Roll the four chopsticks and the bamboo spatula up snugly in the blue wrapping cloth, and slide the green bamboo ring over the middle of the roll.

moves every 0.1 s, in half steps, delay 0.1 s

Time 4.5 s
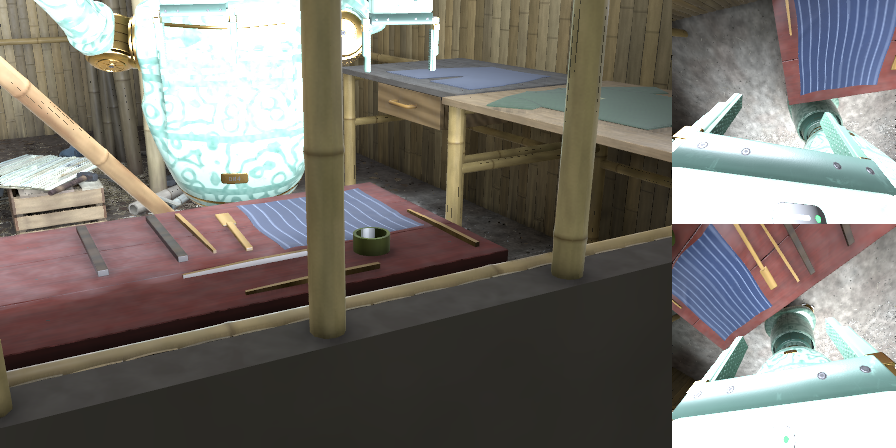C519 R436534579499600500400499495110e365489582 L527541599501600500400501495110e554474665

hold
B501500502
L500500502 B504499506
R500500500 B507498511
B511496517
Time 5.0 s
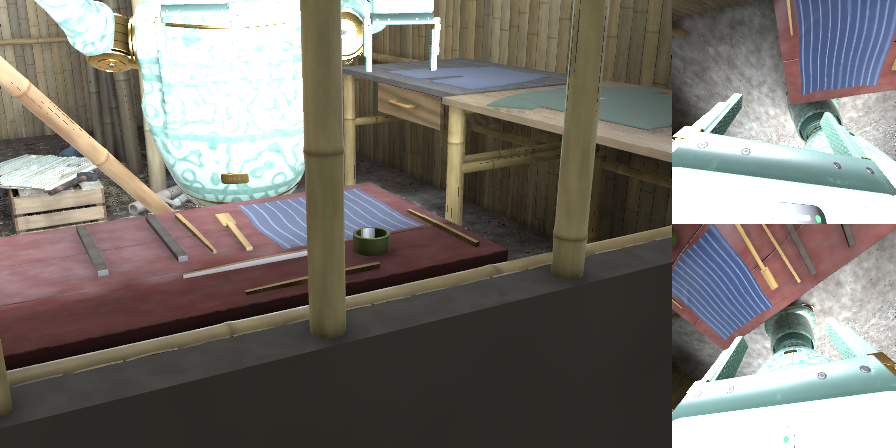C519 R438534578500600500400499493110e366490579 L528541599501600500400501494110e554474665

B515495523
L500498500 B518495528
B521494532
B523494536
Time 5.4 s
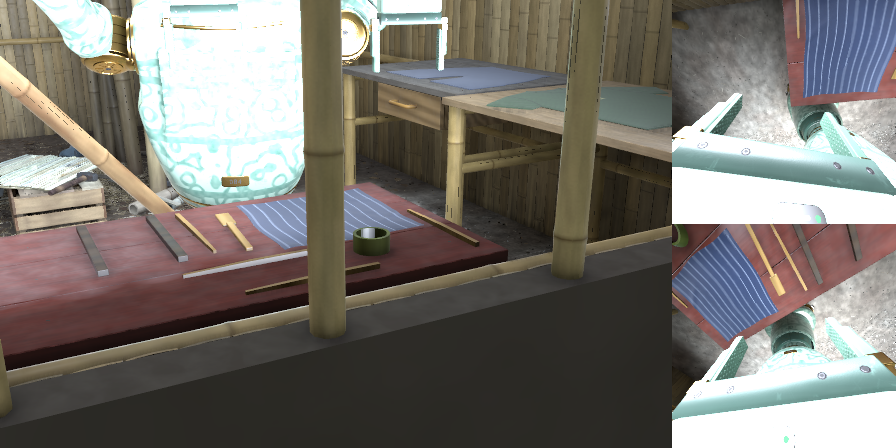C519 R444534571500600500401499485110e372490567 L532541599501600500401501486110e553474667

B525493539
B526493540
B526492541
B526493541
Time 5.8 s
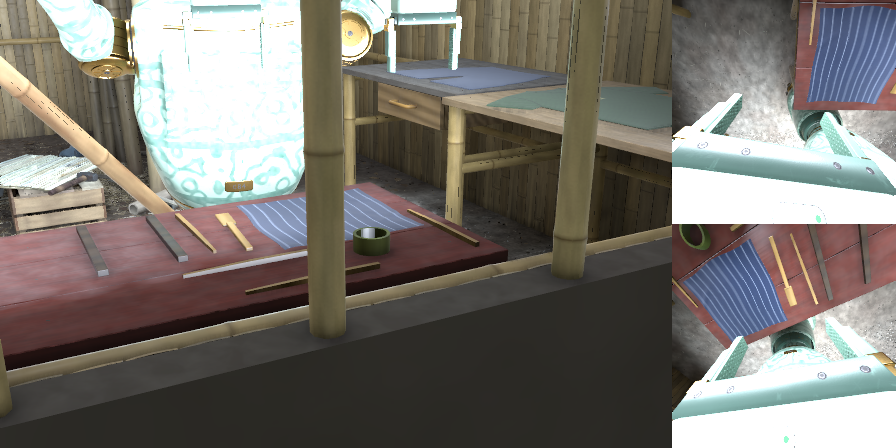C519 R455534561500600500403499474110e384490549 L539541599501600500403501475110e552474669

R500498502 B526493541
B525493539
B523493536
B521494532
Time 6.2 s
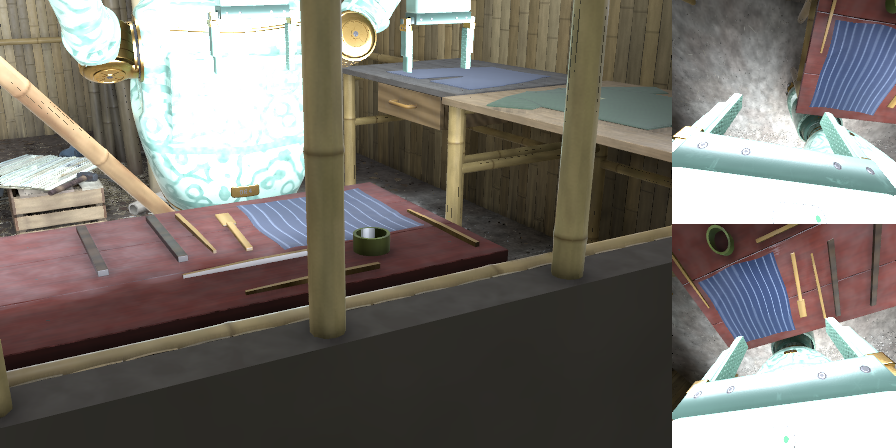C519 R466534554500600500407499463110e397489533 L546541601501600500407501464110e550474672

B518495528
B515496523
B511497518
B508498512
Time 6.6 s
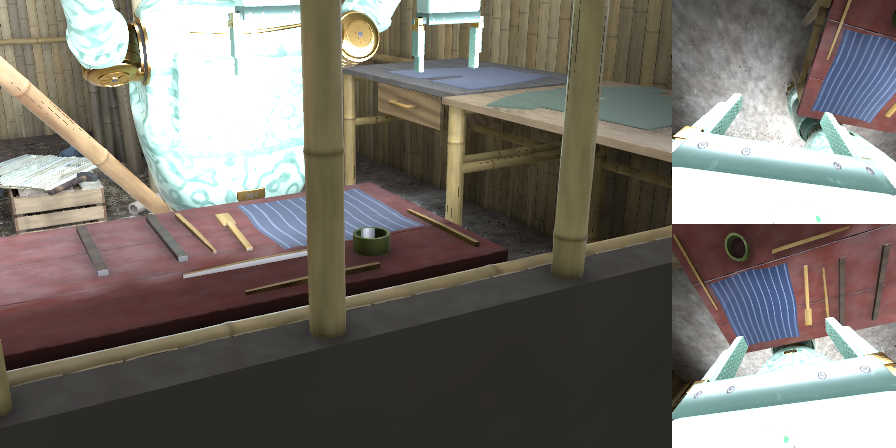C519 R474534549500600500410499457110e406489524 L550541602501600500409501458110e549474673

B504499506
hold
hold
hold
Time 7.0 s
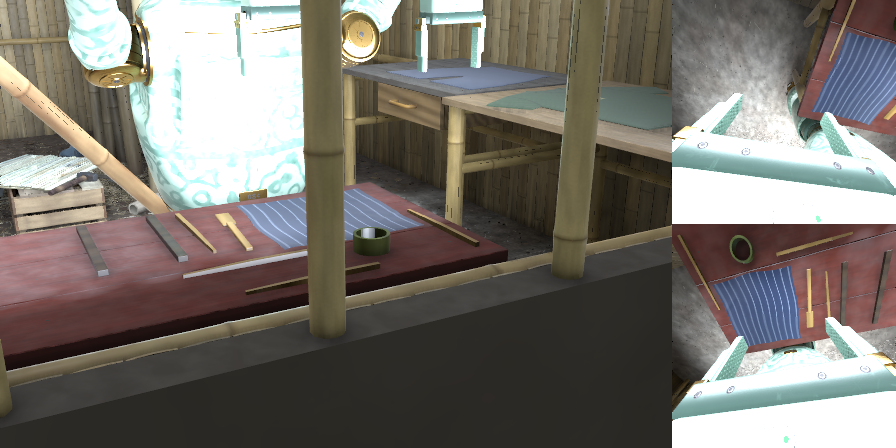C519 R475534549500600500410499456110e408489523 L550541602501600500410501457110e549474673

R500500502
R501500504502500498500
R504502511507502497500e498500500
R506502520512502494500e497504497
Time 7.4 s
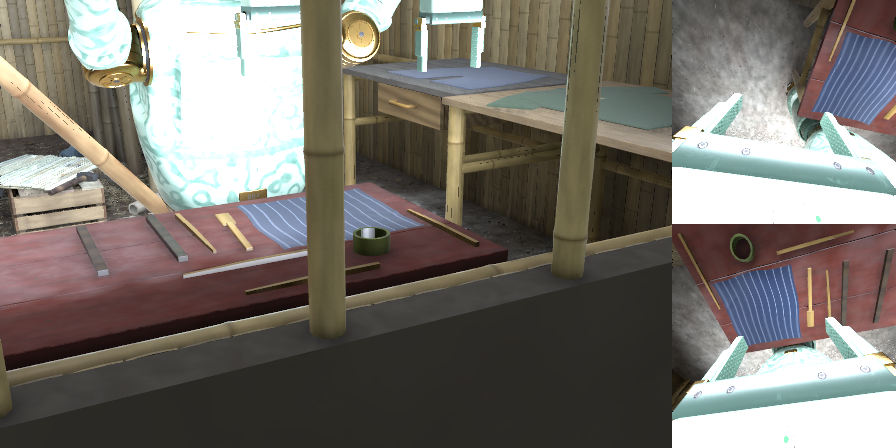C519 R475535550500600502410501456110e407490523 L550541602501600500410501457110e549474673

R510502527516504493500e497504497
R512502536521506490500e497508495
R515500542527508490500e492510492
R517498553533510489500e492514490
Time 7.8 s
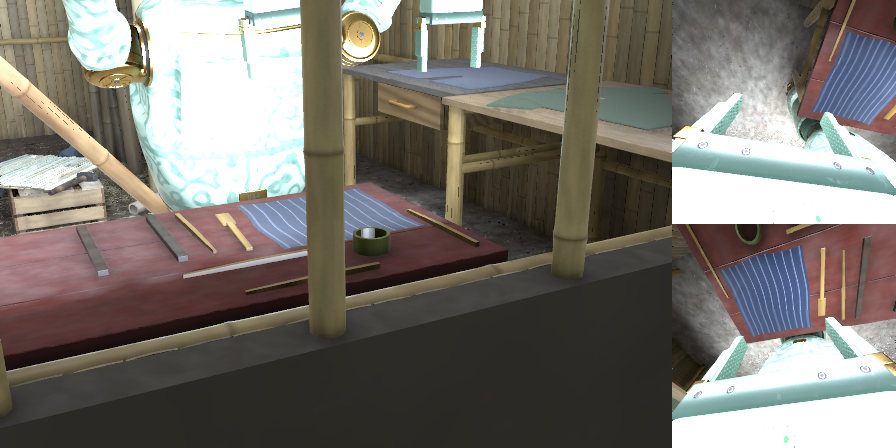C519 R478535557507598516409513461110e407491522 L550541602501600500410501457110e549474673

R519492560538512488500e494512492
R524486567544516487500e492516490
R527474572550522487500e492518490
R528462574558528489500e488518489
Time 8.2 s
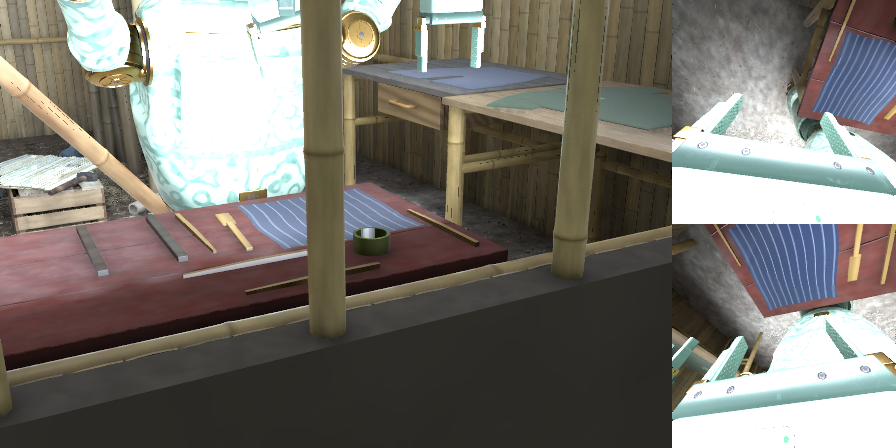C519 R483532570519588543407530478110e405494520 L550541602501600500410501457110e549474673

R531450573565532492500e487524487
R536434568571536496500e489524487
R540424558576542501500e489526487
R544410543583546507500e486524489
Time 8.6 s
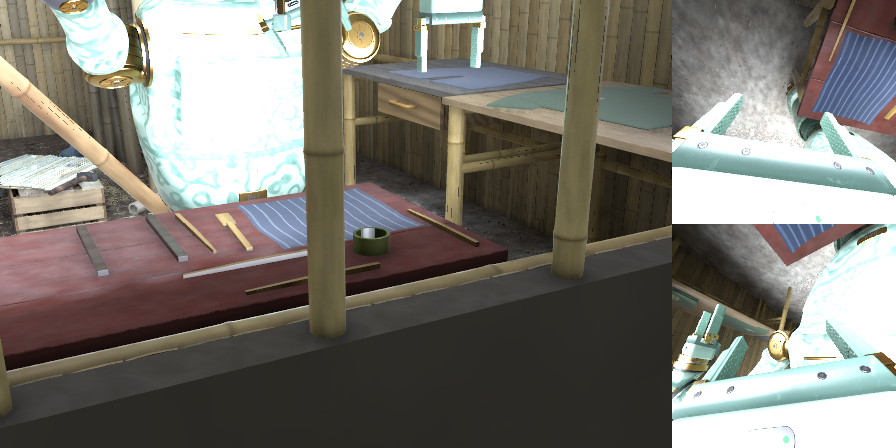C519 R490520584536559572408534519110e403498518 L550541602501600500410501457110e549474673

R546404523588550512500e485526486
R552402497593554517500e480524487
R556408470597556524500e482528488
R558420443602558531500e482530488
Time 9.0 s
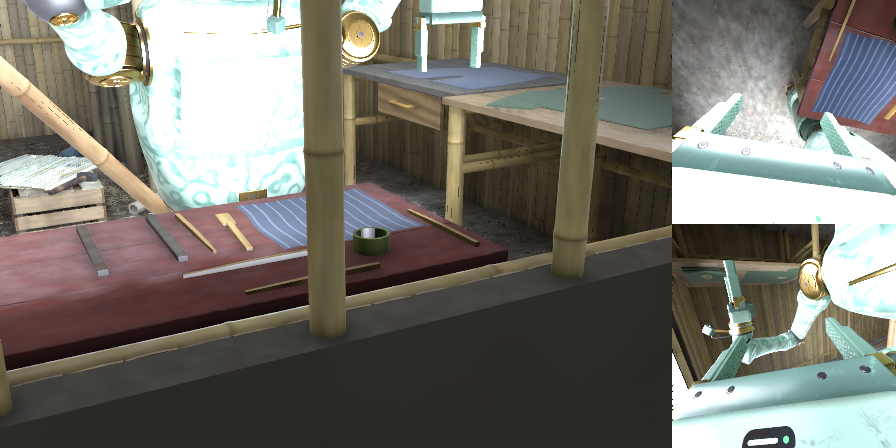C519 R501501584562515577422495563110e400502516 L550541602501600500410501457110e549474673

R558440419603558536500e482532488
R556466398604560540500
R549498382602560546500
R537530375601560550500
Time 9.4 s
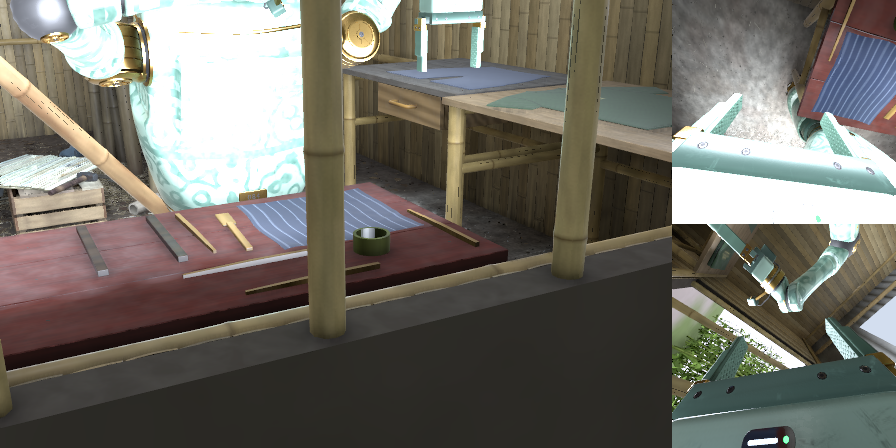C519 R512493564589491545462429560110e396508514 L550541602501600500410501457110e549474673

R522562376599560553500e481530492
R506590382596560555500e483532492
R489616397589558557500e483528494
R469632413583558560500e484522496
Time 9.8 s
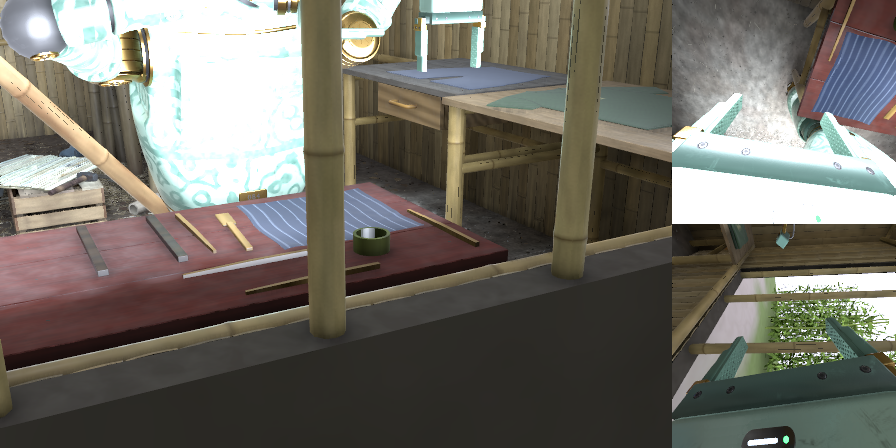C519 R514510540599511504511401503110e392514512 L550541602501600500410501457110e549474673

R447644435576556562500e484522496
R429646453570552563500e484520498
R416640473561548563500e484518498
R404628490553546563500e486520497
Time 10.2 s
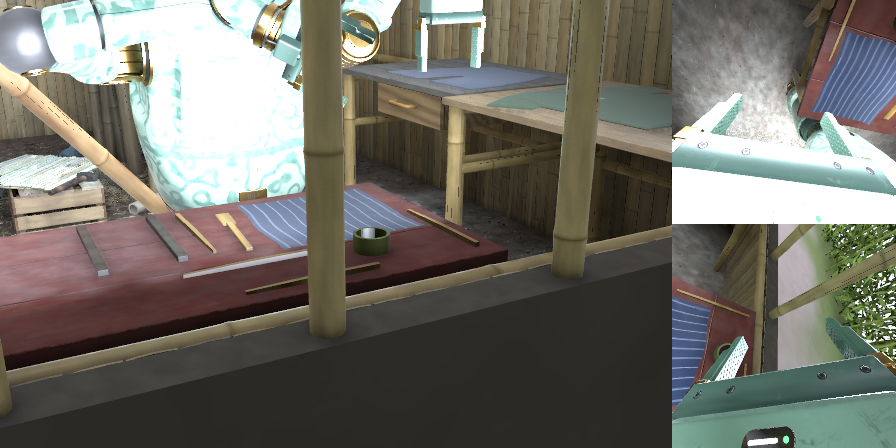C519 R501539529582555486541426447110e388519512 L550541602501600500410501457110e549474673

R397614503543540561500e488520497
R393598510538536560500e488514499
R394582517530530556500e490512500
R397566522525524553500e492512500
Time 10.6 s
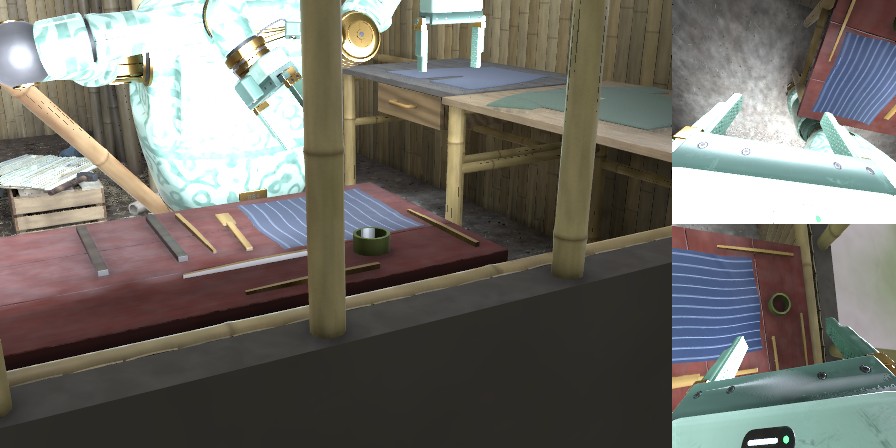C519 R480560531549586488546463419110e385523512 L550541602501600500410501457110e549474673

R402552523520520548500e492512500
R411538521517516543500e493506503
R422530519513512540500e496510499
R432522517510510535500e496508499
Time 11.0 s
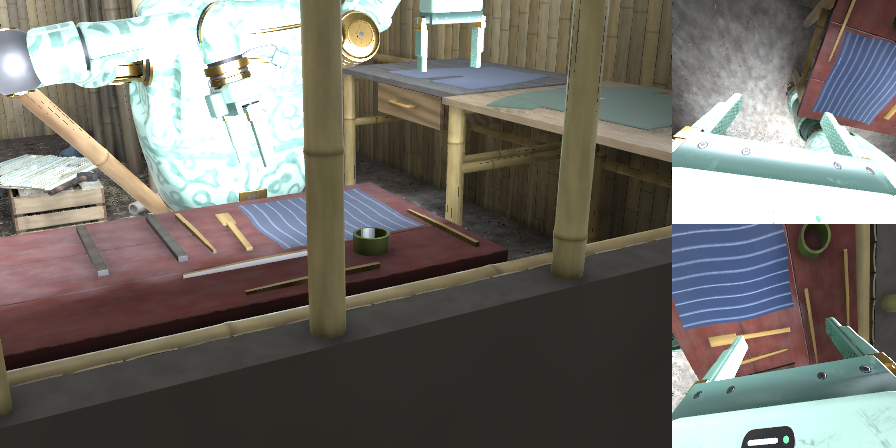C519 R461569535520598496543488411110e383525512 L550541602501600500410501457110e549474673

R442516513506506528500e496508499
R453510510505504522500e496504501
R463506508504504517500e498506500
R476502505501502513500
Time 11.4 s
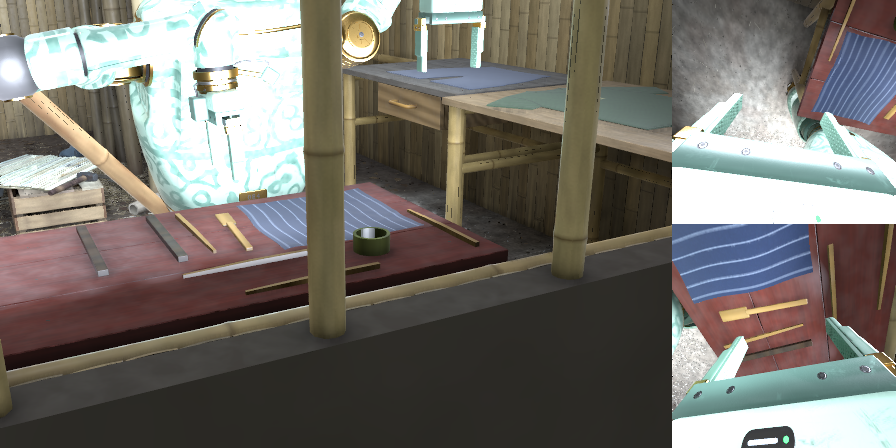C519 R451571537503600500540498409110e382527512 L550541602501600500410501457110e549474673

R487502503501500506500
R493500503
R498500502
hold
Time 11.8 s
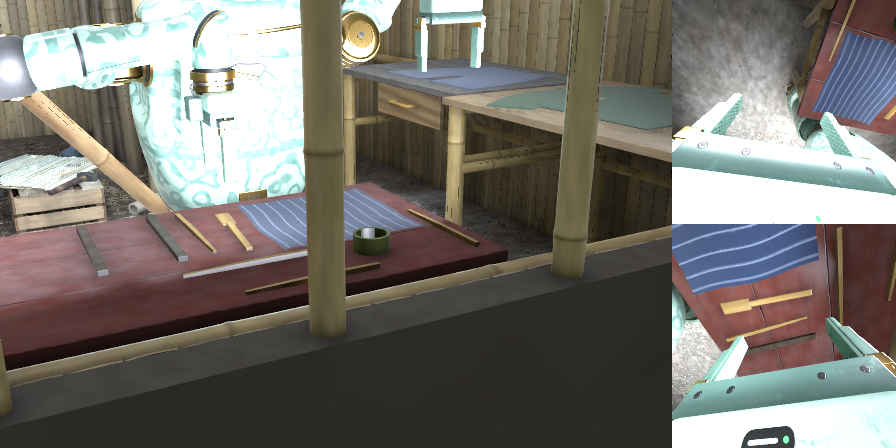C519 R449572538501600500540500408110e382527512 L550541602501600500410501457110e549474673

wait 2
L502500502
L507502504498496502500
L515504506495490505500e516524518
L521508509490486508500e528542529
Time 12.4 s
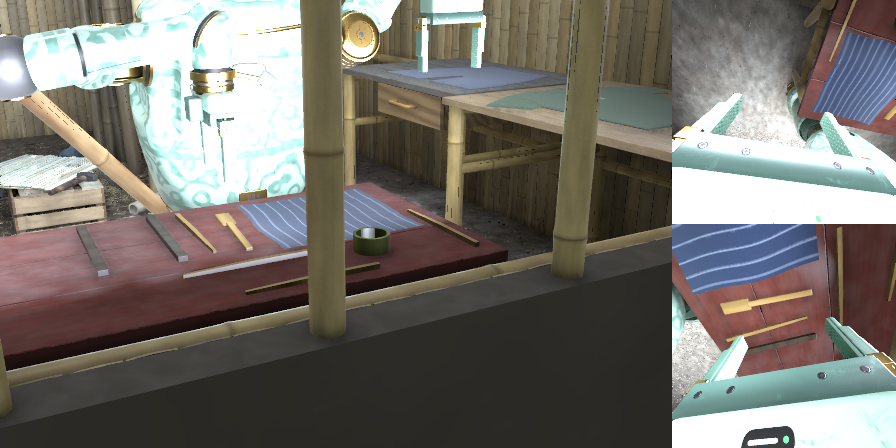C519 R449572538500600500540500409110e382527512 L551541602500600499411499455110e550476675

L526516510489482512500e535556535
L531524509489480514500e539570536
L530534505488480518500e544586531
L525544498489480520500e550600524
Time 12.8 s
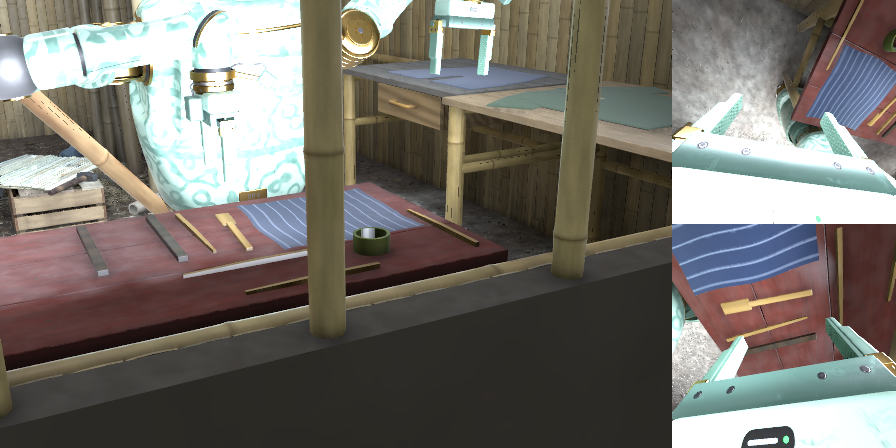C519 R449572538501600500540500409110e382527512 L557545604491599491418487444110e559491682

L519554490491482521500e555610509
L510564476495486521500e558614489
L497570460497492522500e559620468
L483572447500498518500e556616445
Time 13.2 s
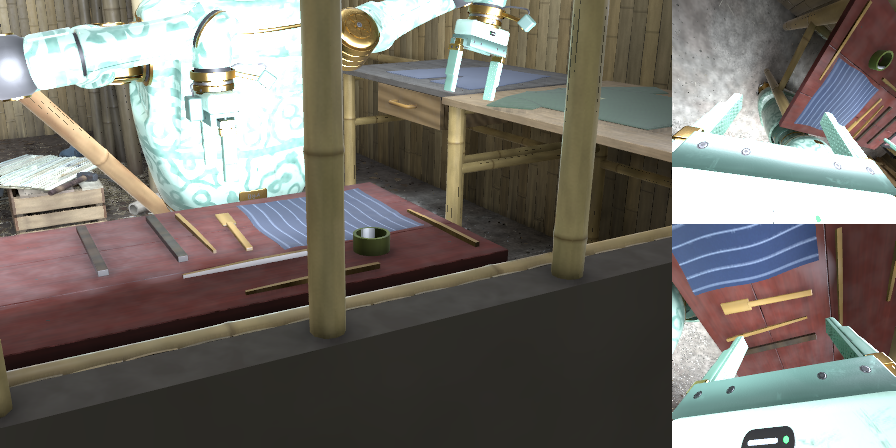C519 R449572538501600500540500409110e382527512 L560557601477596483428471436110e570515680

L470568434503504513500e550604423
L458562425506510508500e547588402
L448554421508514502500e536572387
L445540418508516494500e526550377
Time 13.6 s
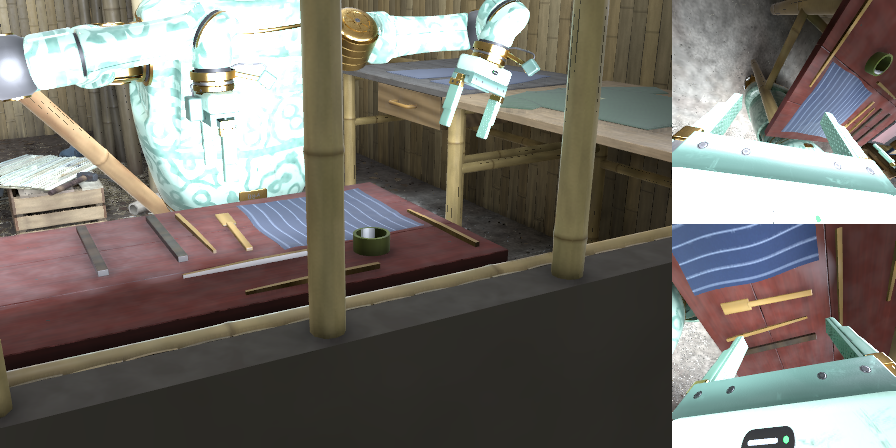C519 R449572538500600500540500408110e382527512 L553572586468594487428467438110e580534661

L444534424509518488500e516532374
L447526428506518481500e507512379
L451520436505516477500e499496387
L457512445504516474500e493486398
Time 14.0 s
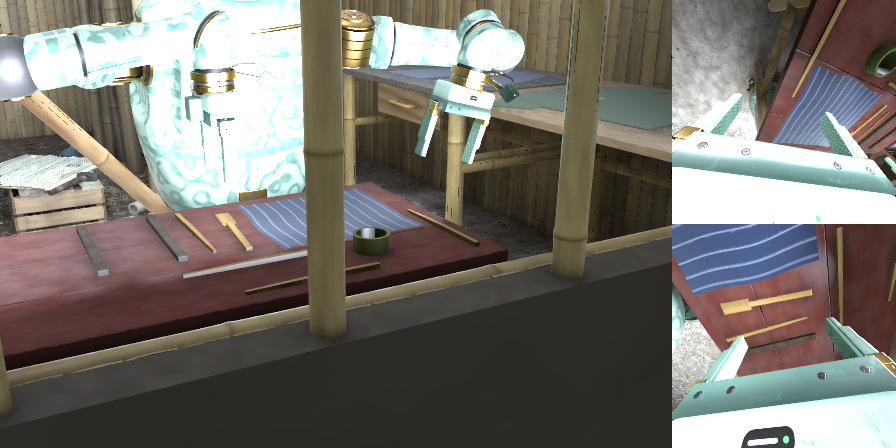C519 R449572538500600500540500408110e382527512 L542578570477597497418479446110e581537635

L465506455502514474500e487480411
L474502463501510476500e486478427
L482500471501508480500e488480446
L488500481499506485500e490484463
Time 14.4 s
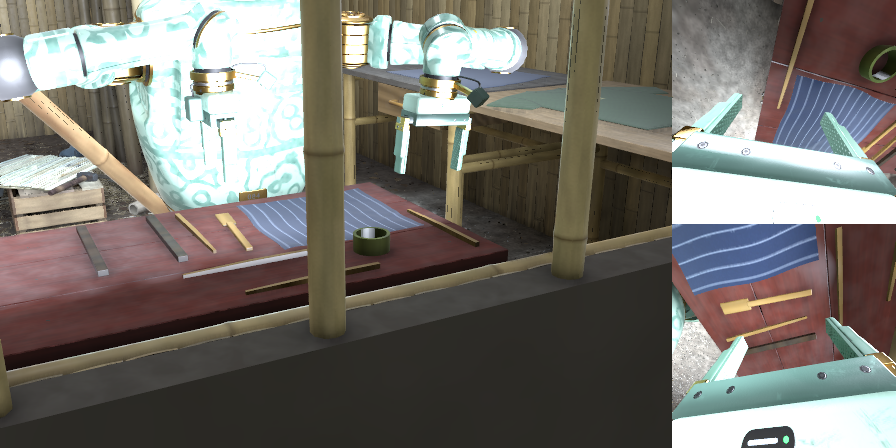C519 R449572538500600500540500409110e382527512 L536580561495600501412496454110e578533619

L494500490500504492500
hold
L500498500
hold
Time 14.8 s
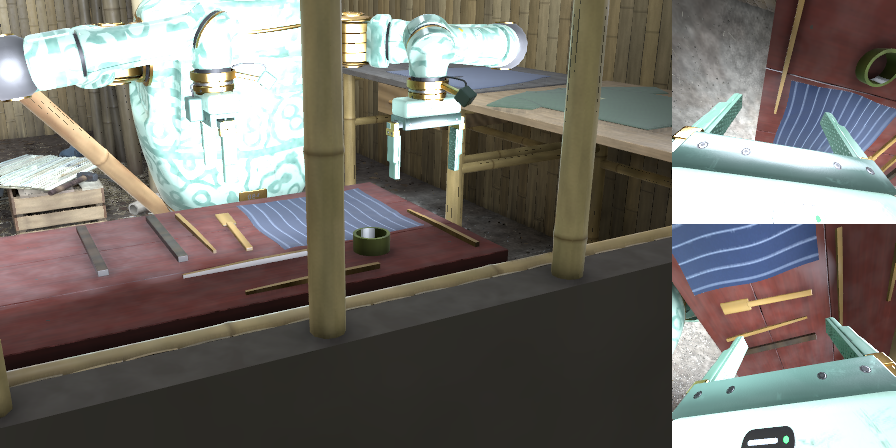C519 R449572538500600500540500409110e382527512 L535580559500600501410500456110e578532616

hold
hold
hold
L500498502
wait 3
L503508495498500500460
L509522486498500500460
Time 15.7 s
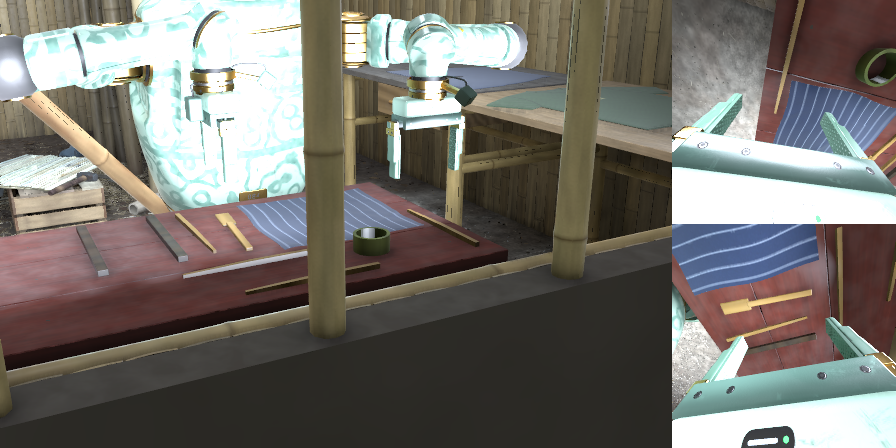C519 R449572538500600500540500408110e382527512 L535580558500600500410500456103e578532616

L516540477500500500460
L521554472500500500460
L520558474498500500460
L515552481498500500487
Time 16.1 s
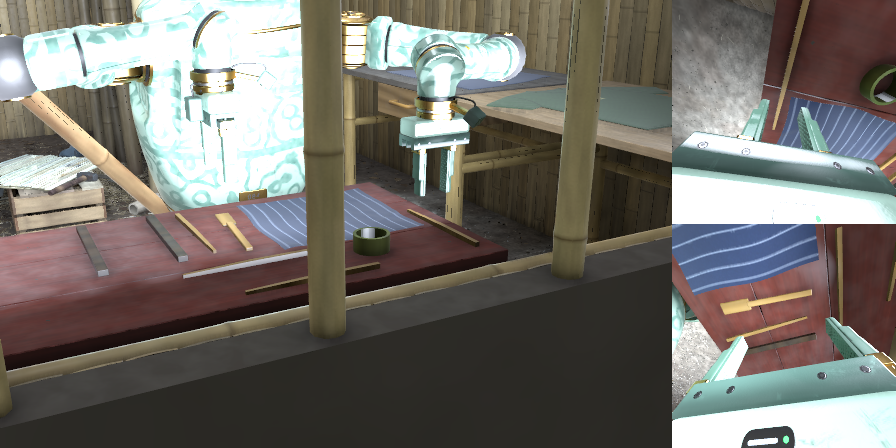C519 R449572538500600500540500408110e382527512 L539591553500600500410500456030e577539615

L507538489
L503522497
L500508500
hold
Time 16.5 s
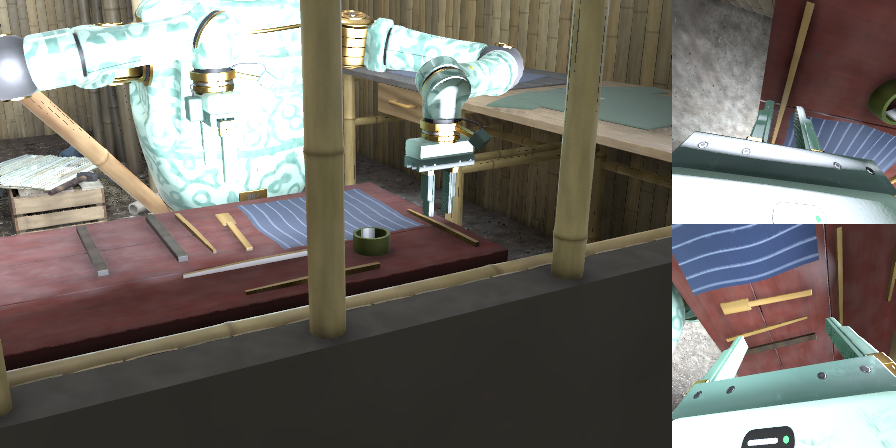C519 R449572538500600500540500409110e382527512 L540596551500600500410500456028e576542614

hold
L500500502
L500504502
L500508502
L500508500
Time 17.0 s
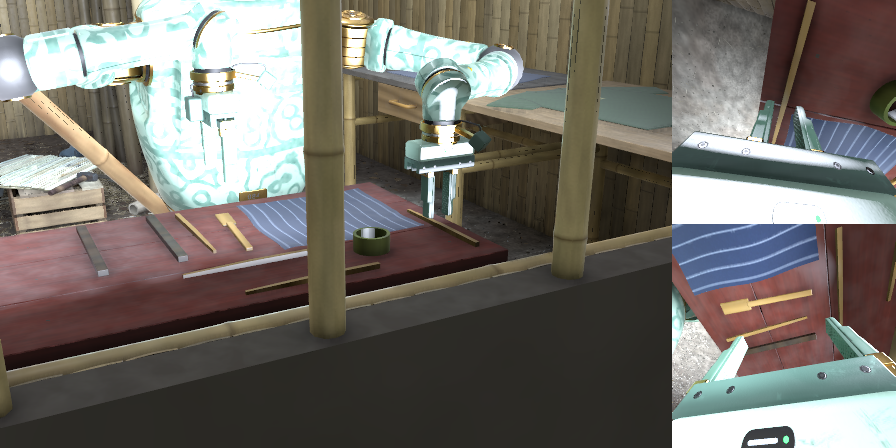C519 R449572538500600500540500409110e382527512 L540597552500600500410500456028e576543615

L500508500
L500510500
L500510502
L498510502
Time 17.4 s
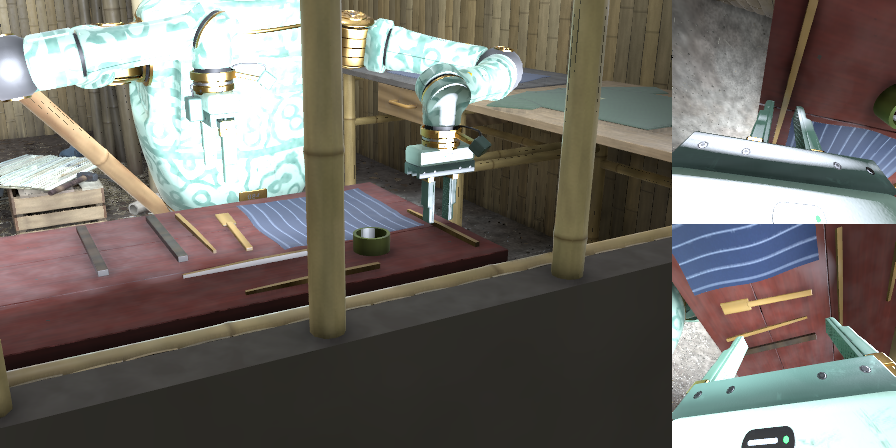C519 R449572538500600500540500409110e382527512 L540599551500600500410500456028e576544615

L498510502
L500510500
L500508500
L500508500
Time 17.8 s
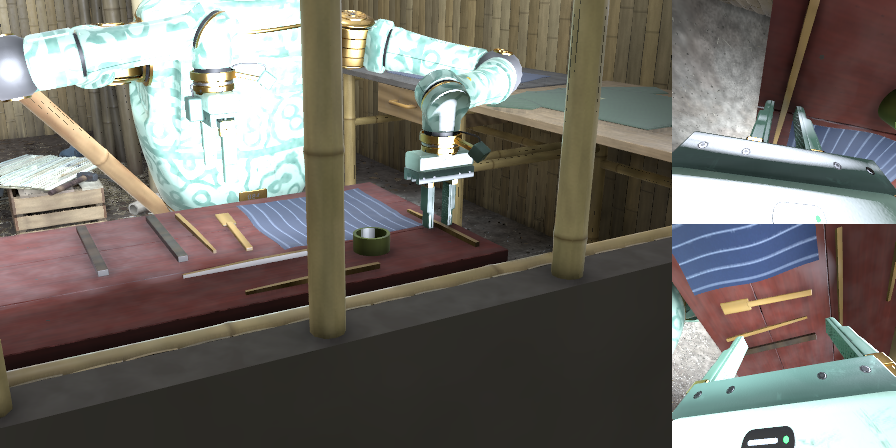C519 R449572538500600500540500409110e382527512 L540602551500600500410500456028e576545615

L500498502
hold
hold
hold
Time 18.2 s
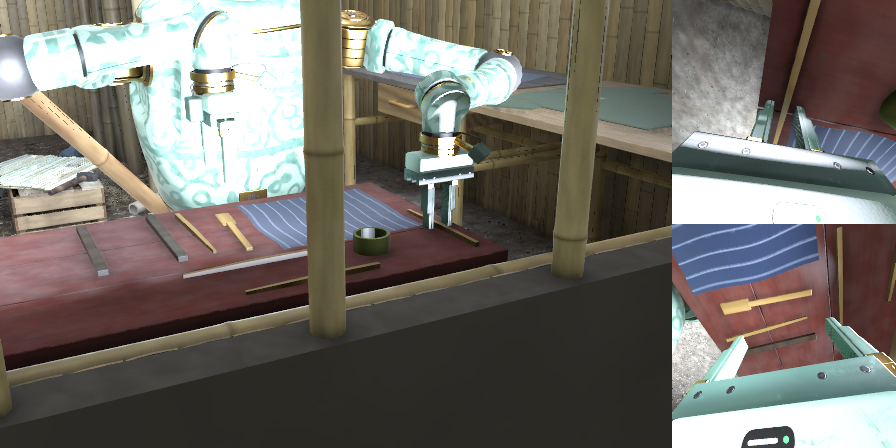C519 R449572538500600500540500409110e382527512 L540602551500600500410500456028e576545615

hold
L500500500
hold
L500498500
L500496500500500500472
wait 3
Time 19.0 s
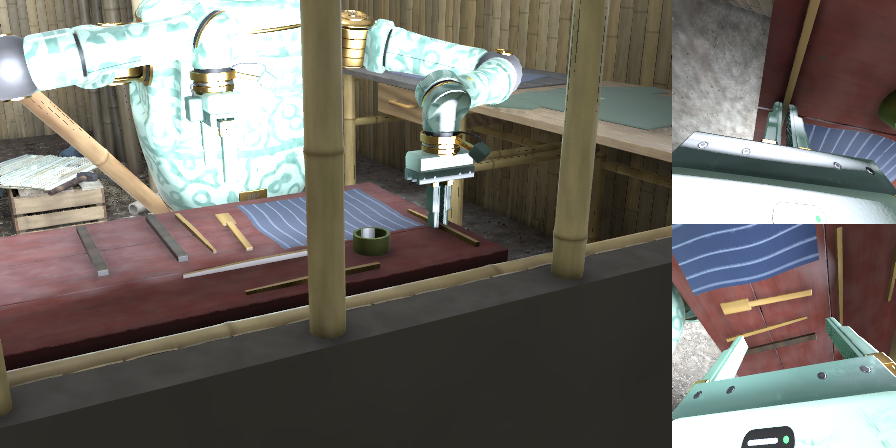C519 R449572538500600500540500409110e382527512 L540601551500600500410500456007e576545615

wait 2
L500490502
L500478502500502500500
L498460502500504500500
L493450503500510500500
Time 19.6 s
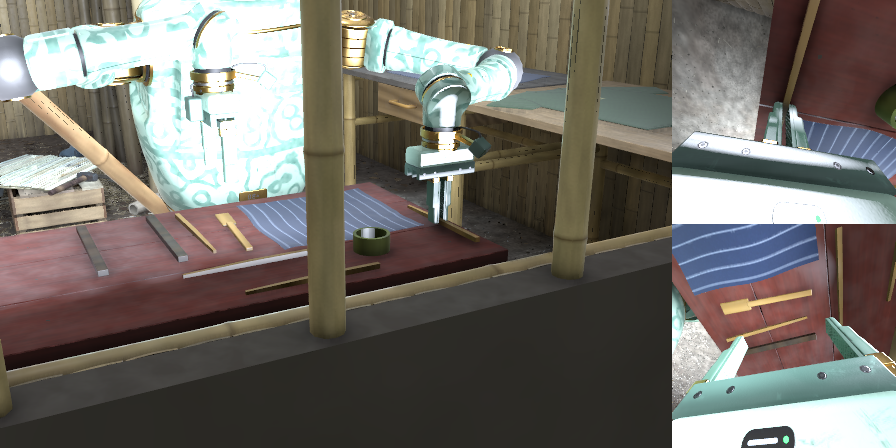C519 R449572538500600500540500409110e382527512 L540597552500600500410500457007e576543615

L484452507500526500500
L475462509500544500500
L469476511500558500500
L462484514500568500500
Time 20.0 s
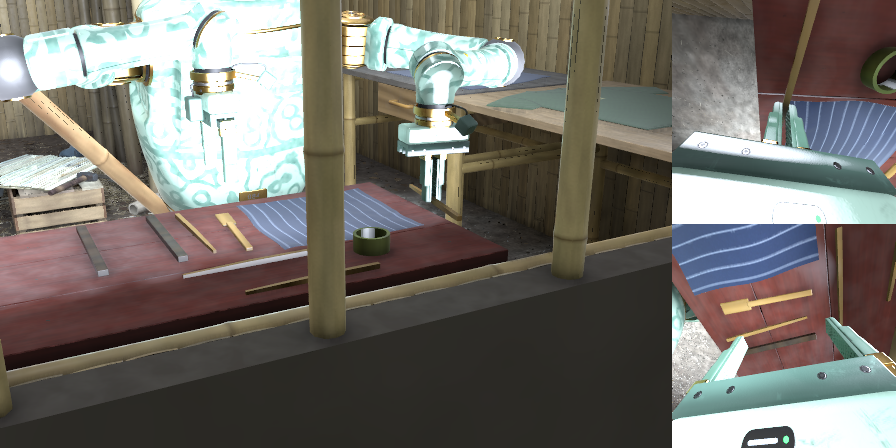C519 R449572538500600500540500408110e382527512 L536589553500600500401500484007e576539613

L460488515500574500500
L460488515500574500500
L460490515500574500500e491514484
L460490515500574500500e489516483
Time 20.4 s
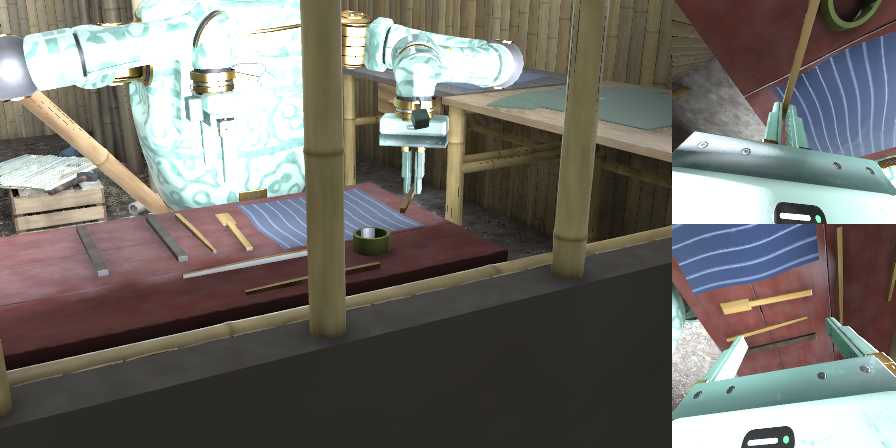C519 R449572538500600500540500409110e382527512 L527587556500600500407500537007e574541610

L460490515500574500500e490514481
L460488515500574500500e490510481
L462490516500570500500
L466490513500562500500
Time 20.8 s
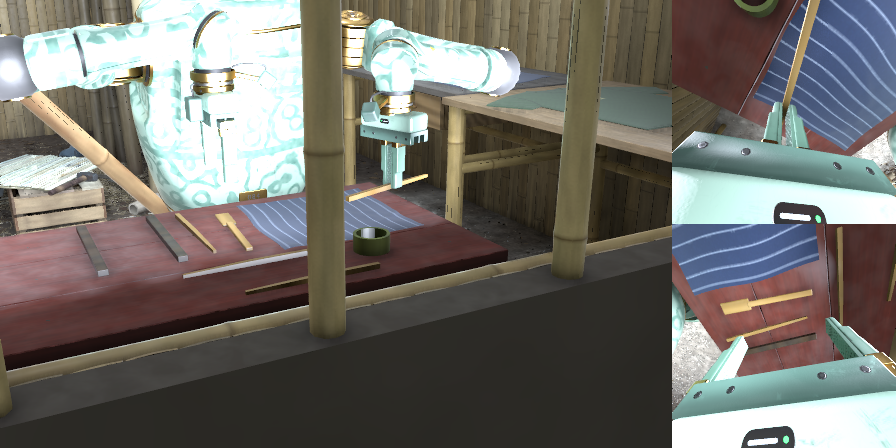C519 R449572538500600500540500409110e382527512 L519585559500600500438500579007e572543606

L475494511500546500500
L484496507500530500500
L491496504500516502500
hold
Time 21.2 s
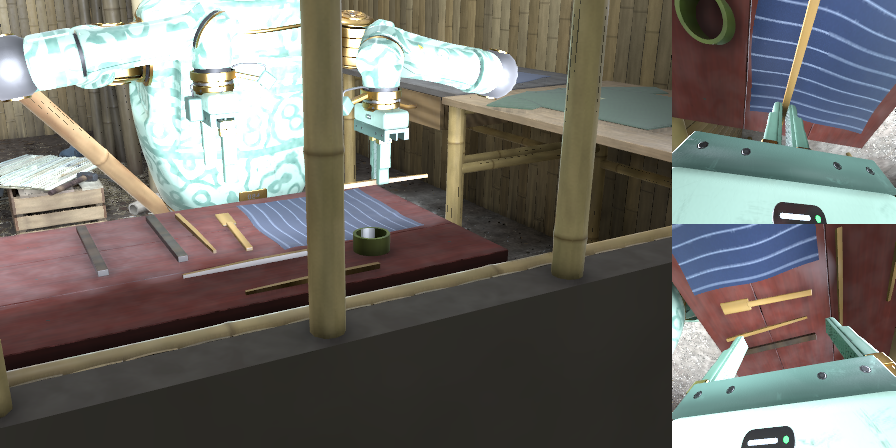C519 R449572538500600500540500409110e382527512 L515584560500600500460500592007e571544604

L500500502500500500500
L500500500
L498500500
L491504494
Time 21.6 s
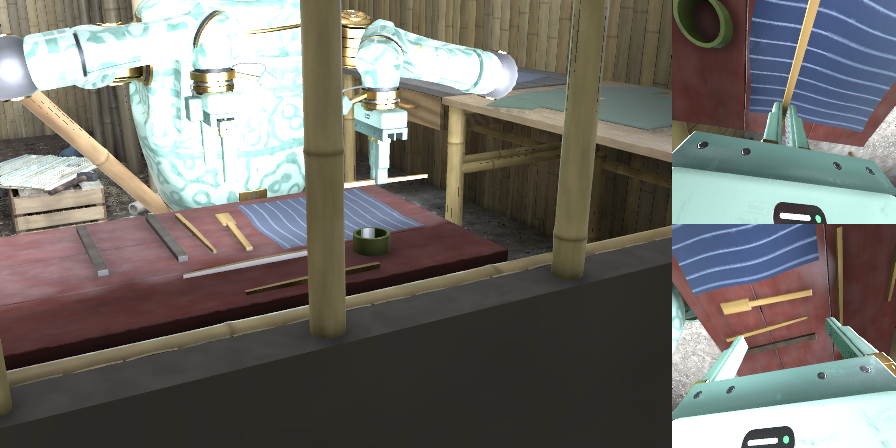C519 R449572538500600500540500409110e382527512 L515584560500600500460500592007e571544604

L480512487
L463524475
L450536466e459536454
L449544464
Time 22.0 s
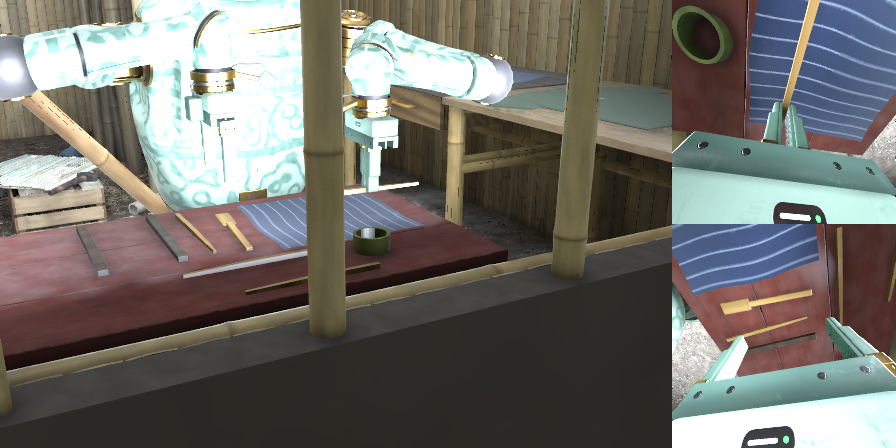C519 R449572538500600500540500408110e382527512 L508589555500600501460499592007e565548597

L458548470498498500500
L473548484
L489546493
L496532499
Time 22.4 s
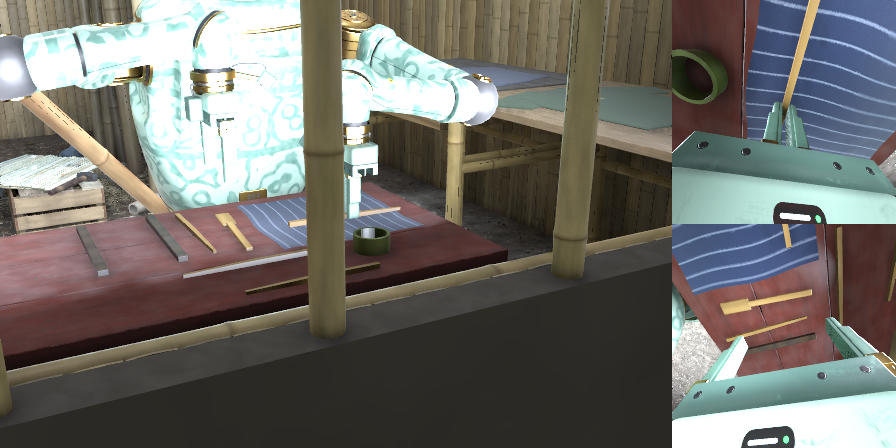C519 R449572538500600500540500409110e382527512 L502599551501600500459500591007e559556594

L498518500
L500506502
hold
hold
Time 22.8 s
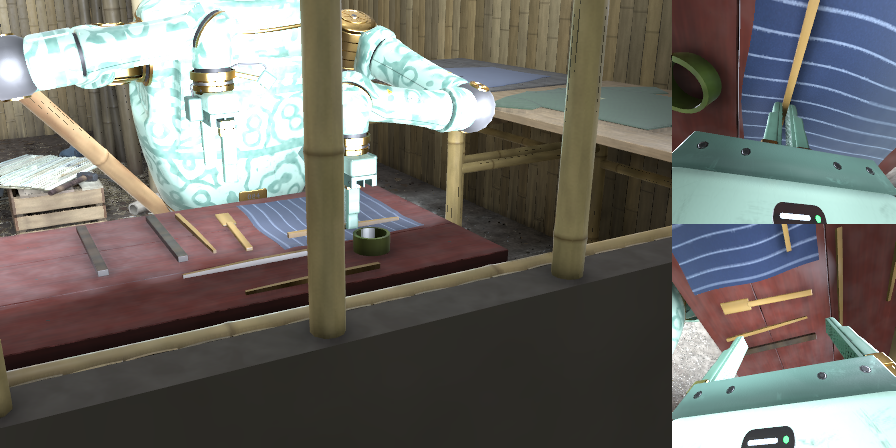C519 R449572538500600500540500409110e382527512 L502601551500600500459500591007e559558594

hold
L500500500500500500510
L500500500500500500506
hold
L500498500500500500497
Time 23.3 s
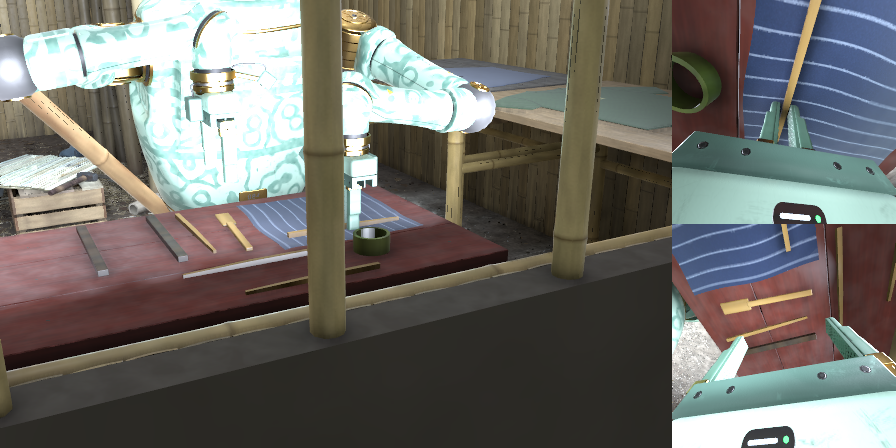C519 R449572538500600500540500408110e382527512 L502601551500600500459500591013e559558594

L500498500500500500493
hold
L500498502500500500505
hold
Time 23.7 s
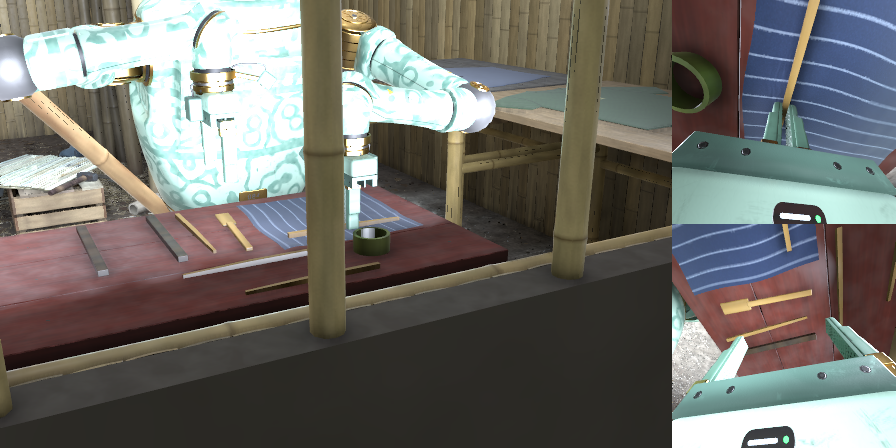C519 R449572538500600500540500409110e382527512 L502601551500600500459500591012e559558594

hold
hold
R500504490500500500460 L500490500
R502512474500500500460 L500478502
R503524449500498500460 L505460505e509474496
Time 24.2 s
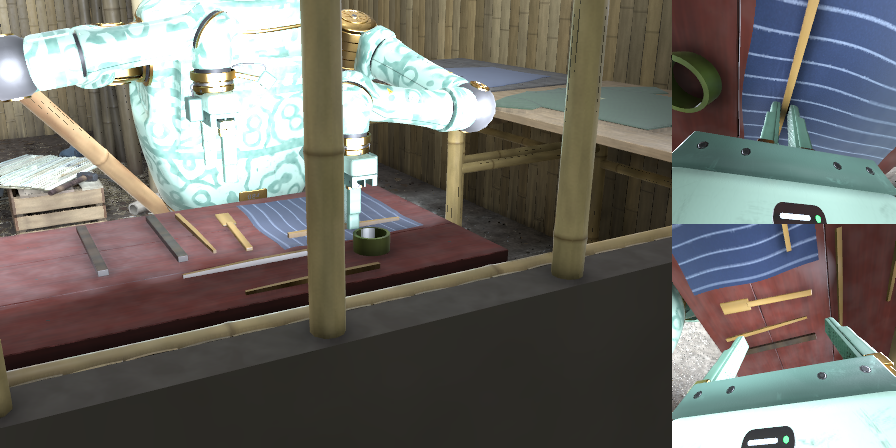C519 R450572536500600500540500409078e381528512 L502600551500600500459500591012e560556594

R506534430500496500460 L514446511500500500540e518462502
R507542413500496500472 L535442524500500500540e534454522
R507546405 L554444541500500500540e547454546
R507544407498498502500 L573448556500500500527e558460571
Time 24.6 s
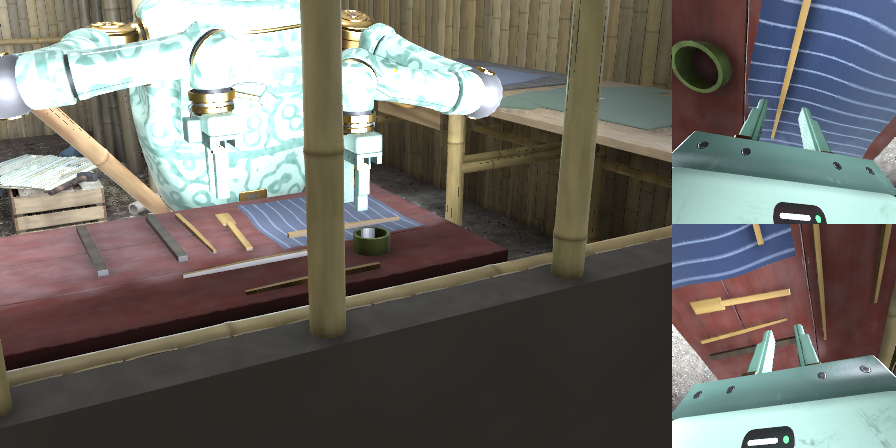C519 R451580521500600501543501410028e379537513 L507589555500600500459500591066e566548598

R507538417498496502500 L586452563e560462588
R506528440 L592454566e555464601
R503518460 L591456568
R502506482 L586456565
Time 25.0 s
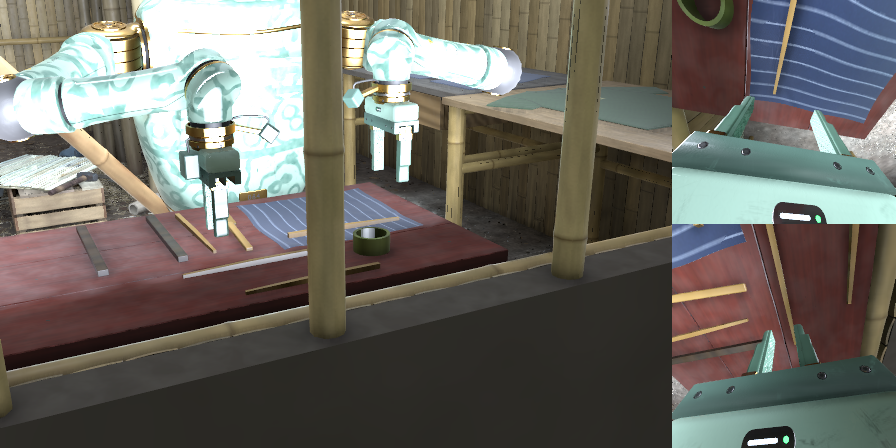C519 R452587505500600501544501410028e381542513 L525579567500600499459501591080e578540618

R501502496 L577462559
L558470542
L538482529
L519490515
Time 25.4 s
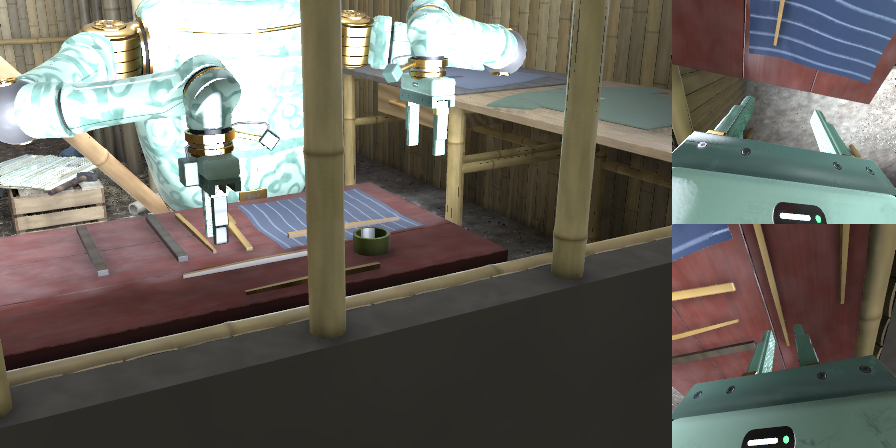C519 R453588504500600500544500410028e381542513 L539572577500600500459500591080e581535634

hold
hold
hold
hold
hold
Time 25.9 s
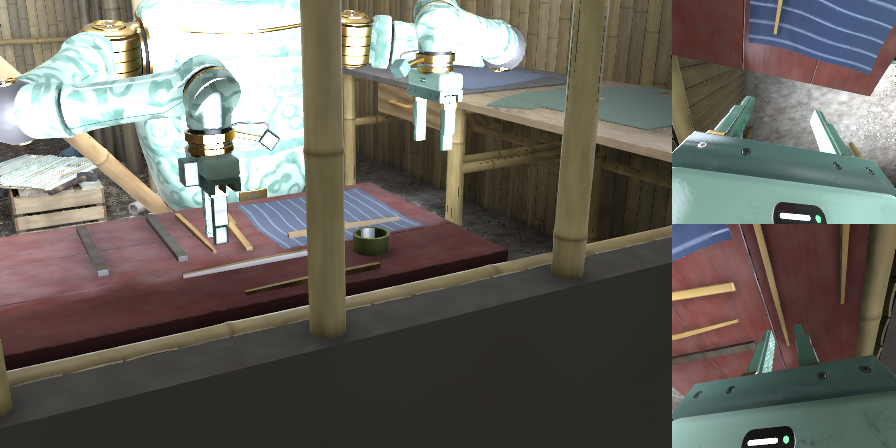C519 R453588504500600500544500410028e381542513 L540572579500600500459500591080e582535635

R500498502
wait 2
R500498500
hold
R502500502
R509504506
R520512513
R531522517
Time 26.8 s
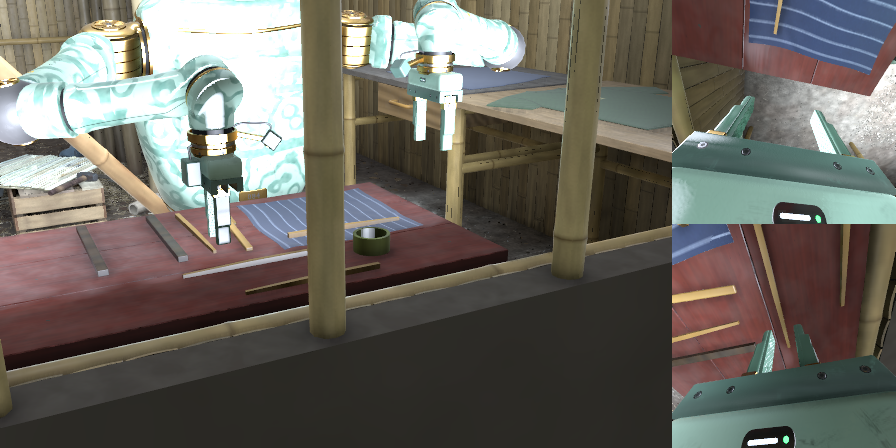C519 R455589505500600500544500410028e383543513 L540572579500600500459500591080e582535635

R536532521498502500500
R532538520
R521538515
R510530509
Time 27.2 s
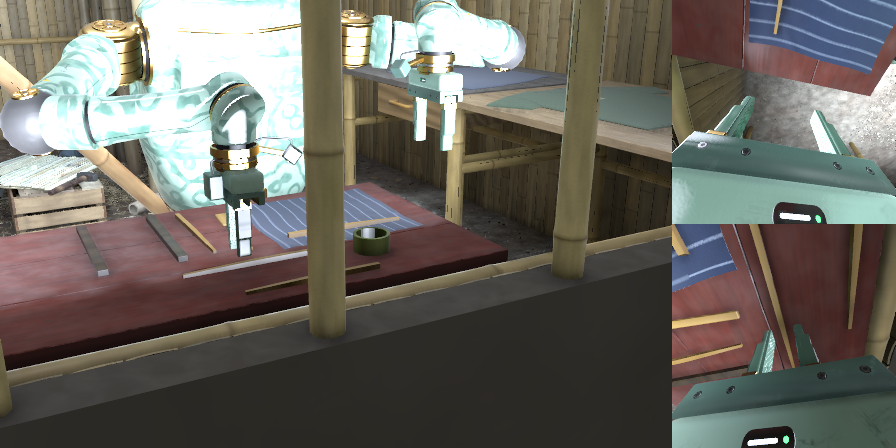C519 R461596509500600499543500410028e388547513 L540572579500600500459500591080e582535635

R503520503
hold
hold
hold
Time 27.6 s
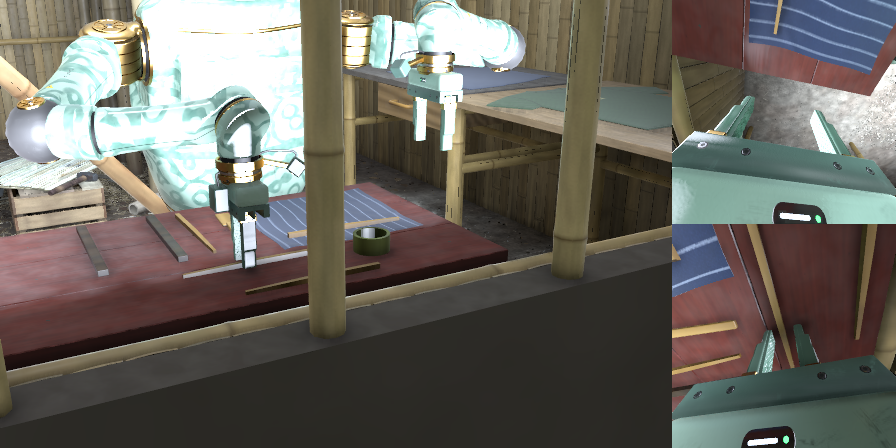C519 R462599509500600499543500410028e389549513 L540572579500600500459500591080e582535635

R498502500
R498506500
R498510502
R500510502
R500510502
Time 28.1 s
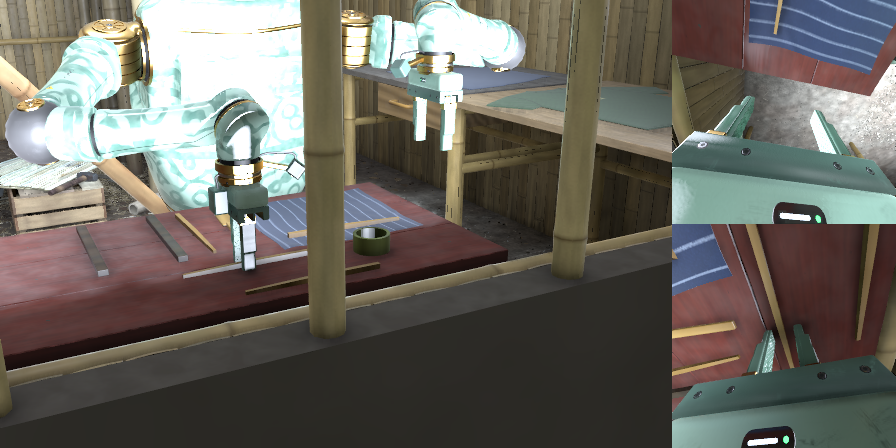C519 R461601509500600499543499410028e389550514 L540572579500600500459500591080e582535635

R500498500
hold
hold
hold
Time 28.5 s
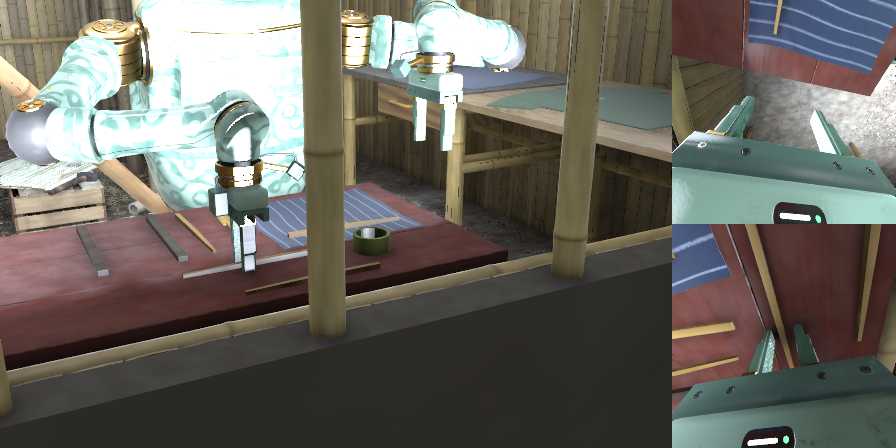C519 R462601509500600500543500410028e389550514 L540572579500600500459500591080e582535635

hold
R500500502
hold
R500498502
R500496500502502500472
hold
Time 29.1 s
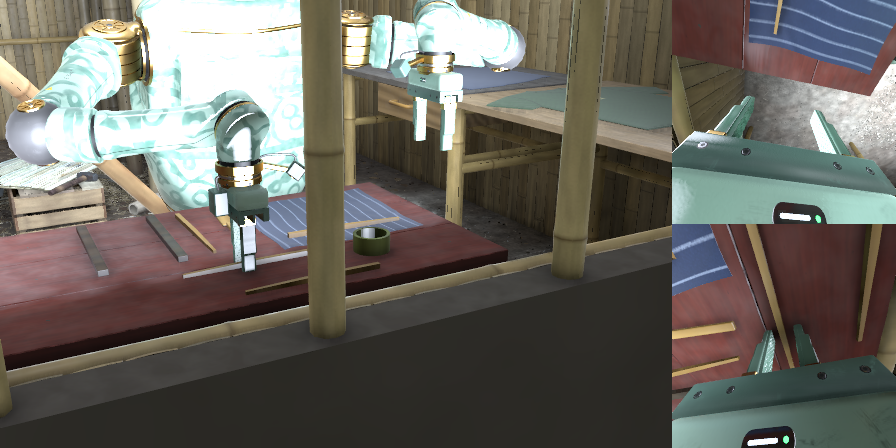C519 R462601509500600500543500410024e389550514 L540572579500600500459500591080e582535635

hold
hold
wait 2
R500488502
R499472504
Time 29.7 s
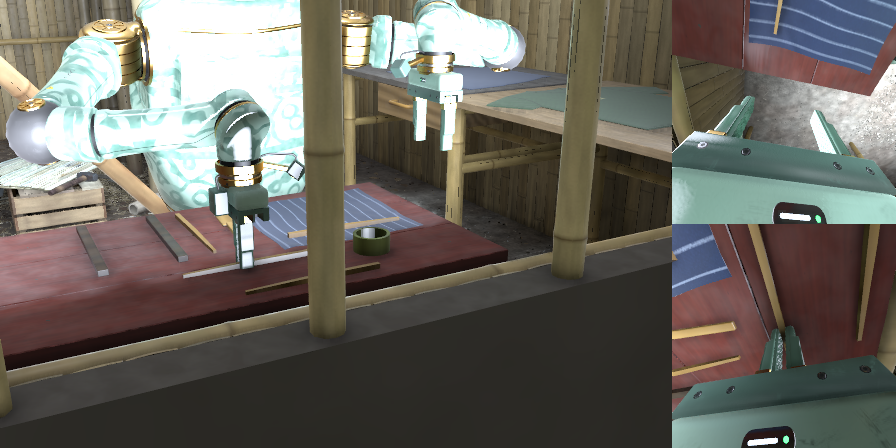C519 R462600509500600500543500410007e389549513 L540572579500600500459500591080e582535635

R504454511
R509444525
R522448556
R531460587
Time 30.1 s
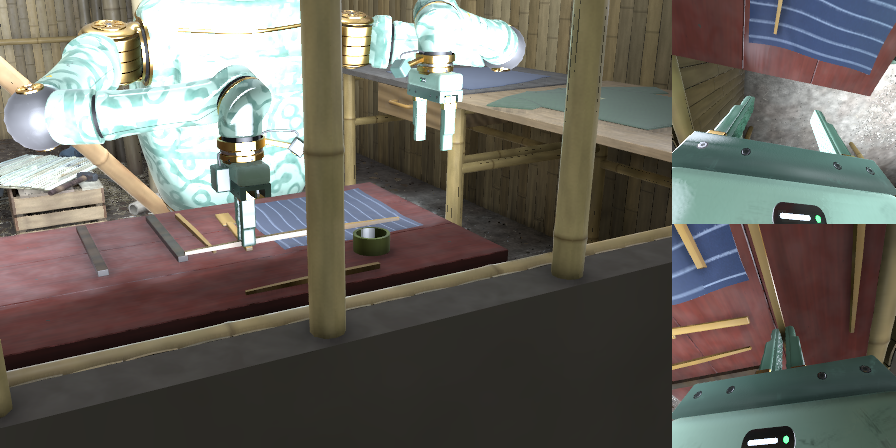C519 R464590515500600500542500409007e391542512 L540572579500600500459500591080e582535635

R540472612500502498500
R544476621
R544478623
R540482614502502500500e582478510
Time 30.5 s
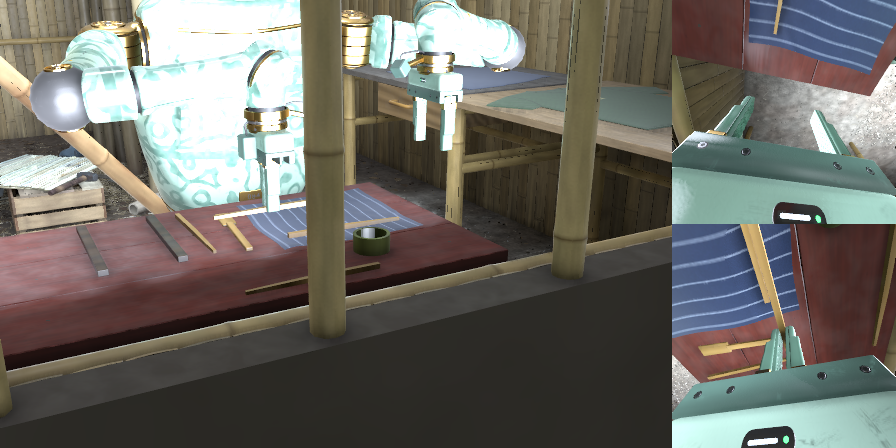C519 R472585538500600499542499409007e405536511 L540572579500600500459500591080e582535635

R529486589
R519490560
R510494529
R504498509
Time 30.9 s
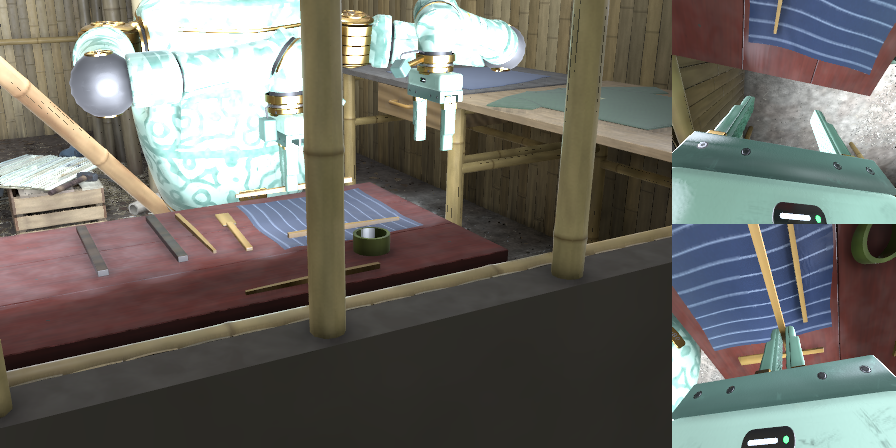C519 R477583552500600500541500409007e415533513 L540572579500600500459500591080e582535635

hold
hold
hold
R512504503
R525512506
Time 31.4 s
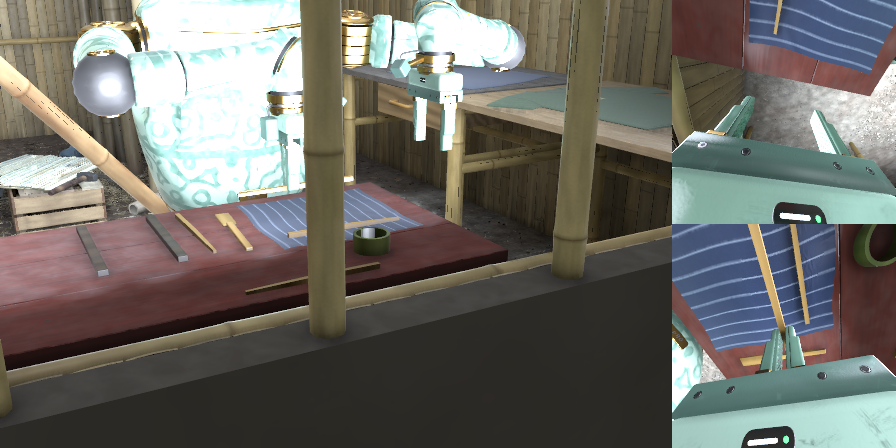C519 R478583552500600500541500409007e416533514 L540572579500600500459500591080e582535635

R546524513
R562534516
R564544517
R554548514e544548524
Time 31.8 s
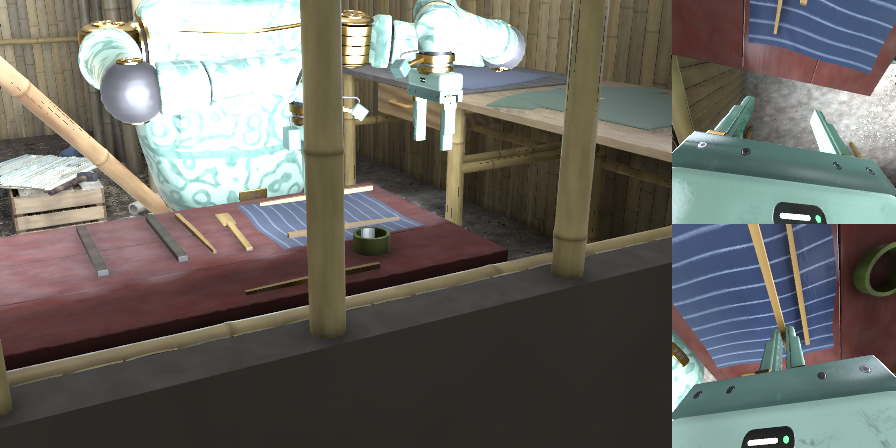C519 R489590554499600500541500409007e426538518 L540572579500600500459500591080e582535635

R533550510
R516546504
R504534501
R500520502
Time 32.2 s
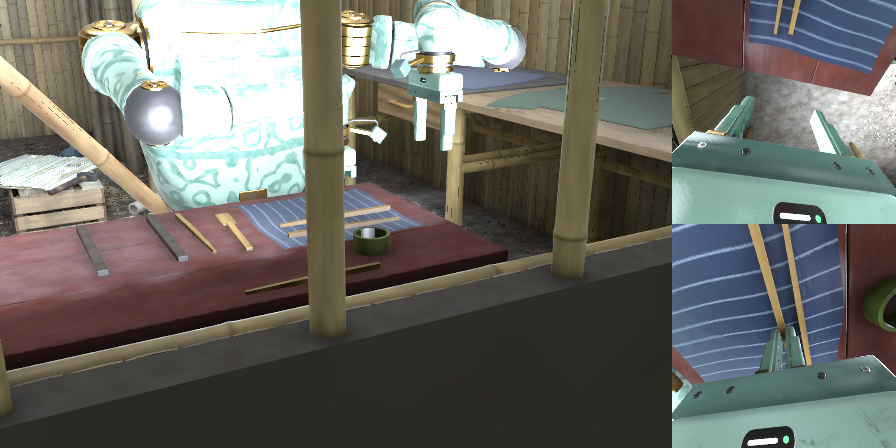C519 R494599555500600500541500409007e430546521 L540572579500600500459500591080e582535635

hold
hold
hold
R500500500500500500510
R500500500500500500506
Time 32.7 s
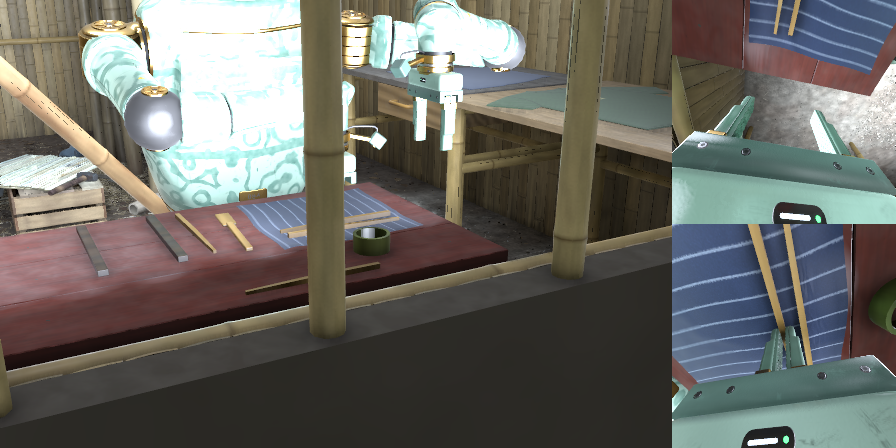C519 R494600555500600500541500409007e429547521 L540572579500600500459500591080e582535635

hold
hold
hold
hold
R500488500
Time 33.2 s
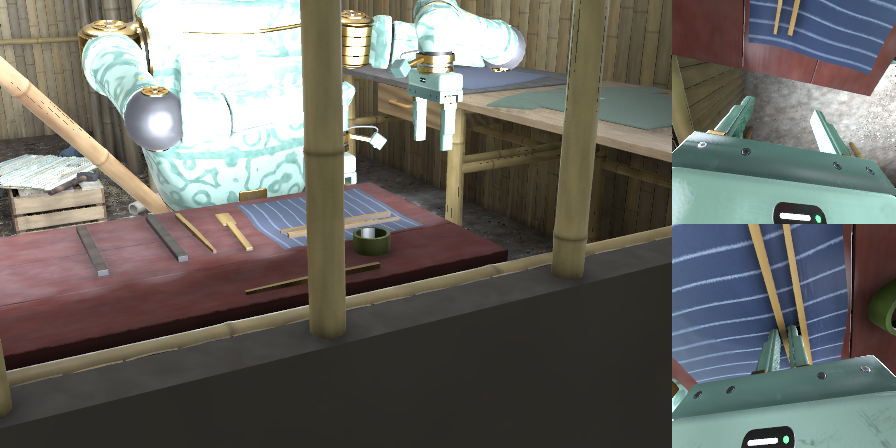C519 R494600555500600500541500409013e429547521 L540572579500600500459500591080e582535635

R498476500
R494462499500496500500
R484454496500488500515
R468456489500472500500
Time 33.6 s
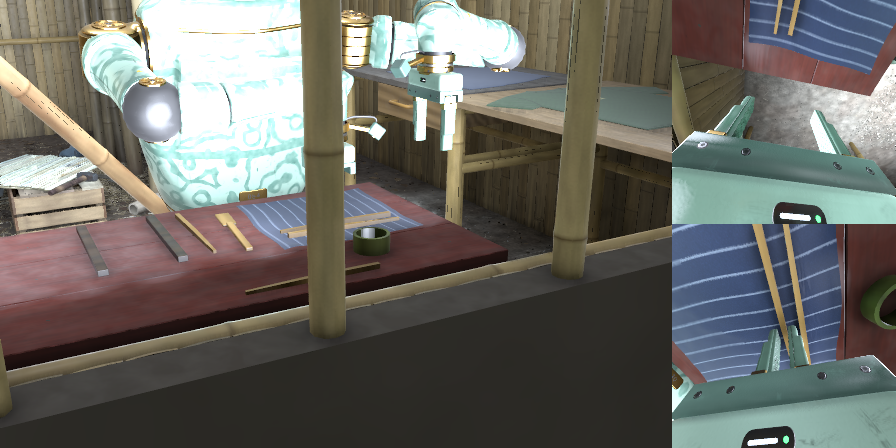C519 R492594555500600500544500410016e429542519 L540572579500600500459500591080e582535635

R447468480500454500500e452496479
R430482474500440500500e432514476
R418492471500430500500e419524477
R415496468500426500500e412524480
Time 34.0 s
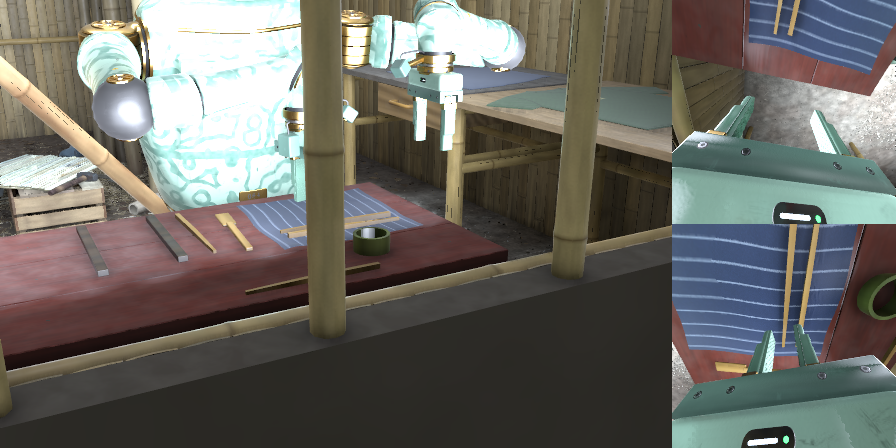C519 R479589550501600500576500435028e415543515 L540572579500600500459500591080e582535635

R413496468500424500500e411524486
R413496468498424502500e409524494
R413496470498426502500e408524499
R413496468500426502500
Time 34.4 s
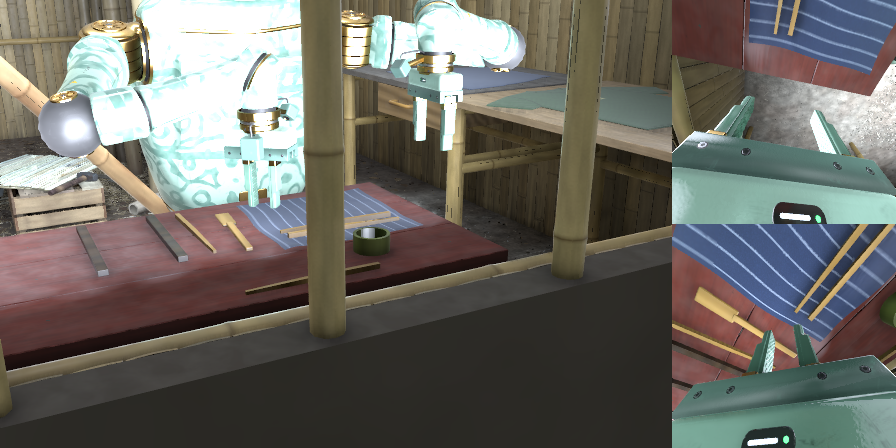C519 R461588543501600500599499483028e396548513 L540572579500600500459500591080e582535635

R413496468500426502500
R419496469500428502500
R426496473500434502500
R443498481500452502500
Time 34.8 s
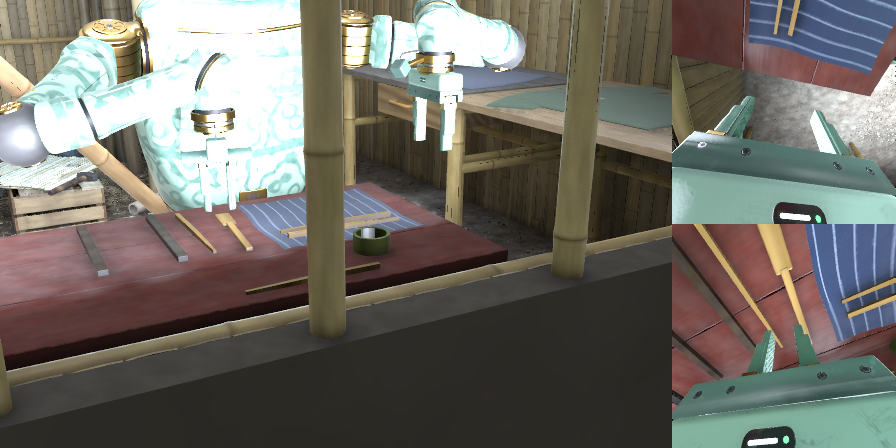C519 R445587537501600500594499533028e377551516 L540572579500600500459500591080e582535635

R462498487500470502500e460512513
R483500494500484500500
R494500499
hold
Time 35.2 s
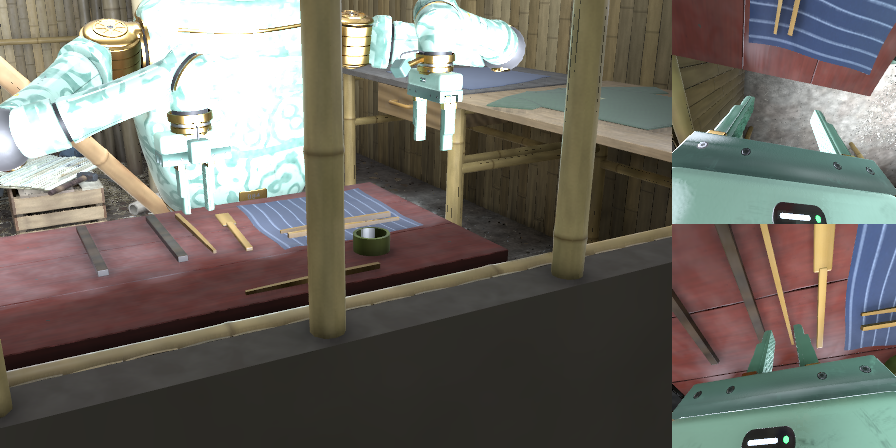C519 R440587535501600500588499547028e372554518 L540572579500600500459500591080e582535635

hold
R497508512
R493518523500500502500
R488532536
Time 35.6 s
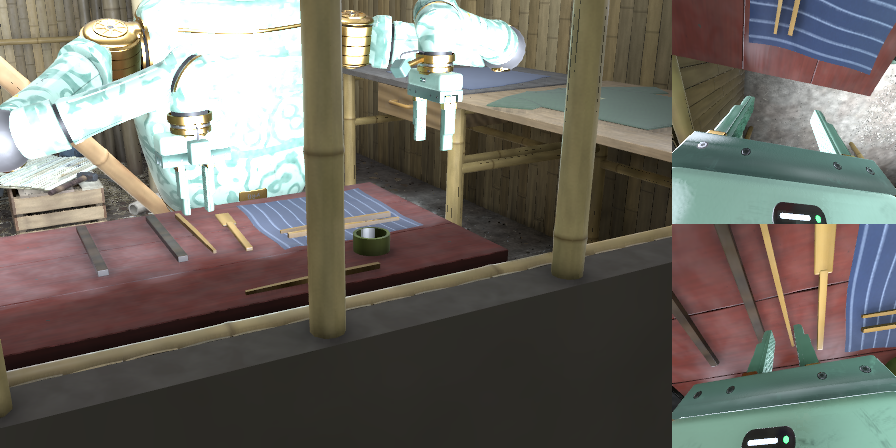C519 R439589537500600500589500547028e372555518 L540572579500600500459500591080e582535635

R484540542
R486544536
R491540523
R497532512
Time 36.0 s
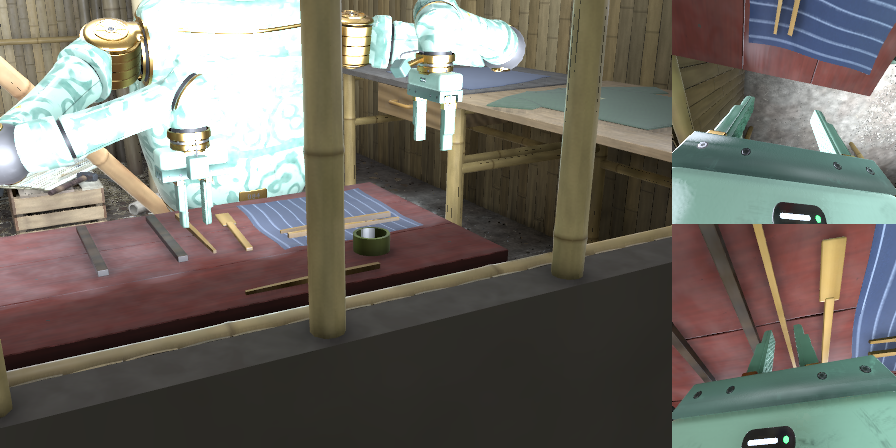C519 R437598544500600500589500547028e370561522 L540572579500600500459500591080e582535635

R499522504
R500510502
hold
hold
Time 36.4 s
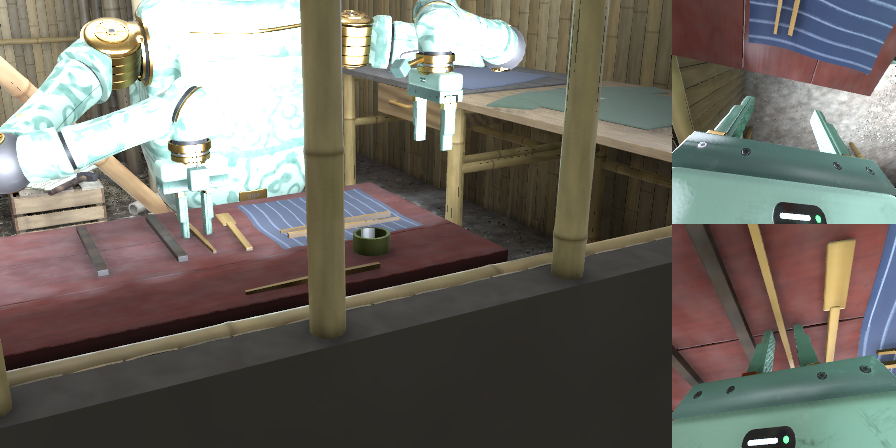C519 R437601545500600500588500547028e369564523 L540572579500600500459500591080e582535635

R500500500500500502472
hold
hold
hold
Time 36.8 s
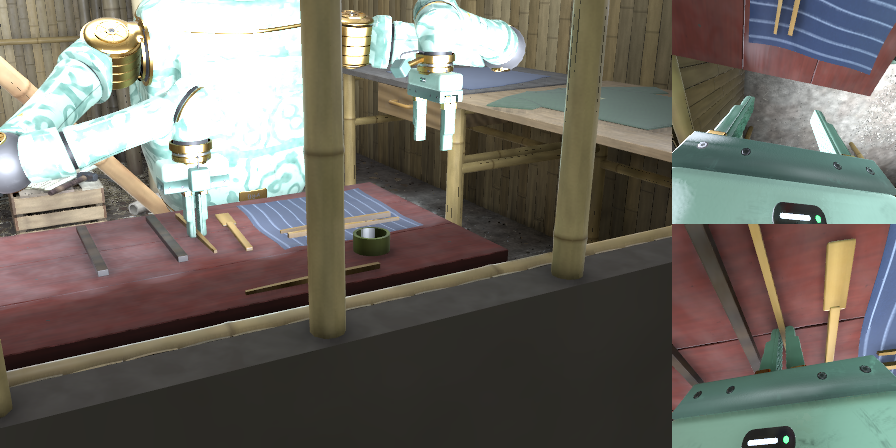C519 R437601544499600500588501547007e370563523 L540572579500600500459500591080e582535635

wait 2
R500486500
R500472500
R507456504500506498500
R519450508500518498500
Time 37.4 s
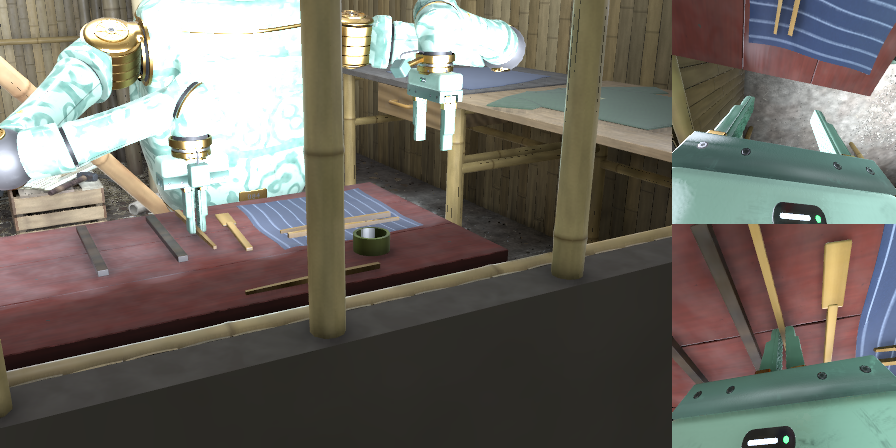C519 R437597544499600500589501546007e371559520 L540572579500600500459500591080e582535635

R544458514500538500500
R567474521500556500500e589468469
R584488527500570500500e604476477
R590496529500580498500e606476485
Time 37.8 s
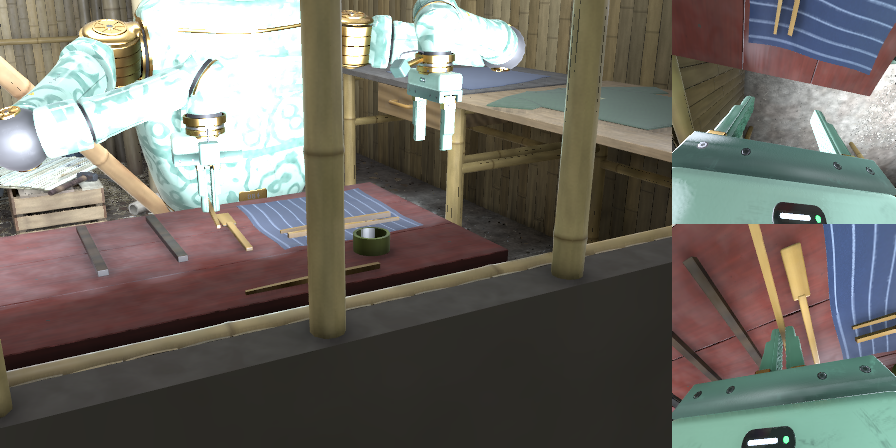C519 R447590548499600500599501517007e388551514 L540572579500600500459500591080e582535635

R594498530498584498500e606472493
R595498532498584498500e604472501
R595498532500582498500e603472509
R593498532500582498500e597472514
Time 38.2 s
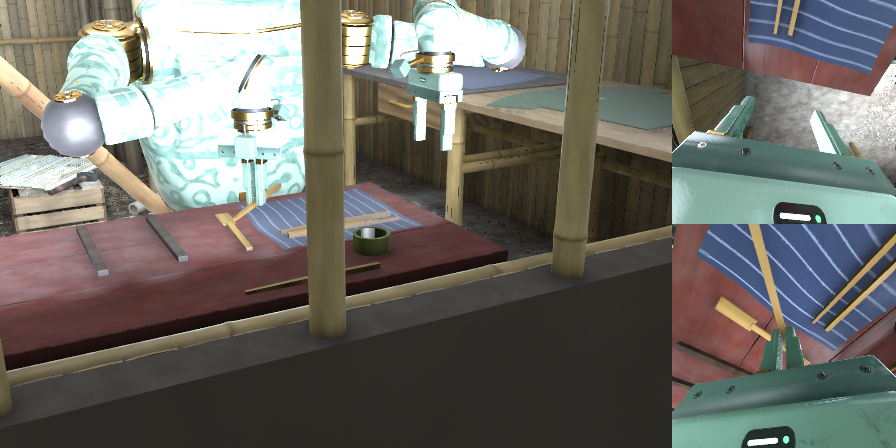C519 R466590554499600499591500459007e410545514 L540572579500600500459500591080e582535635

R594500530500582498500e592472521
R590502529500578498500e584476527
R572516525500564498500e564494527
R551532518500546498500
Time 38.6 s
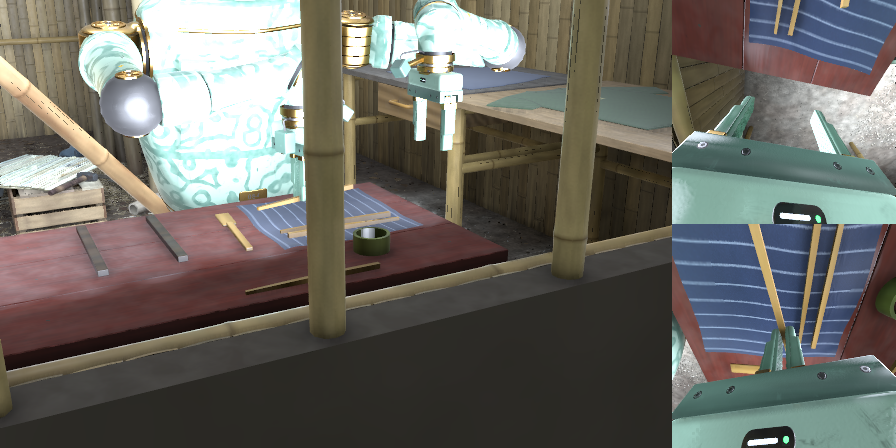C519 R485590560499600499555500416007e428540519 L540572579500600500459500591080e582535635

R526544510500526498500
R509546504500510498500
R502534502500502498500
R500520502500500498510
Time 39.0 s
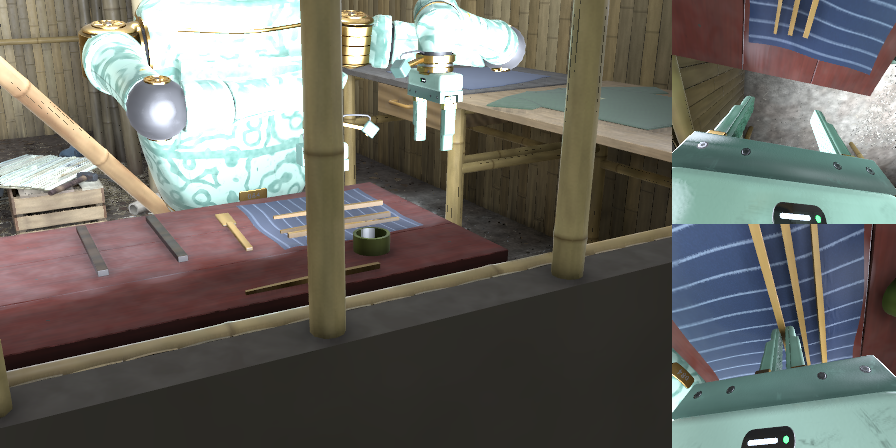C519 R490599561499600499540500409007e430546521 L540572579500600500459500591080e582535635

R500508502500500500506
hold
hold
hold
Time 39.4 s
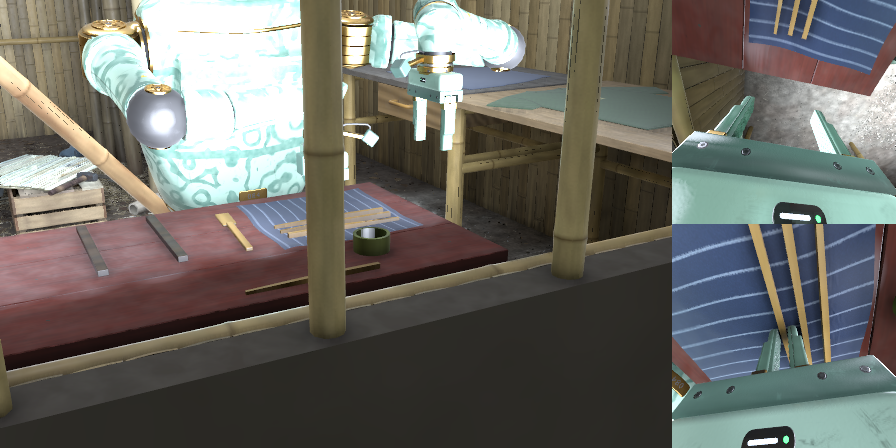C519 R490601561499600499540500409013e430546521 L540572579500600500459500591080e582535635

hold
R498488500
R498474498500500500515
R497456487
R495450470
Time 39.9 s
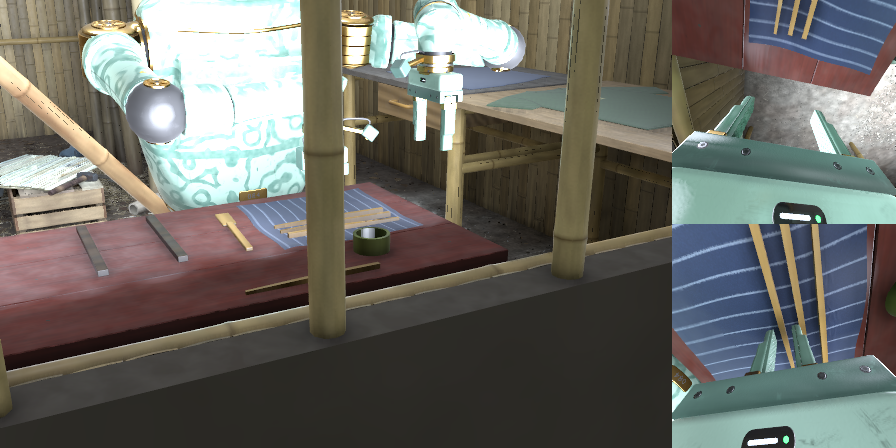C519 R490596560500600499540500409028e430542520 L540572579500600500459500591080e582535635

R488458436e462482479
R483474406500498500500
R478488382
R476494371500498500500
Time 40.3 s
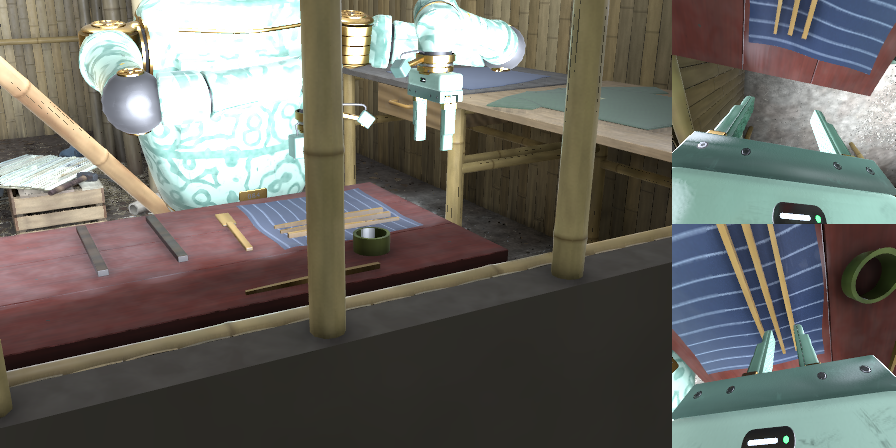C519 R487589543500600500541500409028e420540515 L540572579500600500459500591080e582535635

R477496368500498500500
R475496367
R474496369498498500500e464512494
R474496369498498500500e476514497
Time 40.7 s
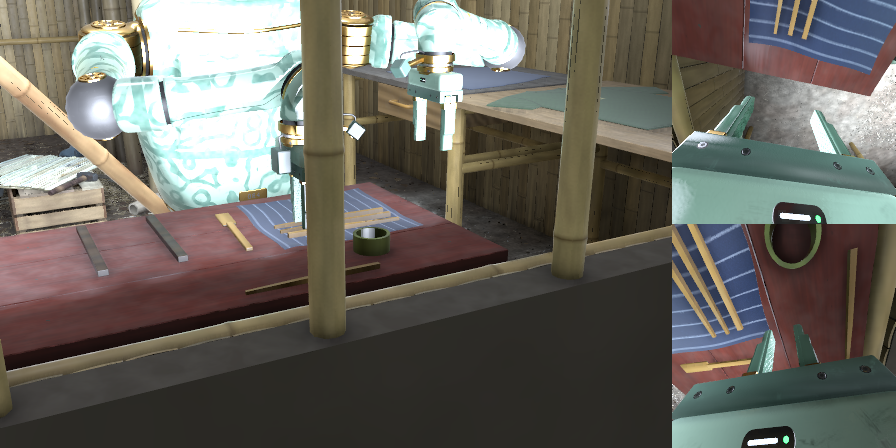C519 R482588515500600501543501410028e410542513 L540572579500600500459500591080e582535635

R478496374498498500500
R480496383498498500500
R483496412
R489498442
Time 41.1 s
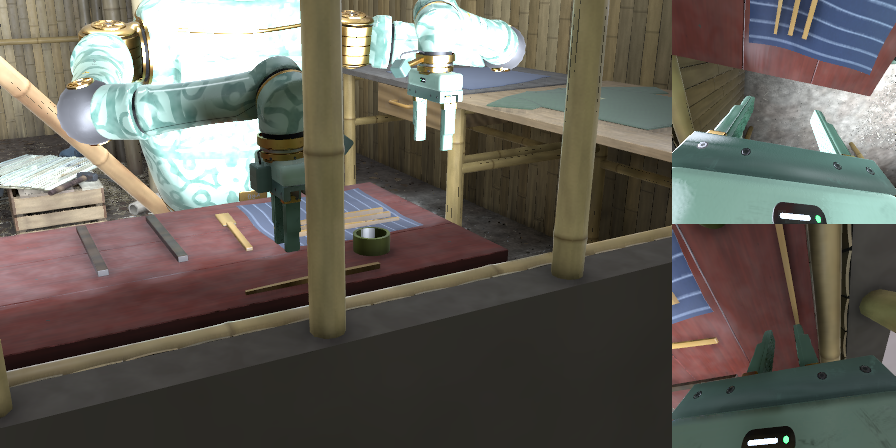C519 R478587492501600501544501410028e409543513 L540572579500600500459500591080e582535635

R496498472
R500500492
hold
hold
R511506507500500500495
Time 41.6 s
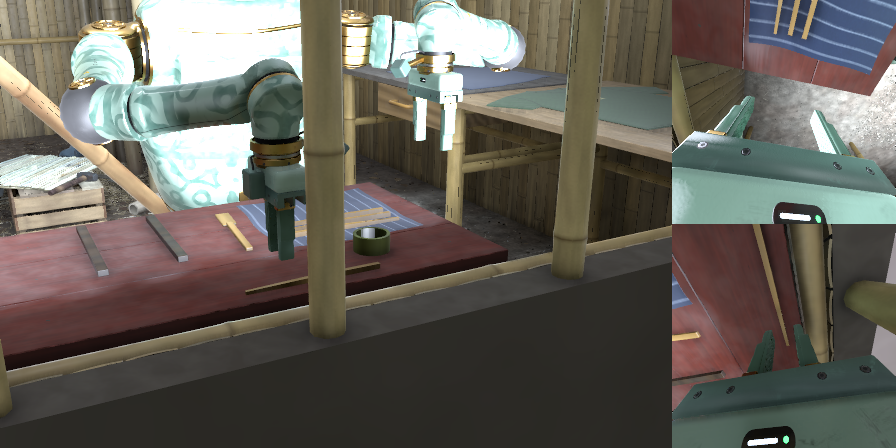C519 R477587488501600500544500410028e409543513 L540572579500600500459500591080e582535635

R522516511
R535528518500502502500
R542534524
R534538520
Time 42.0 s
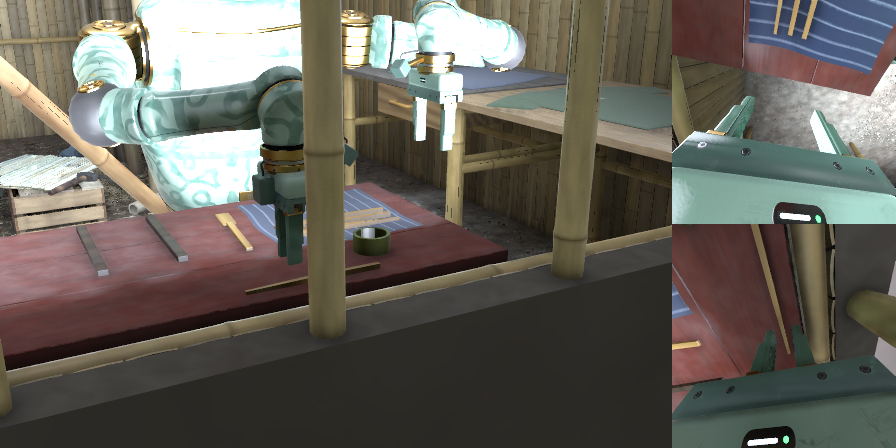C519 R483592490500600500543500410023e415545515 L540572579500600500459500591080e582535635

R522538513498502500500
R509532506
R502522502
hold
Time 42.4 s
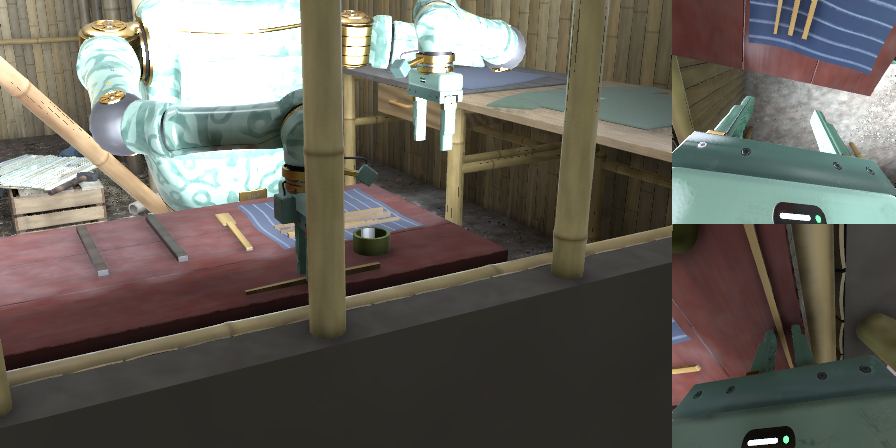C519 R487599493500600500542500409023e418549517 L540572579500600500459500591080e582535635

hold
R500498502
R500498502500500500477
hold
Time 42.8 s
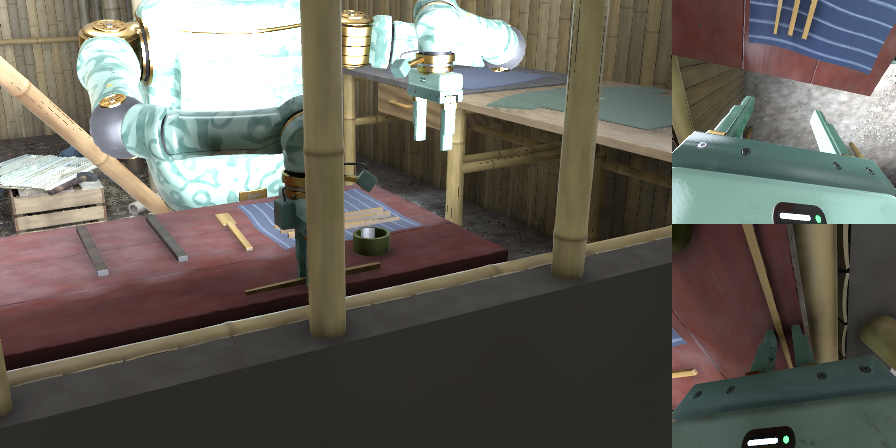C519 R487600493500600500542500409023e418549517 L540572579500600500459500591080e582535635

hold
hold
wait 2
R500488500
R500474502
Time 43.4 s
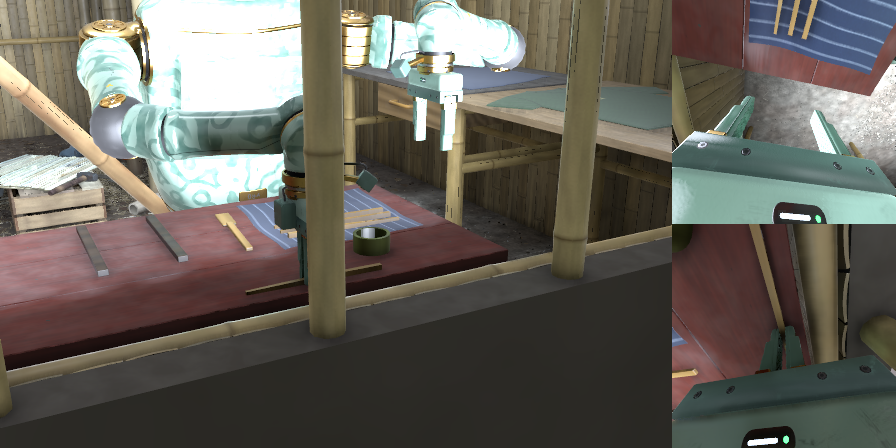C519 R487599493500600500542500409007e418549517 L540572579500600500459500591080e582535635

R500456510
R500448527
R501456560
R502474591
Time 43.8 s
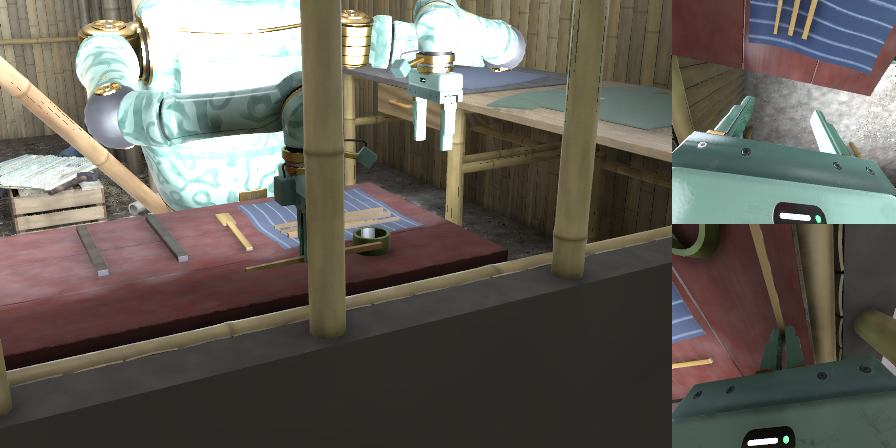C519 R487590499500600499542499409007e416544515 L540572579500600500459500591080e582535635

R502488615
R501494630502502498500
R502498636
R502500636
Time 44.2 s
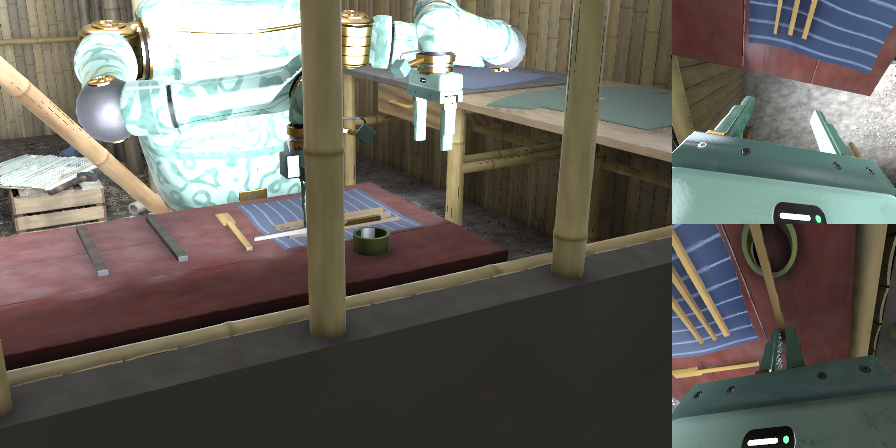C519 R487589523501600499541499409007e415542514 L540572579500600500459500591080e582535635

R501500638e535494510
R501500638
R502500634
R502504628502502500500
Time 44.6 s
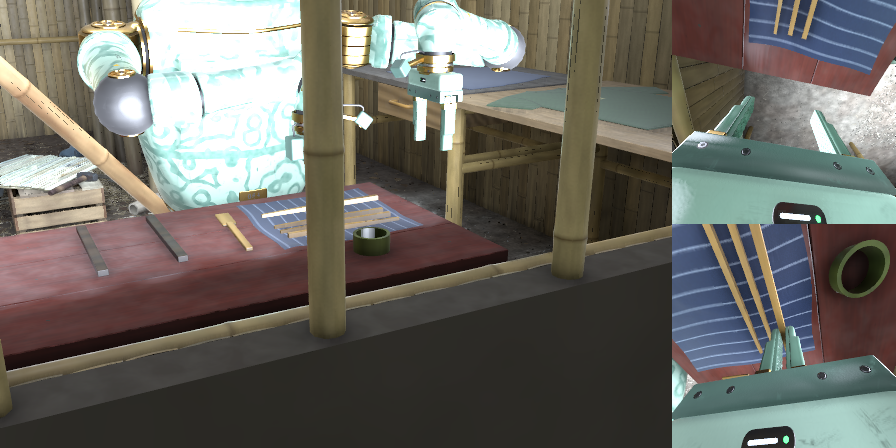C519 R487589551500600499541499409007e424539517 L540572579500600500459500591080e582535635

R503516605
R501530576e536526521
R501542541
R500546516
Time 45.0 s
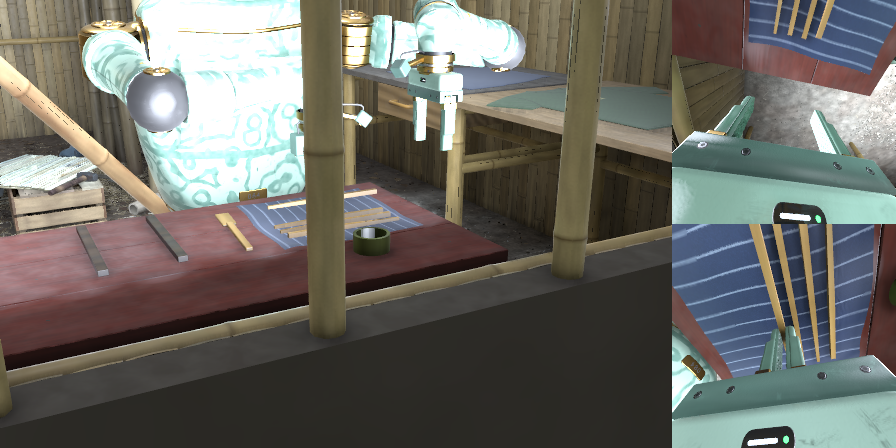C519 R488595567500600499541500409007e432543521 L540572579500600500459500591080e582535635

R499534504
R500520502500500498510
R500508502500500498506
R500502500500500500500
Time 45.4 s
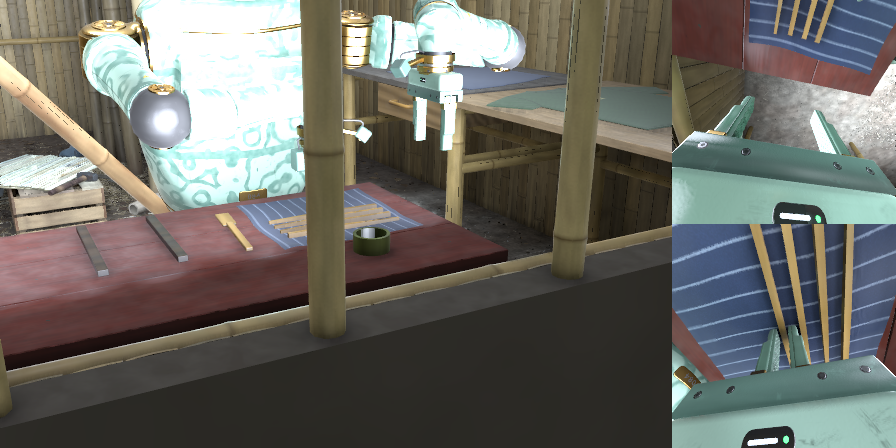C519 R488601567500600500540500409013e431547522 L540572579500600500459500591080e582535635

hold
hold
hold
R500488500
R501478496500500500540
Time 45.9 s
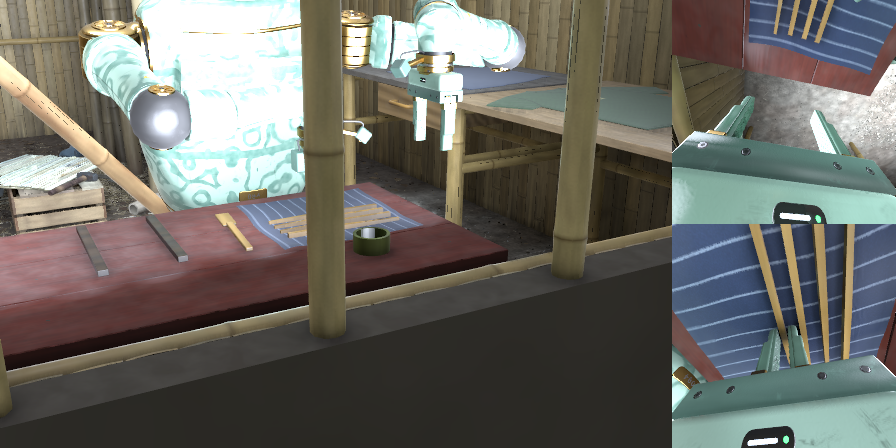C519 R488600567500600500540500409013e431546521 L540572579500600500459500591080e582535635

R506476485500500500540
R510482476500500500540
R514488466500500500540
R514494466500500500539
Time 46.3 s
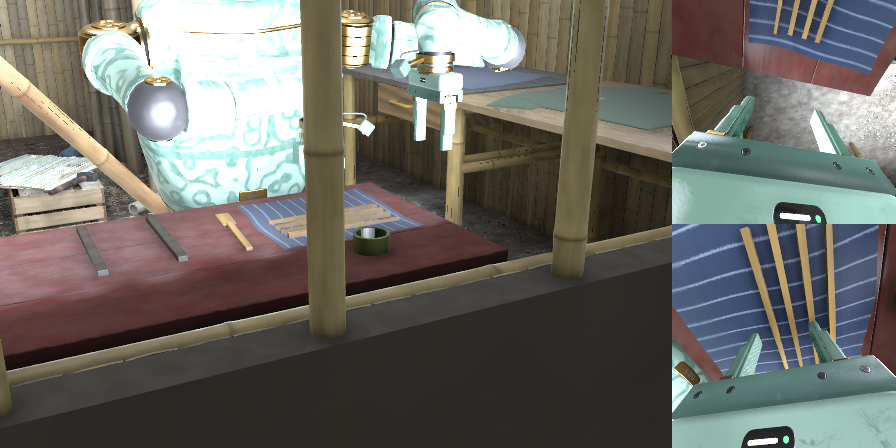C519 R490596563500600500541500409093e431543520 L540572579500600500459500591080e582535635

R511506472
R506518481
R504522491
R502520498e497524503
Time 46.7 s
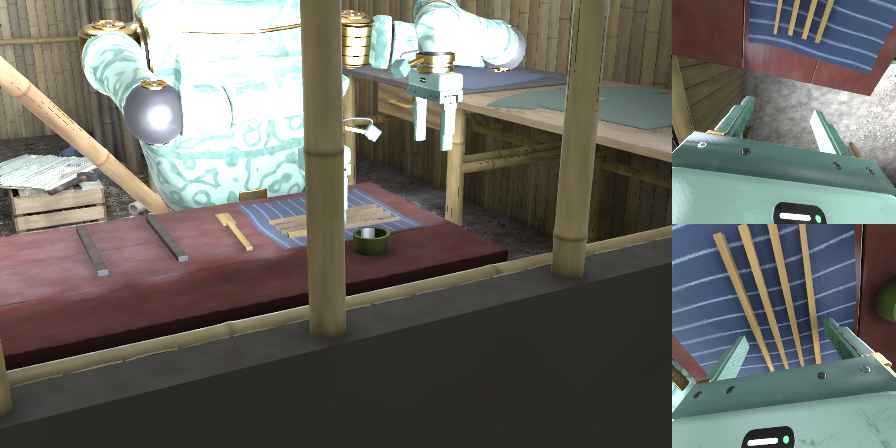C519 R492599558500600500541500409105e429546520 L540572579500600500459500591080e582535635

R500512502
hold
hold
R500500502500500500470
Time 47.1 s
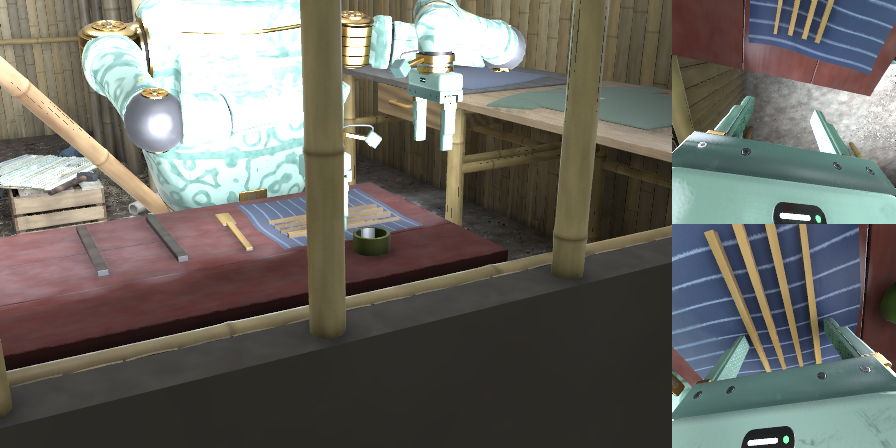C519 R492600558500600500541500409105e429548521 L540572579500600500459500591080e582535635

hold
hold
R500498500
R500498500500500500477
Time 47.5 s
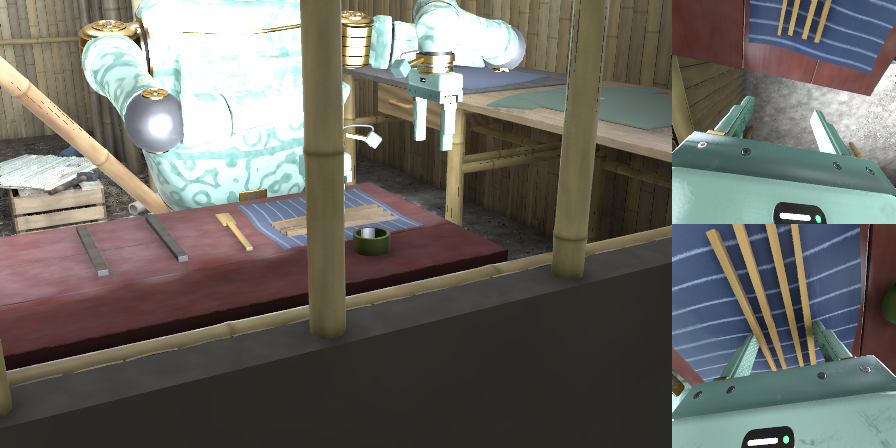C519 R492601558500600500541500409075e429548521 L540572579500600500459500591080e582535635

hold
hold
hold
R498498502500500500485
hold
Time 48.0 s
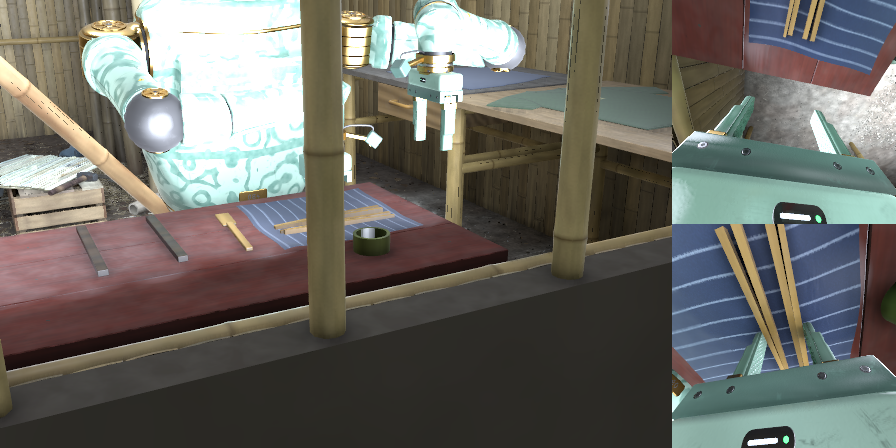C519 R492600558500600500541500409040e429548521 L540572579500600500459500591080e582535635

hold
R500500500500500500493
hold
R500500500500500500511
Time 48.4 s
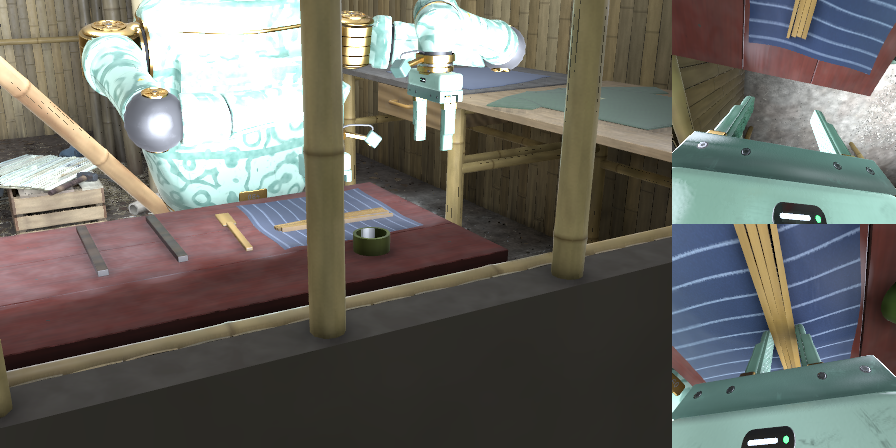C519 R492600558500600500541500409031e429548521 L540572579500600500459500591080e582535635

R500496500
R500494500
hold
hold
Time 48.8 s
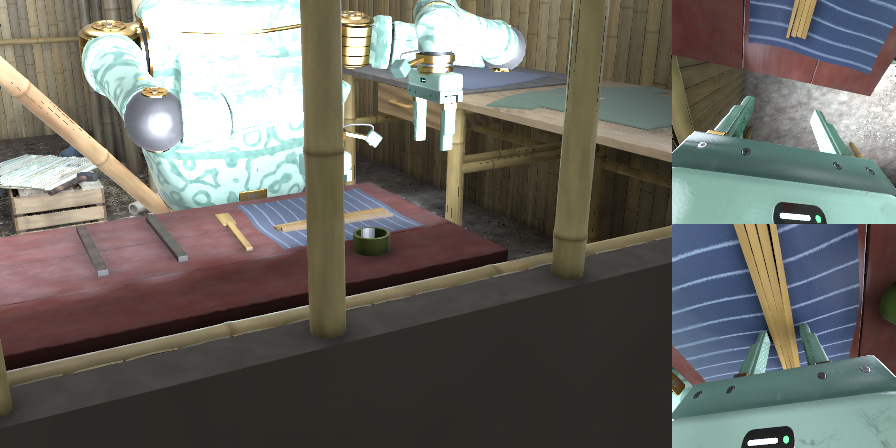C519 R492600558500600500541500409042e429547521 L540572579500600500459500591080e582535635

hold
R500486502
R498474502500500498490
R493458496498494498500
R486452491498482500500
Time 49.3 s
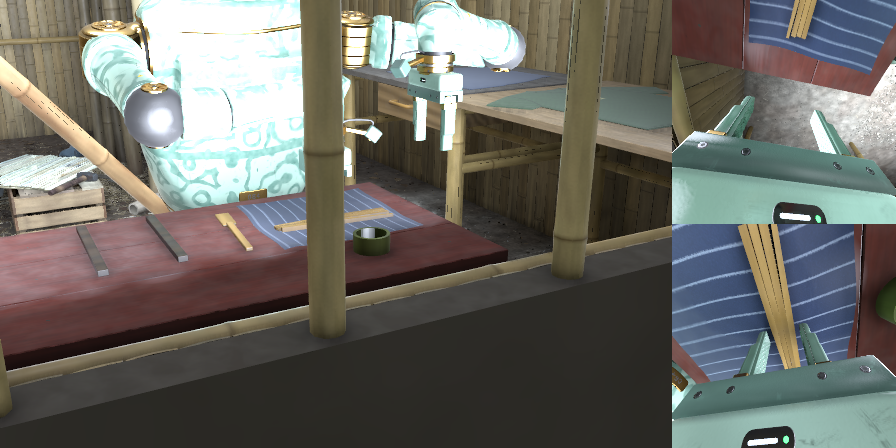C519 R491596558500600500541500409032e429544520 L540572579500600500459500591080e582535635

R471458481500462500500
R455472473500444500500e453504481
R440486466500432500500e437522479
R435494461500424500500e430528482
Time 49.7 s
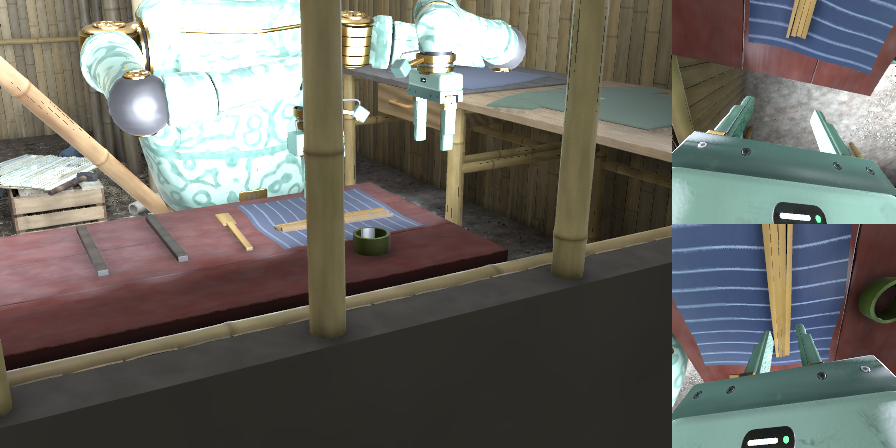C519 R485589554501600500567499425032e420543516 L540572579500600500459500591080e582535635

R433496460500420500500e425528485
R433496460498420500500e425528489
R431496460498420502500e425528495
R433498460500420502500
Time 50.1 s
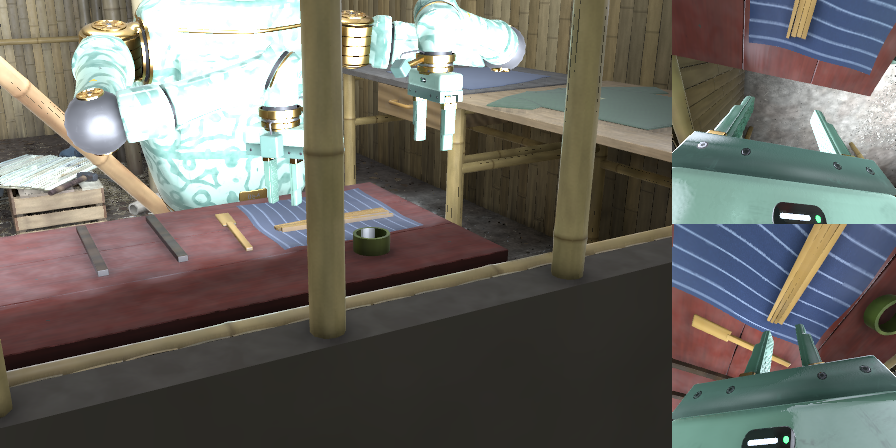C519 R471588545501600500596499473032e404549514 L540572579500600500459500591080e582535635

R437498463500422502500
R440498466500428500500
R455496471500446500500
R469498483500464502500
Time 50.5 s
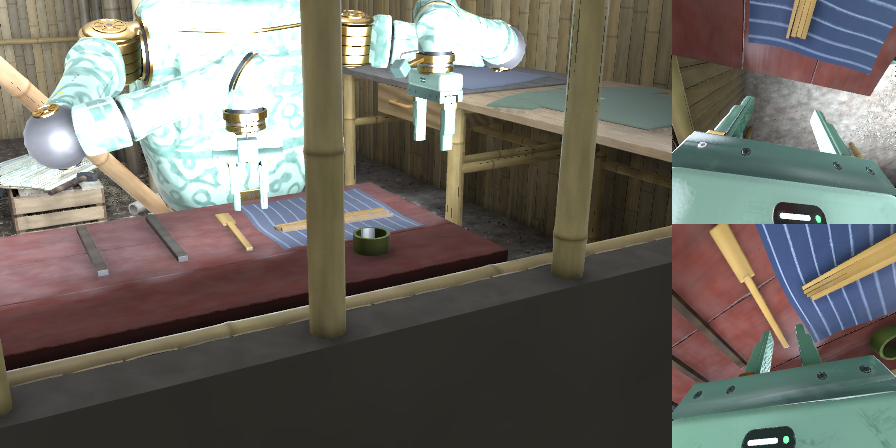C519 R458587538501600501597499526032e390553515 L540572579500600500459500591080e582535635

R485498493498482502500
hold
R500500500500500500500
hold
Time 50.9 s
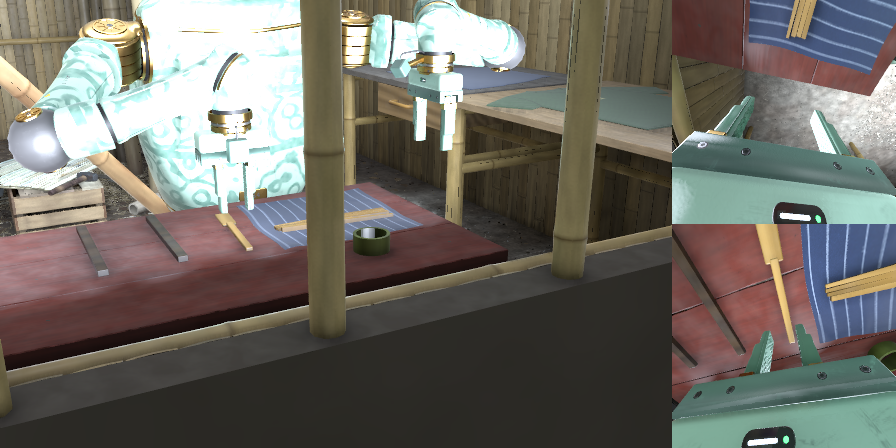C519 R455587536500600500593500537032e389553515 L540572579500600500459500591080e582535635

hold
R497504512
R492510525e502514502
R489518541e503520505
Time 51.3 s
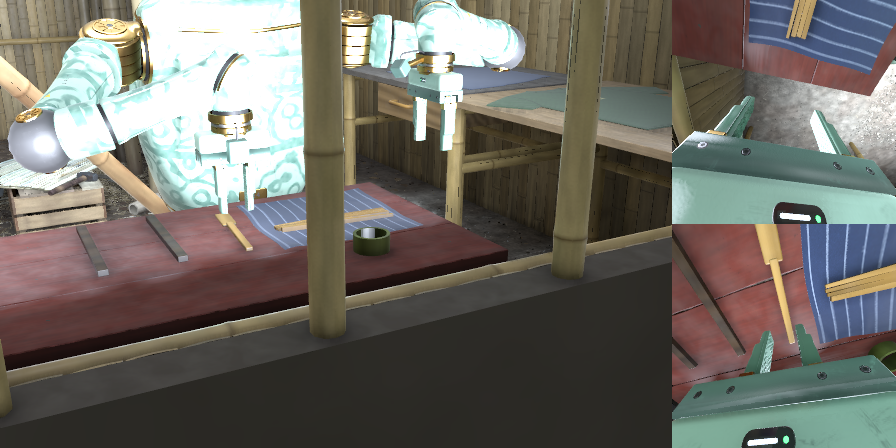C519 R455588537500600501593499537032e389555515 L540572579500600500459500591080e582535635

R486524552e503522507
R483528558e504522509
R484530554500502500500e504524509
R487532538e501528513
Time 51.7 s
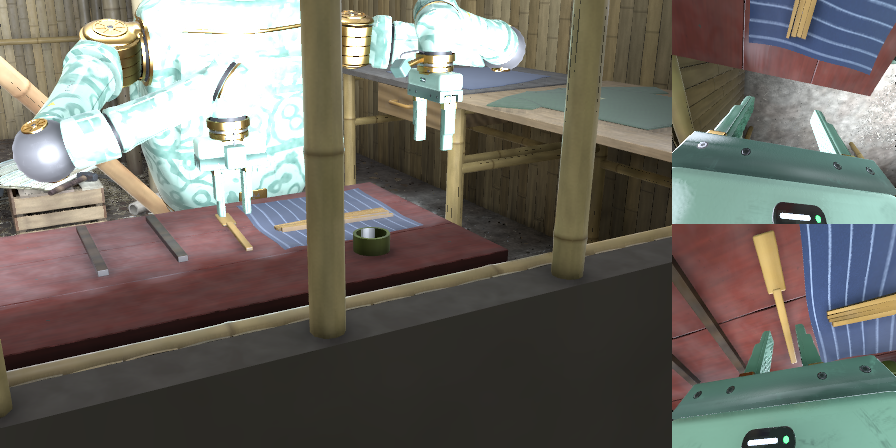C519 R452593548500600500593500537032e389559517 L540572579500600500459500591080e582535635

R493532521
R496528509
R499520504
R500510502
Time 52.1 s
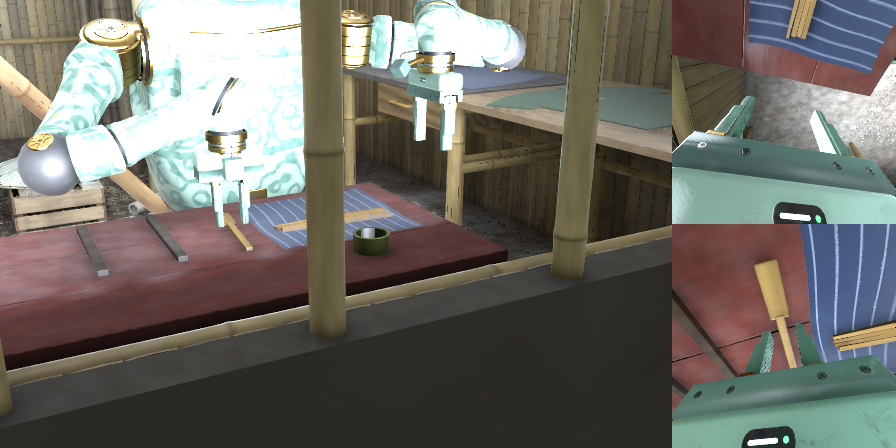C519 R451600552500600501593500536032e388565519 L540572579500600500459500591080e582535635

hold
hold
R498498500498500500468
hold
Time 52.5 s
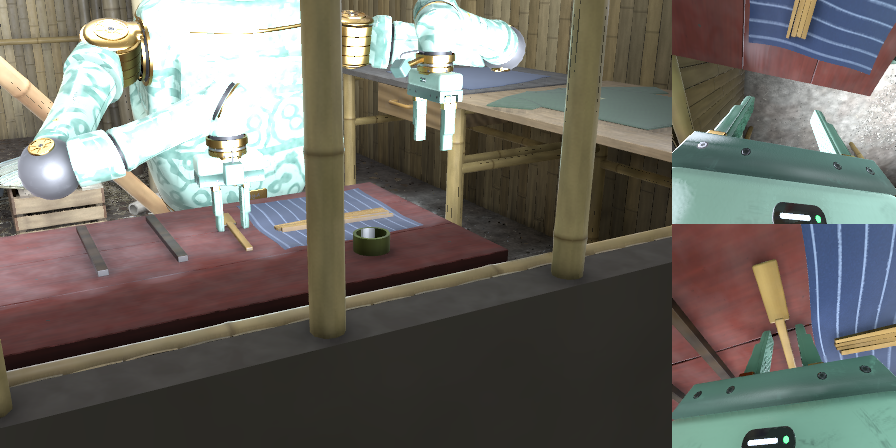C519 R451601552500600500593500536019e388565519 L540572579500600500459500591080e582535635

hold
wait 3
R500490500
R502476500
R505460503500504500500
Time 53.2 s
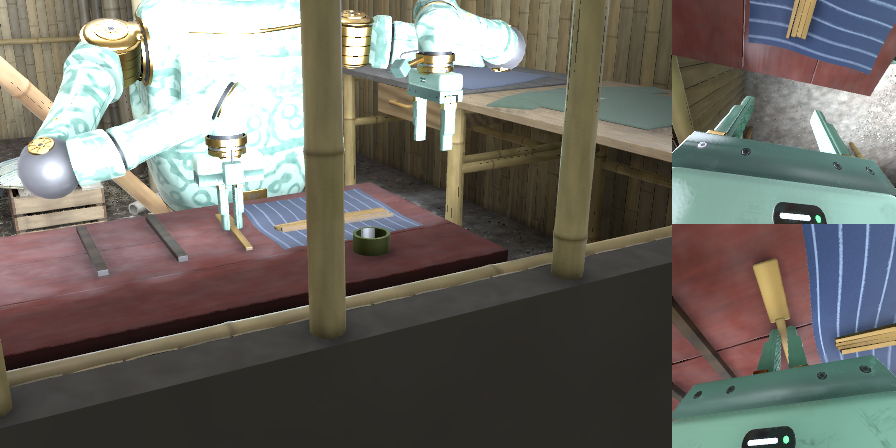C519 R451599552500600500593500536011e389563518 L540572579500600500459500591080e582535635

R513450505502512500500
R533456508502530500500
R551470510502548500500e562460488
R569486514500562500500e575470495
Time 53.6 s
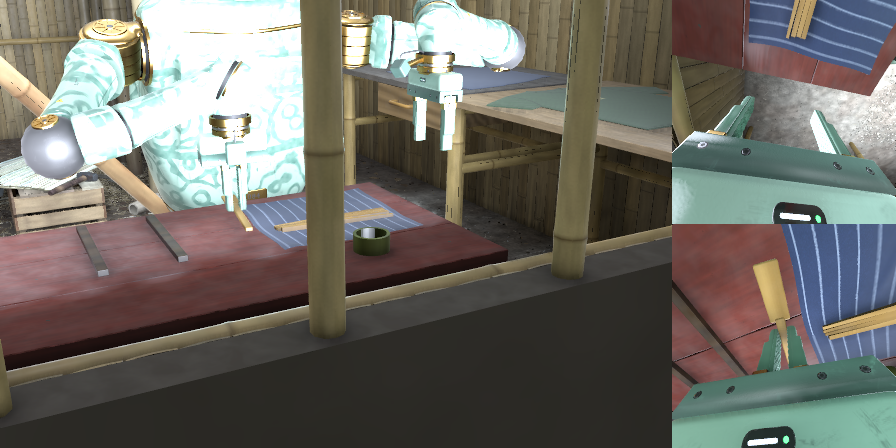C519 R456591553500600500598500522011e398553514 L540572579500600500459500591080e582535635

R578494516500572500500e582474502
R582498517500576500500e580474508
R582500519500578500500e577474512
R582500517500578498500e575474515
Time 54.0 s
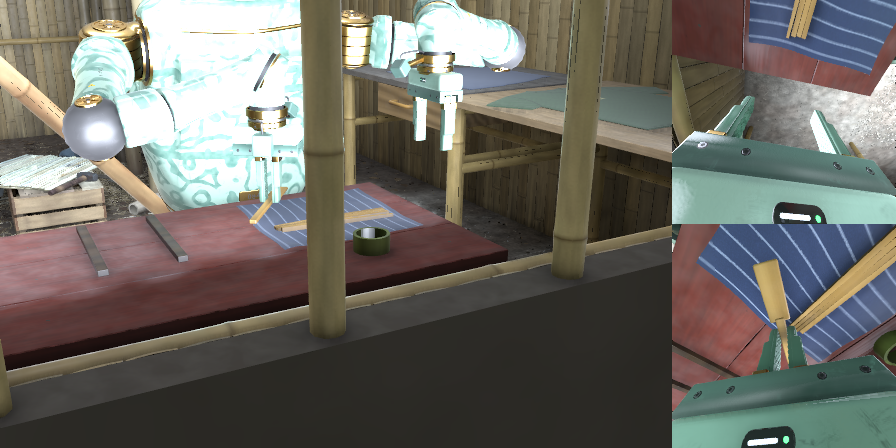C519 R472589556499600500596501471011e415547515 L540572579500600500459500591080e582535635

R582500517500576498500e572476518
R580500516500576498500e568476524
R578502518500574498500e566480527
R567512513500562498500e551492526
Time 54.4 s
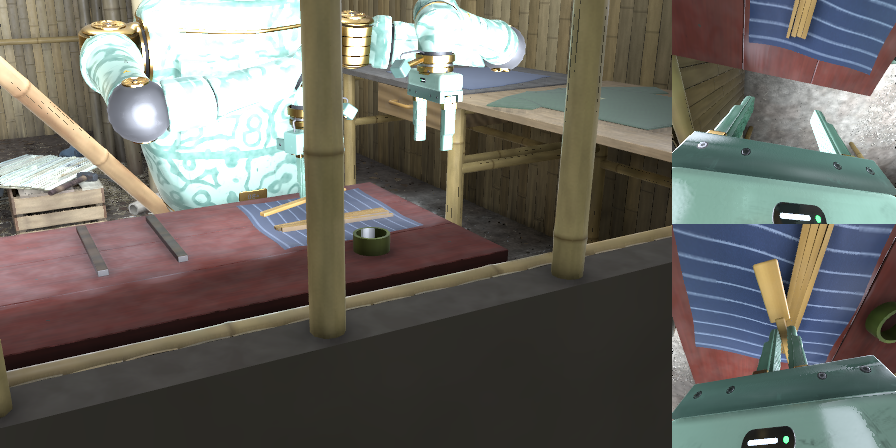C519 R488590559499600500566501425011e430541520 L540572579500600500459500591080e582535635

R549524509500548498500e538506521
R527534506500528498500e519520515
R511536505500512500500e508528510
R503528503
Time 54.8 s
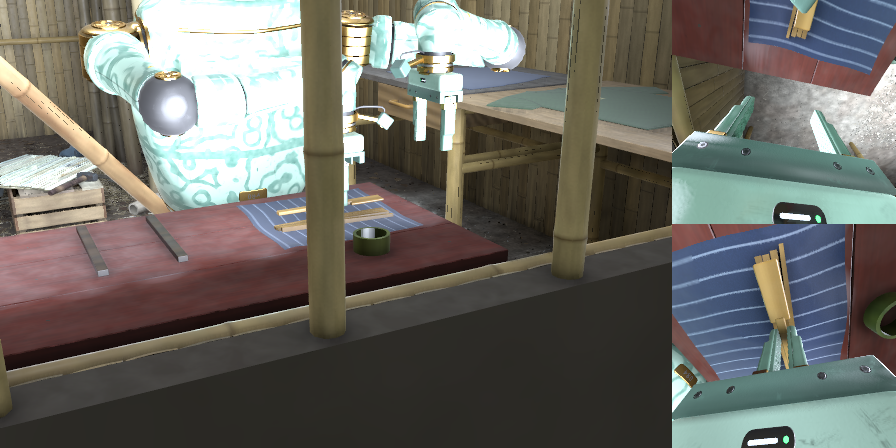C519 R497595561500600501541501409011e435544523 L540572579500600500459500591080e582535635

R500518500500500500510
R500508500500500498507
hold
hold
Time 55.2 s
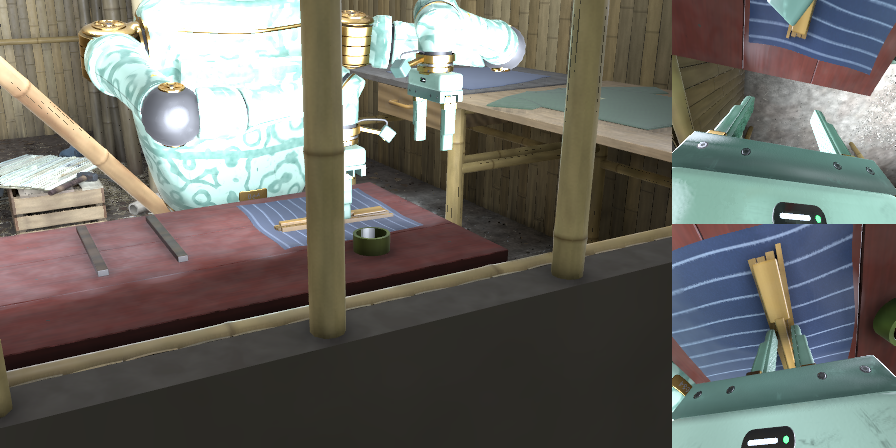C519 R498599561500600501540501409021e435546524 L540572579500600500459500591080e582535635

R498498502
hold
hold
hold
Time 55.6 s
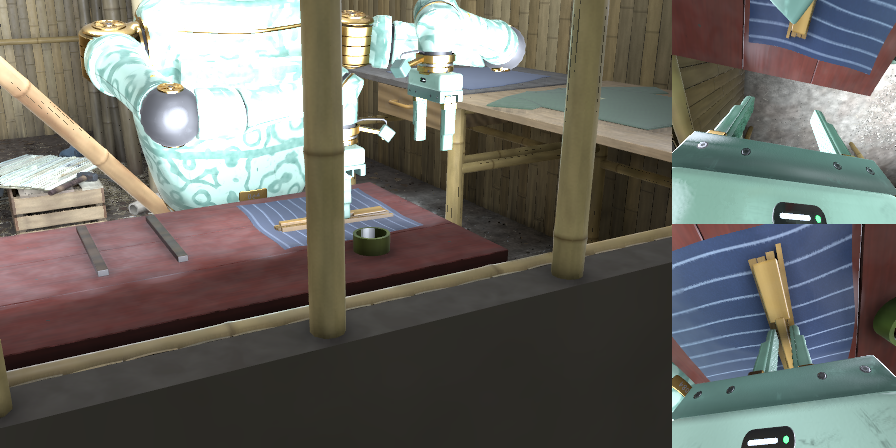C519 R498598561500600501540501409018e435546523 L540572579500600500459500591080e582535635

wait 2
R500494500e502486500 L500494502
R500484502498500500500e502458500 L500484502e499476506
R500468502e501432506 L498468502498500500500e496454509
R500454502e497418512 L497454503e493442511
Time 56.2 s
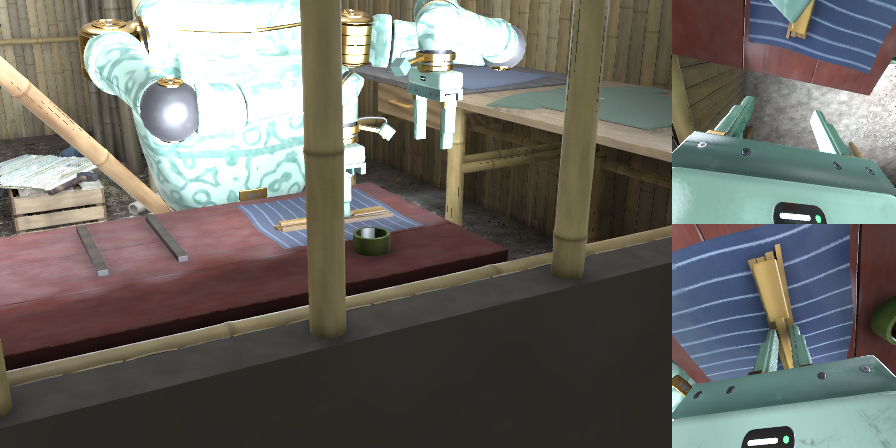C519 R498596561500600500540500409018e435539524 L541570579500600500459500591080e581530636

R500444502e495414513 L497444503e491438510
R498448502e495422513 L500446502e492442508
R498454502e493436513 L500454500e492448506
R500460500e494448515 L498462500e492454506
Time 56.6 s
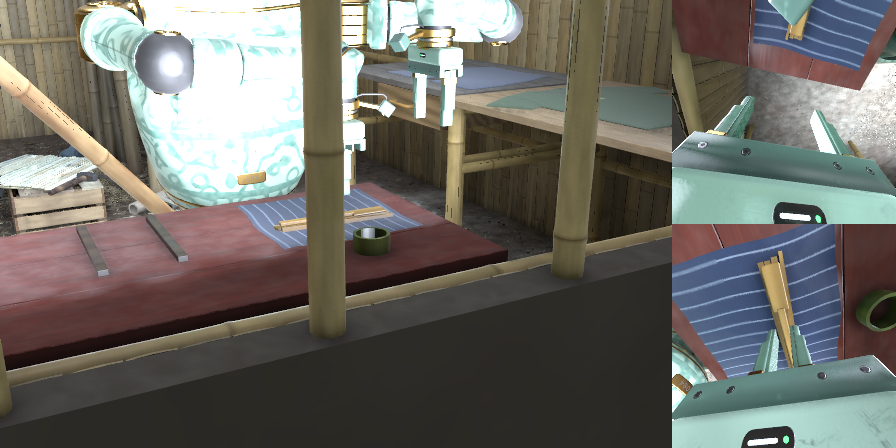C519 R498586561500600500540500409018e434522526 L540559579500600500459501591080e579518638

R500458500e494446515 L498458500e492452506
R500460502e494448515 L500458500e492454506
R498458500e494448515 L500458500e492454506
R498458500e494450515 L500458500e492452506
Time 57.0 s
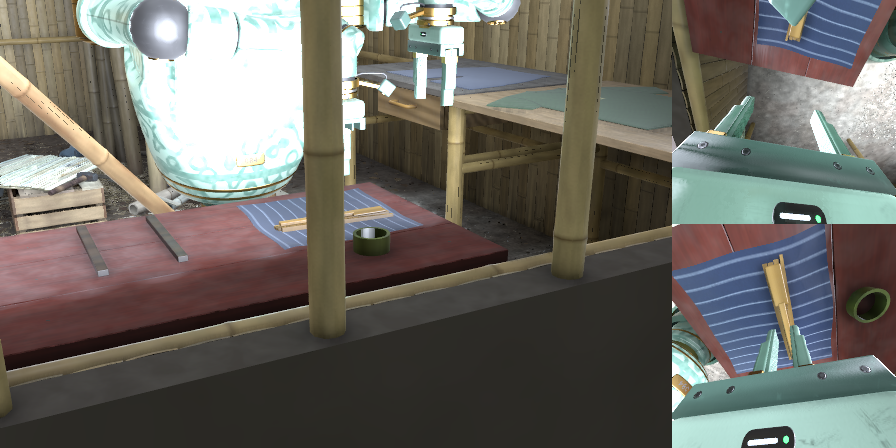C519 R498577561500600500540500408018e433511530 L540550579500600500459500591080e578508639

R500458500e494450515 L500458500e492452506
R500460502e496452516 L498460502e492452506
R500464500e496454516 L500464500e493454505
R498472500e496460516 L500472498500500500500e493458505
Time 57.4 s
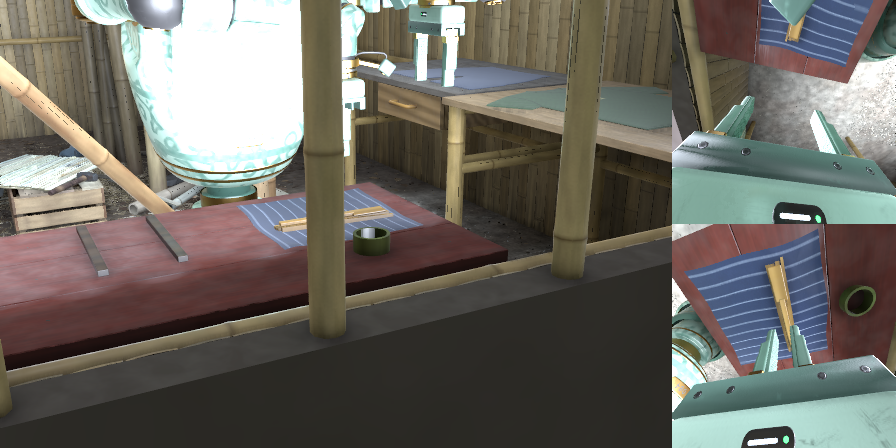C519 R498568561500600500540500408018e432501533 L540542579500600500459500591080e576498641

Re498476510 L500486500e495474503
R500496500 L500496500
hold
R500496498500500500500
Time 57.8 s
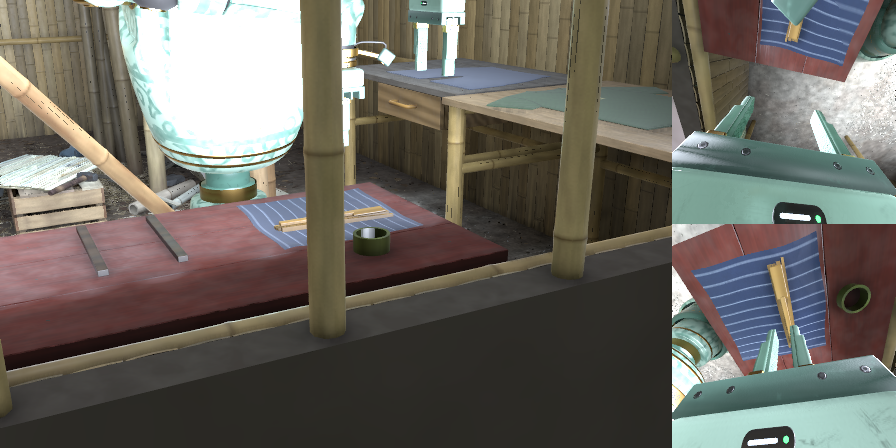C519 R498566561500600500540500408018e431498534 L540540579500600500459500591080e576495641

hold
hold
B494497500
B482491500
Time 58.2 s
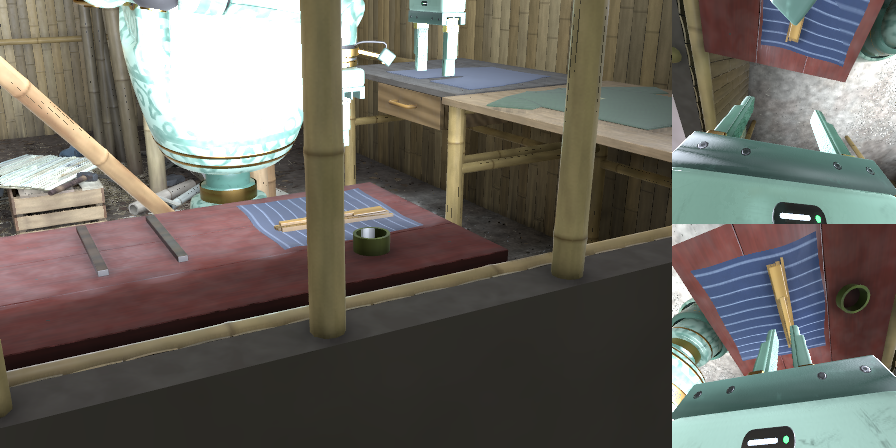C519 R498566561500600500540500408018e431498534 L540540579500600500459500591080e575495642

B469484500
B464481501
R495496505 B468483501
B480490500
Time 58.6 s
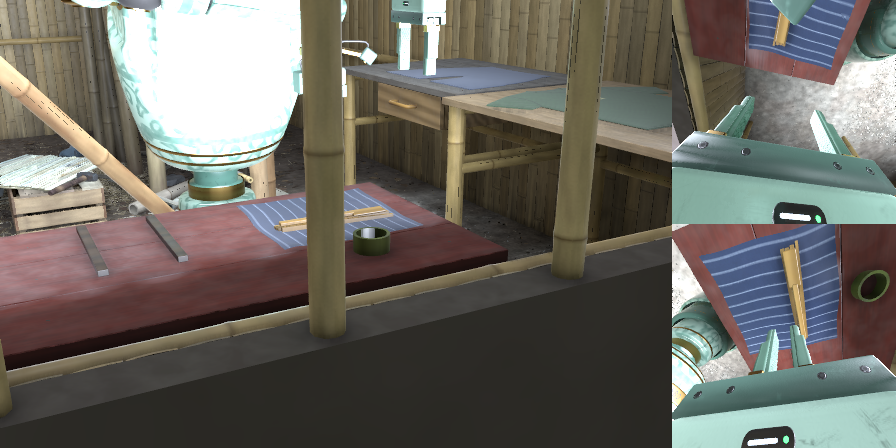C519 R486566570501600500540500409018e419498543 L529539588500600500459500591080e563495651

hold
hold
hold
hold
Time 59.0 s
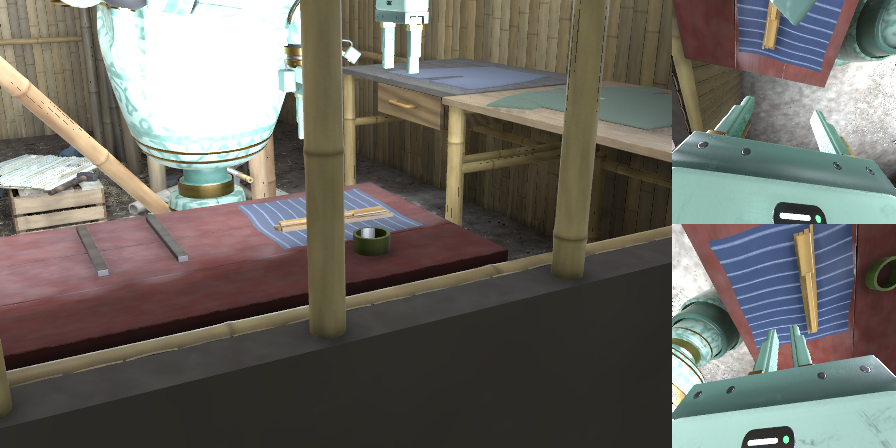C519 R484566571500600500540500408018e417498544 L527540589500600500459500591080e562495652

hold
hold
hold
hold
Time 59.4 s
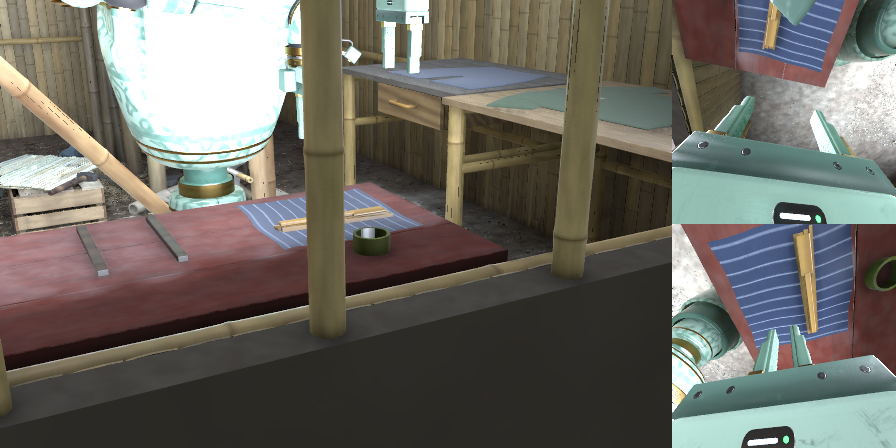C519 R484566571500600500540500408018e417498544 L527540589500600500459500591080e562495652

hold
R498506489500500500503 L498514489500500500460
R498514475 L498532475500500500460
R494526454 L494558454500500500460
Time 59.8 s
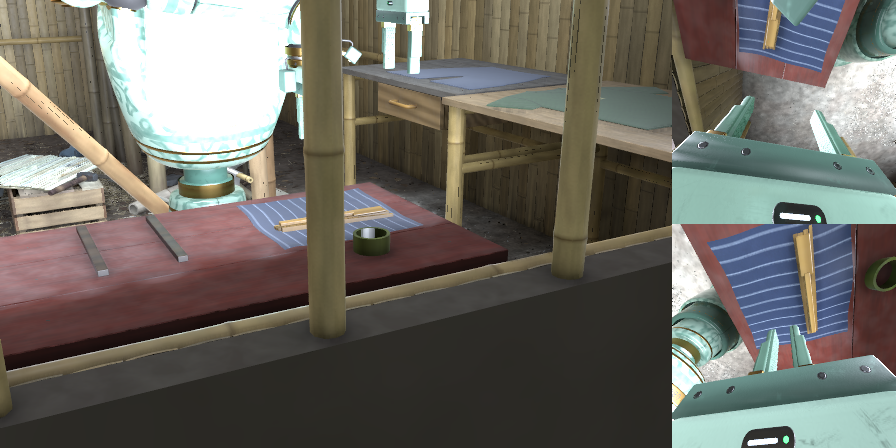C519 R484567570500600500540500408021e416499544 L526542588500600500459500591080e561497649

R494536437 L492578437
R493542424 L490594426
R492544420 L489600422498500500460
R492544420 L490604420498500500478
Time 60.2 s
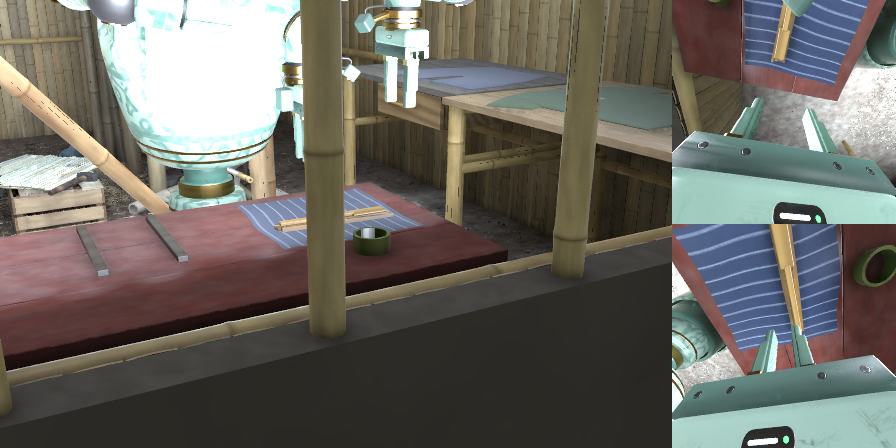C519 R483574556500600501540501409021e412506542 L525558574500600501459499591040e557507637

R492544420498500500500 L490604420
R493544424 L489600422
R494540429 L490590428
R494528445 L492568445
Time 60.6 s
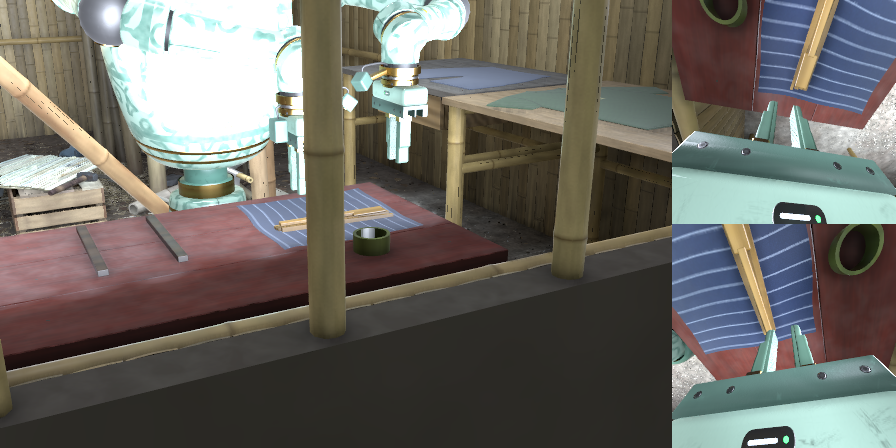C519 R481584540500600501540500409021e410513542 L523580558500600502459498591020e547520624

R496518464498500502500 L496544464
R499508485 L500520484
hold
R500498502
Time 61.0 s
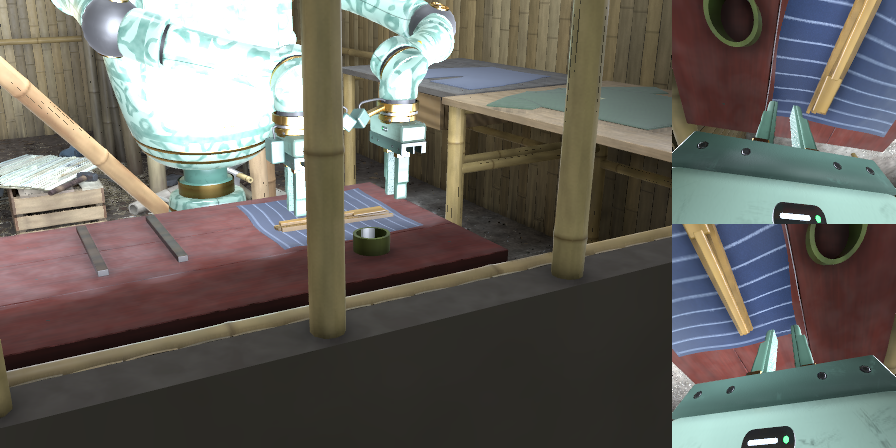C519 R481587533500600500540500408021e411515543 L522588552500600501459499591020e543523620

L498498500
R500500500 L498500500
R502510500 L500512498
R502524500 L504524499498502500500
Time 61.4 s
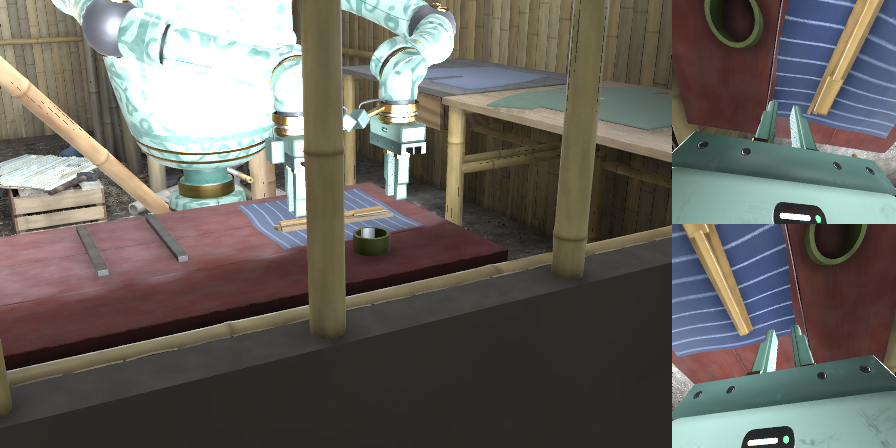C519 R481588533500600500540500408021e411515543 L522588552500600500459500591020e543524620

R504542499 L504540499
R505552497 L504550499
R502548498 L504548499
R500536500500500498500 L504538501
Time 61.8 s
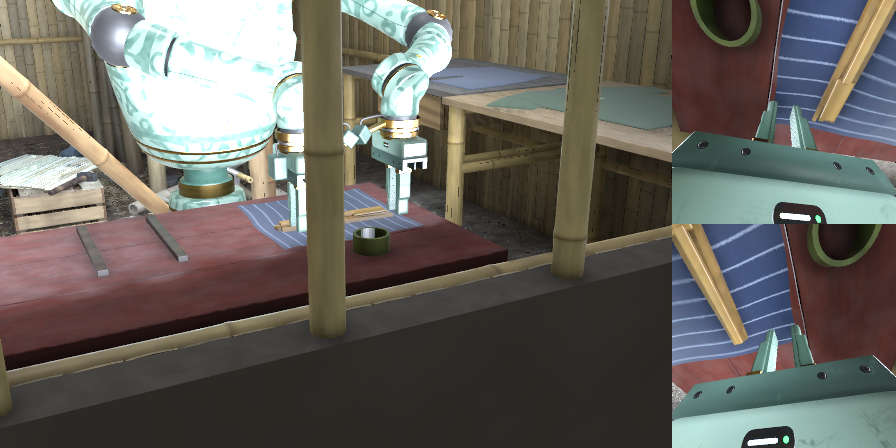C519 R482597533500600500540500408021e414521547 L523597551500600500460500592020e541529620

R500524500 L500524500498500500500
R500514500 L498516500
R498512502500500500497 L500508500
hold
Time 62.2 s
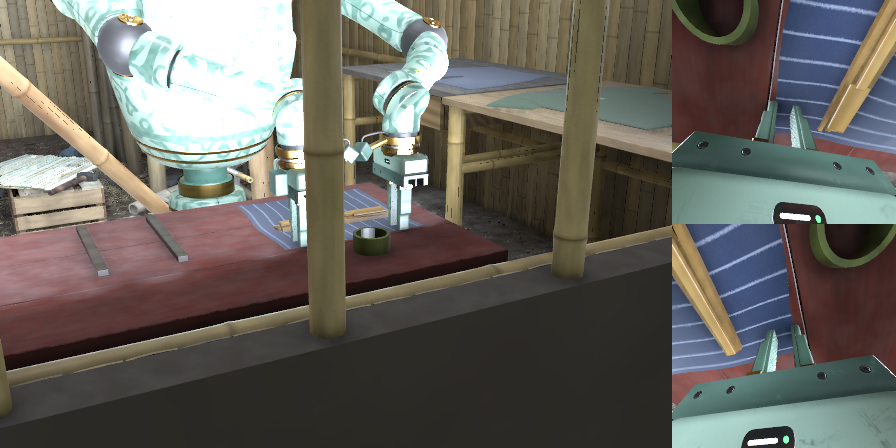C519 R482600533501600500540499408020e414523548 L523601551500600499460501592020e540530620

hold
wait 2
R500508502 L500506500
R500506502500500500497 L500506500502500500497
hold
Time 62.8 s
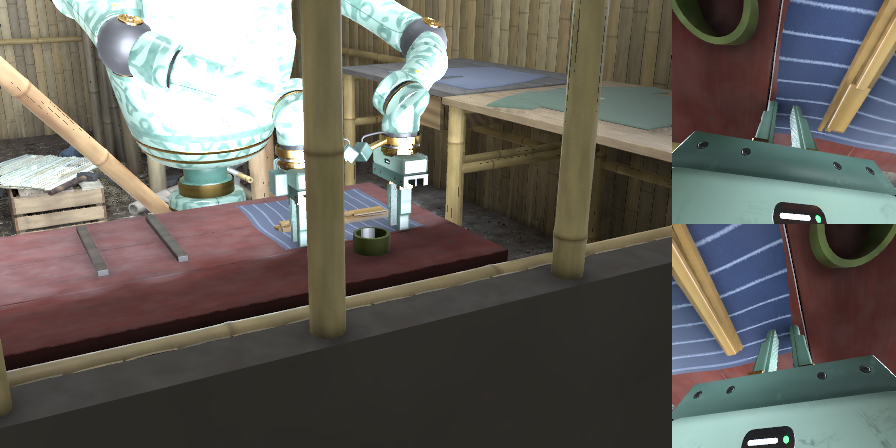C519 R482600533501600500540499408016e414523548 L523601551500600500460500592019e540530620

R498506502500500500497 L500506502500500500497
L500506502500500502497
R498506502500500502497
L500506502500498500497
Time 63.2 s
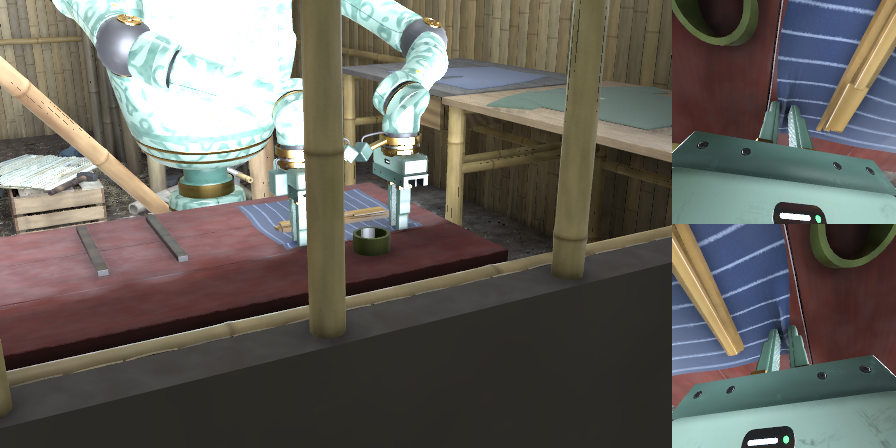C519 R482600533501600499540499408010e414523548 L523601551500600500460500592014e540530620

R498506500502500500497
L502506502500500500497
R498506500500500500497
L502506500502500500497
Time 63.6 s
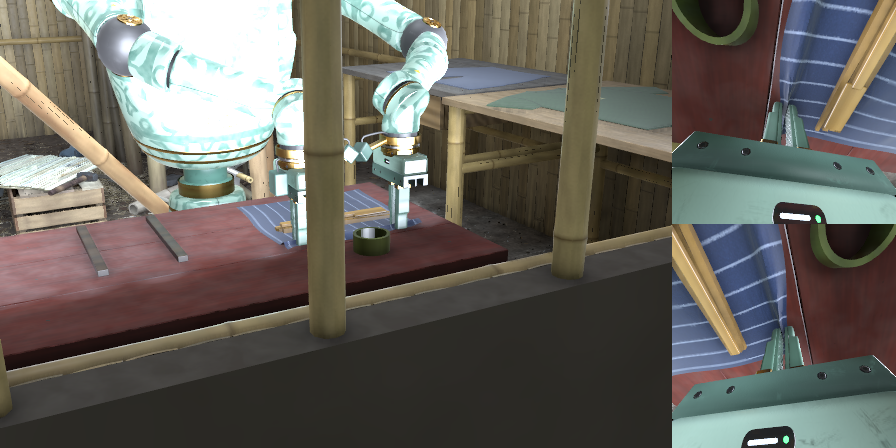C519 R482600533501600500540499409002e414523548 L523601551500600499460501592008e540530620

hold
hold
hold
R500506502500500500507
hold
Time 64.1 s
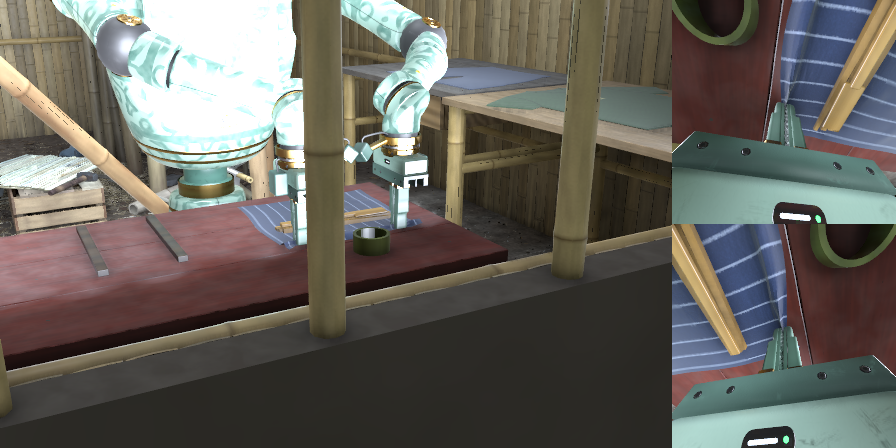C519 R482600533501600499540499409002e414523548 L523601551500600500460500592002e539530620

hold
hold
hold
R497494503498500500500 L499494506496500499500
R496482507494500499500 L498482510491500496500
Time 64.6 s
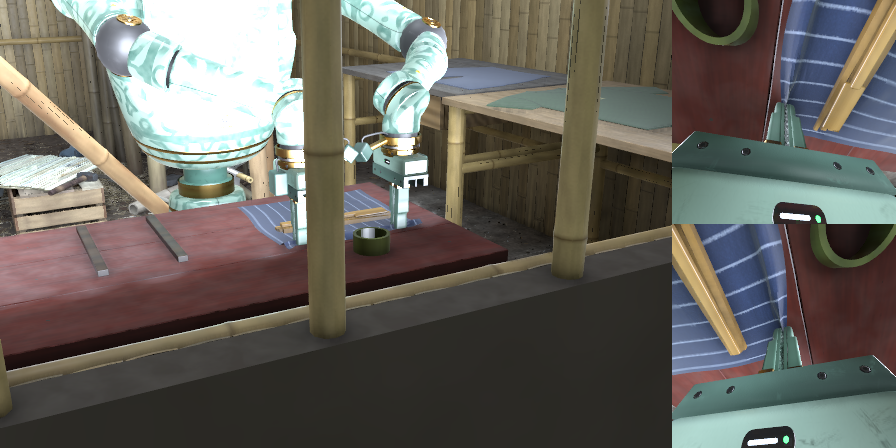C519 R482600533501600499540498409002e413523547 L523601551500600499460501592002e540530620

R493466515485500494500 L496468518483498492500
R488458526477500491500e470460471 L492462527477498491500
R484460535472500487500 L488466534470500487500
R482466541468500487500 L485472538467500484500
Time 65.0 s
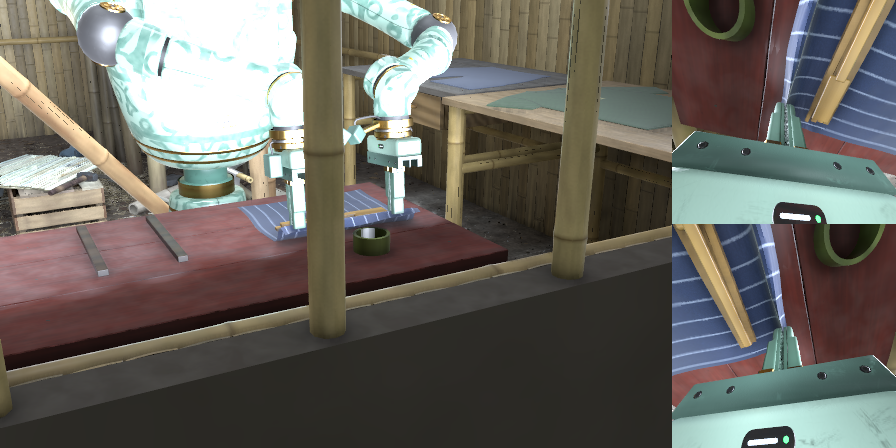C519 R480593538507598484540482410002e407516542 L522594556507598483460518590002e547528630

R479478547462500485500 L482482541463500483500
R479486548459500482500 L482490541459500482500
R479498548457500480500 L482500543457500480500
R479508548457500480500 L482506541457500480500
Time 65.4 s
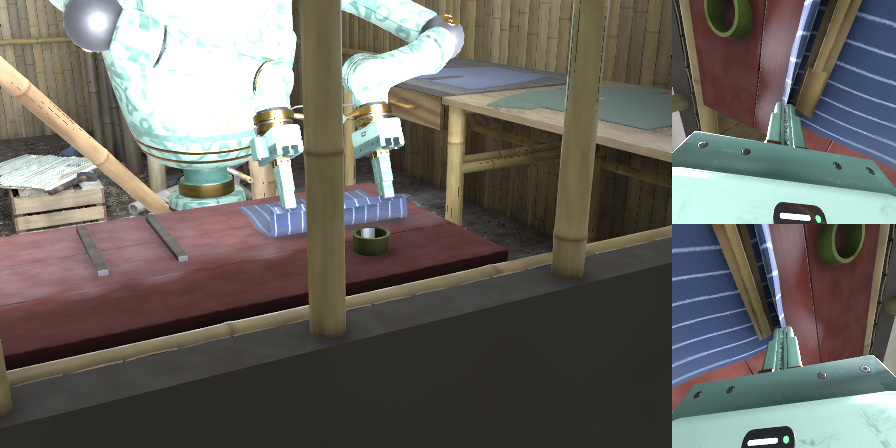C519 R475590547519588456536453420002e406513540 L518592564519588456464548580002e552531645

R479516547461502483500 L483512537461500483500
R482520543467502484500 L486516534467500484500
R487518532476502488500 L490514526476500488500
R491512523485500493511e519522517 L492510517483500492511
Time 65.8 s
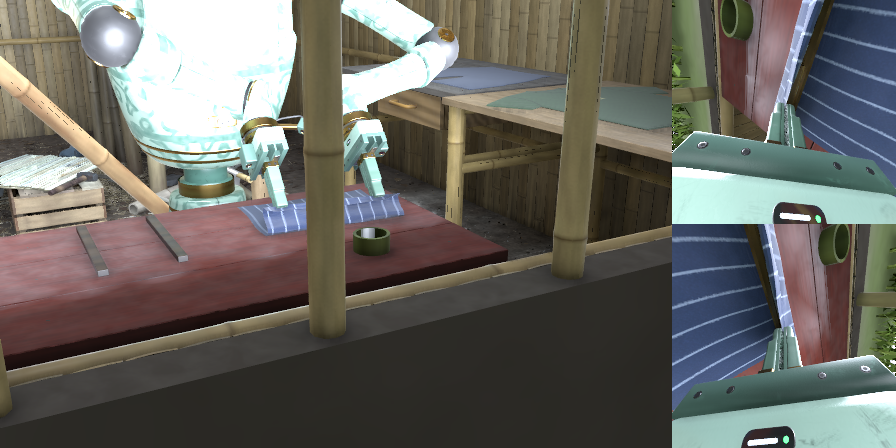C519 R472593555528572437529431434002e410521545 L515595572528572437470569566002e550538655

R495506511 L496504507
hold
hold
R500500502 L498500502
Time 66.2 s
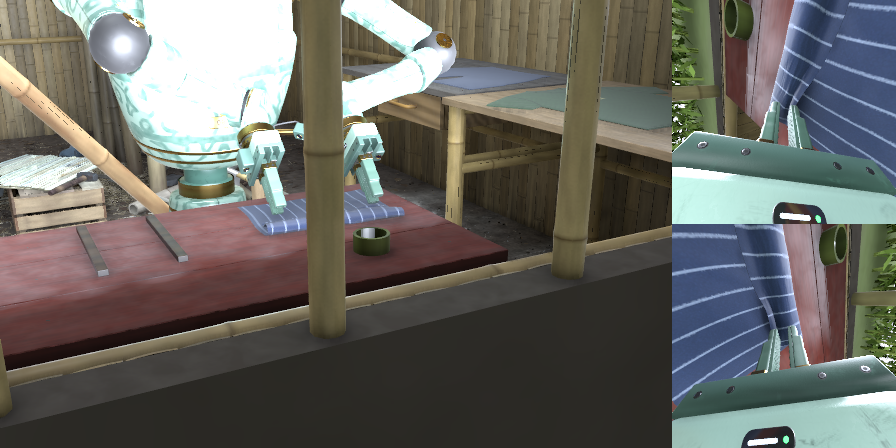C519 R471594557529570435528429436013e412522546 L514595572529570434472572564013e550539657

R499498504502500502500 L497498503502500500500
R496496509505500503500 L496496509505500503500
R491488521517500508500 L491490521517500508500
R484484535532500513507 L483484537532500513507
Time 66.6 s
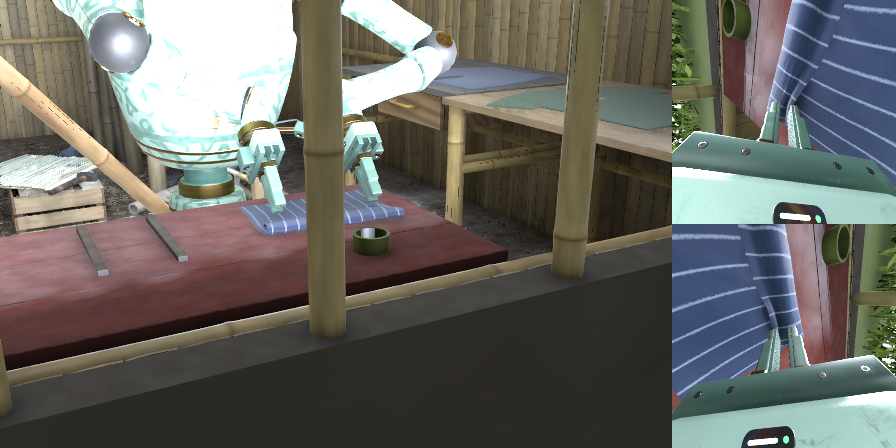C519 R470593559527574439530433432013e411521545 L514595575527574438470568567013e550538657

R473480557548500521500 L469480563550500522500
R462480575561500528500 L458480587563500529500e517462477
R457480589567500530500 L448480601567502530500
R457482591565500529500 L448482601565502529500
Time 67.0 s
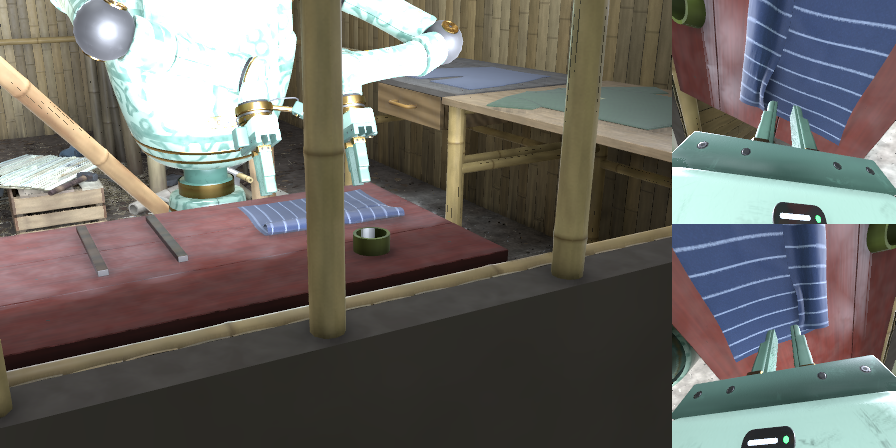C519 R463589573511596473539471413020e406515541 L506591590512595472461530587020e554531653

R467486574552500522500 L459486581552500522500
R478490550535500516500 L473490555537500517500
R488496524519500508500 L486496527521500509500
L495498511
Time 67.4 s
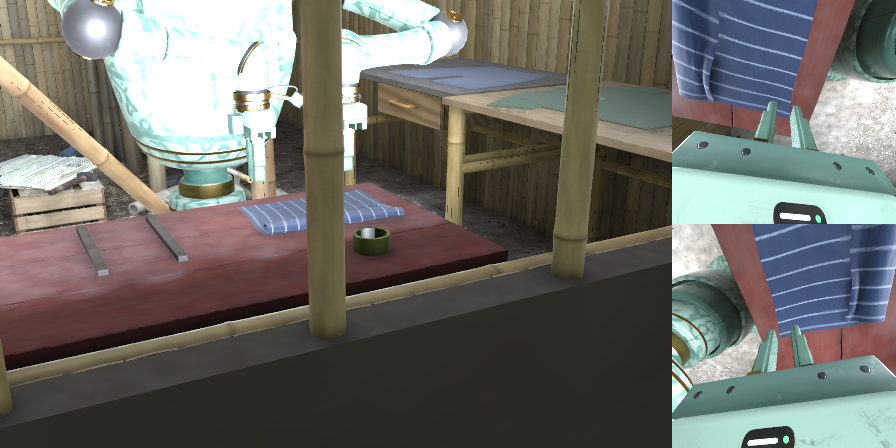C519 R458587585500600500541500409020e404515540 L500589603500600499460501592020e555528650

R498500502
hold
R500502500 L500502500
R502510498 L500512500
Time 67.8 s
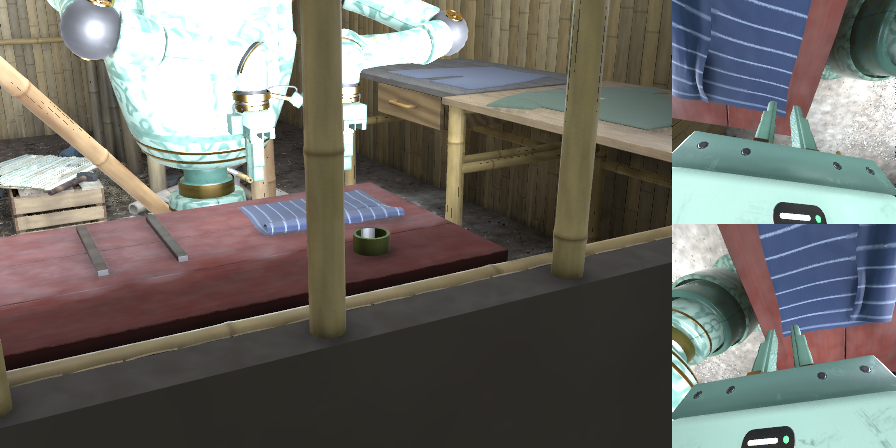C519 R458588585500600500541501409020e404516540 L500589603500600500460500591020e555528650

R503522497 L502524500
R506538493 L504538499
R508548494 L504548499502500500500
R505544495498500500500 L502544498
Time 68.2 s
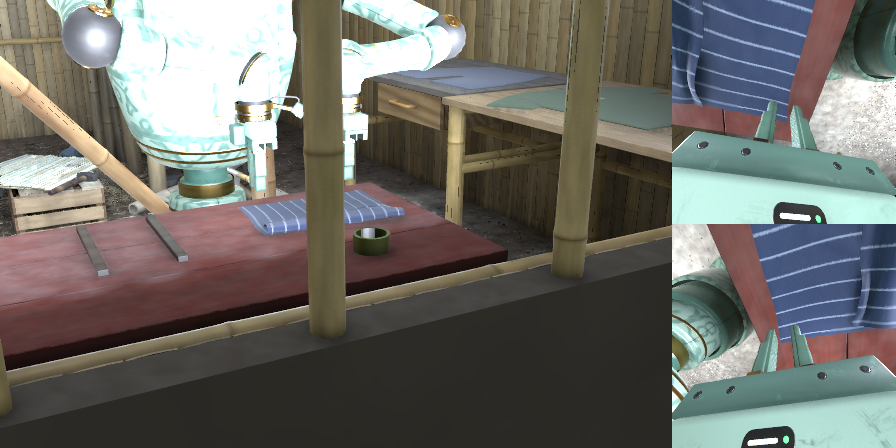C519 R460595583499600501540501409020e403521542 L500596603499600501460499591020e553532651

R502534498 L502534500
R500522500 L500522500
R500514502 L500516502
R498508500
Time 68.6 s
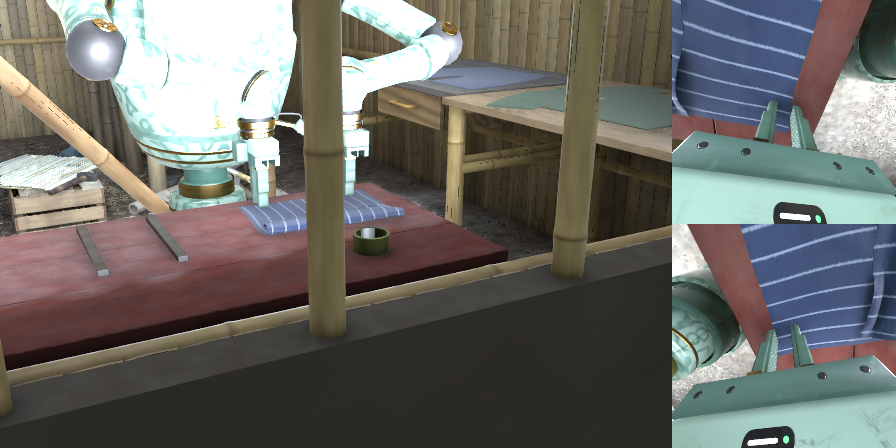C519 R460600583500600500540500409020e403524543 L501602603499600501460499591020e552534652

hold
R500500500
hold
hold
R500504500 L500504500498500500500
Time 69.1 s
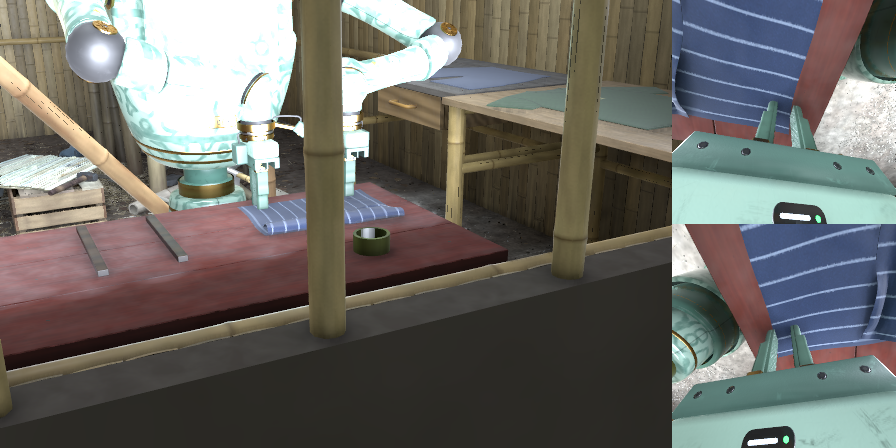C519 R460601583500600500540500409020e403525543 L501602603500600501460499591020e552534652

R500506500498500500500
R500506500
L500504500500500500500
hold
hold
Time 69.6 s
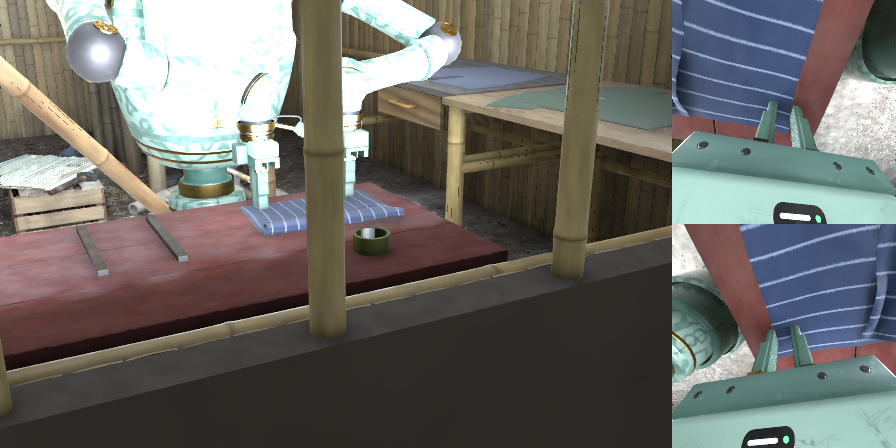C519 R460601583500600499541499409020e404525543 L501602603500600499460501592020e552534653

L500506500498500500500
R500506500500500500497 L500506500498500500497
hold
R498506500500500500497 L500506500500500500497
hold
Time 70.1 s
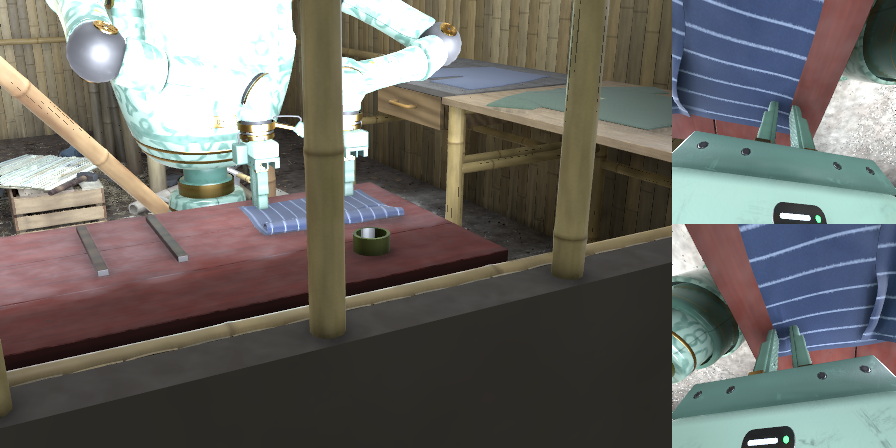C519 R460601583500600499541499409014e404525543 L501602603500600499460501592015e552534653

R498506498500502500497 L500506500500500500497
hold
R500506498500500500497 L502506500500500500497
hold
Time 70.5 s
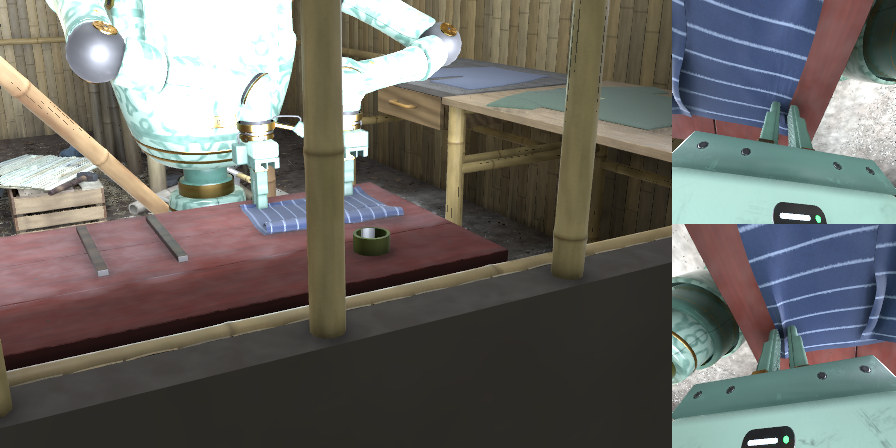C519 R460601583500600499540499408008e403525543 L501602603501600499460501592010e552534653

R498506500500500500497 L502506500500500500497
hold
R498506500500500500497 L500506502500500500497
hold
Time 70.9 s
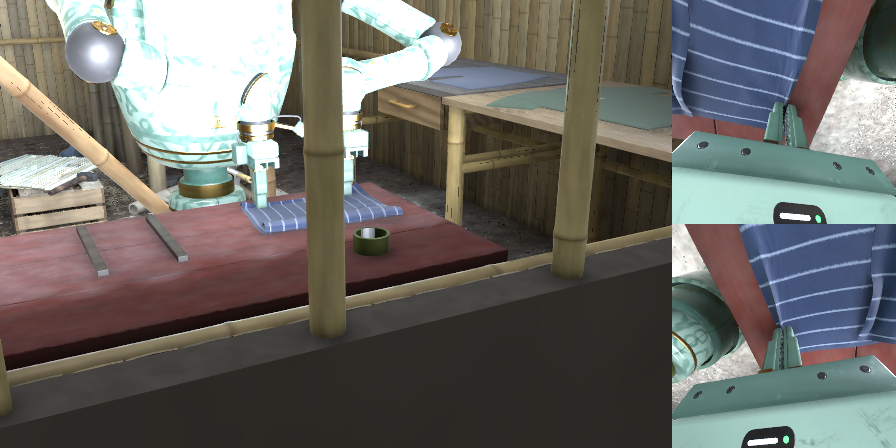C519 R460601583500600500540499408001e403525543 L501602603501600499460502592002e552534653

hold
R498506500500500502507
hold
L502506502500500500507
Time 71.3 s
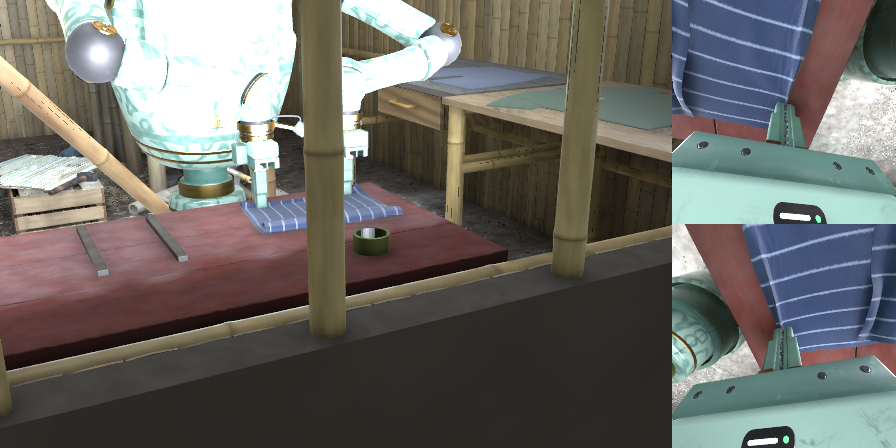C519 R460601583500600499540499409002e404525543 L501602603501600498460502592002e552534653

hold
hold
hold
R501490496 L502490498
R502474492 L505472495502498500500
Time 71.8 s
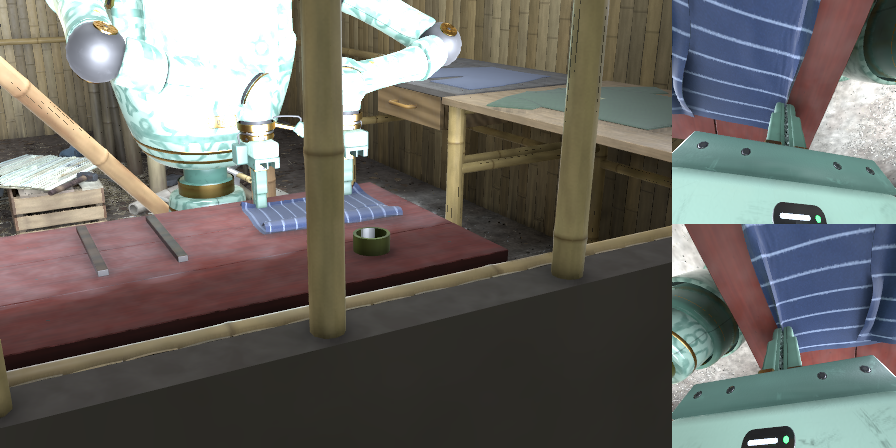C519 R460600583500600499540500409002e404524543 L501601603501600498460502592002e552534653

R506452485 L509448488
R507436479 L510432482504500499500
R511428472 L514424473504500499500
R513428462500500500500 L519422463
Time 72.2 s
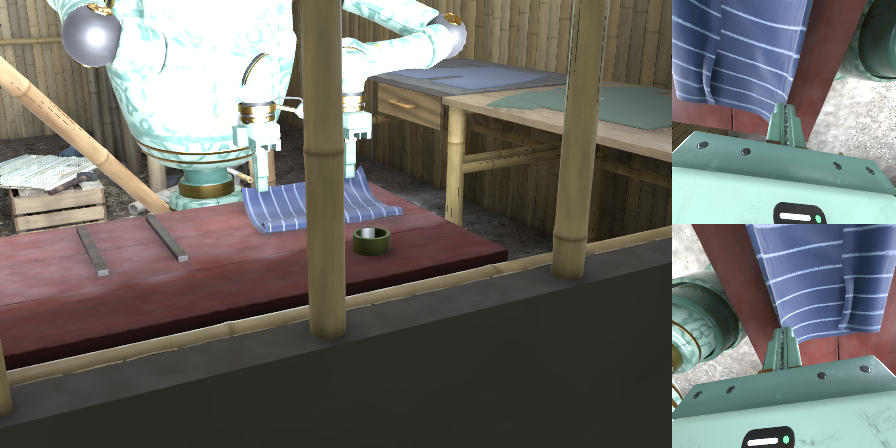C519 R462588579500600499540499409002e403516540 L503588599500600500460500591002e555527649

R517434455 L522428456
R520440449e490464490 L524434448
R524448440 L528444439
R528458432 L533452429
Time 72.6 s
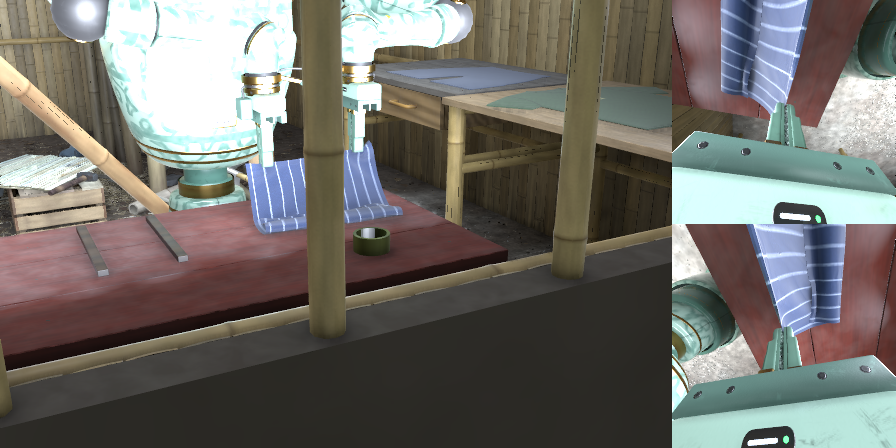C519 R466575569501600500541500409002e401507538 L507574588500600500459500591002e556519642

R529468427 L536466424
R531478425 L538476423
R532490423494500499500 L539488419495500497500
R532502421490502498500 L540500417489500495500
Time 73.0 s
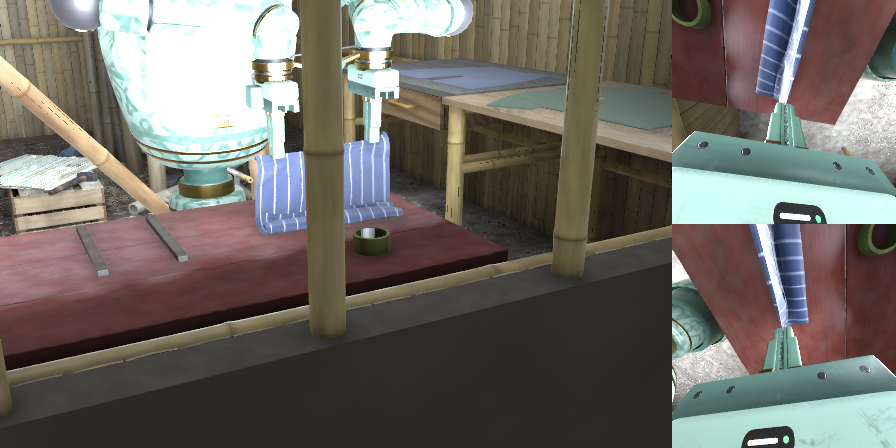C519 R473570554501600499541499409002e402505537 L515569572500600500459500591002e553516633

R530514421485502494500 L540514417485500493500
R530526423481500494500 L539528419482500490500
R528540431479500491500 L535544426482498490500
R524552438481500492500 L534556434480498489500
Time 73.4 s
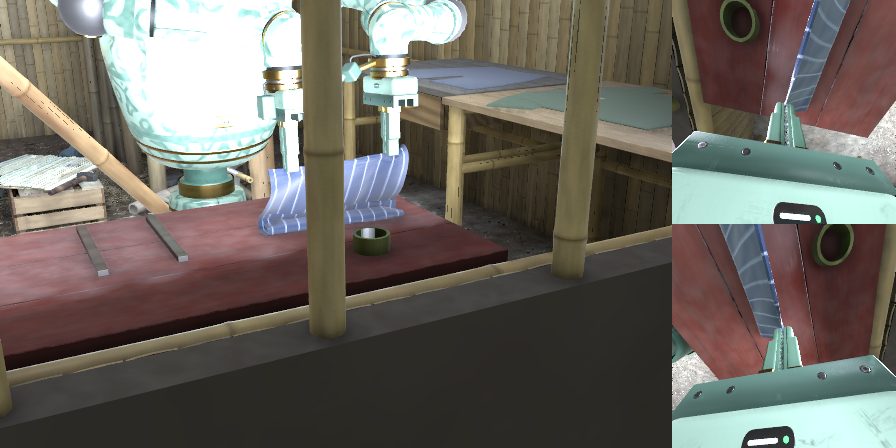C519 R480574538505599489540487409002e405509539 L522574555505599489460512591002e549521627

R520564449483500494500 L529568445482500490500
R516572458485500494500 L524574456485500493500
R509574469486500497500 L517580469489500493500
R505572479490500498500 L513578478491500494500
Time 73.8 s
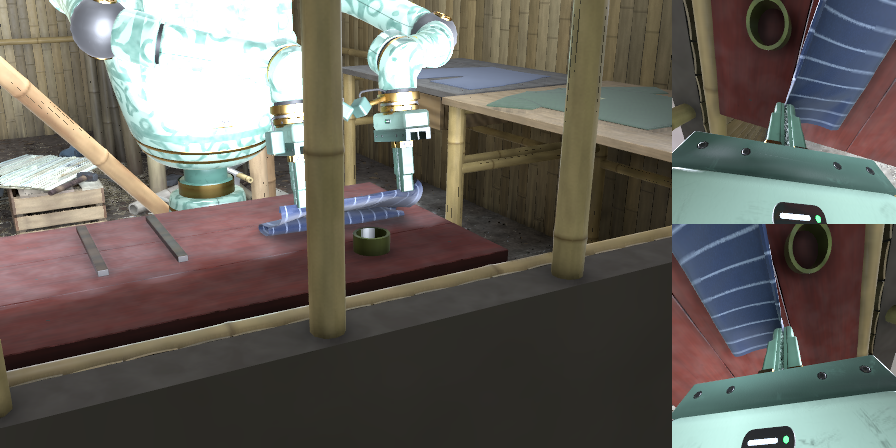C519 R484588529509597479539477411002e408518542 L526588545509598480460522589002e544530625

R501556488 L509560490
R499538494498500500512 L507540497498500498512
R498520498 L504520501
hold
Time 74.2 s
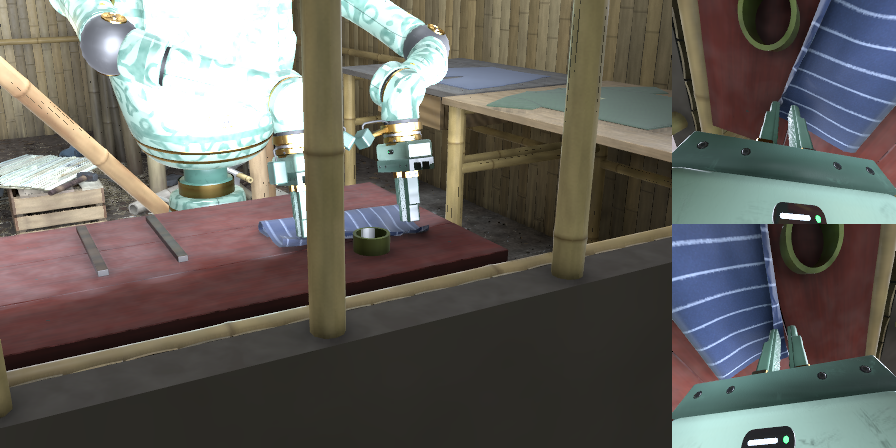C519 R484596527510597478539475411014e409523545 L527597544510597478461524589014e541534625

hold
hold
R500498500 L500498500
R500494500 L500494500
R498482502 L500484502
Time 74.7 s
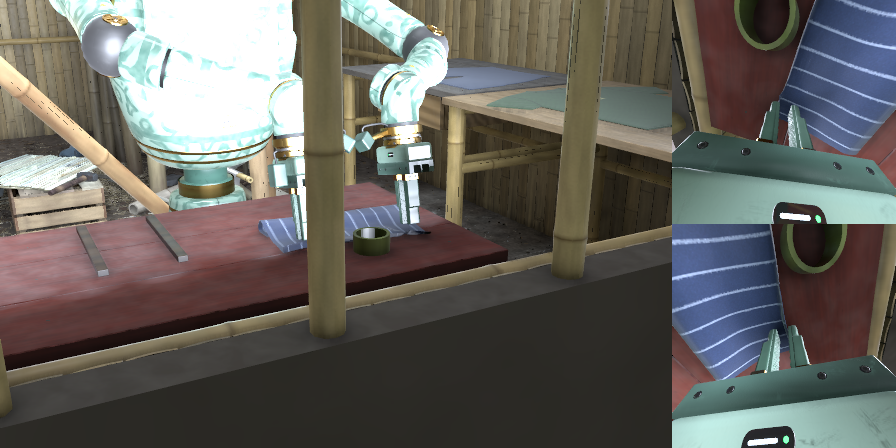C519 R484596527510597477539475411014e409522545 L527597543510597478461524589014e541534625

R492474506502500500520 L500474510502500500520
R479466522509500504500 L496466534509500504500
R464466541517500508500 L493466560517500508500
R449470554524500510500 L492470582524500512500
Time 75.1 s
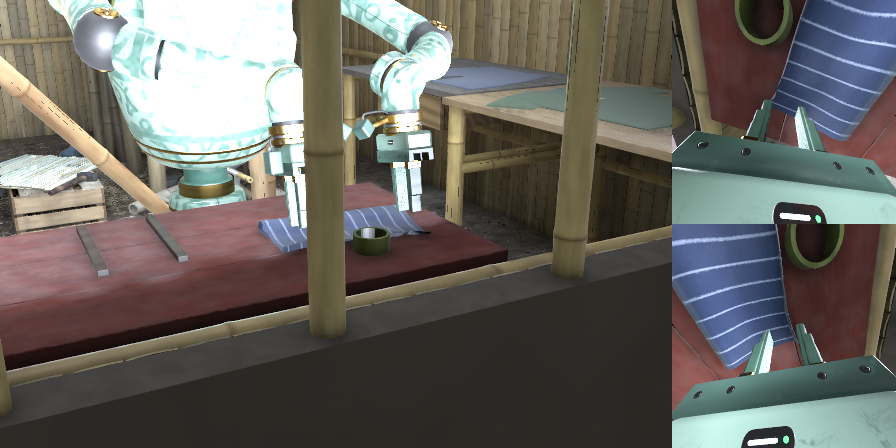C519 R480590532507598483539481410034e405519542 L527591550508598484460518590034e545531628

R441478560528500513500 L489478592528500513500
R450486550524500512500 L492486578524500510500
R465492535517500508500 L494492554517500508500
R484496517 L498496528509500504500
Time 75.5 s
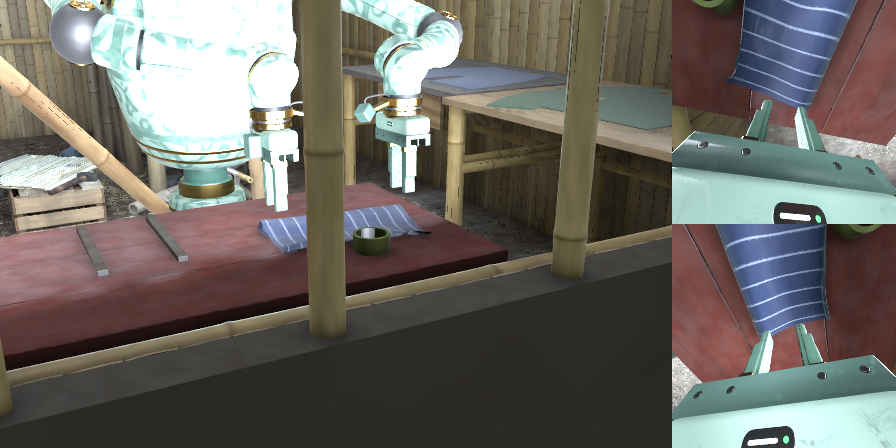C519 R470587541501600499540498408034e399517539 L525588565501600499459502591034e550527634

R494498507
hold
hold
R498510500502500500500 L500510502502500500500
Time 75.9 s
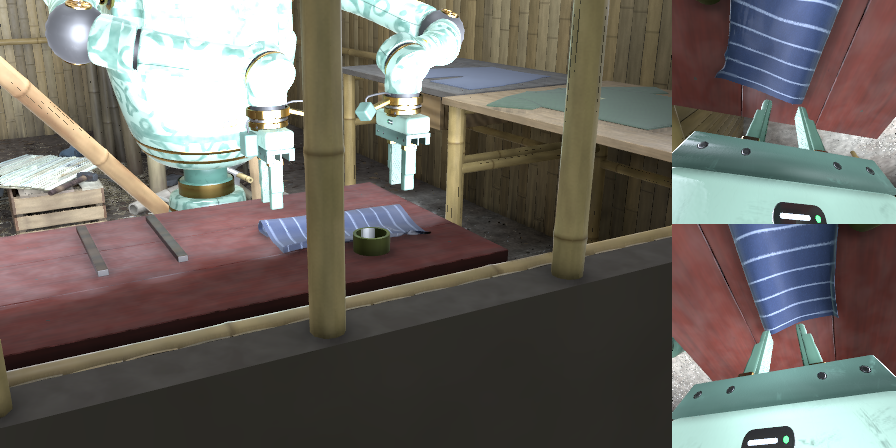C519 R470587542500600500540500408034e398517539 L525588566500600500459500591034e550527634

R498522500503500503500 L502524502503500503500
R498538500505500503500 L502538502505500503500
R498544502505500503500 L503544503503500503500
R498544502 L502544502
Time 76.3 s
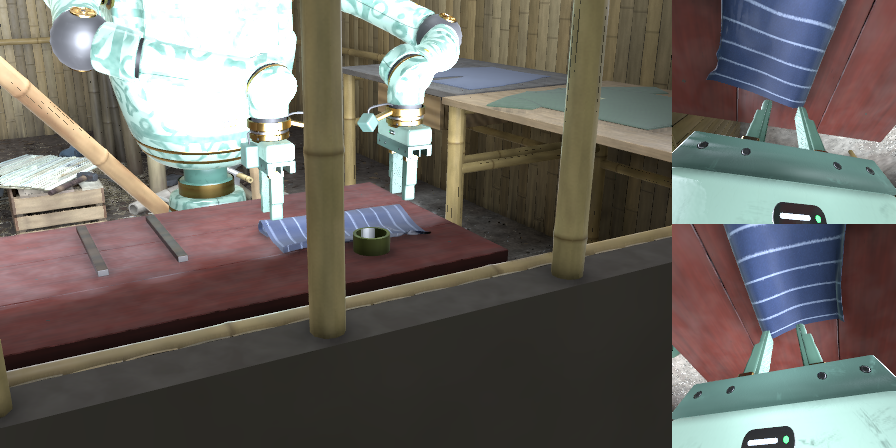C519 R469594542498600503540504408034e400521540 L526595567498600504459496591034e548530633

R498536502502500500500 L500538500500500500500
R498528502 L500528500
R498518500 L500518502
R500508500 L500508502
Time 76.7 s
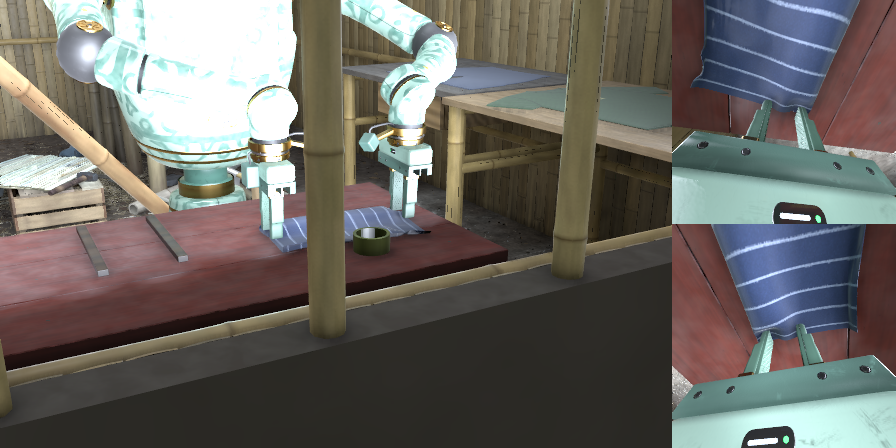C519 R469600542498600504540505408034e400525542 L526601567498600504459496591034e546533633

hold
hold
R500502502500500500497 L500502500500500500497
hold
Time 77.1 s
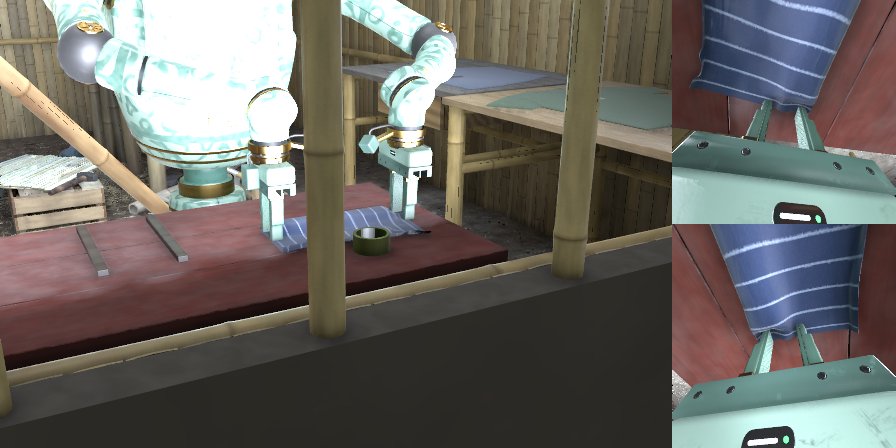C519 R469600542498600504540504408031e400525542 L526601567498600504459496591031e546533633

R500502500500500500497 L500502502500500500497
hold
R500502500500500500497 L500502500500500500497
L500502500
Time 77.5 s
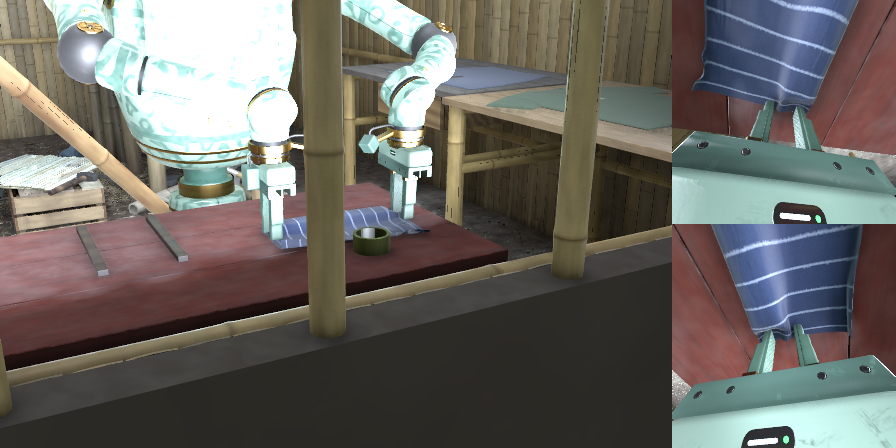C519 R469600542498600504540504408025e400525542 L526601567498600504459496591026e546533633

R500502502500500500497 L500502500500500500497
hold
R498502502500500500497 L500502500500500498497
hold
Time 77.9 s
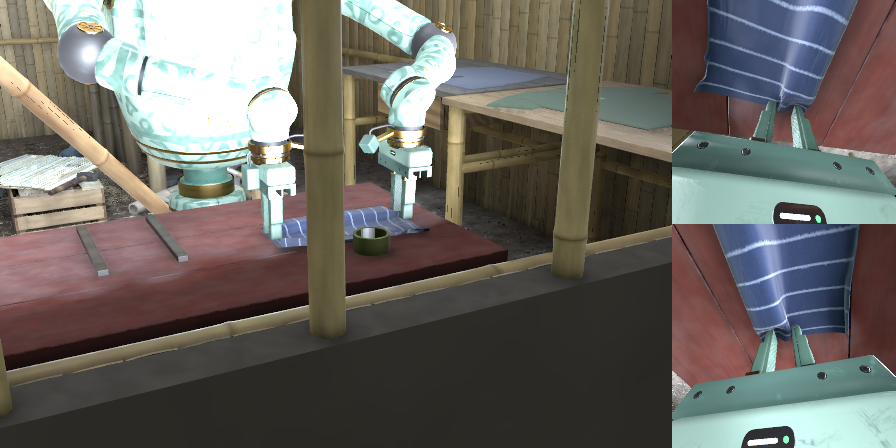C519 R469600542498600504540504409019e400525542 L526601567498600504459496591020e546533633

R500502500500500500497 L500502500500500500497
R500502500
R500502500500500500497 L502502502500500500497
hold
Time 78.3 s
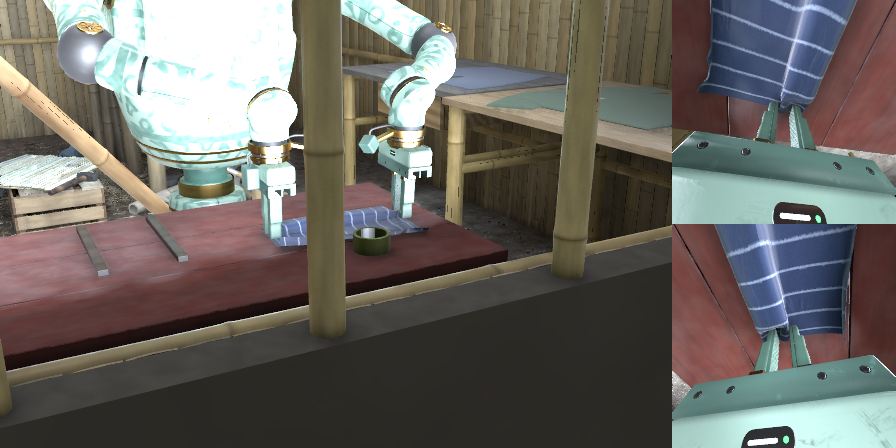C519 R469600542499600504540504409014e400525542 L526601567498600504459496591015e546533633

R498502500500500500497 L500502500500500498497
L500502500
R498502500500500502497 L500502500500500500497
hold
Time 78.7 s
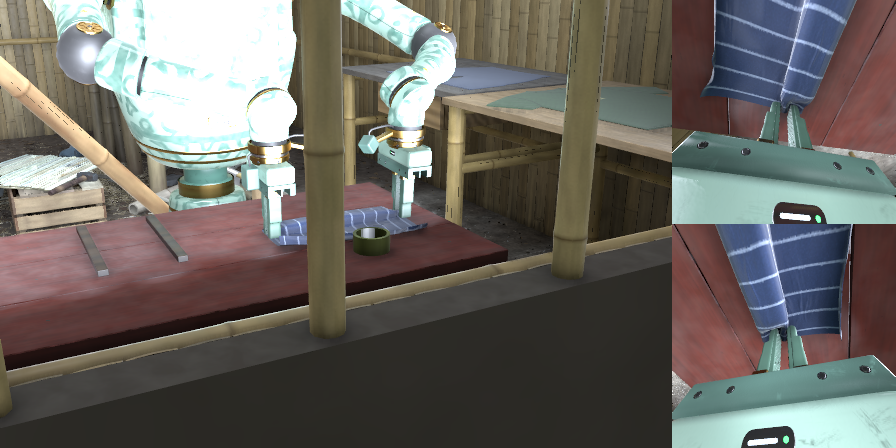C519 R469600542498600504540504409007e400525542 L526601567498600504459496591010e546533633

R500502500500500500497 L502502502500500500497
hold
L500502500500500500497
hold
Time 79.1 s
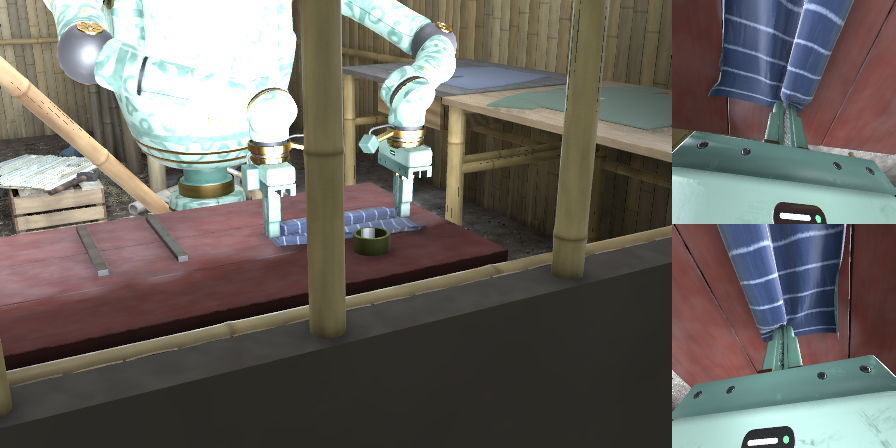C519 R469600542499600504540504409003e400525542 L526601567498600504459496591003e546533633

hold
hold
R498500500 L502500502500502498500
R498496500498500500500 L502498502498502498507
R498496500496500499500 L502496502497500497500
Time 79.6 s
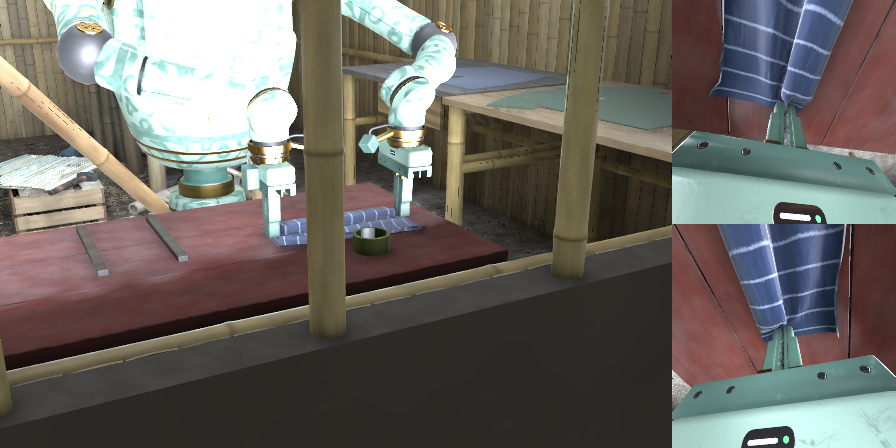C519 R469600542499600504540504409003e400525542 L526601567498600503460496592003e546533633

R498494502494500499500 L502494502495500497500
R497490503485500494500 L503490505487500493500
R497484503476500490500 L503486507476500486500
R496478507463500483500 L498480510461500481500
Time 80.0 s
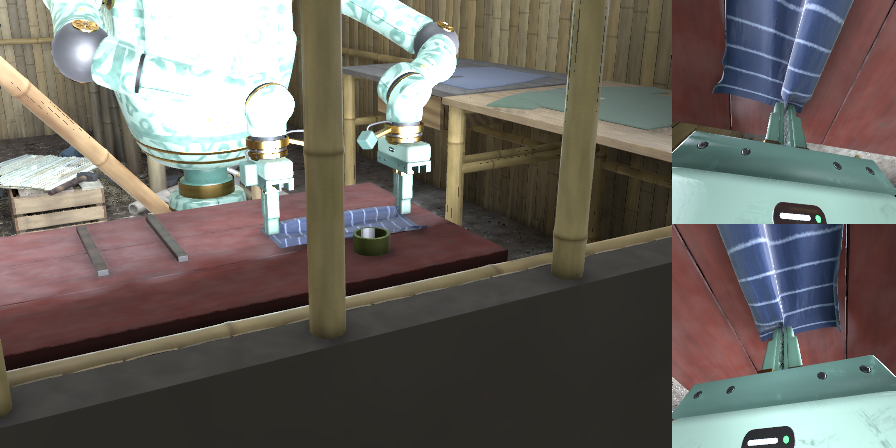C519 R469598542502600493540493409003e398524541 L526599567504600494460507591003e549533638

R495472511452500479500 L495476511450500478500
R494474515442500475500 L495474513444500475500
R494476515440500474500 L494476515442500475500
R494484517442500475500e512518511 L492484517442500475500
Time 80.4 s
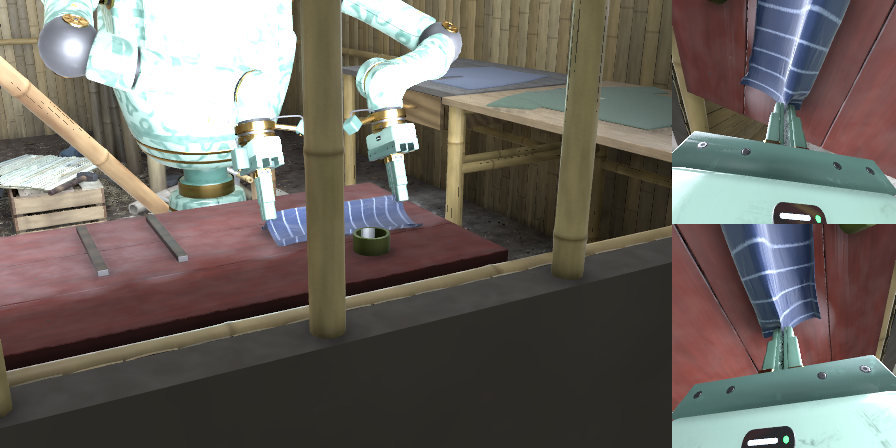C519 R468593545518588457536453419003e395523539 L525594570520588458464547581003e552535654

R494490519448500476500 L492492519446500475500
R490502526461500481500 L488502526459500480500
R486512536480500489500 L484512533478500489500
R480520541502500500500 L483518539500500500500
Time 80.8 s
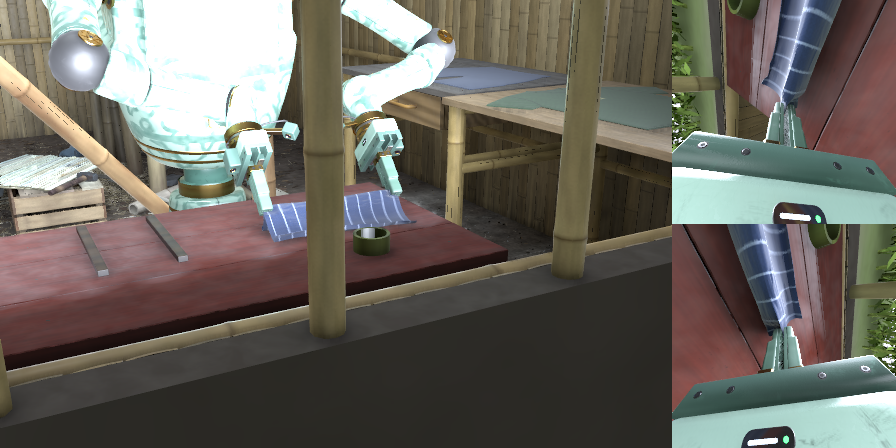C519 R466593550529570435528428436003e397530543 L523595575530570435472572564003e550539666

R480520543517500508500 L482520541519502508500
R484516533522502511500e500498498 L486516534524500510500
R489510522520500511513e501492494 L488510524521500507512
R495504511e501492496 L495504513511500505500
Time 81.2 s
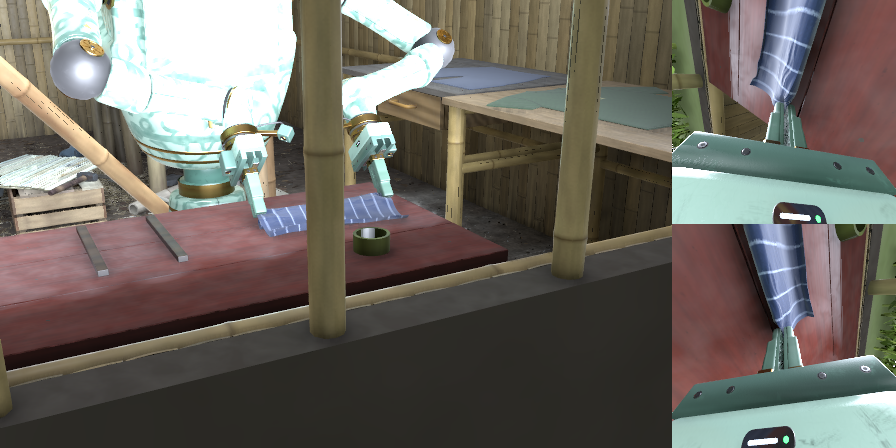C519 R462597557524579444532439428007e396531543 L520598582525579444469561572005e551538667

hold
hold
R500500502502500500500 L500498500
R498496502 L500496500502500500500
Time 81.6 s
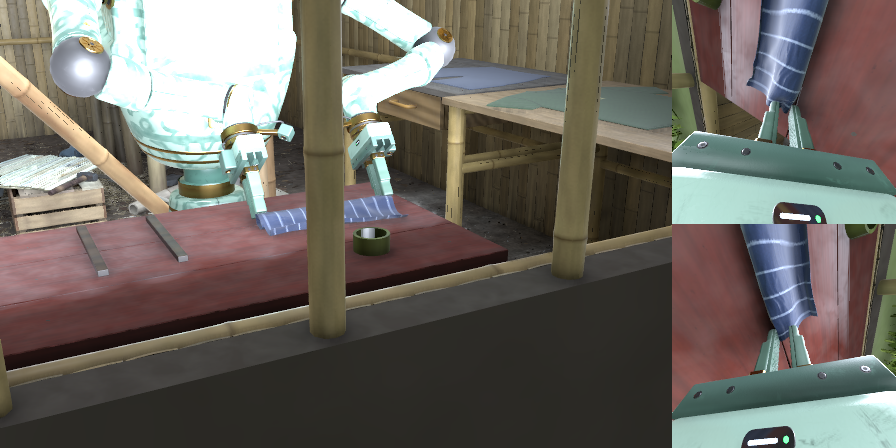C519 R462597558524580446533441427016e396530543 L519598583525580446468560574015e551537667

R498492502504502501500 L500492502504500501500
R497484503513502507500 L497484503513500505500
R499474504526500512518 L497474505526500512519
R501468494541500518500 L501468496541500518500
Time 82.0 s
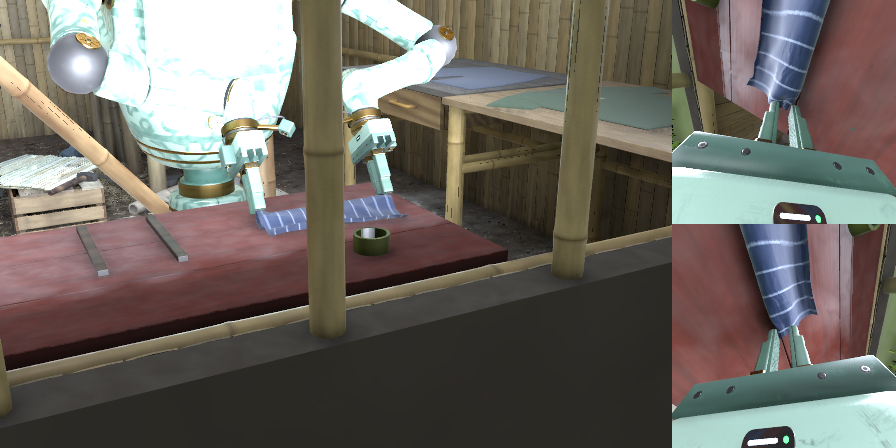C519 R462594558520586453535449421019e395527541 L519595584521586454466551579023e552535665

R506466483550500524500 L507466485550500522500
R511470470554500525500 L511470472554500525500
R516476465552500522500 L514474464552500524500
R515484471540500515500 L511480468541500520500
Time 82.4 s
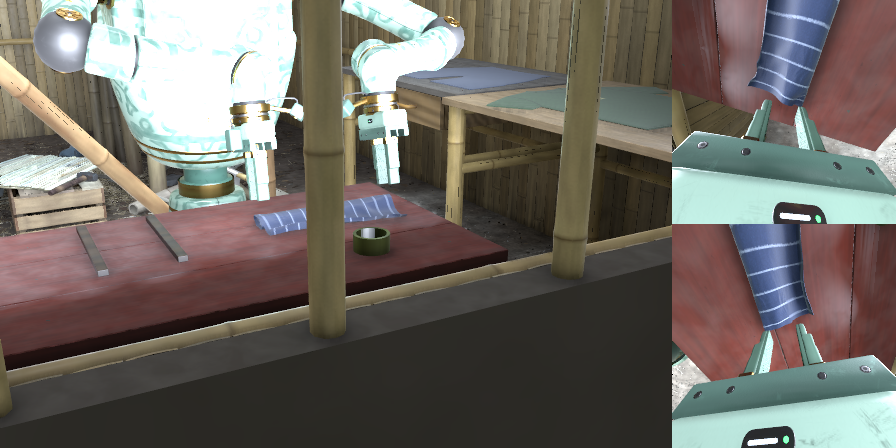C519 R464588553504599488540487409034e394519538 L522589579507599488460514591034e553530649

R510488482526500510500 L507486479526500512500
R504492493513500505500 L502492492513500507500
hold
L500498500500500500500
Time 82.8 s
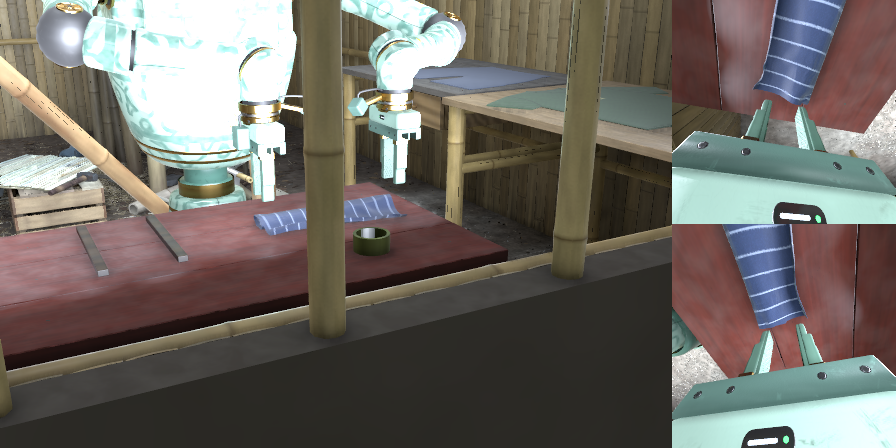C519 R465586551500600500540501408034e395518538 L522587576500600500460500592034e552529642

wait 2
L500500502
R498502500 L500502502
L500502502
hold
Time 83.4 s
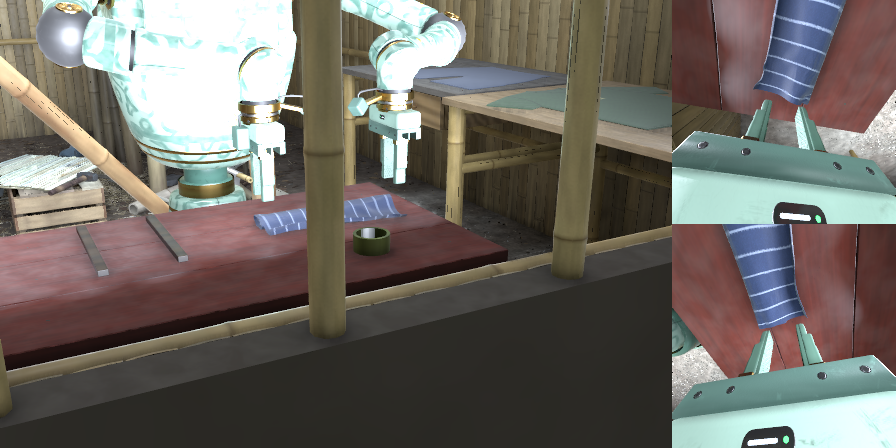C519 R465586550500600500540500408034e395518538 L523588576501600500460500592034e552529642

hold
R499510504502500500500 L497510503502500500500
R500524508 L496524507504500501500
R500538510503500503500 L493538511505500503500
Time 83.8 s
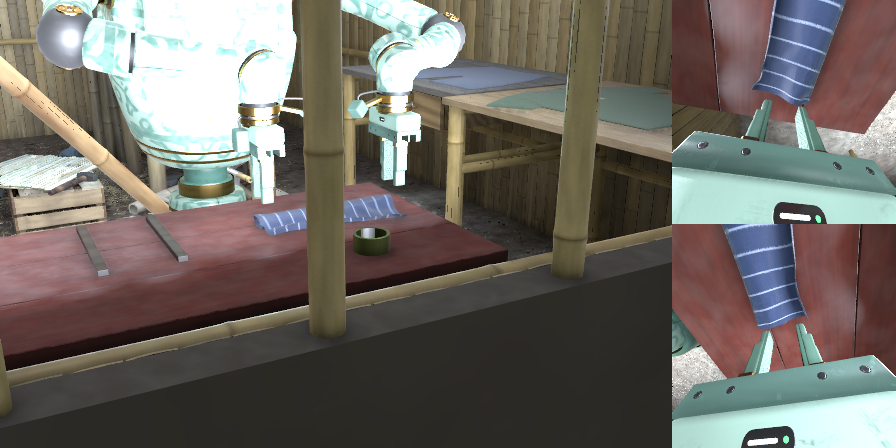C519 R465589551499600501540501408034e395520539 L522590576500600501460499592034e552530642

R500546510505500503500 L493544511
R498546508 L496544507502498502500
R499538504 L498538502
R500528502 L500528500500500500500
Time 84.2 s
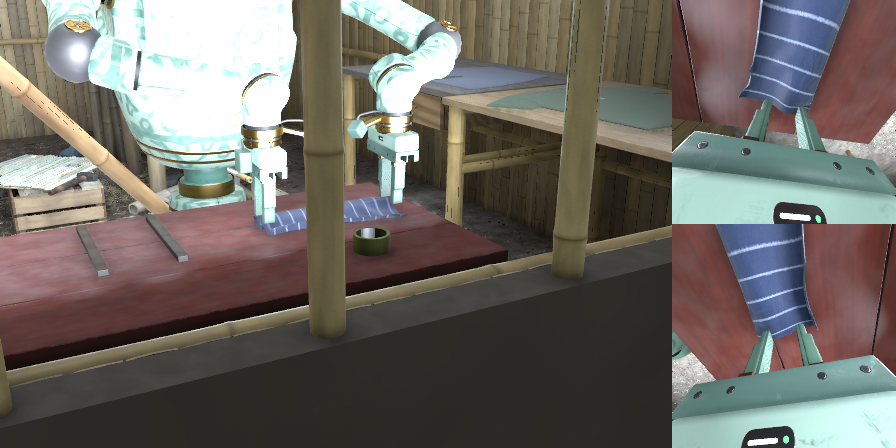C519 R465598552498600504540504409034e396525541 L521599578498600503459496591034e550534642

R500520500 L500518502
R498510500 L500510502
hold
hold
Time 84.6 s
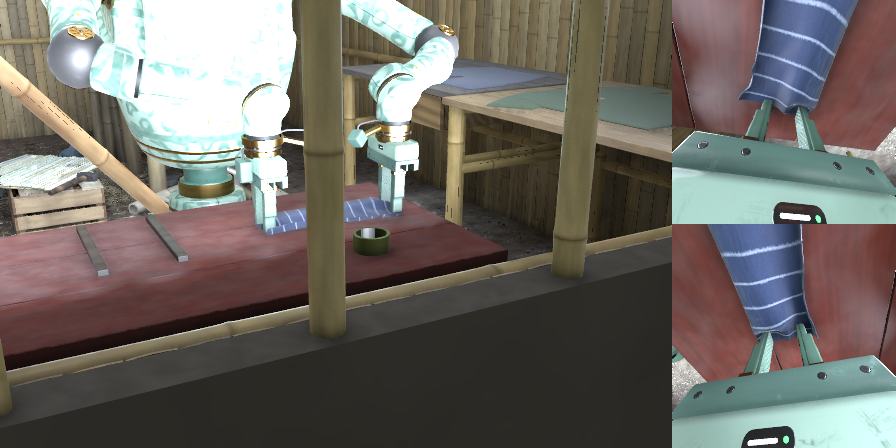C519 R465600552498600504540504409034e396527542 L521601578498600503460496591034e549535643

hold
R500502500500500500497 L500504500500500498497
hold
R500502500500500500497 L500502500500500500497
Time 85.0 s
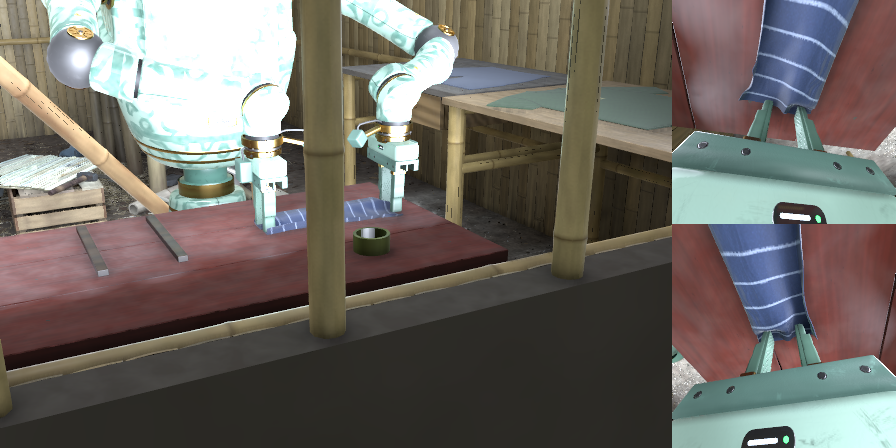C519 R465600552498600504540504409031e396527542 L521601578499600504460496591032e549535642

hold
R498502500498500500497 L500504500500500500497
hold
R498502500500500500497 L500502502500500498497
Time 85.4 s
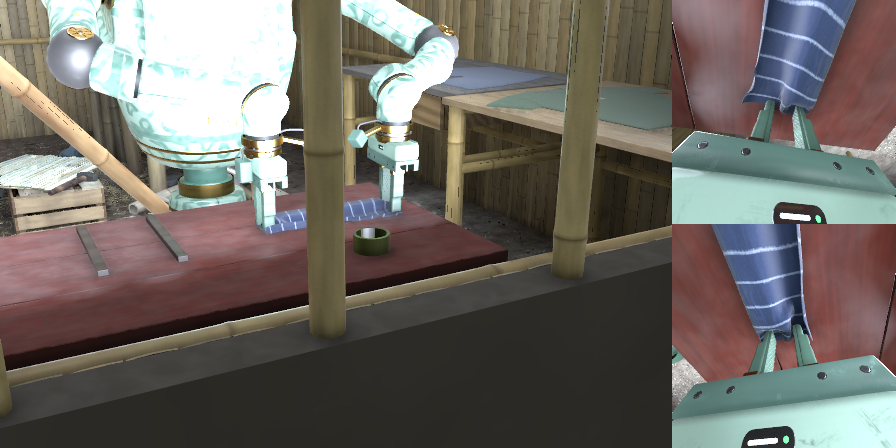C519 R465600553499600503540504409025e396527542 L521601578498600504460496591027e549535642

hold
R498504498500500502497 L502504500500500500497
hold
R500502498498500500497 L502504500500500500497
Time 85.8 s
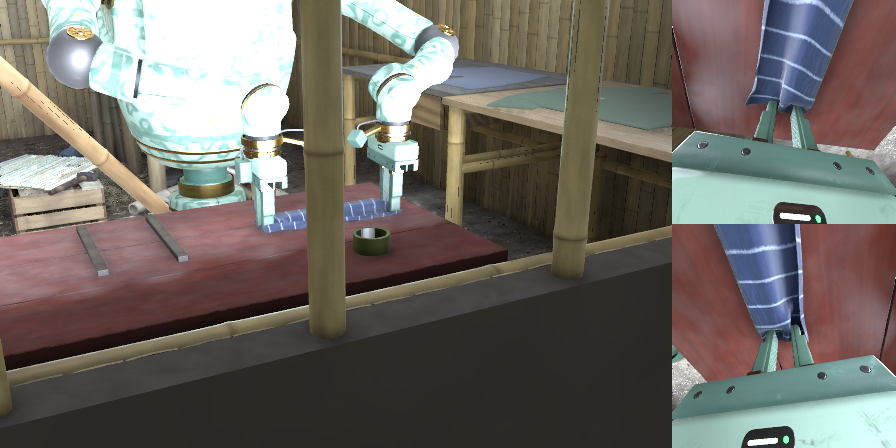C519 R465600553498600504540504409020e397527542 L521601578498600504460496591022e549535642

hold
R498504500500500500497 L500504500500500498497
R498504500
R498504498500500502497 L500504500498500498497
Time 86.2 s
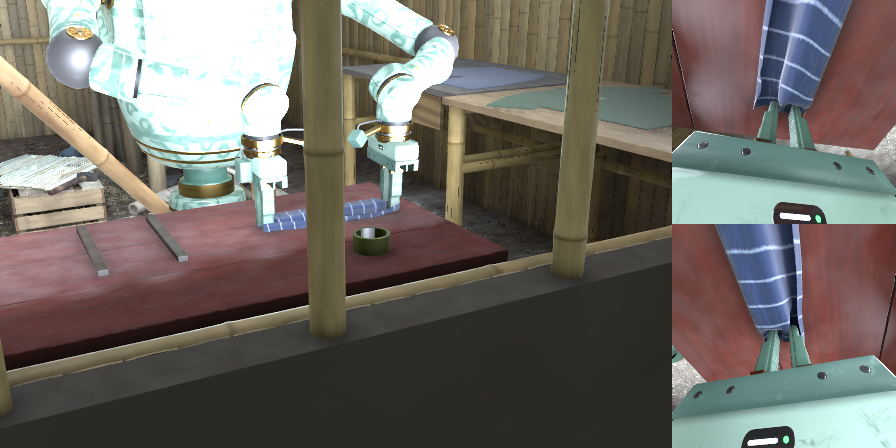C519 R465600553499600504541504409015e396527542 L521601578498600504460496591017e549535642

hold
R498504500498500500497 L502504500500500500497
hold
R498504500500500500497 L502504500500500500497
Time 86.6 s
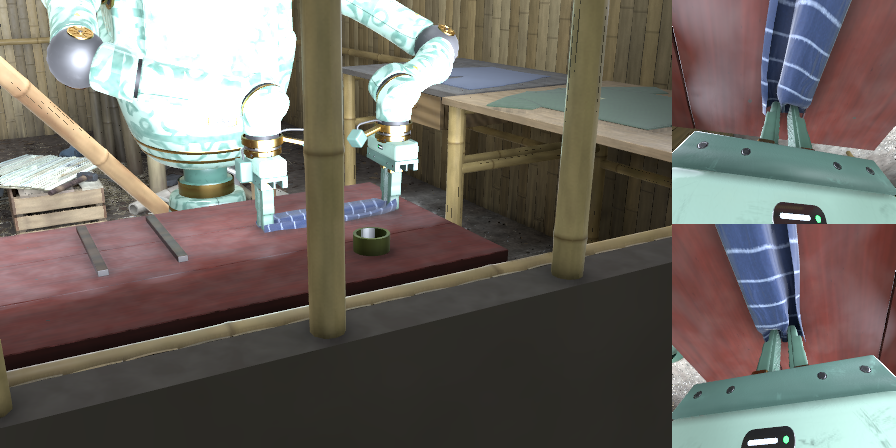C519 R465600553499600503541504409012e396527541 L521601578498600504460496591012e549535642

hold
R498504500500500502497 L500504500500500498497
R498504500
L500504500500500500497
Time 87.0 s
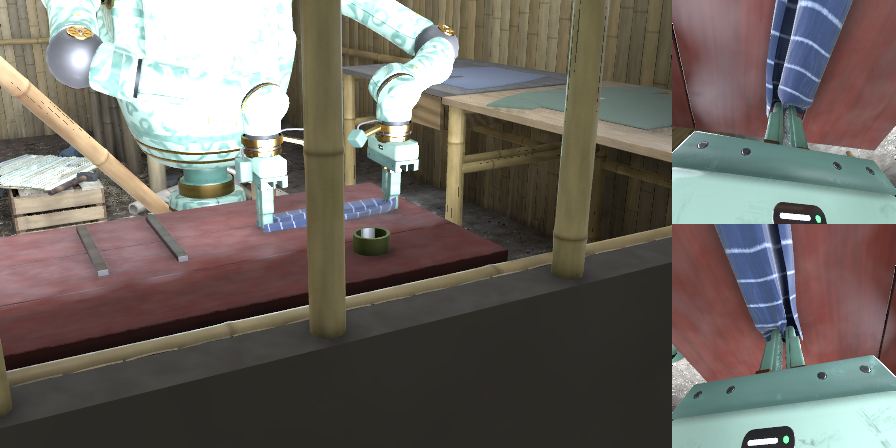C519 R465600552499600504541504409006e396527542 L521601578499600504460496591005e549535642

hold
hold
hold
R498502500 L502500502
R498498500498500500500 L502498502498500498507
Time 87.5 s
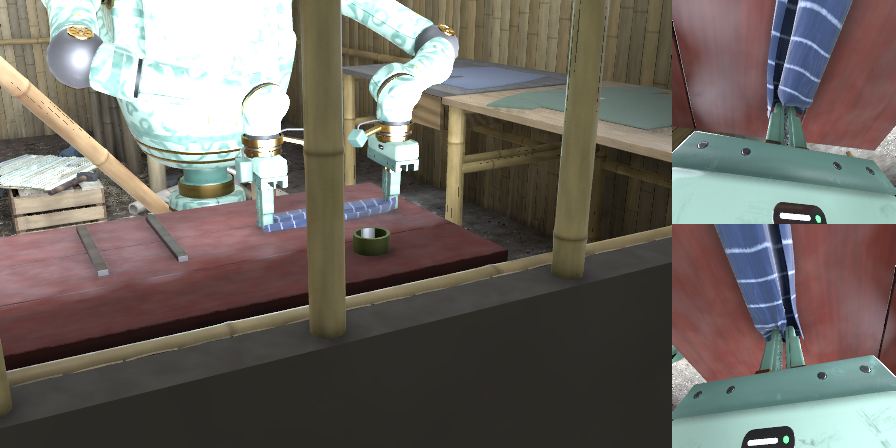C519 R466600552499600504541504409006e396527542 L521601578498600504460496592003e549535642

R496498499496500499500 L502496500497500497500
R496496499492502498507 L502494502495500497500
R496492501485502494500 L501490504487500493500
R497486505477500491507 L501486506478498489500
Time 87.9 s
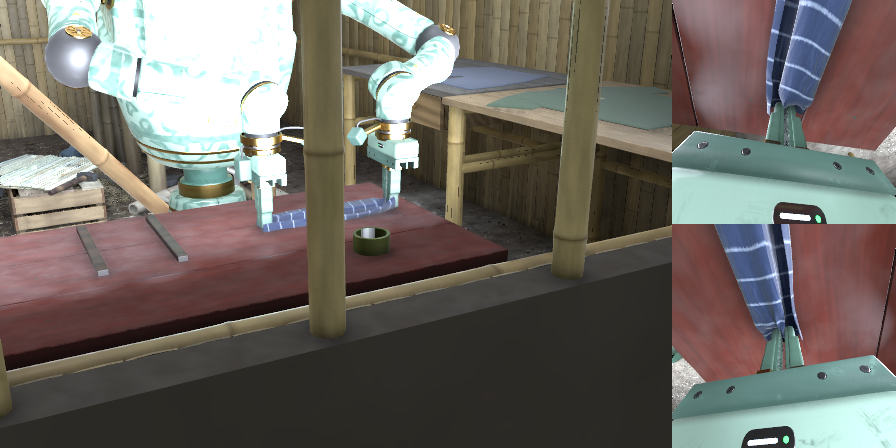C519 R465599552500600500540500408004e395526541 L522600578500600500460500592003e550535645

R496480507463500483507 L498480508463498483500
R493476511452500479507 L497476512450500476500
R493474515444500475500 L494476515443500473500
R493476515440500474507 L493478515440500474500
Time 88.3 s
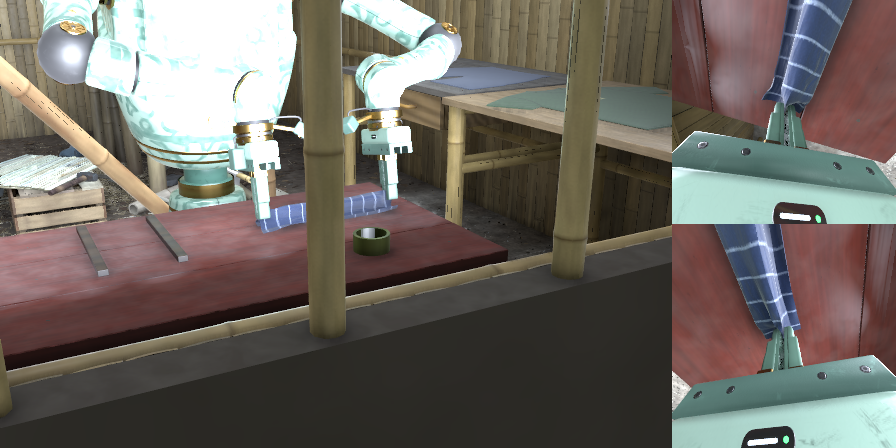C519 R464595554512595472538469413003e394525540 L521596580513595472461531587003e552535658

R494484517440500474500 L493484515442500475500
R493492521446500475500 L492490519446500475500
R489502530463500483500 L488502526461500481500
R484512535479502491500 L485512531478500489500
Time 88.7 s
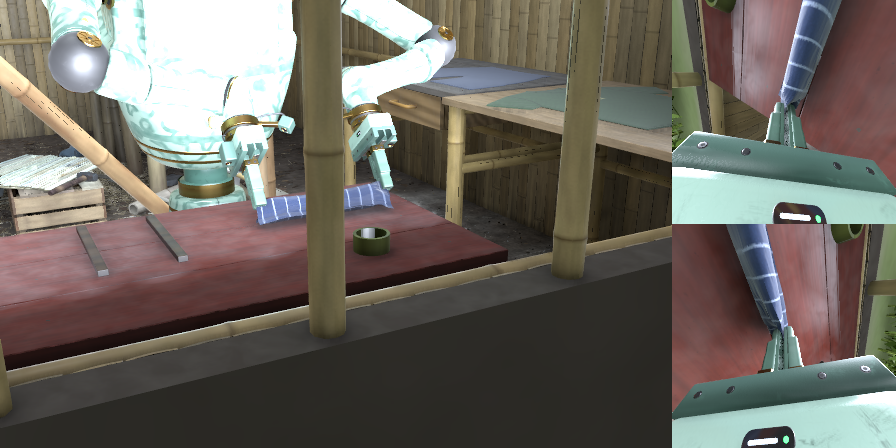C519 R462593558527573438530432433003e398532545 L519593584528574438470568567003e550538672

R480518541502502500500 L483518537500500500500
R480522541519500508500 L482520541517500508500
R484516533524500512500 L486516534524500510500
R488510524519500508513 L491510523521500509513
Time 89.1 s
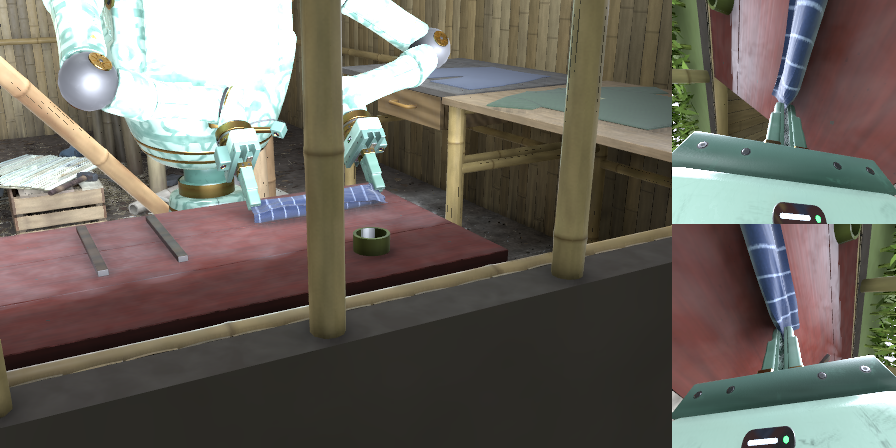C519 R459596566526576440530434431003e397537547 L516597591527575440469566569003e550538675

R495504513511500505500 L495502511511500505500
L497500505
hold
hold
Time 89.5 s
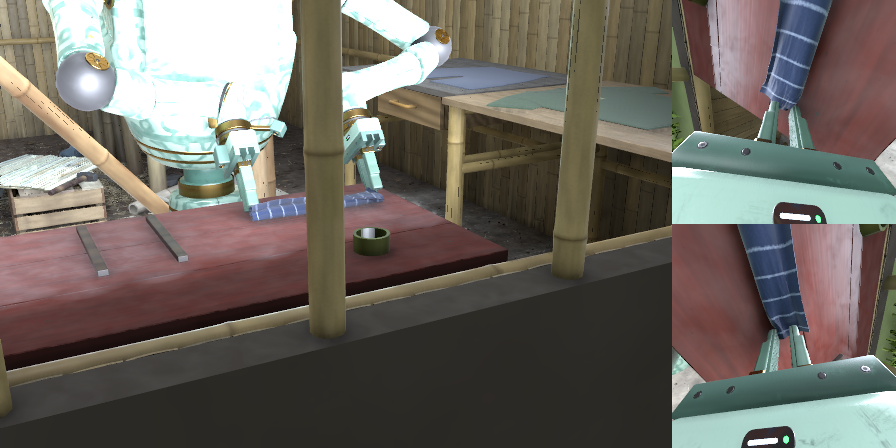C519 R458597568524580445532440426016e397536547 L515598594525580445467560573016e550538675

R498496500502500500500 L500498500502500500500
R498492502503500503500 L500492502506500501500
R497484503513500507500e501478486 L497482503515500507500
R499476506526500512518 L497474503526500512518
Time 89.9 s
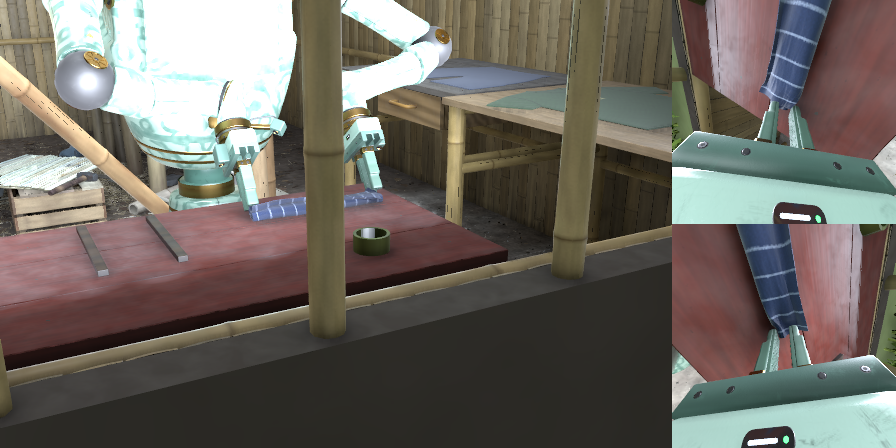C519 R458596568523582447533442425016e397535546 L515597594524582448467557575016e551537674

R501468496541500518500 L503468497539500517500
R506466485550500522500 L507466485550500522500
R513470470554500525500 L511470472554500525500
R517476463552500522500 L514474464552502524500
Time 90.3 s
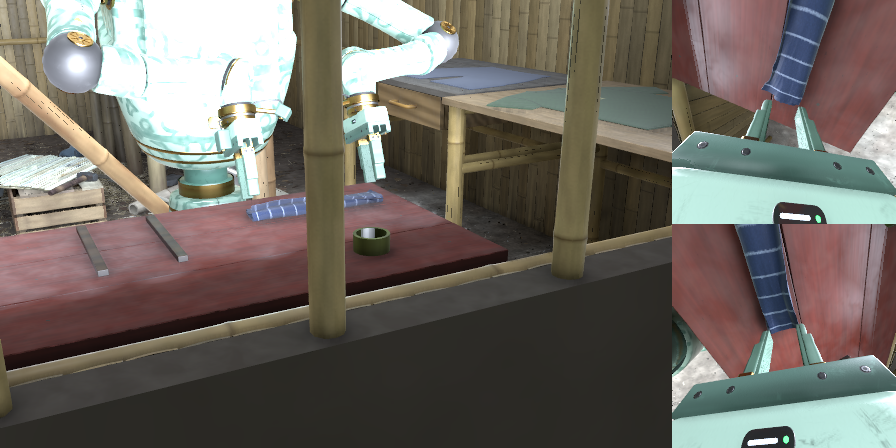C519 R458590567511596474539472412034e393525540 L516591592512596474461528587034e553533661

R515482469540500515500 L513480468539502519500
R509488479526500510500 L507486479526500512500
R504494493 L502494492513500505500
hold
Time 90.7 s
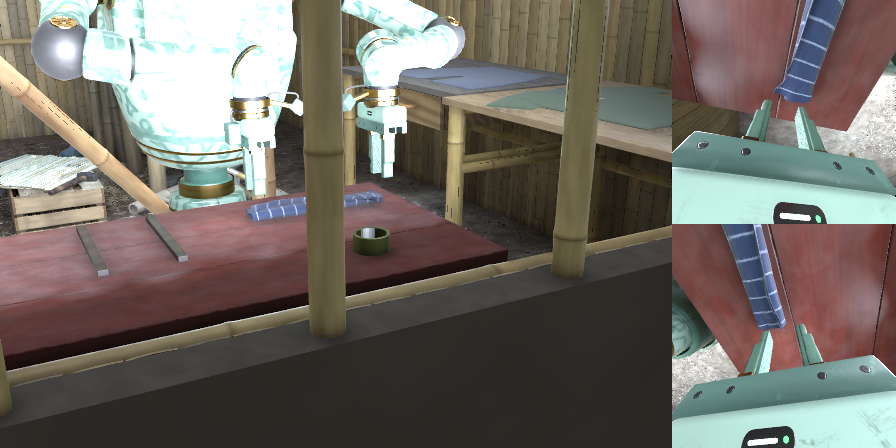C519 R461586561500600500540500408034e392522539 L518587586501600499460501591034e553531650

R500500500500500500500
hold
hold
R498488502
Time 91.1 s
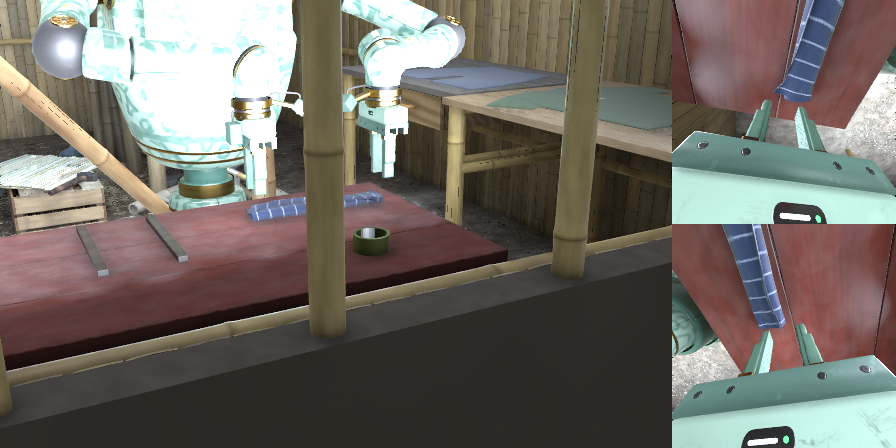C519 R461586561500600500540500408034e392523539 L518587586501600500460500592034e553531650

R500476500498498500540 L500498502
R508468492492488500540 L500496502
R517468481485474501540 L498496500500500500540
R529480472475456501513 L488496497500500502540
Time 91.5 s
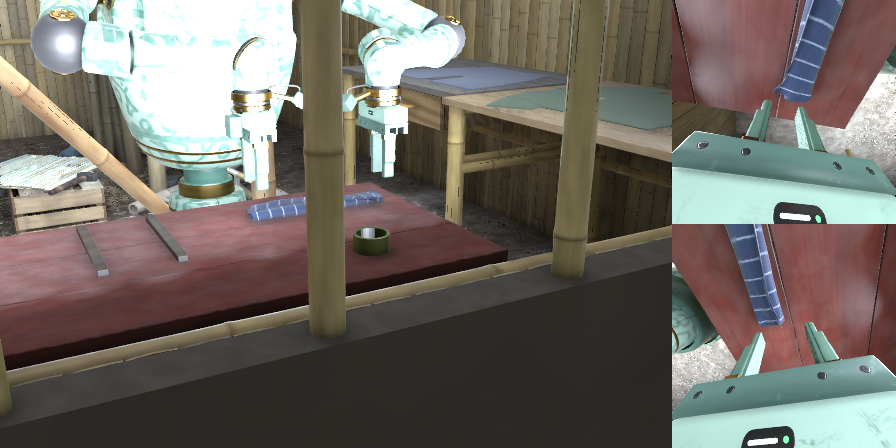C519 R462582560500600496546497411081e394518538 L518587587501600500460500592034e553531650

R538496461467442499500 L473496492499500506537
R543506456464434498500e522518513 L450498486496500509500
R545508455462432497500e513524513 L431498480495500511500
R547506455460432497500 L415498477495500513500
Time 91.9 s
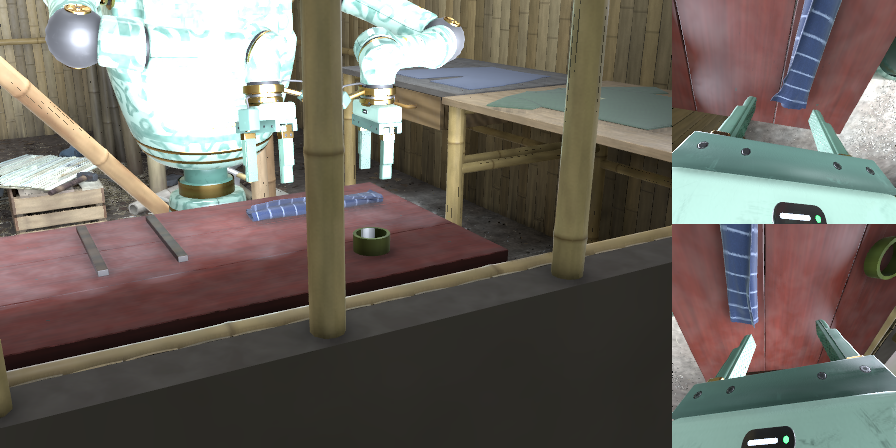C519 R470581552506597475577479440085e399520540 L511587584496600498460500592075e551533646

R547506457460432497500 L408498473494500515500
R549506458459430499500 L405498474493500515500
R551506458459430499500 L407498475493500515500
R550506460462430497500 L409498475494500515500
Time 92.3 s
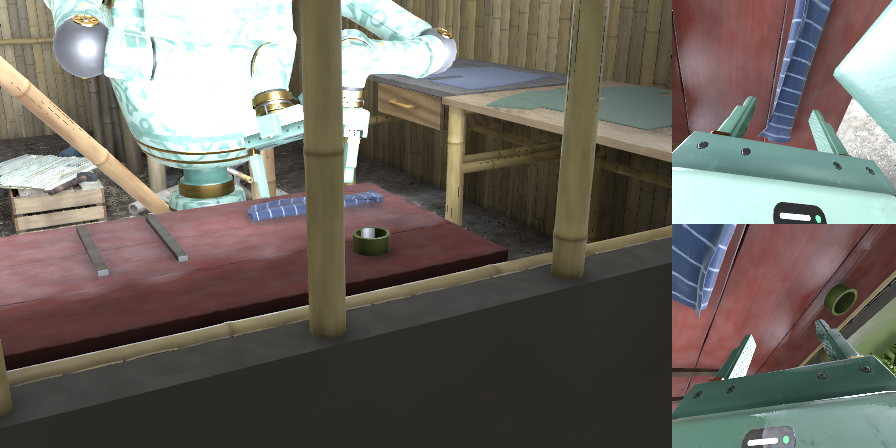C519 R480582542524587456595469491085e400523541 L492587579487599494460500592075e545538637

R550506462462430497500 L417498475495500513500
R550506462462430497500 L437498481495500511500
R551506466462430497500 L459498489496500507500
R551504466462430497500 L481498496
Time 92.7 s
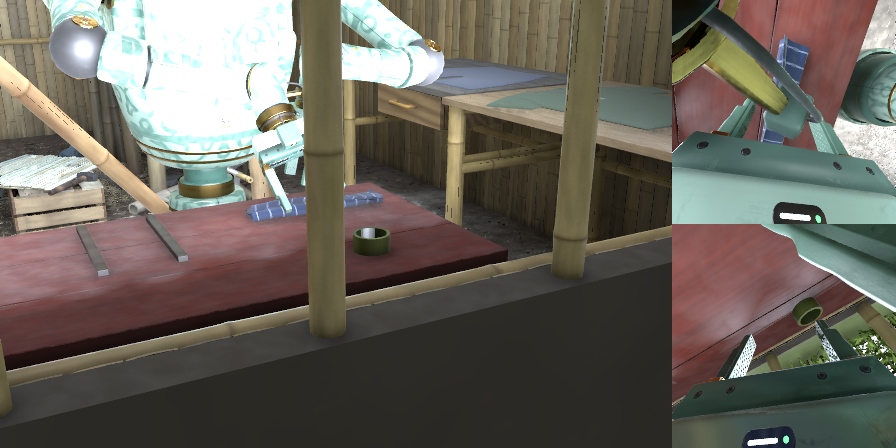C519 R491584534548574452585473545085e398522540 L477586574478597491460499592075e539542631

R548504468462432497500
R546506469464434496500e503482495
R541506474466438496500e509482496
R529506482474452498500
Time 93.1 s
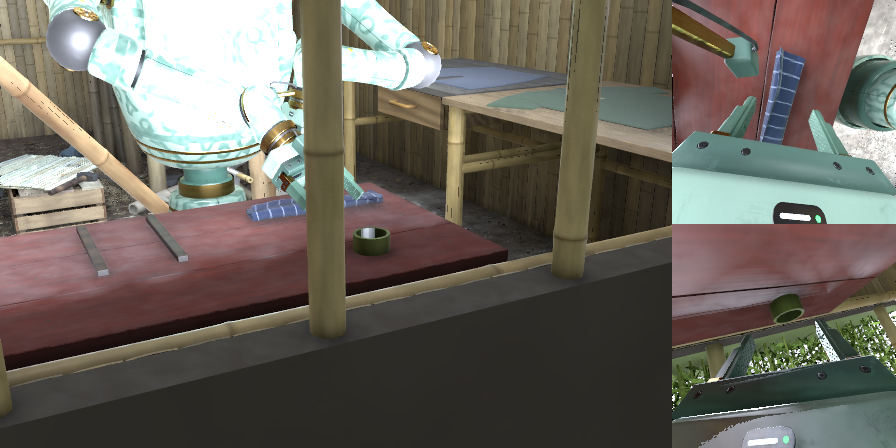C519 R501585528570561462554490584085e399518539 L475586574477597490460500592075e538542630

R519502490484468500500
R509500496492484500500 L500500502
hold
hold
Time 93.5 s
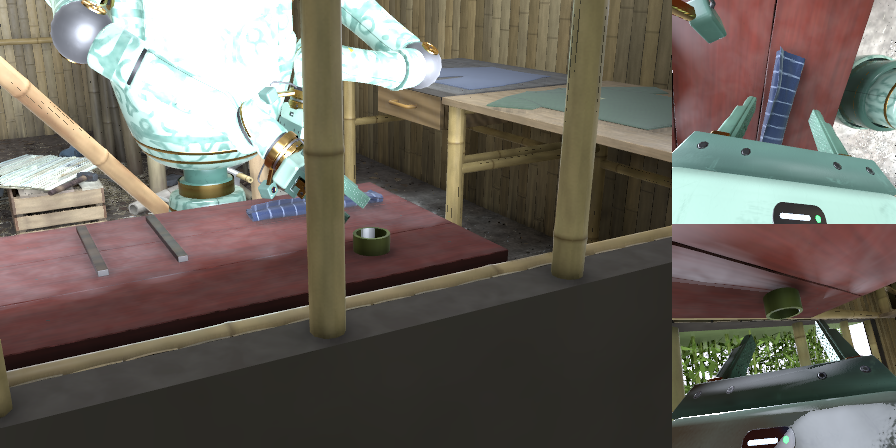C519 R505585525576557470536500593085e400517539 L475586574477597490460500592075e538542631

hold
hold
hold
L500498500
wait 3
R506508499 L500508500500500500485
R515520497 L500520500500502500500
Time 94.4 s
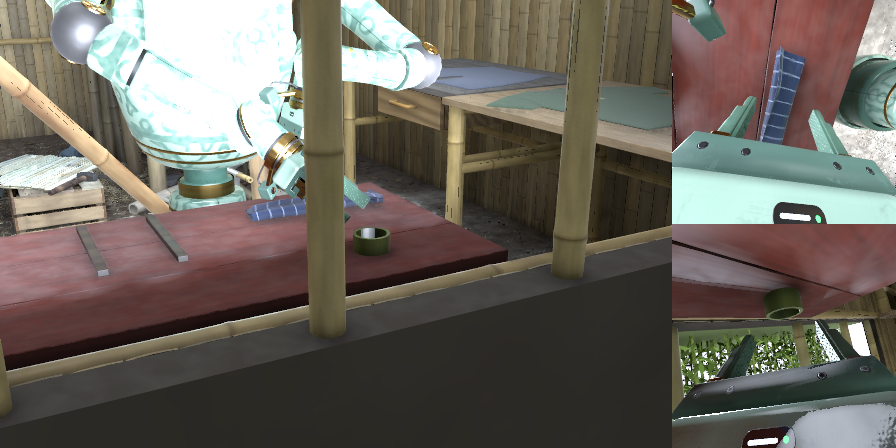C519 R505585525576557470536500593085e401518539 L475586574477597490460500592075e538542631

R525534498 L500534500498504500500
R530542496 L500542498498504500500
R526540496 L500546500
R519534496 L500540500
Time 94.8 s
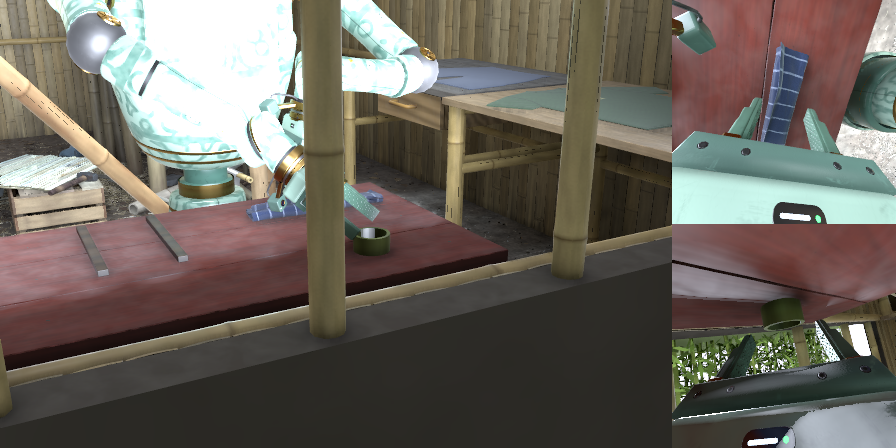C519 R510593524576557470536500593085e407524544 L476594574477597491462500593060e536546633

R513526497 L500532502
R509518498 L500520500
R504508499 L500510500
hold
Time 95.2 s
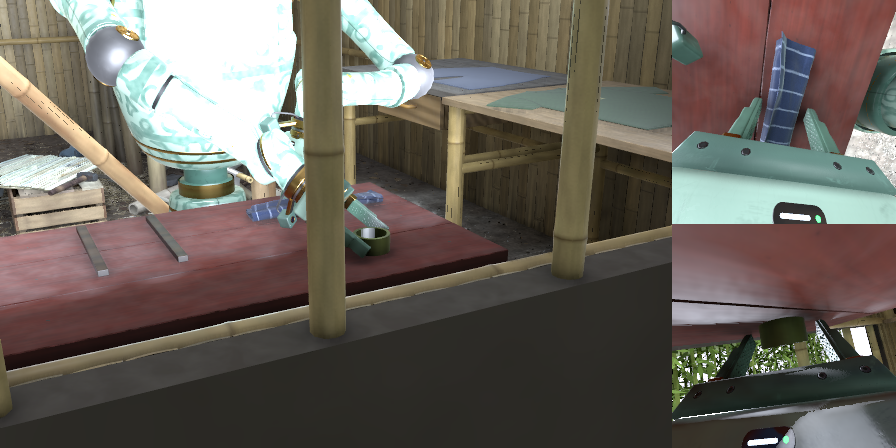C519 R513598524577557470536500593085e410527547 L475600574477597491462500593060e535549634

hold
R500500502500500500477 L500498502500500500488
hold
L500500500
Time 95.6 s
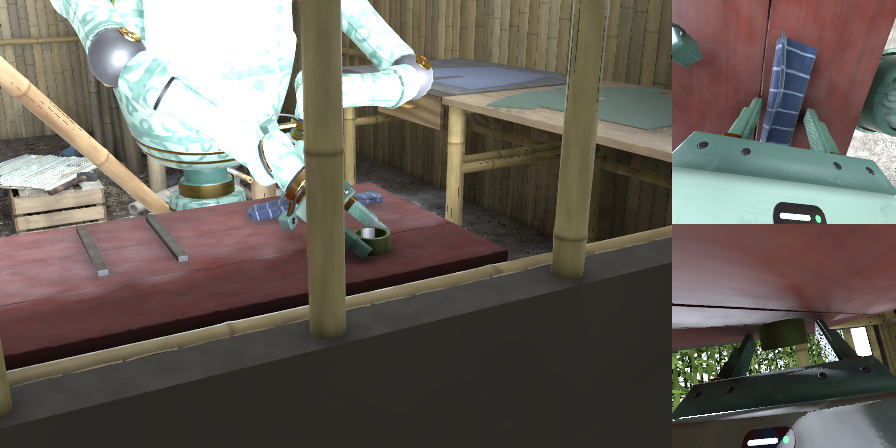C519 R513598523576557470536500593062e410528548 L475600574477597491462500593048e535549634

L500500500
hold
R498498500500500500460 L500498502500500500487
R498498500500500500460
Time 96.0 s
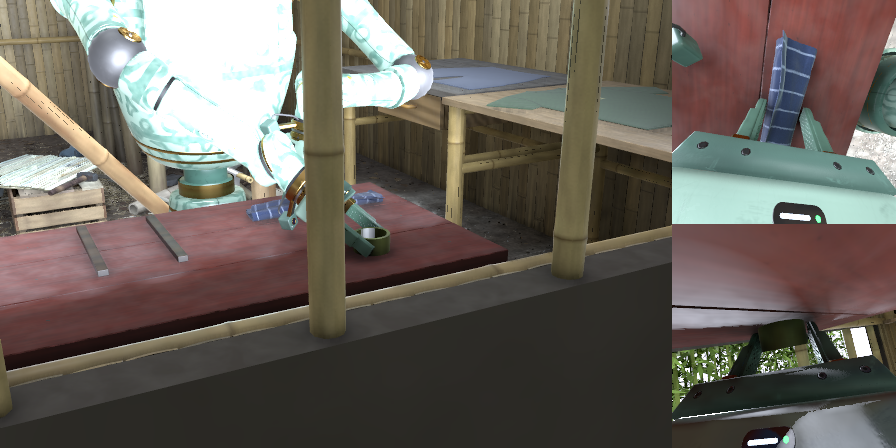C519 R513598524576557470536500593058e410528547 L476600574477597491462500593036e535549634

R500498500500500500490
R500498502500500500490 L500500500
R500498502500500500490
hold
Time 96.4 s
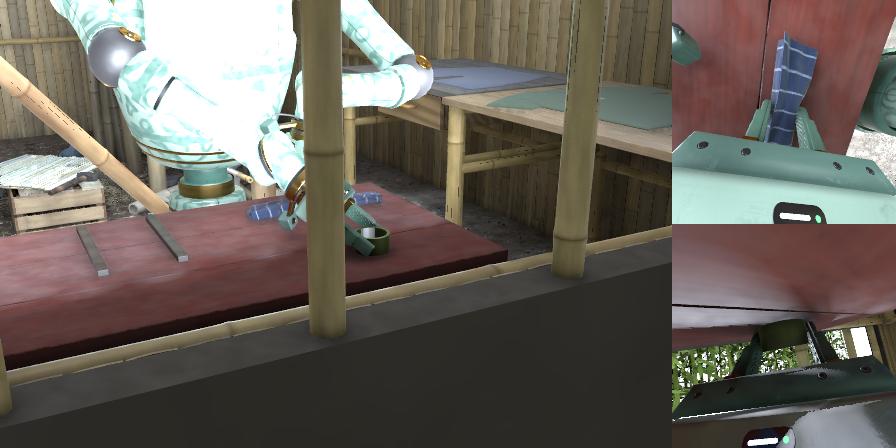C519 R513598524576557470536500593058e410527547 L476600574477597491462500593035e535549634

hold
hold
hold
L500498500500500500497
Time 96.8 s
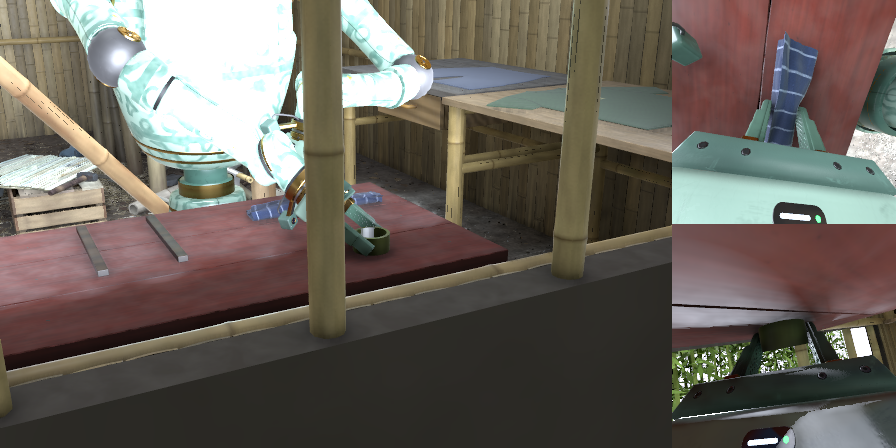C519 R513598523576557470536500593058e410527547 L476600574477597491462500593035e535549634

L500498500500500500496
R500500500
L500500502500500500497
hold
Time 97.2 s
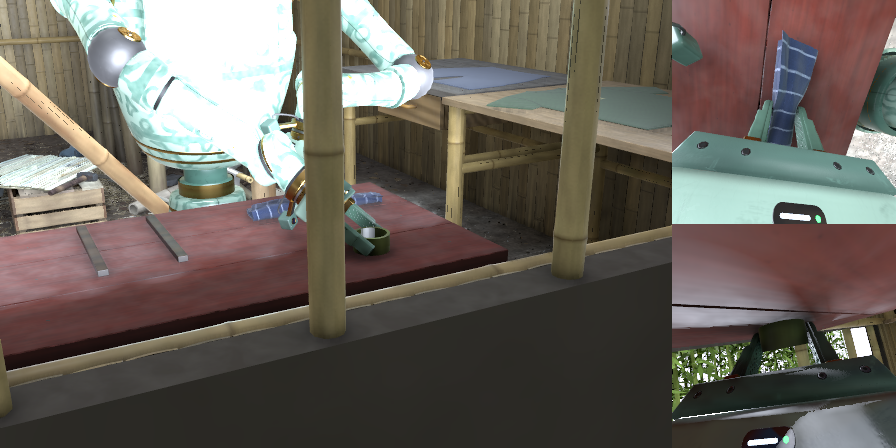C519 R513598523576557470536500593058e410527547 L476600574477597491462500593030e535548634

hold
hold
hold
R500486500
R500472500
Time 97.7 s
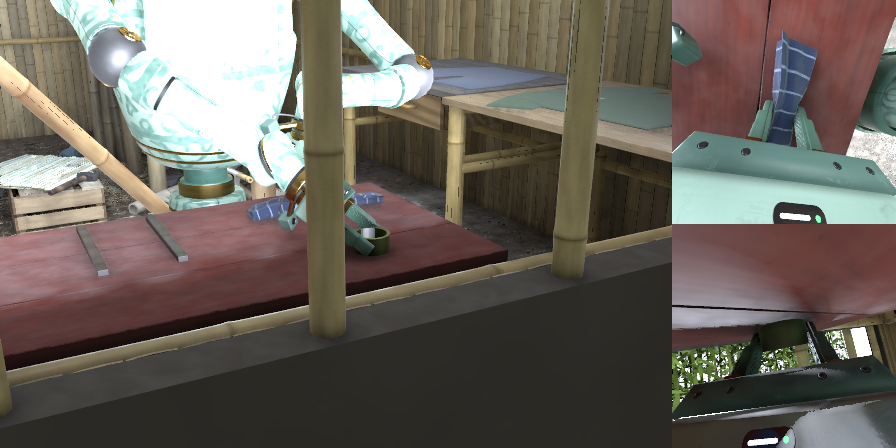C519 R513597523576557470536500593058e410527547 L476600574477597491462500593030e535549634

R496454501502502500500
R488446506508506500500
R473450512520518501500
R455466518535530500500
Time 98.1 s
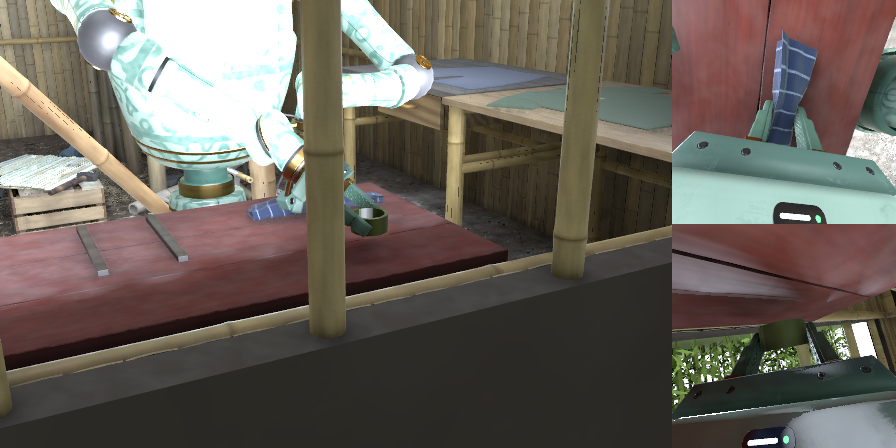C519 R510588525575559470542494591058e407518542 L476600574477597491462500593030e535549634

R437484527549542501500
R425496534559548501500
R420502537564552500500
R420502537564552500500
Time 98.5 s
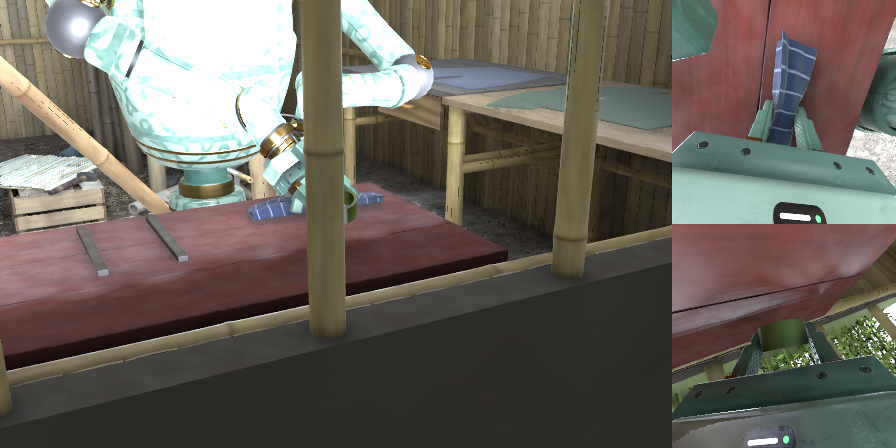C519 R496586531565571473567463564058e395515537 L476600574477597491462500593030e535549634

R419502539563552502500
R421502541563552502500
R421502541563552502500 L500496500500500502500
R421502541563552502500 L500494500497500503500
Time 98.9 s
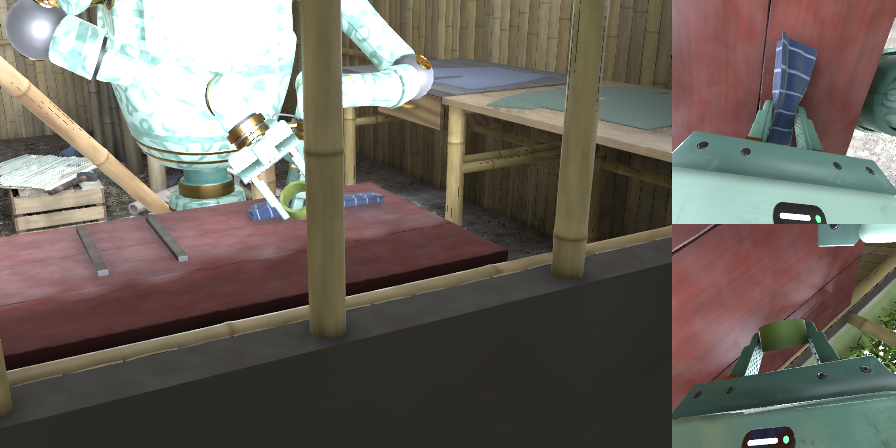C519 R479586539557581484582445514058e382515535 L476600574476597491462500593030e535548635

R421500541563552502500 L500488500496500507500
R423500542563554502500 L500484500495500511500
R423500542564554500500 L498480500495500513500
R423500542564552500500 L498478500493500513500
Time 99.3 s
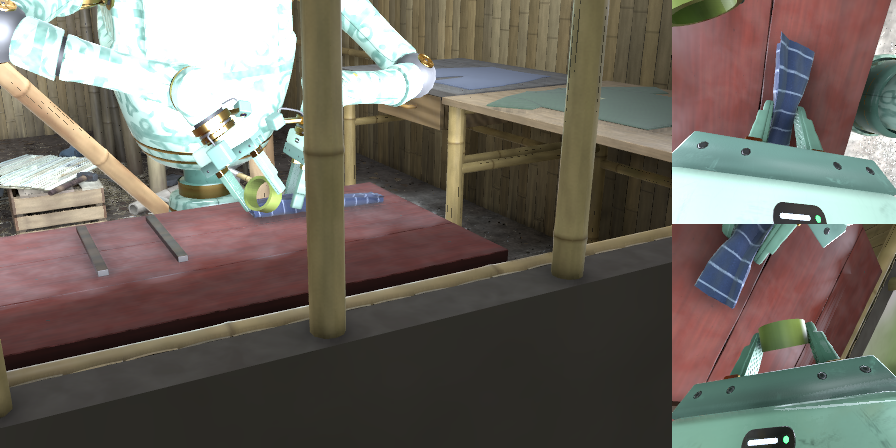C519 R463586548553585501577452459058e366516535 L476597574470594488462500593030e537548637

R423498542564552500500 L500478500493500513500
R425498542563552502500 L500480500495500513500
R427498541561550502500 L502486502496500509500
R434496536555546500500 L500490500497500505500
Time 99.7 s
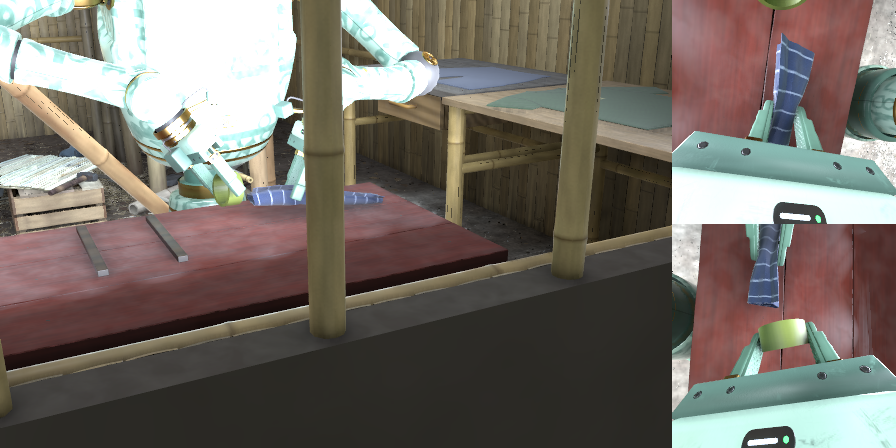C519 R448586556557581517554480418058e348516540 L476593574462591484462500593030e539548641

R449496527543536500500
R467498517529522500500 L500498500500500502500
R486500509514510501500
R495500503
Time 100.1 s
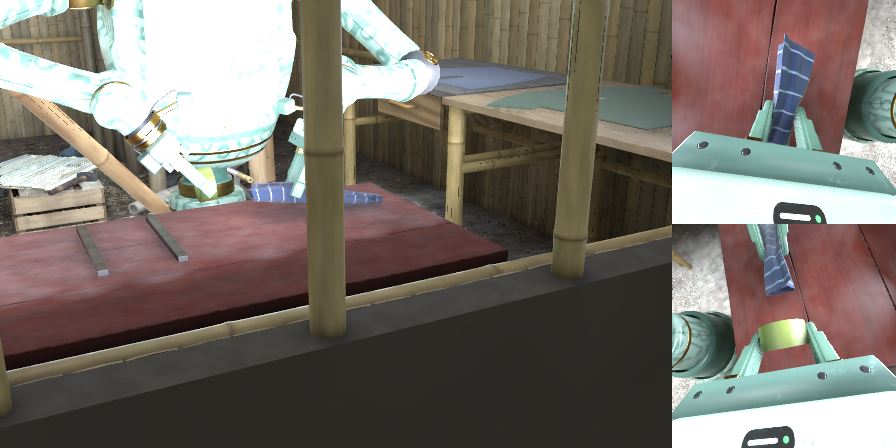C519 R440585560560576524538500408058e339516544 L476593573460590483462500593030e539548642

hold
hold
R510504500500488498500
R525512499502474498500
R537520498503456497500
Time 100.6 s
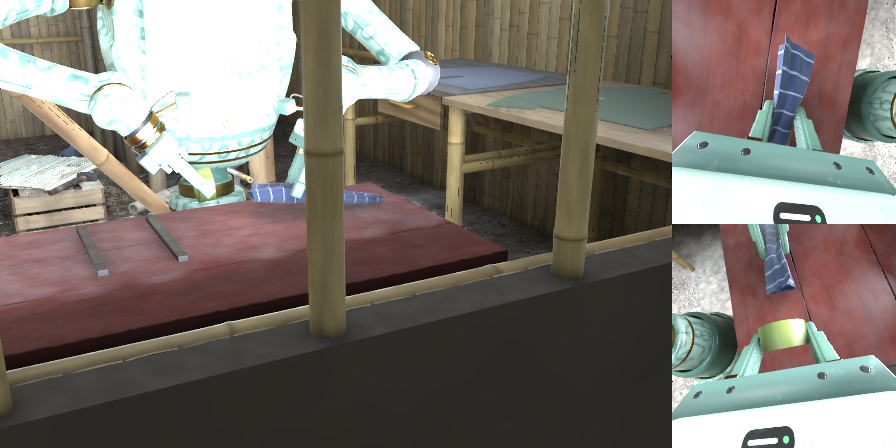C519 R441586560559575528543500410058e343517542 L476593574460590483462500593030e539548642

R546522498503446495500
R547516500503452495500
R542510505503466497500
R533506510502482498500
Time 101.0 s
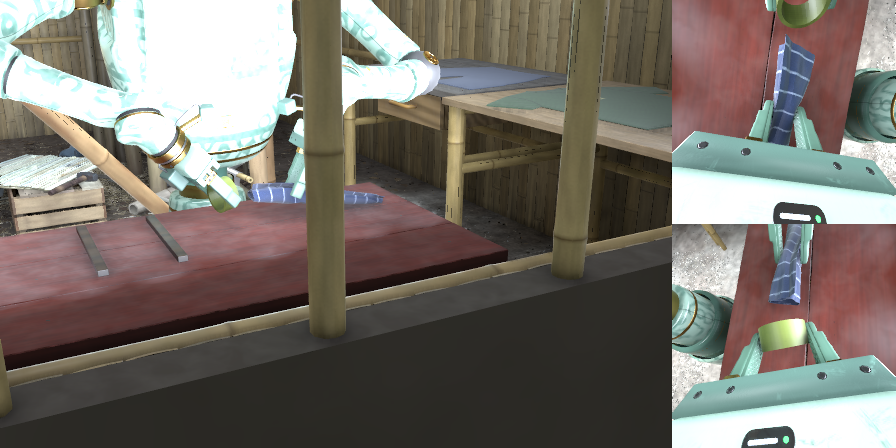C519 R450590560549573548570500429058e358523539 L476593573460590484462500593030e539548642

R528502511 L498498502
R524500512
R522498513
R513500515 L500500502500500500497
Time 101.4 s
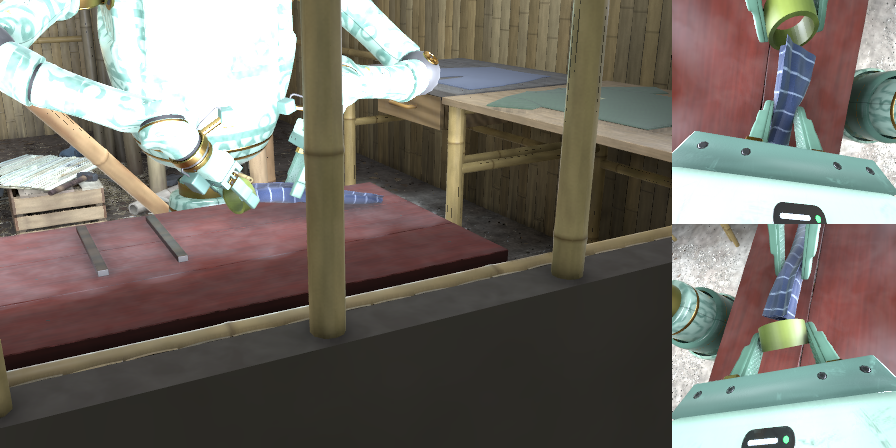C519 R456590562546572551574501433058e364524538 L476593573460590483462500593029e539548642

R502502517 L500500502500500500496
R496504519
R496504519e498496500 L500498500500500500497
hold
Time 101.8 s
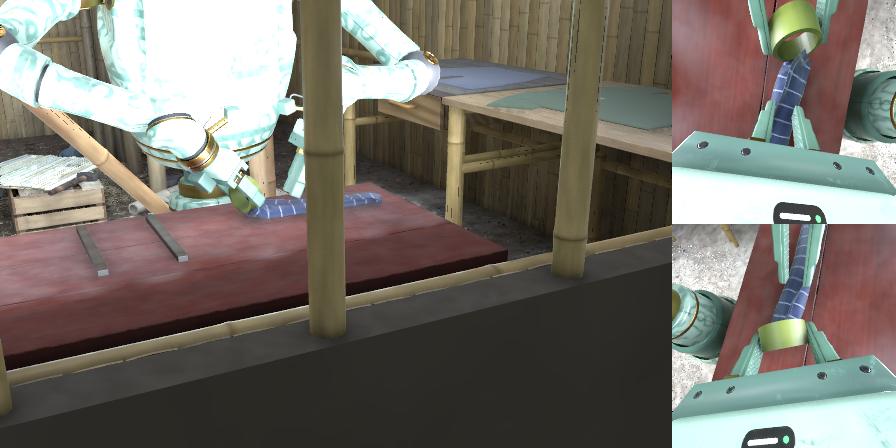C519 R457591566546572551574501433058e364524538 L475593574460590484462500593022e539548642

L500498500500500500497
hold
L500500500500500500497
hold
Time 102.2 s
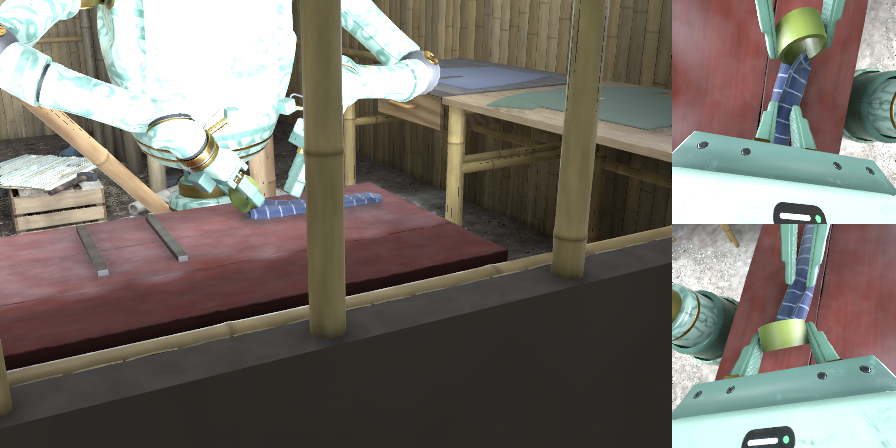C519 R457591566546572551574501433058e364524538 L476593574460590484462500593016e539547642

L500498502500500500497
L500498502
L500500500500500500497
L500500500
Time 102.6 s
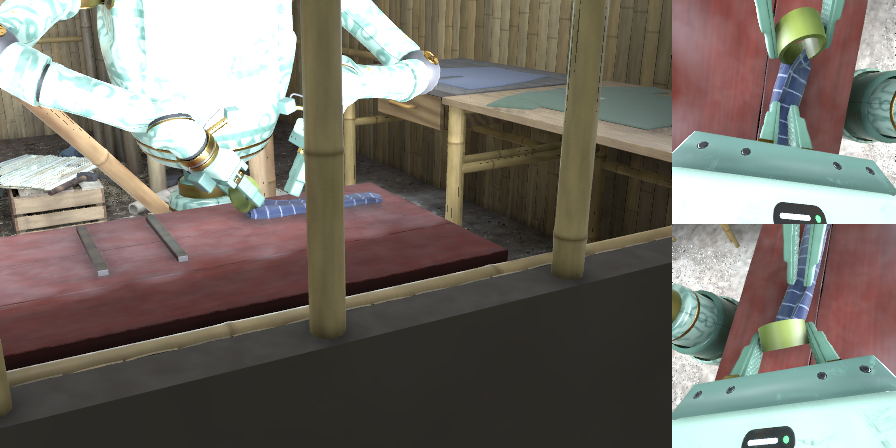C519 R457591566546572551574500433058e364524538 L476593574460590484462500593010e539547642

L500498500500500500497
L500498502
L500500502500500500540
R498498500500502500500 L500500502500500498540
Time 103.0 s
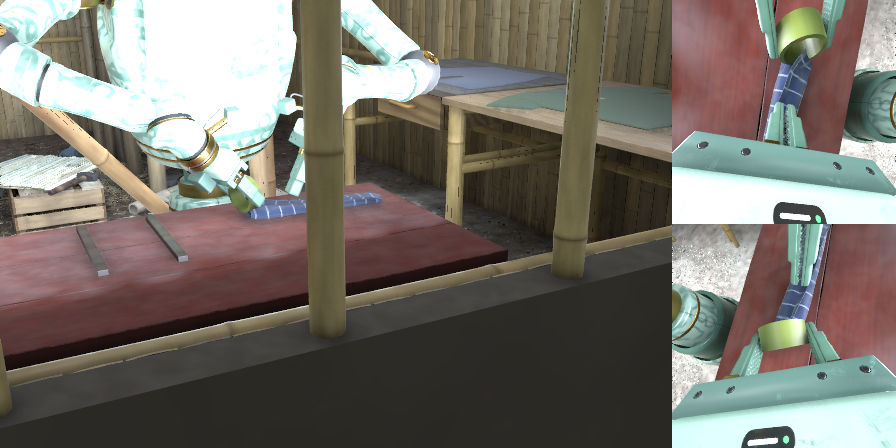C519 R457591566546572551574500433058e364524538 L476593574460590484462500593004e539547642

R492498498500504500500 L500498500501500496540
R485496494498508502500 L498496502501500494529
R477494491498514502500 L498496502504500491500
R472490487497518503500 L498494502507500487500
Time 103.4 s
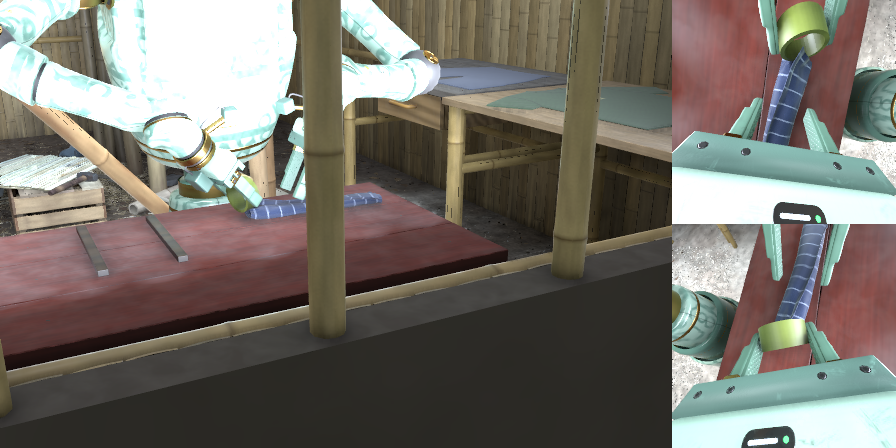C519 R455591565548573548571500429058e360522538 L476593574463592485462500593065e539547640

R466490486497522503500 L500494502507500485500
R462488485497526503500 L499494504505502487500
R462484487498530502500 L499494504505502487500
R461482489500532502500 L500496502505500489500
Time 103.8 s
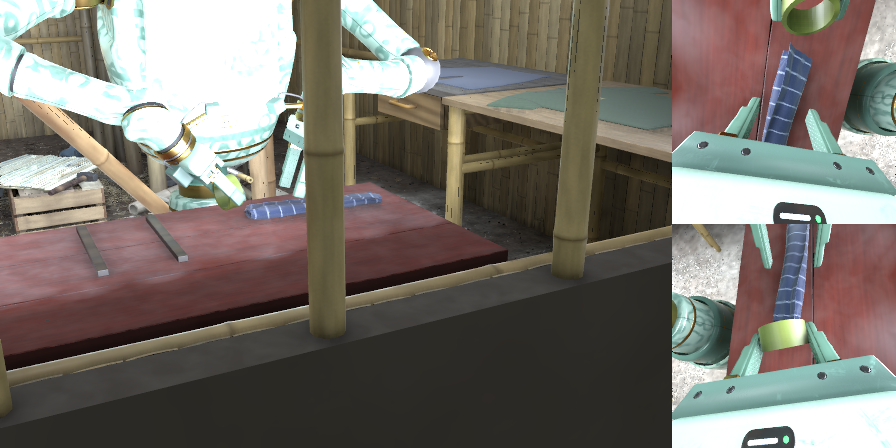C519 R448589562554575538558500418058e350518540 L476591574472595489463500593065e538545634

R463482490500530502500 L500498502504500493500
R469486493500524502500e460480511 L500498502503500497500
R479490495500516500500e473484508
R488494497500510500500
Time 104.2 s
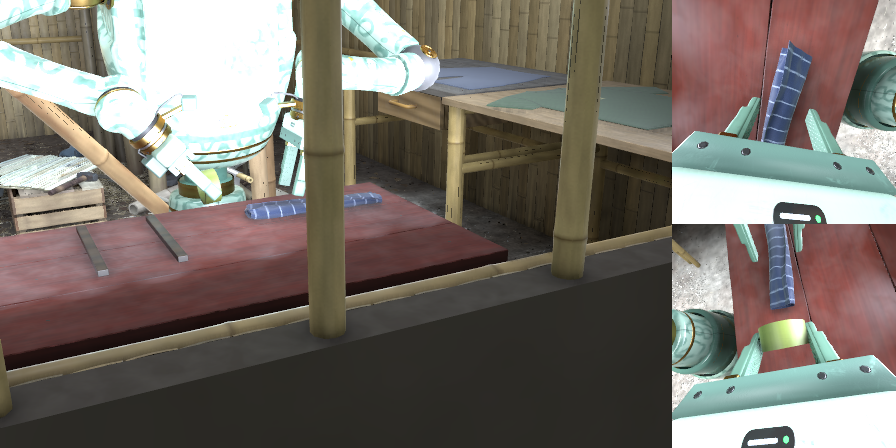C519 R441586561560576527540500409058e341514543 L475591574477597491462500593065e538544632

hold
hold
L500500500500500500497
L500512500
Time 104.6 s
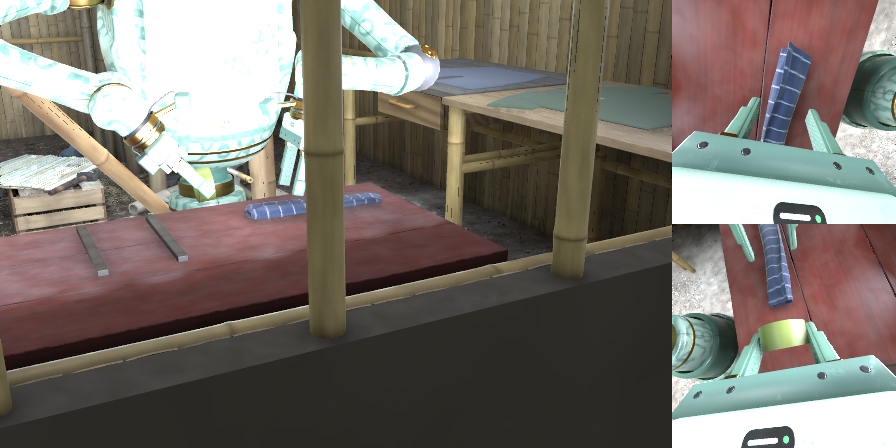C519 R440585560560576525538500407058e340514543 L475591574477597491462500593063e538544632

L500524500498498500500
L500536502498496500500
L500542500
L500534500500498500500
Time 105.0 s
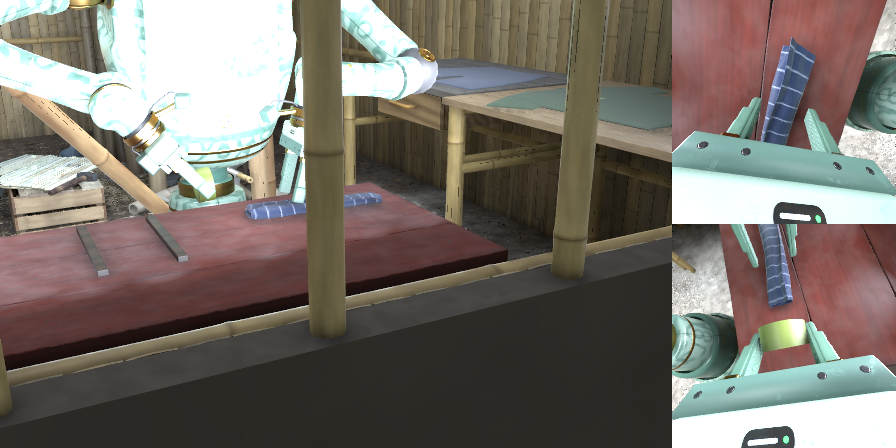C519 R440585560560576525538500407058e340514543 L475597574477597490461500592062e536547634

L500520500
L500508502
hold
L500500500
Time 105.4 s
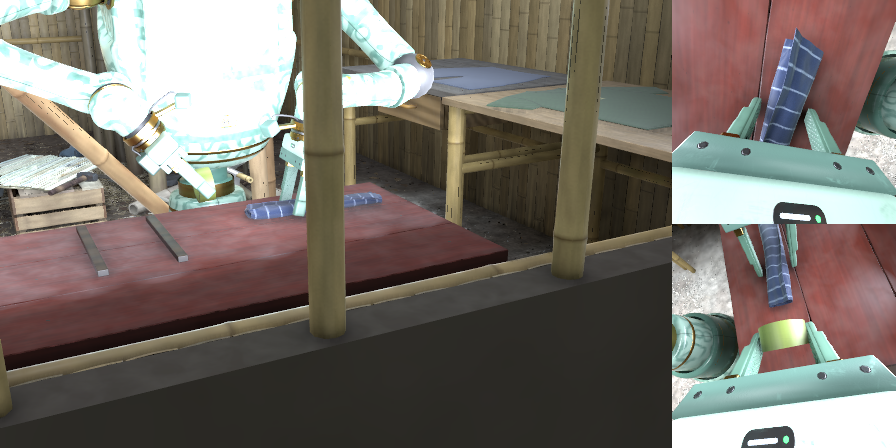C519 R440585560560576525538500407058e340514543 L475601574477597490461500592062e535548635

L500500500500500500486
hold
hold
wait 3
L500498500500500498490
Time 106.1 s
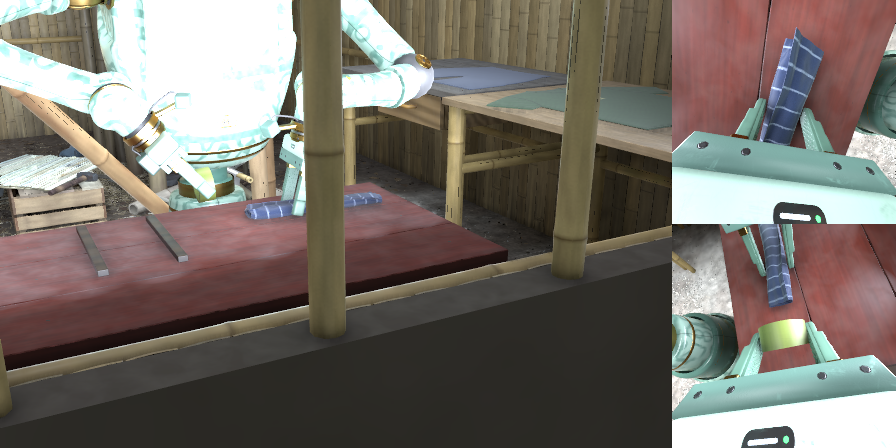C519 R440585560560576525538500407058e341514543 L475601574477597490461500592048e535548635

L500498500500500498490
L500500500500500500497
L500500502
hold
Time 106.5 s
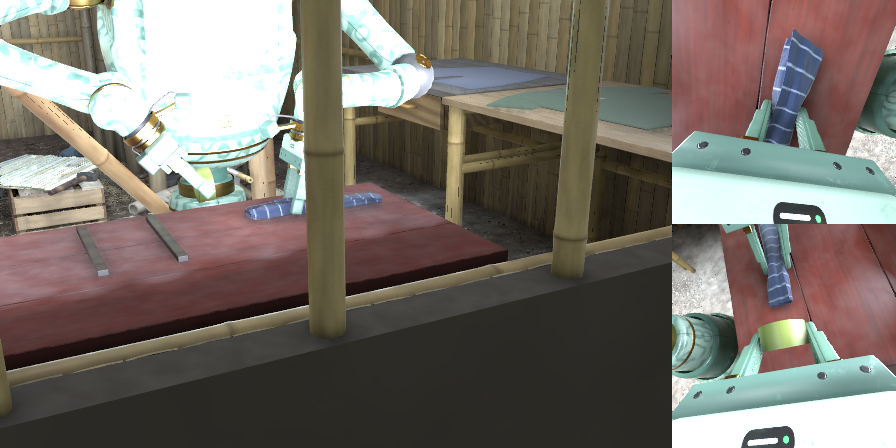C519 R440585560560576525538500407058e340514543 L475601574478597490461500592035e535548634

hold
hold
L500500500
L500502500500500500497
L500502500500500500508
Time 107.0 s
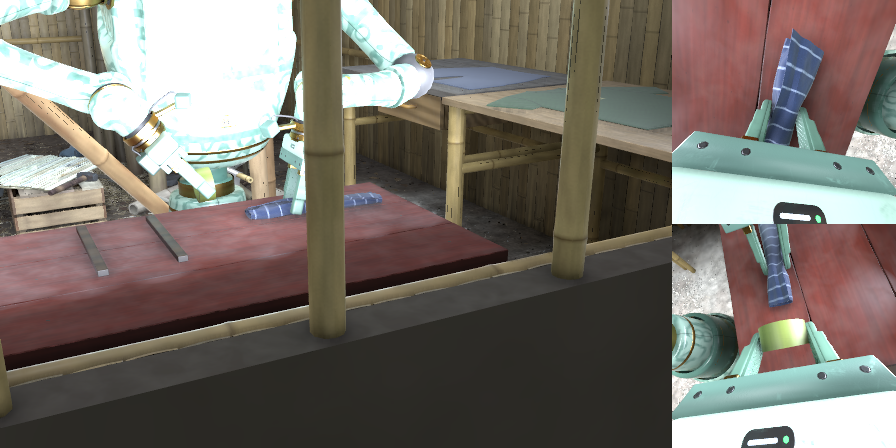C519 R440585560560576525538500407058e340514543 L475601574478597490461500592035e535548634

L500500500500500500497
hold
hold
hold
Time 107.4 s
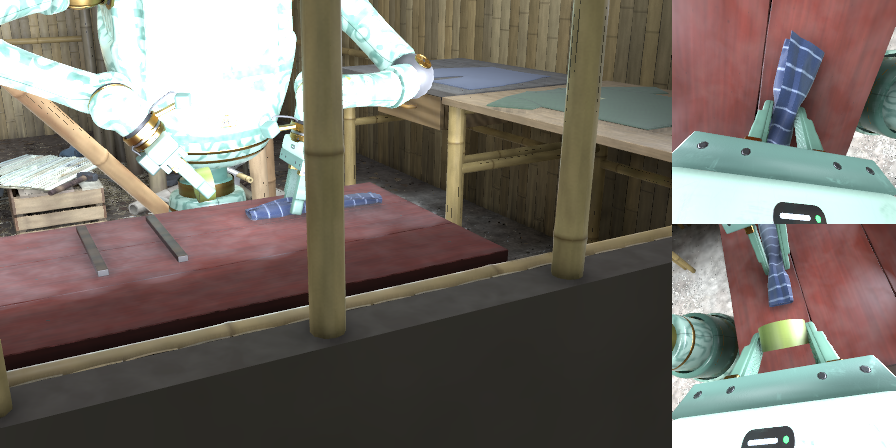C519 R440585560560576525538500407058e341514543 L475601574477597490460500592031e535548634

L500500502
hold
hold
hold
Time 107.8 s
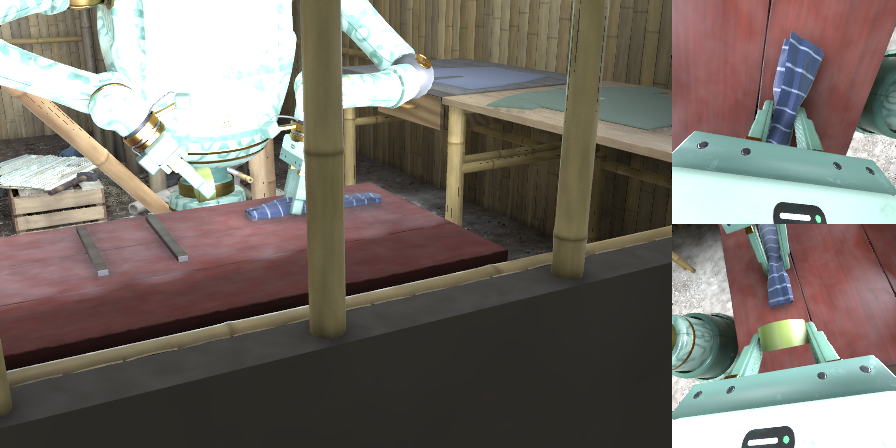C519 R440585560560576525538500407058e340514543 L475601574477597490461500592030e535548634

L500498500500500502497
L500494500499500504496
L500488500496500507508
L500482500493500511508
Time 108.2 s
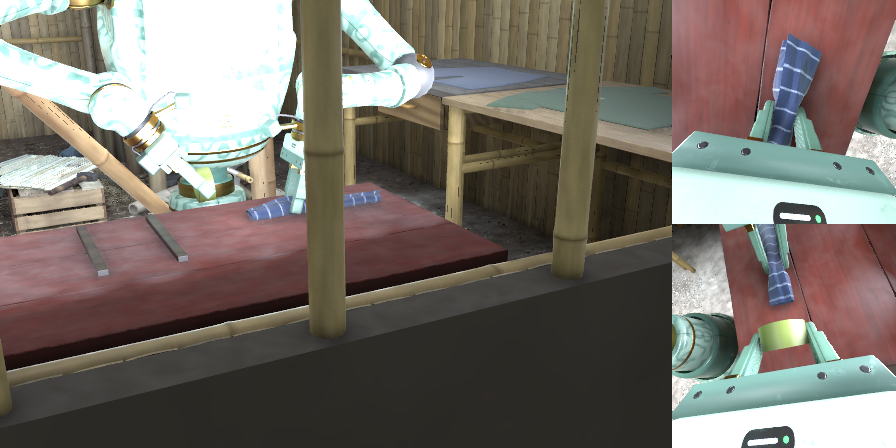C519 R440585560560576525538500407058e340514543 L475600574475596489461500592029e536548636

L500478500493500515500
L500478502494500515500
L500480502495500513500
L502480500495500511500
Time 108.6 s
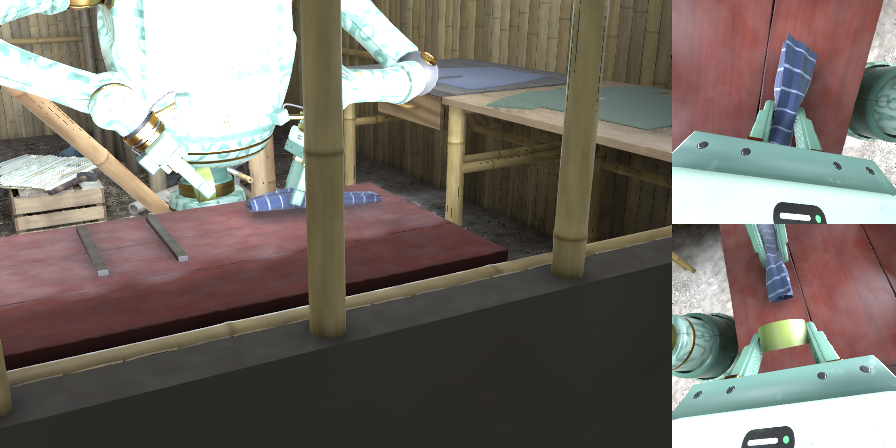C519 R440585560560576525538500407058e340514543 L475596574465593485461500592028e539547640

L500484500496500509500
L500490500496500507500
hold
hold
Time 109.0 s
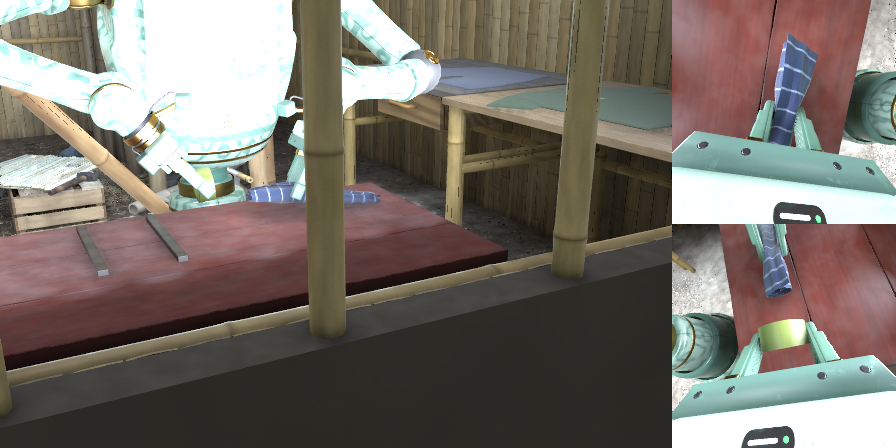C519 R440585560560576525538500407058e340514543 L476594574461590483461500592028e540547642

hold
hold
hold
hold
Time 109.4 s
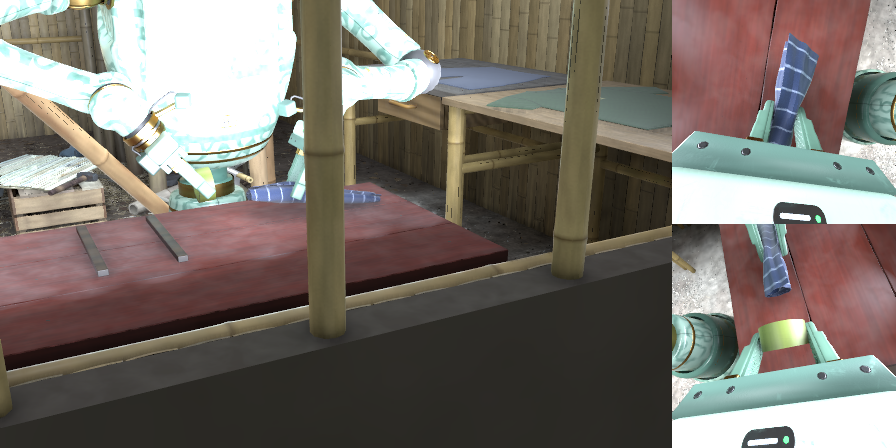C519 R440585560560576525538500407058e340514543 L476594574461590483461500592028e540547642

hold
R510506500500486500500
R520514501500472498500
R535522500500454498500
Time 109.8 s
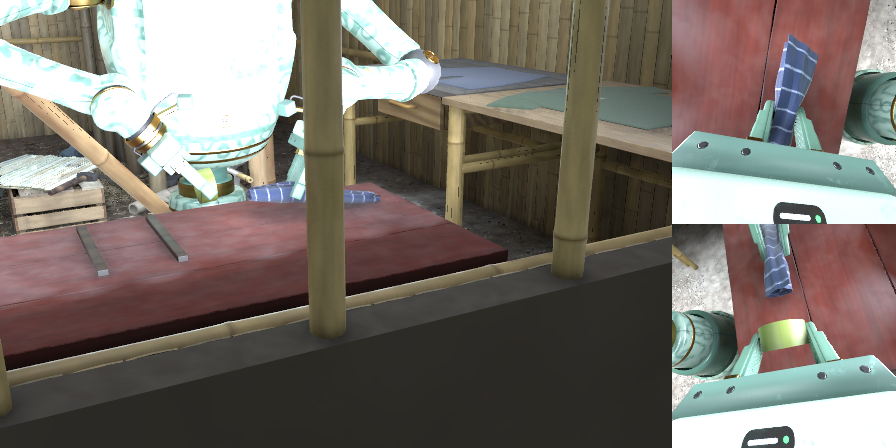C519 R442587560558575531547500411058e344514541 L476594574461590483461500592028e540547642

R543524502500444498500
R544520504501450496500
R537514507501464496500
R531506509500480498500
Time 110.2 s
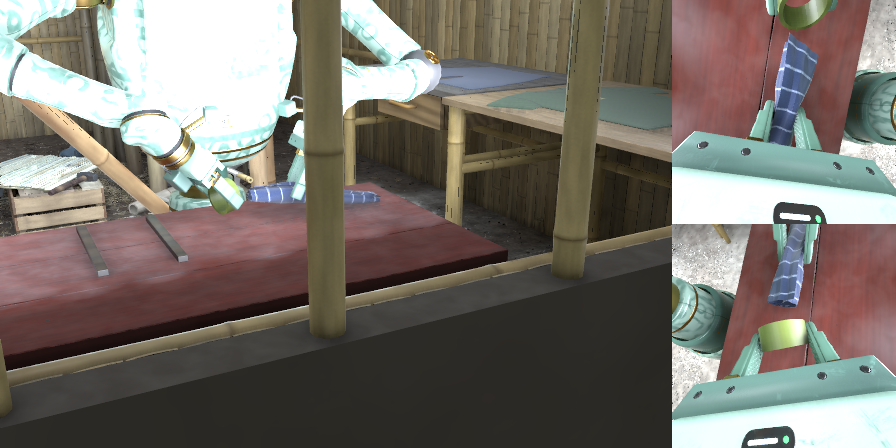C519 R450591561546574549573500432058e359521538 L476594574461590483461500592028e540547642

R528502513
R526500514
R521500515
R511500515
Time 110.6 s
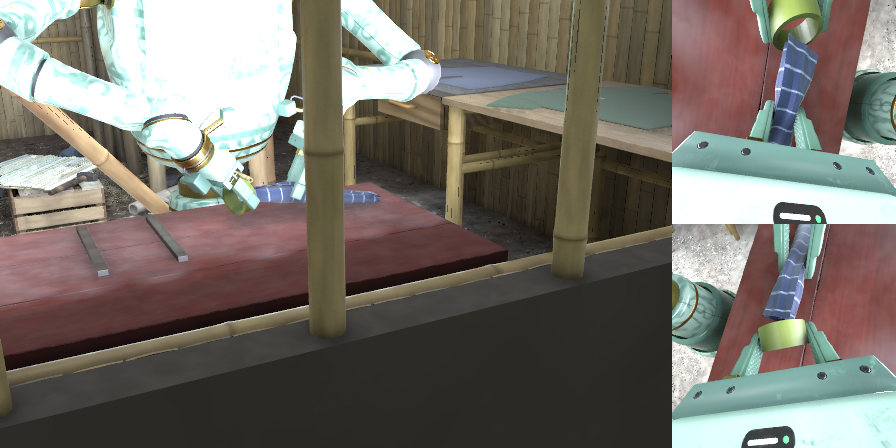C519 R456591563544574551576500435058e365522537 L476594574461590483461500592028e540547642

R502500517
R496502518
R496502518500502500500
R502500517500508502500
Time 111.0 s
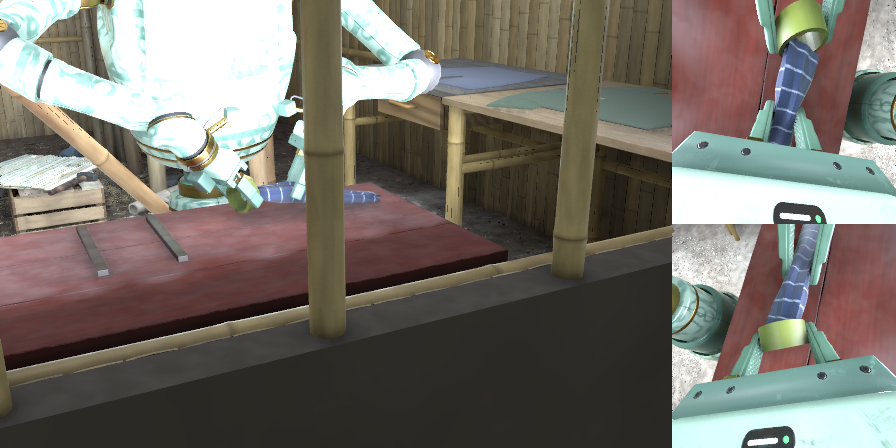C519 R456592567544574550575500434058e365522538 L476594574461590483461500592028e540547642

R509498514498516502500
R512498511495516503500
R511498507497514503500
R505498503498508502500e509488496
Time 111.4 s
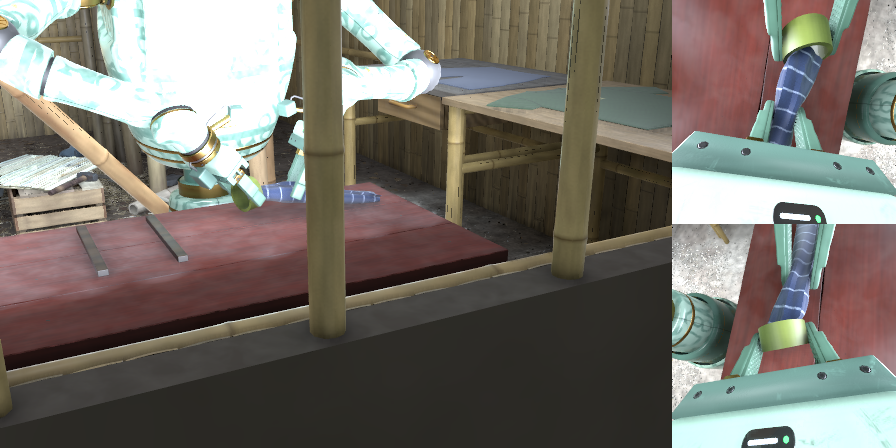C519 R458592569548576544568500427058e366520537 L476594574461590483461500592029e540547642

hold
hold
R500500500
hold
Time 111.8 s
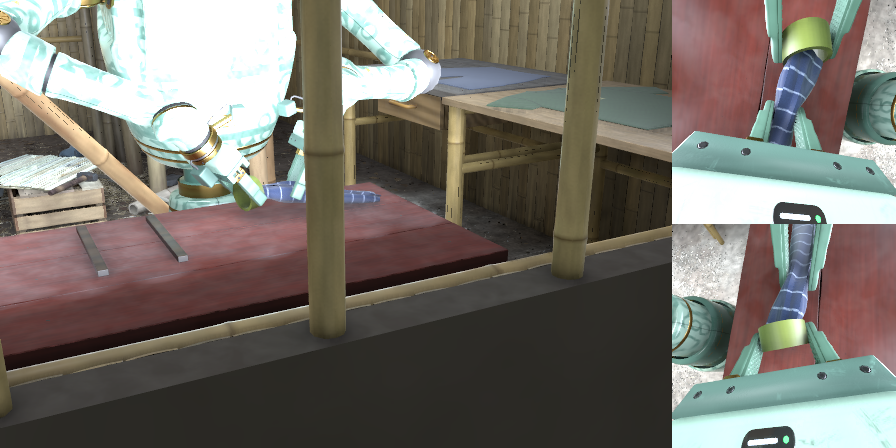C519 R458592569548576543567499426058e366519537 L476594574461590483461500592028e540547642

hold
hold
hold
hold
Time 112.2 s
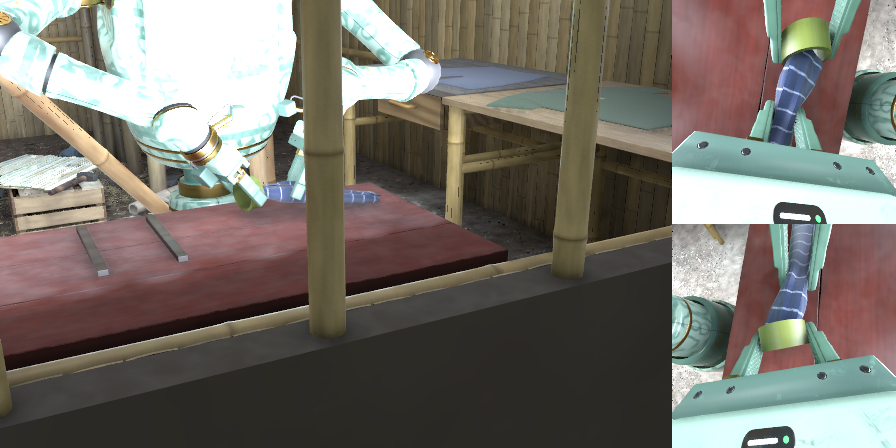C519 R458592569548576543567499426058e366520537 L476594574461590483461500592028e540547642

hold
hold
hold
hold
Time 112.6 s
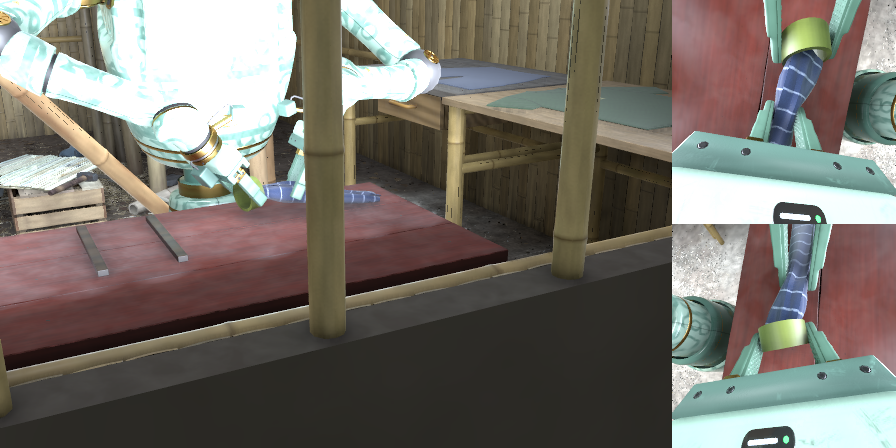C519 R458592569548576543567499426058e366520537 L476594574461590483461500592028e540547642

hold
hold
hold
hold
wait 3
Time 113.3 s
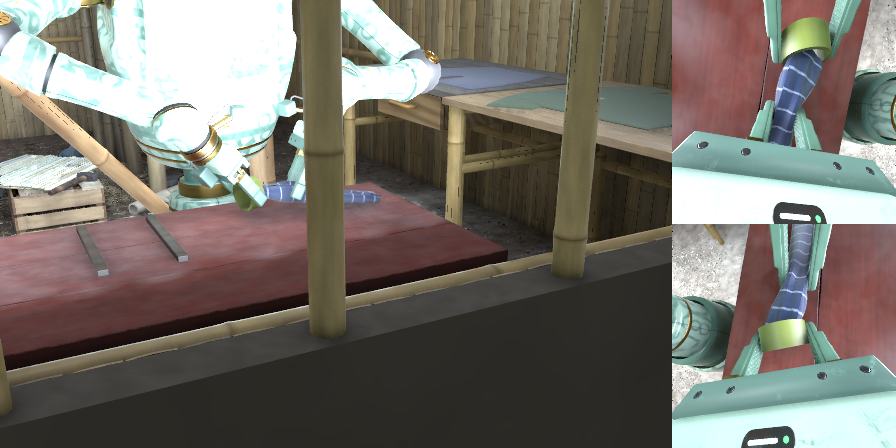C519 R458592569548576543567499426058e366520537 L476594574461590483461500592028e540547642

hold
hold
hold
hold
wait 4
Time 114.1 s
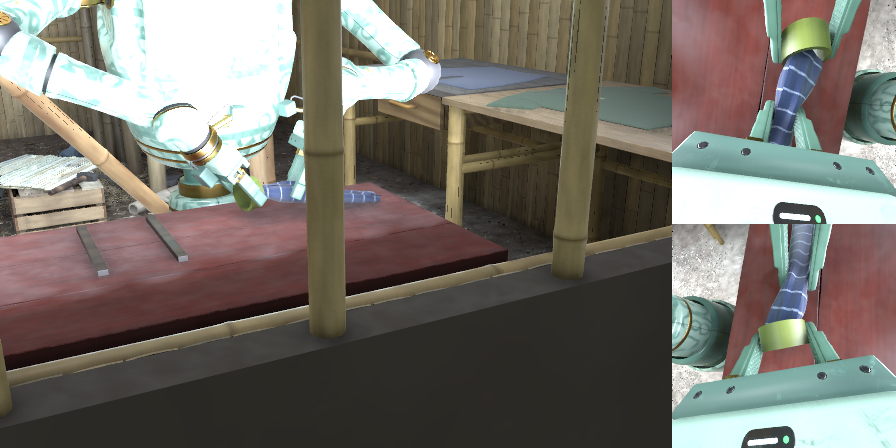C519 R458592569548576543567499426058e366520537 L476594574461590483461500592028e540547642

hold
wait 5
R496498499499496504500
R492498498496492507500
R488500497492492508500
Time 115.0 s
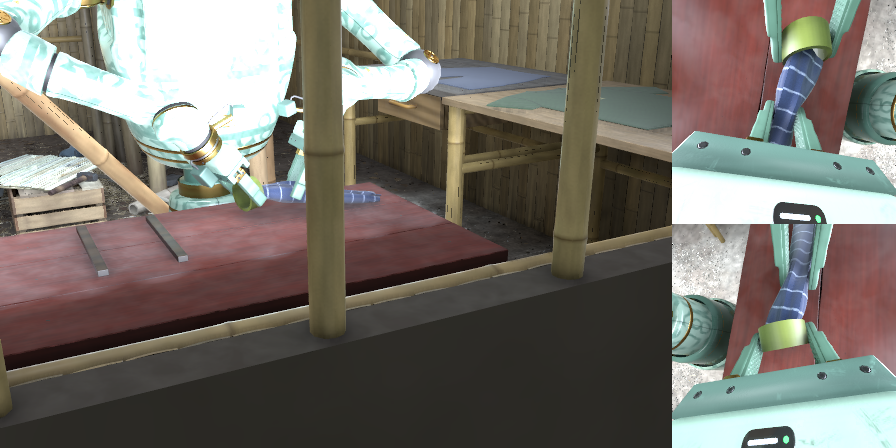C519 R457592568545578543569500428058e367519536 L476594574461590483461500592028e540547642

R488502499492494508500
R491504504495500505500
R496504507500508502500
R500502508503520497500
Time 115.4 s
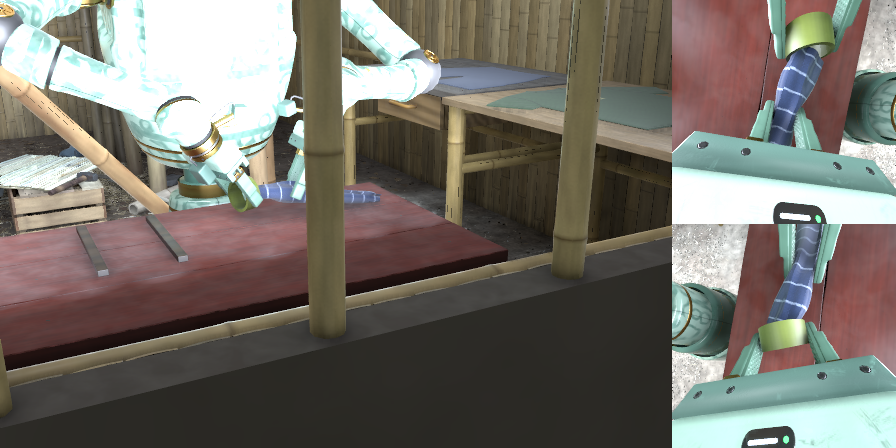C519 R456593569542581540569500427058e368517536 L476594574461590483461500592028e540547642

R503500507506528493500
R505500507507532489500
R506500508507532489500
R505500507506526491500
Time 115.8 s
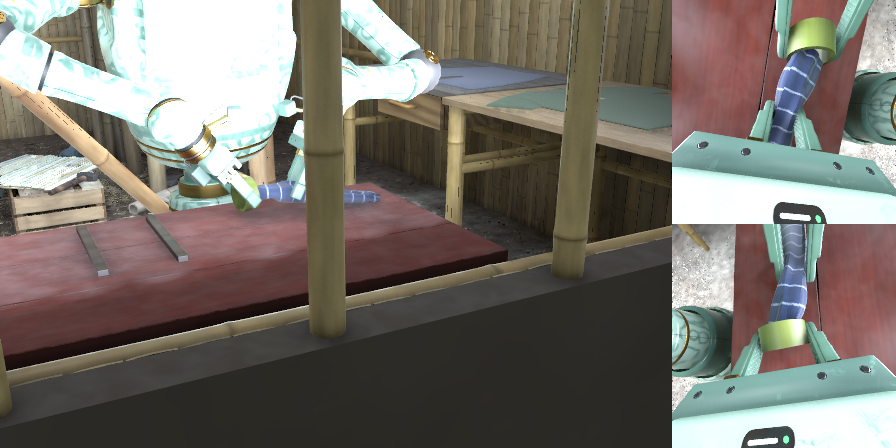C519 R457593570555577533552500415058e363520537 L476594574461590483461500592028e540547642

R503498505503520495500e484514507
hold
R500500500500504498500
hold
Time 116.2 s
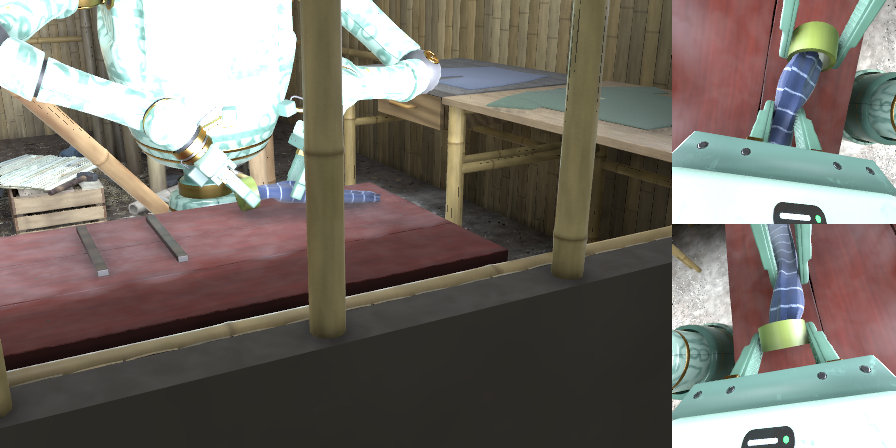C519 R457593571560574529544500410058e360521538 L476594574461590483461500592028e540547642

hold
hold
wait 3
R502498500499500504500
R504496499497500505500
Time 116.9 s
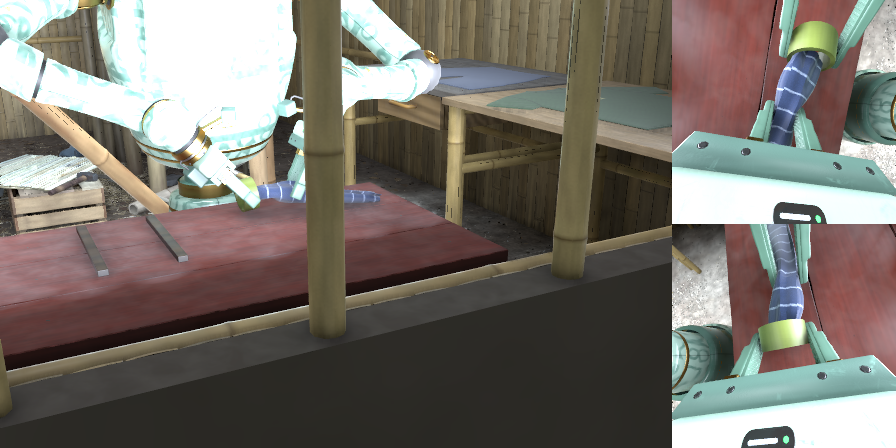C519 R457593571560574529544500410058e361521538 L476594574461590483461500592028e540547642

R509494498496500509500
R511492498493502511500
R515492497493502515500
R516494500493502515500
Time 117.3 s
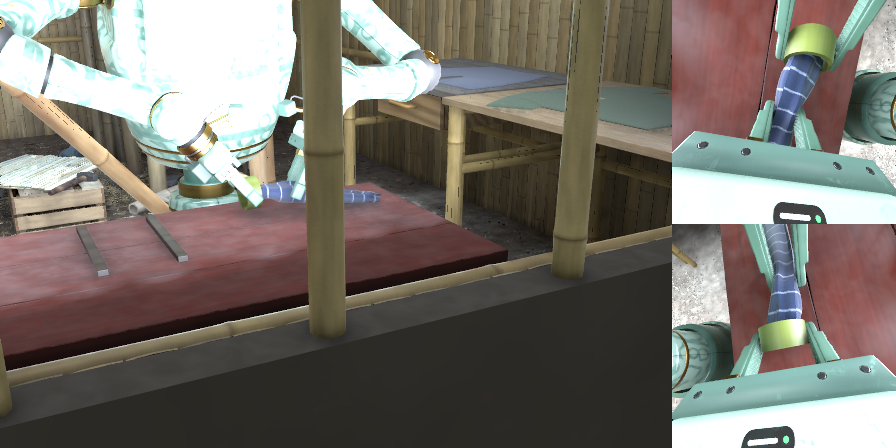C519 R459592570555579526543500410058e366520537 L476594574461590483461500592028e540547642

R520496502493502515500
R521496505492504517500
R523496505492504517500
R525498506492504517500
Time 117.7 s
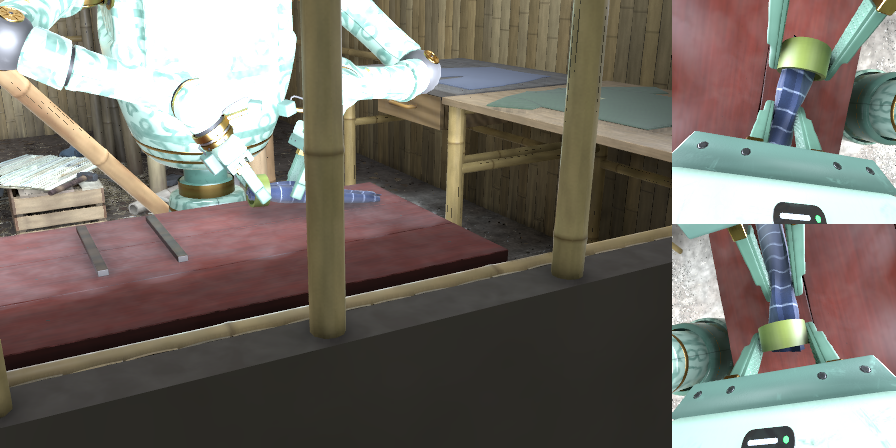C519 R463591571546587521541500409058e376517535 L476594574461590483461500592028e540547642

R519498504495502513500
R514498503496502509500
hold
R502498502
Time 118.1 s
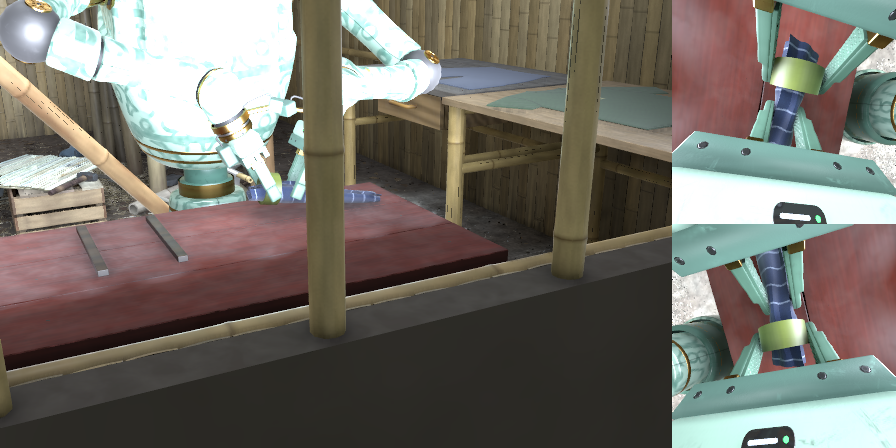C519 R467591571538591517539500408058e383516535 L476594574461590483461500592028e540547642

hold
hold
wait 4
R500502500500500498500 L500502502500500498500
R500506500501500494500 L500506502503500497500
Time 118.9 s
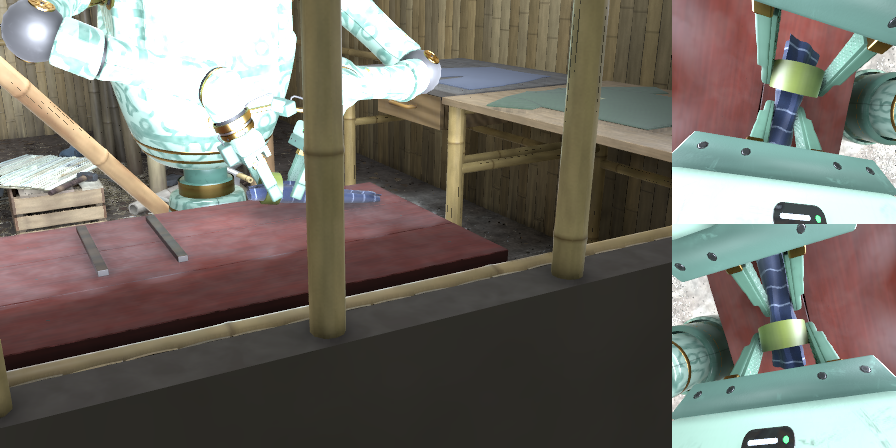C519 R467591571538591517539500408058e383516535 L476594574461590483461500592028e540547642

R500510502505500489500 L498512500504500491500
R500514502507500485500 L498516500505500487500
R500516500508500483500 L500520500505500487500
R500516502506500483500 L500520500505500487500
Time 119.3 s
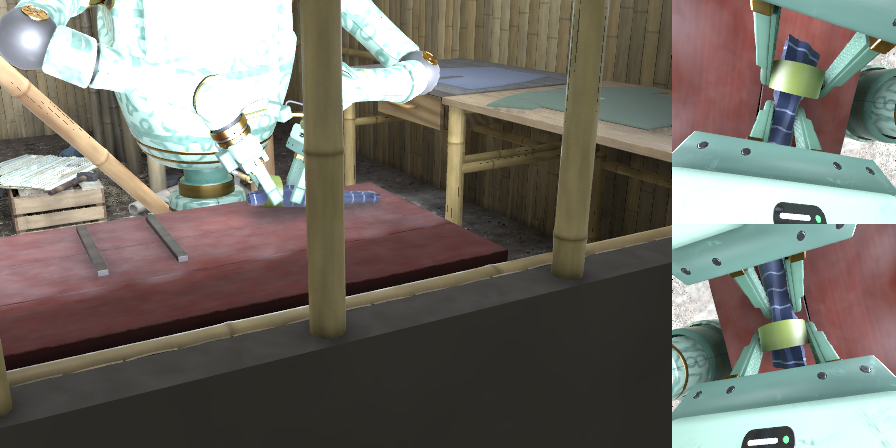C519 R467594571546587520539501408058e378521536 L475597574467593486461500592028e538548639

R500512502505500487500 L500516502504500491500
R500506502502500492518 L498508502503500495540
R500502500501500496500 L500504502503500497540
L500500502500500498537
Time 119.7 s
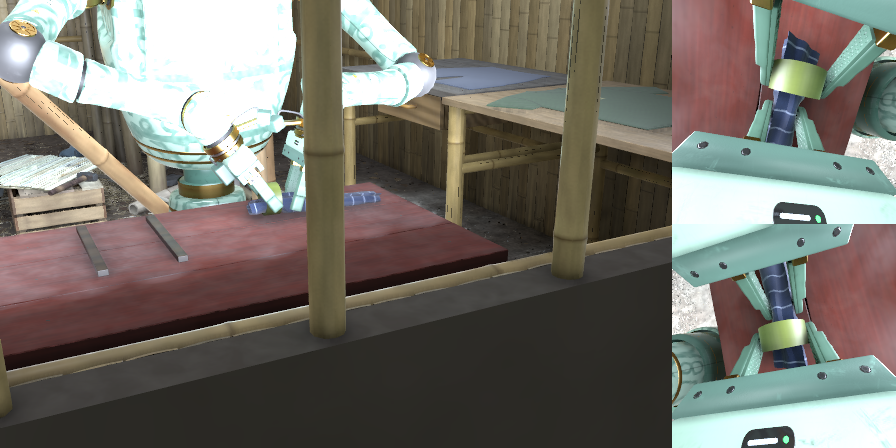C519 R467596572552582522540500408075e374524537 L475600574472595489461500592063e537548636

hold
L500500500
hold
hold
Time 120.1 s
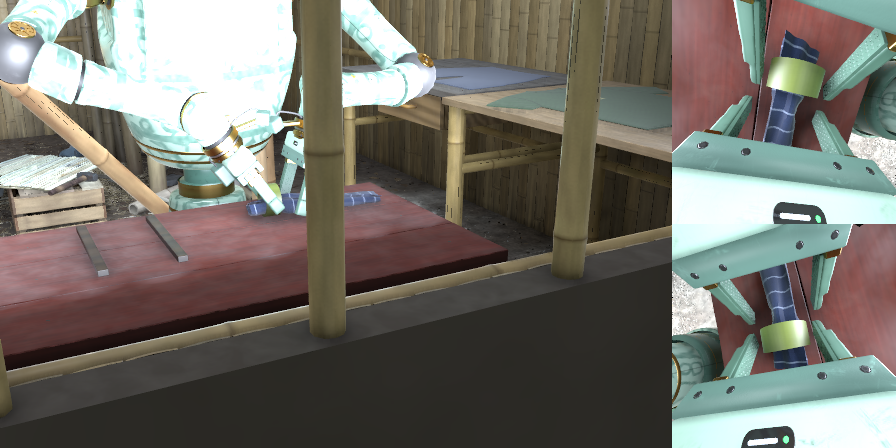C519 R467596572553582523540500408076e374524537 L475600574473596488461500592085e537548636

L500496500
R498498500500500502500 L498494500500500502500
R492500498497500505500 L494494499497500505500
R487502495495500511500 L488494497495500511500
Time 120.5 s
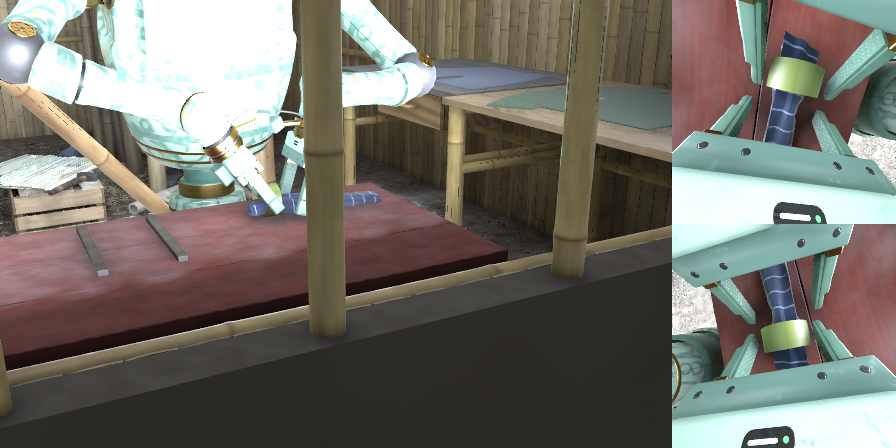C519 R467596571552582522540500408076e375523537 L475599574472595488461500592085e537548637

R481504492491500521500 L481494496492500519500
R476504488488500526500 L475492492488500526500
R474506490487500528500 L475490492487498528500
R475506492490498526500 L477490493488498526500
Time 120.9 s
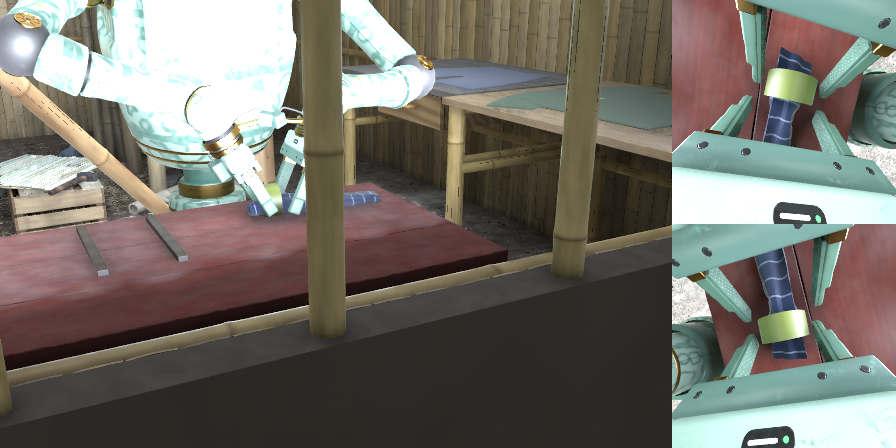C519 R463597569539590517539500408076e379519536 L471598573458589482461500592085e537550642

R481504494491498521500 L482492496491500521500
R489502495495500513500 L488494497493500513500
R494500499
hold
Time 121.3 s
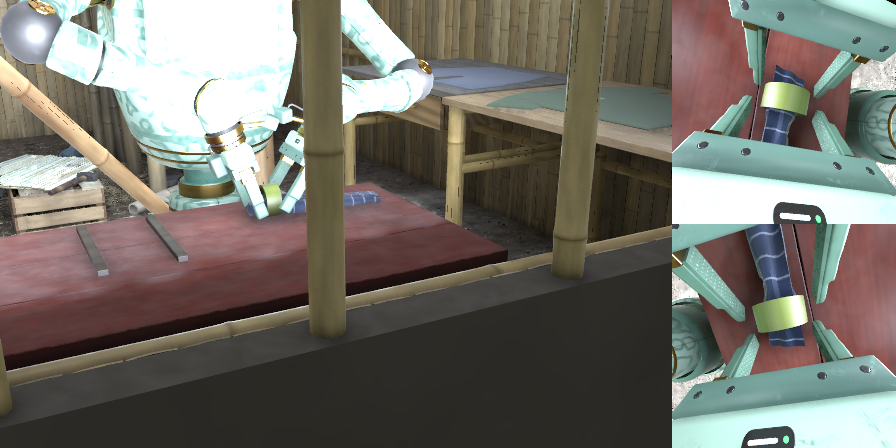C519 R459598568527595512540500408076e383516535 L468597572448582477460500592085e536552645

hold
hold
R502506498498500500479 L491502494500500500485e489508495
R505510497498500500460 L484504490500502502460
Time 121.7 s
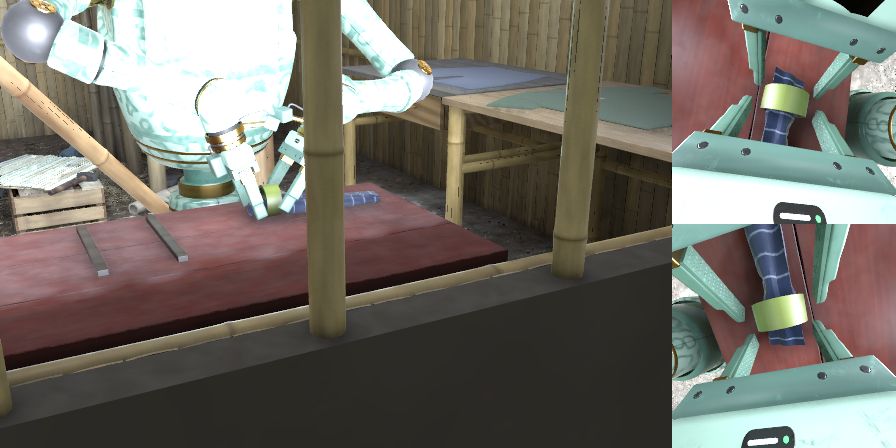C519 R459598568527596512540500408062e383516535 L467597571448582477460500592074e535553645

R503508497500500500460 L487502493500502502460
R500502498500500500490 L495500497500500500490
R500500500500500500490 L498500500500500500490
R500500500500500500490 L498500500500500500490
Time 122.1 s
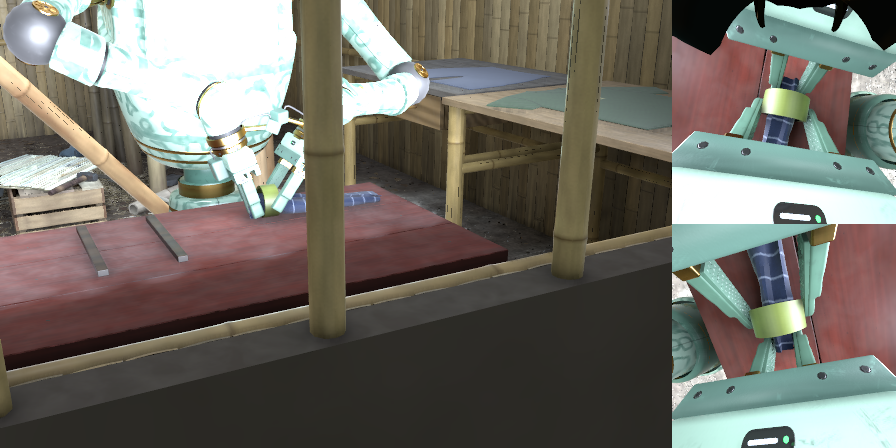C519 R460599567527596511540500408012e384517536 L466597570447582478461500592057e534553644

R500500500500500500494
R500500502500500500493
R500500502
hold
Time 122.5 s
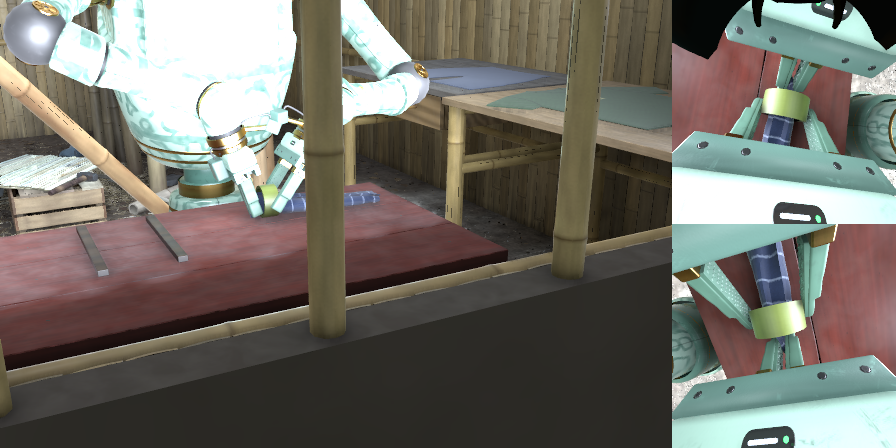C519 R460599568527596512540500408005e384517536 L465597570447582478461500592057e534553644

hold
R500500500500500500490
hold
hold
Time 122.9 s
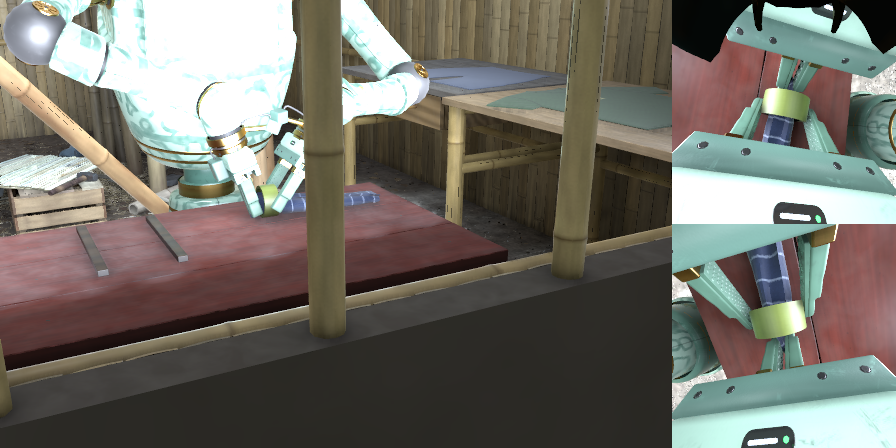C519 R460599567527596512540500408005e384517536 L465597570447582478461500592057e534553644

hold
hold
hold
L502498500
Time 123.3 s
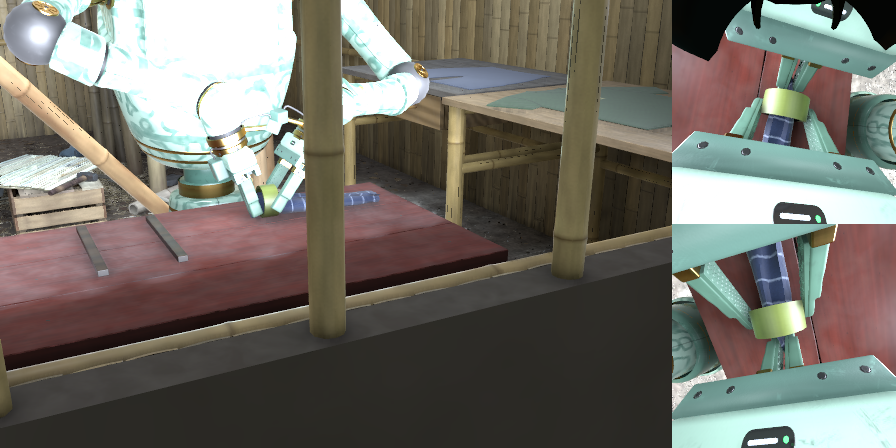C519 R460599567527596512540500408005e384517536 L465597570447582478461500592057e534553644

L506496501
L513494505
L521492509500498500500
L526494512
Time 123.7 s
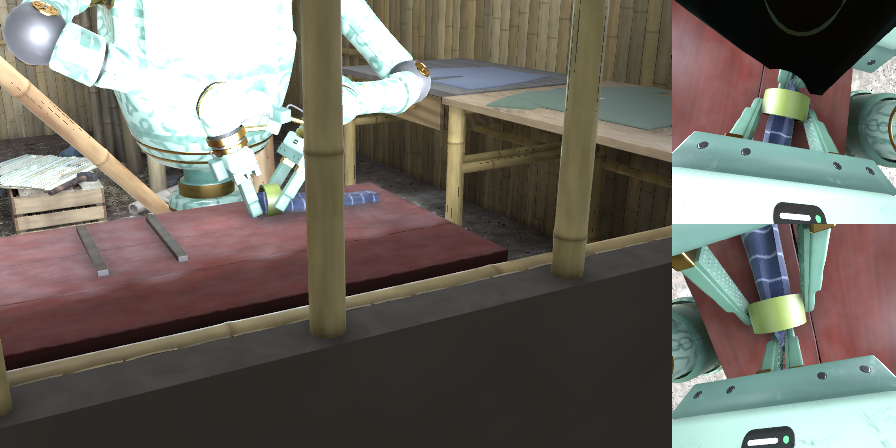C519 R460599567527596512540500408004e384517536 L468596571447582477460500592057e536552645

L529496515
L533498516
L535500516
L533500516
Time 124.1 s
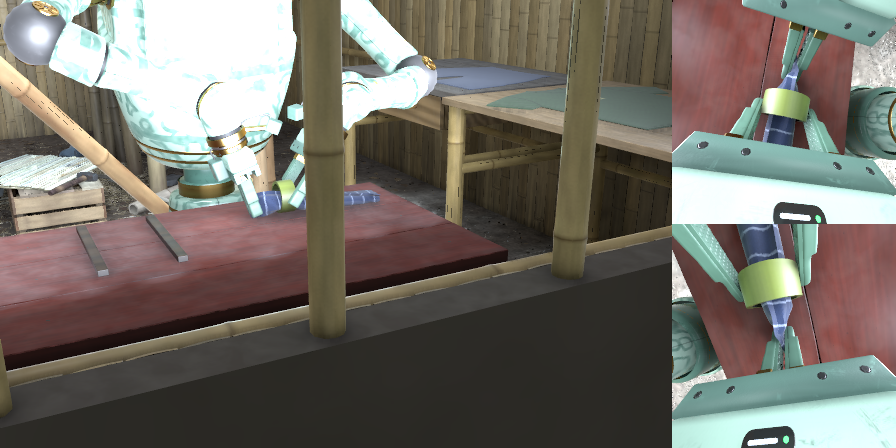C519 R460599567527596512540500408004e384517536 L475596574447582477460500592057e540550650

L533498516
L533498516
L533500516
L530502513
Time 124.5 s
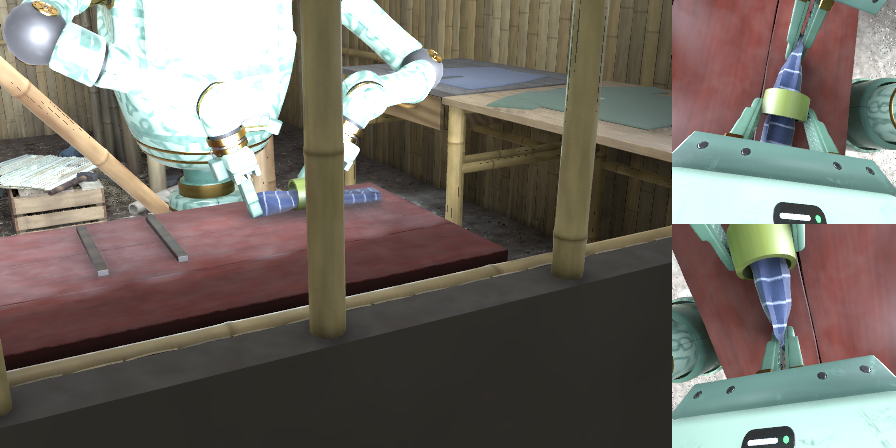C519 R460599567527596512540500408004e384517536 L482596577447582477460499592057e543547655

L524502510
L517504508500500498500
L509504504
L503502503
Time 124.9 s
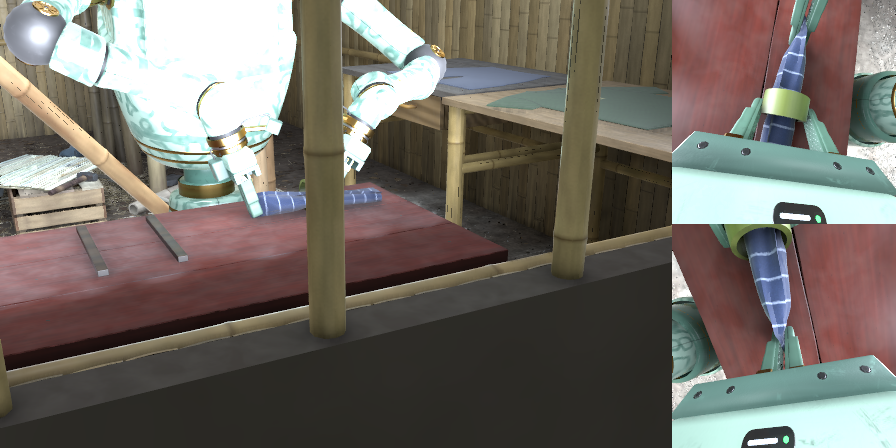C519 R460599567527596512540500408004e384517536 L486597579447582478460500592057e545546657

hold
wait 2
R500498502500500500540 L500498500500500500528
hold
hold
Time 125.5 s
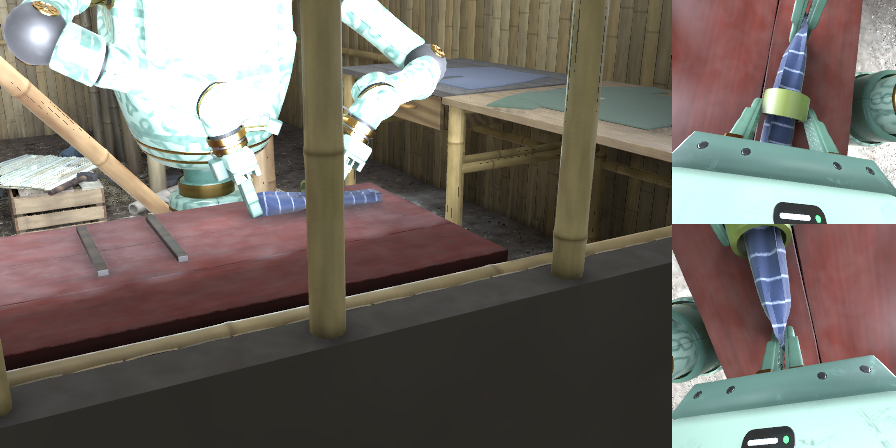C519 R460599568527596512540500408027e384517536 L486597579447582477460500592074e545546657

hold
hold
R498498500 L502498502
R496494499 L502494502
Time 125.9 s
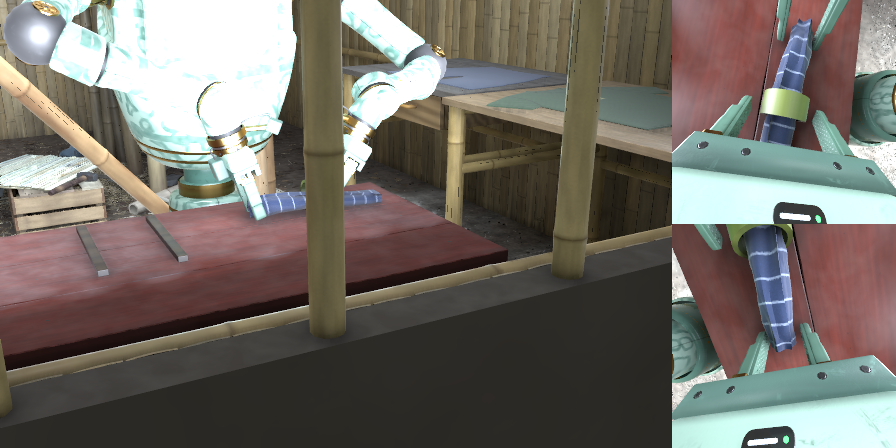C519 R460599568527596512540500408044e384517536 L486597579447582478460500592085e545545657

R493480496 L507480504
R487464493 L513464507
R479446491 L520446511
R471434493 L523434516
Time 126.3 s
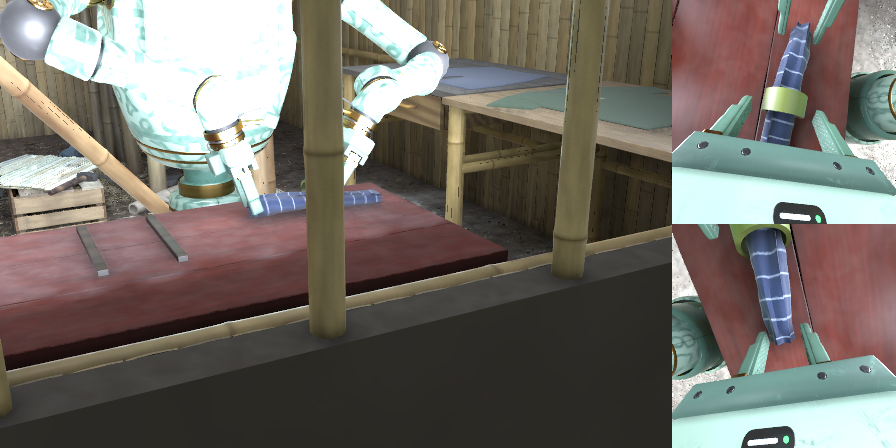C519 R458594567527596512540500408044e380512534 L488592580448582477460500592085e548541658

R462424495 L527424525
R455418500 L531420536
R448418504 L531420542
R444422510 L531424546
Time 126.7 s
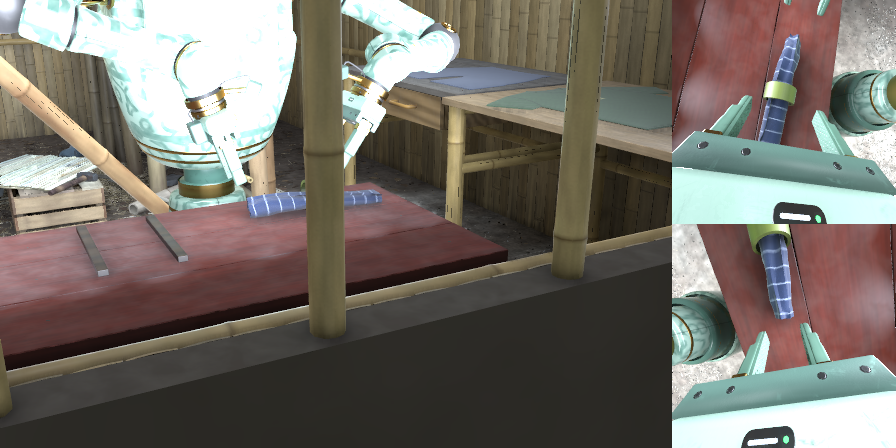C519 R449578566527596511540500408044e370500533 L494576586448582477460500591085e555530665

R455440510 L524438540
R470460507 L516458528
R483480502 L509480514
hold
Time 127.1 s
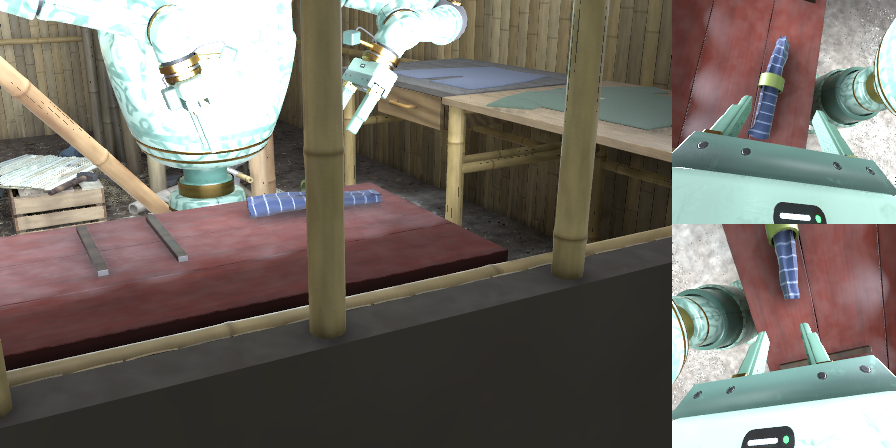C519 R441567567527596511540500408044e362494534 L499565593448582477460500591085e558522671

hold
hold
R500498502
hold
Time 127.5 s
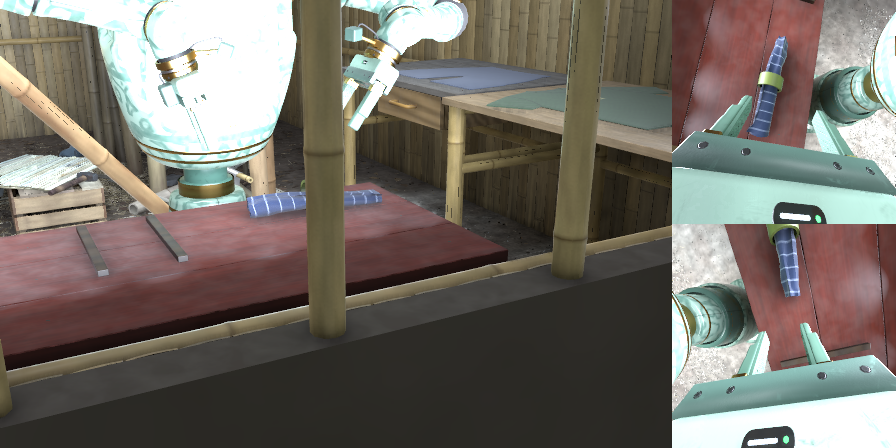C519 R441567567527596512540500408044e362494534 L499565593448582477460500592085e558522671

hold
hold
L500498500
hold
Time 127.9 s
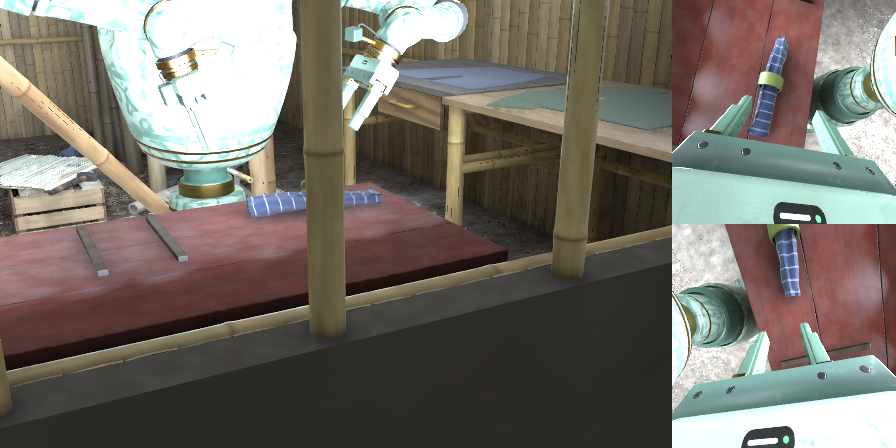C519 R441567567527596512540500408044e362494534 L499565593447582477460500592085e558522671

hold
hold
hold
hold
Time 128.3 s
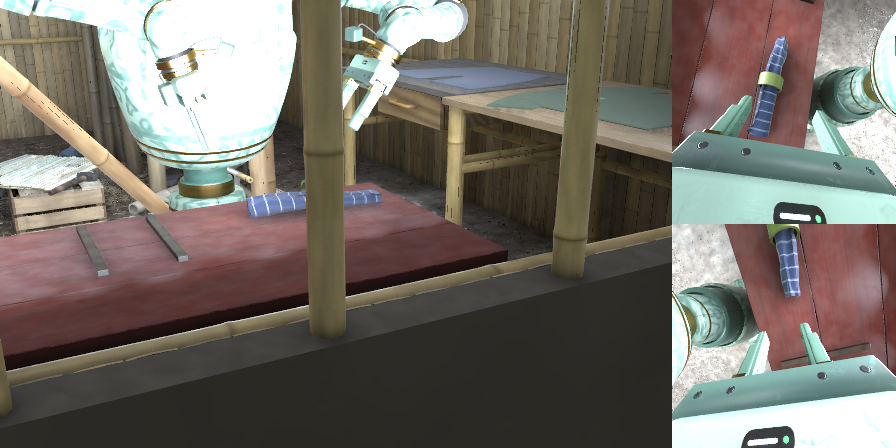C519 R441567567527596512540500408044e362494534 L499564593447582477460500592085e558522671

done
